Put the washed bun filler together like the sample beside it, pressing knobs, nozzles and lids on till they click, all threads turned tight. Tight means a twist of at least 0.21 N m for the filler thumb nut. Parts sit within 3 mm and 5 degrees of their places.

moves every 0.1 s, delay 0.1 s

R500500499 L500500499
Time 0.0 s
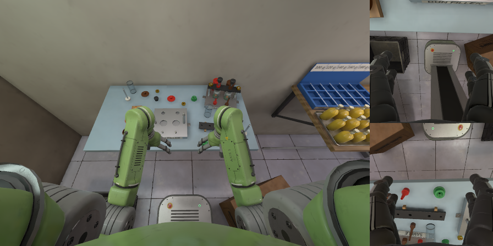C557 R535657313500600500400500499126t518426647i518574647m482574647r482426647e549617241 L462657313500600500600500501126t518574647i518426647m482426647r482574647e449619241 E500557

R500497499 L500497499
R500490499e500490500 L500489499e500490500
R500481499e500482500 L500482499e500482500
R500476499e500478501 L500477499e500478500
R500476499e500478500 L500476499e500477500
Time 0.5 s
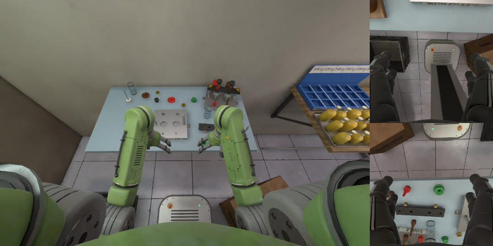C557 R535656313500600500400500499126t518426647i518574647m482574647r482426647e549617241 L462656313500600500600500501126t518574647i518426647m482426647r482574647e449620240 E500557

R500479499e500479500 L500479499e500479500
R500486500e500484500 L500486499e500485500
hold
hold
hold
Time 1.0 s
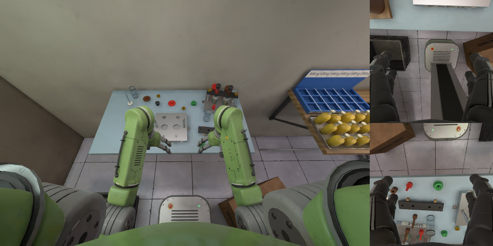C557 R535657313500600500400500499126t518426647i518574647m482574647r482426647e549616241 L462657313500600500600500501126t518574647i518426647m482426647r482574647e449619241 E500557

hold
hold
R500497508t500504500i500496500m500496500r500504500 L501498508500494500500t500496500i500504500m500504500r500496500
R499495519t500509500i500491500m500491500r500509500e496502521 L501497519500486500500t500490500i500510500m500510500r500490500e502499510
R500494533t500512500i500489500m500489500r500511500 L500495532500475500500t500488500i500512500m500512500r500488500
R501493544t500510500i500489500m500489500r500511500 L499494542500466500500t500490500i500511500m500511500r500489500
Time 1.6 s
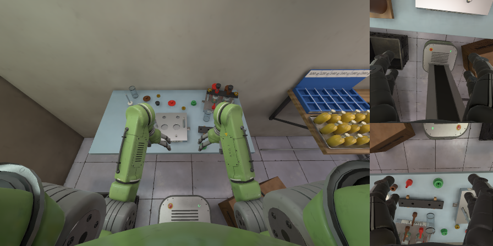C557 R535656318500600500400500499122t518431647i518569647m482569647r482431647e548616246 L462656317500600500599500511122t518569647i518431647m482431647r482569647e450618245 E500557

R505491551t500507500i500489500m500489500r500511500 L496493547501460500500t500493500i500511500m500511500r500489500
R509490552t500505500i500489500m500489500r500511500 L493493546501457500500t500495500i500511500m500511500r500489500e503493543
R515489549t500505500i500489500m500489500r500511500 L490492541501456500500t500495500i500511500m500511500r500489500e501486538
R522488544t500506500i500489500m500489500r500511500e501494524 L487492535501456500500t500494500i500511500m500511500r500489500e499486532
R532487535t500507500i500489500m500489500r500511500e508487534 L484492528501457500500t500493500i500511500m500511500r500489500
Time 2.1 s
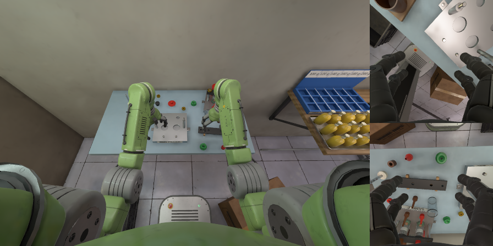C557 R539653343500600499400500499091t518444647i518551647m482551647r482449647e546612270 L459654340500600499565500576091t518556647i518449647m482449647r482551647e452615266 E500557

R540486527t500508500i500489500m500489500r500511500 L481492524501457500500t500492500i500511500m500511500r500489500
R547488516t500509500i500496500m500496500r500504500 L478493520501456501500t500491500i500505500m500505500r500495500
R551490506t500509500i500495500m500495500r500505500 L475492517501456501500t500491500i500505500m500505500r500495500
R552491496t500509500 L472492511501457500500t500491500
R551492489t500499499i500497499m500497499r500503499 L469492506501456500500t500498499i500507499m500507499r500493499
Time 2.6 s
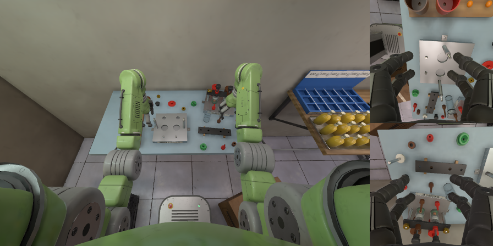C557 R561647357499600499400499499066t518457647i518539647m482539647r482461647e553606283 L448651353500600500487500599065t518543647i518461647m482461647r482539647e449613280 E500557

R548494484t500510498i500480496m500480496r500520496 L465493501500456500500t500483497i500528493m500528493r500472493
R544496482t500503500i500499500m500499500r500501500 L462493497500457500500t500498500i500502500m500502500r500498500
R533499486t500510499i500490498m500490498r500510498 L459493493500457501500t500500501i500492501m500492501r500508501
R521502490t500499500i500509501m500509501r500491501 L456493489500457501500
R510502494i500507501m500507501r500493501 L456495485500459500500
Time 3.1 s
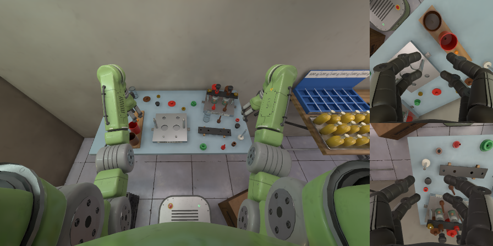C557 R586644350499600500400499499047t518466646i518529646m482529646r482471646e561604280 L428647354500600500418500557047t518534646i518471646m482471646r482529646e441612283 E500557

Rt500497501 L459496484500463500500
L468497486500473501500
L479499489500483501500
L490499493500491500500
hold
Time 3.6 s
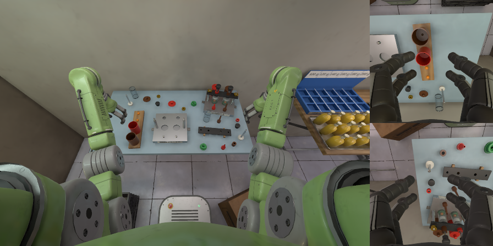C557 R588645349500600500400500499055t518464647i518536647m482536647r482464647e563604279 L409645347500600500400500501055t518536647i518464646m482464646r482536646e435611280 E500557

hold
hold
hold
hold
R499499498
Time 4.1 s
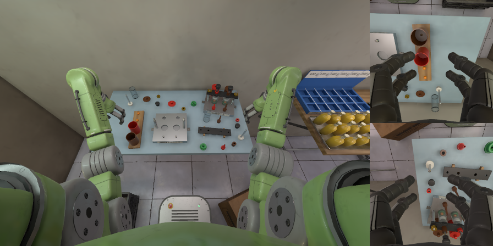C557 R588645349500600500400500499055t518464647i518536647m482536647r482464647e562604279 L408645347500600500400500498055t518536647i518464646m482464646r482536646e435611279 E500557

L500499498
R500499498
L500499498
hold
hold
B503502502
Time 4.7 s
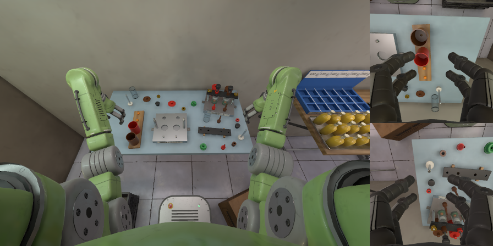C557 R588645349500600500400500499055t518464647i518536647m482536647r482464647e562604279 L408645346500600500400500498055t518536647i518464646m482464646r482536646e435611279 E500557

L500499499 B511507507
B522515515
B533522521
B540526526
B543528528
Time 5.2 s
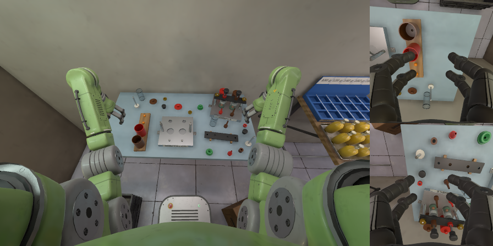C557 R587645350500600500400500499055t518464647i518536647m482536647r482464647e562604279 L407644348500600501400500499055t518536647i518464646m482464646r482536646e435611281 E500557

B543529528
B538526525
B531521521
B521514515
B509506507
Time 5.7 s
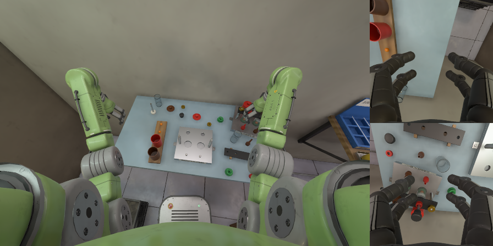C558 R589645347500600499400500499055t518464647i518536647m482536647r482464647e565604275 L409646345501600500400501498055t518536647i518464646m482464646r482536646e438610276 E500557

hold
hold
hold
hold
hold
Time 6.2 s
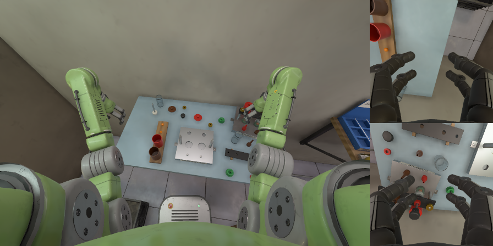C557 R588645349500600500400500499055t518464647i518536647m482536647r482464647e561604280 L408644347500600501400500498055t518536647i518464646m482464646r482536646e434611280 E500557

hold
hold
hold
hold
hold
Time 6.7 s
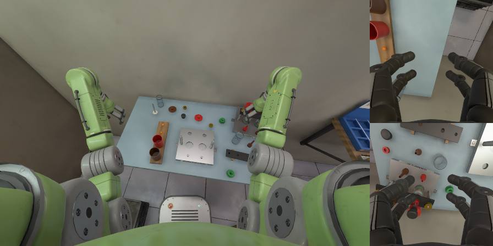C557 R588645348500600500400500499055t518464647i518536647m482536647r482464647e563604279 L408645346500600500400500499055t518536647i518464646m482464646r482536646e435610279 E500557

E501511
E501528
E502539
E502533
hold
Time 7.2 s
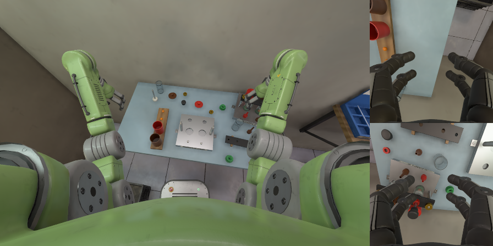C564 R589643350500600500400500499055t518464647i518536647m482536647r482464647e562602280 L409643349500600500400500499055t518536647i518464646m482464646r482536646e435608281 E500563

hold
hold
hold
hold
hold
R495505506500499500500t500502500i500498500m500498500r500502500
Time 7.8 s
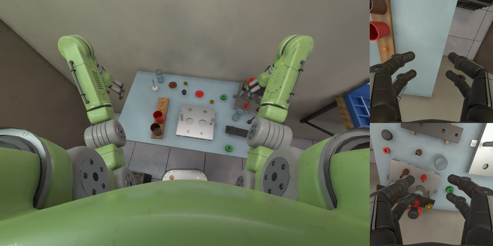C566 R589642350500600500400500500055t518464647i518536647m482536647r482464647e563601281 L409642350500600500400500499055t518536647i518464646m482464646r482536646e435608282 E500566

R490512514t500505499i500493499m500493499r500507499
R484521523500498500500t500518495i500474493m500474493r500526493
R480529530501497500500t500503499i500496499m500496499r500504499
R477533533501497500500t500496502i500506502m500506502r500494502
R476534534501497500500i500512503m500512503r500488503
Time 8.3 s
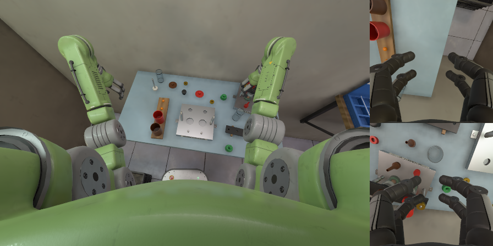C566 R583651360500600499400500496027t518476644i518520643m482520643r482480643e561606289 L409642350500600500400500499055t518536647i518464646m482464646r482536646e435608283 E500566

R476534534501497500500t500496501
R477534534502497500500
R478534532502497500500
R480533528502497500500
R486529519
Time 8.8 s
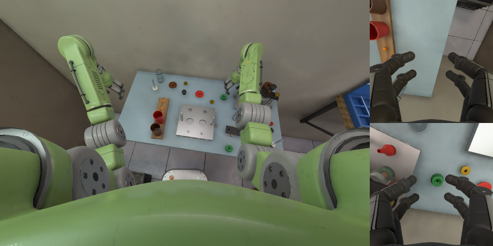C566 R570671379500600499400500491048t518468647i518532646m482532646r482468646e558609303 L409642350500600500400500499055t518536647i518464646m482464646r482536646e435608282 E500566

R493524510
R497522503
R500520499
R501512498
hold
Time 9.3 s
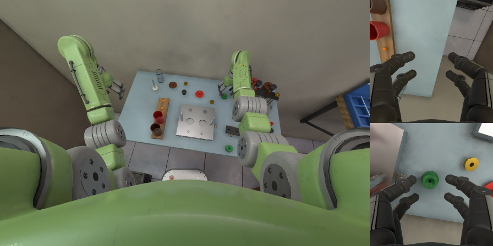C566 R566685385500600500401500489048t518468647i518532646m482532646r482468646e557609309 L409642349500600500400500499055t518536647i518464646m482464646r482536646e435608282 E500566

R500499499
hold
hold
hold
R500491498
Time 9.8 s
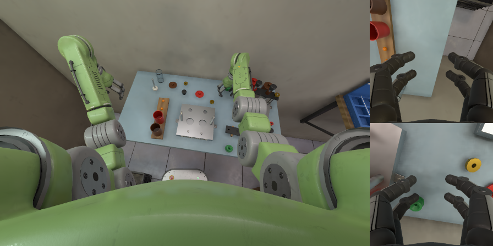C566 R566686385500600500401500489048t518468647i518532646m482532646r482468646e557610309 L409642349500600500400500499055t518536647i518464646m482464646r482536646e435608282 E500566

R500482498
R500475498
R501473498
R506475498
R512477497499502500500
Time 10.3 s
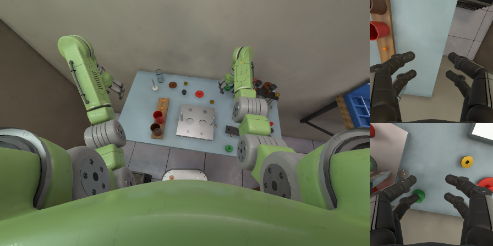C566 R566676385500600501401500489048t518468647i518532646m482532646r482468646e557609307 L409642349500600500400500499055t518536647i518464646m482464646r482536646e435608282 E500566

R520473496499504500500
R527467494500505500500
R530464493500505500500
R531463493499505500500
R531464493499505500500
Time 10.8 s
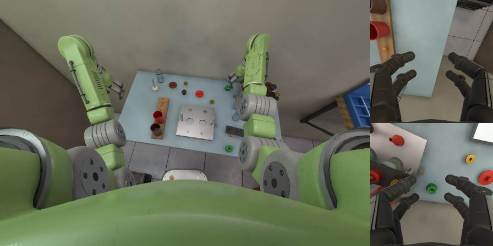C566 R577660383500600501400500496048t518468647i518532646m482532646r482468646e562603307 L409642349500600500400500499055t518536647i518464646m482464646r482536646e435608282 E500566

R528468494500505500500
R521478495500504500500
R515487496
R508494498e504489502 Le500501502
hold
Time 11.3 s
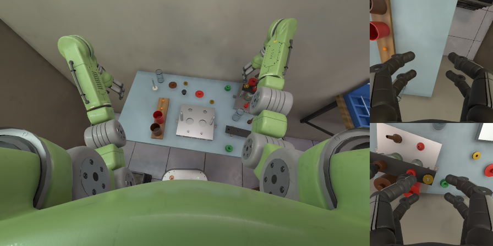C566 R591646381500600501400500503048t518468647i518532646m482532646r482468646e568596307 L409642350500600500400500499055t518536647i518464646m482464646r482536646e435608282 E500566

R499499498500501500500
hold
B501500501
B506496511
B515489528
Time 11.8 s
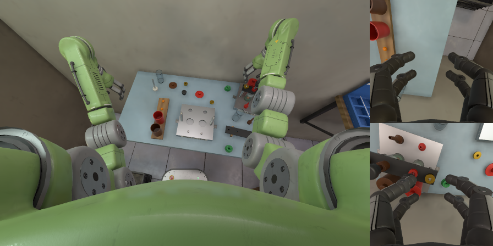C566 R591647381500600500400500504048t518468647i518532646m482532646r482468646e568595307 L409643350500600500400500499055t518536647i518464646m482464646r482536646e435609282 E500566

B523483542
B525481546
B521484539
R502500500 B512491522
hold
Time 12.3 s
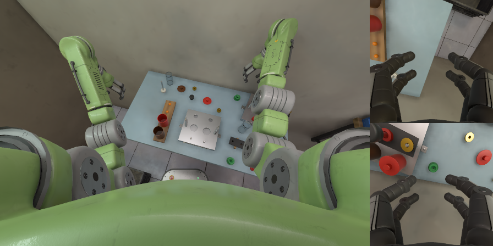C567 R591648381499600500400499504048t518468647i518532646m482532646r482468646e568595306 L409643350500600500400500499055t518536647i518464646m482464646r482536646e434609281 E500566

hold
hold
hold
hold
hold
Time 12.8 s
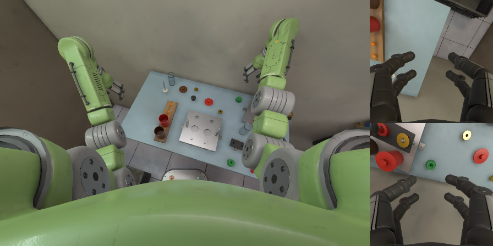C566 R592646381500600501400500504048t518468647i518532646m482532646r482468646e570595309 L410643350500600501400500499055t518536647i518464646m482464646r482536646e436609284 E500566

hold
hold
hold
R498498495
R498506497 L499499497
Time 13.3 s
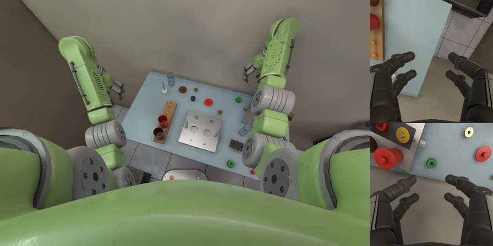C566 R591647380500600500400500504048t518468647i518532646m482532646r482468646e568595306 L409643349500600500400500499055t518536647i518464646m482464646r482536646e435608281 E500566

R499517499
R501531500
R501542499
R500547498
R500547497
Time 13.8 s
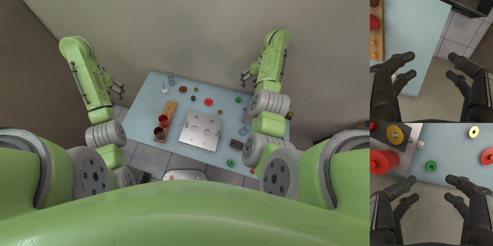C566 R591660381500600500400500504048t518468647i518532646m482532646r482468646e568601307 L409643350500600500400500499055t518536647i518464646m482464646r482536646e435609282 E500566

R499545497
R499542497501500499500
R499533498
R500521499
R500510499
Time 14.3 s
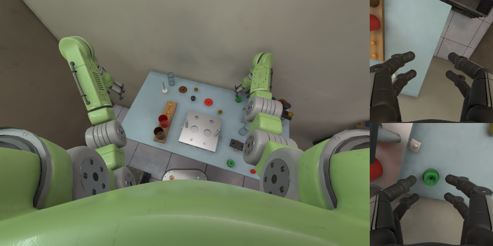C566 R591683380500600500400500504048t518468647i518532646m482532646r482468646e568609307 L409643350500600500400500499055t518536647i518464646m482464646r482536646e435609282 E500566

hold
hold
hold
hold
R500508500t500503500i500498500m500498500r500503500
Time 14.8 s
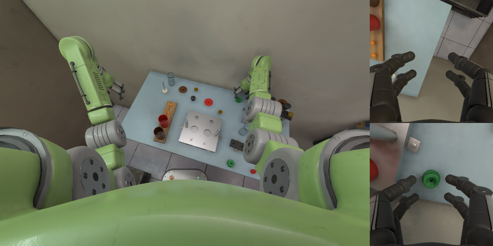C566 R591686380500600500400500504048t518468647i518532646m482532646r482468646e568609307 L409643350500600500400500499055t518536647i518464646m482464646r482536646e435609282 E500566

R500517501t500508500i500492500m500492500r500508500
R500520500t500512500i500488500m500488500r500512500
R500517499t500512500i500488500m500488500r500512500
R500510498t500512500i500488500m500488500r500512500
Rt500503500i500497500m500497500r500502500
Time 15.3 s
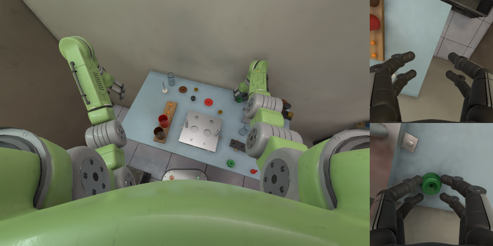C566 R591694381500600500400500504026t518479647i518521647m482521647r482479647e569608310 L409643350500600500400500499055t518536647i518464646m482464646r482536646e435609282 E500566

Rt500506498i500492497m500492497r500508497
Rt500511495i500484493m500484493r500516493
Rt500517492i500477489m500476489r500524489
Rt500515493m500478490r500522490
Ri500479491
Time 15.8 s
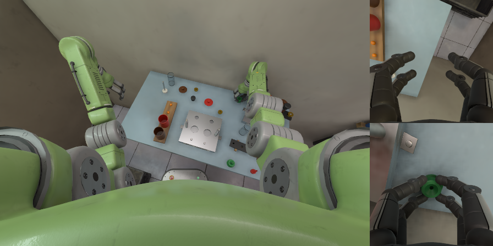C566 R591695381500600500400500504011t519486645i518514645m482514645r482486645e569608310 L409643350500600500400500499055t518536647i518464646m482464646r482536646e435609282 E500566

Ri500480491m500480491
R499497498500499500500
R498490497
R493482494500497500500
R481479484500491500500
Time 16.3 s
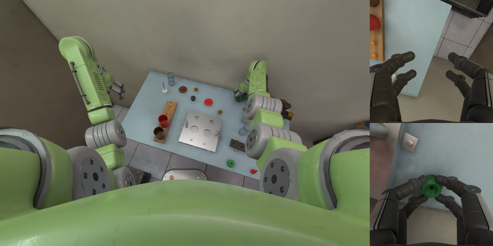C566 R591692380500600500400500503011t519487645i518514645m482514645r482486645e569609309 L409643349500600500400500499055t518536647i518464646m482464646r482536646e435609282 E500566

R468479475500485500500
R459483469500481500500
R456487467500479500500
R455491467499479500500
R455494467499478500500
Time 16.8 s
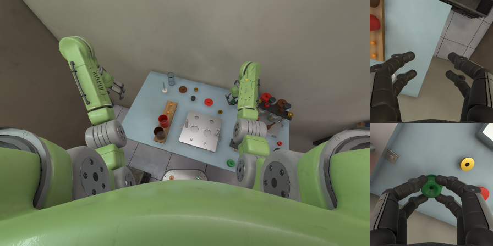C566 R572683367501600502404501472011t519487645i518514645m482514645r482486645e558620292 L409643350500600500400500499055t518536647i518464646m482464646r482536646e435609282 E500566

R455495467499478501500
R456496467498478501500
R456496467499478500500
R455497466499478500500
R454498466499478500500
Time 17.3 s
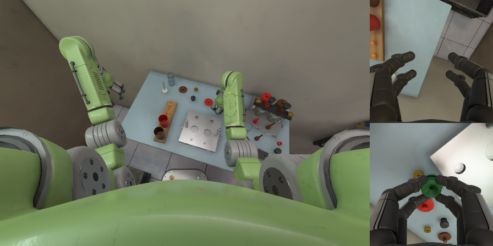C566 R548680349501600501423502436011t519487645i518514645m482514645r482486645e549625273 L409643350500600500400500499055t518536647i518464646m482464646r482536646e435609282 E500566

R455498466499479501500
R456500466499479501500
R456502467499478500500
R458505469499479500500
R462509472499481501500
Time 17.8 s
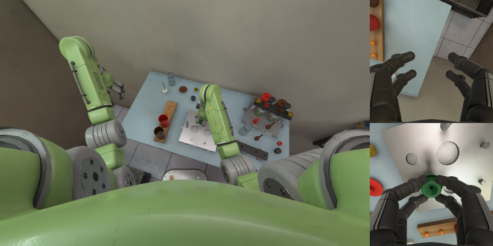C566 R523680331501600501455501411011t519487645i518514645m482514645r482486645e545627258 L409643350500600500400500499055t518536647i518464646m482464646r482536646e435609283 E500566

R474513480499487501500
R487515489500493501500
R495510495
hold
hold
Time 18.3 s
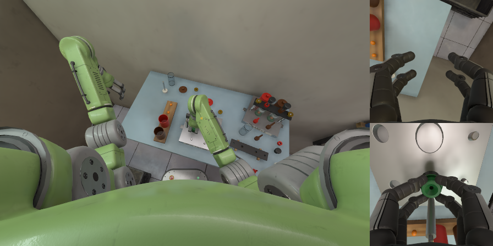C566 R514686324501600501471501404011t519487645i518514645m482514645r482486645e545629254 L410643350500600500400500499055t518536647i518464646m482464646r482536646e436609283 E500566

hold
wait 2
R502500499
hold
Re499492502
hold
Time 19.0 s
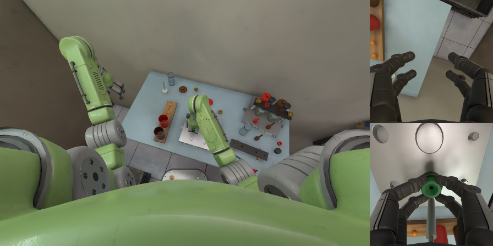C566 R514686324500600501471501404011t519487645i518514645m482514645r482486645e545629254 L409643350500600500400500499055t518536647i518464646m482464646r482536646e435609283 E500566

hold
hold
R501502500500500500500
R501504500
R501505500
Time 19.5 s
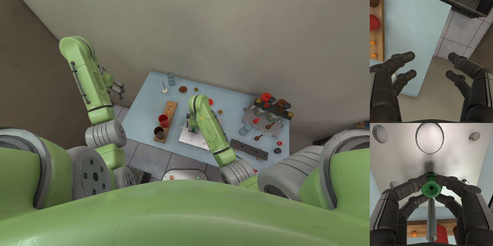C566 R514687324500600500471500404011t519487645i518514645m482514645r482486645e545628254 L409643350500600500400500499055t518536647i518464646m482464646r482536646e435609283 E500566

R501505499
R501505499
R500505499t499514494i501480491m501480491r501521490
R500505499i501480491m501480491r501521490
R501505499i501480491m501480491r501521490
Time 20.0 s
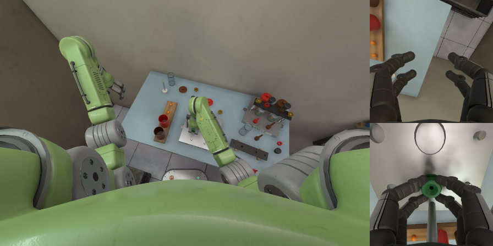C566 R514690324500600500471500404011t519487645i518514645m482514645r482486645e545629254 L409643350500600500400500499055t518536647i518464646m482464646r482536646e435609283 E500566

R501503500i501480491m501480491r501521490
R501501499i501480491m501480491r501521490
Ri501480491m501480491r501521490
Ri501480491m501480491r501521490
Ri501480491m501480491r501521490
R500500499t499508497i501489496m501488496r501512495 L504500499500499500500t500495499i500505500m500505500r500495500
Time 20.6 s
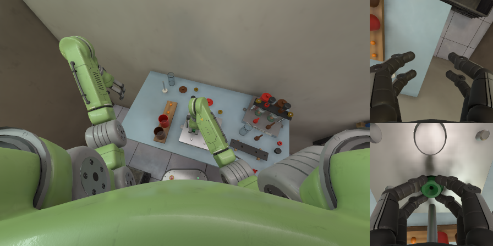C566 R514691324500600500471500404011t519487645i518514645m482514645r482486645e545630254 L409643350500600500400500499055t518536647i518464646m482464646r482536646e435609283 E500566

Rt500501500i500499500m500499500r500501500 L511503501500496500500t500490498i500514498m500514498r500486498
Rt500499500i500501500m500501500r500499500 L521509503500492500500t500498500i500501500m500501500r500499500e508506499
Rt500499500i500501500r500499500 L532515505500487500500t500494499i500508499m500508499r500492499e512507497
Rt500498499i500501499m500501499r500499499e500496501 L539518507500484500500t500502501i500497501m500497501r500503501e515511498
Rt500497500i500502500m500502500r500498500 L542520507500483500500e515511499
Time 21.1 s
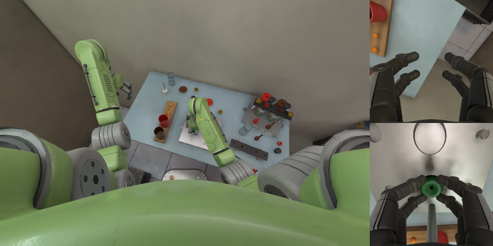C566 R514691325501600500471501404015t519485646i518516646m482516646r482484646e545630254 L420649352500600500401500484039t518528646i518473646m482473646r482527646e439611282 E500566

Rt500490500i500509500m500509500r500491500 L543522507500482500500i500496501m500496501r500504501e515509498
Rt500483501i500517501m500517501r500483501e500500501 L543523507501482500500e515512500
Rt499483501i500514501m500513501r500486501 L543523508501482499500
Ri500508501r500491501 L543523508501482499500
R501496499t500499500i500504500m500505500r500498500 L542522508500482500500
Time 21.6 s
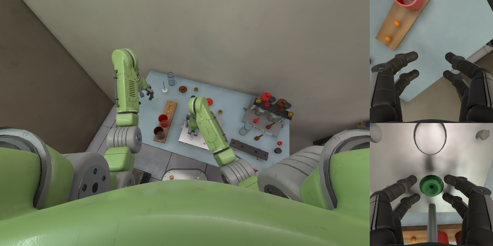C566 R514691325500600500471500404048t518466646i518530646m482529646r482469646e545628254 L443661357500600500412500452045t518531647i518469647m482469647r482531647e447617282 E500566

R502488499500501500500i500503500m500504500 L542523507500482500500
R508479501500509501500t500503500i500501500m500502500 L542523507501483499500
R520476503500524500500m500500501 L542523507501483499500
R531477505500536500500i500499500m500499500 L541523507501483500500
R536481506500543500500m500499500 L538523507501484500500
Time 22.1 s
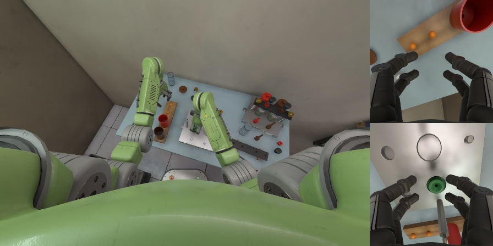C566 R520682326500600500448500415049t518468646i518533646m482533647r482468646e546626253 L467674362500600500432500426045t518531647i518469647m482469647r482531647e455624286 E500566

R539485507500546500500 L531521506501486499500
R539488507499547500500 L520517504501491499500
R539489507499547499500 L511512501501495499500
R539489507500547499500
R538489506500546499500
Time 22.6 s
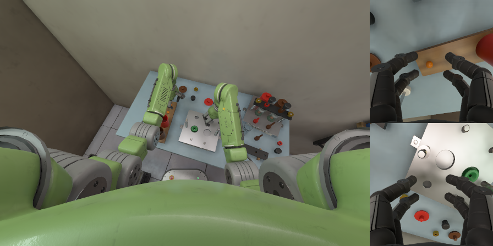C566 R541675330500600500401500486048t518468646i518532646m482532647r482468646e547626254 L479684364500600500447500415045t518531647i518469647m482469647r482531647e460626289 E500566

R538490506500546499500
R539492507500547500500
R539492507500547500500
R539493507500546499500
R537494506500544499500e509498515
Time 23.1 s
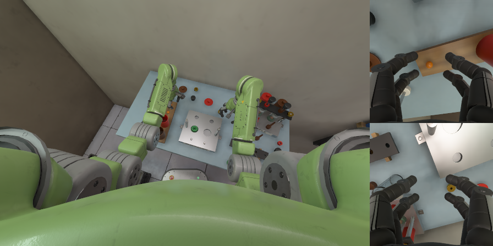C566 R563670334499600500427499568048t518468646i518532646m482532647r482468646e550627260 L479684365501600501447501415045t518531647i518469647m482469647r482531647e460626289 E500566

R532496505500538499500e509497512
R523500503500528500500
R513502501500517500500
R505501500500507499500
hold
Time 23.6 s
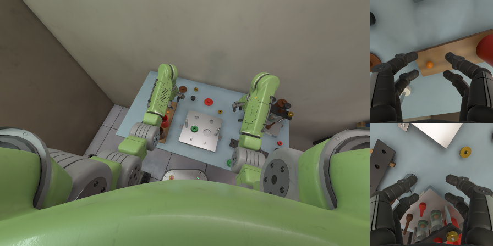C566 R576670337500600500473500596048t518468646i518532646m482532647r482468646e554627265 L479684364500600501447501415045t518531647i518469647m482469647r482531647e460626289 E500566

hold
hold
hold
R498499499
hold
hold
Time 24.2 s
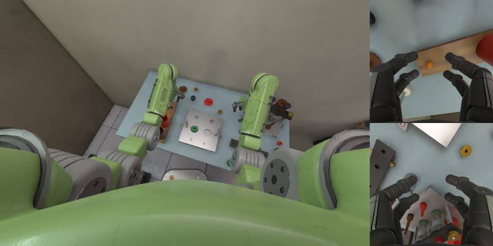C566 R576670337500600500473500596048t518468646i518532646m482532647r482468646e554627265 L479684364500600501447501415045t518531647i518469647m482469647r482531647e460626289 E500566

R499499499
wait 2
L500508501t500495500i500505500m500505500r500495500
L500517503t500489500i500511500m500511500r500489500
L500521502t500488500i500512500m500512500r500488500
L500518501t500488500i500512500m500512500r500488500
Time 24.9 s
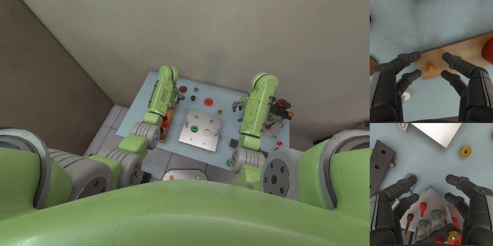C566 R576670337500600500473500596048t518468646i518532646m482532647r482468646e554627265 L479689366500600500447500415031t518523647i518476647m482476647r482524647e461627290 E500566

L499510500t500498499i500503499m500503499r500497499
L499502499t500494498i500508497m500508497r500492497
L499500498t500496500i500504500m500504500r500496500
Lt500497501m500503501r500497501
Lt500499501i500502501m500497501r500503501
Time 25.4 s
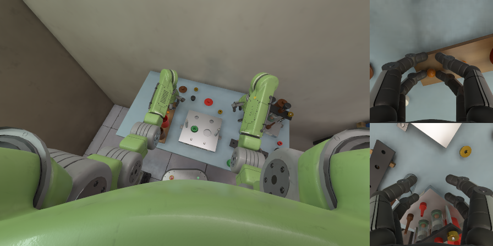C566 R576670337500600500473500596048t518468646i518532646m482532647r482468646e554627265 L479693366500600501447501415010t518513646i518486646m482485646r482515646e461627290 E500566

Lt500499499i500502499m500504498r500497498
L500500499t500496497i500507496m500509496r500491496
Lt500496498
Lt500496499i500506498m500510497r500490497
hold
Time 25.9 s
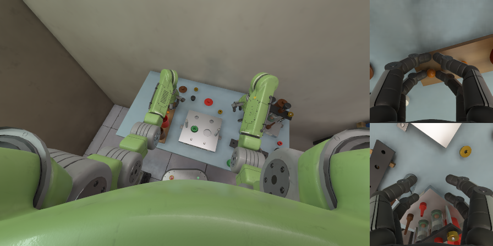C566 R576670337500600500473500596048t518468646i518532646m482532647r482468646e554627265 L479693366500600500447501415000t518509644i518493643m482485646r482515646e461627290 E500566

L499497499
L500489498i500501500
L502480496500499500500
L510470488500498500500
L517463479500497500500
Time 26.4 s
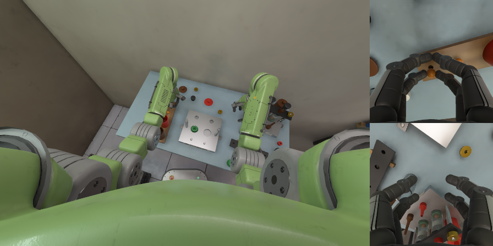C566 R576670337500600500473500596048t518468646i518532646m482532647r482468646e554627265 L480687364500600501448501415000t518508645i518494644m482485646r482515646e461627289 E500566

L523462472500495500500
L527464468499494500500
L529468466499494500500
L530471465499494500500
L532475463499494500500
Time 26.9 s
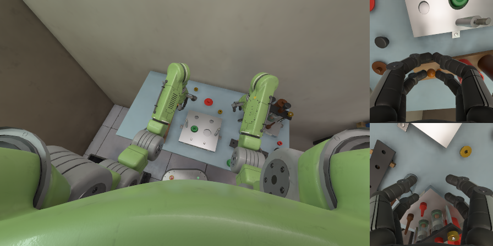C566 R576670337500600500473500596048t518468646i518532646m482532647r482468646e554627265 L494668349500600502456502410000t518508645i518494644m482485646r482515646e464627281 E500566

L533478462499493500500
L533487461499493500500
R499499499 L532498462499493500500
Re500501501 L527516467499495500500e503500483
L521532475499496500500
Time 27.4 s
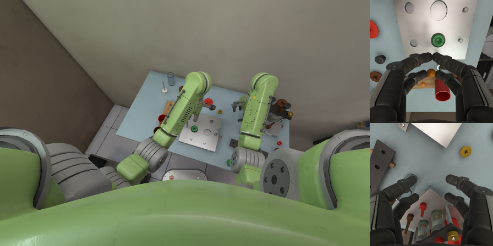C566 R576670337500600500473500596048t518468646i518532646m482532647r482468646e554627266 L512662329500600501467501405000t518508645i518494644m482485646r482515646e468626271 E500566

L513543485
L506547492500499499500
L502538496500499499500
L500526498
L499513499
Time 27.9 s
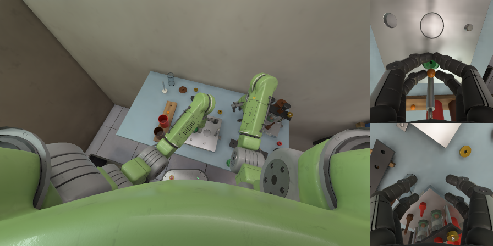C566 R575671337500600500473500596048t518468646i518532646m482532647r482468646e554629266 L517684323499600500471500404000t518508645i518494644m482485646r482515646e468633266 E500566

hold
hold
hold
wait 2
L499500500
L498500500
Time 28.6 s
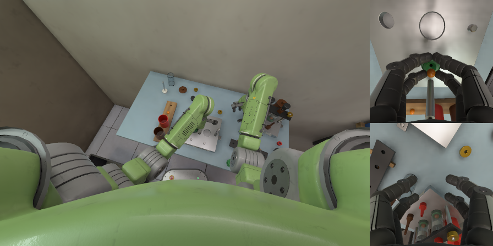C566 R575671337500600500473500596048t518468646i518532646m482532647r482468646e554629266 L517686323500600500471500404000t518508645i518494644m482485646r482515646e467635265 E500566

hold
hold
hold
L500503499
L500507499
L499508499
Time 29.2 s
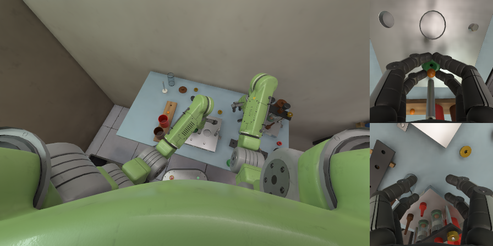C566 R576671337500600500473500596048t518468646i518532646m482532647r482468646e554629266 L517687324500600500471500404000t518508645i518494644m482485646r482515646e467635265 E500566

L499507499
hold
hold
hold
L499501499t500501500i500499500m500507497r500493497
Lt500510501i500489502m500498499r500502499
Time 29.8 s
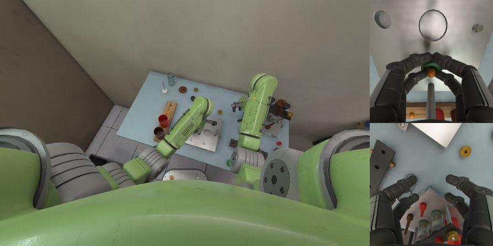C566 R576671337500600500473500596048t518468646i518532646m482532647r482468646e554629266 L517689324500600501471500404000t518508645i518494644m482486646r482515646e467635265 E500566

Lt500519502i500479503m500487501r500513501
Lt500520502i500478503m500484501r500516501
Lm500483501r500517501
Lt500506500m500491500r500515501
Li500497500m500497500r500507501
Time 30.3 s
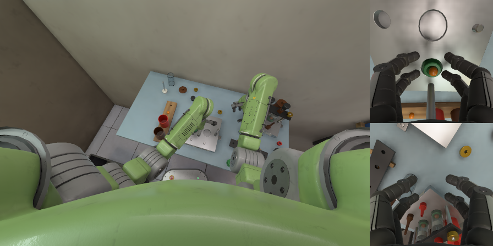C566 R575671337500600500473500596048t518468646i518532646m482532647r482468646e554629266 L517690324500600500471500404043t518530647i518471647m482469647r482530646e467635265 E500566

Lr500500501
L499494499m500501500r500497500
L499485499
L499472499
L499459499
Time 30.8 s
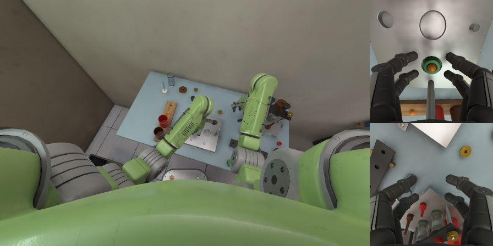C566 R575671337500600500473500596048t518468646i518532646m482532647r482468646e554629266 L517685324500600500471500404046t518531647i518469647m482469646r482532647e467635265 E500566

L498453500499502500500
L496454502499505500500
L488460508500515500500
L476472516500529501500
L468482523500539501500
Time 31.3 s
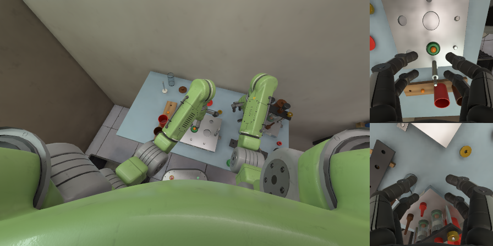C566 R575671337500600500473500596048t518468646i518532646m482532647r482468646e554629266 L513663327501600501455501411046t518531647i518469647m482469646r482532647e468626268 E500566

L465491526500544500500
L464497526500546500500
L463501526500546501500
L464503526501546501500
L464504526501546500500
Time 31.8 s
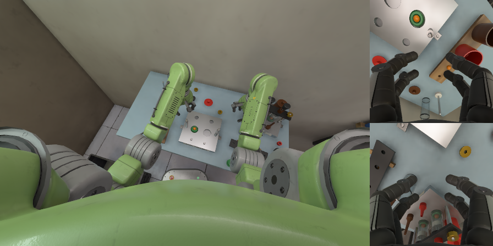C566 R576671337500600500473500596048t518468646i518532646m482532647r482468646e554629266 L494660341500600500403500474046t518531647i518469647m482469646r482532647e463618273 E500566

L464505526501546500500
L464505526501546501500
L465506526501546501500
L464507526501546500500
L464508526501546500500
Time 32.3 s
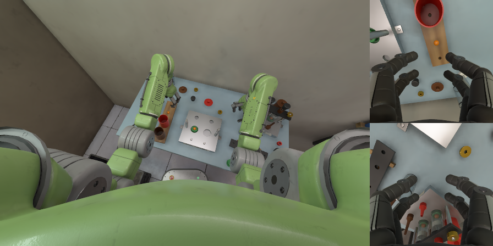C566 R576671337500600500473500596048t518468646i518532646m482532647r482468646e554629266 L475663356500600500418500558046t518531647i518469647m482469646r482532647e458614280 E500566

L464508526501546500500
L465508526501546501500
L465508526501546501500
L464509526501546500500
L464510526501546500500
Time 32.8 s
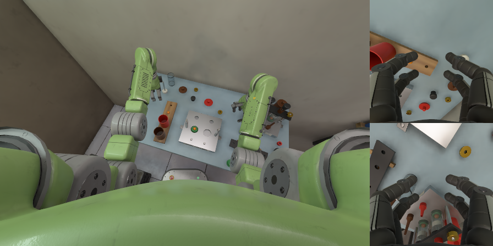C566 R576671337500600500473500596048t518468646i518532646m482532647r482468646e554629265 L455668371500600500492500600046t518531647i518469647m482469646r482532647e452608292 E500566

L465511526501545500500e486484527
L467511525501544500500e486487528
L472511521502537500500e488494523
L481511514502526500500
L490508507501515501500
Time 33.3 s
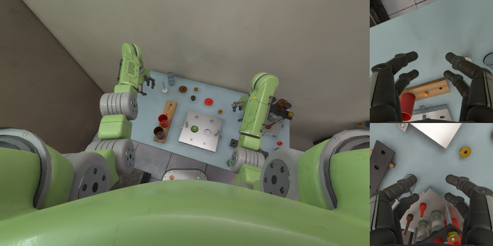C566 R576669337501600500473500596048t518468646i518532646m482532647r482468646e555628265 L438673383501600500563500578046t518531647i518469647m482469646r482532647e445600306 E500566

L496503502501506501500
hold
hold
hold
hold
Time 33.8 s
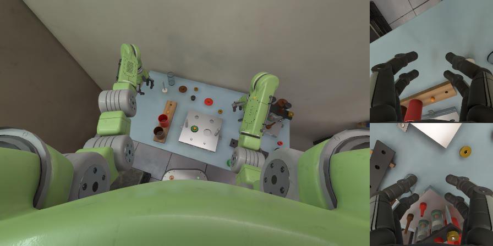C566 R576669337500600500473500596048t518468646i518532646m482532647r482468646e554628265 L436675385500600501570500571046t518531647i518469647m482469646r482532647e443600309 E500566

hold
L501500498
hold
hold
hold
B497501496
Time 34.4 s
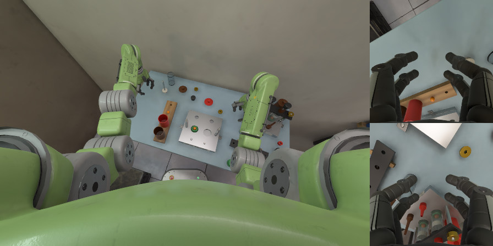C566 R576669337500600500473500596048t518468646i518532646m482532647r482468646e555628265 L436675385500600501570500572046t518531647i518469647m482469646r482532647e444600308 E500566

B487504485
B472509471
B459513458
B451516448
B446518442
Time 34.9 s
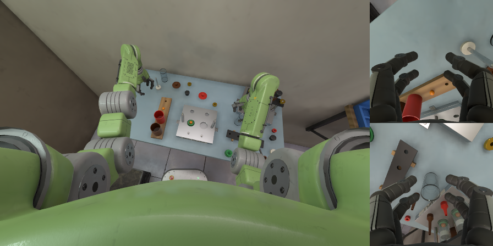C567 R575669334500600499473501596048t518468646i518532646m482532647r482468646e554628265 L436676383500600500570500572046t518531647i518469647m482469646r482532647e442600306 E500566

B446519443
R498500503500500500500 B450517447
B459514456
B472509469
B486505484
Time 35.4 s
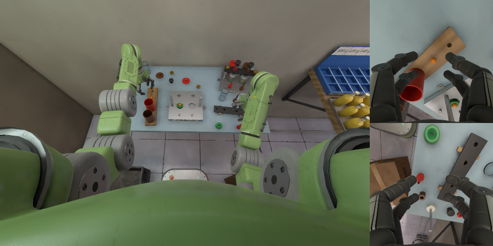C566 R576668338500600501473499596048t518468646i518532646m482532647r482468646e555628271 L436675386500600501570499572046t518531647i518469647m482469646r482532647e443600313 E500566

hold
hold
hold
hold
hold
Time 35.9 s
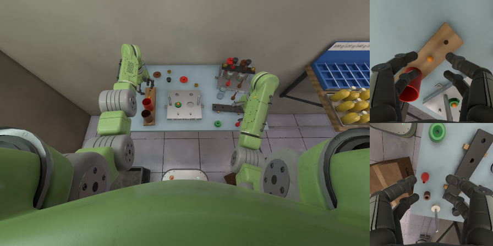C567 R575669336500600500473500596048t518468646i518532646m482532647r482468646e554628264 L436676384500600500570500572046t518531647i518469647m482469646r482532647e443600307 E500566

hold
hold
R500500500
hold
hold
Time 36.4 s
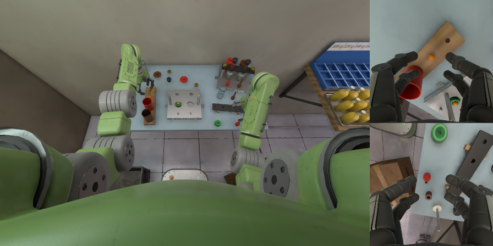C566 R576669337500600500473500596048t518468646i518532646m482532647r482468646e555628266 L436675385500600501570499572046t518531647i518469647m482469646r482532647e444600309 E500566

R495502499 L500505500
R487505497e499501499 L500512499e500508504
R476512497e497500498 L499517500500500500500e500510506
R466520497 L499518501
R460524498 L499514501500500500500
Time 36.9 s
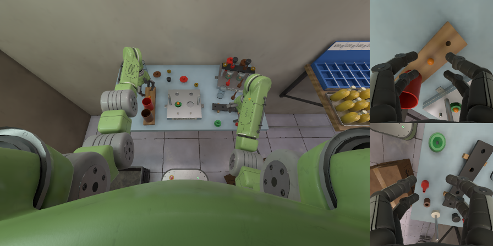C566 R568672337500600500473500596048t518468646i518532646m482532647r482468646e553627264 L436680386500600500570500572046t518531647i518469647m482469646r482532647e443602310 E500566

R460526498
R468523499
R479518498 L501499498
R489511498
hold
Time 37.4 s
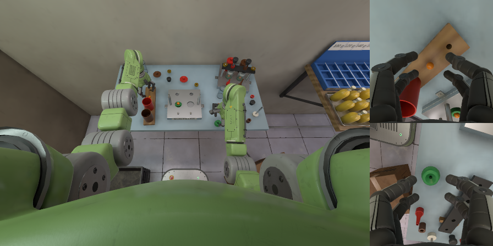C566 R551685336501600500473500596048t518468646i518532646m482532647r482468646e549633259 L436683386500600500570500572046t518531647i518469647m482469646r482532647e444602311 E500566

R500500499
hold
hold
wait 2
R501499498 L500498497
hold
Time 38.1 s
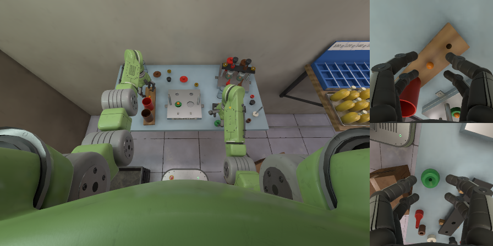C566 R551685336500600500473500596048t518468646i518532646m482532647r482468646e549634259 L436683386500600500570500572046t518531647i518469647m482469646r482532647e444602311 E500566

hold
L500499499
hold
R500502500t500503500i500497500m500497500r500503500
R500509499t500509500i500491500m500491500r500509500
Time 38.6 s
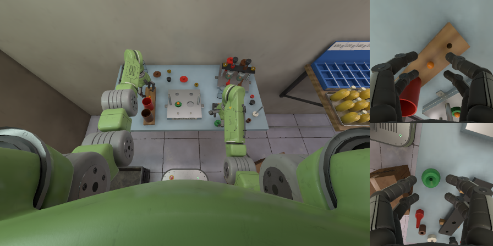C566 R551685336500600500473500596048t518468646i518532646m482532647r482468646e549634259 L436683386500600500570500572046t518531647i518469647m482469646r482532647e443603311 E500566

R500515498t500512500i500488500m500488500r500511500
R500517498t500512500i500488500m500488500r500511500
R500516499t500512500i500488500m500488500r500511500
R500509499t500502500i500497500m500497500r500503500
Rt500504498i500493497m500492497r500507497
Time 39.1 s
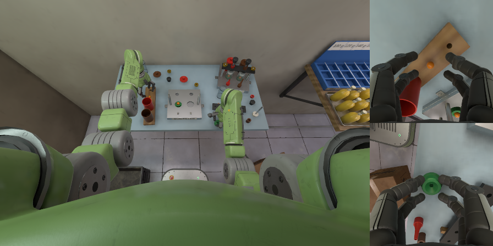C566 R551693336500600500473500596018t518484647i518518647m482518647r482482646e549636258 L436683386500600500570500572046t518531647i518469647m482469646r482532647e443603311 E500566

R500500499t500510495i500485493m500484493r500515493
R500500499t500514494i500481492m500480491r500519492
Rt500509496i500487495m500486494r500514494
Rt500509496m500487495r500514495
hold
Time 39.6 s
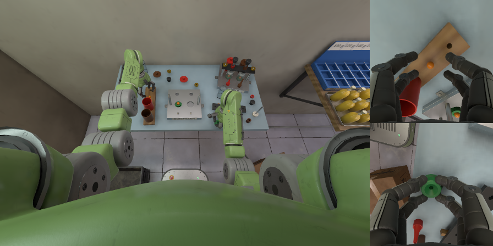C566 R551693335500600500473500596011t519487645i518514645m482514645r482485645e549636258 L436683386500600500570500572046t518531647i518469647m482469646r482532647e443603311 E500566

hold
R497492498t499509497i500487495
R493485495
R481484490500501500500
R467485485500502500500
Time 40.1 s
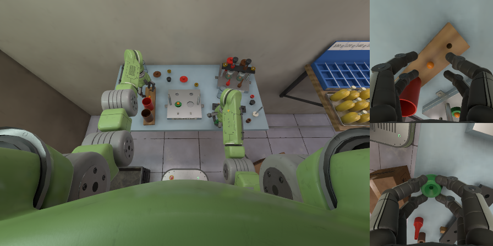C566 R549690335500600500473500596011t519487645i518514645m482514645r482485645e549636257 L436683386500600500570500572046t518531647i518469647m482469646r482532647e443603311 E500566

R457487482499503500500
R452488484500503501500t499511495i500485494m500484494r500516493
R450490490500503501500t499512494i500482492m500482492r500519492
R450491497499504500500t499514494i501480492m501480491r501521491
R453492510499505501500i501480491
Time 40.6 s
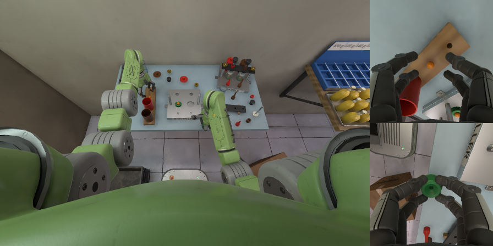C566 R527683328501600501478500598010t519487645i518514645m482514645r482486645e546635254 L436683386500600500570500572046t518531647i518469647m482469646r482532647e444603311 E500566

R458493523500505501500t499514494m501479491
R469494536500505501500m501479491r501521491
R480495545500505501500
R491496551501504501500i500479490m500478490
R499498552501503501500
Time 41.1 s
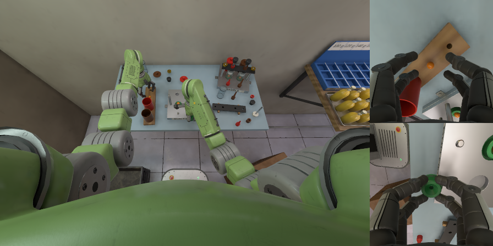C566 R507680342501600499487501599010t519488645i518514645m482514645r482486645e537632272 L436683386500600500570500572046t518531647i518469647m482469646r482532647e444603311 E500566

R504501549501503501500
R507504544501503501500
R507508530
R506509517
R504506506
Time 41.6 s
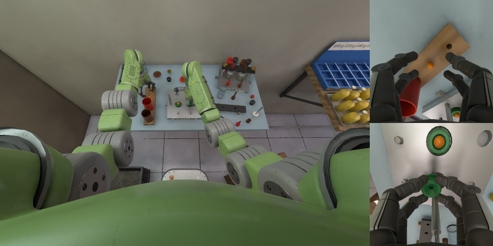C566 R507683365500600499492501600010t519488645i518514645m482514645r482486645e532623292 L436683386500600500570500572046t518531647i518469647m482469646r482532647e444603310 E500566

R502501501
Rt499509496i500485494m500485494r500515494
hold
hold
hold
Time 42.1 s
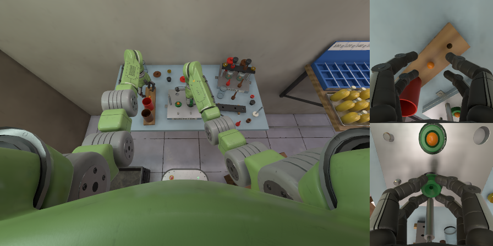C566 R508684368500600500492500600010t519487645i518514645m482514646r482486645e532623294 L436683386500600500570500572046t518531647i518469647m482469646r482532647e444603310 E500566

hold
R502499499
hold
hold
hold
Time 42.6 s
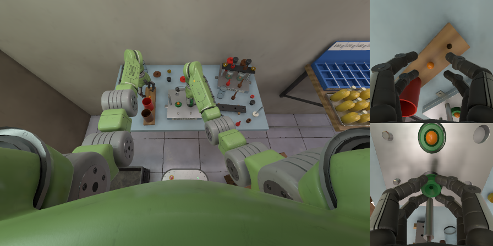C566 R508684368500600500492500600010t519487645i518514645m482514646r482486645e533623294 L436683386500600500570500572046t518531647i518469647m482469646r482532647e444603310 E500566

R500501499
R500503498
R501504498
R501504498
R501504498
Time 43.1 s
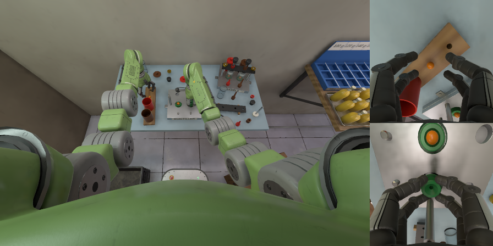C566 R508686367500600500492500600010t519487645i518514645m482514646r482486645e533624294 L436683386500600500570500572046t518531647i518469647m482469646r482532647e444603310 E500566

R501505498
R501505498
R500505498
R500504499
R501502499
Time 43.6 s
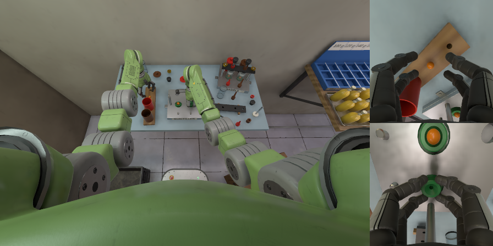C566 R508689367500600500492500600010t519487645i518514645m482514646r482486645e533624293 L436683386500600500570500572046t518531647i518469647m482469646r482532647e444603310 E500566

hold
hold
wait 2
Rt500505498i500492497m500492497r500508497 L501507497t500494500i500506500m500505500r500494500
Rt500499500i500499500m500499500r500501500 L501515496t500489500i500512500m500511500r500489500
Ri500501500m500501500r500499500 L501518497t500488500i500513500m500512500r500488500
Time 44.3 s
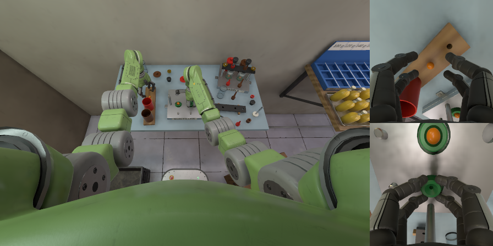C566 R508690367500600500492500600011t519487645i518514645m482514646r482486646e533624293 L436685385500600500570500572044t518530647i518470647m482470646r482531647e444603310 E500566

Rt500499500i500501500m500501500r500499500 L501516498t500488500i500513500m500512500r500488500
Rt500498500i500502500m500502500r500498500 L501509498t500495500i500506500m500511500r500489500
Rt500497500i500502500m500502500r500497500 Lt500495500i500506500m500505500r500495500
Rt499491500i500508500m500508500r500492500 Lt500499499i500502499m500501499r500499499
Rt499490501i500510501m500509500r500491501 Lt500496498i500506497m500506497r500494497
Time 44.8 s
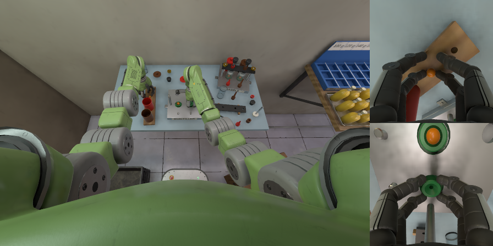C566 R508690367500600500492500600017t520484646i518517646m482517646r482483646e533624293 L436691385500600500570500572014t518515647i518485647m482484647r482515647e444605311 E500566

Rt499493501m500506500r500491501 Lt500494498i500509496m500510496r500490496
Rt499498501r500493501 Li500508497
Rr500494500 Lt500497499
Rt500501500i500503501r500496501
hold
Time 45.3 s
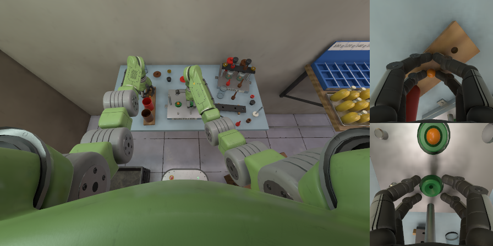C566 R508689367500600500492500600034t518475647i518525646m482525646r482473646e533624294 L436691385500600500570500572000t518509645i518494643m482485646r482515646e444605311 E500566

Ri500501500r500499500
Ri500499500r500503500
Rr500504500
Ri500498500r500505500
Rr500504500
Rr500503500
hold
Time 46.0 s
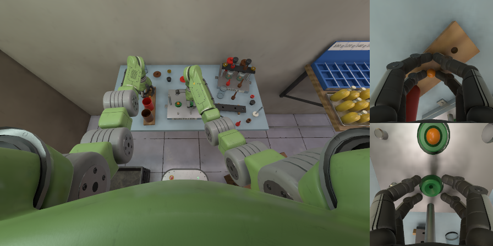C566 R508689367500600500492500600033t518476647i518525646m482525646r482476646e533624294 L436691385500600500570500572000t518509644i518494643m482485646r482515646e444605311 E500566

R501495499t500497500i500502501m500503501r500498501 L502493498
R501486499r500497501 L502484498
R500471499i500502500m500502500r500497500 L507474496500498500500
R500457499r500498500 L515463494500495500500
R502449499500499500500 L525459491500492500500
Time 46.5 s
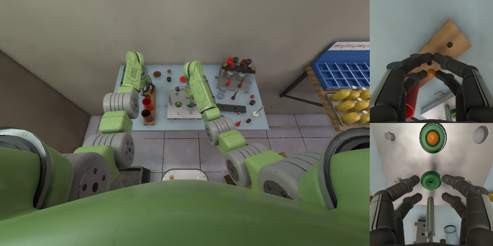C566 R508681367500600500492500600037t518473647i518526647m482527647r482474647e533623293 L439683384500600500568500573000t518509644i518494643m482485646r482515646e445604309 E500566

R505448499500497499500r500499500 L533460489499489500500
R514455502500487499500 L538464488499487500500
R526467506499473500500 L542468488499486500500
R537480509499463500500 L546473487499485500500
R543491511500457500500 L548477487499484500500
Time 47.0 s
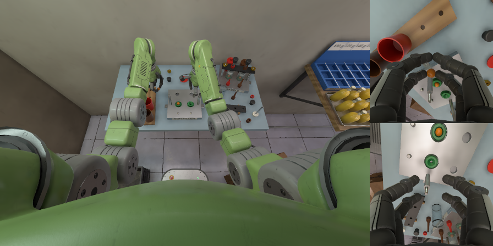C566 R516658370500600500464500593038t518473647i518527647m482527646r482473647e535616296 L458663380500600501550499587000t518509644i518494643m482485646r482515646e453602302 E500566

R544499510500454500500 L549484486499484500500
R544503510500453499500 L550490485499484500500
R544506510500453499500 L550498485500483500500
R544507510500453500500 L549506485500483500500
R544509510500453500500 L546517486499485499500
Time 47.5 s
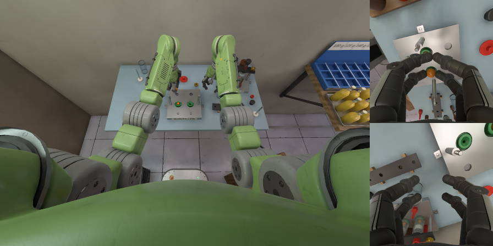C566 R540659376500600500405500533038t518473647i518527647m482527646r482473647e544610299 L485658372499600500520500598000t518509644i518494643m482485646r482515646e463603298 E500566

R544510511501453500500 L541528488500487499500
R544512511501453499500 L532537490500489499500
R543512510501453499500 L522542492500492499500
R542514509501454500500 L513538495501495499500
R541516509501455500500 L505529497e503504502
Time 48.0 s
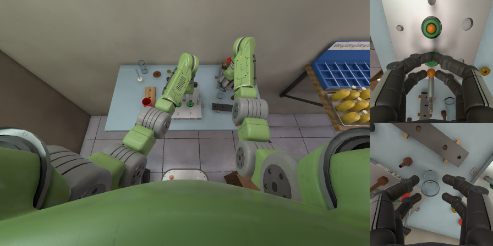C566 R564666382499600499415499447038t518473647i518527647m482527646r482473647e554606305 L503676367500600499500501600000t518509644i518494643m482485646r482515646e472611296 E500566

R533516507501463499500 L500518498e501500502
R521515505501476499500 Le500501503
R510512501501487499500 L498501498500500500500
R503503500501495499500
hold
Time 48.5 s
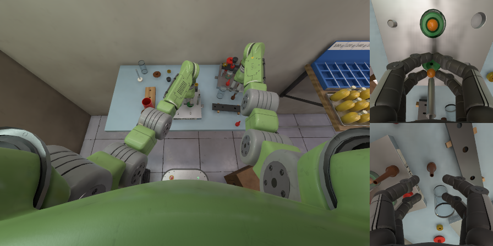C566 R578675386500600500451499413038t518473647i518527647m482527646r482473647e562602310 L504683367500600500499500600000t518509644i518494643m482485646r482515646e472612296 E500566

hold
L499499499
hold
hold
R497499498 L498500500
hold
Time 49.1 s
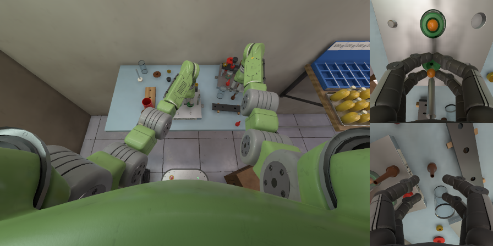C566 R578675386500600500451500413038t518473647i518527647m482527646r482473647e562602310 L504683367500600500499500600000t518509644i518494643m482485646r482515646e472612296 E500566

L498499499
hold
hold
L498503499
L498507499
L498508498
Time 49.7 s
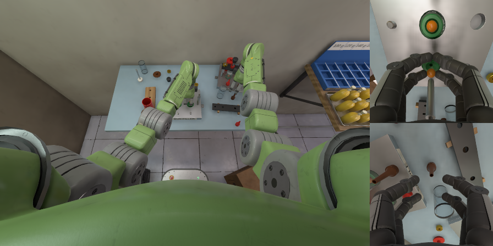C566 R577675386500600500451500413038t518473647i518527647m482527646r482473647e562602310 L503684367500600500499500600000t518509644i518494643m482485646r482515646e472612297 E500566

L499507498
hold
L499500499
hold
hold
R498508498t500505500i500495500m500495500r500506500 Lt500501500i500499500m500508497r500492497
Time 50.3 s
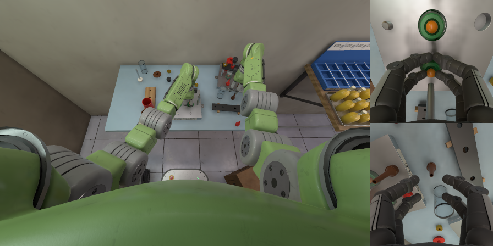C566 R577675386500600500451500413038t518473647i518527647m482527646r482473647e562602310 L503687367500600500499500600000t518509644i518494643m482485646r482514646e472613297 E500566

R498518498 Lt500505501i500494502m500502499r500498499
R498523498t500505500i500495500r500506500 Lt500509502i500488503m500497500r500503500
R499524498t500505500i500495500m500495500r500506500e501499505 Lt500509502i500487503m500495501r500505501
R499523498t500505500i500495500m500495500r500506500e501499506 Lt500506501m500495501r500506501e501497502
R499518499t500505500i500495500m500495500r500506500 Lm500495501
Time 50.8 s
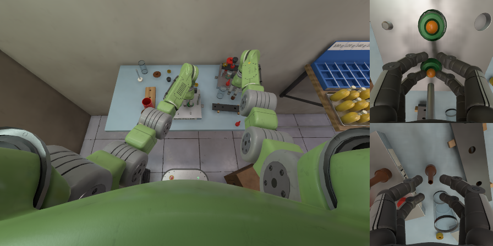C566 R577685385500600499451499413026t518479647i518521647m482522646r482480647e562604311 L503687367500600500499500600016t518517646i518485646m482483646r482516646e472613297 E500566

R499510498t500505500i500495500m500495500r500506500 Lm500495501r500505501
Rt500505500i500495500m500495500r500506500
Rt500505500i500495500m500495500r500506500 Lm500496501r500501500
Rt500505500i500495500m500495500r500506500 Lm500496501r500499500
Rt500505500i500495500m500495500r500506499 Lr500498500
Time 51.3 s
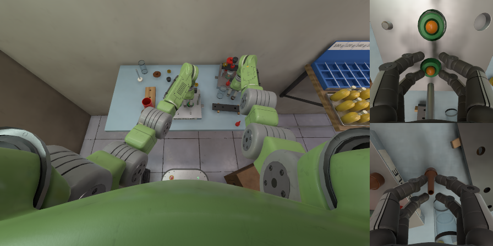C566 R577690385500600500451500413010t518487647i518514647m482514646r482489647e562604312 L503687367500600500499500600023t518520646i518480647m482480646r482522647e472613297 E500566

Rt500500499i500499499m500495500r500506499 Lm500499501
Rt500499499m500495500 Lm500502500
Rm500495500r500502500
Rt500502499i500498499m500498499
Rt500514494i500481492m500482490r500518490
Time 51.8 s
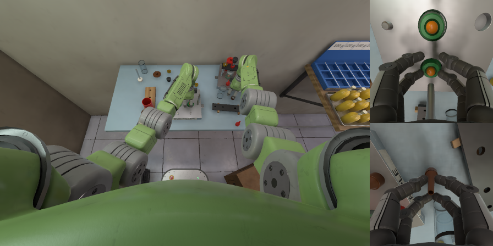C566 R577690385500600500451500413009t518487647i518513647m482508647r482494647e562604312 L503687367500600500499500600023t518520646i518480647m482479647r482520647e472613297 E500566

Rt500525487i500466480m500467478r500534477
Rt500531481i500457469m500459468r500542466
R498494498r500540467 L499494499t500506500i500494500m500495500r500505500
R498485498r500540467 L498484499t500511500i500489500m500490500r500511500
R496474497500501500500 L495471498501497500500t500516500i500484500m500485500r500516500
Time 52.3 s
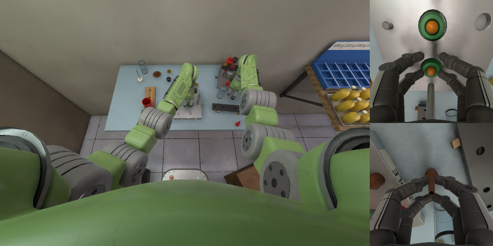C566 R577689385500600500451500413003t518491646i518511646m482506645r482497646e562604312 L503686367500600500499500600026t518521646i518479647m482479647r482521647e472612297 E500566

R493462495500502500500 L488459497501493500500t500517500i500482500m500483500r500518500
R485457491500506500500 L477456496500487500500t500514500i500484500m500484500r500515500
R476457488500510500500 L464461496499480500500t500509500i500490500
R468463485499513500500 L454472496499474500500m500495499
R462469483499515500500 L448481496499469500500
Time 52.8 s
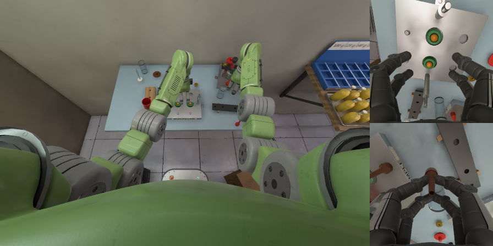C566 R571670383500600501443501418003t518491646i518511646m482506645r482497646e558604306 L494667366500600501480499598071t518544647i518457647m482457647r482543647e467610293 E500566

R458477481499517500500 L445489495499467500500
R455482479499519501500 L444495495499467501500
R454486479499520501500 L444499495499467501500
R454490478499520500500 L444503495499467501500
R453494478499520500500 L446508495500468501500
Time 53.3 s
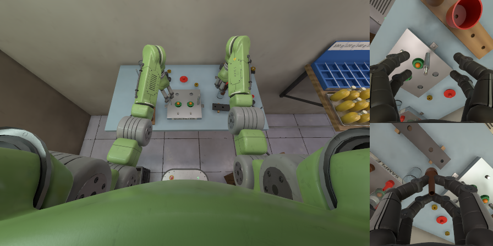C566 R549657373500600501420501440003t518491646i518511646m482506645r482497646e549607296 L465661364500600500427500569074t518545647i518455647m482455646r482544647e455612288 E500566

R452497478499520500500 L449512495500470500500
R452500478499520501500 L459515495500476500500
R453505478499520501500 L474516497500485501500
R456512479499519501500 L488513498500493501500
R461520481500518500500
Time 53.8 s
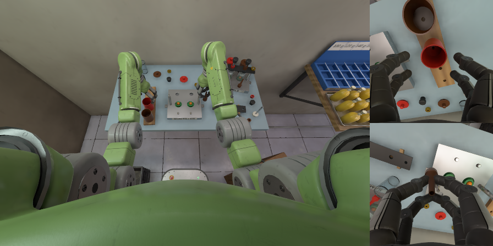C566 R524657361500600500403500475003t518491646i518511646m482506645r482497646e540612288 L441668362501600500404501527074t518545647i518455647m482455646r482544647e447617286 E500566

R468529484500515500500
R478536489500510501500 L501499499
R488535493500505501500 L501499499500500500500
R495527497500502501500
R500516499
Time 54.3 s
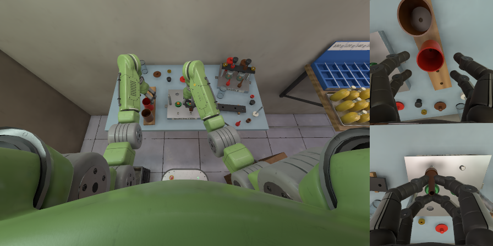C566 R508673354501600500400501498003t518491646i518511646m482506645r482497646e534622283 L440670362500600500403500525074t518545647i518455647m482455646r482544647e447618286 E500566

R501506499
hold
hold
hold
hold
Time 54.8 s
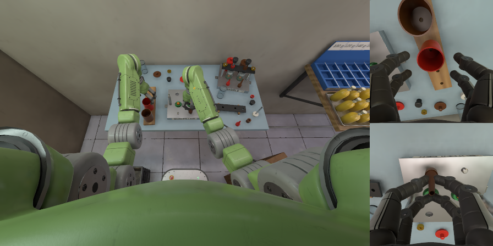C566 R507677354500600500400500498003t518491646i518511646m482506645r482497646e535624282 L440670362500600500403500525074t518545647i518455647m482455646r482544647e447618286 E500566

R502500499
R503500500 L501500499
hold
R501499499
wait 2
R500504499e500498500
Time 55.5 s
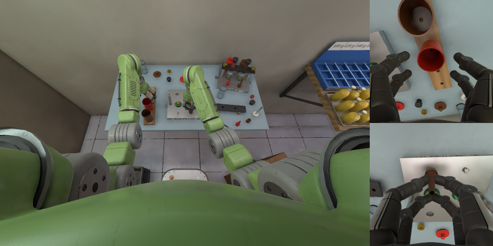C566 R508677354500600500400500498003t518491646i518511646m482506645r482497646e535624282 L440670362500600500403500525074t518545647i518455647m482455646r482544647e447618286 E500566

R501510499e500498500
R501512499e500501499 L501499499
R501511498501501500500e500504499
R501510497e501504499
R502512496500500500500e501504498
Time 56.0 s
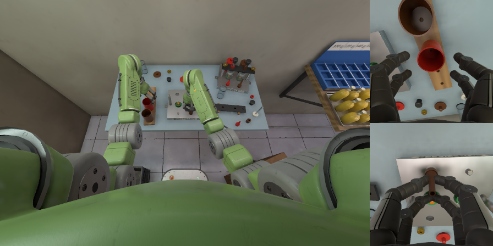C566 R508682354500600501400500499003t518491645i518511646m482506645r482497646e535625282 L441670362500600500403500525074t518545647i518455647m482455646r482544647e447618286 E500566

R502513496e501506498 Le500499502
R502516495
R502515495
R502512495
R502509496
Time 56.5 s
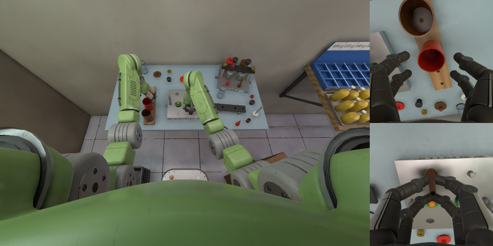C566 R508684355500600501400500499003t518491645i518511645m482506645r482497646e535625282 L441670363500600500403500525074t518545647i518455647m482455646r482544647e447618287 E500566

R501505497
R500502498
R500500499
R500500499
R500500499
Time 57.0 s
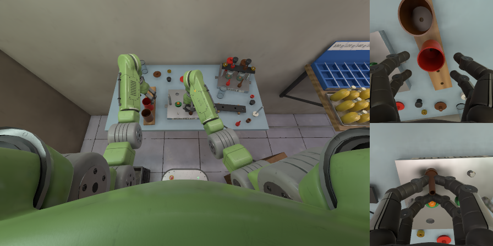C566 R508684354500600500400500499003t518491645i518511645m482506645r482497646e535625282 L440670363500600500403500525074t518545647i518455647m482455646r482544647e447618286 E500566

hold
hold
Rt500516492i500476488m500477487r500523486 L500508499t500494500i500505500m500506500r500495500
Rt500501500i500499500m500499500r500501500 L501517499t500489500i500511500m500512500r500489500
Rt500499500i500501500m500501500r500499500 L501519499t500488500i500512500m500512500r500488500
Rt500499500i500501500m500501500r500499500 L500517500t500488500i500512500m500512500r500488500
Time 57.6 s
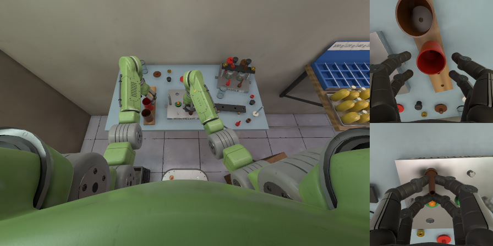C566 R508683355500600500400500499005t518490646i518511646m482507646r482496646e535625282 L441674362500600500403500525064t518539647i518460647m482460646r482540647e447619286 E500566

Rt500499499i500501499m500501499r500499499 L500510500t500488500i500512500m500512500r500487500
Rt500498499i500502499m500502499r500498499 Lt500497500i500504499m500504500r500495499
Rt500491500i500509500m500510500r500488500 Lt500495498i500510497m500510498r500490497
Rt500488501i500510501m500511501r500486501 Lt500489496i500518494m500518494r500483494
Rt500493501i500506501m500509501 Lt500487496i500520494m500520494r500480494
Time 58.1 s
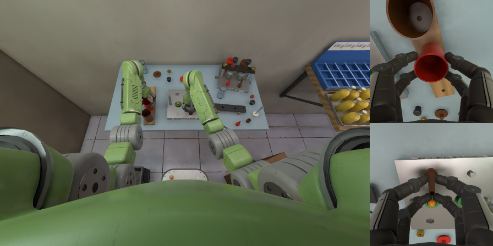C566 R508684354500600500400500499014t518485645i518516645m482511645r482491646e535625282 L441678363500600500403500525043t518529647i518470647m482470647r482529647e447621286 E500566

Rt500499501i500501501
Rm500502500r500497500
hold
R501497499t500498500i500502500m500503500r500497500 L501498498
R501489499t500496500i500504500m500504500r500496500 L501490499
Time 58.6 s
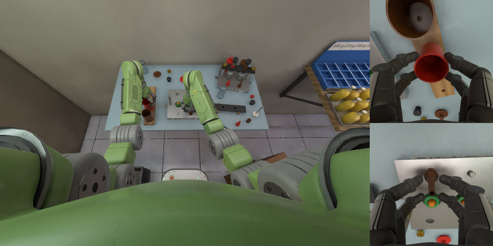C566 R508684354500600500400500499026t518479647i518521647m482520646r482479647e535625282 L441678362500600500403500525041t519528646i518471646m482472646r482528646e447621285 E500566

R501479499i500503500 L502481500
R504469497 L509470504500498500500
R511464496 L517463508500497500500
R526470494 L527463513500496500500
R541481491 L535467517500494501500
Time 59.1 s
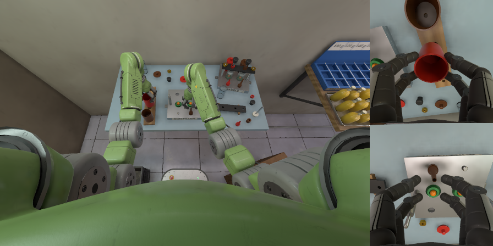C566 R510671354500600501400500499033t518475647i518524647m482524646r482476647e536622281 L444667365500600500403500523041t519528646i518471646m482472646r482528646e448616288 E500566

R551492488 L540473520500493501500
R554500487 L542479521500493500500
R555505487 L543486522500493499500
R554507487 L543493522500493499500
R554509487 L542504521500493500500
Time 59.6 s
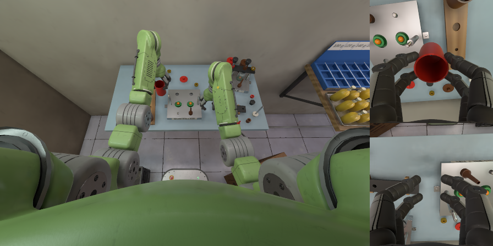C566 R536667348499600501400499499033t518475647i518524647m482524646r482475647e545622273 L465654376500600499401500510041t519528646i518471646m482472646r482528646e456607301 E500566

R553510487 L540516520501494500500
R553511487 L532527516501495499500
R553512488 L523534511501496499500
R550514488 L512531505
R546514488 L504522501
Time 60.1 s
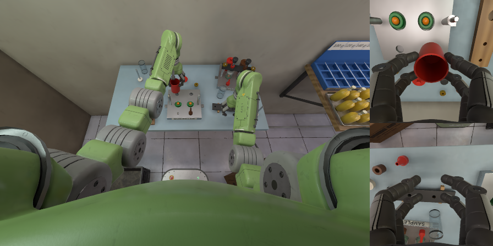C566 R565673342499600500400499499033t518475647i518524647m482524646r482475647e552624267 L484664386499600498400499499041t519528646i518471646m482472646r482528646e466602312 E500566

R534513491 L499512499
R521511493
R509506497
hold
hold
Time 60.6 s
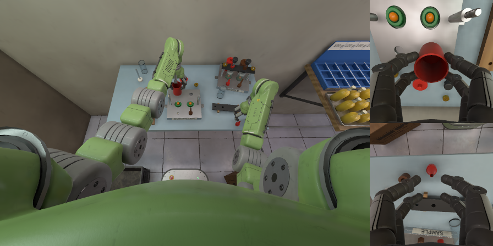C566 R582680338499600500400499499033t518475647i518524647m482524646r482475647e556626266 L486670387500600499400500499041t519528646i518471646m482472646r482528646e467604312 E500566

hold
hold
hold
R498499498 L498499498
hold
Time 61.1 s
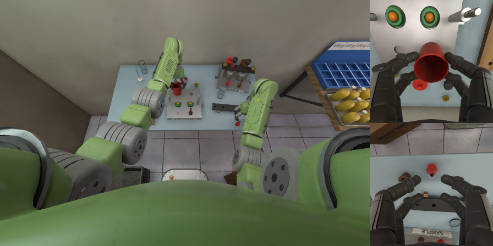C566 R582680338500600500400500499033t518475647i518524647m482524646r482475647e556626266 L486670387500600499400500499041t519528646i518471646m482472646r482528646e467604312 E500566

R498499499 L498499498
hold
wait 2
L499500498
L499502499501499500500
L498504499
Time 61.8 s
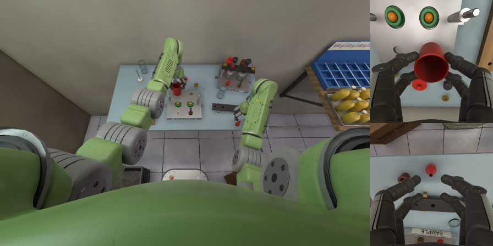C566 R581680338500600500400500499033t518475647i518524647m482524646r482475647e556626266 L485671387500600499400500499041t519528646i518471646m482472646r482528646e466604312 E500566

L498504499
L498504499i501518495m501519494r501481494
L499504499
L499505498
L499505498
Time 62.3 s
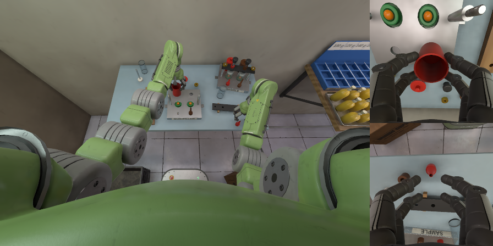C566 R581680338500600500400500499033t518475647i518524647m482524646r482475647e556626266 L485673387500600500400500498041t519528646i518471646m482472646r482528646e466605312 E500566

L499504498
L499504499
hold
L499500498
hold
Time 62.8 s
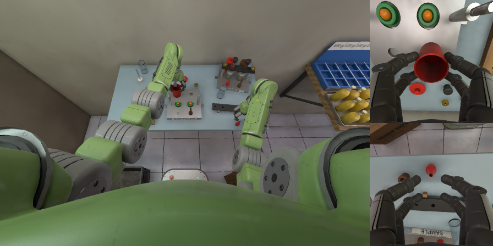C566 R581680338500600500400500499033t518475647i518524647m482524646r482475647e556626266 L485676387500600500400500498041t519528646i518471646m482472646r482528646e466605312 E500566

hold
R499504499t500502500i500498500m500499500r500501500e500497502 Lt499489497i501516496m501517495r501483495
R499510499t500505500i500494500m500495500r500505500 Lt500495499i500507499m500508499r500492499
R499515499t500505500 Lt500501500i500499500m500500501r500501500
R500517499t500505500i500494500m500495500r500505500 Lm500499500
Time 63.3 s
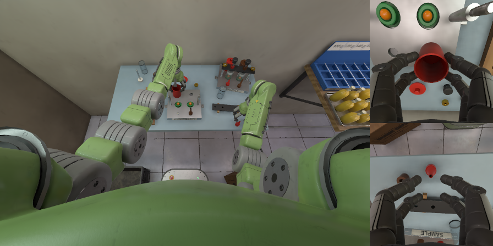C566 R581683338500600500400500499029t518477647i518522647m482523646r482477647e556627266 L485677387500600500400500498041t519528646i518471646m482471646r482528646e466606312 E500566

R500515499t500505500i500494500m500495500r500505500 Lt500502500i500499500m500499500r500501500
R499512499t500505500i500494500m500495500r500505500 Lt500502500i500498500m500498499r500502500
R499506499t500505500i500494500m500495500r500505500 Lt500504500i500496500m500497500r500504500
Rt500505500i500494500m500495500r500505500 Lt500506500i500493500m500493500r500507500
Rt500505500i500494500m500495500r500505500 Li500495500m500495500
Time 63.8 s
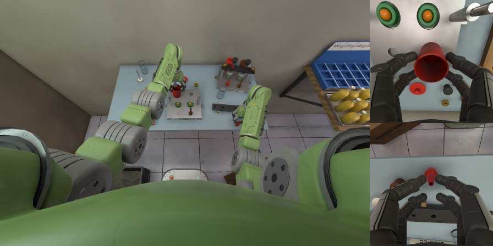C566 R581690338500600500400500499011t518486647i518513647m482515647r482484647e556629265 L485677387500600500400500498048t519532646i518468646m482468646r482532647e466606312 E500566

R499499499t500501500i500499499m500495500r500506500 Lr500503500
Ri500499499m500495500r500506500 Lm500499500
Rt500500499m500495500r500506500
Rm500495500r500505500
Rt500508497i500489496m500492496r500509496
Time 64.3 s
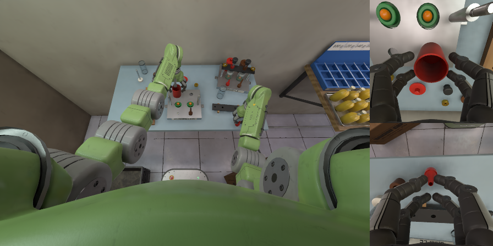C566 R581690339500600500400500499009t518487647i518512647m482508647r482492647e556629265 L485677387500600500400500498057t519537646i518463646m482464646r482537647e466606312 E500566

Rt500520490i500472485m500475485r500525484 L499498499t500503500i500497500m500497500r500503500
Rt500530482i500460471m500463471r500538470 L499489498t500508500i500492500m500491500r500508500
R499498499t500531480i500457467m500460468r500540467 L496478497r500508500
R497490499i500458468m500461469r500539468 L486469491
R492481500t500530481 L474465484m500498500
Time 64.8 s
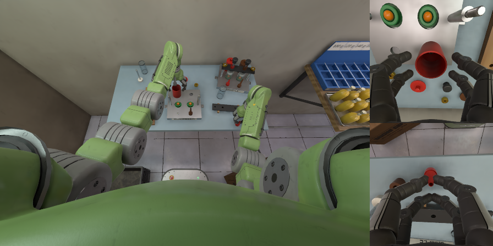C566 R581690338500600500400500499003t518490645i518509646m482505645r482496645e555629265 L484672387500600500400500498070t519543646i518457646m482457646r482543647e466606311 E500566

R479474502 L463470478
R465472504 L455478475
R456473507 L451487472
R452477508 L451493472
R450480508 L451498472
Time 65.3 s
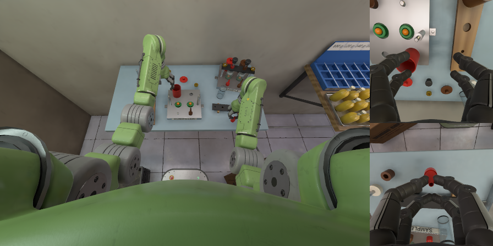C566 R568677341500600501400500499003t518490645i518509646m482505645r482496645e553626266 L465659376500600501400501498073t519544646i518455646m482455646r482545647e456612300 E500566

R450482508 L451502472
R450483508 L451506472
R450484508 L451509472
R450485507 L454514473
R449486507 L459517476
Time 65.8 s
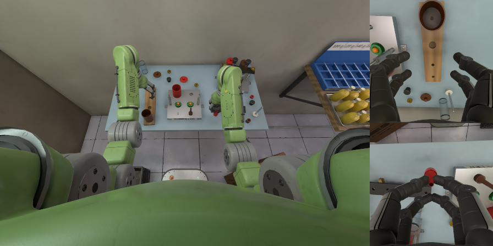C566 R540668346501600500400501499003t518490645i518509646m482505645r482496645e546623271 L439660361501600501400501498073t519544646i518455646m482455646r482545647e446618286 E500566

R448488508 L471519482
R449490508 L484517489
R449493509 L494510495
R449496508
R450503508 L501499499
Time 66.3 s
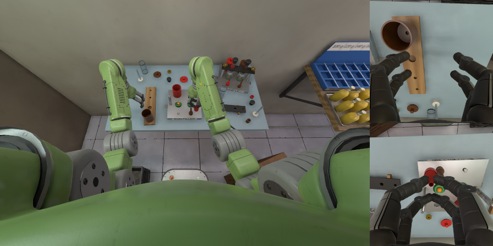C566 R512662350501600500400501499003t518490645i518509646m482505645r482496645e537619280 L425669353500600500400500498073t519545646i518455646m482455646r482545647e442623279 E500566

R453512507
R463524505e482501511
R474532504
R487531502
R497523500
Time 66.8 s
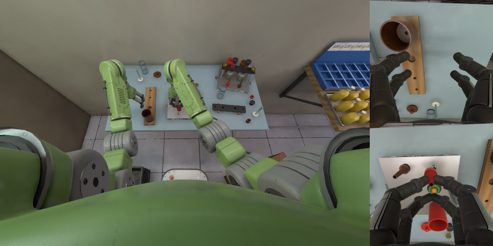C566 R489671354501600499400501499003t518490645i518509646m482505645r482496645e526619287 L425669353500600500400500498073t519545646i518455646m482455646r482545647e443623279 E500566

R502512499
R503504499
hold
Rt501529482i499458467
hold
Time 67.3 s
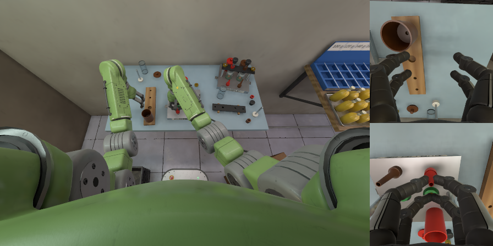C566 R488678354500600500400500499003t518490645i518509646m482505645r482496645e525621287 L425669353500600500400500498073t519545646i518455646m482455646r482545647e442623279 E500566

hold
R502499499 L502499499
R503499499 L503499500
hold
hold
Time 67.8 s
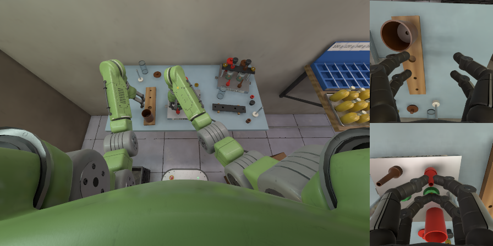C566 R488678354500600500400500499003t519490645i518509646m482505645r482496645e526621287 L426669353500600500400500498073t519545646i518455646m482455646r482545647e443623279 E500566

hold
R500505499
R500510499500499501500
R501511498
R502510499501500501500
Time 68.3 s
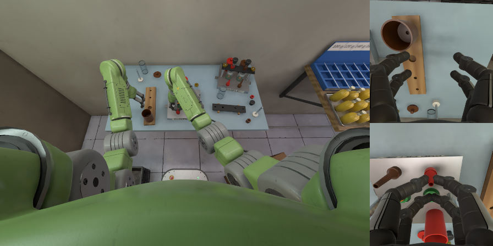C566 R488680354500600500400500498003t519490645i518509646m482505645r482496645e526622287 L426669353500600500400500498073t519545646i518455646m482455646r482545647e443623279 E500566

R502510498
R503513496
R503515495
R503517495
R503516495t499529482i500458470
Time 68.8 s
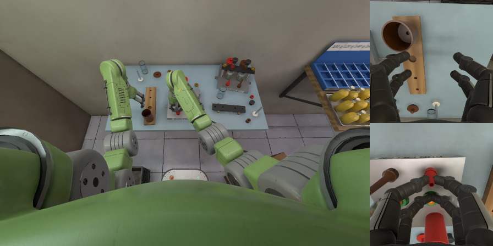C566 R488684355498600501400498498003t519491645i518510645m482505645r482496645e526624287 L426669354500600500400500498073t519545646i518455646m482455646r482545647e442623280 E500566

hold
R502509497
R501505498
R501502499
R500500499
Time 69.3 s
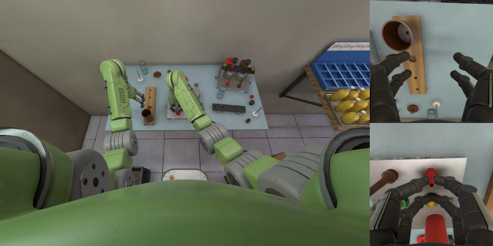C566 R488684355498600500400498498003t518491645i518510645m482505645r482496645e526624287 L426669354500600500400500498073t519545646i518455646m482455646r482545647e442623280 E500566

R500500499
hold
hold
R501499499500500500500
hold
hold
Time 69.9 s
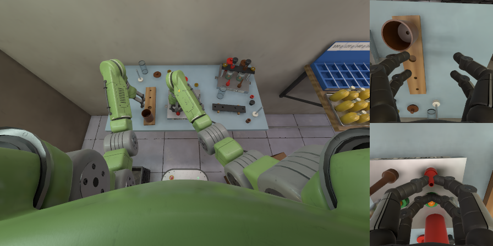C566 R488684354499600500400499499003t518491645i518510646m482505645r482496645e526624286 L426669353500600500400500498073t519545646i518455646m482455646r482545647e442622279 E500566

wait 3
Rm500462469r500538468
Rm500463469r500537468
Rt500522488i500468481m500473481r500527480 L502500497
Rt500507497i500490496m500493496r500507496 L509499493
Rt500499500i500501500m500504501r500496501 L519498487
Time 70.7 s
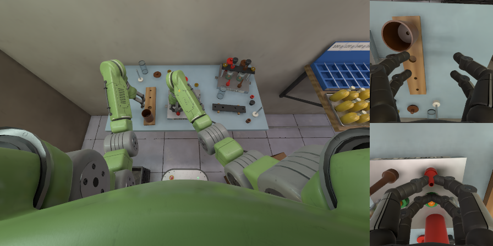C566 R488684354499600500400499499003t518490645i518510646m482505644r482495645e526624286 L426669352500600500400500498073t519545646i518455646m482455646r482545647e443623279 E500566

Rt500499500i500501500m500505501r500495501 L529499480
Rt500499499i500501499m500505500r500495500 L535500477
Rt500499500i500502500 L530503480
Rt500494500i500506500m500508500r500492500 L519505486
Rt500487501i500513500m500515501r500485501 L509504493
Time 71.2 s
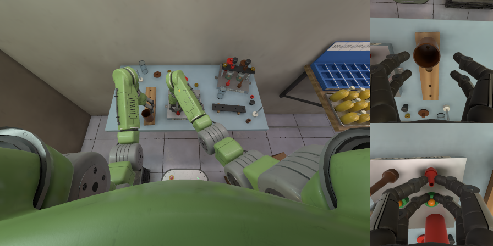C566 R488684354499600500400499498010t518487645i518513646m482511645r482489645e526624287 L441670343500600501400500498073t519544646i518455646m482455646r482545647e448626269 E500566

R500498499t500482501i500516500m500519501r500481501
R500490499t500481501i500518501m500520501r500480501
R500480499t500484501i500515501m500517501r500483501
R501471499t500492500i500510500r500489500
R506468498500499500500m500505500
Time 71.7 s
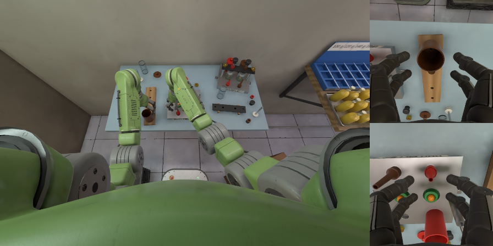C566 R488678354499600500400499498058t518462647i518536647m482537647r482464647e526623286 L442671342500600500400500498073t519545646i518455646m482455646r482545647e448626267 E500566

R519472497500497500500
R533479495500496499500
R544486494500494499500
R551492493499493500500r500501500
R554495492499493500500
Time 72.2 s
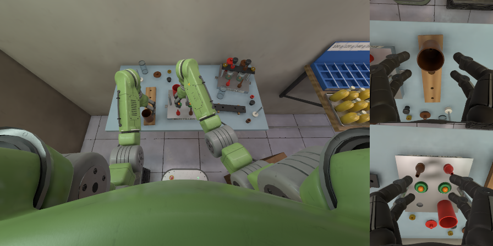C566 R503666353499600501400499491062t518461647i518539646m482540647r482460646e532621283 L442671342500600500400500498073t519545646i518455646m482455646r482545647e448626267 E500566

R554497492499492499500
R554499493500492499500
R554500493500493499500
R553500492499493499500
R554501492499492498500
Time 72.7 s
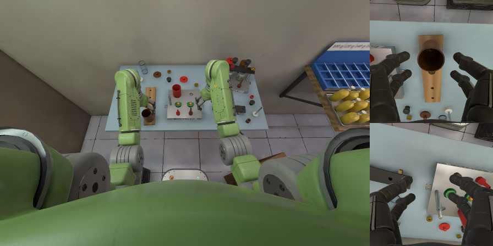C566 R532665349498600501403499477062t518461647i518539646m482540647r482461647e543621275 L442670342500600500400500498073t519545646i518455646m482455646r482545647e448626267 E500566

R554502493500492498500
R553503493500493499500
R551504492500493499500
R546505493500493499500e511496497
R533507495500495499500
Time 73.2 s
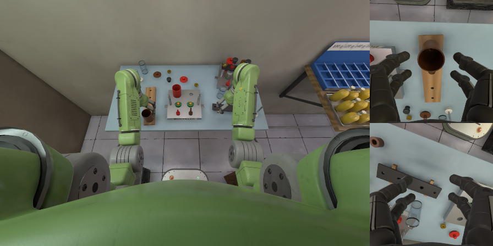C566 R561667346499600500407499463062t518461647i518539646m482540647r482461647e551621271 L442671342500600500400500498073t519545646i518455646m482455646r482545647e448627267 E500566

R520507497500497499500
R509504498 L500500499
hold
R500499499
hold
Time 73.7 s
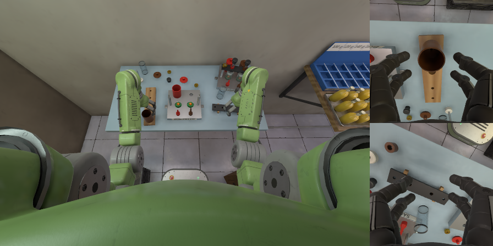C566 R568670345500600500409500459062t518461647i518539646m482540647r482461647e554621270 L442671342500600500400500498073t519545646i518455646m482455646r482545647e448627267 E500566

hold
hold
R499500499
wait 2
L500501499t500499500i500501500m500501500r500499500
L500508500t500493500i500507500m500507500r500494500
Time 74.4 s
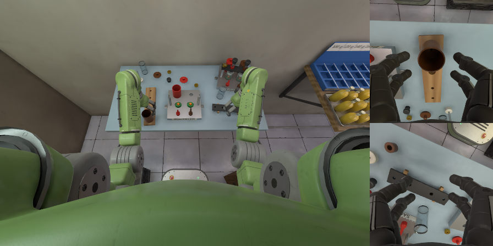C566 R568670345500600500409500460062t518461647i518539646m482540647r482461647e554621270 L442671342500600500400500498073t519545646i518455646m482455646r482545647e448627267 E500566

L500516500t500488500i500512500m500512500r500488500
L500519500t500488500i500512500m500512500r500488500
L500517499t500488500i500512500m500512500r500488500
L500510499500500500500t500489500i500512500m500512500r500488500
L500503499t500498499i500504499m500504499r500495499
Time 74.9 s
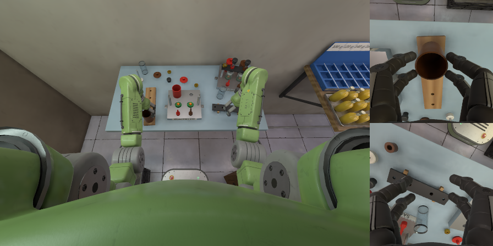C566 R568670345500600500409500460062t518461647i518539646m482540647r482461647e554621270 L442679343500600500400500498046t519530646i518468646m482468646r482532647e448630267 E500566

Lt499494498i500510497m500510497r500490497
Lt499489497i500517495m500518495r500483495
Lt500487497i500519495m500519495r500481495
Li500518495
hold
hold
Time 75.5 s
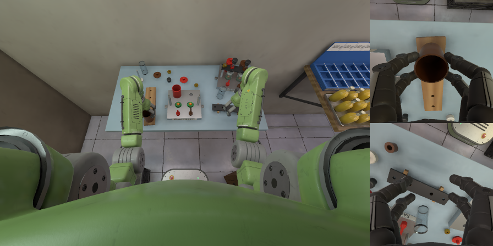C566 R568670345500600500409500460062t518461647i518539646m482540647r482461647e554621270 L442680343500600500400500498040t519528646i518472646m482471646r482529646e448630267 E500566

hold
hold
L499500499
hold
L499500499
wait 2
L500492499
L500484499
L500481499
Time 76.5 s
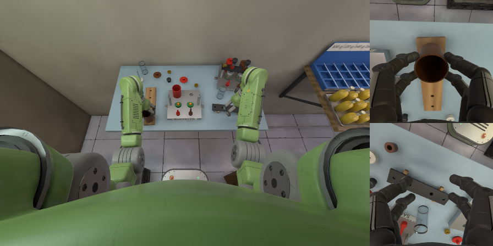C566 R568670345500600500409500460062t518461647i518539646m482540647r482461647e554621270 L442679343500600500400500498039t519528646i518472646m482471646r482529646e448630267 E500566

L500483499
L500489499
hold
hold
hold
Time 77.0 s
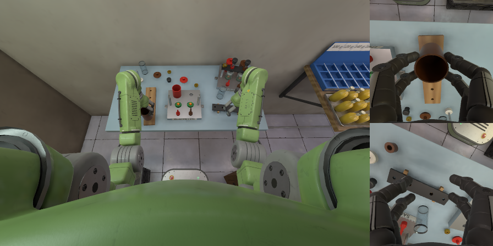C566 R568670345500600500409500460062t518461647i518539646m482540647r482461647e554621270 L442673343500600500400500498039t519528646i518472646m482471646r482529646e448628268 E500566

B502501499
L500499499 B510503496
R499499499 B520506492
B530509489
B538512486
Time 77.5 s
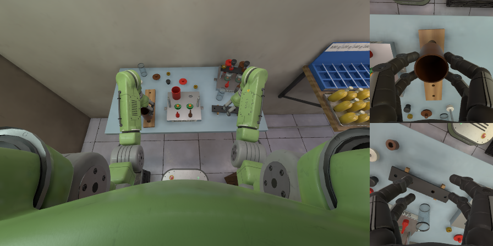C566 R568670346500600501409500460062t518461647i518539646m482540647r482461647e553622272 L441672344500600500400500498039t519528646i518472646m482471646r482529646e448628269 E500566

B545514483
B549515481
B550515481
B549514481
B545513482
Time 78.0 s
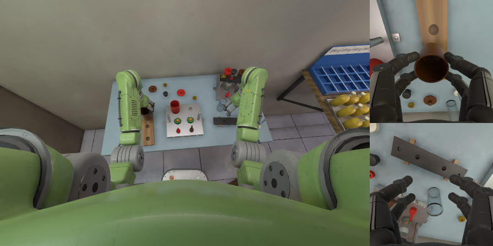C566 R568670345500600500409500460062t518461647i518539646m482540647r482461647e555621267 L442673343500600500400500498039t519528646i518472646m482471646r482529646e449627264 E500566

B540512485
B533510488
B524507491
B513504494
hold
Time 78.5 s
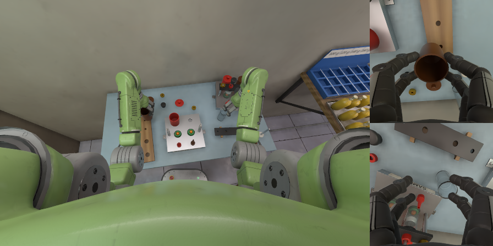C567 R568670344500600500409500460062t518461647i518539646m482540647r482461647e554621267 L442673341500600499400500498039t519528646i518472646m482471646r482529646e449627265 E500566

hold
hold
hold
hold
hold
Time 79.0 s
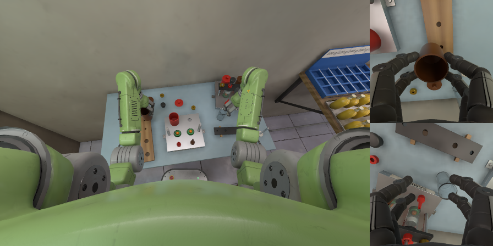C566 R568670345500600500409500460062t518461647i518539646m482540647r482461647e553621271 L442672343500600500400500498039t519528646i518472646m482471646r482529646e448628269 E500566

hold
R500499498
hold
hold
L503491498
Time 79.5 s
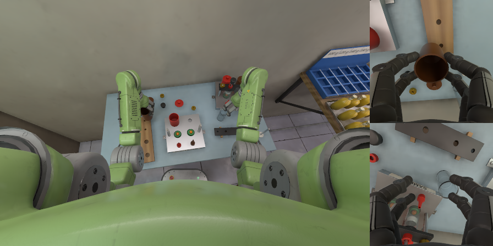C566 R568670345500600500409500460062t518461647i518539646m482540647r482461647e554621270 L442672342500600500400500498039t519528646i518472646m482471646r482529646e448627267 E500566

L507483500
L518476499500499500500
L530472497500498500500
L539472496500498500500
L544475495500497500500
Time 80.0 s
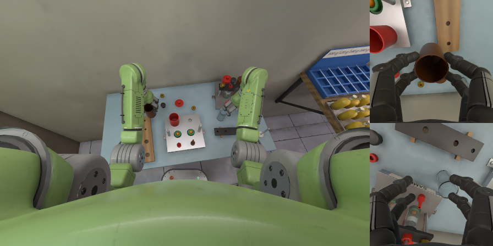C566 R568670345500600500409500460062t518461647i518539646m482540647r482461647e554621270 L452661342500600500400500497039t519528646i518472646m482471646r482529646e450623268 E500566

L546479495500497500500
L548482496500497499500
L548487496499497499500
L548492496500497499500
L549498496500497499500
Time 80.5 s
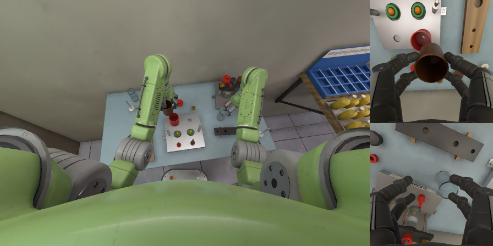C566 R568670345500600500409500460062t518461647i518539646m482540647r482461647e553621270 L478652341499600500400499491039t519528646i518472646m482471646r482529646e457617271 E500566

L549504495500498499500
L546513495500498499500
L542523496500498499500
L531532497500498499500
L519537498
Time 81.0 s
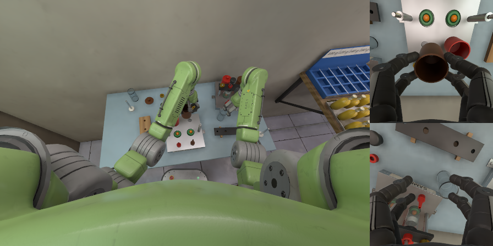C566 R568670345500600500409500460062t518461647i518539646m482540647r482461647e553621270 L503659339499600500401499486039t519528646i518472646m482471646r482529646e466622276 E500566

L509531499501499499500t499487496m501518495
L502522499
L498511498
L498503498
hold
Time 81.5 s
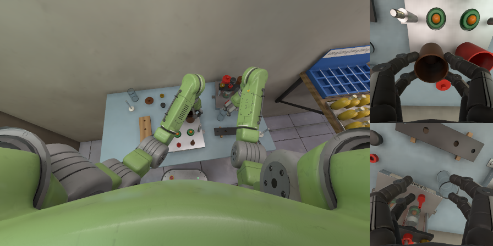C566 R568670345500600500409500460062t518461647i518539646m482540647r482461647e553621270 L507672338500600500401500485039t519528646i518472646m482471646r482529646e468631275 E500566

hold
hold
hold
L499499500
hold
hold
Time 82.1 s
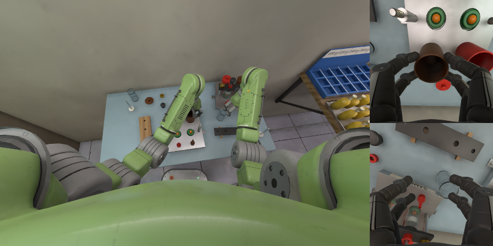C566 R568670345500600500409500460062t518461647i518539646m482540647r482461647e553621270 L507672339500600500401500485039t519528646i518472646m482471646r482529646e468631275 E500566

L499499499
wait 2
L499500499
L499502499
L499504500
L498505500
L498505499
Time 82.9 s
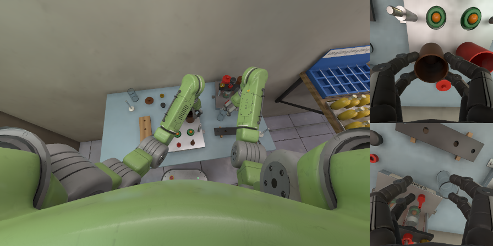C566 R568670345500600500409500460062t518461647i518539646m482540647r482461647e553621270 L507673339500600500401500485039t519528646i518472646m482471646r482529646e468631275 E500566

L499505499500501500500
L499505499
L499505499
L499505499
L499504499
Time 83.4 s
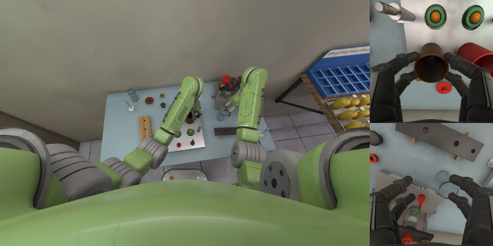C566 R568670345500600500409500460062t518461647i518539646m482540647r482461647e553621270 L506677339500600500401500486039t519528646i518472646m482471646r482529646e468632275 E500566

L499503499
hold
L500500499
hold
hold
R493499500500496500500 Lt500493498i500510498m500510498r500490498
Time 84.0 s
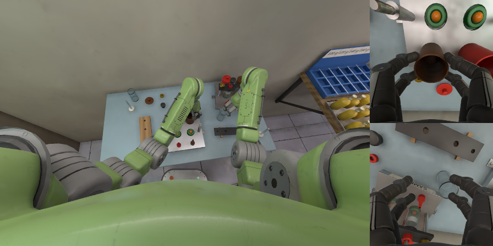C566 R568670345500600500409500460062t518461647i518539646m482540647r482461647e553621270 L506678339500600500401500486039t519528646i518472646m482471646r482529646e468633275 E500566

R487498501500492500500 Lt500499500i500501500m500501500r500499500
R480499502500488500500 Lt500501500i500499500m500499500r500501500
R476500502501485500500 Lt500501500i500499500m500499500r500501500
R479502501501487500500 Lt500502500i500498500m500498500r500502500
R486503501500491500500 Lt500502500i500498500m500498500r500502500
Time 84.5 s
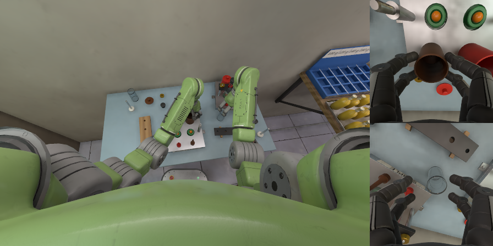C566 R559670346500600501418500442062t518461647i518539646m482540647r482461647e551621270 L506678339500600500401500486044t519530646i518470646m482469646r482531647e468633275 E500566

R493503500 Lt500507500i500493500m500493500r500506500
L499498499i500494500
L499490499m500496500
L499482499
L494479502
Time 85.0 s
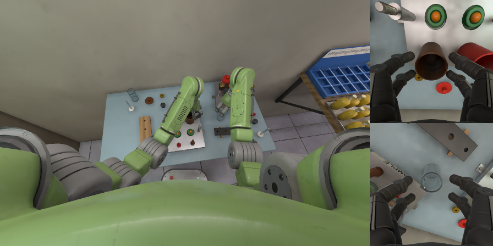C566 R557671346500600500421500438062t518461647i518539646m482540647r482461647e550622270 L506675339500600500401500486057t519537646i518464646m482463646r482536647e468632274 E500566

L488479506500501500500
L476485514500503500500
L465494522500504500500
L458501526500504501500
L457505526500504501500
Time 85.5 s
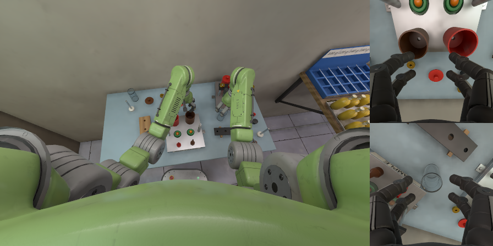C566 R557671346500600500421500438062t518461647i518539646m482540647r482461647e550622270 L494668347500600500400500490057t519537646i518463646m482463646r482537647e465629279 E500566

L457507526500505500500
L457508526500505500500
L458509526501504500500
L458510526501504500500
L458511526501505501500
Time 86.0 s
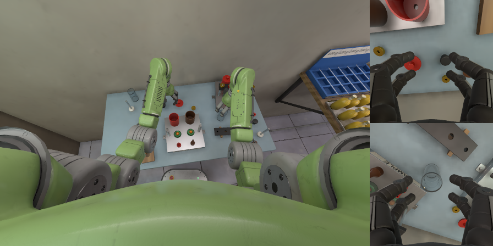C566 R557671346500600500421500438062t518461647i518539646m482540647r482461647e551622270 L471673362501600500400501499057t519537646i518463646m482463646r482537647e458627287 E500566

R499499499500499500500 L458511526501505501500
L458512526501504500500
L459512525501504500500
L461513524501504500500
L465514522501504501500
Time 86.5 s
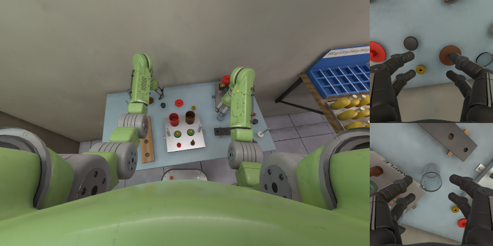C566 R557671346500600500422500437062t518461647i518539646m482540647r482461647e551622270 L448680376500600499400501508057t519537646i518463646m482463646r482537647e450622298 E500566

L474513516501503501500
L485510509
L494505503
hold
L500499498501500500500
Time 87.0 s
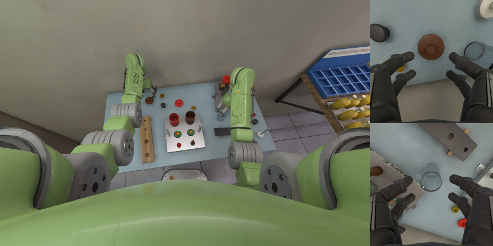C566 R557671346500600500422500438062t518461647i518539646m482540647r482461647e551621269 L438686383500600500401500511057t519537646i518463646m482463646r482537647e445617306 E500566

hold
R500501499t500503500i500497500m500497500r500503500
R500509500t500508500i500492500m500492500r500508500
R500516500t500512500i500488500m500488500r500512500
R500519499t500512500i500488500m500488500r500512500
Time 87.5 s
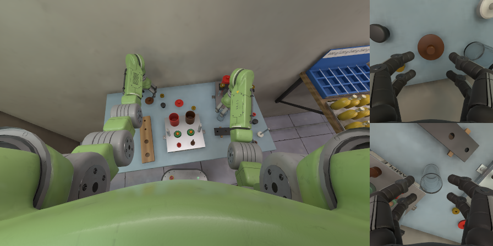C566 R557674346500600500422500437052t518466647i518534646m482535647r482466647e551622270 L438686383500600500401500511057t519537646i518463646m482463646r482537647e445617305 E500566

R500518499t500512500i500488500m500488500r500512500 L501499499
R500510499t500504500i500496500m500495500r500504500
R500503499t500505498i500493498m500493498r500507498
Rt500508497i500488496m500488496r500512496
Rt500509497i500486496m500487496r500514496
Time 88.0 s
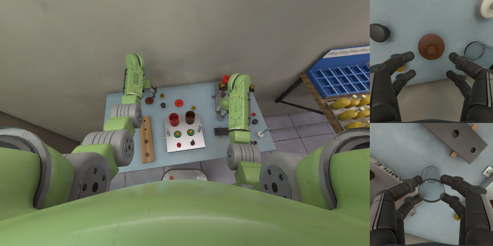C566 R557680346500600500422500438028t518478646i518523646m482523646r482478646e551625269 L438686383500600500401500511057t519537646i518463646m482463646r482537647e445617305 E500566

hold
hold
R498491500r500512496
R493482503500498500500i500488496
R480476511500494500500
R468474518500490500500t500509497i500487496m500488496r500513496
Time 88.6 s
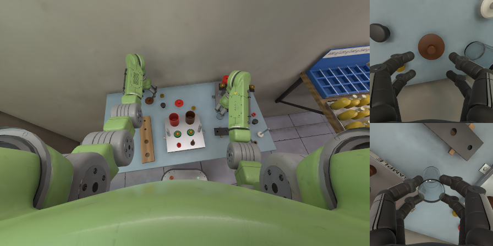C566 R554676348500600500423500436026t518479646i518521646m482522646r482478646e550624270 L438686383500600500401500511057t519537646i518463646m482463646r482537647e444617305 E500566

R460474521500487500500t500510497i500485495m500486495r500515495
R456475519500485500500t500511496i500483494m500484494r500517494
R454474515500482500500t500512496i500482494m500483494r500518494
R453474508500480501500t500510497i500485495m500486496r500515495
R453473497501478501500t500507498i500489496m500489497r500512496
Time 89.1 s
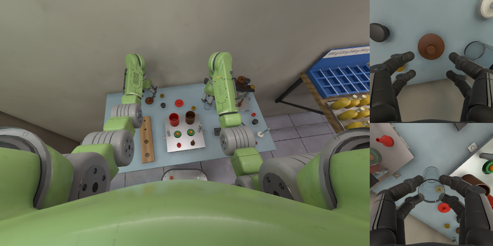C566 R531662357501600500445500417025t519480646i518521646m482521646r482479646e544615281 L438686383500600500401500511057t519537646i518463646m482463646r482537647e445617305 E500566

R456473485501476501500
R463476472500475500500t500509497i500486495m500487496r500514495
R471481460500476500500t500510497i500484495m500485495r500516495
R480488452500478501500t500512496i500482494m500483494r500518494
R487496448499481501500
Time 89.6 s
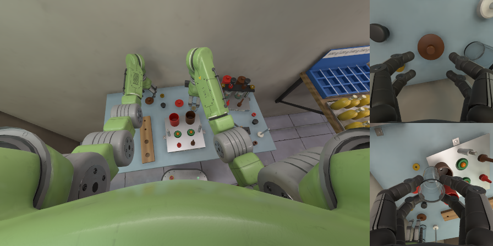C566 R511650344500600501487501401025t519480646i518521646m482522646r482479646e537609276 L438686383500600500401500511057t519537646i518463646m482463646r482537647e445617305 E500566

R494507447499483500500
R498519450499486500500
R500532462499490500500
R501540476499494500500
R501536488499497500500t499509497i500485495m500486496r500515495
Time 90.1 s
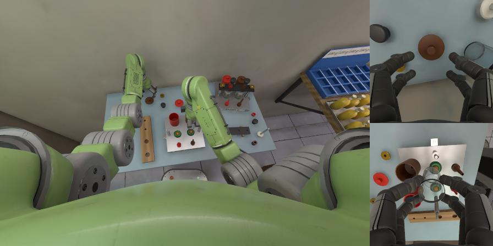C566 R508659321500600501513501401025t519480646i518521646m482522646r482479646e543614256 L438686383500600500401500511057t519537646i518463646m482463646r482537647e445617306 E500566

R501526496t499507498i501488496m501489497r501512496
R500513499t499508497i501486495m501487496r501514495
Rt500508497i501487496m501487496r501513496
Rt500507497i501488496m501488496r501512496
Ri501488496r501512496
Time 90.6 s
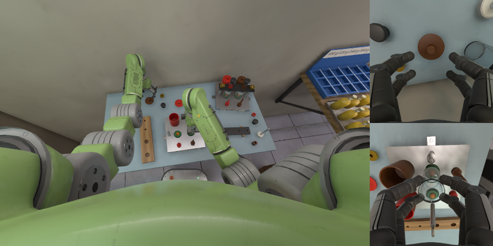C566 R508669319500600500515500401025t518480646i518521646m482522646r482479646e545620252 L438686383500600500401500511057t519537646i518463646m482463646r482537647e445617305 E500566

R501499498i501488496r501512496
hold
R501501499
R501503499
R501505499
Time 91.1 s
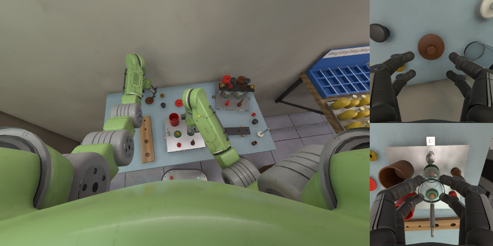C566 R508669319500600500515500401026t519479646i518521646m482522646r482479646e545620252 L438686383500600500401500511057t519537646i518463646m482463646r482537647e445617306 E500566

R501505499
R500505499
R500505499
R501505499
R501504499
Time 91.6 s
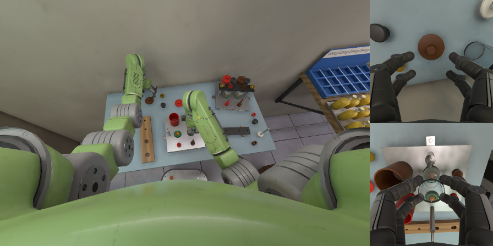C566 R508672319500600500515500401026t519479646i518521646m482522646r482479646e545622252 L438686383500600500401500511057t519537646i518463646m482463646r482537647e445617306 E500566

R500504499
R500505499
R501505499
R501504499
R500502499
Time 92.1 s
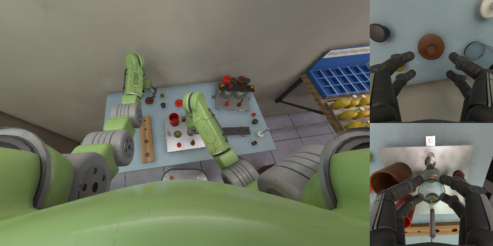C566 R508675319500600500515500401026t519479646i518521646m482522646r482479646e545623252 L438686383500600500401500511057t519537646i518463646m482463646r482537647e445617306 E500566

Ri501488497m501489497r501512496
Ri501488497m501489497r501512496
Ri501487496m501488496r501513495
Rt500505499i501492498m501493498r501508498 L500502499t500496500i500504500m500504500r500496500
Rt500501500i500499500m500499500r500501500 L500510498t500490500i500510500m500510500r500490500
Rt500499500i500501500m500501500r500499500 L501517498t500488500i500512500m500512500r500488500
Rt500499500i500501500m500501500r500499500 L501519499t500489500i500511500m500511500r500488500
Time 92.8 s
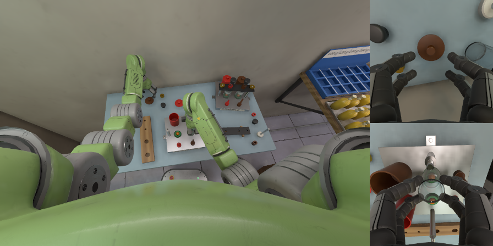C566 R508675319500600500515500401027t519479646i518522646m482522646r482478646e545623252 L438688383500600500401500511049t519533646i518467646m482467646r482533647e445617306 E500566

Rt500498500i500502500m500502500r500498500 L501515499t500489500i500511500m500511500r500488500
Rt500497500i500502500m500503500r500498500 Lt500489500i500511500m500511500r500488500
Rt500492500i500508500m500508500r500492500 Lt500489500i500511500m500511500r500488500
L500499499t500498499i500503499m500504499r500496498
Rt500495500 Lt500491496i500515494m500514494r500485493
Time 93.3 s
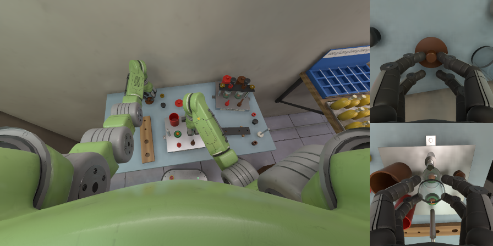C566 R508676319500600500515500401036t519474646i518526646m482527646r482474646e545623251 L438694383500600500401500511015t519515647i518483647m482484646r482515647e445617307 E500566

Lt499480489i500529484m500527485r500473484
Rt500499500 Lt499473485i500537477m500533479r500467479
Li500536478m500527483r500474483
Lt500474486i500536478m500527483r500473483
Lr500474483
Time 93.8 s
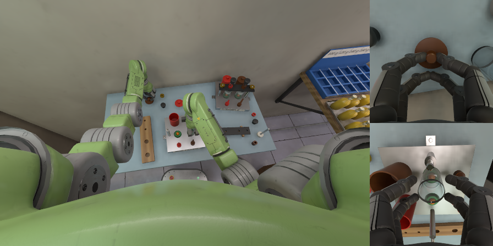C566 R508676319500600500515500401046t519469646i518531646m482532646r482468646e545623252 L438695383500600500401500511011t518513645i518486645m482494642r482504641e445617307 E500566

Li500537478
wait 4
L502498498
hold
hold
hold
R501491499 L502490497
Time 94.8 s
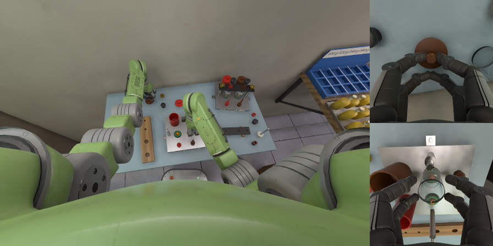C566 R508676319500600500515500401047t519469646i518531646m482532646r482468646e545623252 L438694383500600500401500511011t518513645i518486645m482494642r482504642e445617306 E500566

R502480499 L507480495
R506469501 L518474488500498500500
R513464504 L530471481500497500500
R525471508 L539472476500496500500
R536482513 L543475474499495500500t501474486i499537478
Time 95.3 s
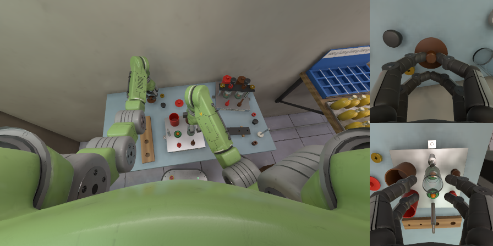C566 R511664320500600501515501401047t519469646i518532646m482532646r482468646e545618252 L446684378500600501400500509011t518513645i518486645m482494642r482504642e449622300 E500566

R544495517 L545479474499495500500i499537478
R547505519 L545480474499495500500i499537478
R546512519 L544482474499495500500i499537478
R545516518 L544482474499495500500i499537478
R544518518 L545483473499495500500i499537478
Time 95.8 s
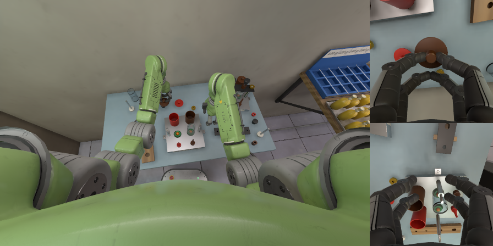C566 R534662330499600500515500401047t519469646i518532646m482532646r482468646e547616255 L469672365500600501400500499011t519513645i518486645m482494642r482504642e457626289 E500566

R544519518 L545484472499495500500i499537478
R544521517 L546485472499495499500i499537478
R543523517 L546487473499495499500i499537478
R540524516 L543492474499495500500i499537478e515494491
R535524515 L537499477499496500500i499537478
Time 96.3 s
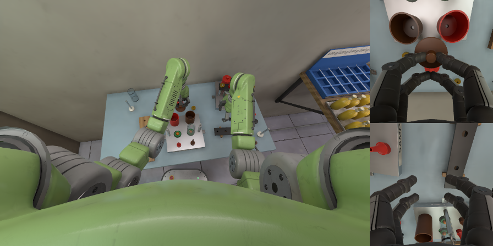C566 R558673340499600500515500401047t519469646i518532646m482532646r482468646e550619264 L494664351500600501401500490011t519513645i518486645m482494642r482504642e466626283 E500566

R524522510 L525506484i499537478
R512518505 L512511491500499499500i499537478
R504509502 L503508496i499537478
Li499537478
hold
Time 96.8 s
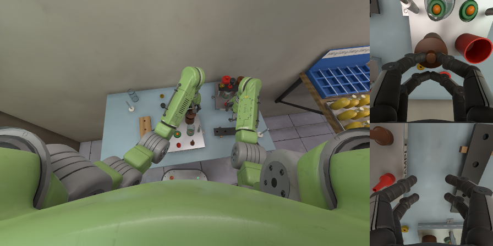C566 R569684345499600500515500401047t519469646i518532646m482532646r482468646e553622269 L506668343500600501401500485011t519513645i518486645m482494642r482504642e469628279 E500566

L499499499
R499500499
hold
hold
L499500499
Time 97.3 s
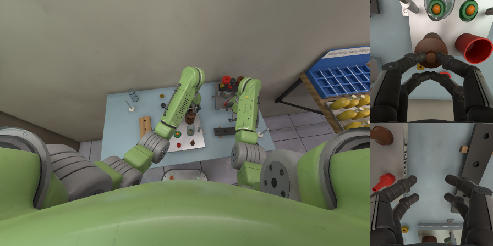C566 R569684345500600500515500401047t519469646i518532646m482532646r482468646e553622269 L506668344500600500401500485011t519513645i518486645m482494642r482504642e469628279 E500566

hold
hold
L499499499
hold
L498502499
L497506499501499501500
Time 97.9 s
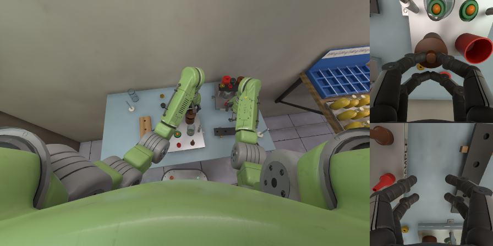C566 R569684345500600500515500401047t519469646i518532646m482532646r482468646e553622269 L506668344500600500401500486011t519513645i518486645m482494642r482504642e469628279 E500566

L496509499502499501500
L497510499
L498509498
L498509497
L498511496
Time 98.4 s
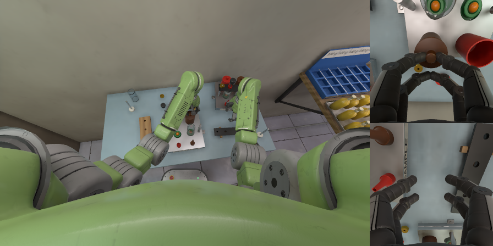C566 R569684345500600500515500401047t519469646i518532646m482532646r482468646e553622269 L505673344499600502401500485011t519513645i518486645m482494642r482504642e469630278 E500566

L497514495
L496515495
hold
L497513496
L498509497
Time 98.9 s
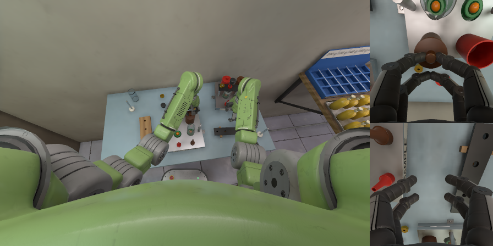C566 R569685346500600500515500401047t519469646i518532646m482532646r482468646e553622270 L505673344500600502401500485011t519512645i518485645m482494642r482504642e468631279 E500566

L499505498
L499500499
L499498499
hold
hold
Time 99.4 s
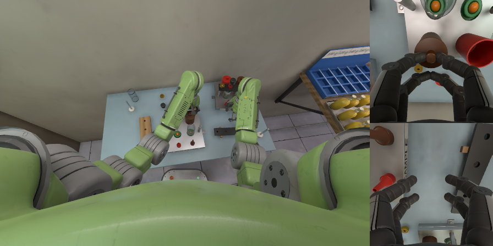C566 R569684345500600500515500401047t519469646i518532646m482532646r482468646e553622269 L505673344499600501401499485011t519513645i518486645m482494642r482504642e469630278 E500566

hold
hold
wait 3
Rt500502500i500497500m500497500r500503500 Lt500486494i500520491m500515493r500486493
Rt500509498i500487497m500487497r500513497 Lt500500501i500501500m500501500r500499500
Rt500503499i500495499m500495499r500505499 Lt500501500i500499500m500499500r500501500
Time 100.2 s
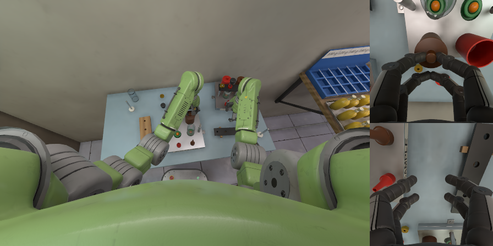C566 R569684345500600500515500401046t519469646i518531646m482531646r482469646e553622269 L505673344499600502401499485011t519513645i518486645m482494642r482504642e469630278 E500566

Rt500498501i500503501m500503501r500497501 Lt500501499m500499499r500501499
Lt500501499i500499499m500499499r500501499
L499499499t500502500i500498500m500498500r500502500
Lt500509500i500491500m500489502r500513502
Lt500515501i500485501m500481503r500521504
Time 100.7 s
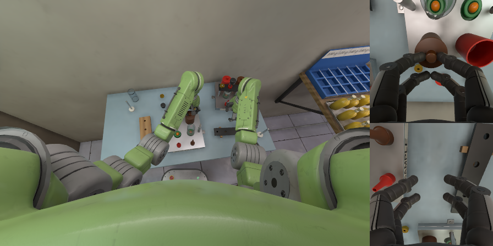C566 R569684345500600500515500401043t519470647i518530647m482530646r482470647e553622269 L505672344499600502401499485017t519516646i518483645m482491643r482507642e469630278 E500566

Lt499518501i500482501m500477503r500525504
Lt499515500i500485500m500480502r500521502
Lt500509500i500491500m500487501r500514501
Lt500504500
hold
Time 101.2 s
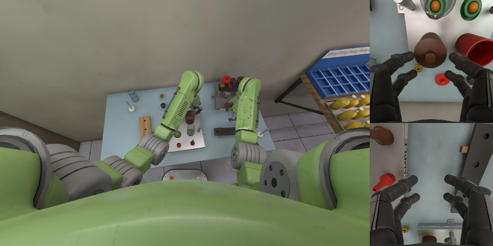C566 R569684345500600500515500401044t519470647i518530647m482530647r482470647e553622269 L505672344499600502401499485060t518538646i518462646m482464646r482535646e469630278 E500566

hold
Lm500499500
hold
hold
hold
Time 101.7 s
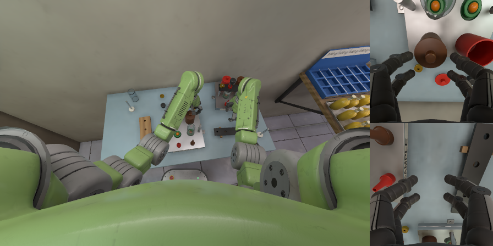C566 R569684345500600500515500401044t519470647i518530647m482530647r482470647e553622269 L505672344499600502401499485062t518539647i518461646m482462646r482538647e469630278 E500566

hold
hold
R495496500 L499495499
R488492503 L498487499
R476489507 L491482502500499500500
R461488512 L479481507500497500500
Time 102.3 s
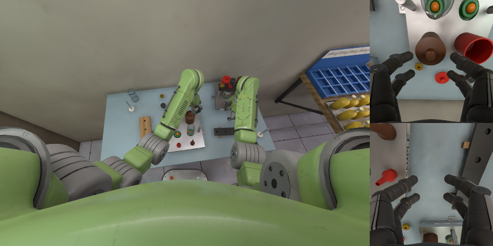C566 R566682346500600500515500401044t519470647i518530647m482530647r482470647e553622269 L504669344499600502401500484062t518539647i518461646m482461646r482538647e469630278 E500566

R452489515 L467484513500495500500
R448491516e493499509 L457490518500493500500e486490508
R446493516e486495518 L452495519499493500500e491494504
R446495517 L451498520500493500500e484496511
R447497516 L452500520500492500500e484498512
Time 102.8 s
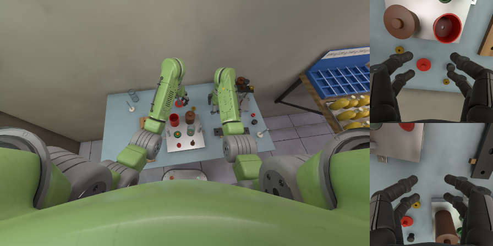C566 R539679355501600500515500401044t519470647i518530647m482530647r482470647e547621277 L484664352499600502403500474062t518539647i518461646m482461646r482538647e463626281 E500566

R448497516 L452500519500492500500e484496513
R448498516 L452501519500492500500
R448499516 L452502519500492501500
R448502516 L453503519500492501500
R449505517 L453503519500493500500
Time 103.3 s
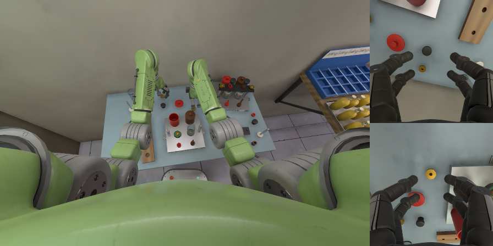C566 R510678364501600500515500401044t519470647i518530647m482530647r482470647e535616289 L458664364500600500409500459062t518539647i518461646m482461646r482538647e454624288 E500566

R450508516 L453503519501493500500
R453512515 L453504519501492500500
R463515512 L453504519500492501500
R477516507 L453504519500492501500
R490512503 L455505518501493500500
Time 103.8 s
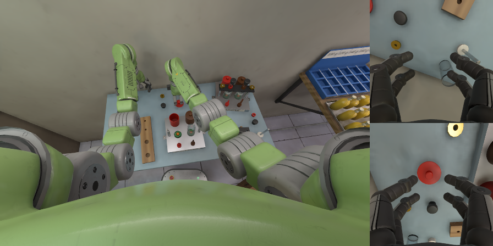C566 R486684372501600500515500401044t519470647i518530647m482530647r482470647e521608302 L432667374500600500415500447062t518539647i518461646m482461646r482538647e444619298 E500566

R498506500 L457507517501493500500
L466507514501494501500
L477507509501496501500
L488506504
hold
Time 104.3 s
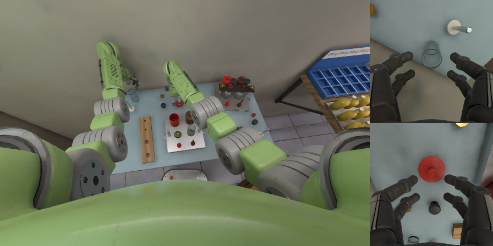C566 R484687372500600500515500401044t519470647i518530647m482530647r482470647e519607304 L412672382500600500422500438062t518539647i518461646m482461646r482538647e433612307 E500566

L501500499
hold
hold
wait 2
R503498498 L503499498
hold
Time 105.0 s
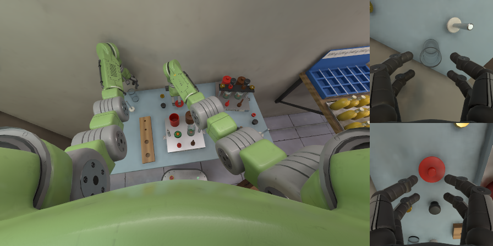C566 R484687372500600500515500401044t519470647i518530647m482530647r482470647e519607304 L412672383500600500421500438062t518539647i518461646m482461646r482538647e433611307 E500566

R502499499
hold
hold
R501507498t500503500i500497500m500497500r500503500
R502516497t500509500i500491500m500492500r500509500
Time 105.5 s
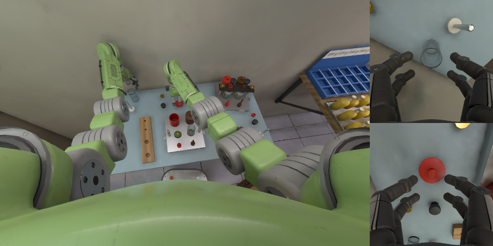C566 R485687373500600501515500401044t519470647i518530647m482530647r482470647e519607304 L412672383500600500421500438062t518539647i518461646m482461646r482538647e433611307 E500566

R502519496t500512500i500488500m500488500r500512500
R501516497t500512500i500488500m500488500r500512500
R501509498t500511500i500488500m500488500r500512500
Rt500504498i500494498m500495498r500506498
R502499498t500512494i500481492m500482492r500518492 L501498498
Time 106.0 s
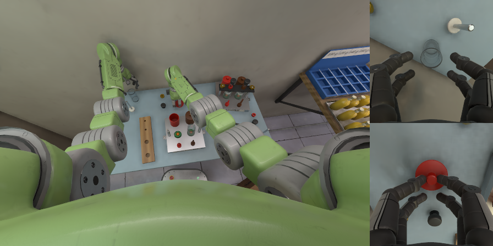C566 R485695372500600500515500401014t519486647i518516647m482515647r482485647e518607306 L412672383500600500421500438062t518539647i518461646m482461646r482538647e433612307 E500566

Rt500522488i500468482m500471483r500529483
Rt500527485i500462476m500468480r500532479
Ri500463477m500474484r500526483
Rt500527486i500462477m500474484r500527483
hold
R501497498i500462476m500474483
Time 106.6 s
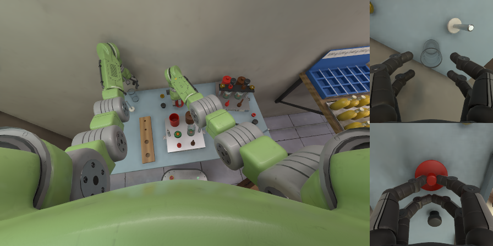C566 R485695372500600500515500401011t519487645i518514646m482505642r482495642e518607306 L412672383500600500421500438062t518539647i518461646m482461646r482538647e433611307 E500566

R501490497500502500500
R501481494500506500500
R501470486500516500500
R500461477500527500500
R499459471500536500500
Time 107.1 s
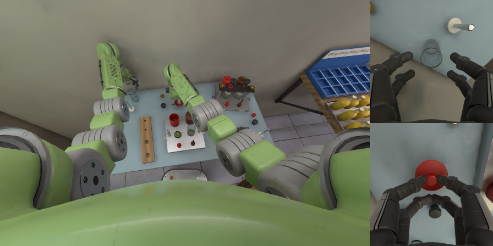C566 R485688369500600501503501400011t519487645i518514646m482505642r482496642e520610301 L412672382500600500421500438062t518539647i518461646m482461646r482538647e433611307 E500566

R499460468499542500500
R499464467499544500500
R499469467499544500500e504501480 Le500499502
R498476467499545500500
R498482468499544500500
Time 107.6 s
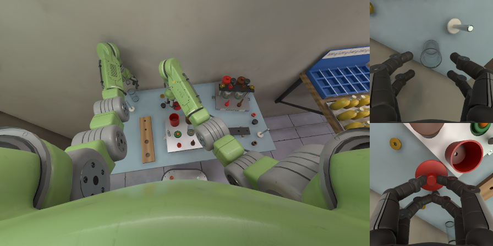C566 R484667353500600502433501426011t519487645i518514646m482505642r482496642e524615287 L412672383500600500421500438062t518539647i518461646m482461646r482538647e433612308 E500566

R499492471499539500500
R500502476499533500500
R500510484499522500500
R500514492499511500500
R501511497
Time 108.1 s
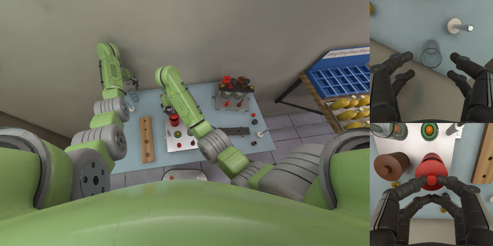C566 R483665340500600501402500482011t519487645i518514646m482505642r482496642e526621278 L412672383500600500421500438062t518539647i518461646m482461646r482538647e433612308 E500566

hold
hold
hold
R502504499
R502509499499500501500
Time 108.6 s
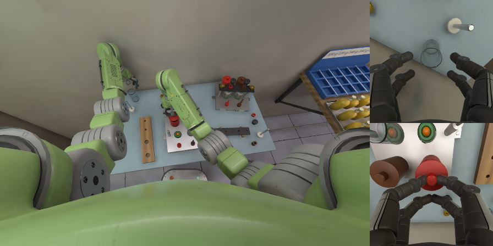C566 R483668339500600500401500485011t519487645i518514646m482505642r482496642e526622277 L412672383500600500421500438062t518539647i518461646m482461646r482538647e433612308 E500566

R502510499
R502509499
R502510498
R502509497
R503513495
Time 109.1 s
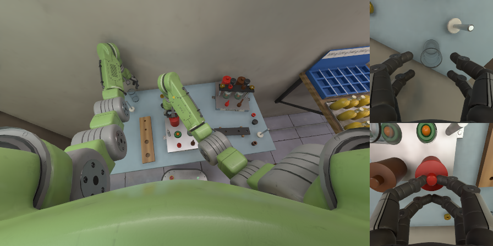C566 R483673340499600500401499485010t519488645i518514646m482505642r482496642e527624277 L412672383500600500421500438062t518539647i518461646m482461646r482538647e433612308 E500566

R504516495
R504516495
R503514495
R502510496
R502506497500500499500
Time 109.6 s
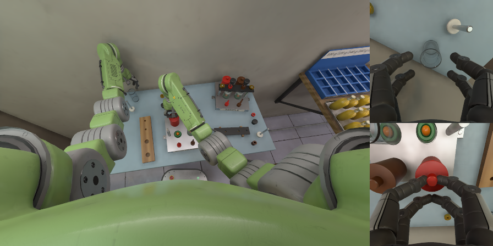C566 R483673340499600500401499485010t519488645i518515645m482505642r482496642e527624278 L412672383500600500421500438062t518539647i518461646m482461646r482538647e433612309 E500566

R501502498
R500499499
R501498499
hold
R501499498
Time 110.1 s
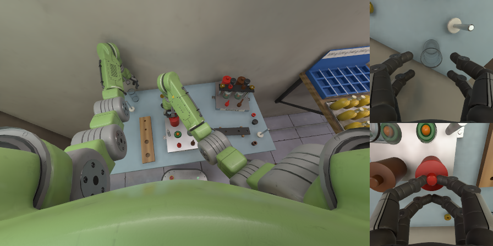C566 R483673340500600499401500485011t519488645i518514645m482505642r482496642e526624277 L412672383500600500421500438062t518539647i518461646m482461646r482538647e433612308 E500566

hold
Rt500520489i500470484m500479488r500521487 L502500498t500497500i500503500m500503500r500497500
Rt500507497i500489496m500492497r500508497 L502508498t500492500i500508500m500508500r500492500
Rt500499500i500501500m500501500r500499500 L502516498t500488500i500512500m500512500r500488500
Rt500499500 L502519498t500488500i500512500m500512500r500488500
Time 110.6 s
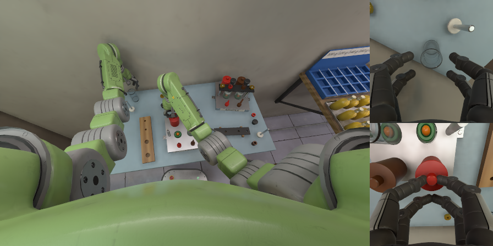C566 R483673340500600500401500485012t519487645i518515646m482506642r482495642e527624277 L412674383500600500421500438056t518536647i518464646m482464646r482536647e433612308 E500566

Rt500499500i500501500m500501500r500499500 L502518498t500488500i500512500m500512500r500488500
Rt500498500i500501500m500501500r500499500 L502510498t500498500i500501500m500501500r500498500
Rt500495500i500505500m500507501r500493501 L501502499t500495499i500507499m500507499r500492498
Rt500493500i500506500m500510502r500489502 Lt500491497i500513496m500514496r500486495
Rt500495501i500504501m500510503r500489503 Lt500486495i500520493m500520493r500479493
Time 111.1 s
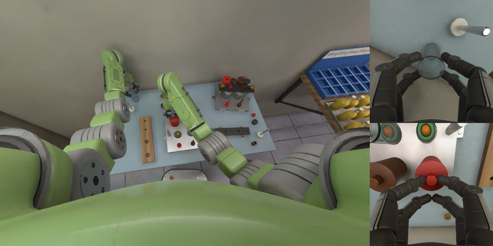C566 R483673340500600500401500485019t519483646i518518646m482509643r482492643e527624277 L413681383500600500421500438031t518523646i518476646m482476646r482523647e433613308 E500566

Rm500508502r500492502 Lr500481493
Rr500495501
Rm500503501r500497501
Rm500502501r500498501 L501498498
R501498499t500498500i500502500m500504501r500496501 L502497498500499500500
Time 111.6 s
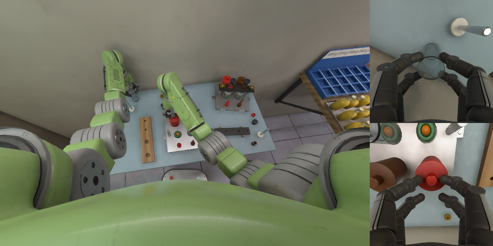C566 R483673340500600500401500485028t519478647i518522647m482521646r482479646e527624277 L413681383500600500421500438025t519520646i518479646m482479646r482521646e433613308 E500566

R502491499t500495500i500504500m500505500r500494500 L504489499
R504483499m500505500r500495500 L509481499500498500500
R516480502 L523475500500496500500
R529481504 L538473500500493500500
R542484505 L548474500500491500500
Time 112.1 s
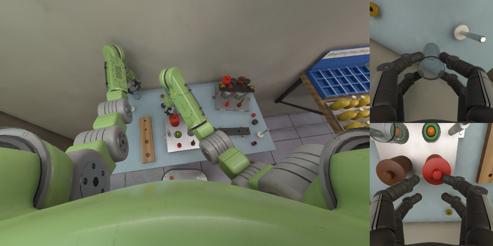C566 R488666341500600500401500485037t519473647i518526647m482527647r482474647e528622277 L420673383500600501425501434025t519520646i518479646m482479646r482521646e436613307 E500566

R550489506 L552478498500491500500
R552494506 L553481496499491500500
R551496504 L552484493499490500500
R552497503 L552485490500490500500
R552498501 L552485488500491499500
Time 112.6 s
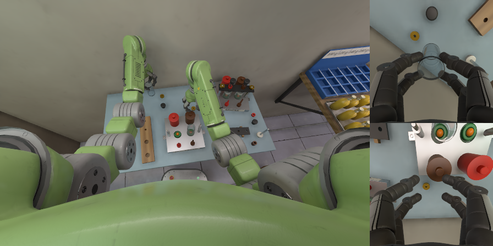C566 R514661344499600500401499485037t519473647i518526647m482527647r482473647e537620274 L447663382499600500438500422025t519520646i518479646m482479646r482521646e447615306 E500566

R552499499 L551485484500491499500
R552500498e515496492 L550486481500490500500e512502496
R552501496 L548486478499490500500
R551501494 L546486474499490500500
R551501493 L543488469500489500500
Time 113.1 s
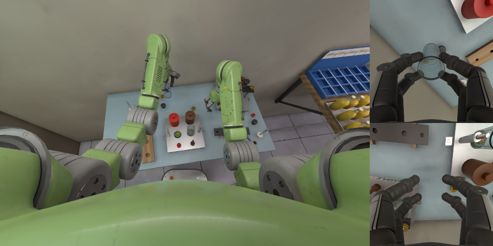C566 R542662344499600500401499485037t519473647i518526647m482527647r482473647e546620270 L475655372500600500454500411025t519520646i518479646m482479646r482521646e460617301 E500566

R550501491 L540488464500489499500
R550501489 L533489458499489499500
R550501488 L526490453499488500500
R549502486 L517493449499488500500
R548502485 L508496447499489500500
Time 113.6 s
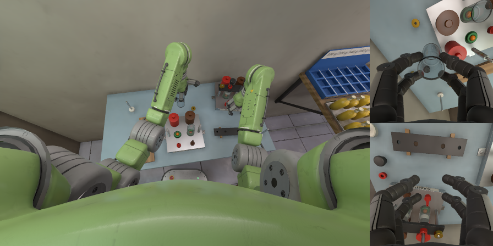C566 R570663339499600500401499485037t519473647i518526647m482527647r482473647e553619266 L494650351500600501474501403025t519520646i518479646m482479646r482521646e466616286 E500566

R548502483 L499500445499490500500
R547502482 L491505446499491500500
R546503481 L485513450499492500500
R546504480 L482522455499493500500
R544506479501500498500 L485533468499495500500
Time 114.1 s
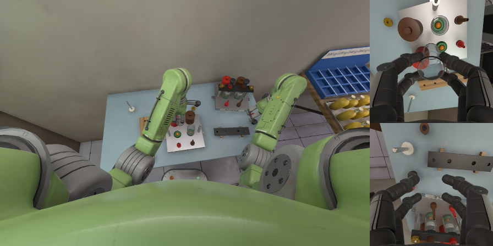C566 R597665330499600500401499485037t519473647i518526647m482527647r482473647e559619265 L491653323500600501492501400025t519520646i518479646m482479646r482521646e459618262 E500566

R540507480e510499497 L490539482
R529508485500500499500 L495535492499499500500
R518508490 L498526497
R508504495 L499512500
L498504499
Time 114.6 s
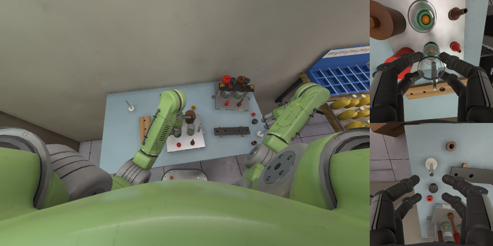C566 R614668322499600500401500485037t519473647i518526647m482527647r482473647e564618264 L488668316500600500496500400025t519520646i518479646m482479646r482521646e453631252 E500566

hold
hold
hold
hold
R499500500 L499500500
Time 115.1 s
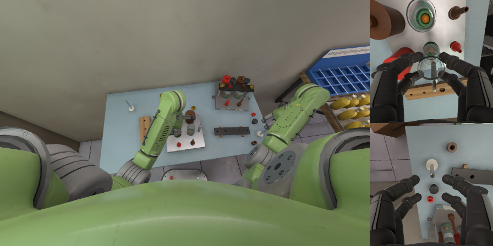C566 R614668322500600500401500485037t519473647i518526647m482527647r482473647e564618264 L488669316500600500495500400025t519520646i518479646m482479646r482521646e453631252 E500566

R498500500 L498500500
R497499500
hold
hold
hold
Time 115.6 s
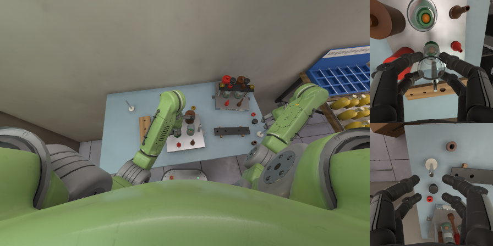C566 R613668322500600500401500485037t519473647i518526647m482527647r482473647e564618264 L488669316500600500495500400025t519520646i518479646m482479646r482521646e453631252 E500566

L499501499
L499503499
L499504499
L499505499
L499505499
L500505499
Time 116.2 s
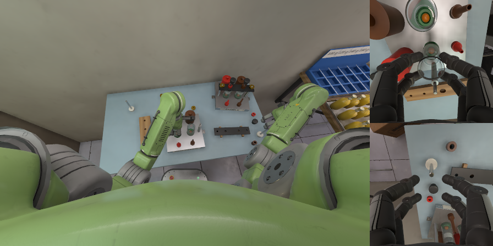C566 R613668322500600500401500485037t519473647i518526647m482527647r482473647e564618264 L487671316500600500495500400025t519520646i518479646m482479646r482521646e453632251 E500566

L499505499500500500500
L499505499
L499505499
L499505499
L499505499t499490496i501517494m501517493r501482493
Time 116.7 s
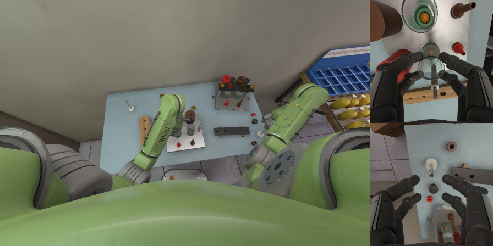C566 R613668322500600500401500485037t519473647i518526647m482527647r482473647e564618264 L488674316500600500495500400025t519520646i518479646m482479646r482521646e453634251 E500566

L500504499i501517494m501517493r501482493
L499502499i501517494m501517494r501482494
Li501517494m501517494r501483494
L499500499i501517494m501517494r501483494
Li501517494m501517494r501483494
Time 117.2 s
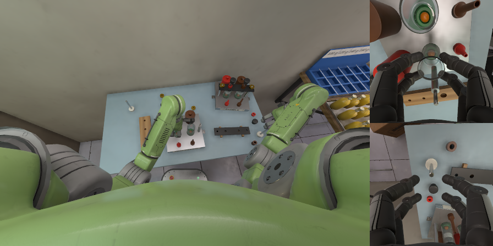C566 R613668322500600500401500485037t519473647i518526647m482527647r482473647e564618264 L488676316500600500495500400025t519520645i518479646m482479646r482521646e453635251 E500566

R499501499t500504500i500496500m500497500r500503500 Lt500492498i501512496m501512496r501488496
R499508499t500505500i500494500m500495500r500505500 Lt500498499i500504499m500504499r500496499
R499515499t500506500i500494500r500505500 Lt500501500i500499500m500499500r500501500
R499520499t500505500i500494500m500495500r500505500 Lt500501500i500499500m500499500r500501500
R499522499t500505500i500494500m500495500r500505500 Lt500502500i500498500m500498500r500501500
R499519499t500505500i500494500m500495500r500505500 Lt500502500i500498500m500498500r500502500
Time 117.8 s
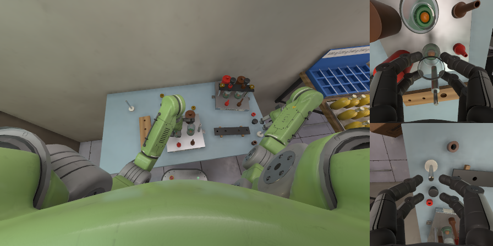C566 R613674322500600500401500485024t519480647i518520647m482522647r482479647e564621264 L488676317500600500495500400029t519522646i518477646m482477646r482523646e453635251 E500566

R499515499t500505500i500494500m500495500r500505500 Lt500507500i500494500m500494500r500507500
R499508499t500505500i500494500m500495500r500505500 Lt500508500i500491500m500491500r500510500
Rt500505500i500494500m500495500r500505500 Li500493500m500493500r500507500
Rt500505500i500494500m500495500r500505500 Lt500503501i500497501
Rt500501500i500498499m500495500r500505500 Lm500499501
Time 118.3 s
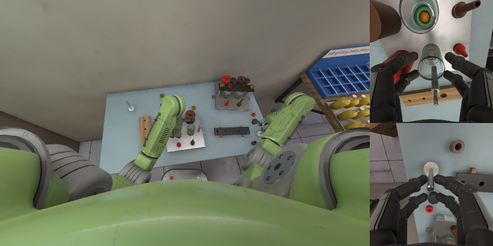C566 R613681322500600500401500485008t519487647i518512647m482514647r482486647e563624263 L488676316500600500495500400046t519531646i518469646m482469646r482531646e453635251 E500566

Ri500499499m500495500r500505500
Rm500495500r500505500
Rm500495500r500505500
Rt500503499i500496499m500499499r500502499
Rt500511495i500484493m500487493r500513493
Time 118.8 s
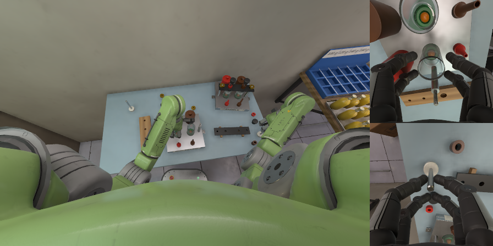C566 R613681322500600500401500485008t519488647i518511647m482507647r482493647e563624263 L488676316500600500495500400047t519532647i518468647m482468647r482532646e453635251 E500566

Rt500519490i500473485m500477486r500524485
R499496499t500523488i500467480m500471482r500529481 L499498499
R499488499r500528482 L499490499
R499479499 L498480499
R499476499t499518491i500472484m500477486r500523486 L497470501500503500500
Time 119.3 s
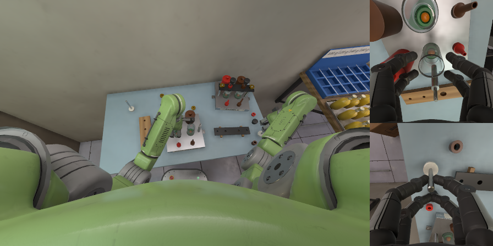C566 R613678322500600500401500485003t519490646i518509646m482505645r482495645e563623263 L487673316500600500495500400047t519532647i518468647m482468647r482532646e453634251 E500566

R500478499t499516493i500475487m500480489r500521489 L492466506500507500500
R500487499t500518491i500472484m500477486r500523486 L482470516500516500500
R499495499t500521489i500470482m500474484r500526484 L472478526499525500500
Rt500522488i500468481m500473483r500528482 L466486532499531500500
L463492534501534500500
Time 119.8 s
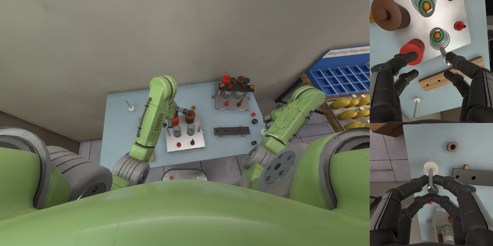C566 R613671323500600501401500485003t519490646i518509646m482505645r482495645e564620264 L478658326500600499466499406047t519532647i518468647m482468647r482532646e454623256 E500566

L462497534501535500500
R499499499 L462499534501535501500
L463501534501535501500
L463503534501535500500
L463504535501535500500
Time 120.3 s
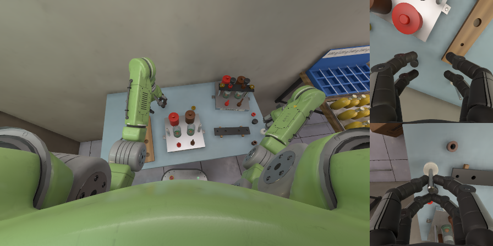C566 R613671322500600500401500485003t518490646i518509646m482505645r482495645e564620264 L458657344500600499416500446047t519532647i518468647m482468647r482532646e452616269 E500566

L462504535501535500500
L462505535501535500500
L463506535502535501500
L464507535502535501500
L464507534501534500500
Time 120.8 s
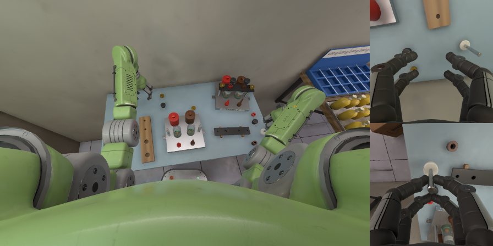C566 R613671322500600500401500485003t518490646i518509646m482505645r482495645e564620263 L438660363500600499400500509047t519532647i518468647m482468647r482532646e446610286 E500566

L466508533501532500500
L469509530502529500500
L478510521502522500500
L487509512502513501500
Re501501501 L495505505501506501500e498490507
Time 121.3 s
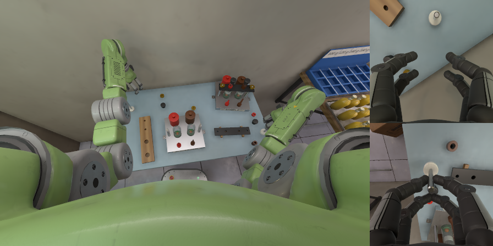C566 R613671322500600500401500485003t518490646i518509646m482505645r482495645e564620263 L422665378501600499417501556047t519532647i518468647m482468647r482532646e438603302 E500566

Le499491504
hold
L500501498501500500500
hold
hold
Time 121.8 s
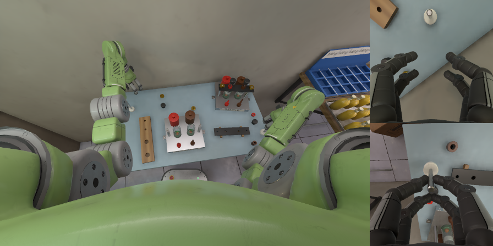C566 R613672322500600500401500485003t518490646i518509646m482505645r482495645e564621263 L421667379500600500419500559047t519532647i518468647m482468647r482532646e437601304 E500566

B499500500
L500499499 B490501500
B474503499
B460505498
B452507498
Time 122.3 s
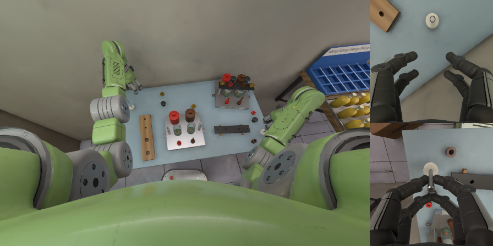C567 R613672320500600499401500485003t518490646i518509646m482505645r482495645e564621261 L421668377500600499419500559047t519532647i518468647m482468647r482532646e437601301 E500566

B453506499
B462505499
Rt500521489i499468481 B478503499
Ri499468481
Ri499468481
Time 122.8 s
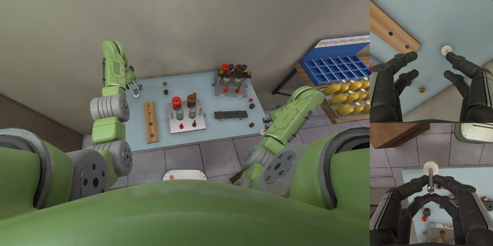C566 R614671325500600502401500485003t518490646i518509646m482505645r482495645e565621270 L421666382500600502419499559047t519532647i518468647m482468647r482532646e438602310 E500566

Ri499468481
Ri499468481
Ri499468481
Ri499468481
Ri499468481
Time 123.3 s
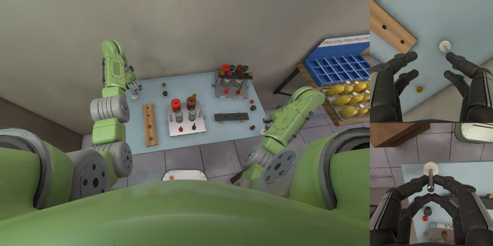C567 R613672321500600500401500485003t519490646i518509646m482505645r482495645e564621261 L421667378500600500419500559047t519532647i518468647m482468647r482532646e437601301 E500566

Ri499468481
Ri499468481
Ri498468481
R497497502i498468481 L499499503t500495500i500505500m500505500r500496501
R492491503i498468481 L495497506
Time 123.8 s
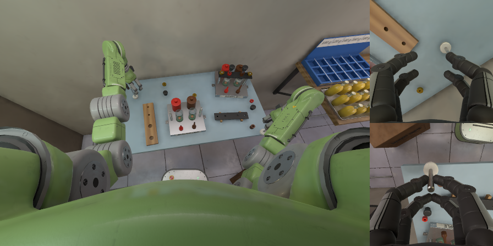C566 R613672322500600500401500485003t519490646i518509646m482505645r482495645e564621263 L421668379500600500419500559047t519531647i518469647m482468647r482532646e437601303 E500566

R483486509i498468481 L491498512r500495500
R472483518i498468481 L487501521500500500500t500495498i500508498m500508498r500493498
R464483525i498468481 L487503525t499500500i500501500m500501500r500498500
R460483528i498468481 L490505520i500499500m500499500
R459484527i498468481e496495507 L494505512t500502501e496493514
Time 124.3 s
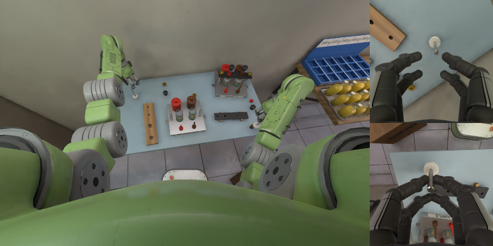C566 R600664332501600500401501485003t519490646i518509646m482505645r482495645e562619266 L416668390500600499419500559034t518525646i518476646m482475646r482526646e434594315 E500566

R458483524i498468481e492491512
R456483520i498468481e491491512
R455483518i498468481e491493514
R454485517500500501500i498468481 L501500497500500500500
R453485517i498468481
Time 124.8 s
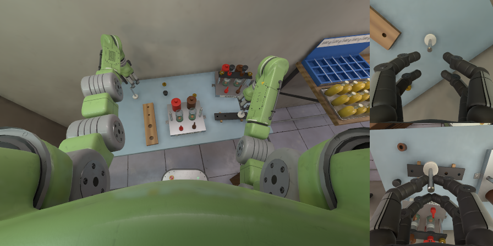C566 R575656344501600500401501485003t519490646i518509646m482505645r482495645e557615272 L415669392500600500419500559037t519527647i518474646m482473646r482527647e432592318 E500566

R452485515i498468481e488487511 L500499499e500499502
R451486512i498468481e487485509 Le500504501
R451486508i498468481
R451487505i498468481e485490509 Le500502501
R451488503i498468481e485490509 Le500500502
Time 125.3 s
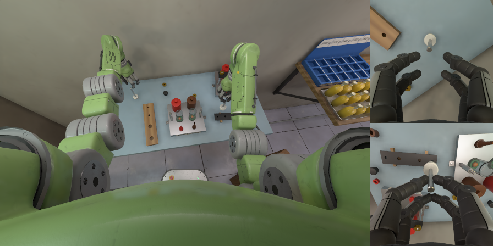C566 R549649351501600500401501485003t519490646i518509646m482505645r482495645e550610277 L415670392500600499419500559037t519527647i518474646m482473646r482527647e433594317 E500566

R450489502i498468481
R449492500i498468481
R449495498i498468481
R452500496i498468481
R459509494500499501500i498468481
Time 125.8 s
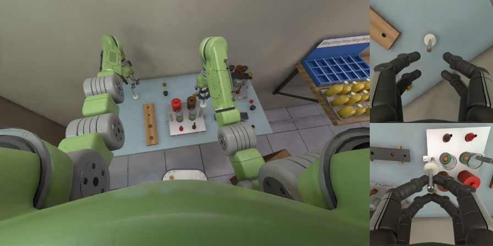C566 R521645352501600500401501485003t519490646i518509646m482505645r482495645e540607280 L415670392500600500419500559037t519527647i518474646m482473646r482527647e433594317 E500566

R471515494i498468481
R486517496500500501500i498468481
R497515498i498468480
Ri498468480
R502501499i498468481
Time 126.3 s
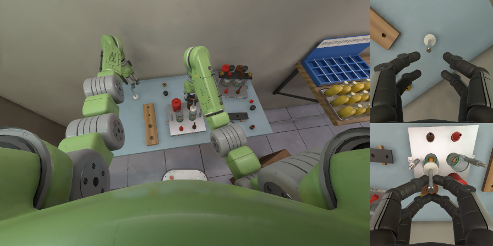C566 R510653350500600500401500485003t519490646i518509646m482505645r482495645e535612281 L415670392500600500419500559037t519527647i518474646m482473646r482527647e433594317 E500566

Ri498468481
Ri498468481
Ri497468480
Ri497468480
R502499498i497468481 L502498496
R503499497i497468481 L503498495
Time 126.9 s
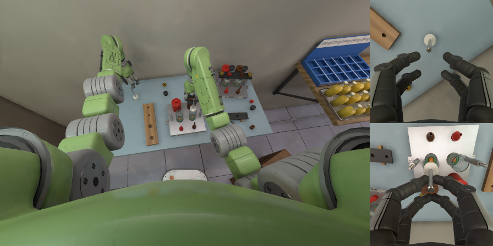C566 R510653351500600500401500485003t519490646i518509646m482505645r482495645e536613281 L415670392500600500419500559037t519527647i518474646m482473646r482527647e433594317 E500566

Ri497468480 L503498496
Ri497468480
Ri497468480
Ri497468481
R501501498i497468481
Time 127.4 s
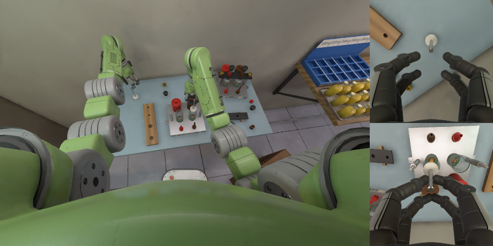C566 R510653350500600500401500485003t519490646i518509646m482505645r482495645e536613280 L415670391500600500419500559037t519527647i518474646m482473646r482527647e433596317 E500566

R500504496i497468480
R500508495i497468480
R501511496i497468480
R501514497i497468480
R501518499i497468480
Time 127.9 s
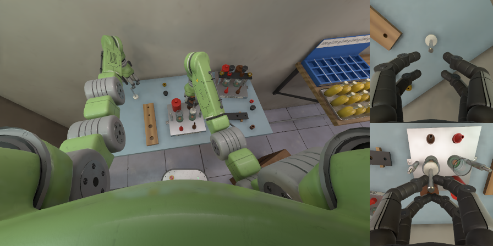C566 R510657349500600500401500485003t519490646i518509646m482505645r482495645e536615279 L415670391500600500419500559037t519527647i518474646m482473646r482527647e433595317 E500566

R501520499i497468480
R501517499i497468480
R501511499i497468480
R501504499i497468480
Ri497468480
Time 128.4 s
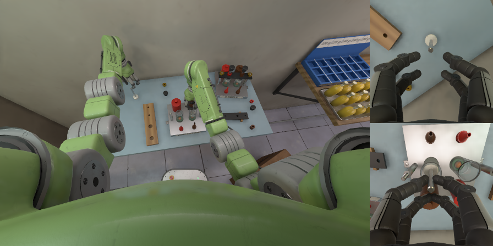C566 R510666349500600500401500485003t519490646i518509646m482505645r482495645e536620278 L415670391500600500419500559037t519527647i518474646m482473646r482527647e433595316 E500566

Ri497468480
Rt501521489i497468480
Rt500513494i498480490m500483491r500517491 L501501498t500495500i500504500m500504500r500495500
R501500499t500502499i500496499m500497499r500503499 L500508497i500505500m500505500
Rt499499500i500501500m500501500r500499500 L500515496t500495500m500505500r500494500
Rt500499500i500501500m500501500r500499500 L501520495t500495500i500505500m500505500r500494500
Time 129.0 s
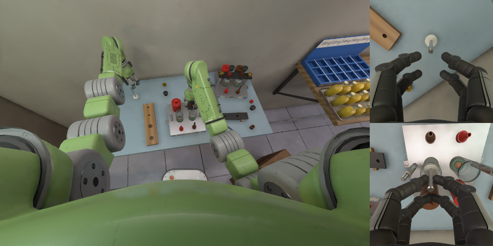C566 R510666349500600500401500485004t519489646i518510647m482506645r482495645e536621278 L415672391500600500419500559031t519523647i518476646m482476646r482523647e433596317 E500566

Rt500499499i500501499m500501499r500499499 L501521496t500495500i500505500m500505500r500494500
Rt500498499i500502499m500502499r500498499 L501518497t500495500i500505500m500505500r500494500
Rt500492500i500508499m500509500r500491500 L501512498t500495500i500505500m500505500r500494500
Rt500489500i500511500m500513501r500487501 L501505498t500495500i500505500m500505500r500494500
Rt500493500i500508500r500488501 Lt500495500i500505500m500505500r500494500
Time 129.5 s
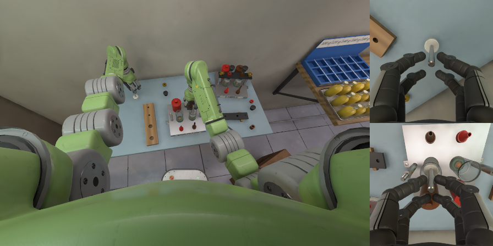C566 R510666349500600500401500485013t519485646i518514646m482510645r482490645e537621278 L415682390500600499419501559016t519515647i518483646m482483647r482515647e433596318 E500566

Rt500498500m500507501 Lt500495500i500505500m500505500r500494500
Lt500495500i500505500m500505500r500494500
Lt500500499i500501500m500505500r500494500
Lt500500499i500500499m500505500
Li500500499m500505500
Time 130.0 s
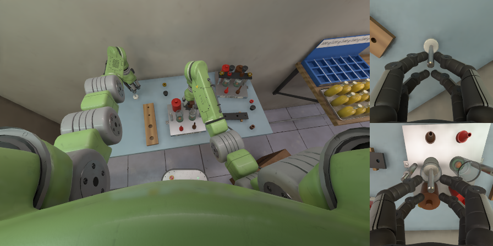C566 R510666349500600500401500485027t519478646i518522646m482521646r482479646e536621278 L415683391500600500419500559007t519511647i518487647m482491647r482506647e432596319 E500566

Lt500492497i500511496m500509496r500490495
Lt500484493i500523490m500520489r500478487
Lt500477488i500532482m500529481r500468479
R501495498t500495500i500505500m500506500r500494500 L502495497i500532482m500529481r500469479
R501487498t500489500i500511500m500511500r500489500 L504486496500499500500
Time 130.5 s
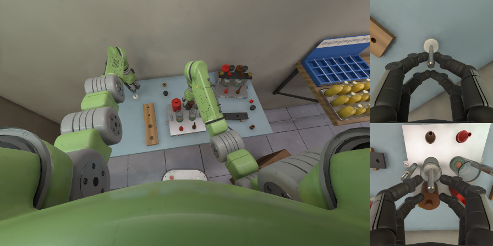C566 R510666349500600500401500485028t519478646i518522646m482522646r482478646e537621278 L415683390500600500419500559003t519509646i518489646m482494646r482504646e432596319 E500566

R503478499500498500500t500489500i500511500m500511500r500489500 L510477492500497500500
R510469499500494500500m500508500 L522471484500494500500e514526478
R520469498500488500500 L533468477500491500500
R533483497500479500500 L540469474500488500500
R544499497500473500500 L543472473499487500500
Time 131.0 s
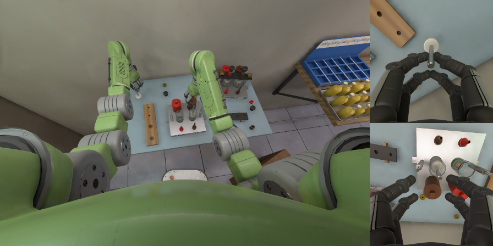C566 R516654349500600500404500471051t519466646i518534646m482534646r482467646e538614278 L426670384500600501413500550003t519509646i518489646m482494646r482504646e439608308 E500566

R549511498500469500500 L544474474499487500500e520504480
R549519499500468500500 L544477474499487500500
R548524499500469499500 L544478473498487500500
R546526498500469499500 L544479473498487500500
R545528498500470500500 L544480473499487499500
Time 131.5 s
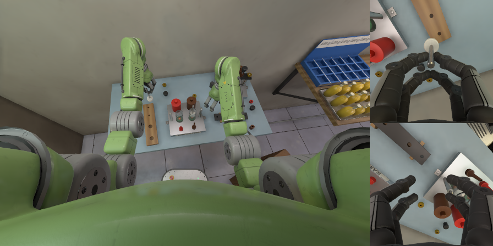C566 R541663349500600499436499423051t519466646i518534646m482534646r482467646e546615274 L449657370499600500404499527003t519509646i518489646m482494646r482504646e449612295 E500566

R544529498501470500500 L545481473499486499500
R544529498501471499500 L545482472499486500500e516488483
R543530498501472499500 L546484472499486500500e515483481
R539531498501474499500 L546486471499486500500e514484482
R532530498501478499500 L544492472499487500500e513489484
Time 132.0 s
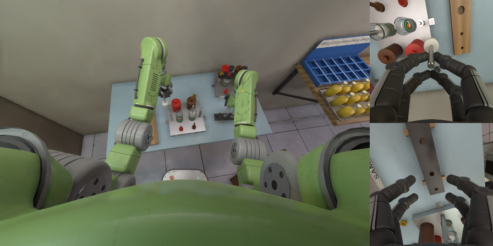C566 R565680348499600499486499401051t519466646i518534646m482534646r482466646e552618273 L474648356500600501400500502003t519509646i518489646m482494646r482504646e457609284 E500566

R521524499501486499500 L539502476499488499500e511498487
R510516499501493500500 L530511481499490499500e508504490
R503507500501497499500 L516517489e504506493
Re500498501 L505516495500498500500
L500509497
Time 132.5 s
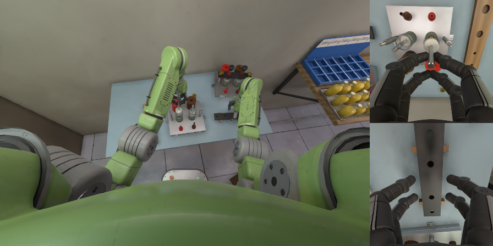C566 R574688348500600500505500400051t519466646i518534646m482534646r482466646e555621274 L489651346500600500401500485003t519509646i518489646m482494646r482504646e462607277 E500566

R499499499500500500500
R499499498
hold
hold
hold
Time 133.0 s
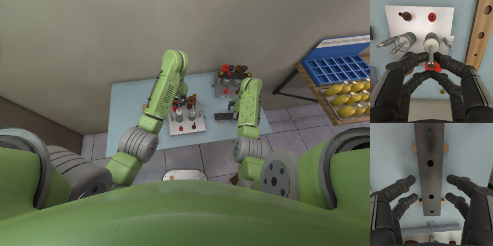C566 R574689348500600500505500400051t519466646i518534646m482534646r482466646e555620274 L490652346500600500401500485003t519509646i518489646m482494646r482504646e462609276 E500566

R498499500 L498500500
L498500501
hold
hold
hold
L499504498
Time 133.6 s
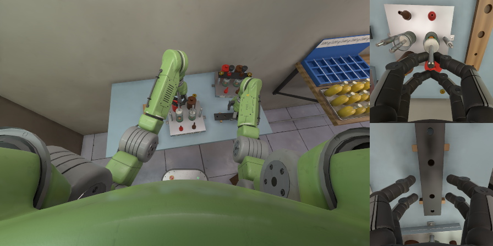C566 R573689349500600500505500400051t519466646i518534646m482534646r482466646e555620274 L489653347500600500401500485003t519509646i518489646m482494646r482504646e462609277 E500566

L499509497500500499500
L499512497
L499513499
L499517499
L499520499
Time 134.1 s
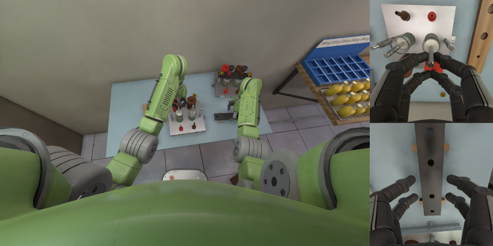C566 R573689349500600500505500400051t519466646i518534646m482534646r482466646e555620274 L489658346500600500401500484003t519509646i518489646m482494646r482504646e462612276 E500566

L499519499
L499514499
L499507498
hold
L500500498
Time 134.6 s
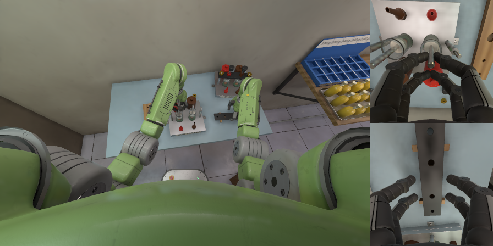C566 R573689349500600500505500400051t519466646i518534646m482534646r482466646e555620274 L489666346500600500401500484003t519509646i518489646m482494646r482504646e461617275 E500566

hold
Lt500483491i500524487m500522487r500476485
L499500499t500494498i500509497m500508497r500491496
Lt500501500i500499500m500499500r500501500
Lt500501500i500499500
Lt500502500i500499500m500499500r500501500
Lt500502500i500498500m500498500r500502500
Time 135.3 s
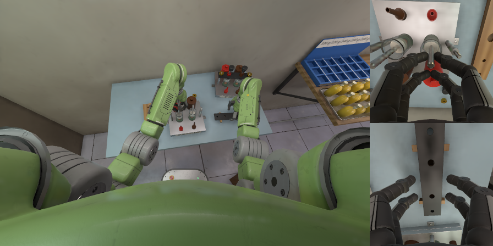C566 R573689349500600500505500400051t519466646i518534646m482534646r482466646e555620274 L489666346501600500401500485007t519511647i518487647m482492646r482506647e461617275 E500566

Lt500505500i500495500m500494500r500506500
Lt500511500i500489500m500488500r500515500
Lt500508500i500491500m500489500
Lt500505500i500496500m500492500r500510500
hold
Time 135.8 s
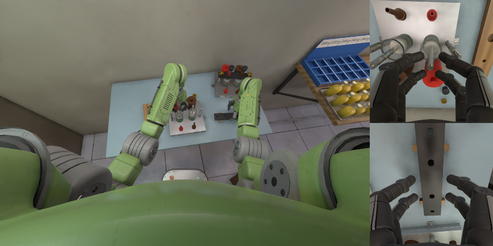C566 R573689349500600500505500400051t519466646i518534646m482534646r482466646e555620274 L489667346500600500401500485026t519521647i518479647m482482646r482517647e461617275 E500566

hold
hold
hold
R499508498t500495500i500505500m500504500r500495500
R499516498
R499519498m500504500
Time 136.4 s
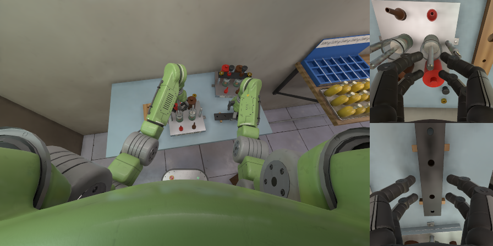C566 R573690348500600500505500400053t519465646i518535646m482535646r482466646e555621274 L489667346500600500401500485028t519522647i518478647m482478646r482522647e461617275 E500566

R499517499
R500510499
hold
hold
hold
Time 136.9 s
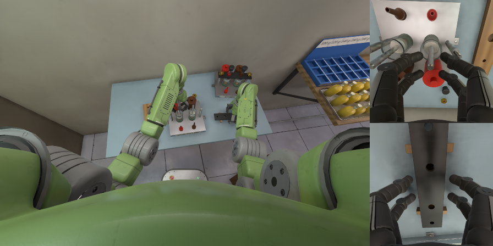C566 R573697348500600500505500400061t519461646i518538646m482538646r482462646e555623274 L489667346500600500401500485028t519522647i518478647m482478646r482522647e461617275 E500566

R499499499t500505500i500494500m500494500r500506500
Rt500511500i500489500m500489500r500511500
Rt500512500i500488500m500488500r500512500
Ri500493500m500493500r500507500
Rt500511497i500483496m500483496r500517496
Rt500523491i500465486m500465486r500534486
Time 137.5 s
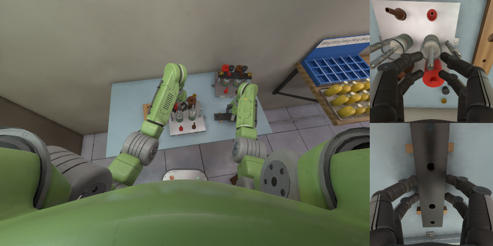C566 R573697348500600500505500400043t519471647i518530647m482530647r482471647e555623274 L489667346500600500401500485028t519522647i518478647m482478646r482522647e461617275 E500566

Rt500532486i500453476m500453476r500545477
hold
Ri500455477m500455477
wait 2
R499488499 L499490499t500505500i500495500m500495500r500505500
R499476499 L498479500500499500500t500511500i500489500m500489500r500511500
R500463499 L491472502500494500500
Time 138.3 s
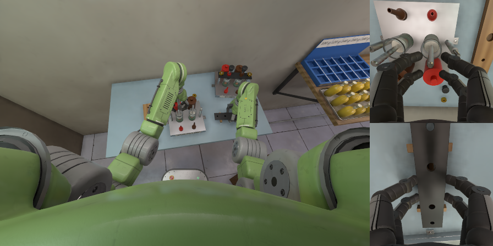C566 R573694348500600500505500400041t519472646i518529646m482529646r482472646e555623273 L489664346500600500401500484033t519525647i518476647m482476647r482524647e461616275 E500566

R498453499 L481471505500487500500m500493500
R491450499 L468482510500477500500
R482452499499499500500 L457496514500469500500
R471457498499498500500 L452509516499465500500
R461462498500498500500 L451515517500464501500
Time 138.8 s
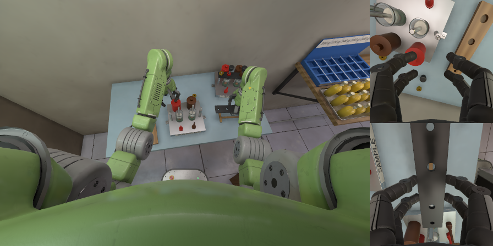C566 R568670348500600500506500400041t519472646i518529646m482529646r482472646e554615273 L474655352501600500415501447049t519533647i518467647m482467647r482533647e458612278 E500566

R454467497500497500500 L451519517500464501500
R451471496499497500500 L453521515500465501500
R448476495499497501500 L454523515501466501500
R447480495499497501500 L455524515501467501500
R446484496499497501500 L455525515501467501500e484506513
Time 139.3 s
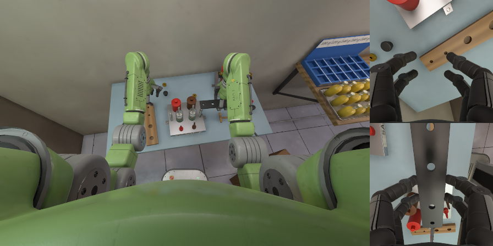C566 R543654346500600500511500401041t519472646i518529646m482529646r482472646e548609271 L448667361500600499467499406050t519533647i518467647m482467647r482533647e450619285 E500566

R445487496500497501500 L456526515501467501500
R445491496500497500500 L459528514501469501500
R445495495500497500500 L463527513501472501500
R447500495500497501500 L474523509501480500500
R452506496500497501500 L486517504501489500500
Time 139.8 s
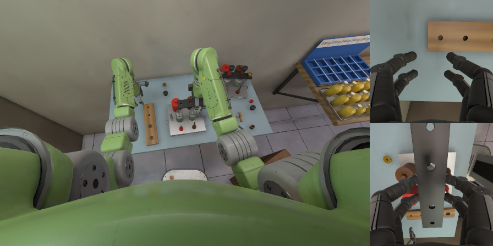C566 R513649344501600500516500401041t519472646i518529646m482529646r482472646e539606273 L426682369500600498523498403050t519533647i518467647m482467647r482533647e441621293 E500566

R468511496500498501500 L495509501501495501500
R485513497 L500502499
R496509498
R500503499500499501500
R501500499 L501499499
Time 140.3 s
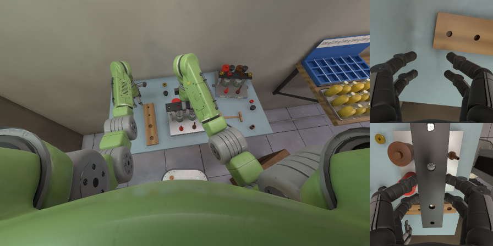C566 R500655343500600500519499402041t519472646i518529646m482529646r482472646e534609276 L423685370500600499530499405050t519533647i518467647m482467647r482533647e440622294 E500566

hold
R501499499
hold
R502499499
R503499498 L502498499
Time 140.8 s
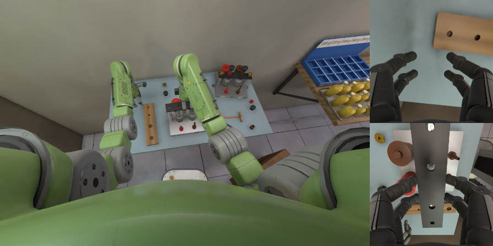C566 R500655343500600499519499402041t519472646i518529646m482529646r482472646e534610276 L423686370500600499530499405050t519533647i518467647m482467647r482533647e440622294 E500566

hold
hold
hold
hold
R500501499
R500504499
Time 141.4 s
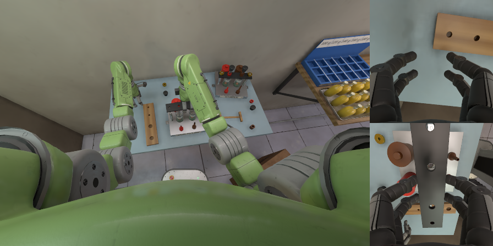C566 R501655343500600499519499402041t519472646i518529646m482529646r482472646e534610276 L423685370500600499530499405050t519533647i518467647m482467647r482533647e440621294 E500566

R501505499 L501499498
R501505499501500500500
R501505499
R501504499
R501504499
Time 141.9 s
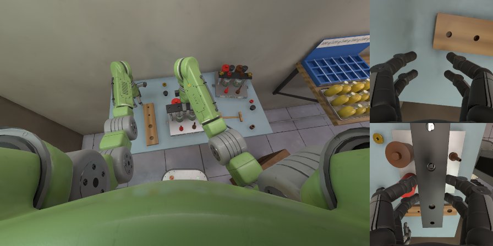C566 R501658343500600500519500402041t519472646i518529646m482529646r482472646e534611275 L423685370500600499530499405050t519533647i518467647m482467647r482533647e440622294 E500566

R501505499
R500505499
R500504499
R501505499
R501505499
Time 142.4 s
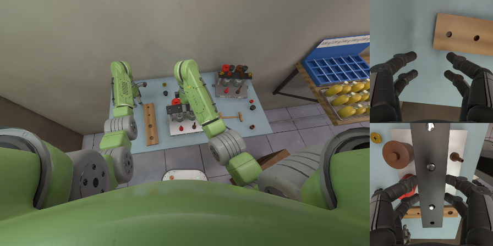C566 R501661344500600500519500402041t519472646i518529646m482529646r482472646e534613275 L423685370500600499530499405050t519533647i518467647m482467647r482533647e440622294 E500566

R501504499
R501504498
R501504498
hold
hold
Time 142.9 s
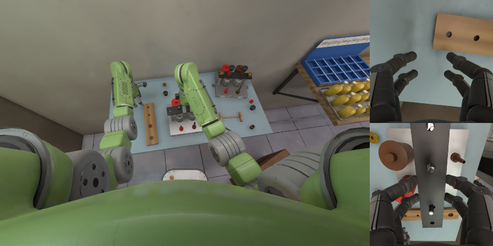C566 R501664343500600500520500402041t519472646i518529646m482529646r482472646e534615275 L423685370500600499530499405050t519533647i518467647m482467647r482533647e440622294 E500566

hold
R501500499
R501502499
R501504499500501501500
R501505499500502501500
R501505499
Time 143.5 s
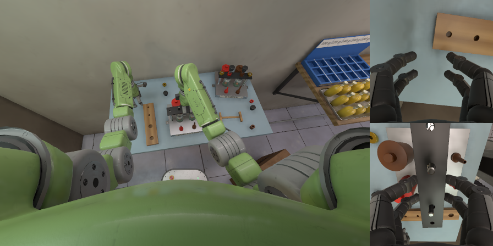C566 R501665343500600500519500402041t519472646i518529646m482529646r482472646e534615275 L423685370500600499530499405050t519533647i518467647m482467647r482533647e440622294 E500566

R500504499500501500500
R500504499500501500500
R501505499501501500500
R501505499
R501505498
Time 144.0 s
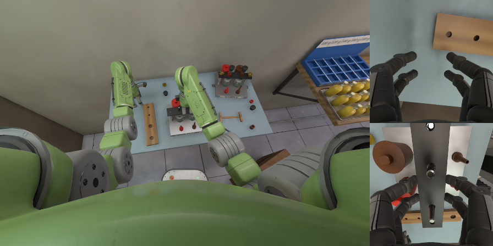C566 R501668344500600500516500401041t519472646i518529646m482529646r482472646e534617274 L423685370500600499530499405050t519533647i518467647m482467647r482533647e440622294 E500566

R501504499
R501505499
R501505499
R501504499
R501504499
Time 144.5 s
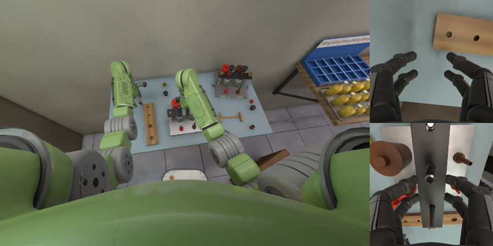C566 R501671344500600501516501401041t519472646i518529646m482529646r482472646e535619274 L423685370500600499530499405050t519533647i518467647m482467647r482533647e440622294 E500566

R501503499
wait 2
Rt499526490i500460482m500460482r500538483
Rt500511497i500482495m500482495r500517495
Rt501500500i500500501m500500501r500500501
Rt500499500i500501500m500501500r500499500
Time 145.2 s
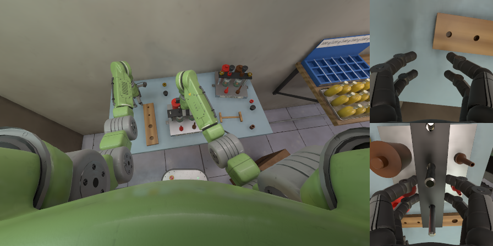C566 R501673344500600501516501401041t518472646i518529646m482529646r482471646e535619274 L423685370500600499530499405050t519533647i518467647m482467647r482533647e440622294 E500566

Rt500499500i500501500m500501500r500499500
Rt500499499i500501499m500501499r500499499
Rt500496500i500504500m500504500r500496500
Rt500492500i500507500m500507500r500493500
Rt500494500i500506500m500506500
Rt500497500i500503500m500503500
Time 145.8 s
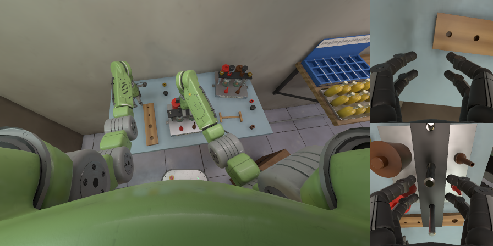C566 R501673344500600501516501401053t519465646i518535646m482535647r482466646e535619274 L423685370500600499530499405050t519533647i518467647m482467647r482533647e440622294 E500566

hold
R500492499
R500483499
R499470501500503500500
R497459504499506500500e495476511
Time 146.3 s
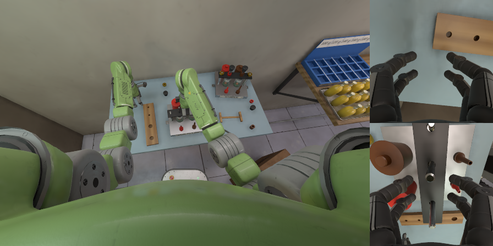C566 R500669344500600501516501401059t519462646i518538646m482538646r482462646e534618274 L423685370500600499530499405050t519533647i518467647m482467647r482533647e440622294 E500566

R491459511499514500500
R485468518500523500500
R478485526500532500500
R473500533499539500500
R473514533500539500500
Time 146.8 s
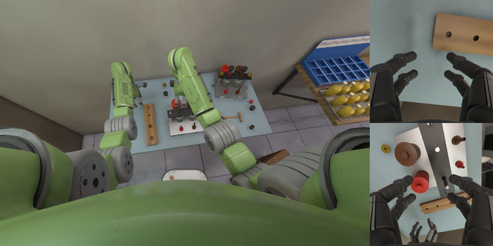C566 R494654352500600500481500402059t519462646i518538646m482538646r482462646e528609285 L423686370500600499530500405050t519533647i518467647m482467647r482533647e440622294 E500566

R476523529501536500500
R484524519501525500500
R493520508501513501500
R499513501
R501505498501501501500
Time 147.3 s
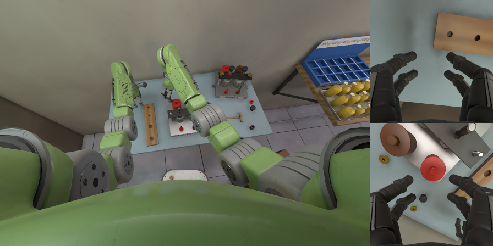C566 R483664365501600499433500426059t519462646i518538646m482538646r482462646e520609297 L424686369500600499530499405050t519533647i518467647m482467647r482533647e440622293 E500566

hold
R501500499
hold
B504499496
B514496489
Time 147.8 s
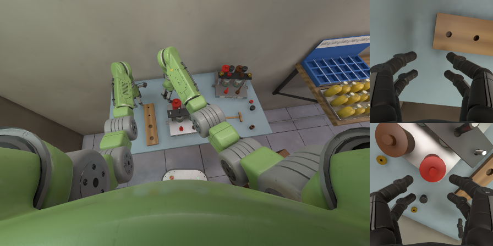C566 R482665365500600499433500426059t519462646i518538646m482538646r482462646e520610298 L423686369500600499530499405050t519533647i518467647m482467647r482533647e440622294 E500566

B526493480
B535490473
B539489469
B540489469
B536490472
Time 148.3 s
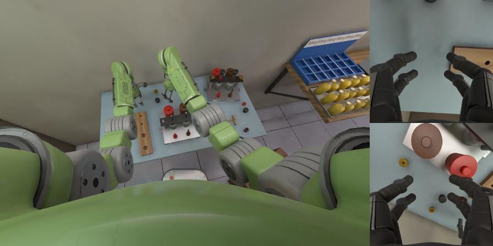C566 R483665366500600500433500426059t519462646i518538646m482538646r482462646e520610299 L424686370500600500530500405050t519533647i518467647m482467647r482533647e440622295 E500566

B529492477
B518495485
hold
hold
hold
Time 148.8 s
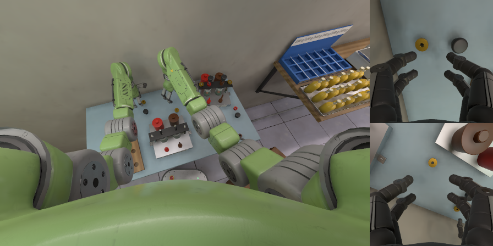C567 R482666363500600499433499426059t519462646i518538646m482538646r482462646e519610294 L423686367500600499530499405050t519533647i518467647m482467647r482533647e439622290 E500566

hold
hold
hold
hold
hold
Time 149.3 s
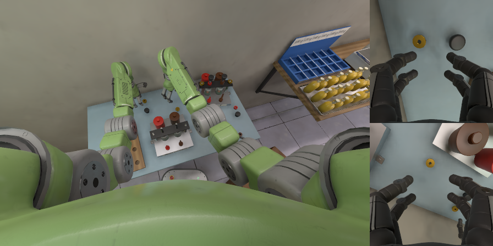C566 R483666366500600499433500426059t519462646i518538646m482538646r482462646e520610298 L424686370500600499530499405050t519533647i518467647m482467647r482533647e440622294 E500566

hold
hold
R501504498t499501500i500498500m500498500r500502500
R501514499i500499500m500499500r500501500
R502527499
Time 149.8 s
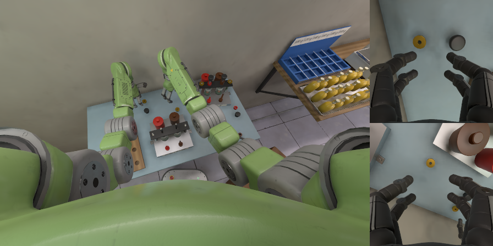C566 R483666365500600500433500426059t519462646i518538646m482538646r482462646e520610298 L423686370500600500530500405050t519533647i518467647m482467647r482533647e440622294 E500566

R502536499
R502539498
R501538497
R500529497502500500500
R501519497
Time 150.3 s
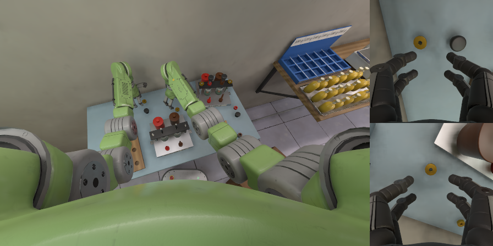C566 R483685365500600499433499426058t518463646i518537646m482537646r482463646e520615297 L423686369500600499530499405050t519533647i518467647m482467647r482533647e440622293 E500566

R501508498
R502502499
hold
R501499499
R501499499t500502500i500497500m500497500r500503500
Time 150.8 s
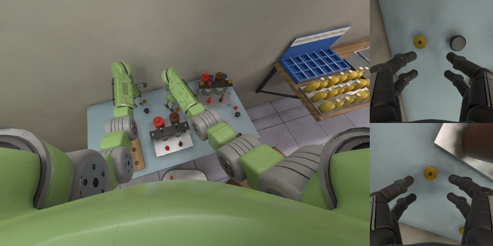C566 R483690364501600500433501426058t518463646i518537646m482537646r482463646e520617297 L423686369500600499530499405050t519533647i518467647m482467647r482533647e440622294 E500566

R501504499t500508500i500492500m500492500r500508500
R501510500t500511500i500488500m500488500r500512500
R501514500t500511500i500488500m500488500r500512500
R502515500t500511500i500488500m500488500r500512500
R502514499t500505500i500496500m500496500r500504500
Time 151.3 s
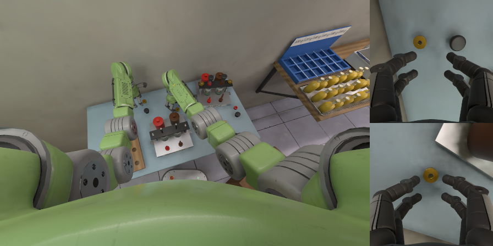C566 R483696365501600500433501426033t518475646i518525647m482525647r482475646e519616298 L423686369500600499530499405050t519533647i518467647m482467647r482533647e440622294 E500566

R501510500t500505499i500491498m500491498r500509498
R501506498t500501500i500498500m500498500r500502500
Rt500502500i500496499m500496499r500504499
Rt500511497i500484495m500486495r500514495
Rt500520492i500473488m500475488r500525489
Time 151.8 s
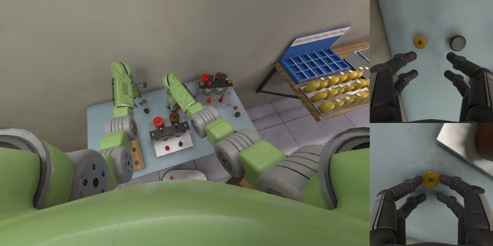C566 R483700365501600500433501426024t518479646i518520646m482517646r482483645e519616300 L423686369500600499530499405050t519533647i518467647m482467647r482533647e440622294 E500566

Rt500522490i500469485m500475487r500525487
Rt500523489i500467484m500482490r500518490
R501499499t500523490m500482491r500517491
hold
R501494499 L502499503t500504500i500496500m500496500r500504500
R501486499 L502502509
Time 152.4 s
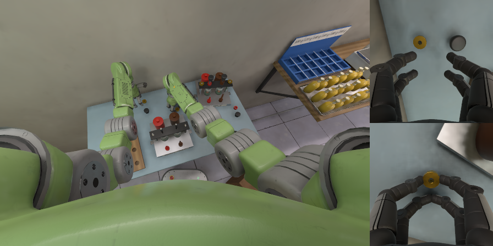C566 R483700365501600500433501426021t518482646i518519646m482505641r482494641e519616299 L423686370500600499530499405050t519533647i518467647m482467647r482533647e440622294 E500566

R501474499 L503506513501500500500
R501462499 L503509513
R502457497500503500500 L502507509
R504461493499508500500 L501503503
R507467485499518500500
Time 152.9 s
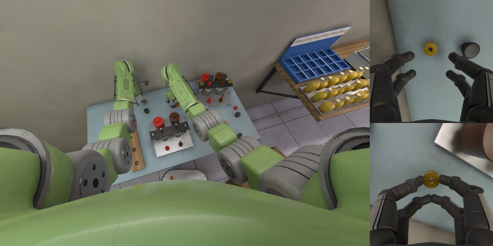C566 R483683364500600501430501428021t518482646i518519646m482505641r482494641e520616296 L424690376500600500530500405057t519537647i518463647m482463647r482536647e439619300 E500566

R512472476500531500500 L501498498
R515476469500541500500
R517480467499544500500
R517483467499545500500
R516484467499545500500
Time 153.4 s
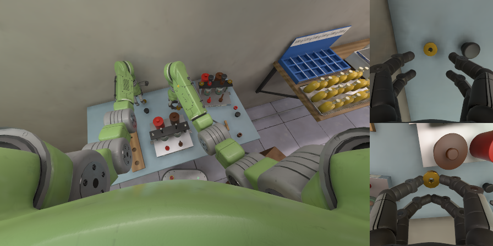C566 R490669351500600501401500486021t518482646i518519646m482505641r482494641e526622285 L424690376500600500530500405057t519537647i518463647m482463647r482536647e439619300 E500566

R516485468499545500500
R516487468499545500500e513500477 L501499499
R516488467499545500500e514493475
R517489466499545500500e515490473
R516491468499543500500e515491474
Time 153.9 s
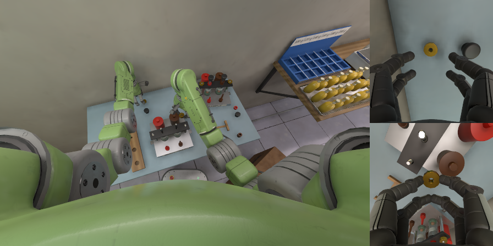C566 R498662334500600501424499565021t518482646i518519646m482505641r482494641e534624271 L424690376500600500530500405057t519537647i518463647m482463647r482536647e439619300 E500566

R514495472499539500500e513492477
R511501478499530500500e510496482
R507507487499518500500e506501489
R503508494499509500500
hold
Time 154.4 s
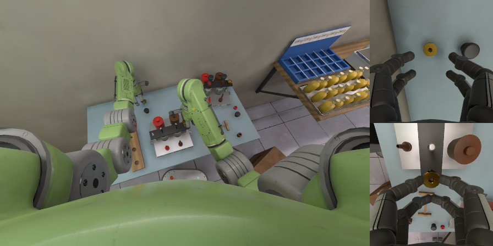C566 R504662323500600501469499595021t518482646i518519646m482505641r482494641e541622259 L424690376500600500530500405057t519537647i518463647m482463647r482536647e439619301 E500566

hold
R501500498
hold
R501499498
hold
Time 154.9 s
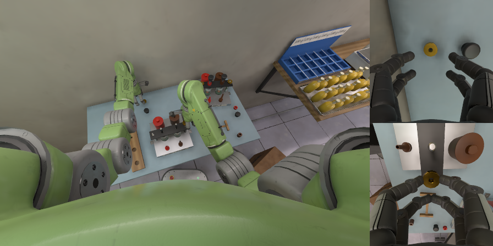C566 R504662322500600500470500595021t518482646i518519646m482505641r482494641e541623258 L424690376500600500530500405057t519537647i518463647m482463647r482536647e439619300 E500566

hold
R500501500 L501501500
R500502501
L501500499
hold
hold
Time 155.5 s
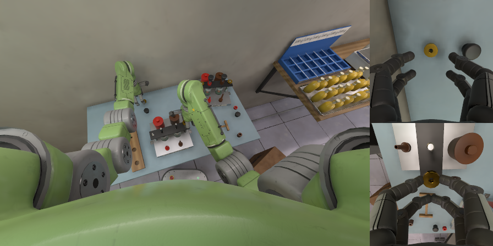C566 R504663323500600500470500595021t518482646i518519646m482505641r482494641e541623259 L424691376500600500530500405057t519537647i518463647m482463647r482536647e439619301 E500566

hold
R501501498 L500499499
R501503498
R501505499
R501505499
R501505498499500501500
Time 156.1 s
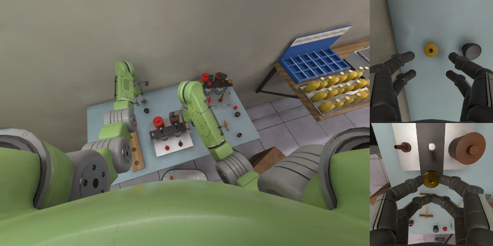C566 R504665323500600500470500595021t518482646i518519646m482505641r482494641e541624258 L424691376500600500530500405057t519537647i518463647m482463647r482536647e439619301 E500566

R501504498
R501505499
R501505499
R501505499
R501505499
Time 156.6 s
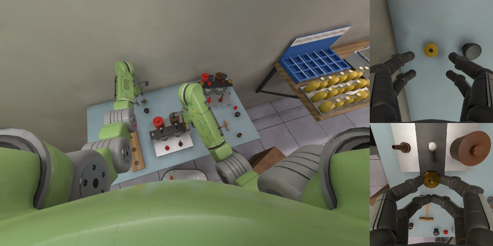C566 R504668322499600499470501595021t518482646i518519646m482505641r482494641e541625258 L424691376500600500530500405057t519537647i518463647m482463647r482536647e439619301 E500566

hold
hold
hold
L501507499t500495500i500505500m500504500r500495500
L501516500t500490500i500510500m500510500r500490500
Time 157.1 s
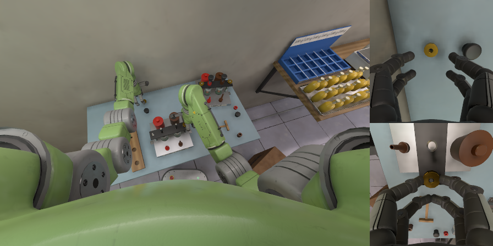C566 R504669322499600499470500595021t518482646i518519646m482505641r482494641e542626258 L424691376500600500530500405057t519537647i518463647m482463647r482536647e439619301 E500566

L501519500t500488500i500512500m500512500r500488500
L501516500t500487500i500512500m500512500r500487500
L501510498t500489500i500512500m500512500r500488500
Lt500494498i500509498m500508498r500491497
Lt500487495i500519493m500518493r500481492
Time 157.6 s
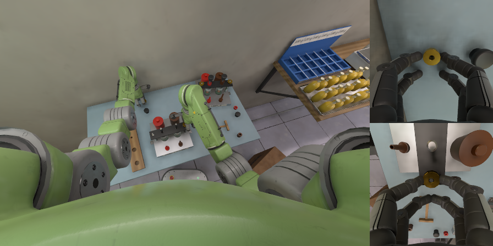C566 R504669322499600499470500595021t518482646i518519646m482505641r482494641e542626258 L424700377500600500530500405026t519520647i518478647m482478647r482521647e439618303 E500566

Lt500480491i500530486m500526487r500473487
Lt500478490i500531485m500524488r500476488
Lt500476489i500532484m500517492
Lr500484492
Lt500477490
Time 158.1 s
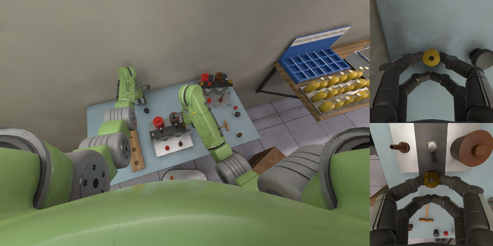C566 R504669322499600499470500595021t518482646i518519646m482505641r482494641e542626258 L424700377500600500530500405021t519518646i518481646m482494641r482504641e439619303 E500566

R501500498t501517493i499474489m500487493r500513493 L501497499
Rt500506498i500491497m500495498r500505498 L501492499
Rt500499500i500501500m500501500r500499500 L501485499
Rt500499500i500501500m500501500r500499500 L501477498
Rt500498500i500501500m500501500r500499500 L501471499
Rt500498500i500501500m500502500r500498500 L500474499t500478490i500531485m500516492r500485492
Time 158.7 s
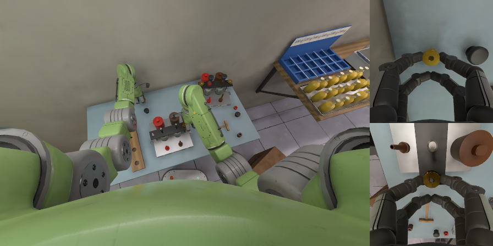C566 R504669322499600499470500595025t518480646i518522647m482506642r482492642e542626258 L424694377500600500530500405021t519518646i518481646m482494641r482504641e439619301 E500566

Rt500494500i500504500m500508501r500492501 L500482499
Rt500489500i500511499m500519503r500482503 L501490499
R500498500t500492501i500510500m500519504r500482504
R501491500t500496500i500505500m500515503r500486503
R502483502500501500500m500508501 Lt500479491i500531486m500515492r500486492
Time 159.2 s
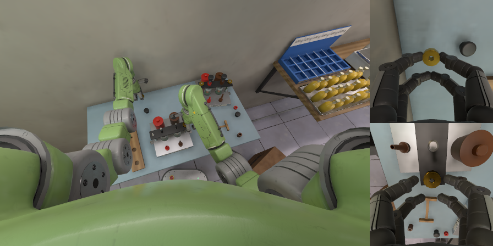C566 R504669322499600499470501595044t518470646i518531646m482522645r482477645e542626258 L424686377500600500530500405021t519518646i518481646m482494642r482504641e439618301 E500566

R503481513501503500500i500499500r500496500
R506482526501506499500m500502500r500498500
R508486538500508499500
R509492542500508500500m500501500 Li500530486m500514493r500487493
R508498534501506500500r500499500 Lt500480491
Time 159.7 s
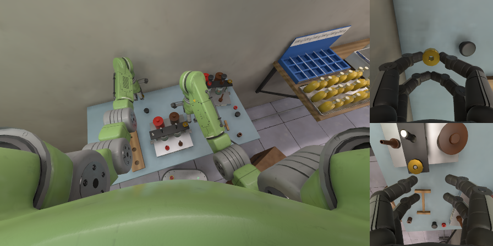C566 R506661334500600499477501597045t518470646i518531646m482530646r482470646e538621268 L424686377500600500530500405021t519518646i518480646m482494642r482505641e439618301 E500566

R505502522501505500500
R503502509
hold
hold
hold
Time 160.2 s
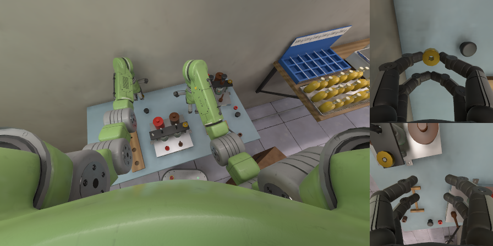C566 R508661344500600500485500599045t518470646i518531646m482530646r482469646e536620275 L424686376500600500530500405021t519518646i518480646m482494642r482505641e439618300 E500566

B499499501
B492495508
B479489520
B466481532
B458477539
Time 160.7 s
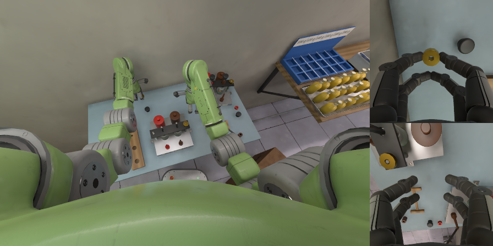C567 R509661342500600499485501599045t518470646i518531646m482530646r482469646e538620272 L425687375500600499530499405021t519518646i518480646m482494642r482505641e440618297 E500566

B458477539
R503498495501500500500 B466482531
L500502503 B480489518
R499504511
R497505513
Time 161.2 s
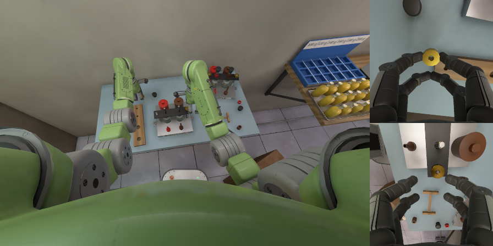C566 R508660347500600502485498599045t518470646i518531646m482531646r482469646e535621281 L424684380500600501530501405021t519518646i518480646m482494642r482505641e438618307 E500566

hold
hold
hold
hold
hold
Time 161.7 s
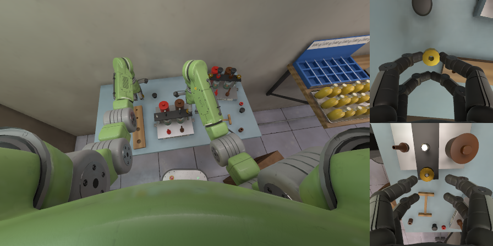C567 R509661343500600500485500599045t518470646i518531646m482531646r482469646e537620272 L425687375500600500530500405021t519518646i518480646m482494642r482505641e440618298 E500566

hold
hold
hold
R500500500 L504493495
L509484486500501500500
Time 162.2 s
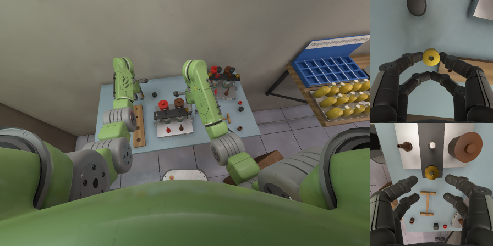C566 R508661344500600500485500599045t518470646i518531646m482531646r482469646e536620275 L424686377500600500530500405021t519518646i518480646m482494642r482505641e439618301 E500566

L516479475500503500500
L522476469500503500500
R501499498 L525475466500503500500
L527475466499504500500
L527476467499504500500
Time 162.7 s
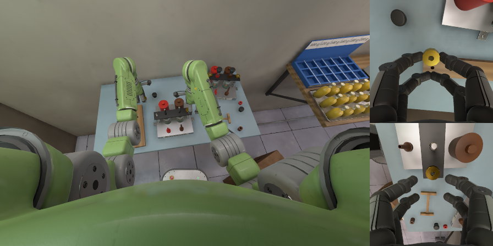C566 R508661344500600500485500599045t518470646i518531646m482531646r482469646e536620276 L433675365500600501526501403021t519518646i518480646m482494642r482505641e444623289 E500566

L527477466499504500500
L528478464498504500500
L527479463498504500500
L525483466499503500500e507489473
L522489471499503500500e505487476
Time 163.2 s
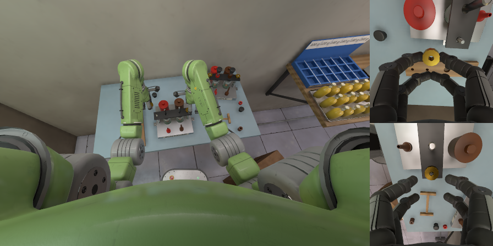C566 R508661344500600500485500599045t518470646i518531646m482531646r482469646e536620275 L448663346500600500519501402021t519518646i518480646m482494642r482505641e450623271 E500566

L514499481e503493485
L507507491e501499492
L503507497
Lt499480492i501531486r500486493
hold
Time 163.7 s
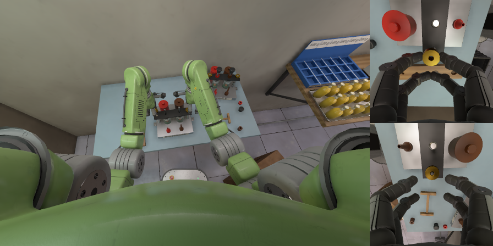C566 R508661344500600500485500599045t518470646i518531646m482531646r482469646e536620276 L454663338500600500516500401021t519518646i518480646m482494642r482505641e451621264 E500566

hold
Li501529486m500513493r500487493
Lt500481492i501527487m500512494r500489494
L500499499t501482493i501526489m500511495r500490495
L500499498i501525489m500510495r500491495
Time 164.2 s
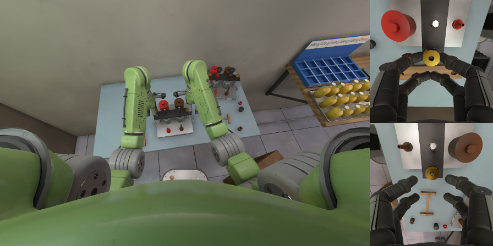C566 R508661344500600500485500599045t518470646i518531646m482531646r482469646e536620276 L454663338500600500516500401021t518518646i518481646m482494642r482505642e451621263 E500566

Lt500483493i501525489
Li501524490m500509496r500492496
Lt500484494i501523490m500508496
Li501523490
L500500499i501523490
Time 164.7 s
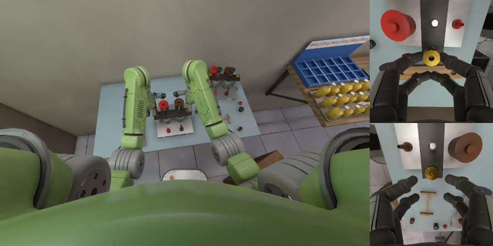C566 R508661344500600500485500599045t518470646i518531646m482531646r482469646e536620276 L454663337500600500516500401022t518519647i518481646m482494642r482505642e451621263 E500566

L501503498
L501504498
L501505498
L501504498501501499500
L501504497i501522491r500493497
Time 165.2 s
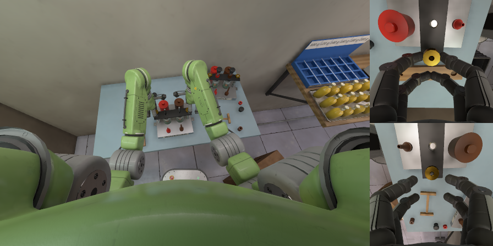C566 R508661344500600500485500599045t518470646i518531646m482531646r482469646e536620276 L455665337500600499516499401022t519519647i518481646m482493642r482505642e451622262 E500566

L501505497
L501505499
L500505499
L500505499m500507497
L501505499t500485494r500493497
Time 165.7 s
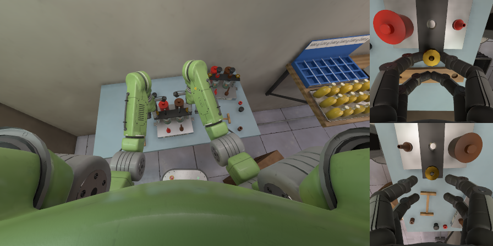C566 R508661344500600500485500599045t518470646i518531646m482531646r482469646e536620276 L455668336501600500515500401022t519519647i518481646m482494642r482505642e451624261 E500566

L501504499i501521491
hold
hold
hold
hold
R501506500t500501500i500499500m500499500r500501500
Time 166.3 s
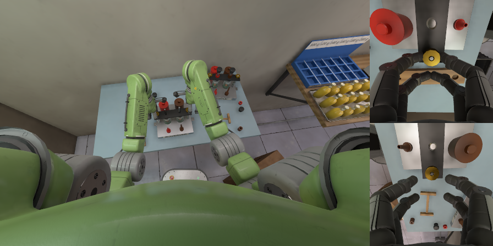C566 R508661344500600500485500599045t518470646i518531646m482531646r482469646e536620276 L455669337501600500515500401022t519519647i518481646m482493642r482505642e451625261 E500566

R501514500t500504500i500495500m500496500r500504500
R501518500
R501517500t500503500i500496500m500496500r500504500
R501510499500500500500t500505499i500492498m500492498r500508498
Rt500501500i500499500m500499500r500501500
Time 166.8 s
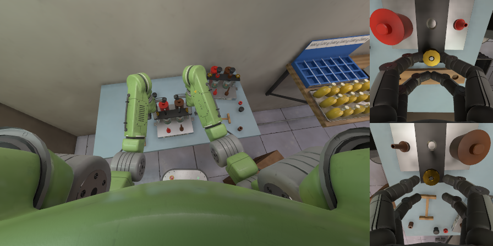C566 R508668345500600500485500599037t518474646i518527646m482527646r482473646e537624275 L455669336501600500515500401022t519519647i518481646m482493642r482505642e451625261 E500566

Rt500505499i500491498m500492498r500508498
Rt500499501i500502501m500502501r500498501
hold
Ri500505501
Ri500502501
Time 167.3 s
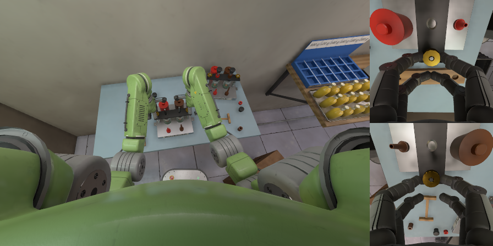C566 R508669345500600500485500599031t518476646i518523646m482523646r482476646e537624275 L455669336501600500515500401022t519519647i518481646m482493642r482505642e451625261 E500566

Ri500501500
R501499498
hold
hold
hold
R501500499499500502500t500502500i500497500m500498500r500502500 L500500499500500499500t500492497i500511496m500504498r500496498
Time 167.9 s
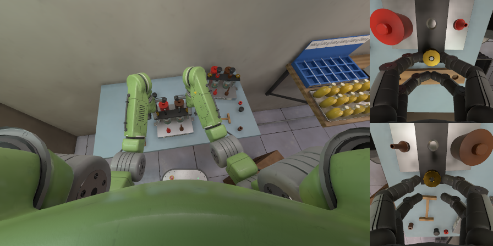C566 R508669344500600500484500599034t518475647i518526646m482525646r482475646e537624275 L455669336501600500515500401022t519519647i518481646m482493642r482505642e451625261 E500566

R502500500499500504500t500509497i500487496m500488496r500513496 L500501499500499497500t500499500i500501500m500501500r500499500
R508500506499500506500t500503499i500497499m500497499r500503499 L499501499501499494500t500501500i500499500m500499500r500501500
R510500511499500508500t500499501i500501501m500502501r500498501 L497500498501500493500t500502500i500499500m500498500r500502500
R497499511t500498501 L495500498501500495500t500502500i500498500m500498500r500502500
R480499508 L494500499t500503500i500498500m500497500r500503500
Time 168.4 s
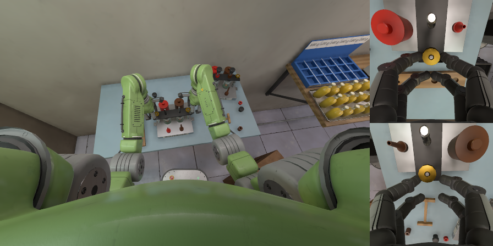C566 R510669348491600498485501599031t518474647i518522646m482521646r482479646e539625277 L454670336509600501516500401027t518521647i518478647m482491643r482507642e450626261 E500566

R470499498t501506499 L492500499t500502500i500497500m500497500r500503500
R471499489t501512498 L492500498i500498500
R483499481t501510498 L495500494i500500499m500493502r500509502
R496499477t500502500r500504500 L502499489i500501500m500491503r500511503
R514499481t500499500 L515498488m500491503r500510503
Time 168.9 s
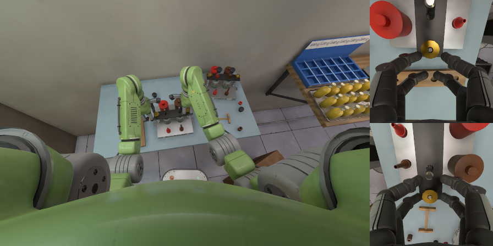C566 R500669343491600498484501599027t519479646i518523647m482523646r482475647e535625276 L451670334510599501516500401031t518523647i518476646m482486644r482514643e450626259 E500566

R527500488 L527499491i500501500m500494502r500506502
R532501499m500491499 L533500500i500507499
R529500510t500499500m500491499 L530500509499501500500i500513498
R522501518i500489498m500497500 L518499517i500511498
R506501520i500488497 L508500520i500502499
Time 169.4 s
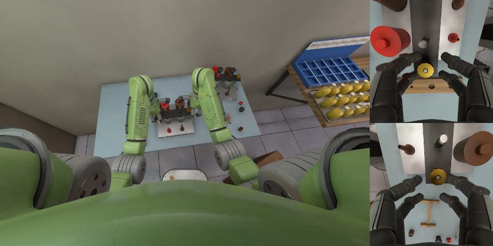C566 R512669343490600498484500599036t519477646i518529648m482522647r482477647e541627272 L464670336510600501516500401030t518523647i518477647m482473647r482521646e452627259 E500566

R488500516i500495499m500501500 L489500516i500499500m500504499
R474499508i500499500 L474499509
R468498497i500501501 L467500499r500490499
R468499489t501510498i500501500 L468500490r500489498
R481500482t500509499i500501500 L479500482t499497499r500496499
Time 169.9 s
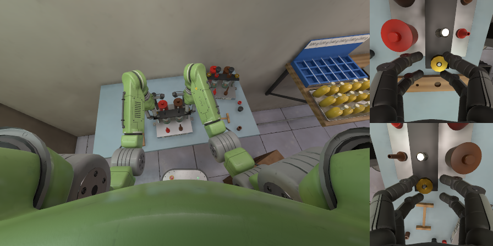C566 R501669347491600498484501599032t518474647i518522647m482523647r482477647e535625280 L454670340511599501516499401035t520529648i518478646m482478646r482523647e449626266 E500566

R496499478t500502500 L495500479t499492498r500499500
R514499482t500499500e510502482 L514499482m500499500r500501500e503499483
R528500488500500501500e513499485 L528499489t500499500r500502500e504499492
R533500498t500499500m500491498 L534499499t500501500e505500504
R530500509m500491498 L531500508i500512498
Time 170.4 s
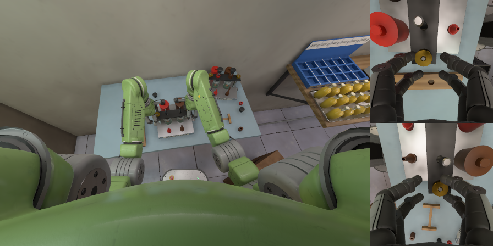C566 R506669339489599498484500599034t518477646i518527648m482527647r482477647e540626271 L459670333510600501516500401038t518522646i518468648m482478646r482522646e451626256 E500566

R521502517i500490498m500498499 L518499517i500510498
R505501520i500488497 L507500520i500502500
R488500517i500495499m500501501 L488500516m500504499
R474499509i500499500 L473499509m500502500r500498500
R468498497i500501501 L467500498i500499500r500491499
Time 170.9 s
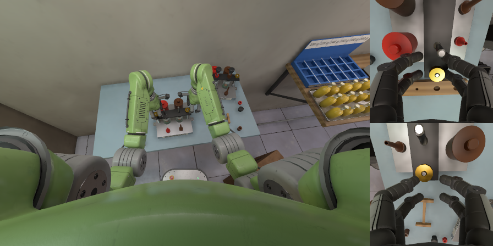C566 R508669348490599498484501599035t518470648i518522646m482523646r482477647e537625278 L459670341510600500516499401029t518523646i518478647m482477646r482531647e450626265 E500566

R468499489t501511499 L469500489m500500501r500489499
R481500482t501509498 L479501482r500496500
R496499478t500502500r500503499 L495500480t499493499r500499500
R514500482t500499500 L513499482r500501500
R528500488m500497499 L527498489t500499500
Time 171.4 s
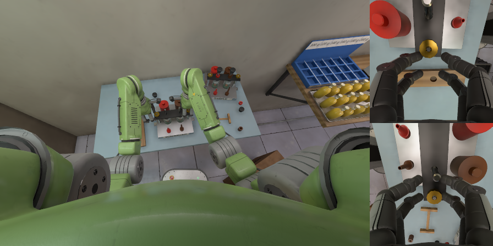C566 R501669341490600499484500599028t519478646i518523647m482529648r482477647e537626274 L453670334510599501516500401031t518523646i518476647m482477647r482522647e450626258 E500566

R533500498m500491498 L534499499r500501500
R530500509m500491498 L532500508t500501500i500512498
R522502517i500492498m500497499 L518500517i500510498
R506502520i500490498m500501500 L507500520i500503500m500504499
R488500517i500495499m500501500 L488500516i500499500m500504499
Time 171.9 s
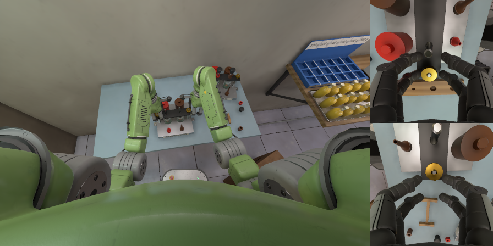C566 R512669346490599498484500599031t519477647i518525647m482522646r482477646e540626274 L464670338509600501516499401029t518523646i518478646m482476647r482523647e452627262 E500566

R474499509i500499500 L474499509
R467499497 L467500499i500499500m500501500r500491499e493496497
R468499489t501511498i500501500 L469500489m500499500r500490498
R481499482t500509498 L478501482m500499500r500496499
R496499477t500502499 L495500479t499492499r500499500
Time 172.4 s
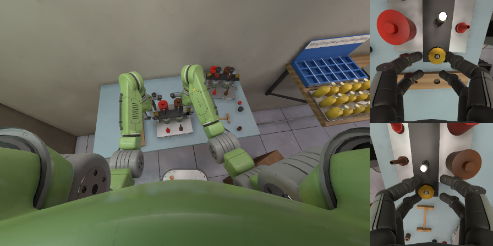C566 R499669345490600498484501599029t519477646i518522646m482523646r482474647e534625279 L451670338510599501516499401034t519528647i518477646m482478646r482522646e449625263 E500566

R514499482t500499500 L514499482t499497499r500501500
R525500487 L525498488t500499500
R521500492m500491498 L522499492t500501500r500501500
R511500495m500490498 L512500494i500512498
R506501497m500492498 Li500516497
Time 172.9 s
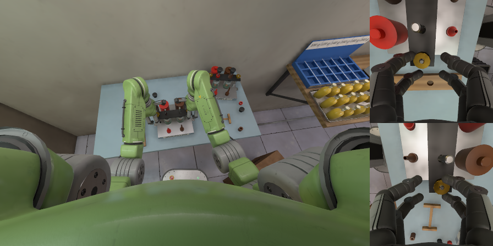C566 R506668339489599499484500599033t518477646i518526647m482525647r482477646e539627270 L458670332510600501516500401041t518523646i518466648m482477646r482523646e451626256 E500566

Ri500495499m500495499 Li500518497
Ri500494499m500496500 Li500520496
R510502501i500493499 L506500499i500522495
R521502507i500492499m500499500 L517500505i500523495
R526503513i500490499m500502500 L521500512i500521494
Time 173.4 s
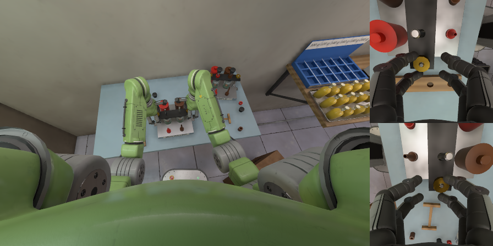C566 R507668340489599499483499599035t518477646i518529647m482519646r482477646e540627270 L460670333510599501516500401033t518523646i518474647m482477646r482523646e451627256 E500566

R516504517i500489499m500504501 L515499518i500510497
R501504519i500492499 L502500519i500494502m500506499
R484501515i500497500 L484500515i500489503
R472499505i500503500m500501500e488493510 L471499507i500490503m500501500
R466499494i500505501 L467500496i500494502r500490499
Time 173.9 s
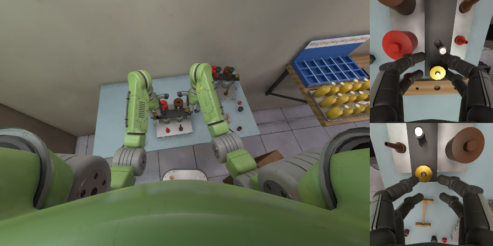C566 R507669348490599497484501599033t518469648i518518646m482523647r482477646e536625279 L458670341510600500516499401026t518523646i518481645m482478646r482531648e449626266 E500566

R471499487t501511499 L472500486i500497501r500491499
R486499480t500507499 L482500480t499494499r500497499
R501499479t500501500 L501500480t499493499r500501500
R519499484 L519500484t500498500r500501500
R530500491t500498500m500495499 L530499492e504499495
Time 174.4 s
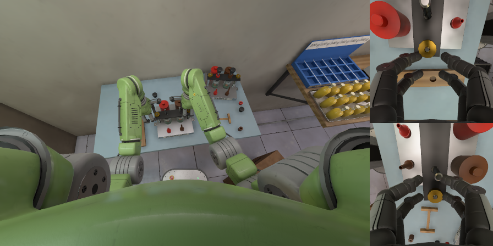C566 R502669341491600499484500599028t518478646i518522647m482530648r482477646e537626273 L453670333510599502516500401033t518522647i518474647m482477646r482522646e451626258 E500566

R533500502m500490498 L534500501t500501500i500508498
R528500512 L527500511i500512498
R516504517i500494499m500498500 L515499519
R500504520m500501500 L501500520i500501500
R484501516 L484500515m500503499
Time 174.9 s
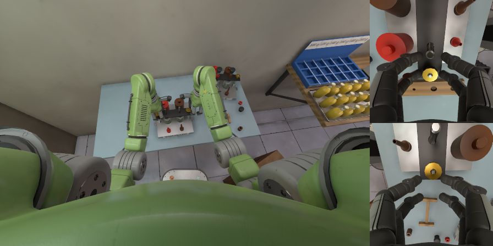C566 R512669346490599498484500599030t518477646i518523647m482522646r482477646e540626275 L463670339510600501516499401029t518523647i518478646m482476647r482524647e451626263 E500566

R472499505 L471500506m500501500
R466499494t501507499 L466500495r500489498
R471499487t501511498 L472500486r500491498
R486499480 L482500481t498494499r500498500
R501499478t500501500 L500499479t499493498
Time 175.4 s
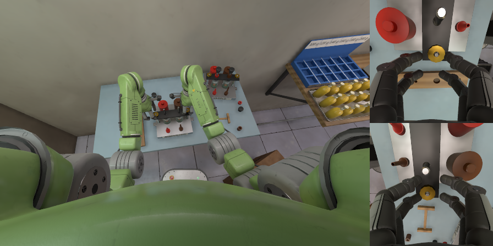C566 R499669345490600498484500599029t519478646i518523647m482523646r482475647e534625278 L451670337510599501516499401032t519526647i518478646m482477647r482522646e449626263 E500566

R519500483t500499500 L518499483t500498500
R530500491m500495499 L530499492r500501500
R533500502t500499500m500490498 L536500502t500501500i500507499
R528500513i500499500m500492499 L529500511i500514498
R517504518m500498500 L515499519i500507499
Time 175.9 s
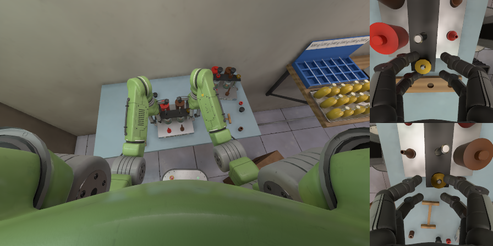C566 R510668342489599499484499599034t519477646i518527647m482523646r482477646e541627272 L462670334509600501516500401032t518523647i518474647m482475647r482523646e452627258 E500566

R501504519i500496499 L503500520i500502500
R484499516i500499500m500501500 L485500516i500499500m500503499
R472499505m500501500 L472499506e494494504
R466499493t501507499 L466500495m500501500r500489498
R471500486t501511499 L471501486r500495499
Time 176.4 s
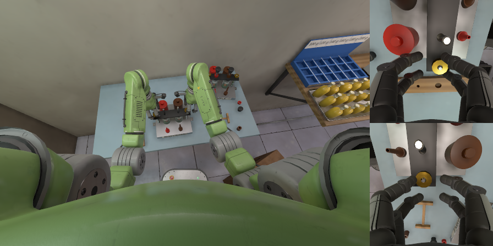C566 R503669348490599497484501599037t518469647i518523647m482522646r482477646e535625280 L455669341510599501516499401031t519525647i518477647m482478646r482527647e448625266 E500566

R485500480 L481501481t499489497i500510497m500509497r500493497
R500499479t500501500 L500499480t499481494i500521493m500520493r500484494
R518499484t500499500e511501483 L519499483t500500501i500498501m500497501r500500501
R530500491e512498488 L531500491i500495501
R535500501t500499500m500490498 L539500499t500508503
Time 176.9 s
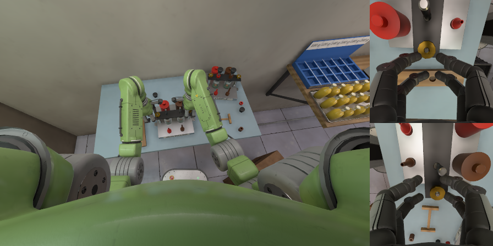C566 R505669339491600499484500599029t519478647i518523647m482530648r482477646e540627271 L456670333509600502517500401030t518518645i518471648m482485645r482517645e452626256 E500566

R527499509500500498500m500492499 L532499509m500495501r500504501
R510505510500501492500m500498500 L516499519i500506499
R494505509500501490500i500495499 L508498522i500502500
R494505505m500502500 L488501517
R497504501500500497500i500502502 L473500507
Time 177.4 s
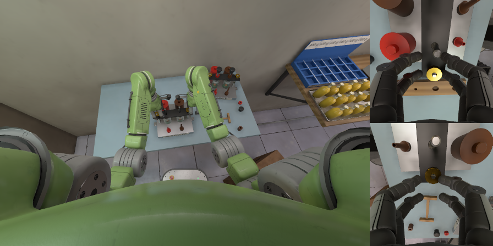C566 R509668345498600500484500599025t519477647i518519644m482522646r482477646e537624276 L462670341510600501516499401030t518523647i518477647m482476647r482529648e451626266 E500566

Ri500504503 L468500495r500490499
Ri500504502 L476500487501500502500
L489502484500501508500t498503500r500497499
Ri500501500 L497502485499501511500t496507501r500500499
L496502488499501507500t495511502r500501500
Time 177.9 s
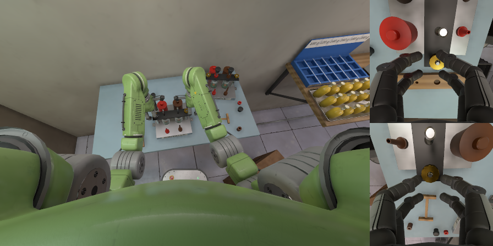C567 R507670344500600500484500599030t519477647i518523647m482523646r482477646e534624273 L454669337504600501517500401020t523513644i518477647m482477647r482522646e448626261 E500566

R496498496 Lt495516504
Lt495517504
Lt496510502
Lt500499500
Ri500498499 Lt501495500
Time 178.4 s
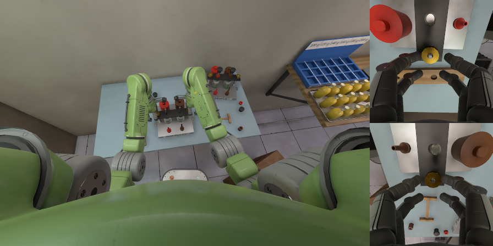C566 R509669345501600500484500599031t519477647i518525647m482523646r482477646e537624276 L455670337501600500516500401038t517530647i518476647m482477647r482523647e452626262 E500566

R503501501 L503500501t502494500
R503500501i500499500 L504500501
R502499500 L503500500
Lt500499499
R500500499
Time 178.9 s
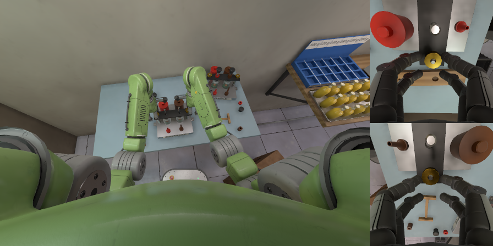C566 R509670345500600500484500599030t519477647i518523647m482523646r482477646e536624275 L455670337500600500516500401031t519524647i518477647m482477647r482523647e451626262 E500566

hold
hold
R500499501500485500500t500497500i500504500m500503500r500497500 L501500497500485500500t500503500i500497500m500497500r500503500
R499499503500470500500 L502499495500470500500t500504500
R498499504500464500500t500497500i500503500r500497500 L502499494500464500500t500503500r500503500e500502498
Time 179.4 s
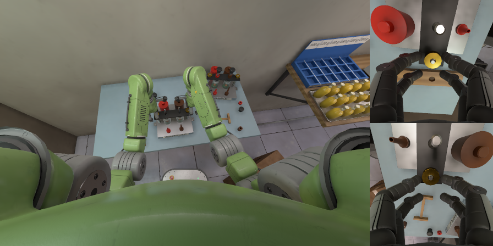C566 R509670346500600500469500595033t519475647i518525647m482524646r482476646e537624276 L456671336500600500531500405034t519525647i518475647m482475647r482524647e451626262 E500566

R497500504500466500500 L502499494500466500500t500501500
R498499501500479501500 L502499496500480500500
L501500498500493500500t500499500
R501500499
hold
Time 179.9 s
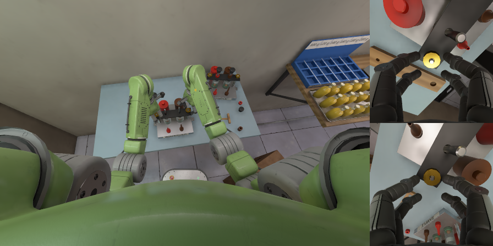C566 R508670347500600500435500576037t519473647i518526647m482526646r482474646e536622277 L456670335500600500565500424037t519527647i518473647m482474647r482526647e451628261 E500566

hold
R500499499
L500500498
R498498497 L499499497
R497498497 L498499496
L498499497
hold
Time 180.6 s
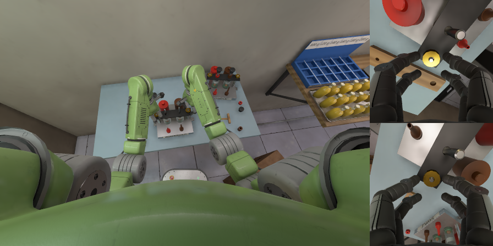C566 R507669347500600500435500576037t518473647i518526647m482526646r482474646e536622277 L456670334500600500565500424037t519526647i518473647m482474647r482526647e451628260 E500566

R501499499
hold
R501500499t500504500i500496500m500497500r500504500 Lt500496500i500504500m500505500r500496500
R501501499t500510500i500490500m500491500r500509500 L501499500t500490500i500510500m500510500r500490500
R500502499t500512500i500488500m500489500r500512500 Lt500498499i500504499m500504499r500497499
Rt500507498i500489497m500490497r500510497 Lt500486495i500521492m500520492r500480492
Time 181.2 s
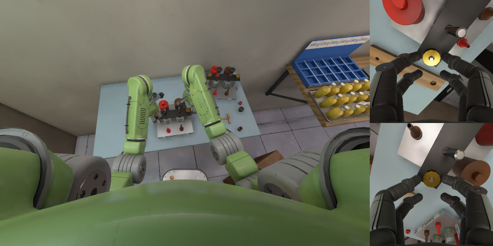C566 R507670347500600500435500576029t519478647i518523647m482523646r482477647e536622277 L456670334500600500565500424029t519522647i518477647m482478647r482523647e451628260 E500566

Rt500519491i500471486m500474487r500527487 Lt500473486i500538479m500537479r500463479
Rt500533480i500454469m500460472r500540472 Lt500462477i500551463m500547465r500453465
Rt500537475i500450461m500462469r500538469 Li500550463m500534473r500465474
Rt500539475i500448461m500464473r500536472 Lt500462477i500551462m500535473r500465474
Ri500448461
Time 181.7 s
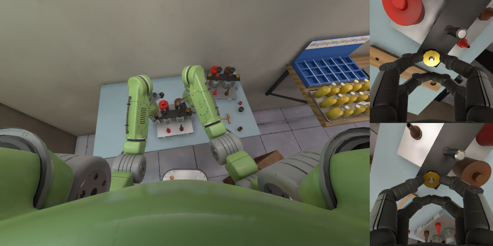C566 R507670347500600500435500576020t518483645i518519646m482505639r482496640e536622277 L456670334500600500565500424020t519518645i518482645m482496640r482505640e451628260 E500566

hold
L500498499500500500500
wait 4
L500497500
hold
hold
R501499499500505500500 L500497500500505500500
R501499498500510500500 L499497501500510500500
R501499498500512499500 L499497501501512500500
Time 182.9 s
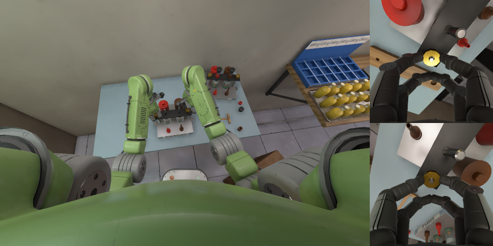C566 R507670347500600500437500578020t518483645i518519646m482505640r482496641e536622277 L456670334500600499563499422020t519518645i518482645m482496640r482505640e451627260 E500566

R502499498500513499500 L499497501501512500500
R502499498500513500500 L499497501500512499500
R502499498500513500500 L499497501500512499500
R501499498500513500500 L500497501501513500500
R501499498500512500500 L500497501501512500500
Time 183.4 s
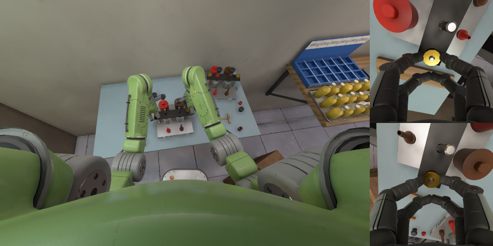C566 R508670346500600500456500590020t517482645i518519646m482505640r482496641e536624276 L455670335500600499544499410020t520518645i518482645m482496640r482505640e451626261 E500566

R501499498500508500500 L500497501500508500500
R501499499
hold
Rt502538476i499447460
R501499499500502500500i499447460 L500497500501502499500
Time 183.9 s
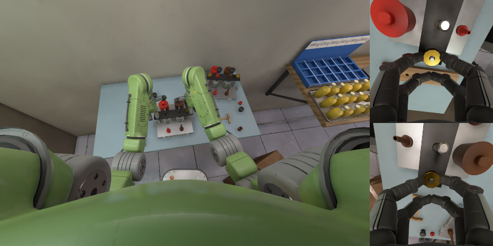C566 R508670345500600500465500594020t517482645i518519646m482505640r482496641e536624276 L455670336499600499535499406020t521518645i518482645m482496640r482505640e451626262 E500566

R501499499500506500500i499447460 L500497500501506499500t497462476i501550462r500465473
R501499498500510500500i499447460 L500498501500511500500i501550462
R501499498500512500500i499448460 L500498501500513500500i501550462
R501499498500513500500i498447460 L500497501501513499500i502550463
R501499497500513500500i498447460 L500497501501514499500i502550462
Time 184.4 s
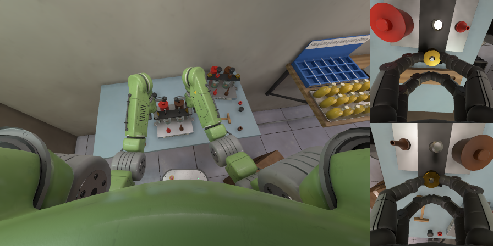C566 R508670345500600500478500597021t518482645i518519646m482505640r482496641e536625276 L455670336500600499521499402021t520519645i518482645m482496640r482505640e451625262 E500566

R501499497500513500500i498447460 L500497502500514500500i502550462
R501499498500513500500i498447460 L500498502500514500500i502550462
R501499498500512500500i498447460 L500498501500513500500i502550462
R501499498500508500500i498447460 L496498500500508500500
Ri498447460
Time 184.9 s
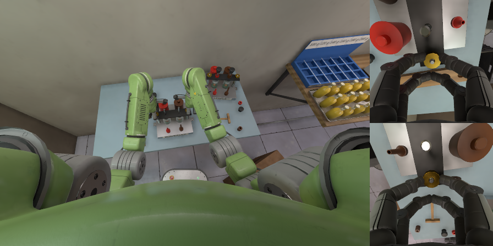C566 R507670344500600500497500600021t517482645i518519646m482505640r482496641e536626275 L455670337500600499499499400017t518518645i518484645m482496640r482505640e450624262 E500566

Ri498447460 Lt500462476i500547464
Ri498447460
R501498499i498447460 L499499499500500500500
Ri498447460
Ri498447460
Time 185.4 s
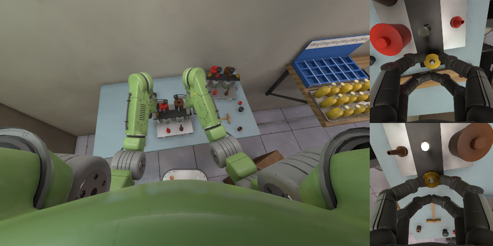C566 R508670344500600500497500600021t517482645i518519646m482505640r482496641e536626275 L456670337501600499497499400016t519517645i518485645m482496640r482505640e451624262 E500566

Ri498447460
R501496499i497447460 L500499499500500500500
Ri497447460
Rm500465472r500535471 Lm500534472r500466473
Rm500466472r500534471 Lm500533472r500467473
Rm500467472 Lt500465478i500544467m500532474r500469474
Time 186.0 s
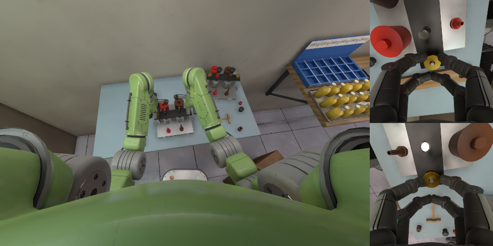C566 R508670344500600499497501600021t517482645i518520646m482505640r482496640e536626275 L457670337501600499496499400015t519517645i518486644m482496640r482505640e451624262 E500566

Rm500466472 Lt500482492i500524488m500515490r500485490
Rr500534472 Lt499500500i500501500m500497500r500503500
Lt500501500i500499500m500495500r500504500
Lt500501500i500499500m500495501r500505501
Ri500447459m500465472r500535471 Lt500500499i500499500m500496501r500504501
Lt500501500i500498500m500497501r500504501
Ri496447459 Lt499508500i500489500m500486503r500514503
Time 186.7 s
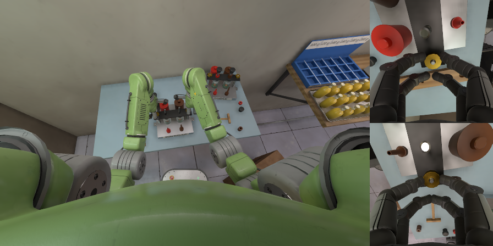C566 R508670344500600499497501600021t517482645i518520646m482504640r482495640e537626274 L457670338501600499497499400021t519521646i518483645m482490641r482510641e451624262 E500566

Ri496447459 Lt499511500i500487501m500484504r500516504
Ri496447459 Lt499508500i500491501m500486504r500514504
Ri496447459 Lt500501501m500492503r500508503
Ri496447459 Lm500496502r500504502
Ri496447459
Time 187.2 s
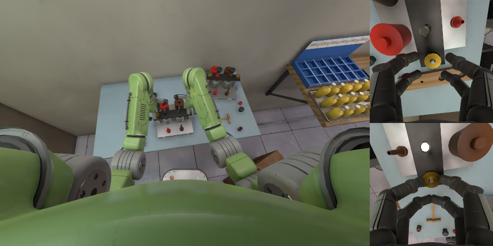C566 R508670344500600499497501600021t517482645i518519646m482504640r482496640e537626274 L456670337501600499497499400043t518531646i518472646m482473646r482527646e451624262 E500566

Ri496447459 L499498497500491501500t500499500m500499500
Ri496447459r500536472 L496497495500478501500
Ri496447459 L496498494501470501500
Rt502538476i496447459 L500499494500469501500
Ri496447459 L502499495500477500500
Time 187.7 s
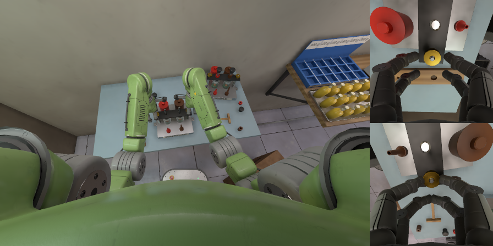C566 R508670344500600499497501600021t517482645i518519646m482504640r482495641e537626274 L455670336500600500525500403041t518529647i518472646m482471647r482529647e451626261 E500566

Ri495447459r500536471 L501499497500490500500
Ri495447459 L501500498500498500500
Ri495447459 L501499499
Ri495447459
Ri495447459
Ri495447459
Ri495447459 L501500499
Ri495447459
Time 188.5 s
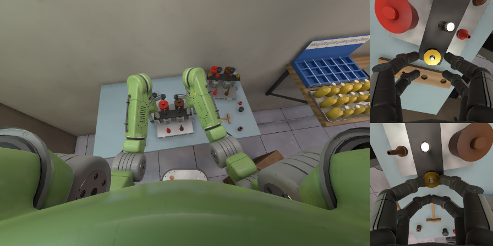C566 R508670344500600500497500600021t517482646i518519646m482504640r482495641e537626274 L455670335500600499544499410041t518529647i518472646m482471647r482529647e451627261 E500566

Ri495447458
Ri495447458 L501499498
Ri495447458
Ri494447458 Lt500497500i500502500m500503500r500497500
Ri494447458 L501500498t500491500i500508500m500509500r500491500
Ri494447458 Lt500488500i500511500m500512500r500488500
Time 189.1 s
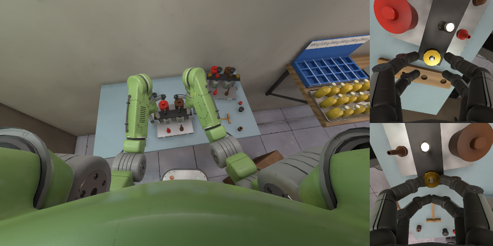C566 R508670344500600500497500600021t517482646i518519646m482504640r482495641e537626274 L455670335500600499544499410040t518528647i518472646m482472647r482528647e451627261 E500566

Ri494447458 Lt500489500i500511500m500512500r500488500
Ri494447458 Lt500500499i500504500m500505500r500495500
Ri494447458 Lt500497499i500502500
Ri494447458 Lt500480492i500525489m500522489r500478489
Rt503538476i494447458 Lt500466482i500543473m500540473r500460473
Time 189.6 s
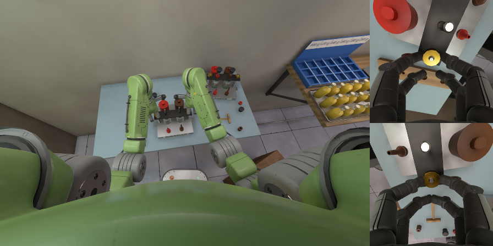C566 R508670344500600500497500600021t517482646i518519646m482504640r482495641e537626275 L455670335500600499544499410025t518521647i518479647m482484647r482516647e451627261 E500566

Ri494447458 Lt500459473i500552460m500544463r500455463
Ri494447458 Lt500460474i500551461m500537470r500463470
Ri494447458 Li500552461r500463470
Ri494447458
Ri494447458
Ri494447458 L500498499500501500500
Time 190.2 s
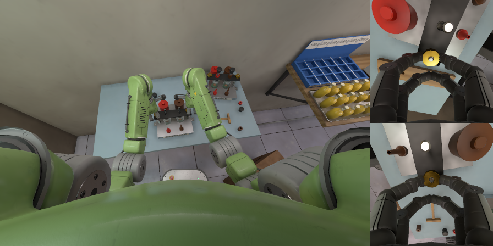C566 R508670344500600500497500600021t519482646i518519646m482504640r482495641e537626275 L455670335500600499544499410020t518517646i518481646m482495641r482504641e451627261 E500566

Ri494447458 L500498500500505500500
Ri494447458 L500498500501509500500
Ri494447458 L500498501501512500500
Ri494447458 L500498501500512500500
Ri494447458 L500498501500512500500
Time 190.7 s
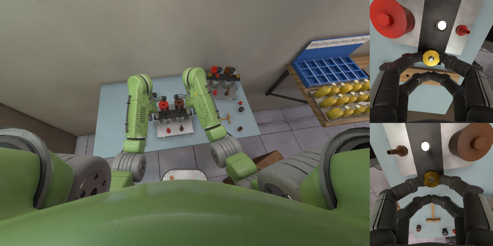C566 R508670344500600500497500600021t519482646i518519646m482504640r482495641e537626275 L455670335500600500531500405020t519517646i518481646m482495641r482504641e451627261 E500566

Ri494447458 L500498501500513500500
Ri494447458 L500498501500513499500
Ri494447458 L501499501500512499500
Ri494447458 L501499500501508500500
Ri494447458
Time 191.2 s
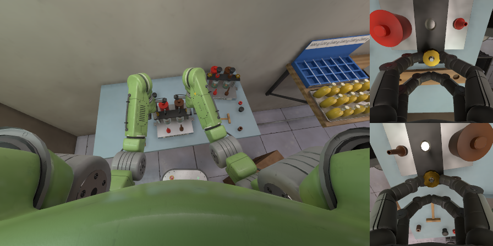C566 R508670344500600500497500600021t519482646i518519646m482504640r482495641e537626275 L455670336500600499511499401020t520517646i518481646m482495641r482504641e451626262 E500566

Ri494447458
Ri494447458
R500494499i494447458 L499499498
Ri494447458
Ri494447458
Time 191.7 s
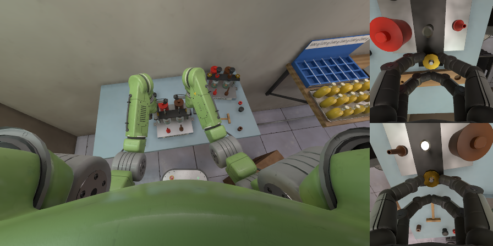C566 R508670344500600499497501600021t519482646i518519646m482504640r482495641e536626274 L456670336500600500508500400016t518516645i518483645m482495641r482504641e451626261 E500566

Rt500538476i494447458
Ri494447458 Lt500469482i501543471m500531478r500469477
Ri494447458 Lt500487495i500519492m500513493r500487493
Rt502538476i494447458 Lt500501500i500500501m500499500r500501500
Ri494447458 Lt500501500i500499500m500498500r500502500
Ri494447458 L498500498t500501500i500499500m500498500r500502500
Ri494447458 Lt500501499i500499499m500498499r500502499
Ri494447458 Lt500504500i500496500m500493501r500507501
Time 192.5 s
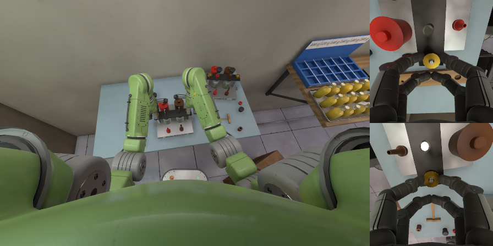C566 R508670344501600499497501600021t518482646i518519646m482504640r482495641e536626274 L456670336500600500509500400023t518519646i518481646m482492642r482507642e451626261 E500566

Ri494447458 Lt500510500i500490500m500484504r500516504
Ri494447458 Lt500510500i500490500m500483504r500517504
Ri494447458 Lt500505500i500495500m500487503r500513503
Ri494447458 Lm500493502r500508502
Ri494447458 Lt500499500r500504501
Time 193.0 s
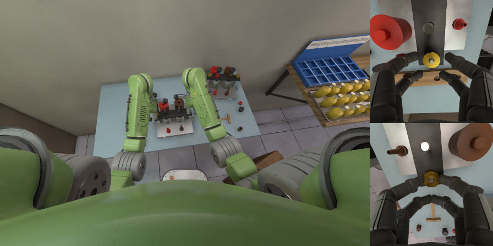C566 R508670344501600499497501600021t518482646i518519646m482504640r482495641e536626274 L456670336500600500509500400043t518530646i518471646m482476645r482524645e451626261 E500566

Ri494447458 L500499498500499500500m500498501
Ri494447458 L499498497500490500500
Ri494447458 L498498495500479500500
Ri494447458 L499499495500474500500
Ri494447458 L501499495500473500500
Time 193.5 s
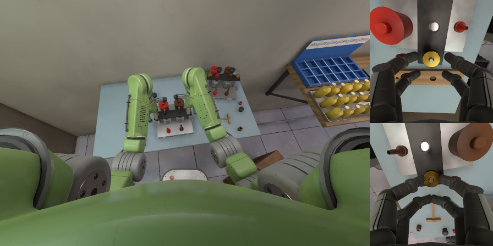C566 R508670344501600499497501600021t518482646i518519646m482504640r482495641e536626274 L455670336500600500525500403042t518529646i518471646m482472647r482528646e451627261 E500566

Ri494447458 L502499495500473500500
Ri494447458 L502499495500475500500
Ri494447458 L502499496500484501500
Ri494447458 L501499497500494500500
Ri494447458 L500499498500499500500
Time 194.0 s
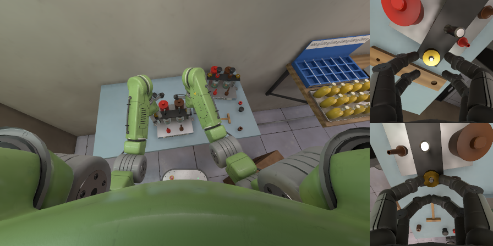C566 R508670344501600499497501600021t518482646i518519646m482504640r482495641e536626274 L456670334500600499564500423042t518529646i518471646m482472647r482528646e451629260 E500566

Ri494447458
Ri494447458 Lt500499500i500502500m500502500r500498500
Ri494447458 L500499499t500493500i500507500m500508500r500493500
Ri494447458 Lt500489500i500511500m500512500r500489500
Ri494447458 L500499499t500489500i500511500m500512500r500489500
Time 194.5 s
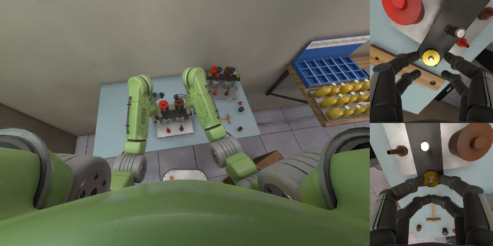C566 R508670344501600499497501600021t518482646i518519646m482504640r482495641e536626274 L456670334500600499565499424037t518527646i518474646m482474647r482526646e451629260 E500566

Ri494447458 Lt500494500i500505500m500506499r500496500
Ri494447458 Lt500502500i500499500m500504500r500495500
Ri494447458 Lt500486495i500521492m500518492r500482493
Ri494447458 Lt500470485i500541477m500537477r500463478
Ri494447458 Lt500459474i500553459m500545461r500455462
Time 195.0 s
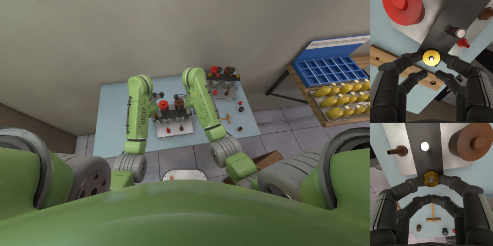C566 R508670344501600500497501600021t518482646i518519646m482504640r482495641e536626274 L456670334500600499565499424025t518521647i518480647m482489645r482512645e451629260 E500566

Ri494447458 Li500552461m500538468r500462468
Ri494447458 Li500552460m500538468r500462468
Ri494447458 Lt499462476m500538469r500462469
Ri494447458
Ri494447458
Ri494447458 L497499498500505500500
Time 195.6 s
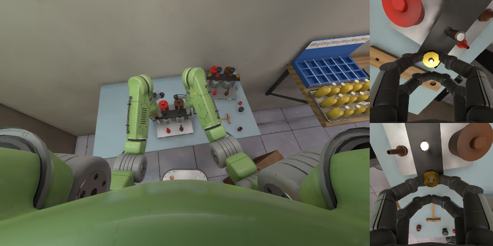C566 R508670343500600499497501600021t519482646i518519646m482504640r482495641e536626274 L456670334500600499565499424019t519517645i518482646m482497641r482505641e451629260 E500566

Ri494447458 L497499498500510500500
Ri494447458 L496498499500512500500
Ri494447458 L496498499500512500500
Ri494447458 L496499499501512500500
Ri494447458 L496499499501513500500
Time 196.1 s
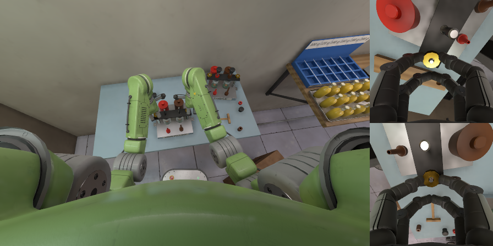C566 R508670343500600499497501600021t519482646i518519646m482504640r482495641e536626274 L456670335500600499551499414019t520517645i518482646m482497641r482505641e450628260 E500566

Ri494447458 L495498499500513500500
Ri494447458 L495498499500512500500
Ri494447458 L495499498500509500500
Ri494447458
Ri494447458
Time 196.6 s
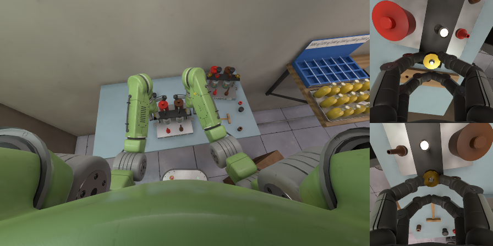C566 R507670343500600499497501600021t519482646i518519646m482504640r482495641e535626274 L456670335501600499534499406013t520513644i518485645m482497641r482505641e450628260 E500566

Ri494447458 Lt498470480i500545465m500537470r500463470
R496498497500500500500t500539476i494448458 L496499497500500499500t498475484i500540471m500534474r500465474 B500500500
R491499496500499500500t499539476i494452462 L496499497
Rt498534478i500454463 L495499496500500499500t499483490i500540470m500536473r500463473
Lr500463472
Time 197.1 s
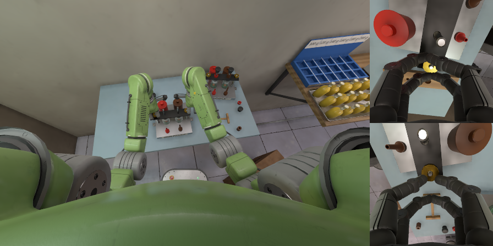C566 R508669344501600500498500600011t520486644i518514645m482504640r482495641e534625275 L456670336502600499534499406000t519499637i518490644m482497641r482506642e449628262 E500566

Li500541469
Rt499528484i500460471m500472480r500529479 Lt499494496i500533477m500528480r500470480
Rt499507496i500485491m500497498r500504497 Lt499516505i500507495m500501497r500497497
Rt499485502i500513501m500524506r500476505 Lt499538509i500477503m500470505r500527504
Rt500479503i500522502m500531506r500469506 Lt499542509i500468503m500462505r500534504
Rt500477503i500525503 Lt499546507i500467503m500467504r500533503
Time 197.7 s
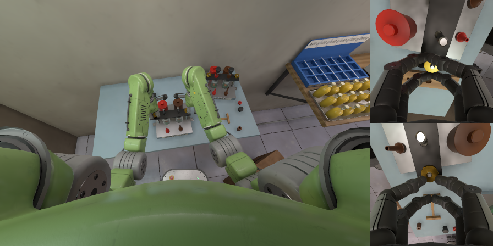C566 R507668344501600500498500600014t518484644i518514644m482509642r482491642e534625274 L456670337501600500534500406000t520504638i518488644m482492643r482510643e449628262 E500566

Rt500485501i500515501 Lt499548506i500484500m500484500r500516500
Rt500497500i500504500m500505500r500495500 Lt497550505i500496500r500505500
Rt500502500i500499500m500501500r500499500 Lt499508501i500501500m500499500
Rt500504500 Lt500488501r500499500
Lt500484501
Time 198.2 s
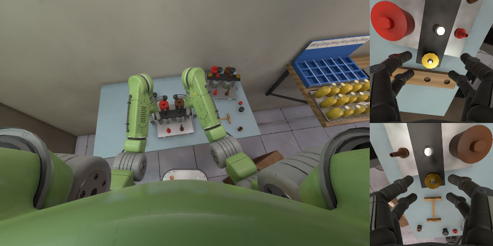C566 R508669344500600500497500600057t518463647i518536647m482535646r482465647e537626275 L457670336501600500534499406081t518556645i518459647m482460647r482541646e452628262 E500566

Rm500499500r500501500 Lt500490500i500501499m500501500r500498500
Lr500499500
Lt500498500i500501500
L500498497
R501492497500501500500 L497491497500500501500
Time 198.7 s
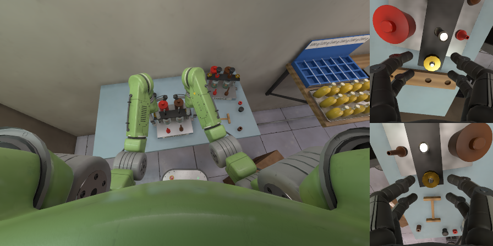C566 R507670343500600499497501600053t518465647i518535647m482535647r482465647e536626274 L457670336501600499534499406063t518540646i518461646m482460647r482539646e451628261 E500566

R503486499 L493483497
R511486499500492500500 L485483503500501501500
R521489496500479500500 L478487510500502501500
R530495494500468500500 L470497517500503500500
R538502492500460500500 L462508521500505500500
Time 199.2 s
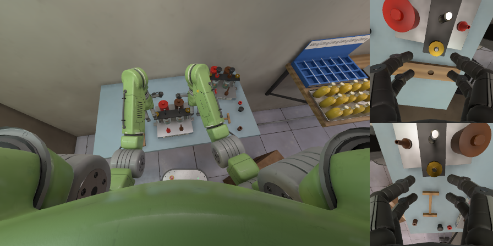C566 R512664343500600500483500599053t518465647i518535647m482535647r482465647e538623274 L450664338500600499532499405062t518539647i518461647m482460647r482539646e450624265 E500566

R541508491500455500500 L457516523501505500500
R542511491500454500500 L456520524501505501500
R542512491500454500500 L457522524501505501500
R542514491500454499500 L457524524501505500500
R542515491500454499500e509495487 L459525522501505500500
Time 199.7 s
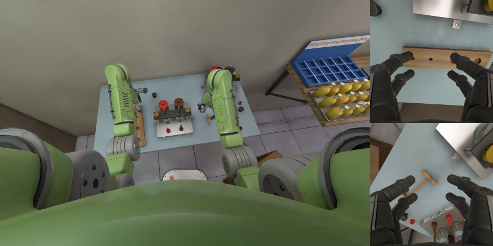C566 R534668339499600500416499555053t518465647i518535647m482535647r482465647e546622265 L428673351500600499524499403062t518539647i518461647m482460647r482539646e443625277 E500566

R542515491500453499500 L461525521501505501500
R542515491500454499500 L470521516501504501500
R542516490500454500500 L481517510
R542516490500454500500 L490511505502501501500
R542516490501454499500
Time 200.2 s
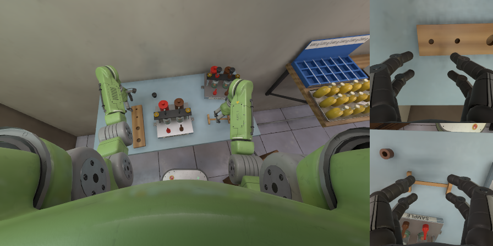C566 R557677334499600499404499471053t518465647i518535647m482535647r482465647e550621258 L410685360501600498516498401062t518539647i518461647m482460647r482539646e435623288 E500566

R541517491501455499500
R540518492500457499500
R532517493500465499500 L501499500500500500500
R521515495500476500500
R511509497500488499500
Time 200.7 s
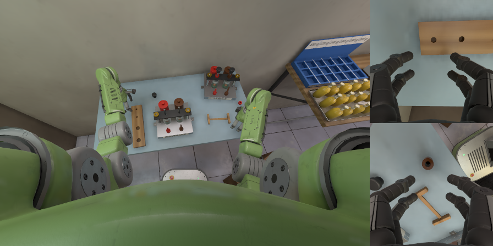C566 R578687331499600499454499411053t518465647i518535647m482535647r482465647e553621258 L408686361500600500516500401062t518539647i518461647m482460647r482539646e434624289 E500566

R503503499501496499500
L500499498
hold
R500499498
hold
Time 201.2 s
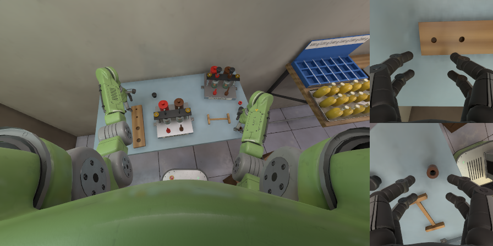C566 R581689330500600500464500407053t518465647i518535647m482535647r482465647e554621258 L409686361500600499516499401062t518539647i518461647m482460647r482539646e435624289 E500566

hold
L500500500
hold
hold
hold
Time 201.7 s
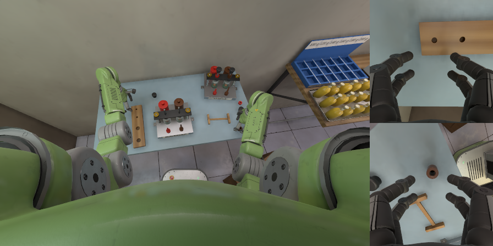C566 R581689330500600500464500407053t518465647i518535647m482535647r482465647e554621258 L409686361500600499516499401062t518539647i518461647m482460647r482539646e434624289 E500566

R500508498t500504500i500496500m500496500r500504500
R501517497t500509500i500490500m500491500r500510500
R501521497t500512500i500488500m500488500r500513500 L500499499
R500518498t500512500i500488500m500488500r500513500
R500510498t500512500i500488500m500488500r500513500
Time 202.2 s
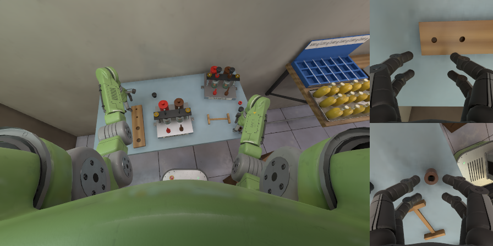C566 R581696329500600500464500407033t518476647i518525647m482525647r482475647e554623258 L408686361500600499516499401062t518539647i518461647m482460647r482539646e434624289 E500566

R500503499t500502499i500496499m500496499r500504499
R500500499t500507497i500488496m500489496r500512496
Rt500513494i500480491m500482492r500518491
Rt500518493i500476490m500479491r500522490
Rm500486494r500514493
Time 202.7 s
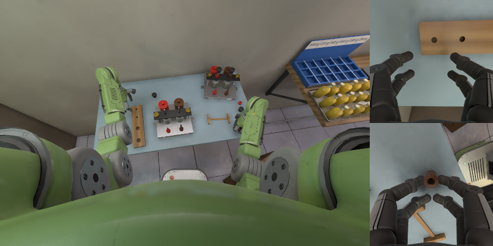C566 R581698329500600500464500407019t518482646i518517646m482507642r482494642e554624258 L408686361500600500516499401062t518539647i518461647m482460647r482539646e434624289 E500566

Ri500477490r500511495
Ri500476490m500489495
hold
hold
hold
R500500499
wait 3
R498490500e500493501
R494480500500499500500
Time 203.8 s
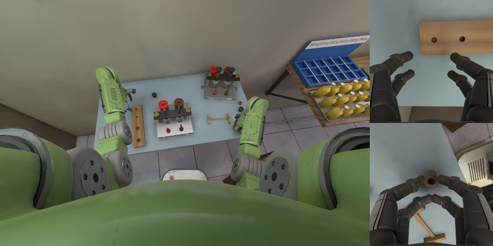C566 R581698329500600500464500407018t518483646i518518646m482506642r482495642e554624258 L408686361500600499516499401062t518539647i518461647m482460647r482539646e434624289 E500566

R481473501500497500500
R469470503500495500500
R460469505500493500500
R456471505499493501500
R454473506499493501500
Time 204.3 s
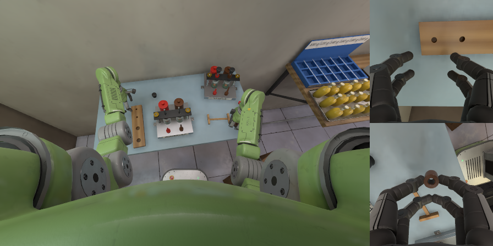C566 R569684331501600500471501404018t518483646i518518646m482506642r482495642e551619255 L408686361500600499516499401062t518539647i518461647m482460647r482539646e434624289 E500566

R453474506500493501500
R452475506500492501500e494496507
R453476505500492501500e494497511 Le500496501
R452476506500492501500
R452477506500492501500e490495517
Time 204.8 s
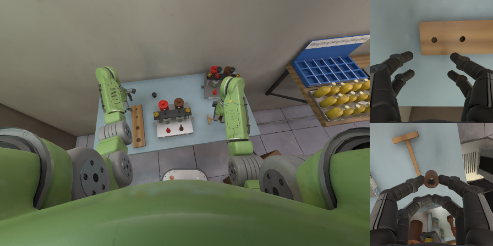C566 R543670334500600500485500401018t518483646i518518646m482506642r482495642e548616257 L409686361500600499516499401062t518539647i518461647m482460647r482539646e434623289 E500566

R452478506499493500500e488495519
R452478506500492500500
R451478506500492501500
R451479505500492501500
R452480506500492501500
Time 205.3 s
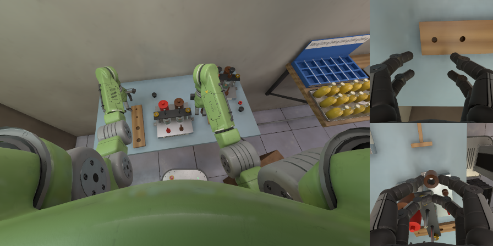C566 R516658338501600500500500400018t518483646i518518646m482506642r482495642e541611267 L409686361500600500516499401062t518539647i518461647m482460647r482539646e435623289 E500566

R452482506500492501500
R454486505500493501500
R459492504500494501500e479489516
R473501503500496501500
R487508501501498501500
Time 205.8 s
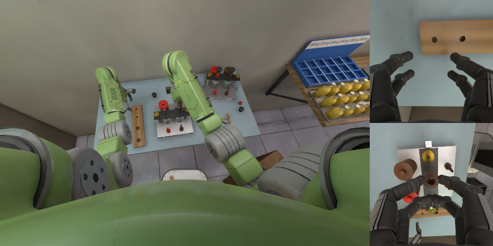C566 R490650341501600499514499401018t518483646i518518646m482506642r482495642e529604277 L409686361500600499516499401062t518539647i518461647m482460647r482539646e435623288 E500566

R497507499
hold
R502500499500500501500
hold
R501500499
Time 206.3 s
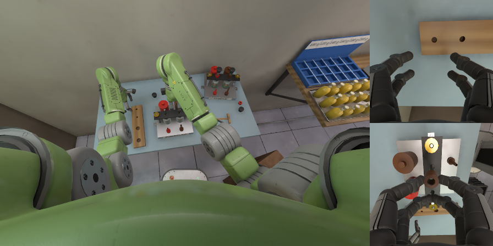C566 R486653342500600500516500401018t518483646i518518646m482506642r482495642e527606278 L409686361500600500516500401062t518539647i518461647m482460647r482539646e435623289 E500566

R502505499
R503510499
R503514499
R502517498
R502521498
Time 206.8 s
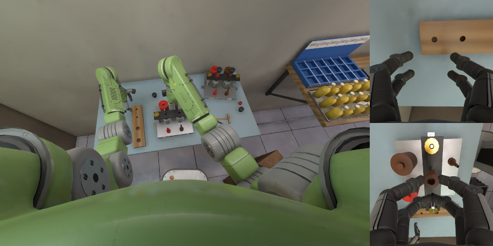C566 R487657342500600500516500401018t518483646i518518646m482506642r482495642e528608278 L409686361500600499516499401062t518539647i518461647m482460647r482539646e435623288 E500566

R501523498
R501521498
R501517498
R501509499
hold
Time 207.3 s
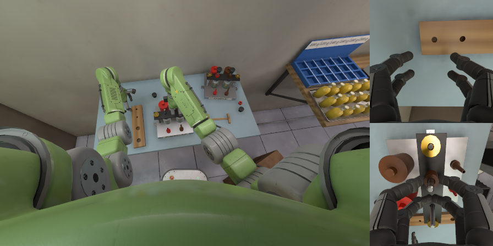C566 R487668341500600499516499401018t518483646i518518646m482506642r482495642e528614277 L409686361500600499516499401062t518539647i518461647m482460647r482539646e435623288 E500566

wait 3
R502500499
hold
R502500498
hold
hold
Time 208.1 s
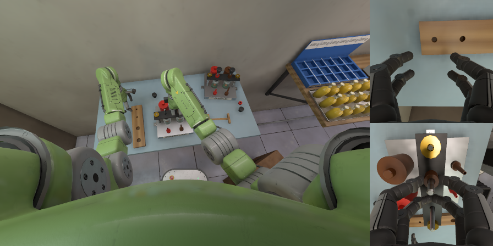C566 R487669341500600500516500401018t518483646i518518646m482506642r482495642e529614277 L409686361500600499516499401062t518539647i518461647m482460647r482539646e435623289 E500566

R501500499
Rt500508497i500488496m500494498r500506498
Rt500499500i500499500m500499500r500501500
Ri500501500m500501500r500499500
Rt500499500i500501500m500501500r500499500
Rt500499500i500502500m500502500r500498500
Rt500498500i500502500m500502500r500497500
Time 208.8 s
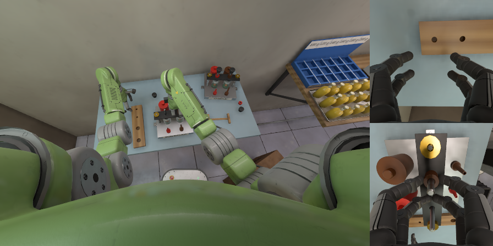C566 R487669341500600500516500401023t518481646i518520646m482508643r482493643e529614277 L409686361500600499516499401062t518539647i518461647m482460647r482539646e435623289 E500566

Rt500491500i500509500m500513502r500485502
Rt500486500i500514500m500521503r500478503
Rt500488500m500521503r500478503
Rm500514502
Rm500507501r500492501
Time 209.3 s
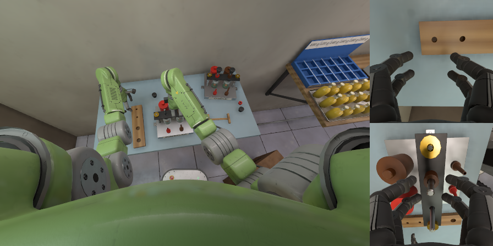C566 R487669341500600500516500401050t518467646i518533646m482529646r482471646e529614277 L409686361500600500516499401062t518539647i518461647m482460647r482539646e435623289 E500566

Rm500504500
R501494499m500502500
R501485499
R506476501500503500500
R515468503500510500500
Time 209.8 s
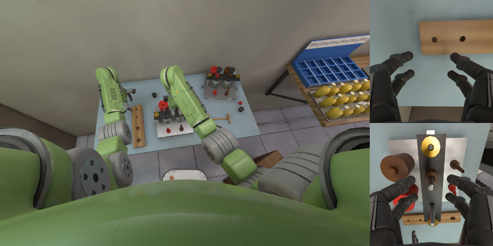C566 R487665341500600500515500401052t518466646i518535646m482534646r482466646e529613277 L409686361500600499516499401062t518539647i518461647m482460647r482539646e435623288 E500566

R527471507500519500500
R540481512500528499500
R548492514499534499500
R551501515500537500500
R551506516500537500500
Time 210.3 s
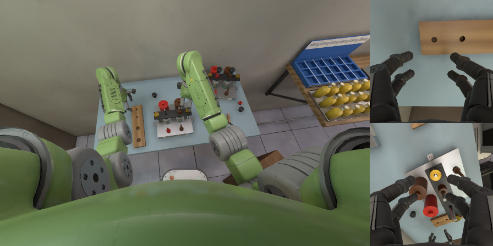C566 R506655348500600500468500405053t518466646i518535646m482534646r482466646e534609278 L409686361500600500516499401062t518539647i518461647m482460647r482539646e435623289 E500566

R551510515500537499500
R550512515500537499500
R550513514500536499500
R549514514500535499500e515506510
R549515515501535500500
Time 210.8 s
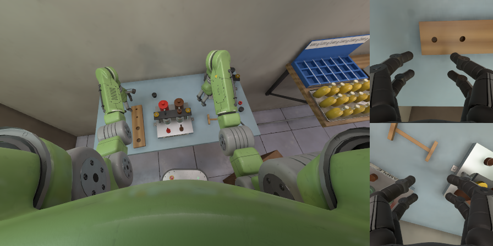C566 R533661357500600499414499449053t518466646i518535646m482534646r482466646e543615282 L409686361500600500516500401062t518539647i518461647m482460647r482539646e435623288 E500566

R549516515501535500500
R548517514500535499500
R548517514500535499500
R548517514501535499500
R547518514501535499500
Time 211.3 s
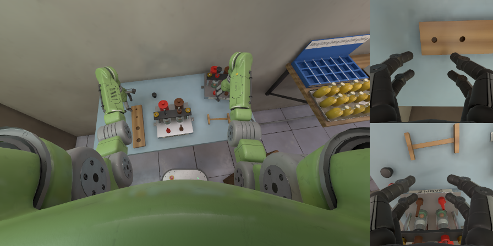C566 R560671365499600499401500514053t518466646i518535646m482534646r482466646e552618289 L408686361500600500516500401062t518539647i518461647m482460647r482539646e434623288 E500566

R547519514501535499500
R547519514501535499500
R547520514501534499500
R545521513501533499500
R542522512501531500500
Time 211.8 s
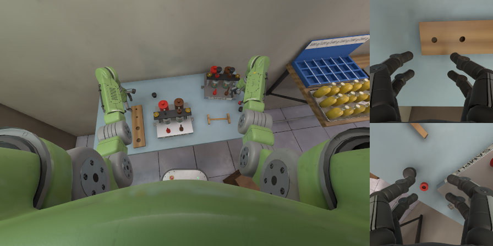C566 R586682374500600499430501572053t518466646i518535646m482534646r482466646e563617299 L408686361500600500516500401062t518539647i518461647m482460647r482539646e434623288 E500566

R534520510501526500500
R522517507501517499500
R510512503501508499500
R502504500501503499500
R499499499
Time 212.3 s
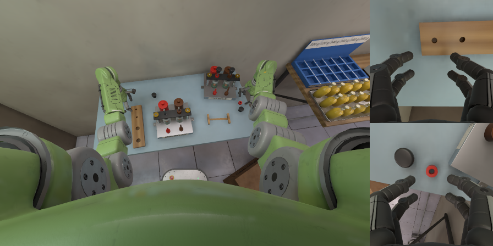C566 R599692378499600499459501591053t518466646i518535646m482534646r482466646e572610308 L408686361500600499516499401062t518539647i518461647m482460647r482539646e434623288 E500566

hold
hold
hold
hold
R498499498
hold
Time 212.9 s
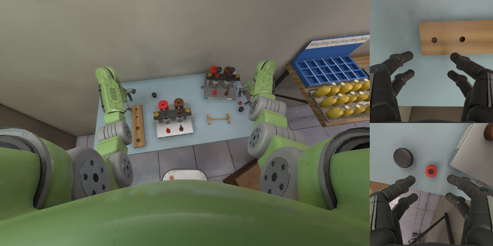C566 R599691378500600499459501591053t518466646i518535646m482534646r482466646e572610308 L408686361500600499516499401062t518539647i518461647m482460647r482539646e434623288 E500566

hold
R499498498
hold
R500500498t500502500i500497500m500498500r500503500
R499507498t500508500i500492500m500492500r500508500
R498514498t500511500i500488500m500488500r500512500
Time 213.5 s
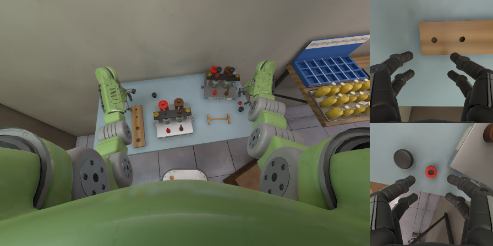C566 R599691378500600500459501591052t518466646i518534646m482534646r482466646e572611307 L408686361500600499516499401062t518539647i518461647m482460647r482539646e434623288 E500566

R498517498t500511500i500488500m500488500r500512500
R499516498t500511500i500488500m500489500r500512500
R499509498t500503500i500498500m500499500r500501500
Rt500505499i500492498m500492498r500508498
Rt500510496i500484494m500484494r500516494
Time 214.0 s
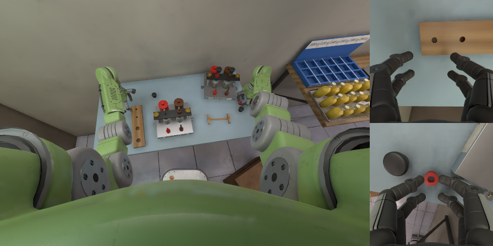C566 R598700378500600499459501591022t518481646i518520647m482519646r482481647e573607311 L408686361500600499516499401062t518539647i518461647m482460647r482539646e434623288 E500566

Rt500517493i500475489m500475489r500525489
R500498498i500477490m500482492r500518492
Rt500517494i500477490m500488495r500512495
Rr500511495
hold
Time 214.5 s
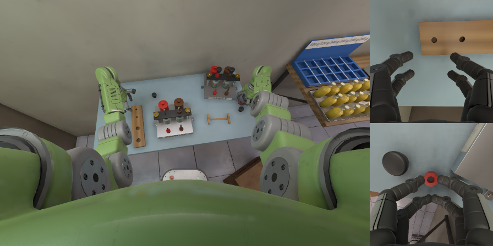C566 R598699378500600500459500591018t518483646i518517646m482506641r482495642e573607311 L408686361500600500516500401062t518539647i518461647m482460647r482539646e434623288 E500566

hold
hold
R499498497
R499498496
hold
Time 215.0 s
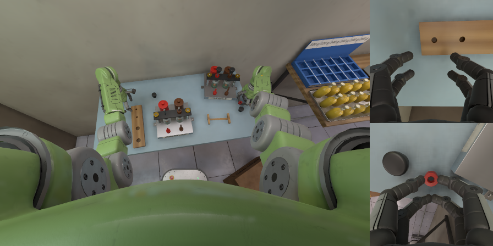C566 R598699378500600499459501591018t518483646i518517646m482506642r482495642e573607311 L408686361500600499516499401062t518539647i518461647m482460647r482539646e434623288 E500566

hold
hold
R497490497
R493480496
R482474492500501500500
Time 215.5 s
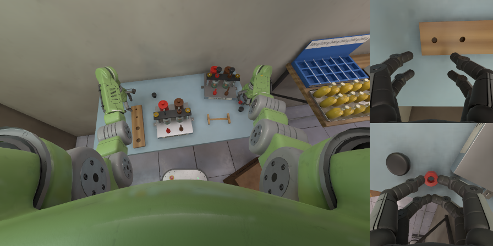C566 R597697377500600500459500591018t518483646i518517646m482506642r482495642e572610308 L408686361500600499516499401062t518539647i518461647m482460647r482539646e434623288 E500566

R469470489500502500500
R460471486500502500500
R456473485500502500500
R454476485499503500500
R453478485499503501500e480502486
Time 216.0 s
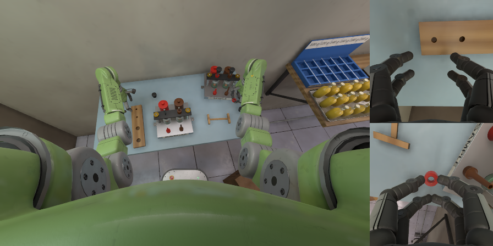C566 R579682371501600501463500593018t518483646i518517646m482506642r482495642e562621297 L408686361500600499516499401062t518539647i518461647m482460647r482539646e434623288 E500566

R453479485499503501500
R453480485499503501500
R453480485499503500500
R453481484499503500500
R452481484
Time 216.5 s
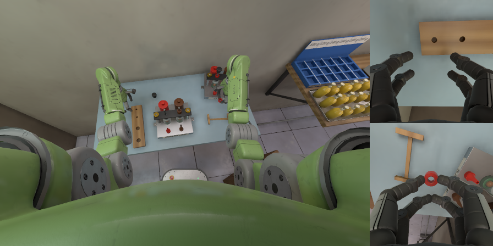C566 R554671364501600500468500595018t518483646i518517646m482506642r482495642e551623288 L408686361500600499516499401062t518539647i518461647m482460647r482539646e434623288 E500566

R452482485500502501500
R452482485500503501500
R452482484499503501500
R453483484499503501500e484490496
R453483484499503500500e484485496
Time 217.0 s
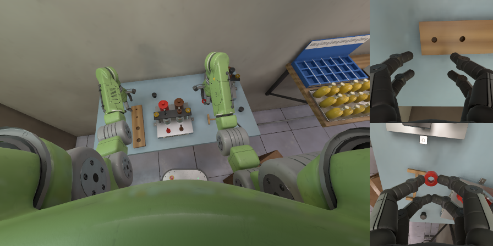C566 R528661356500600500473500596018t518483646i518517646m482506642r482495642e542622283 L409686361500600499516499401062t518539647i518461647m482460647r482539646e435623288 E500566

R453484484499503500500e484484496
R453484484500503501500e484484497
R453485484500503501500t500517492i500477491e483485498
R453486484500503501500e482486500
R453487485500503501500
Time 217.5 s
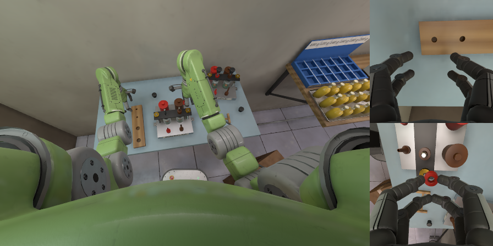C566 R501653347501600500479500598018t518483646i518518646m482506642r482495642e533614280 L409686361500600499516499401062t518539647i518461647m482460647r482539646e435623289 E500566

R454489485500503501500
R456494485500502500500
R461499486500502501500
R475506491
R489511495500501501500
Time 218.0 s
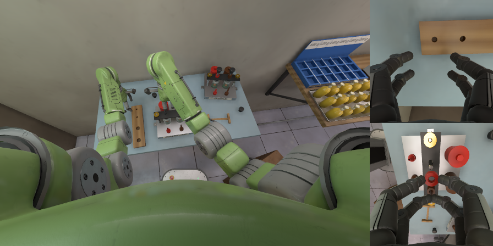C566 R477650340500600500483500599018t518484645i518518646m482506642r482495642e523611281 L409686361500600499516499401062t518539647i518461647m482460647r482539646e435623288 E500566

R497508497
hold
hold
hold
hold
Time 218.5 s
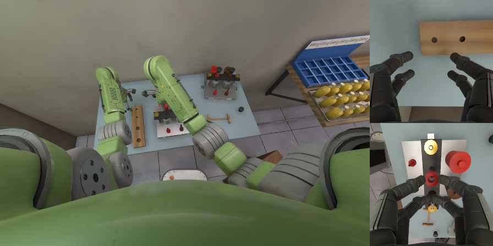C566 R475653339500600500484500599018t518484645i518518646m482506642r482495642e521613281 L409686361500600499516499401062t518539647i518461647m482460647r482539646e435623288 E500566

hold
R502500500
R503500500t500515493i500475489
R503500500
hold
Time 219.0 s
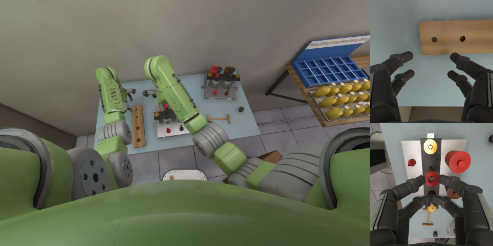C566 R476654340500600500484500599018t518484645i518518646m482506642r482495642e521613281 L409686361500600499516499401062t518539647i518461647m482460647r482539646e435623288 E500566

hold
R501505498
R501511498
R501514498
R501516498
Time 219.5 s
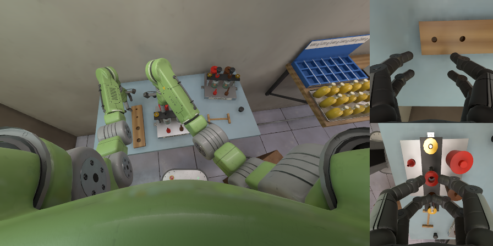C566 R476657339500600500484500599018t518484645i518518646m482506642r482495642e522615281 L409686361500600500516499401062t518539647i518461647m482460647r482539646e435623289 E500566

R501521498
R501524498
R501522499
R501517499
R501509499
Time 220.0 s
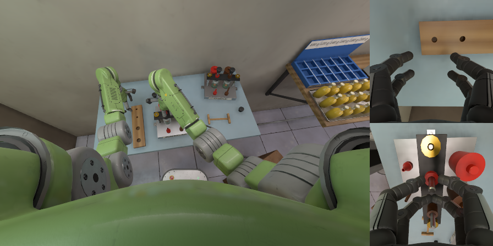C566 R476669339500600499484501599018t518484645i518518646m482506642r482495642e522621280 L409686361500600500516499401062t518539647i518461647m482460647r482539646e435623288 E500566

hold
hold
hold
Rt500508497i500487495m500494497r500506497
Rt500499500i500499500m500499500r500501500
Ri500501500m500501500r500499500
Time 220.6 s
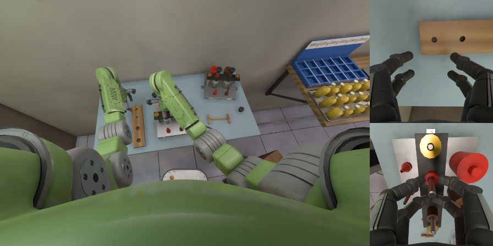C566 R476670339500600500484500599018t518483645i518518646m482506642r482494642e522622279 L409686361500600499516499401062t518539647i518461647m482460647r482539646e435623289 E500566

Rt500499500i500502500m500502500r500499500
Rt500499500i500502500m500502500r500498500
Rt500498500i500502500m500502500r500498500
Rt500491500i500508500m500513502r500486502
Rt500485500i500513500m500521503r500478503
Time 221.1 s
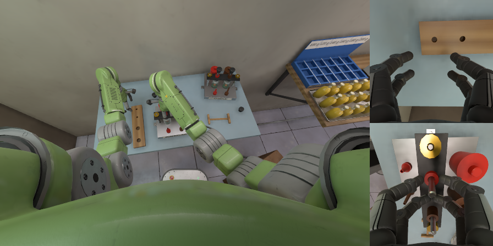C566 R476670339500600500484500599024t518480646i518521647m482509642r482492643e523622279 L409686361500600499516499401062t518539647i518461647m482460647r482539646e435623289 E500566

Rt500482501i500517500m500526503r500474503
Rt500489501i500512500m500519502r500481502
Rm500511501r500489501
Rt500499500m500505501
Rr500497500
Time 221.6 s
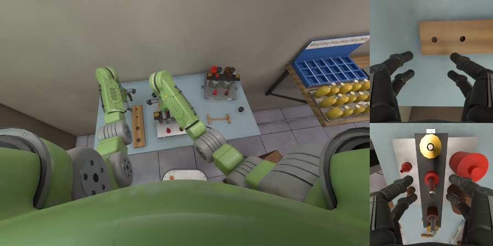C566 R476670339500600500484500599060t518462647i518538647m482536646r482464646e523622279 L409686361500600499516499401062t518539647i518461647m482460647r482539646e435623288 E500566

hold
R502494499m500501500r500499500
R502486499
R510481500500496501500
R523480502500492500500e510489499
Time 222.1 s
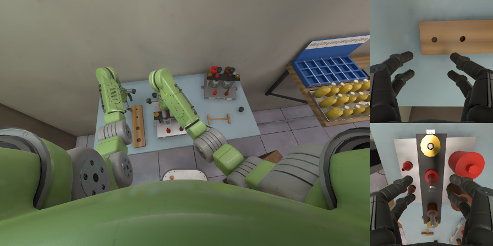C566 R477666339500600500483500599061t518461647i518539647m482539647r482461646e523621279 L409686361500600499516499401062t518539647i518461647m482460647r482539646e435623288 E500566

R536485505500487500500e516490497
R547493507500483500500
R553500508500482500500
R554503508500481499500
R553505509500481499500
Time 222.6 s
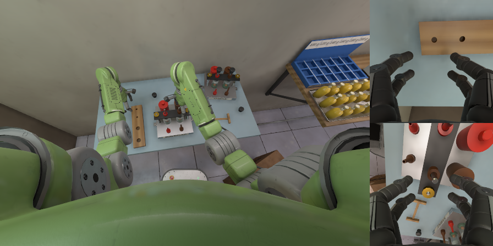C566 R499662343499600500456500590061t518461647i518539647m482539647r482461646e532619277 L409686361500600499516499401062t518539647i518461647m482460647r482539646e435623289 E500566

R553507509500481499500
R553508508500481499500
R552509508500481499500
R552509508500481499500
R552510507500482500500e515496501
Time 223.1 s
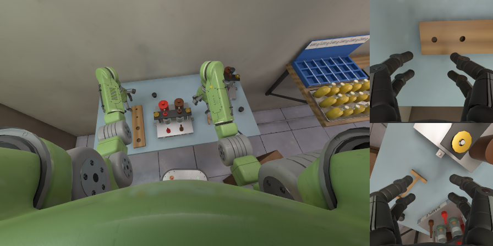C566 R528666349499600499427500568061t518461647i518539647m482539647r482461646e542619275 L409686361500600500516499401062t518539647i518461647m482460647r482539646e435623289 E500566

R553510507501482500500
R553510508501481499500
R552510508500481499500
R551511508500482499500
R551511509501481499500
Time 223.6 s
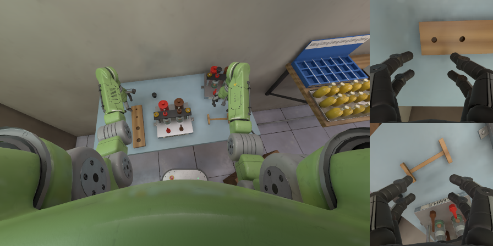C566 R556672353499600499408500539061t518461647i518539647m482539647r482461646e550618277 L408686361500600500516500401062t518539647i518461647m482460647r482539646e434623289 E500566

R551511508501481499500
R552511508501482499500
R551512508501482499500
R550514507500482499500
R547514507500482499500
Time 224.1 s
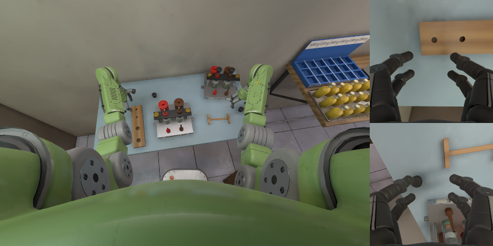C566 R584679358500600499400500504061t518461647i518539647m482539647r482461646e560616284 L408686361500600500516500401062t518539647i518461647m482460647r482539646e434623288 E500566

R539514506501485500500
R527512504501490500500
R514508502501495499500
R504503501
hold
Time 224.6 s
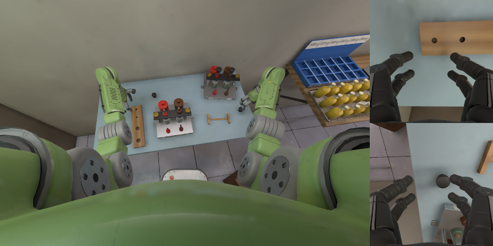C566 R600686361499600499401499484061t518461647i518539647m482539647r482461646e569614291 L408686361500600499516499401062t518539647i518461647m482460647r482539646e434623288 E500566

hold
hold
hold
hold
R499499499
hold
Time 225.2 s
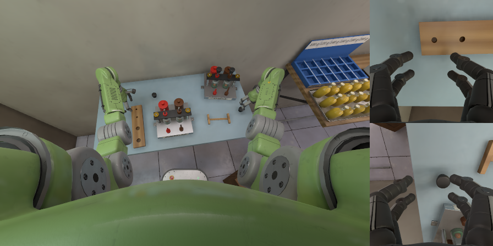C566 R600686361500600500401500484061t518461647i518539647m482539647r482461646e569614291 L408686361500600499516499401062t518539647i518461647m482460647r482539646e434623288 E500566

hold
hold
B502503500
B508512500
B514520501
B514520501
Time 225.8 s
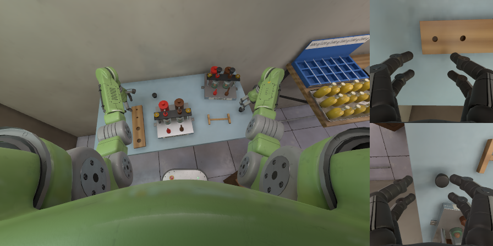C566 R599686362500600500401500485061t518461647i518539647m482539647r482461646e567614292 L408686362500600500516500401062t518539647i518461647m482460647r482539646e432623290 E500566

B508511501
hold
hold
hold
hold
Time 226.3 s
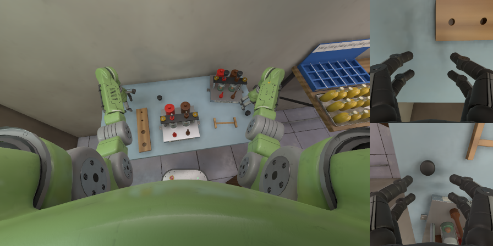C567 R601686360501600499401501484061t518461647i518539647m482539647r482461646e571614288 L410687360501600499516499401062t518539647i518461647m482460647r482539646e437623286 E500566

hold
R495500503
hold
hold
hold
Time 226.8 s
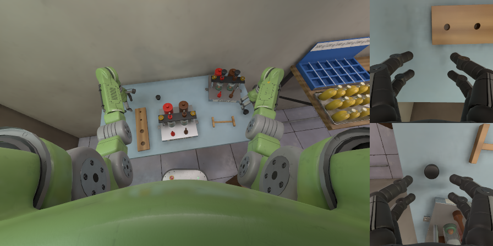C566 R599686361500600499401500484061t518461647i518539647m482539647r482461646e569614291 L408687361500600499516499401062t518539647i518461647m482460647r482539646e434623288 E500566

R502499497 L509494500
L516494506
L525497513
L532499518
L537499522
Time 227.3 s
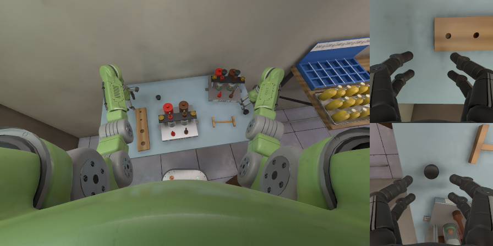C566 R599686362500600500401500485061t518461647i518539647m482539647r482461646e568615292 L414685365500600499516499401062t518539647i518461647m482460647r482539646e436622291 E500566

L539500522
L540500521501500500500
L541499521
L539500520
L534502518
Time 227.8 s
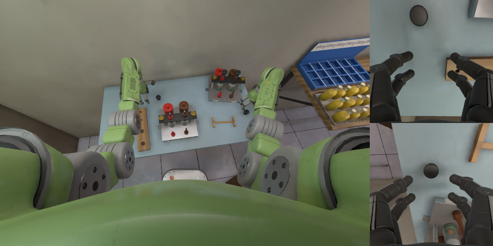C566 R599686361500600500401500485061t518461647i518539647m482539647r482461646e569614291 L436685377499600499516500401062t518539647i518461647m482460647r482539646e444618300 E500566

L525505513
L515505508
L506503502
L501500499
hold
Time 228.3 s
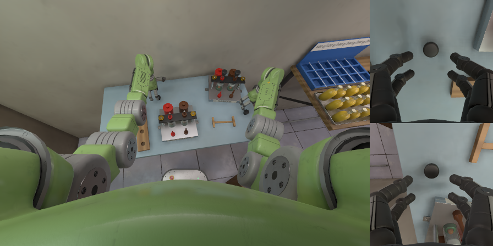C566 R599686361500600500401500485061t518461647i518539647m482539647r482461646e568614290 L448688384500600499516500401062t518539647i518461647m482460647r482539646e449613307 E500566

hold
hold
hold
hold
L498499498
L498499498
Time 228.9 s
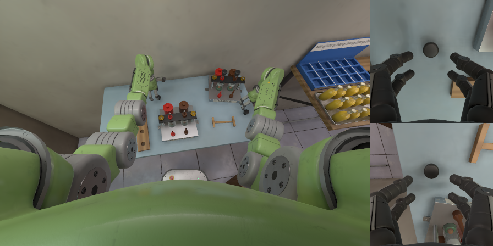C566 R599686361500600500401500485061t518461647i518539647m482539647r482461646e568614291 L448688384500600500516500401062t518539647i518461647m482460647r482539646e449614307 E500566

hold
hold
L500505499t500495500i500506500m500506500r500494500
L500511500t500489500i500511500m500511500r500489500
L500514500t500488500i500512500m500512500r500488500
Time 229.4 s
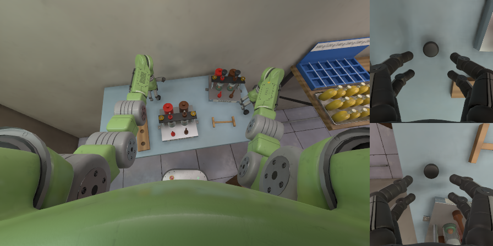C566 R599686361500600500401500485061t518461647i518539647m482539647r482461646e569614291 L448689384500600500516500401060t518538647i518462647m482462647r482538646e449614307 E500566

L499516499t500488500i500512500m500512500r500488500
L499515498t500488500i500513500m500512500r500488500
L499511498t500488500i500513500m500512500r500488500
L500505498t500492500i500508500m500512500r500488500
Lt500486494i500522491m500518492r500482493
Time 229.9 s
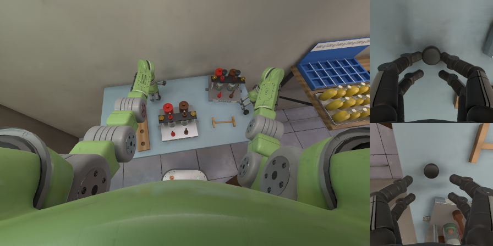C566 R599686361500600500401500485061t518461647i518539647m482539647r482461646e568614291 L448696385500600500516500401027t518521647i518478648m482480647r482520647e449612310 E500566

Lt500472485i500541476m500534479r500467479
Lt500463476i500553460m500540467r500461467
Li500551462m500532474r500468474
Lt500464478i500551464m500531477r500469477
L499500497
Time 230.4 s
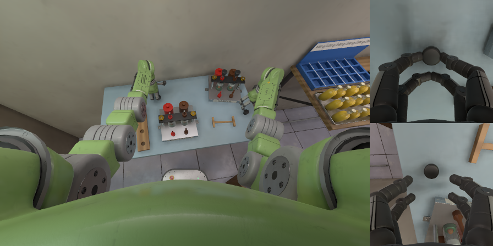C566 R599686361500600500401500485061t518461647i518539647m482539647r482461646e568614291 L448697385500600500516500401024t518519646i518479646m482495640r482505640e449612310 E500566

L499492497
L500481497500501500500
L505470494500505500500
L511464488500510501500
L520462480500519501500
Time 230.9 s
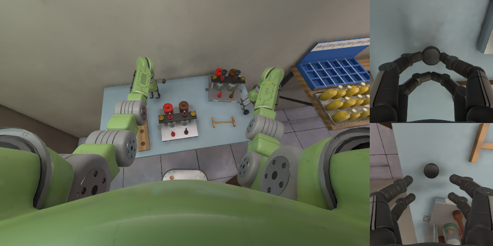C566 R599686361500600500401500485061t518461647i518539647m482539647r482461646e569614290 L449690383500600500513500401024t518519646i518479646m482495640r482505640e449614306 E500566

L528464473500526500500
L533466469499530500500
L534468468499531500500e513495479
R499499499 L535470468499532500500
L535471467498533500500
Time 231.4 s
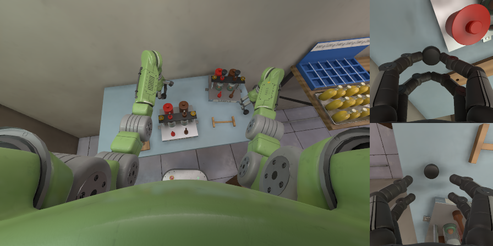C566 R599686361500600500401500485061t518461647i518539647m482539647r482461646e568614291 L464671370499600502466501406024t518519646i518479646m482495640r482505640e455617293 E500566

L535471467498533500500
L536472467499534500500
L537473466499534500500
L536475467499533500500
L534479468498532500500
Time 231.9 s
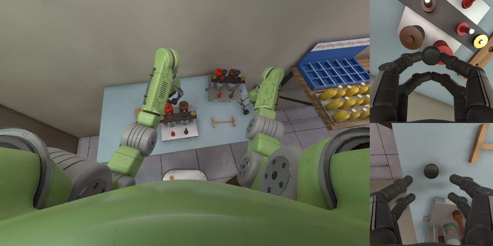C566 R599686361500600500401500485061t518461647i518539647m482539647r482461646e568614291 L483655353500600502418501443024t518519646i518479646m482495640r482505640e461613281 E500566

L530485471498529500500
L520497480499520500500
L510506490499510500500
L503506496499504500500
hold
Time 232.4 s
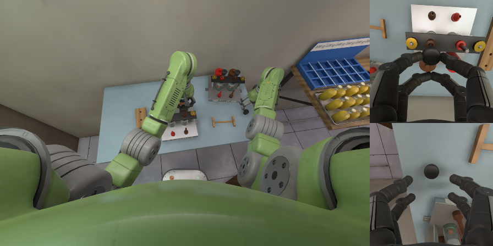C566 R599686362500600500401500485061t518461647i518539647m482539647r482461646e568614291 L497651342499600500401499483024t518519646i518479646m482495640r482505640e464609275 E500566

hold
L499499498500500499500
hold
hold
L498504500
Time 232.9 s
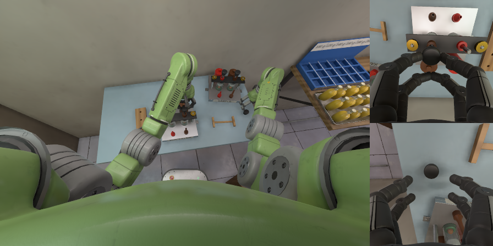C566 R599686361500600500401500485061t518461647i518539647m482539647r482461646e568614291 L497651341500600500401500484024t518519646i518479646m482495640r482505640e464609274 E500566

L497509501
L497511500
L498510499
L498509497
L498509496
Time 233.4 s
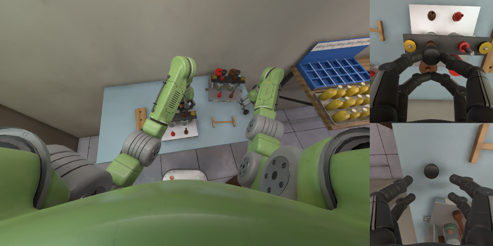C566 R599686361500600500401500485061t518461647i518539647m482539647r482461646e568614291 L497656341500600500401500484024t518519646i518479646m482495640r482505640e464612274 E500566

L498510496
L497513495
L496517495e498506495
L496520496
L496519496
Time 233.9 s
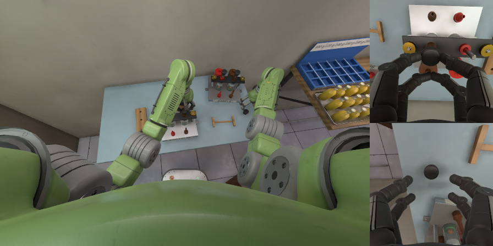C566 R599686362500600500401500485061t518461647i518539647m482539647r482461646e568615292 L497657342501600501401501484024t518518645i518478646m482495640r482505640e463614274 E500566

L496517496
L498511498
L500504501
L500501500
L499499499
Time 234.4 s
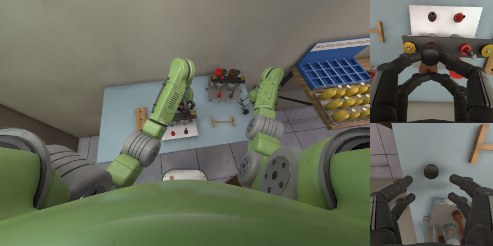C566 R599686362500600500401500485061t518461647i518539647m482539647r482461646e568614292 L497657342501600499401501484024t518518644i518478646m482495640r482505640e464613275 E500566

L498499498
L498499497
hold
hold
Lt500473486i500542477m500525484r500476484
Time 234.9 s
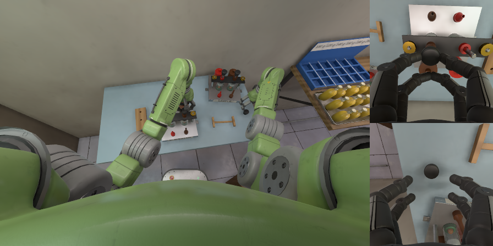C566 R599686361500600500401500485061t518461647i518539647m482539647r482461646e568614291 L497657341500600500401500484024t518518644i518478646m482495640r482505640e464613273 E500566

Lt500490497i500516495m500509496r500491496
Lt500501500i500500501m500500501r500500501
Lt500501500i500499500m500499500r500501500
Lt500501499i500499499m500499499r500501499
Lt500501499i500499499m500499499r500501499
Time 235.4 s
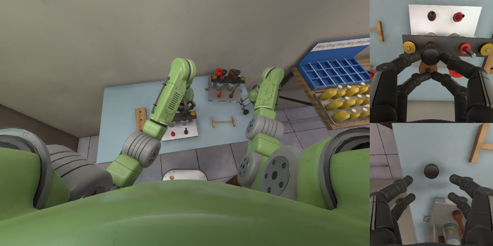C566 R599686361500600500401500485061t518461647i518539647m482539647r482461646e568614291 L497657341500600500401500484029t518521645i518476646m482493641r482507641e464612273 E500566

Lt500505500i500495500m500492501r500507501
Lt500511501i500491500m500483504r500517504
Lt500509502i500493501m500482505r500518505
Lt500504501i500498500m500486503r500515503
Lm500491502r500509502
hold
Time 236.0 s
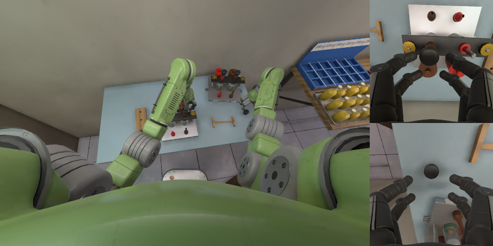C566 R599686361500600500401500485061t518461647i518539647m482539647r482461646e568614291 L497657341500600500401500484047t518531646i518468647m482475646r482525646e464612273 E500566

hold
L501501500t500498500i500502500m500502500r500498500
L502502500t500493500i500508500m500508500r500491500
Lt500489500i500511500m500512500r500488500
L500499499t500489500i500511500m500512500r500488500
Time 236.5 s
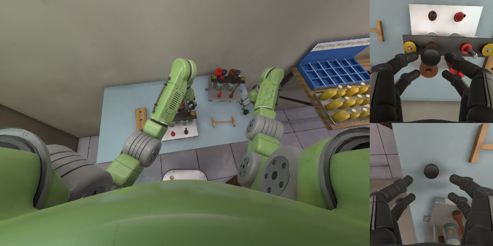C566 R599686361500600500401500485061t518461647i518539647m482539647r482461646e568614291 L498657341500600500401500484040t518528646i518471646m482473646r482527647e464613274 E500566

Lt500489500i500511500m500511500r500490500
Lt501502500i500499500m500505500r500495500
Lt501498500i500504499m500501500r500499500
Lt500483494i500525490m500519491r500480491
Lt500468484i500543476m500537476r500463476
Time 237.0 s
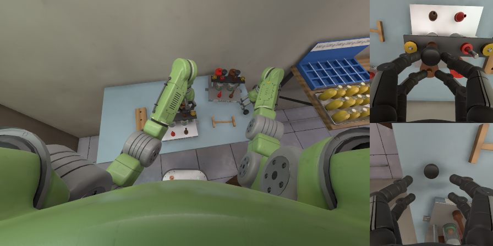C566 R599686362500600500401500485061t518461647i518539647m482539647r482461646e568614291 L498657341500600500401500484030t519522647i518476647m482486647r482514647e464613274 E500566

Lt500460475i500553462m500543464r500457464
Lm500537469r500463469
Li500554462m500537470r500462469
Lt500463477
L497499499
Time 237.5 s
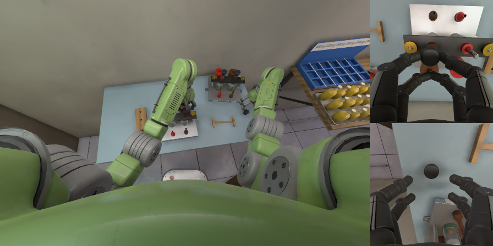C566 R599686361500600500401500485061t518461647i518539647m482539647r482461646e568614291 L498657341500600500401500484025t519518646i518477647m482495642r482504642e464613274 E500566

L495500499
L495504497
L496509496
L496514495
L495517495
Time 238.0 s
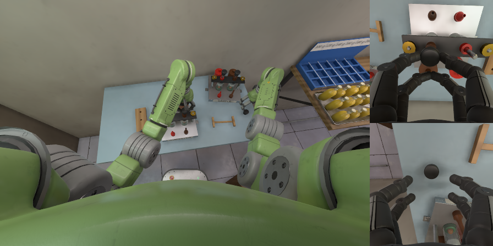C566 R599686362500600500401500485061t518461647i518539647m482539647r482461646e568615292 L497658342501600501401501484025t519518646i518477646m482495642r482504642e463614274 E500566

L495517495
L496516496
L498510499
L499504501t500463478i500554464r500463470
L498501500
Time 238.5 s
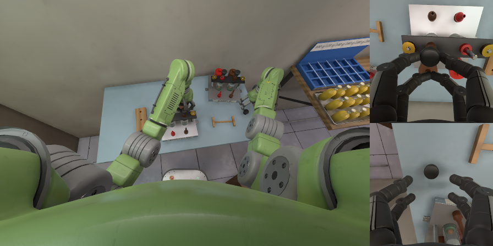C566 R599686362500600500401500484061t518461647i518539647m482539647r482461646e568614292 L497658342501600500401501484025t519518645i518477646m482495642r482504642e463614274 E500566

L498499498
L498499498
hold
hold
hold
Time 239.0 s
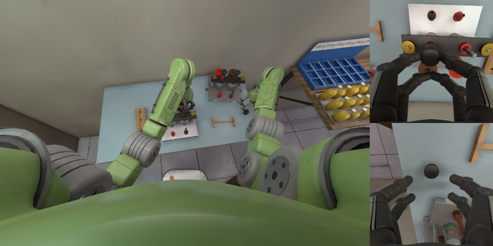C566 R599686361500600500401500485061t518461647i518539647m482539647r482461646e568614291 L496658341500600500401500484025t519518646i518477646m482495642r482504642e463613274 E500566

Lt500470484i500544476m500530479r500470479
Lt500489496i500517495m500511494r500488494
Lt500501500i500500501m500500501r500500501
Lt500501500i500499500m500499500r500501500
Lt500501500i500499500m500499500r500501500
Lt500501500i500499500m500499499r500501499
Lt500505500i500496500m500493501r500507501
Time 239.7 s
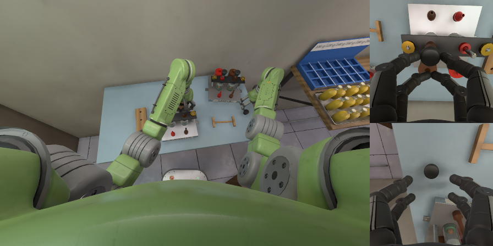C566 R599686362500600500401500485061t518461647i518539647m482539647r482461646e568614291 L496658341500600500401500484031t519521646i518475647m482493643r482507643e463613274 E500566

Lt500512500i500490500m500482503r500519503
Lt500509500m500481503r500520503
Lt500503500i500496500m500485502r500515502
Li500501500m500492501r500508501
Li500504500m500496501
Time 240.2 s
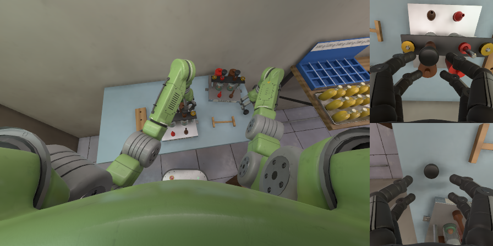C566 R599686361500600500401500485061t518461647i518539647m482539647r482461646e568614291 L496658341500600500401500484049t519531646i518466647m482474646r482526646e464613274 E500566

Lr500502500
hold
Lm500499500r500501500
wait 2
L501499499t500495500i500506500m500506500r500495500
L503498499t500489500i500511500m500512500r500489500
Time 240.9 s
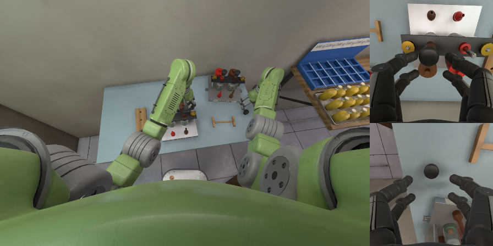C566 R599686361500600500401500485061t518461647i518539647m482539647r482461646e568614291 L497658341500600500401500484044t519530646i518470647m482470646r482530646e464613274 E500566

Lt500489500i500512500m500512500r500488500
Lt500488500i500513500m500512500r500488500
Lt500494498i500511496m500508497r500492497
Lt500479490i500532484m500526486r500474487
Lt500467480i500549467m500539472r500461472
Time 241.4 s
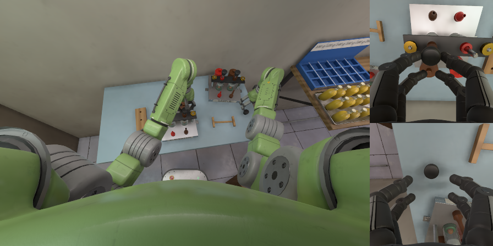C566 R599686362500600500401500485061t518461647i518539647m482539647r482461646e568614291 L497657342500600500401500484027t519521647i518478648m482487645r482513645e464613274 E500566

Lt500462476i500551463m500536472r500464472
Lt499461476i500553462m500534475r500466475
Lt499462477m500533476r500467476
hold
hold
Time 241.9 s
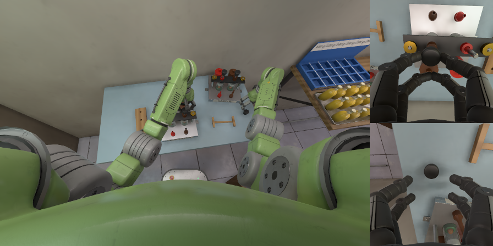C566 R599686361500600500401500485061t518461647i518539647m482539647r482461646e568614291 L497657341500600500401500484025t518519646i518478647m482496640r482505640e464613274 E500566

hold
L498499499
L497499498
L497498498
L498497499
L498497499499500500500
L498499499498500500500
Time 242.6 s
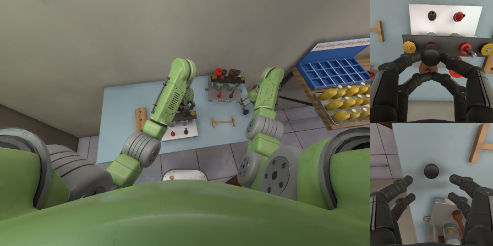C566 R599686361500600500401500485061t518461647i518539647m482539647r482461646e568614291 L497657341500600500401500484025t518519646i518478647m482496640r482505640e464613274 E500566

L499502499
L499503499
L499503499501500501500
L498503498502500501500
L497507497
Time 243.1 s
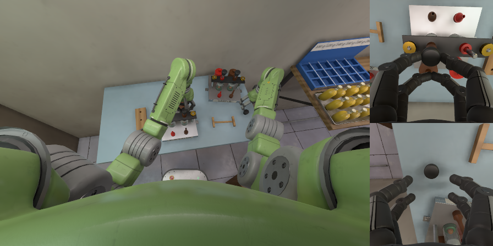C566 R599686361500600500401500485061t518461647i518539647m482539647r482461646e568614291 L497658341500600499401500484025t518519646i518478646m482496640r482505640e464613274 E500566

L497511496
L496514495
L495517495
L496517495
L496516496
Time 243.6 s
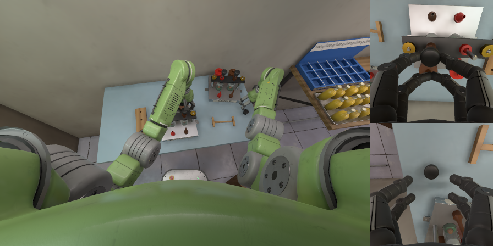C566 R599686362500600500401500485061t518461647i518539647m482539647r482461646e568615292 L497658342501600501401501484025t518518645i518477646m482496640r482505640e463614274 E500566

L497510499
L499503501
L499501500
L498499499
L498499498
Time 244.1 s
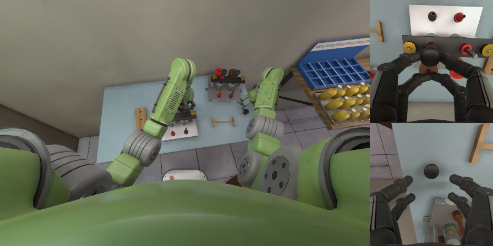C566 R599686362500600500401500485061t518461647i518539647m482539647r482461646e568614292 L497658341500600499401500484025t518518645i518477646m482496640r482505640e464613274 E500566

L499499497
hold
hold
Lt501471486i500544476m500526483r500473483
Lt500489496i500517495m500510495r500490495
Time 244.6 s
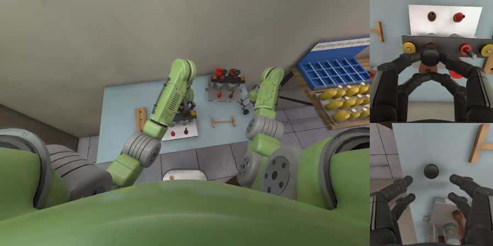C566 R599686361500600500401500485061t518461647i518539647m482539647r482461646e568614291 L497657341500600500401500484025t518518645i518477646m482496640r482505640e464613274 E500566

Lt500501500i500500501m500500501r500499500
Li500499500m500499500r500501500
Lt500501499i500499499m500499499r500501499
Lt500501499i500499499m500499499r500501499
Lt500505500i500495500m500492501r500508501
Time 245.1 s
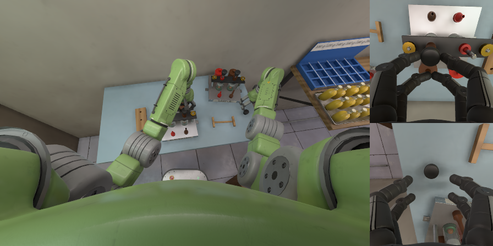C566 R599686361500600500401500485061t518461647i518539647m482539647r482461646e568614291 L497657341500600500401500484031t518522645i518475647m482493641r482508641e464613274 E500566

Lt500510501i500491500m500482504r500517504
Lt500508501i500493500m500481504r500518504
Lt500504501i500498500m500485504r500514504
Li500502500r500508502
Li500502500m500496501
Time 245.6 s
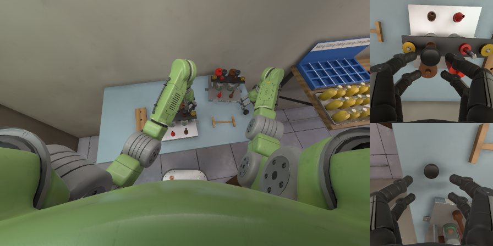C566 R599686361500600500401500485061t518461647i518539647m482539647r482461646e568614291 L497657341499600500401499484047t518531646i518468647m482473646r482527646e464613274 E500566

Lm500498500r500502500
Lm500498500r500502500
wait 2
R499503499t500506500i500494500m500494500r500506500
R499510499t500511500i500489500m500489500r500511500
R498516499t500512500i500488500m500488500r500512500
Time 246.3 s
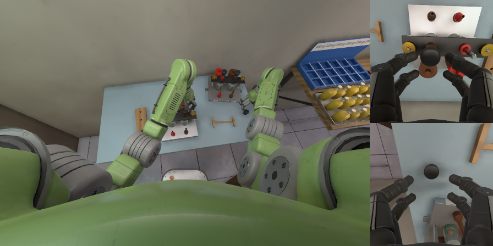C566 R599688362500600500401500484055t518464647i518536647m482536647r482464647e568615291 L497657341499600500401499484045t518530647i518469647m482470646r482530646e464613274 E500566

R498519499t500513500i500488500m500487500r500512500
R499518498t500513500i500487500m500487500r500512500
R499513498t500513500i500487500m500487500r500512500
R499506499t500501500i500492500m500495500
Rt500506497i500489496m500493496r500506497
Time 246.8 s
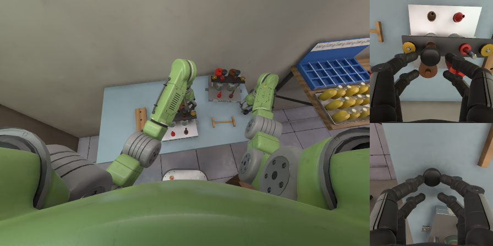C566 R599695362500600500401500485025t518481648i518523648m482517647r482482647e569617292 L497657341499600500401499484045t518530647i518469647m482470646r482530646e464613274 E500566

Rt500507496i500488495m500494496r500505497
Rt500509496i500488495m500493496r500505497
Rt500509497m500496499
R499503498
Rt500509497i500486495m500498499r500502499 L499498499t501503500i500497500m500497500r500503500
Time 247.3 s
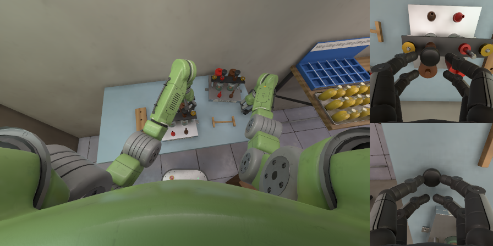C566 R599696362500600499401500485024t518481646i518522646m482509643r482489643e569617293 L497657341499600500401499484045t518530647i518469647m482470646r482530646e464613274 E500566

Rt500510497i500484495m500497499r500503499 L499490499t501508500i500493500m500492500r500508500
R498501498t500511496i500483494m500496498r500504498 L497482500t500507500r500507500
R497494498 L485480500501501500500
R493485497t500510497i500485496m500499500r500501500 L472481500500502500500
R481474495t500506499i500492498m500505502r500495502 L458486501500502500500
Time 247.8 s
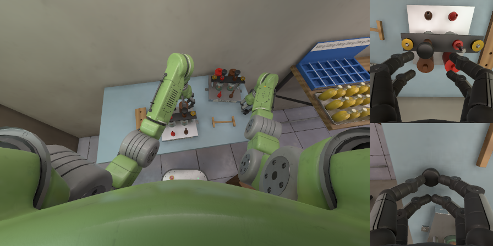C566 R598694361500600499401500485013t518486645i518515644m482506642r482492642e568617292 L492650341500600501401500485059t518538647i518463647m482462646r482537646e463610273 E500566

R469467493t500501501i500499501m500502502r500497502 L448492501500503500500
R461467491t500502501i500499501m500499501r500501501 L444496500500503500500e483500494
R465474492t500499502i500502503m500503503r500498503 L454498500e488503497
R482488496t500501500i500497500m500498500r500503500 L478500500500501501500
R496498499t500516492i500477488m500477488r500523488
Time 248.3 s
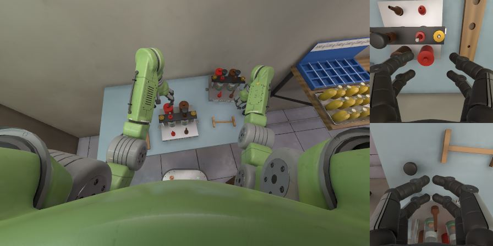C566 R584680359501600500401501484004t518490645i518510645m482510645r482489645e562617285 L469647342501600501401501489059t518538647i518462647m482462646r482538646e455608270 E500566

Rt500498501i500502501m500502501r500498501
Ri500507504m500507504
hold
hold
R505499499t500498500i500503500m500503500r500498501 L489497498
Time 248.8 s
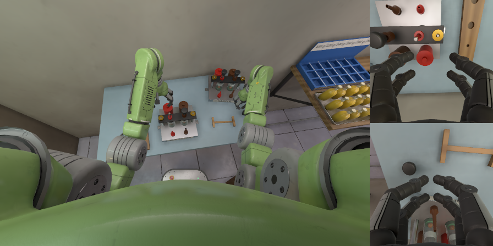C566 R583680358500600500401500485007t518488646i518511646m482511647r482488646e560617284 L468647342499600500401499490059t518538647i518462647m482462646r482538646e454608269 E500566

R514503501t500493501i500508500m500508500r500493501 L478497499500501500500
R524511502t500488501i500513500m500513500r500488501 L466499501500502500500
R529516502t500484500i500516500m500516500r500484500e508499506 L456502502500503500500e489504501
R524515502t500483500i500518500m500518500r500482500e511500508 L450503502500503500500e493503502
R515512501t500485500i500516500m500516500r500484500 L447503501500502500500
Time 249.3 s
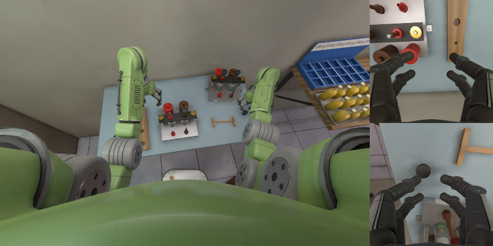C566 R594685359500600500401500485037t518473647i518526647m482526647r482474647e565615288 L452647343500600500400500493059t518538647i518462647m482462646r482538646e451608269 E500566

R506505500 L446504500500502500500
R501501498 L446505500500503500500
L448505500500503501500
L453507501500502501500
L465508501500501501500
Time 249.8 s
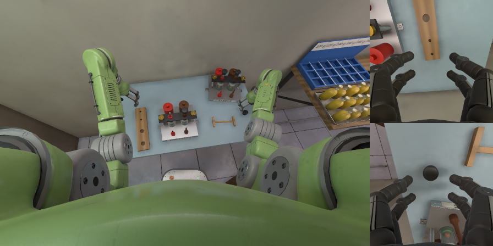C566 R597687360500600500401500485061t518461647i518539647m482539647r482462647e567616289 L424649344501600500400501498059t518538647i518462647m482462646r482538646e443607271 E500566

L479508500500501501500
L490505499
hold
L500499499
hold
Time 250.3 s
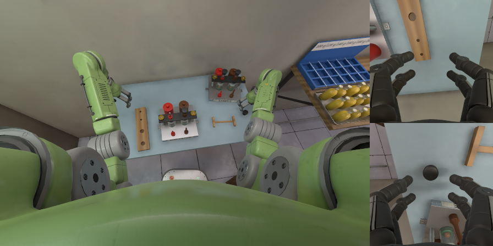C566 R597687360500600500401500485061t518461647i518539647m482539647r482462647e567616289 L415652344500600500400500499059t518538647i518462647m482462646r482538646e440608273 E500566

R499500499t500503500i500497500m500497500r500503500
R499505500t500509500i500492500m500492500r500508500
R500510500t500512500i500488500m500488500r500512500
R501514499t500513500i500488500m500488500r500512500
R501516499t500513500i500488500m500487500r500513500
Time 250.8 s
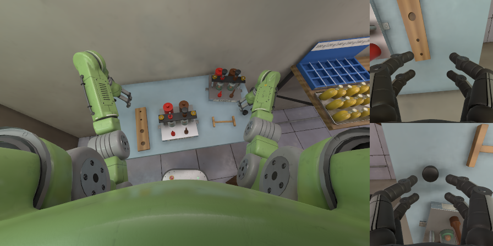C566 R597690360500600500401500485043t518471647i518530647m482530647r482470647e567616290 L415652344500600500400500499059t518538647i518462647m482462646r482538646e440608273 E500566

R500514499501500500500t500513500i500488500m500487500r500513500
R500511499t500506500i500488500m500487500r500512500
Rt500506497i500491497m500492497r500508497
Rt500507496i500488495m500494496r500506496
R500505498t500508496i500488495m500496496r500505496
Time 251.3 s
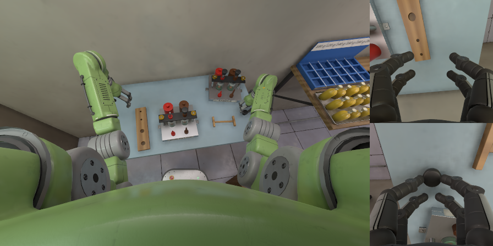C566 R598695361500600500401500485025t518481647i518522647m482513645r482487645e568618291 L415652344500600500400500499059t518538647i518462647m482462646r482538646e440608274 E500566

R500504498t500510497i500487496m500497498r500504498
Rt500510497i500486496m500497499r500503499
Rt500510497i500484495m500496499r500504499
Rt500511496i500483494m500496498r500504498
Rt500512496i500481494m500496498r500504498
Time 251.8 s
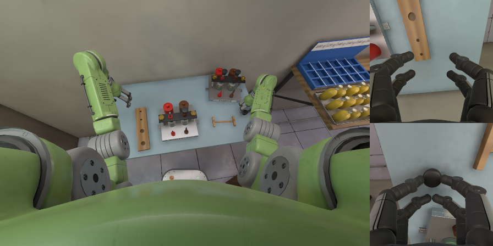C566 R597695361500600500401500485025t518481646i518522646m482508642r482493642e568618291 L415652344500600500400500499059t518538647i518462647m482462646r482538646e440608274 E500566

Rt500513495i500480493m500496498r500504498
Rt500514495i500479493m500495498r500505498
Rt500515494i500478492m500494497r500506497
Rt500516494i500477492m500493497r500507497
Ri500475491m500492497r500508497
R500500499t500517493i500474490m500491496r500509496 L500502499
Rt500518493i500473489m500490495r500510495
Rt500519492i500472488m500489494r500511494
R500500499t500520492i500471488m500488494r500512494
R500499499t500521491i500469487m500487493r500513493
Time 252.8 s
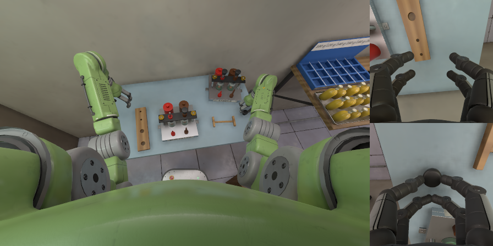C566 R597695361500600500401500485024t518482646i518522646m482506641r482495641e568618290 L415653344500600500400500499059t518538647i518462647m482462646r482538646e440609273 E500566

Ri500468486m500486493r500514492
Rt500522490i500467485m500485492r500515491
Rt500523490i500466484m500485491
Rr500515491
Rt500511496i500483494m500494496r500506496
Rt500499500i500500501m500502500r500498500
Rt500499500i500501500m500504500r500497500
Rt500499500i500501500m500504501r500496501
Rt500499500i500502500
Rt500497500i500503500m500503501r500497501
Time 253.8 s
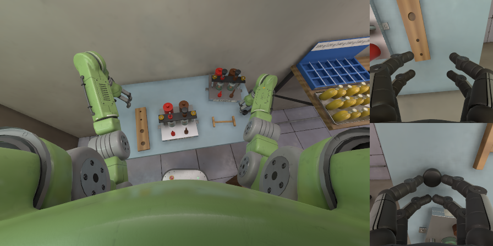C566 R597695360500600500401500484028t518480646i518524646m482509641r482492641e568618290 L415653344500600500400500499059t518538647i518462647m482462646r482538646e440609273 E500566

Rt500493500i500507500m500512503r500487503
Ri500505500m500514504r500485504
Rt500497500i500502500m500513503r500487503
Ri500498500m500508502r500492502
Ri500497500
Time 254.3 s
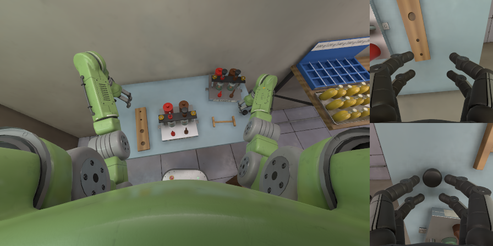C566 R597695360500600500401500484041t518473646i518530647m482523645r482477645e568618290 L415653344500600500400500499059t518538647i518462647m482462646r482538646e440609273 E500566

hold
hold
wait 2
R500498499
R500497498
hold
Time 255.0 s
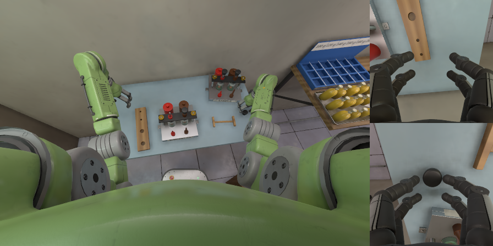C566 R597695360500600500401500484038t518473647i518527647m482527646r482474646e568618290 L415653344500600500400500499059t518538647i518462647m482462646r482538646e440609273 E500566

hold
R499499499
hold
R500500499t500504500i500496500m500497500r500503500
R500505498t500509500i500491500m500492500r500509500
R499507498t500512500i500488500m500489500r500511500
R499505498t500508500i500488500m500489500r500511500
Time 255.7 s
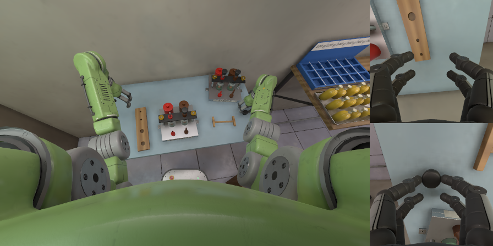C566 R597696360500600500401500485028t518478647i518523647m482522646r482479646e568618290 L415653344500600500400500499059t518538647i518462647m482462646r482538646e440609273 E500566

Rt500509496i500485495m500489496r500511496
Rt500524488i500464481m500472484r500528484
Rt500537477i500450464m500461470r500540469
Rt500538477i500450464m500467475r500533474
Rm500469477r500531476
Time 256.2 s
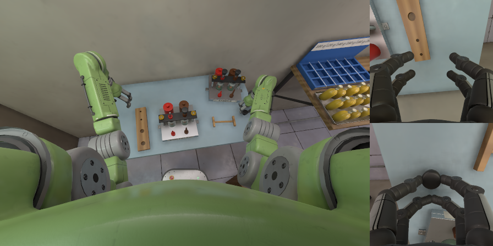C566 R597696360500600500401500484024t518480646i518521646m482505640r482496640e568618290 L415653344500600500400500499059t518538647i518462647m482462646r482538646e440609273 E500566

Rm500469478r500531477
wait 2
R498493498
R494483497
R483473497
R471469494
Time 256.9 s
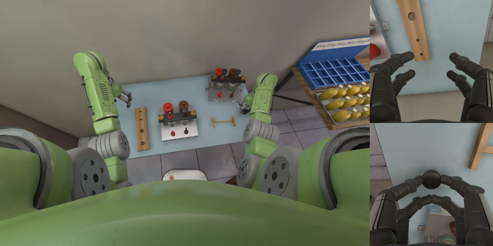C566 R595692359500600500401500484024t518480646i518521646m482505640r482496640e566618288 L415653344500600500400500499059t518538647i518462647m482462646r482538646e440609273 E500566

R462468492
R457470491
R455473491
R454474491
R454476492
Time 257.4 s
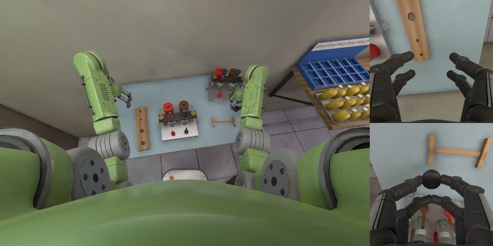C566 R574676356501600501401501485024t518480646i518521646m482505640r482496640e558618281 L415653344500600500400500499059t518538647i518462647m482462646r482538646e440609273 E500566

R454476492
R454477491
R453477490
R453477491e487489496
R452478491
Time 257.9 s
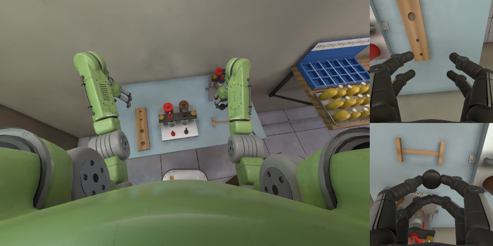C566 R548663351501600501401501485024t518480646i518521646m482505640r482496640e549615275 L415653344500600500400500499059t518538647i518462647m482462646r482538646e440609273 E500566

R453480491
R453480490
R453479491
R453480491
R452481491
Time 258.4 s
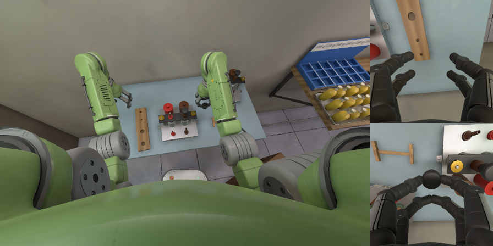C566 R522653346501600501401501485024t518480646i518521646m482505640r482496640e542611274 L415654344500600500400500499059t518538647i518462647m482462646r482538646e440609273 E500566

R452482490
R452484490
R452486490
R452489490e479489508
R453494491e479489507
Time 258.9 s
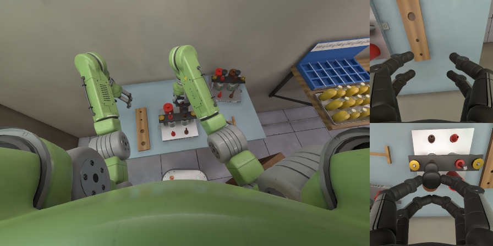C566 R495645342501600500401501485024t518480646i518521646m482505640r482496640e532606277 L415654344500600500400500499059t518538647i518462647m482462646r482538646e440609273 E500566

R459504492e481498507
R468513493e485506503
R482518495e491511502 Le500500501
R494517498 L502498499
R500511499
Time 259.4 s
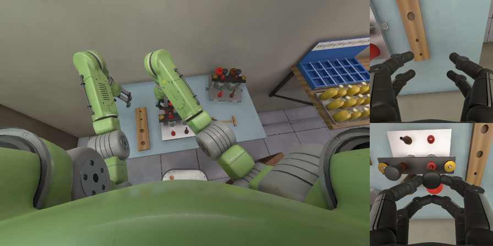C566 R478648338501600500401501485024t518480646i518521646m482505640r482496640e524604279 L416652344500600500400500499059t518538647i518462647m482462646r482538646e441608273 E500566

hold
hold
hold
hold
hold
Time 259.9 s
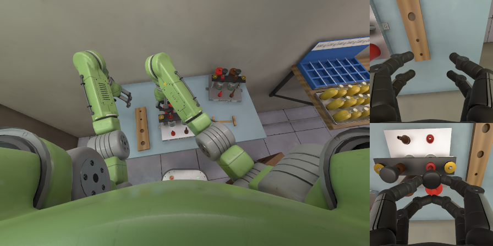C566 R478650338500600500401500485024t518480646i518521646m482505640r482496640e523606279 L415652344500600500400500499059t518538647i518462647m482462646r482538646e440608273 E500566

hold
R503500499
hold
hold
hold
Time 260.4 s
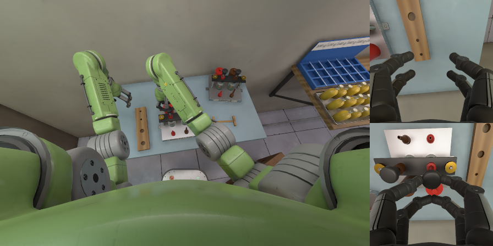C566 R478650338500600500401500484024t518480646i518521646m482505640r482496640e524606278 L415652344500600500400500499059t518538647i518462647m482462646r482538646e440608273 E500566

R501504499
R502508499499500500500
R503510498
R502510498
R502510497
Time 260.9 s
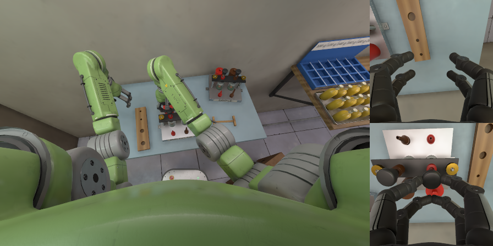C566 R479654338500600499401500484024t518480646i518521646m482505640r482496640e524608279 L416652344500600500400500499059t518538647i518462647m482462646r482538646e441608273 E500566

R502509497
R503510497
R504513496
R504517496t500535480
R504520496t500535479
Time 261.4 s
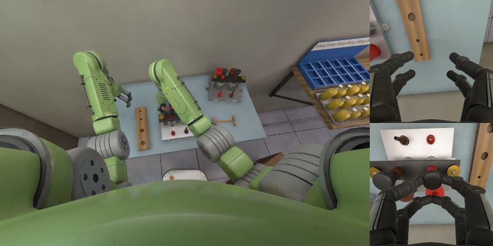C566 R479656339499600500401499484024t518482645i518522646m482505640r482496640e524610279 L415652344500600500400500499059t518538647i518462647m482462646r482538646e440608274 E500566

R504519495
R504517495
R501510497
R499503499
R499500499
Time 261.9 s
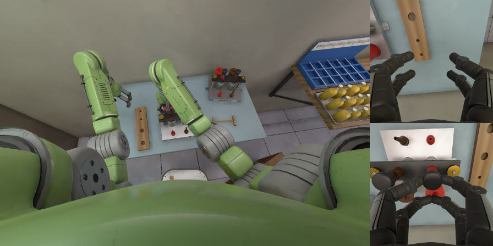C566 R478656338500600499401499485024t518482644i518522645m482505640r482496640e524610279 L415652345500600500400500499059t518538647i518462647m482462646r482538646e440608274 E500566

R500499499
R501499498
hold
R501499498
hold
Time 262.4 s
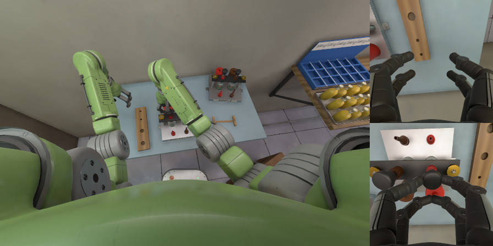C566 R478656338500600499401500484024t518481645i518522645m482505640r482496640e524610278 L415652344500600500400500499059t518538647i518462647m482462646r482538646e440608273 E500566

Rt501528486i500459478m500476484r500525484
Rt500510497i500484496m500491496r500509496
Rt500499500i500500501m500500501r500500501
Ri500501500m500501500r500499500
Rt500499499i500501499m500501499r500499499
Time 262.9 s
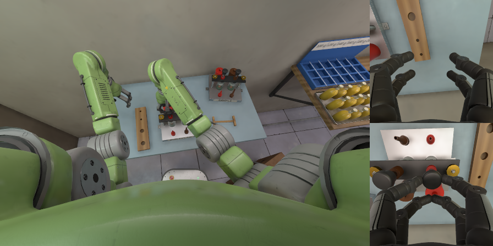C566 R478656338500600499401500484028t518479645i518524646m482507641r482494642e524610278 L415652344500600500400500499059t518538647i518462647m482462646r482538646e440608273 E500566

R501500499t500499499i500501499m500501499r500499499
Rt500495500i500505500m500508501r500492501
Rt500490501i500509500m500517504r500483504
Ri500507501m500518505r500482505
Rt500496501i500502501m500514504r500485504
Rm500508502
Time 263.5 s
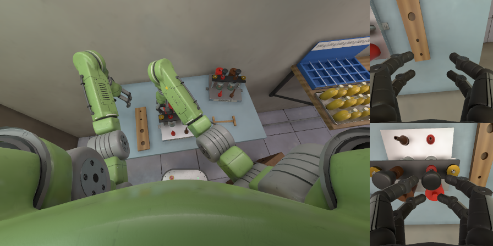C566 R478656338500600499401500485045t518470646i518532646m482521644r482479644e524610278 L415652344500600500400500499059t518538647i518462647m482462646r482538646e440608273 E500566

Rm500505501r500495501
Ri500499500
hold
hold
R501490499t500494500i500506500m500507500r500493500
R502482499t500493500i500507500m500508500r500492500
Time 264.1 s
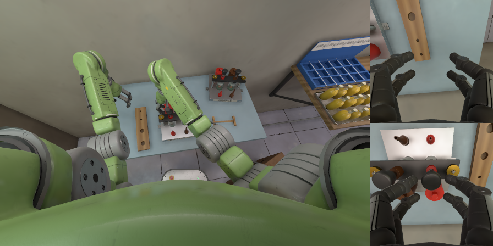C566 R478656338500600499401500484045t518469646i518531647m482530646r482470647e524610278 L415652344500600500400500499059t518538647i518462647m482462646r482538646e440608273 E500566

R507481499
R516485499
R531490500500501500500
R544494502500502500500
R551497503500503500500
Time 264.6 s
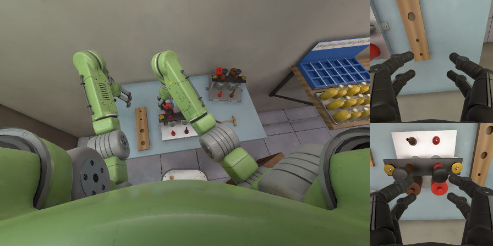C566 R486648338500600500401500485059t518463646i518537647m482538646r482463647e528606277 L416652344500600500400500499059t518538647i518462647m482462646r482538646e441608273 E500566

R554499503
R554500502500502499500
R554501502500503499500
R554502503
R554502503500502499500
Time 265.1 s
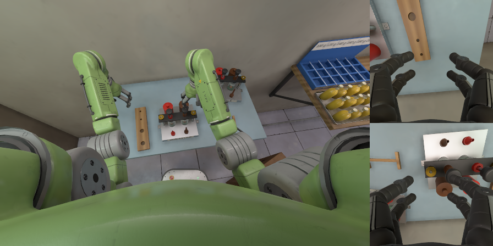C566 R514647340499600500401499490059t518463646i518538647m482538646r482463647e539606271 L415652344500600500400500499059t518538647i518462647m482462646r482538646e440608273 E500566

R554502503500503499500
R554503503
R554502503500502499500
R554502502500503499500
R553503502500503499500
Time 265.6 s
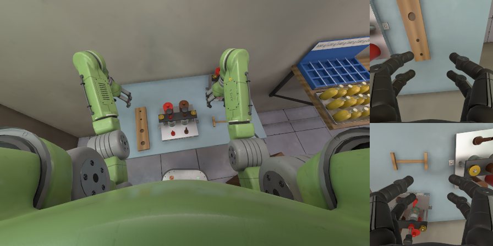C566 R543648343499600500400499494059t518463646i518538647m482538646r482462647e548607269 L415652344500600500400500499059t518538647i518462647m482462646r482538646e440608273 E500566

R552503503500502499500
R551503503501502499500
R548504502501502499500
R537504501500502499500
R524503501
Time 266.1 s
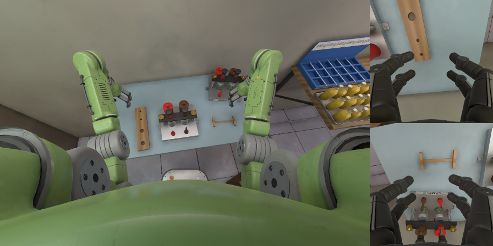C566 R571651345499600500400499498059t518463646i518538647m482538646r482462647e555607272 L415652344500600500400500499059t518538647i518462647m482462646r482538646e440608273 E500566

R511501500
hold
hold
hold
hold
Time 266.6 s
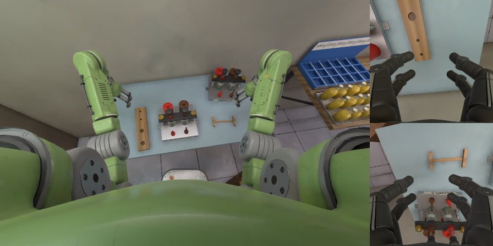C566 R578651345500600500400500499059t518463646i518538647m482538646r482462647e557607273 L415652344500600500400500499059t518538647i518462647m482462646r482538646e440608273 E500566

R501500499
hold
hold
hold
hold
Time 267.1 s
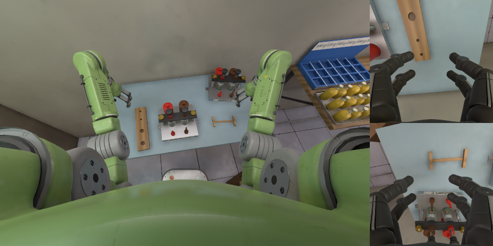C566 R578652345500600500400500499059t518463646i518538647m482538646r482462647e557607273 L415652344500600500400500499059t518538647i518462647m482462646r482538646e440608273 E500566

hold
hold
hold
hold
hold
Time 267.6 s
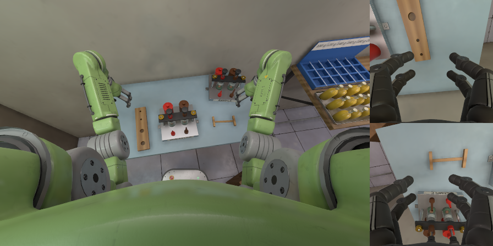C566 R578651345500600500400500499059t518463646i518538647m482538646r482462647e557607273 L415652344500600500400500499059t518538647i518462647m482462646r482538646e440608273 E500566

hold
hold
hold
hold
hold
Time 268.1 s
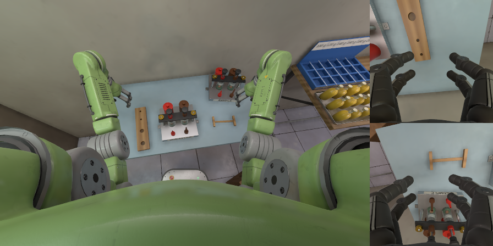C566 R578651345500600500400500499059t518463646i518538647m482538646r482462647e557607273 L415652344500600500400500499059t518538647i518462647m482462646r482538646e440608273 E500566

done
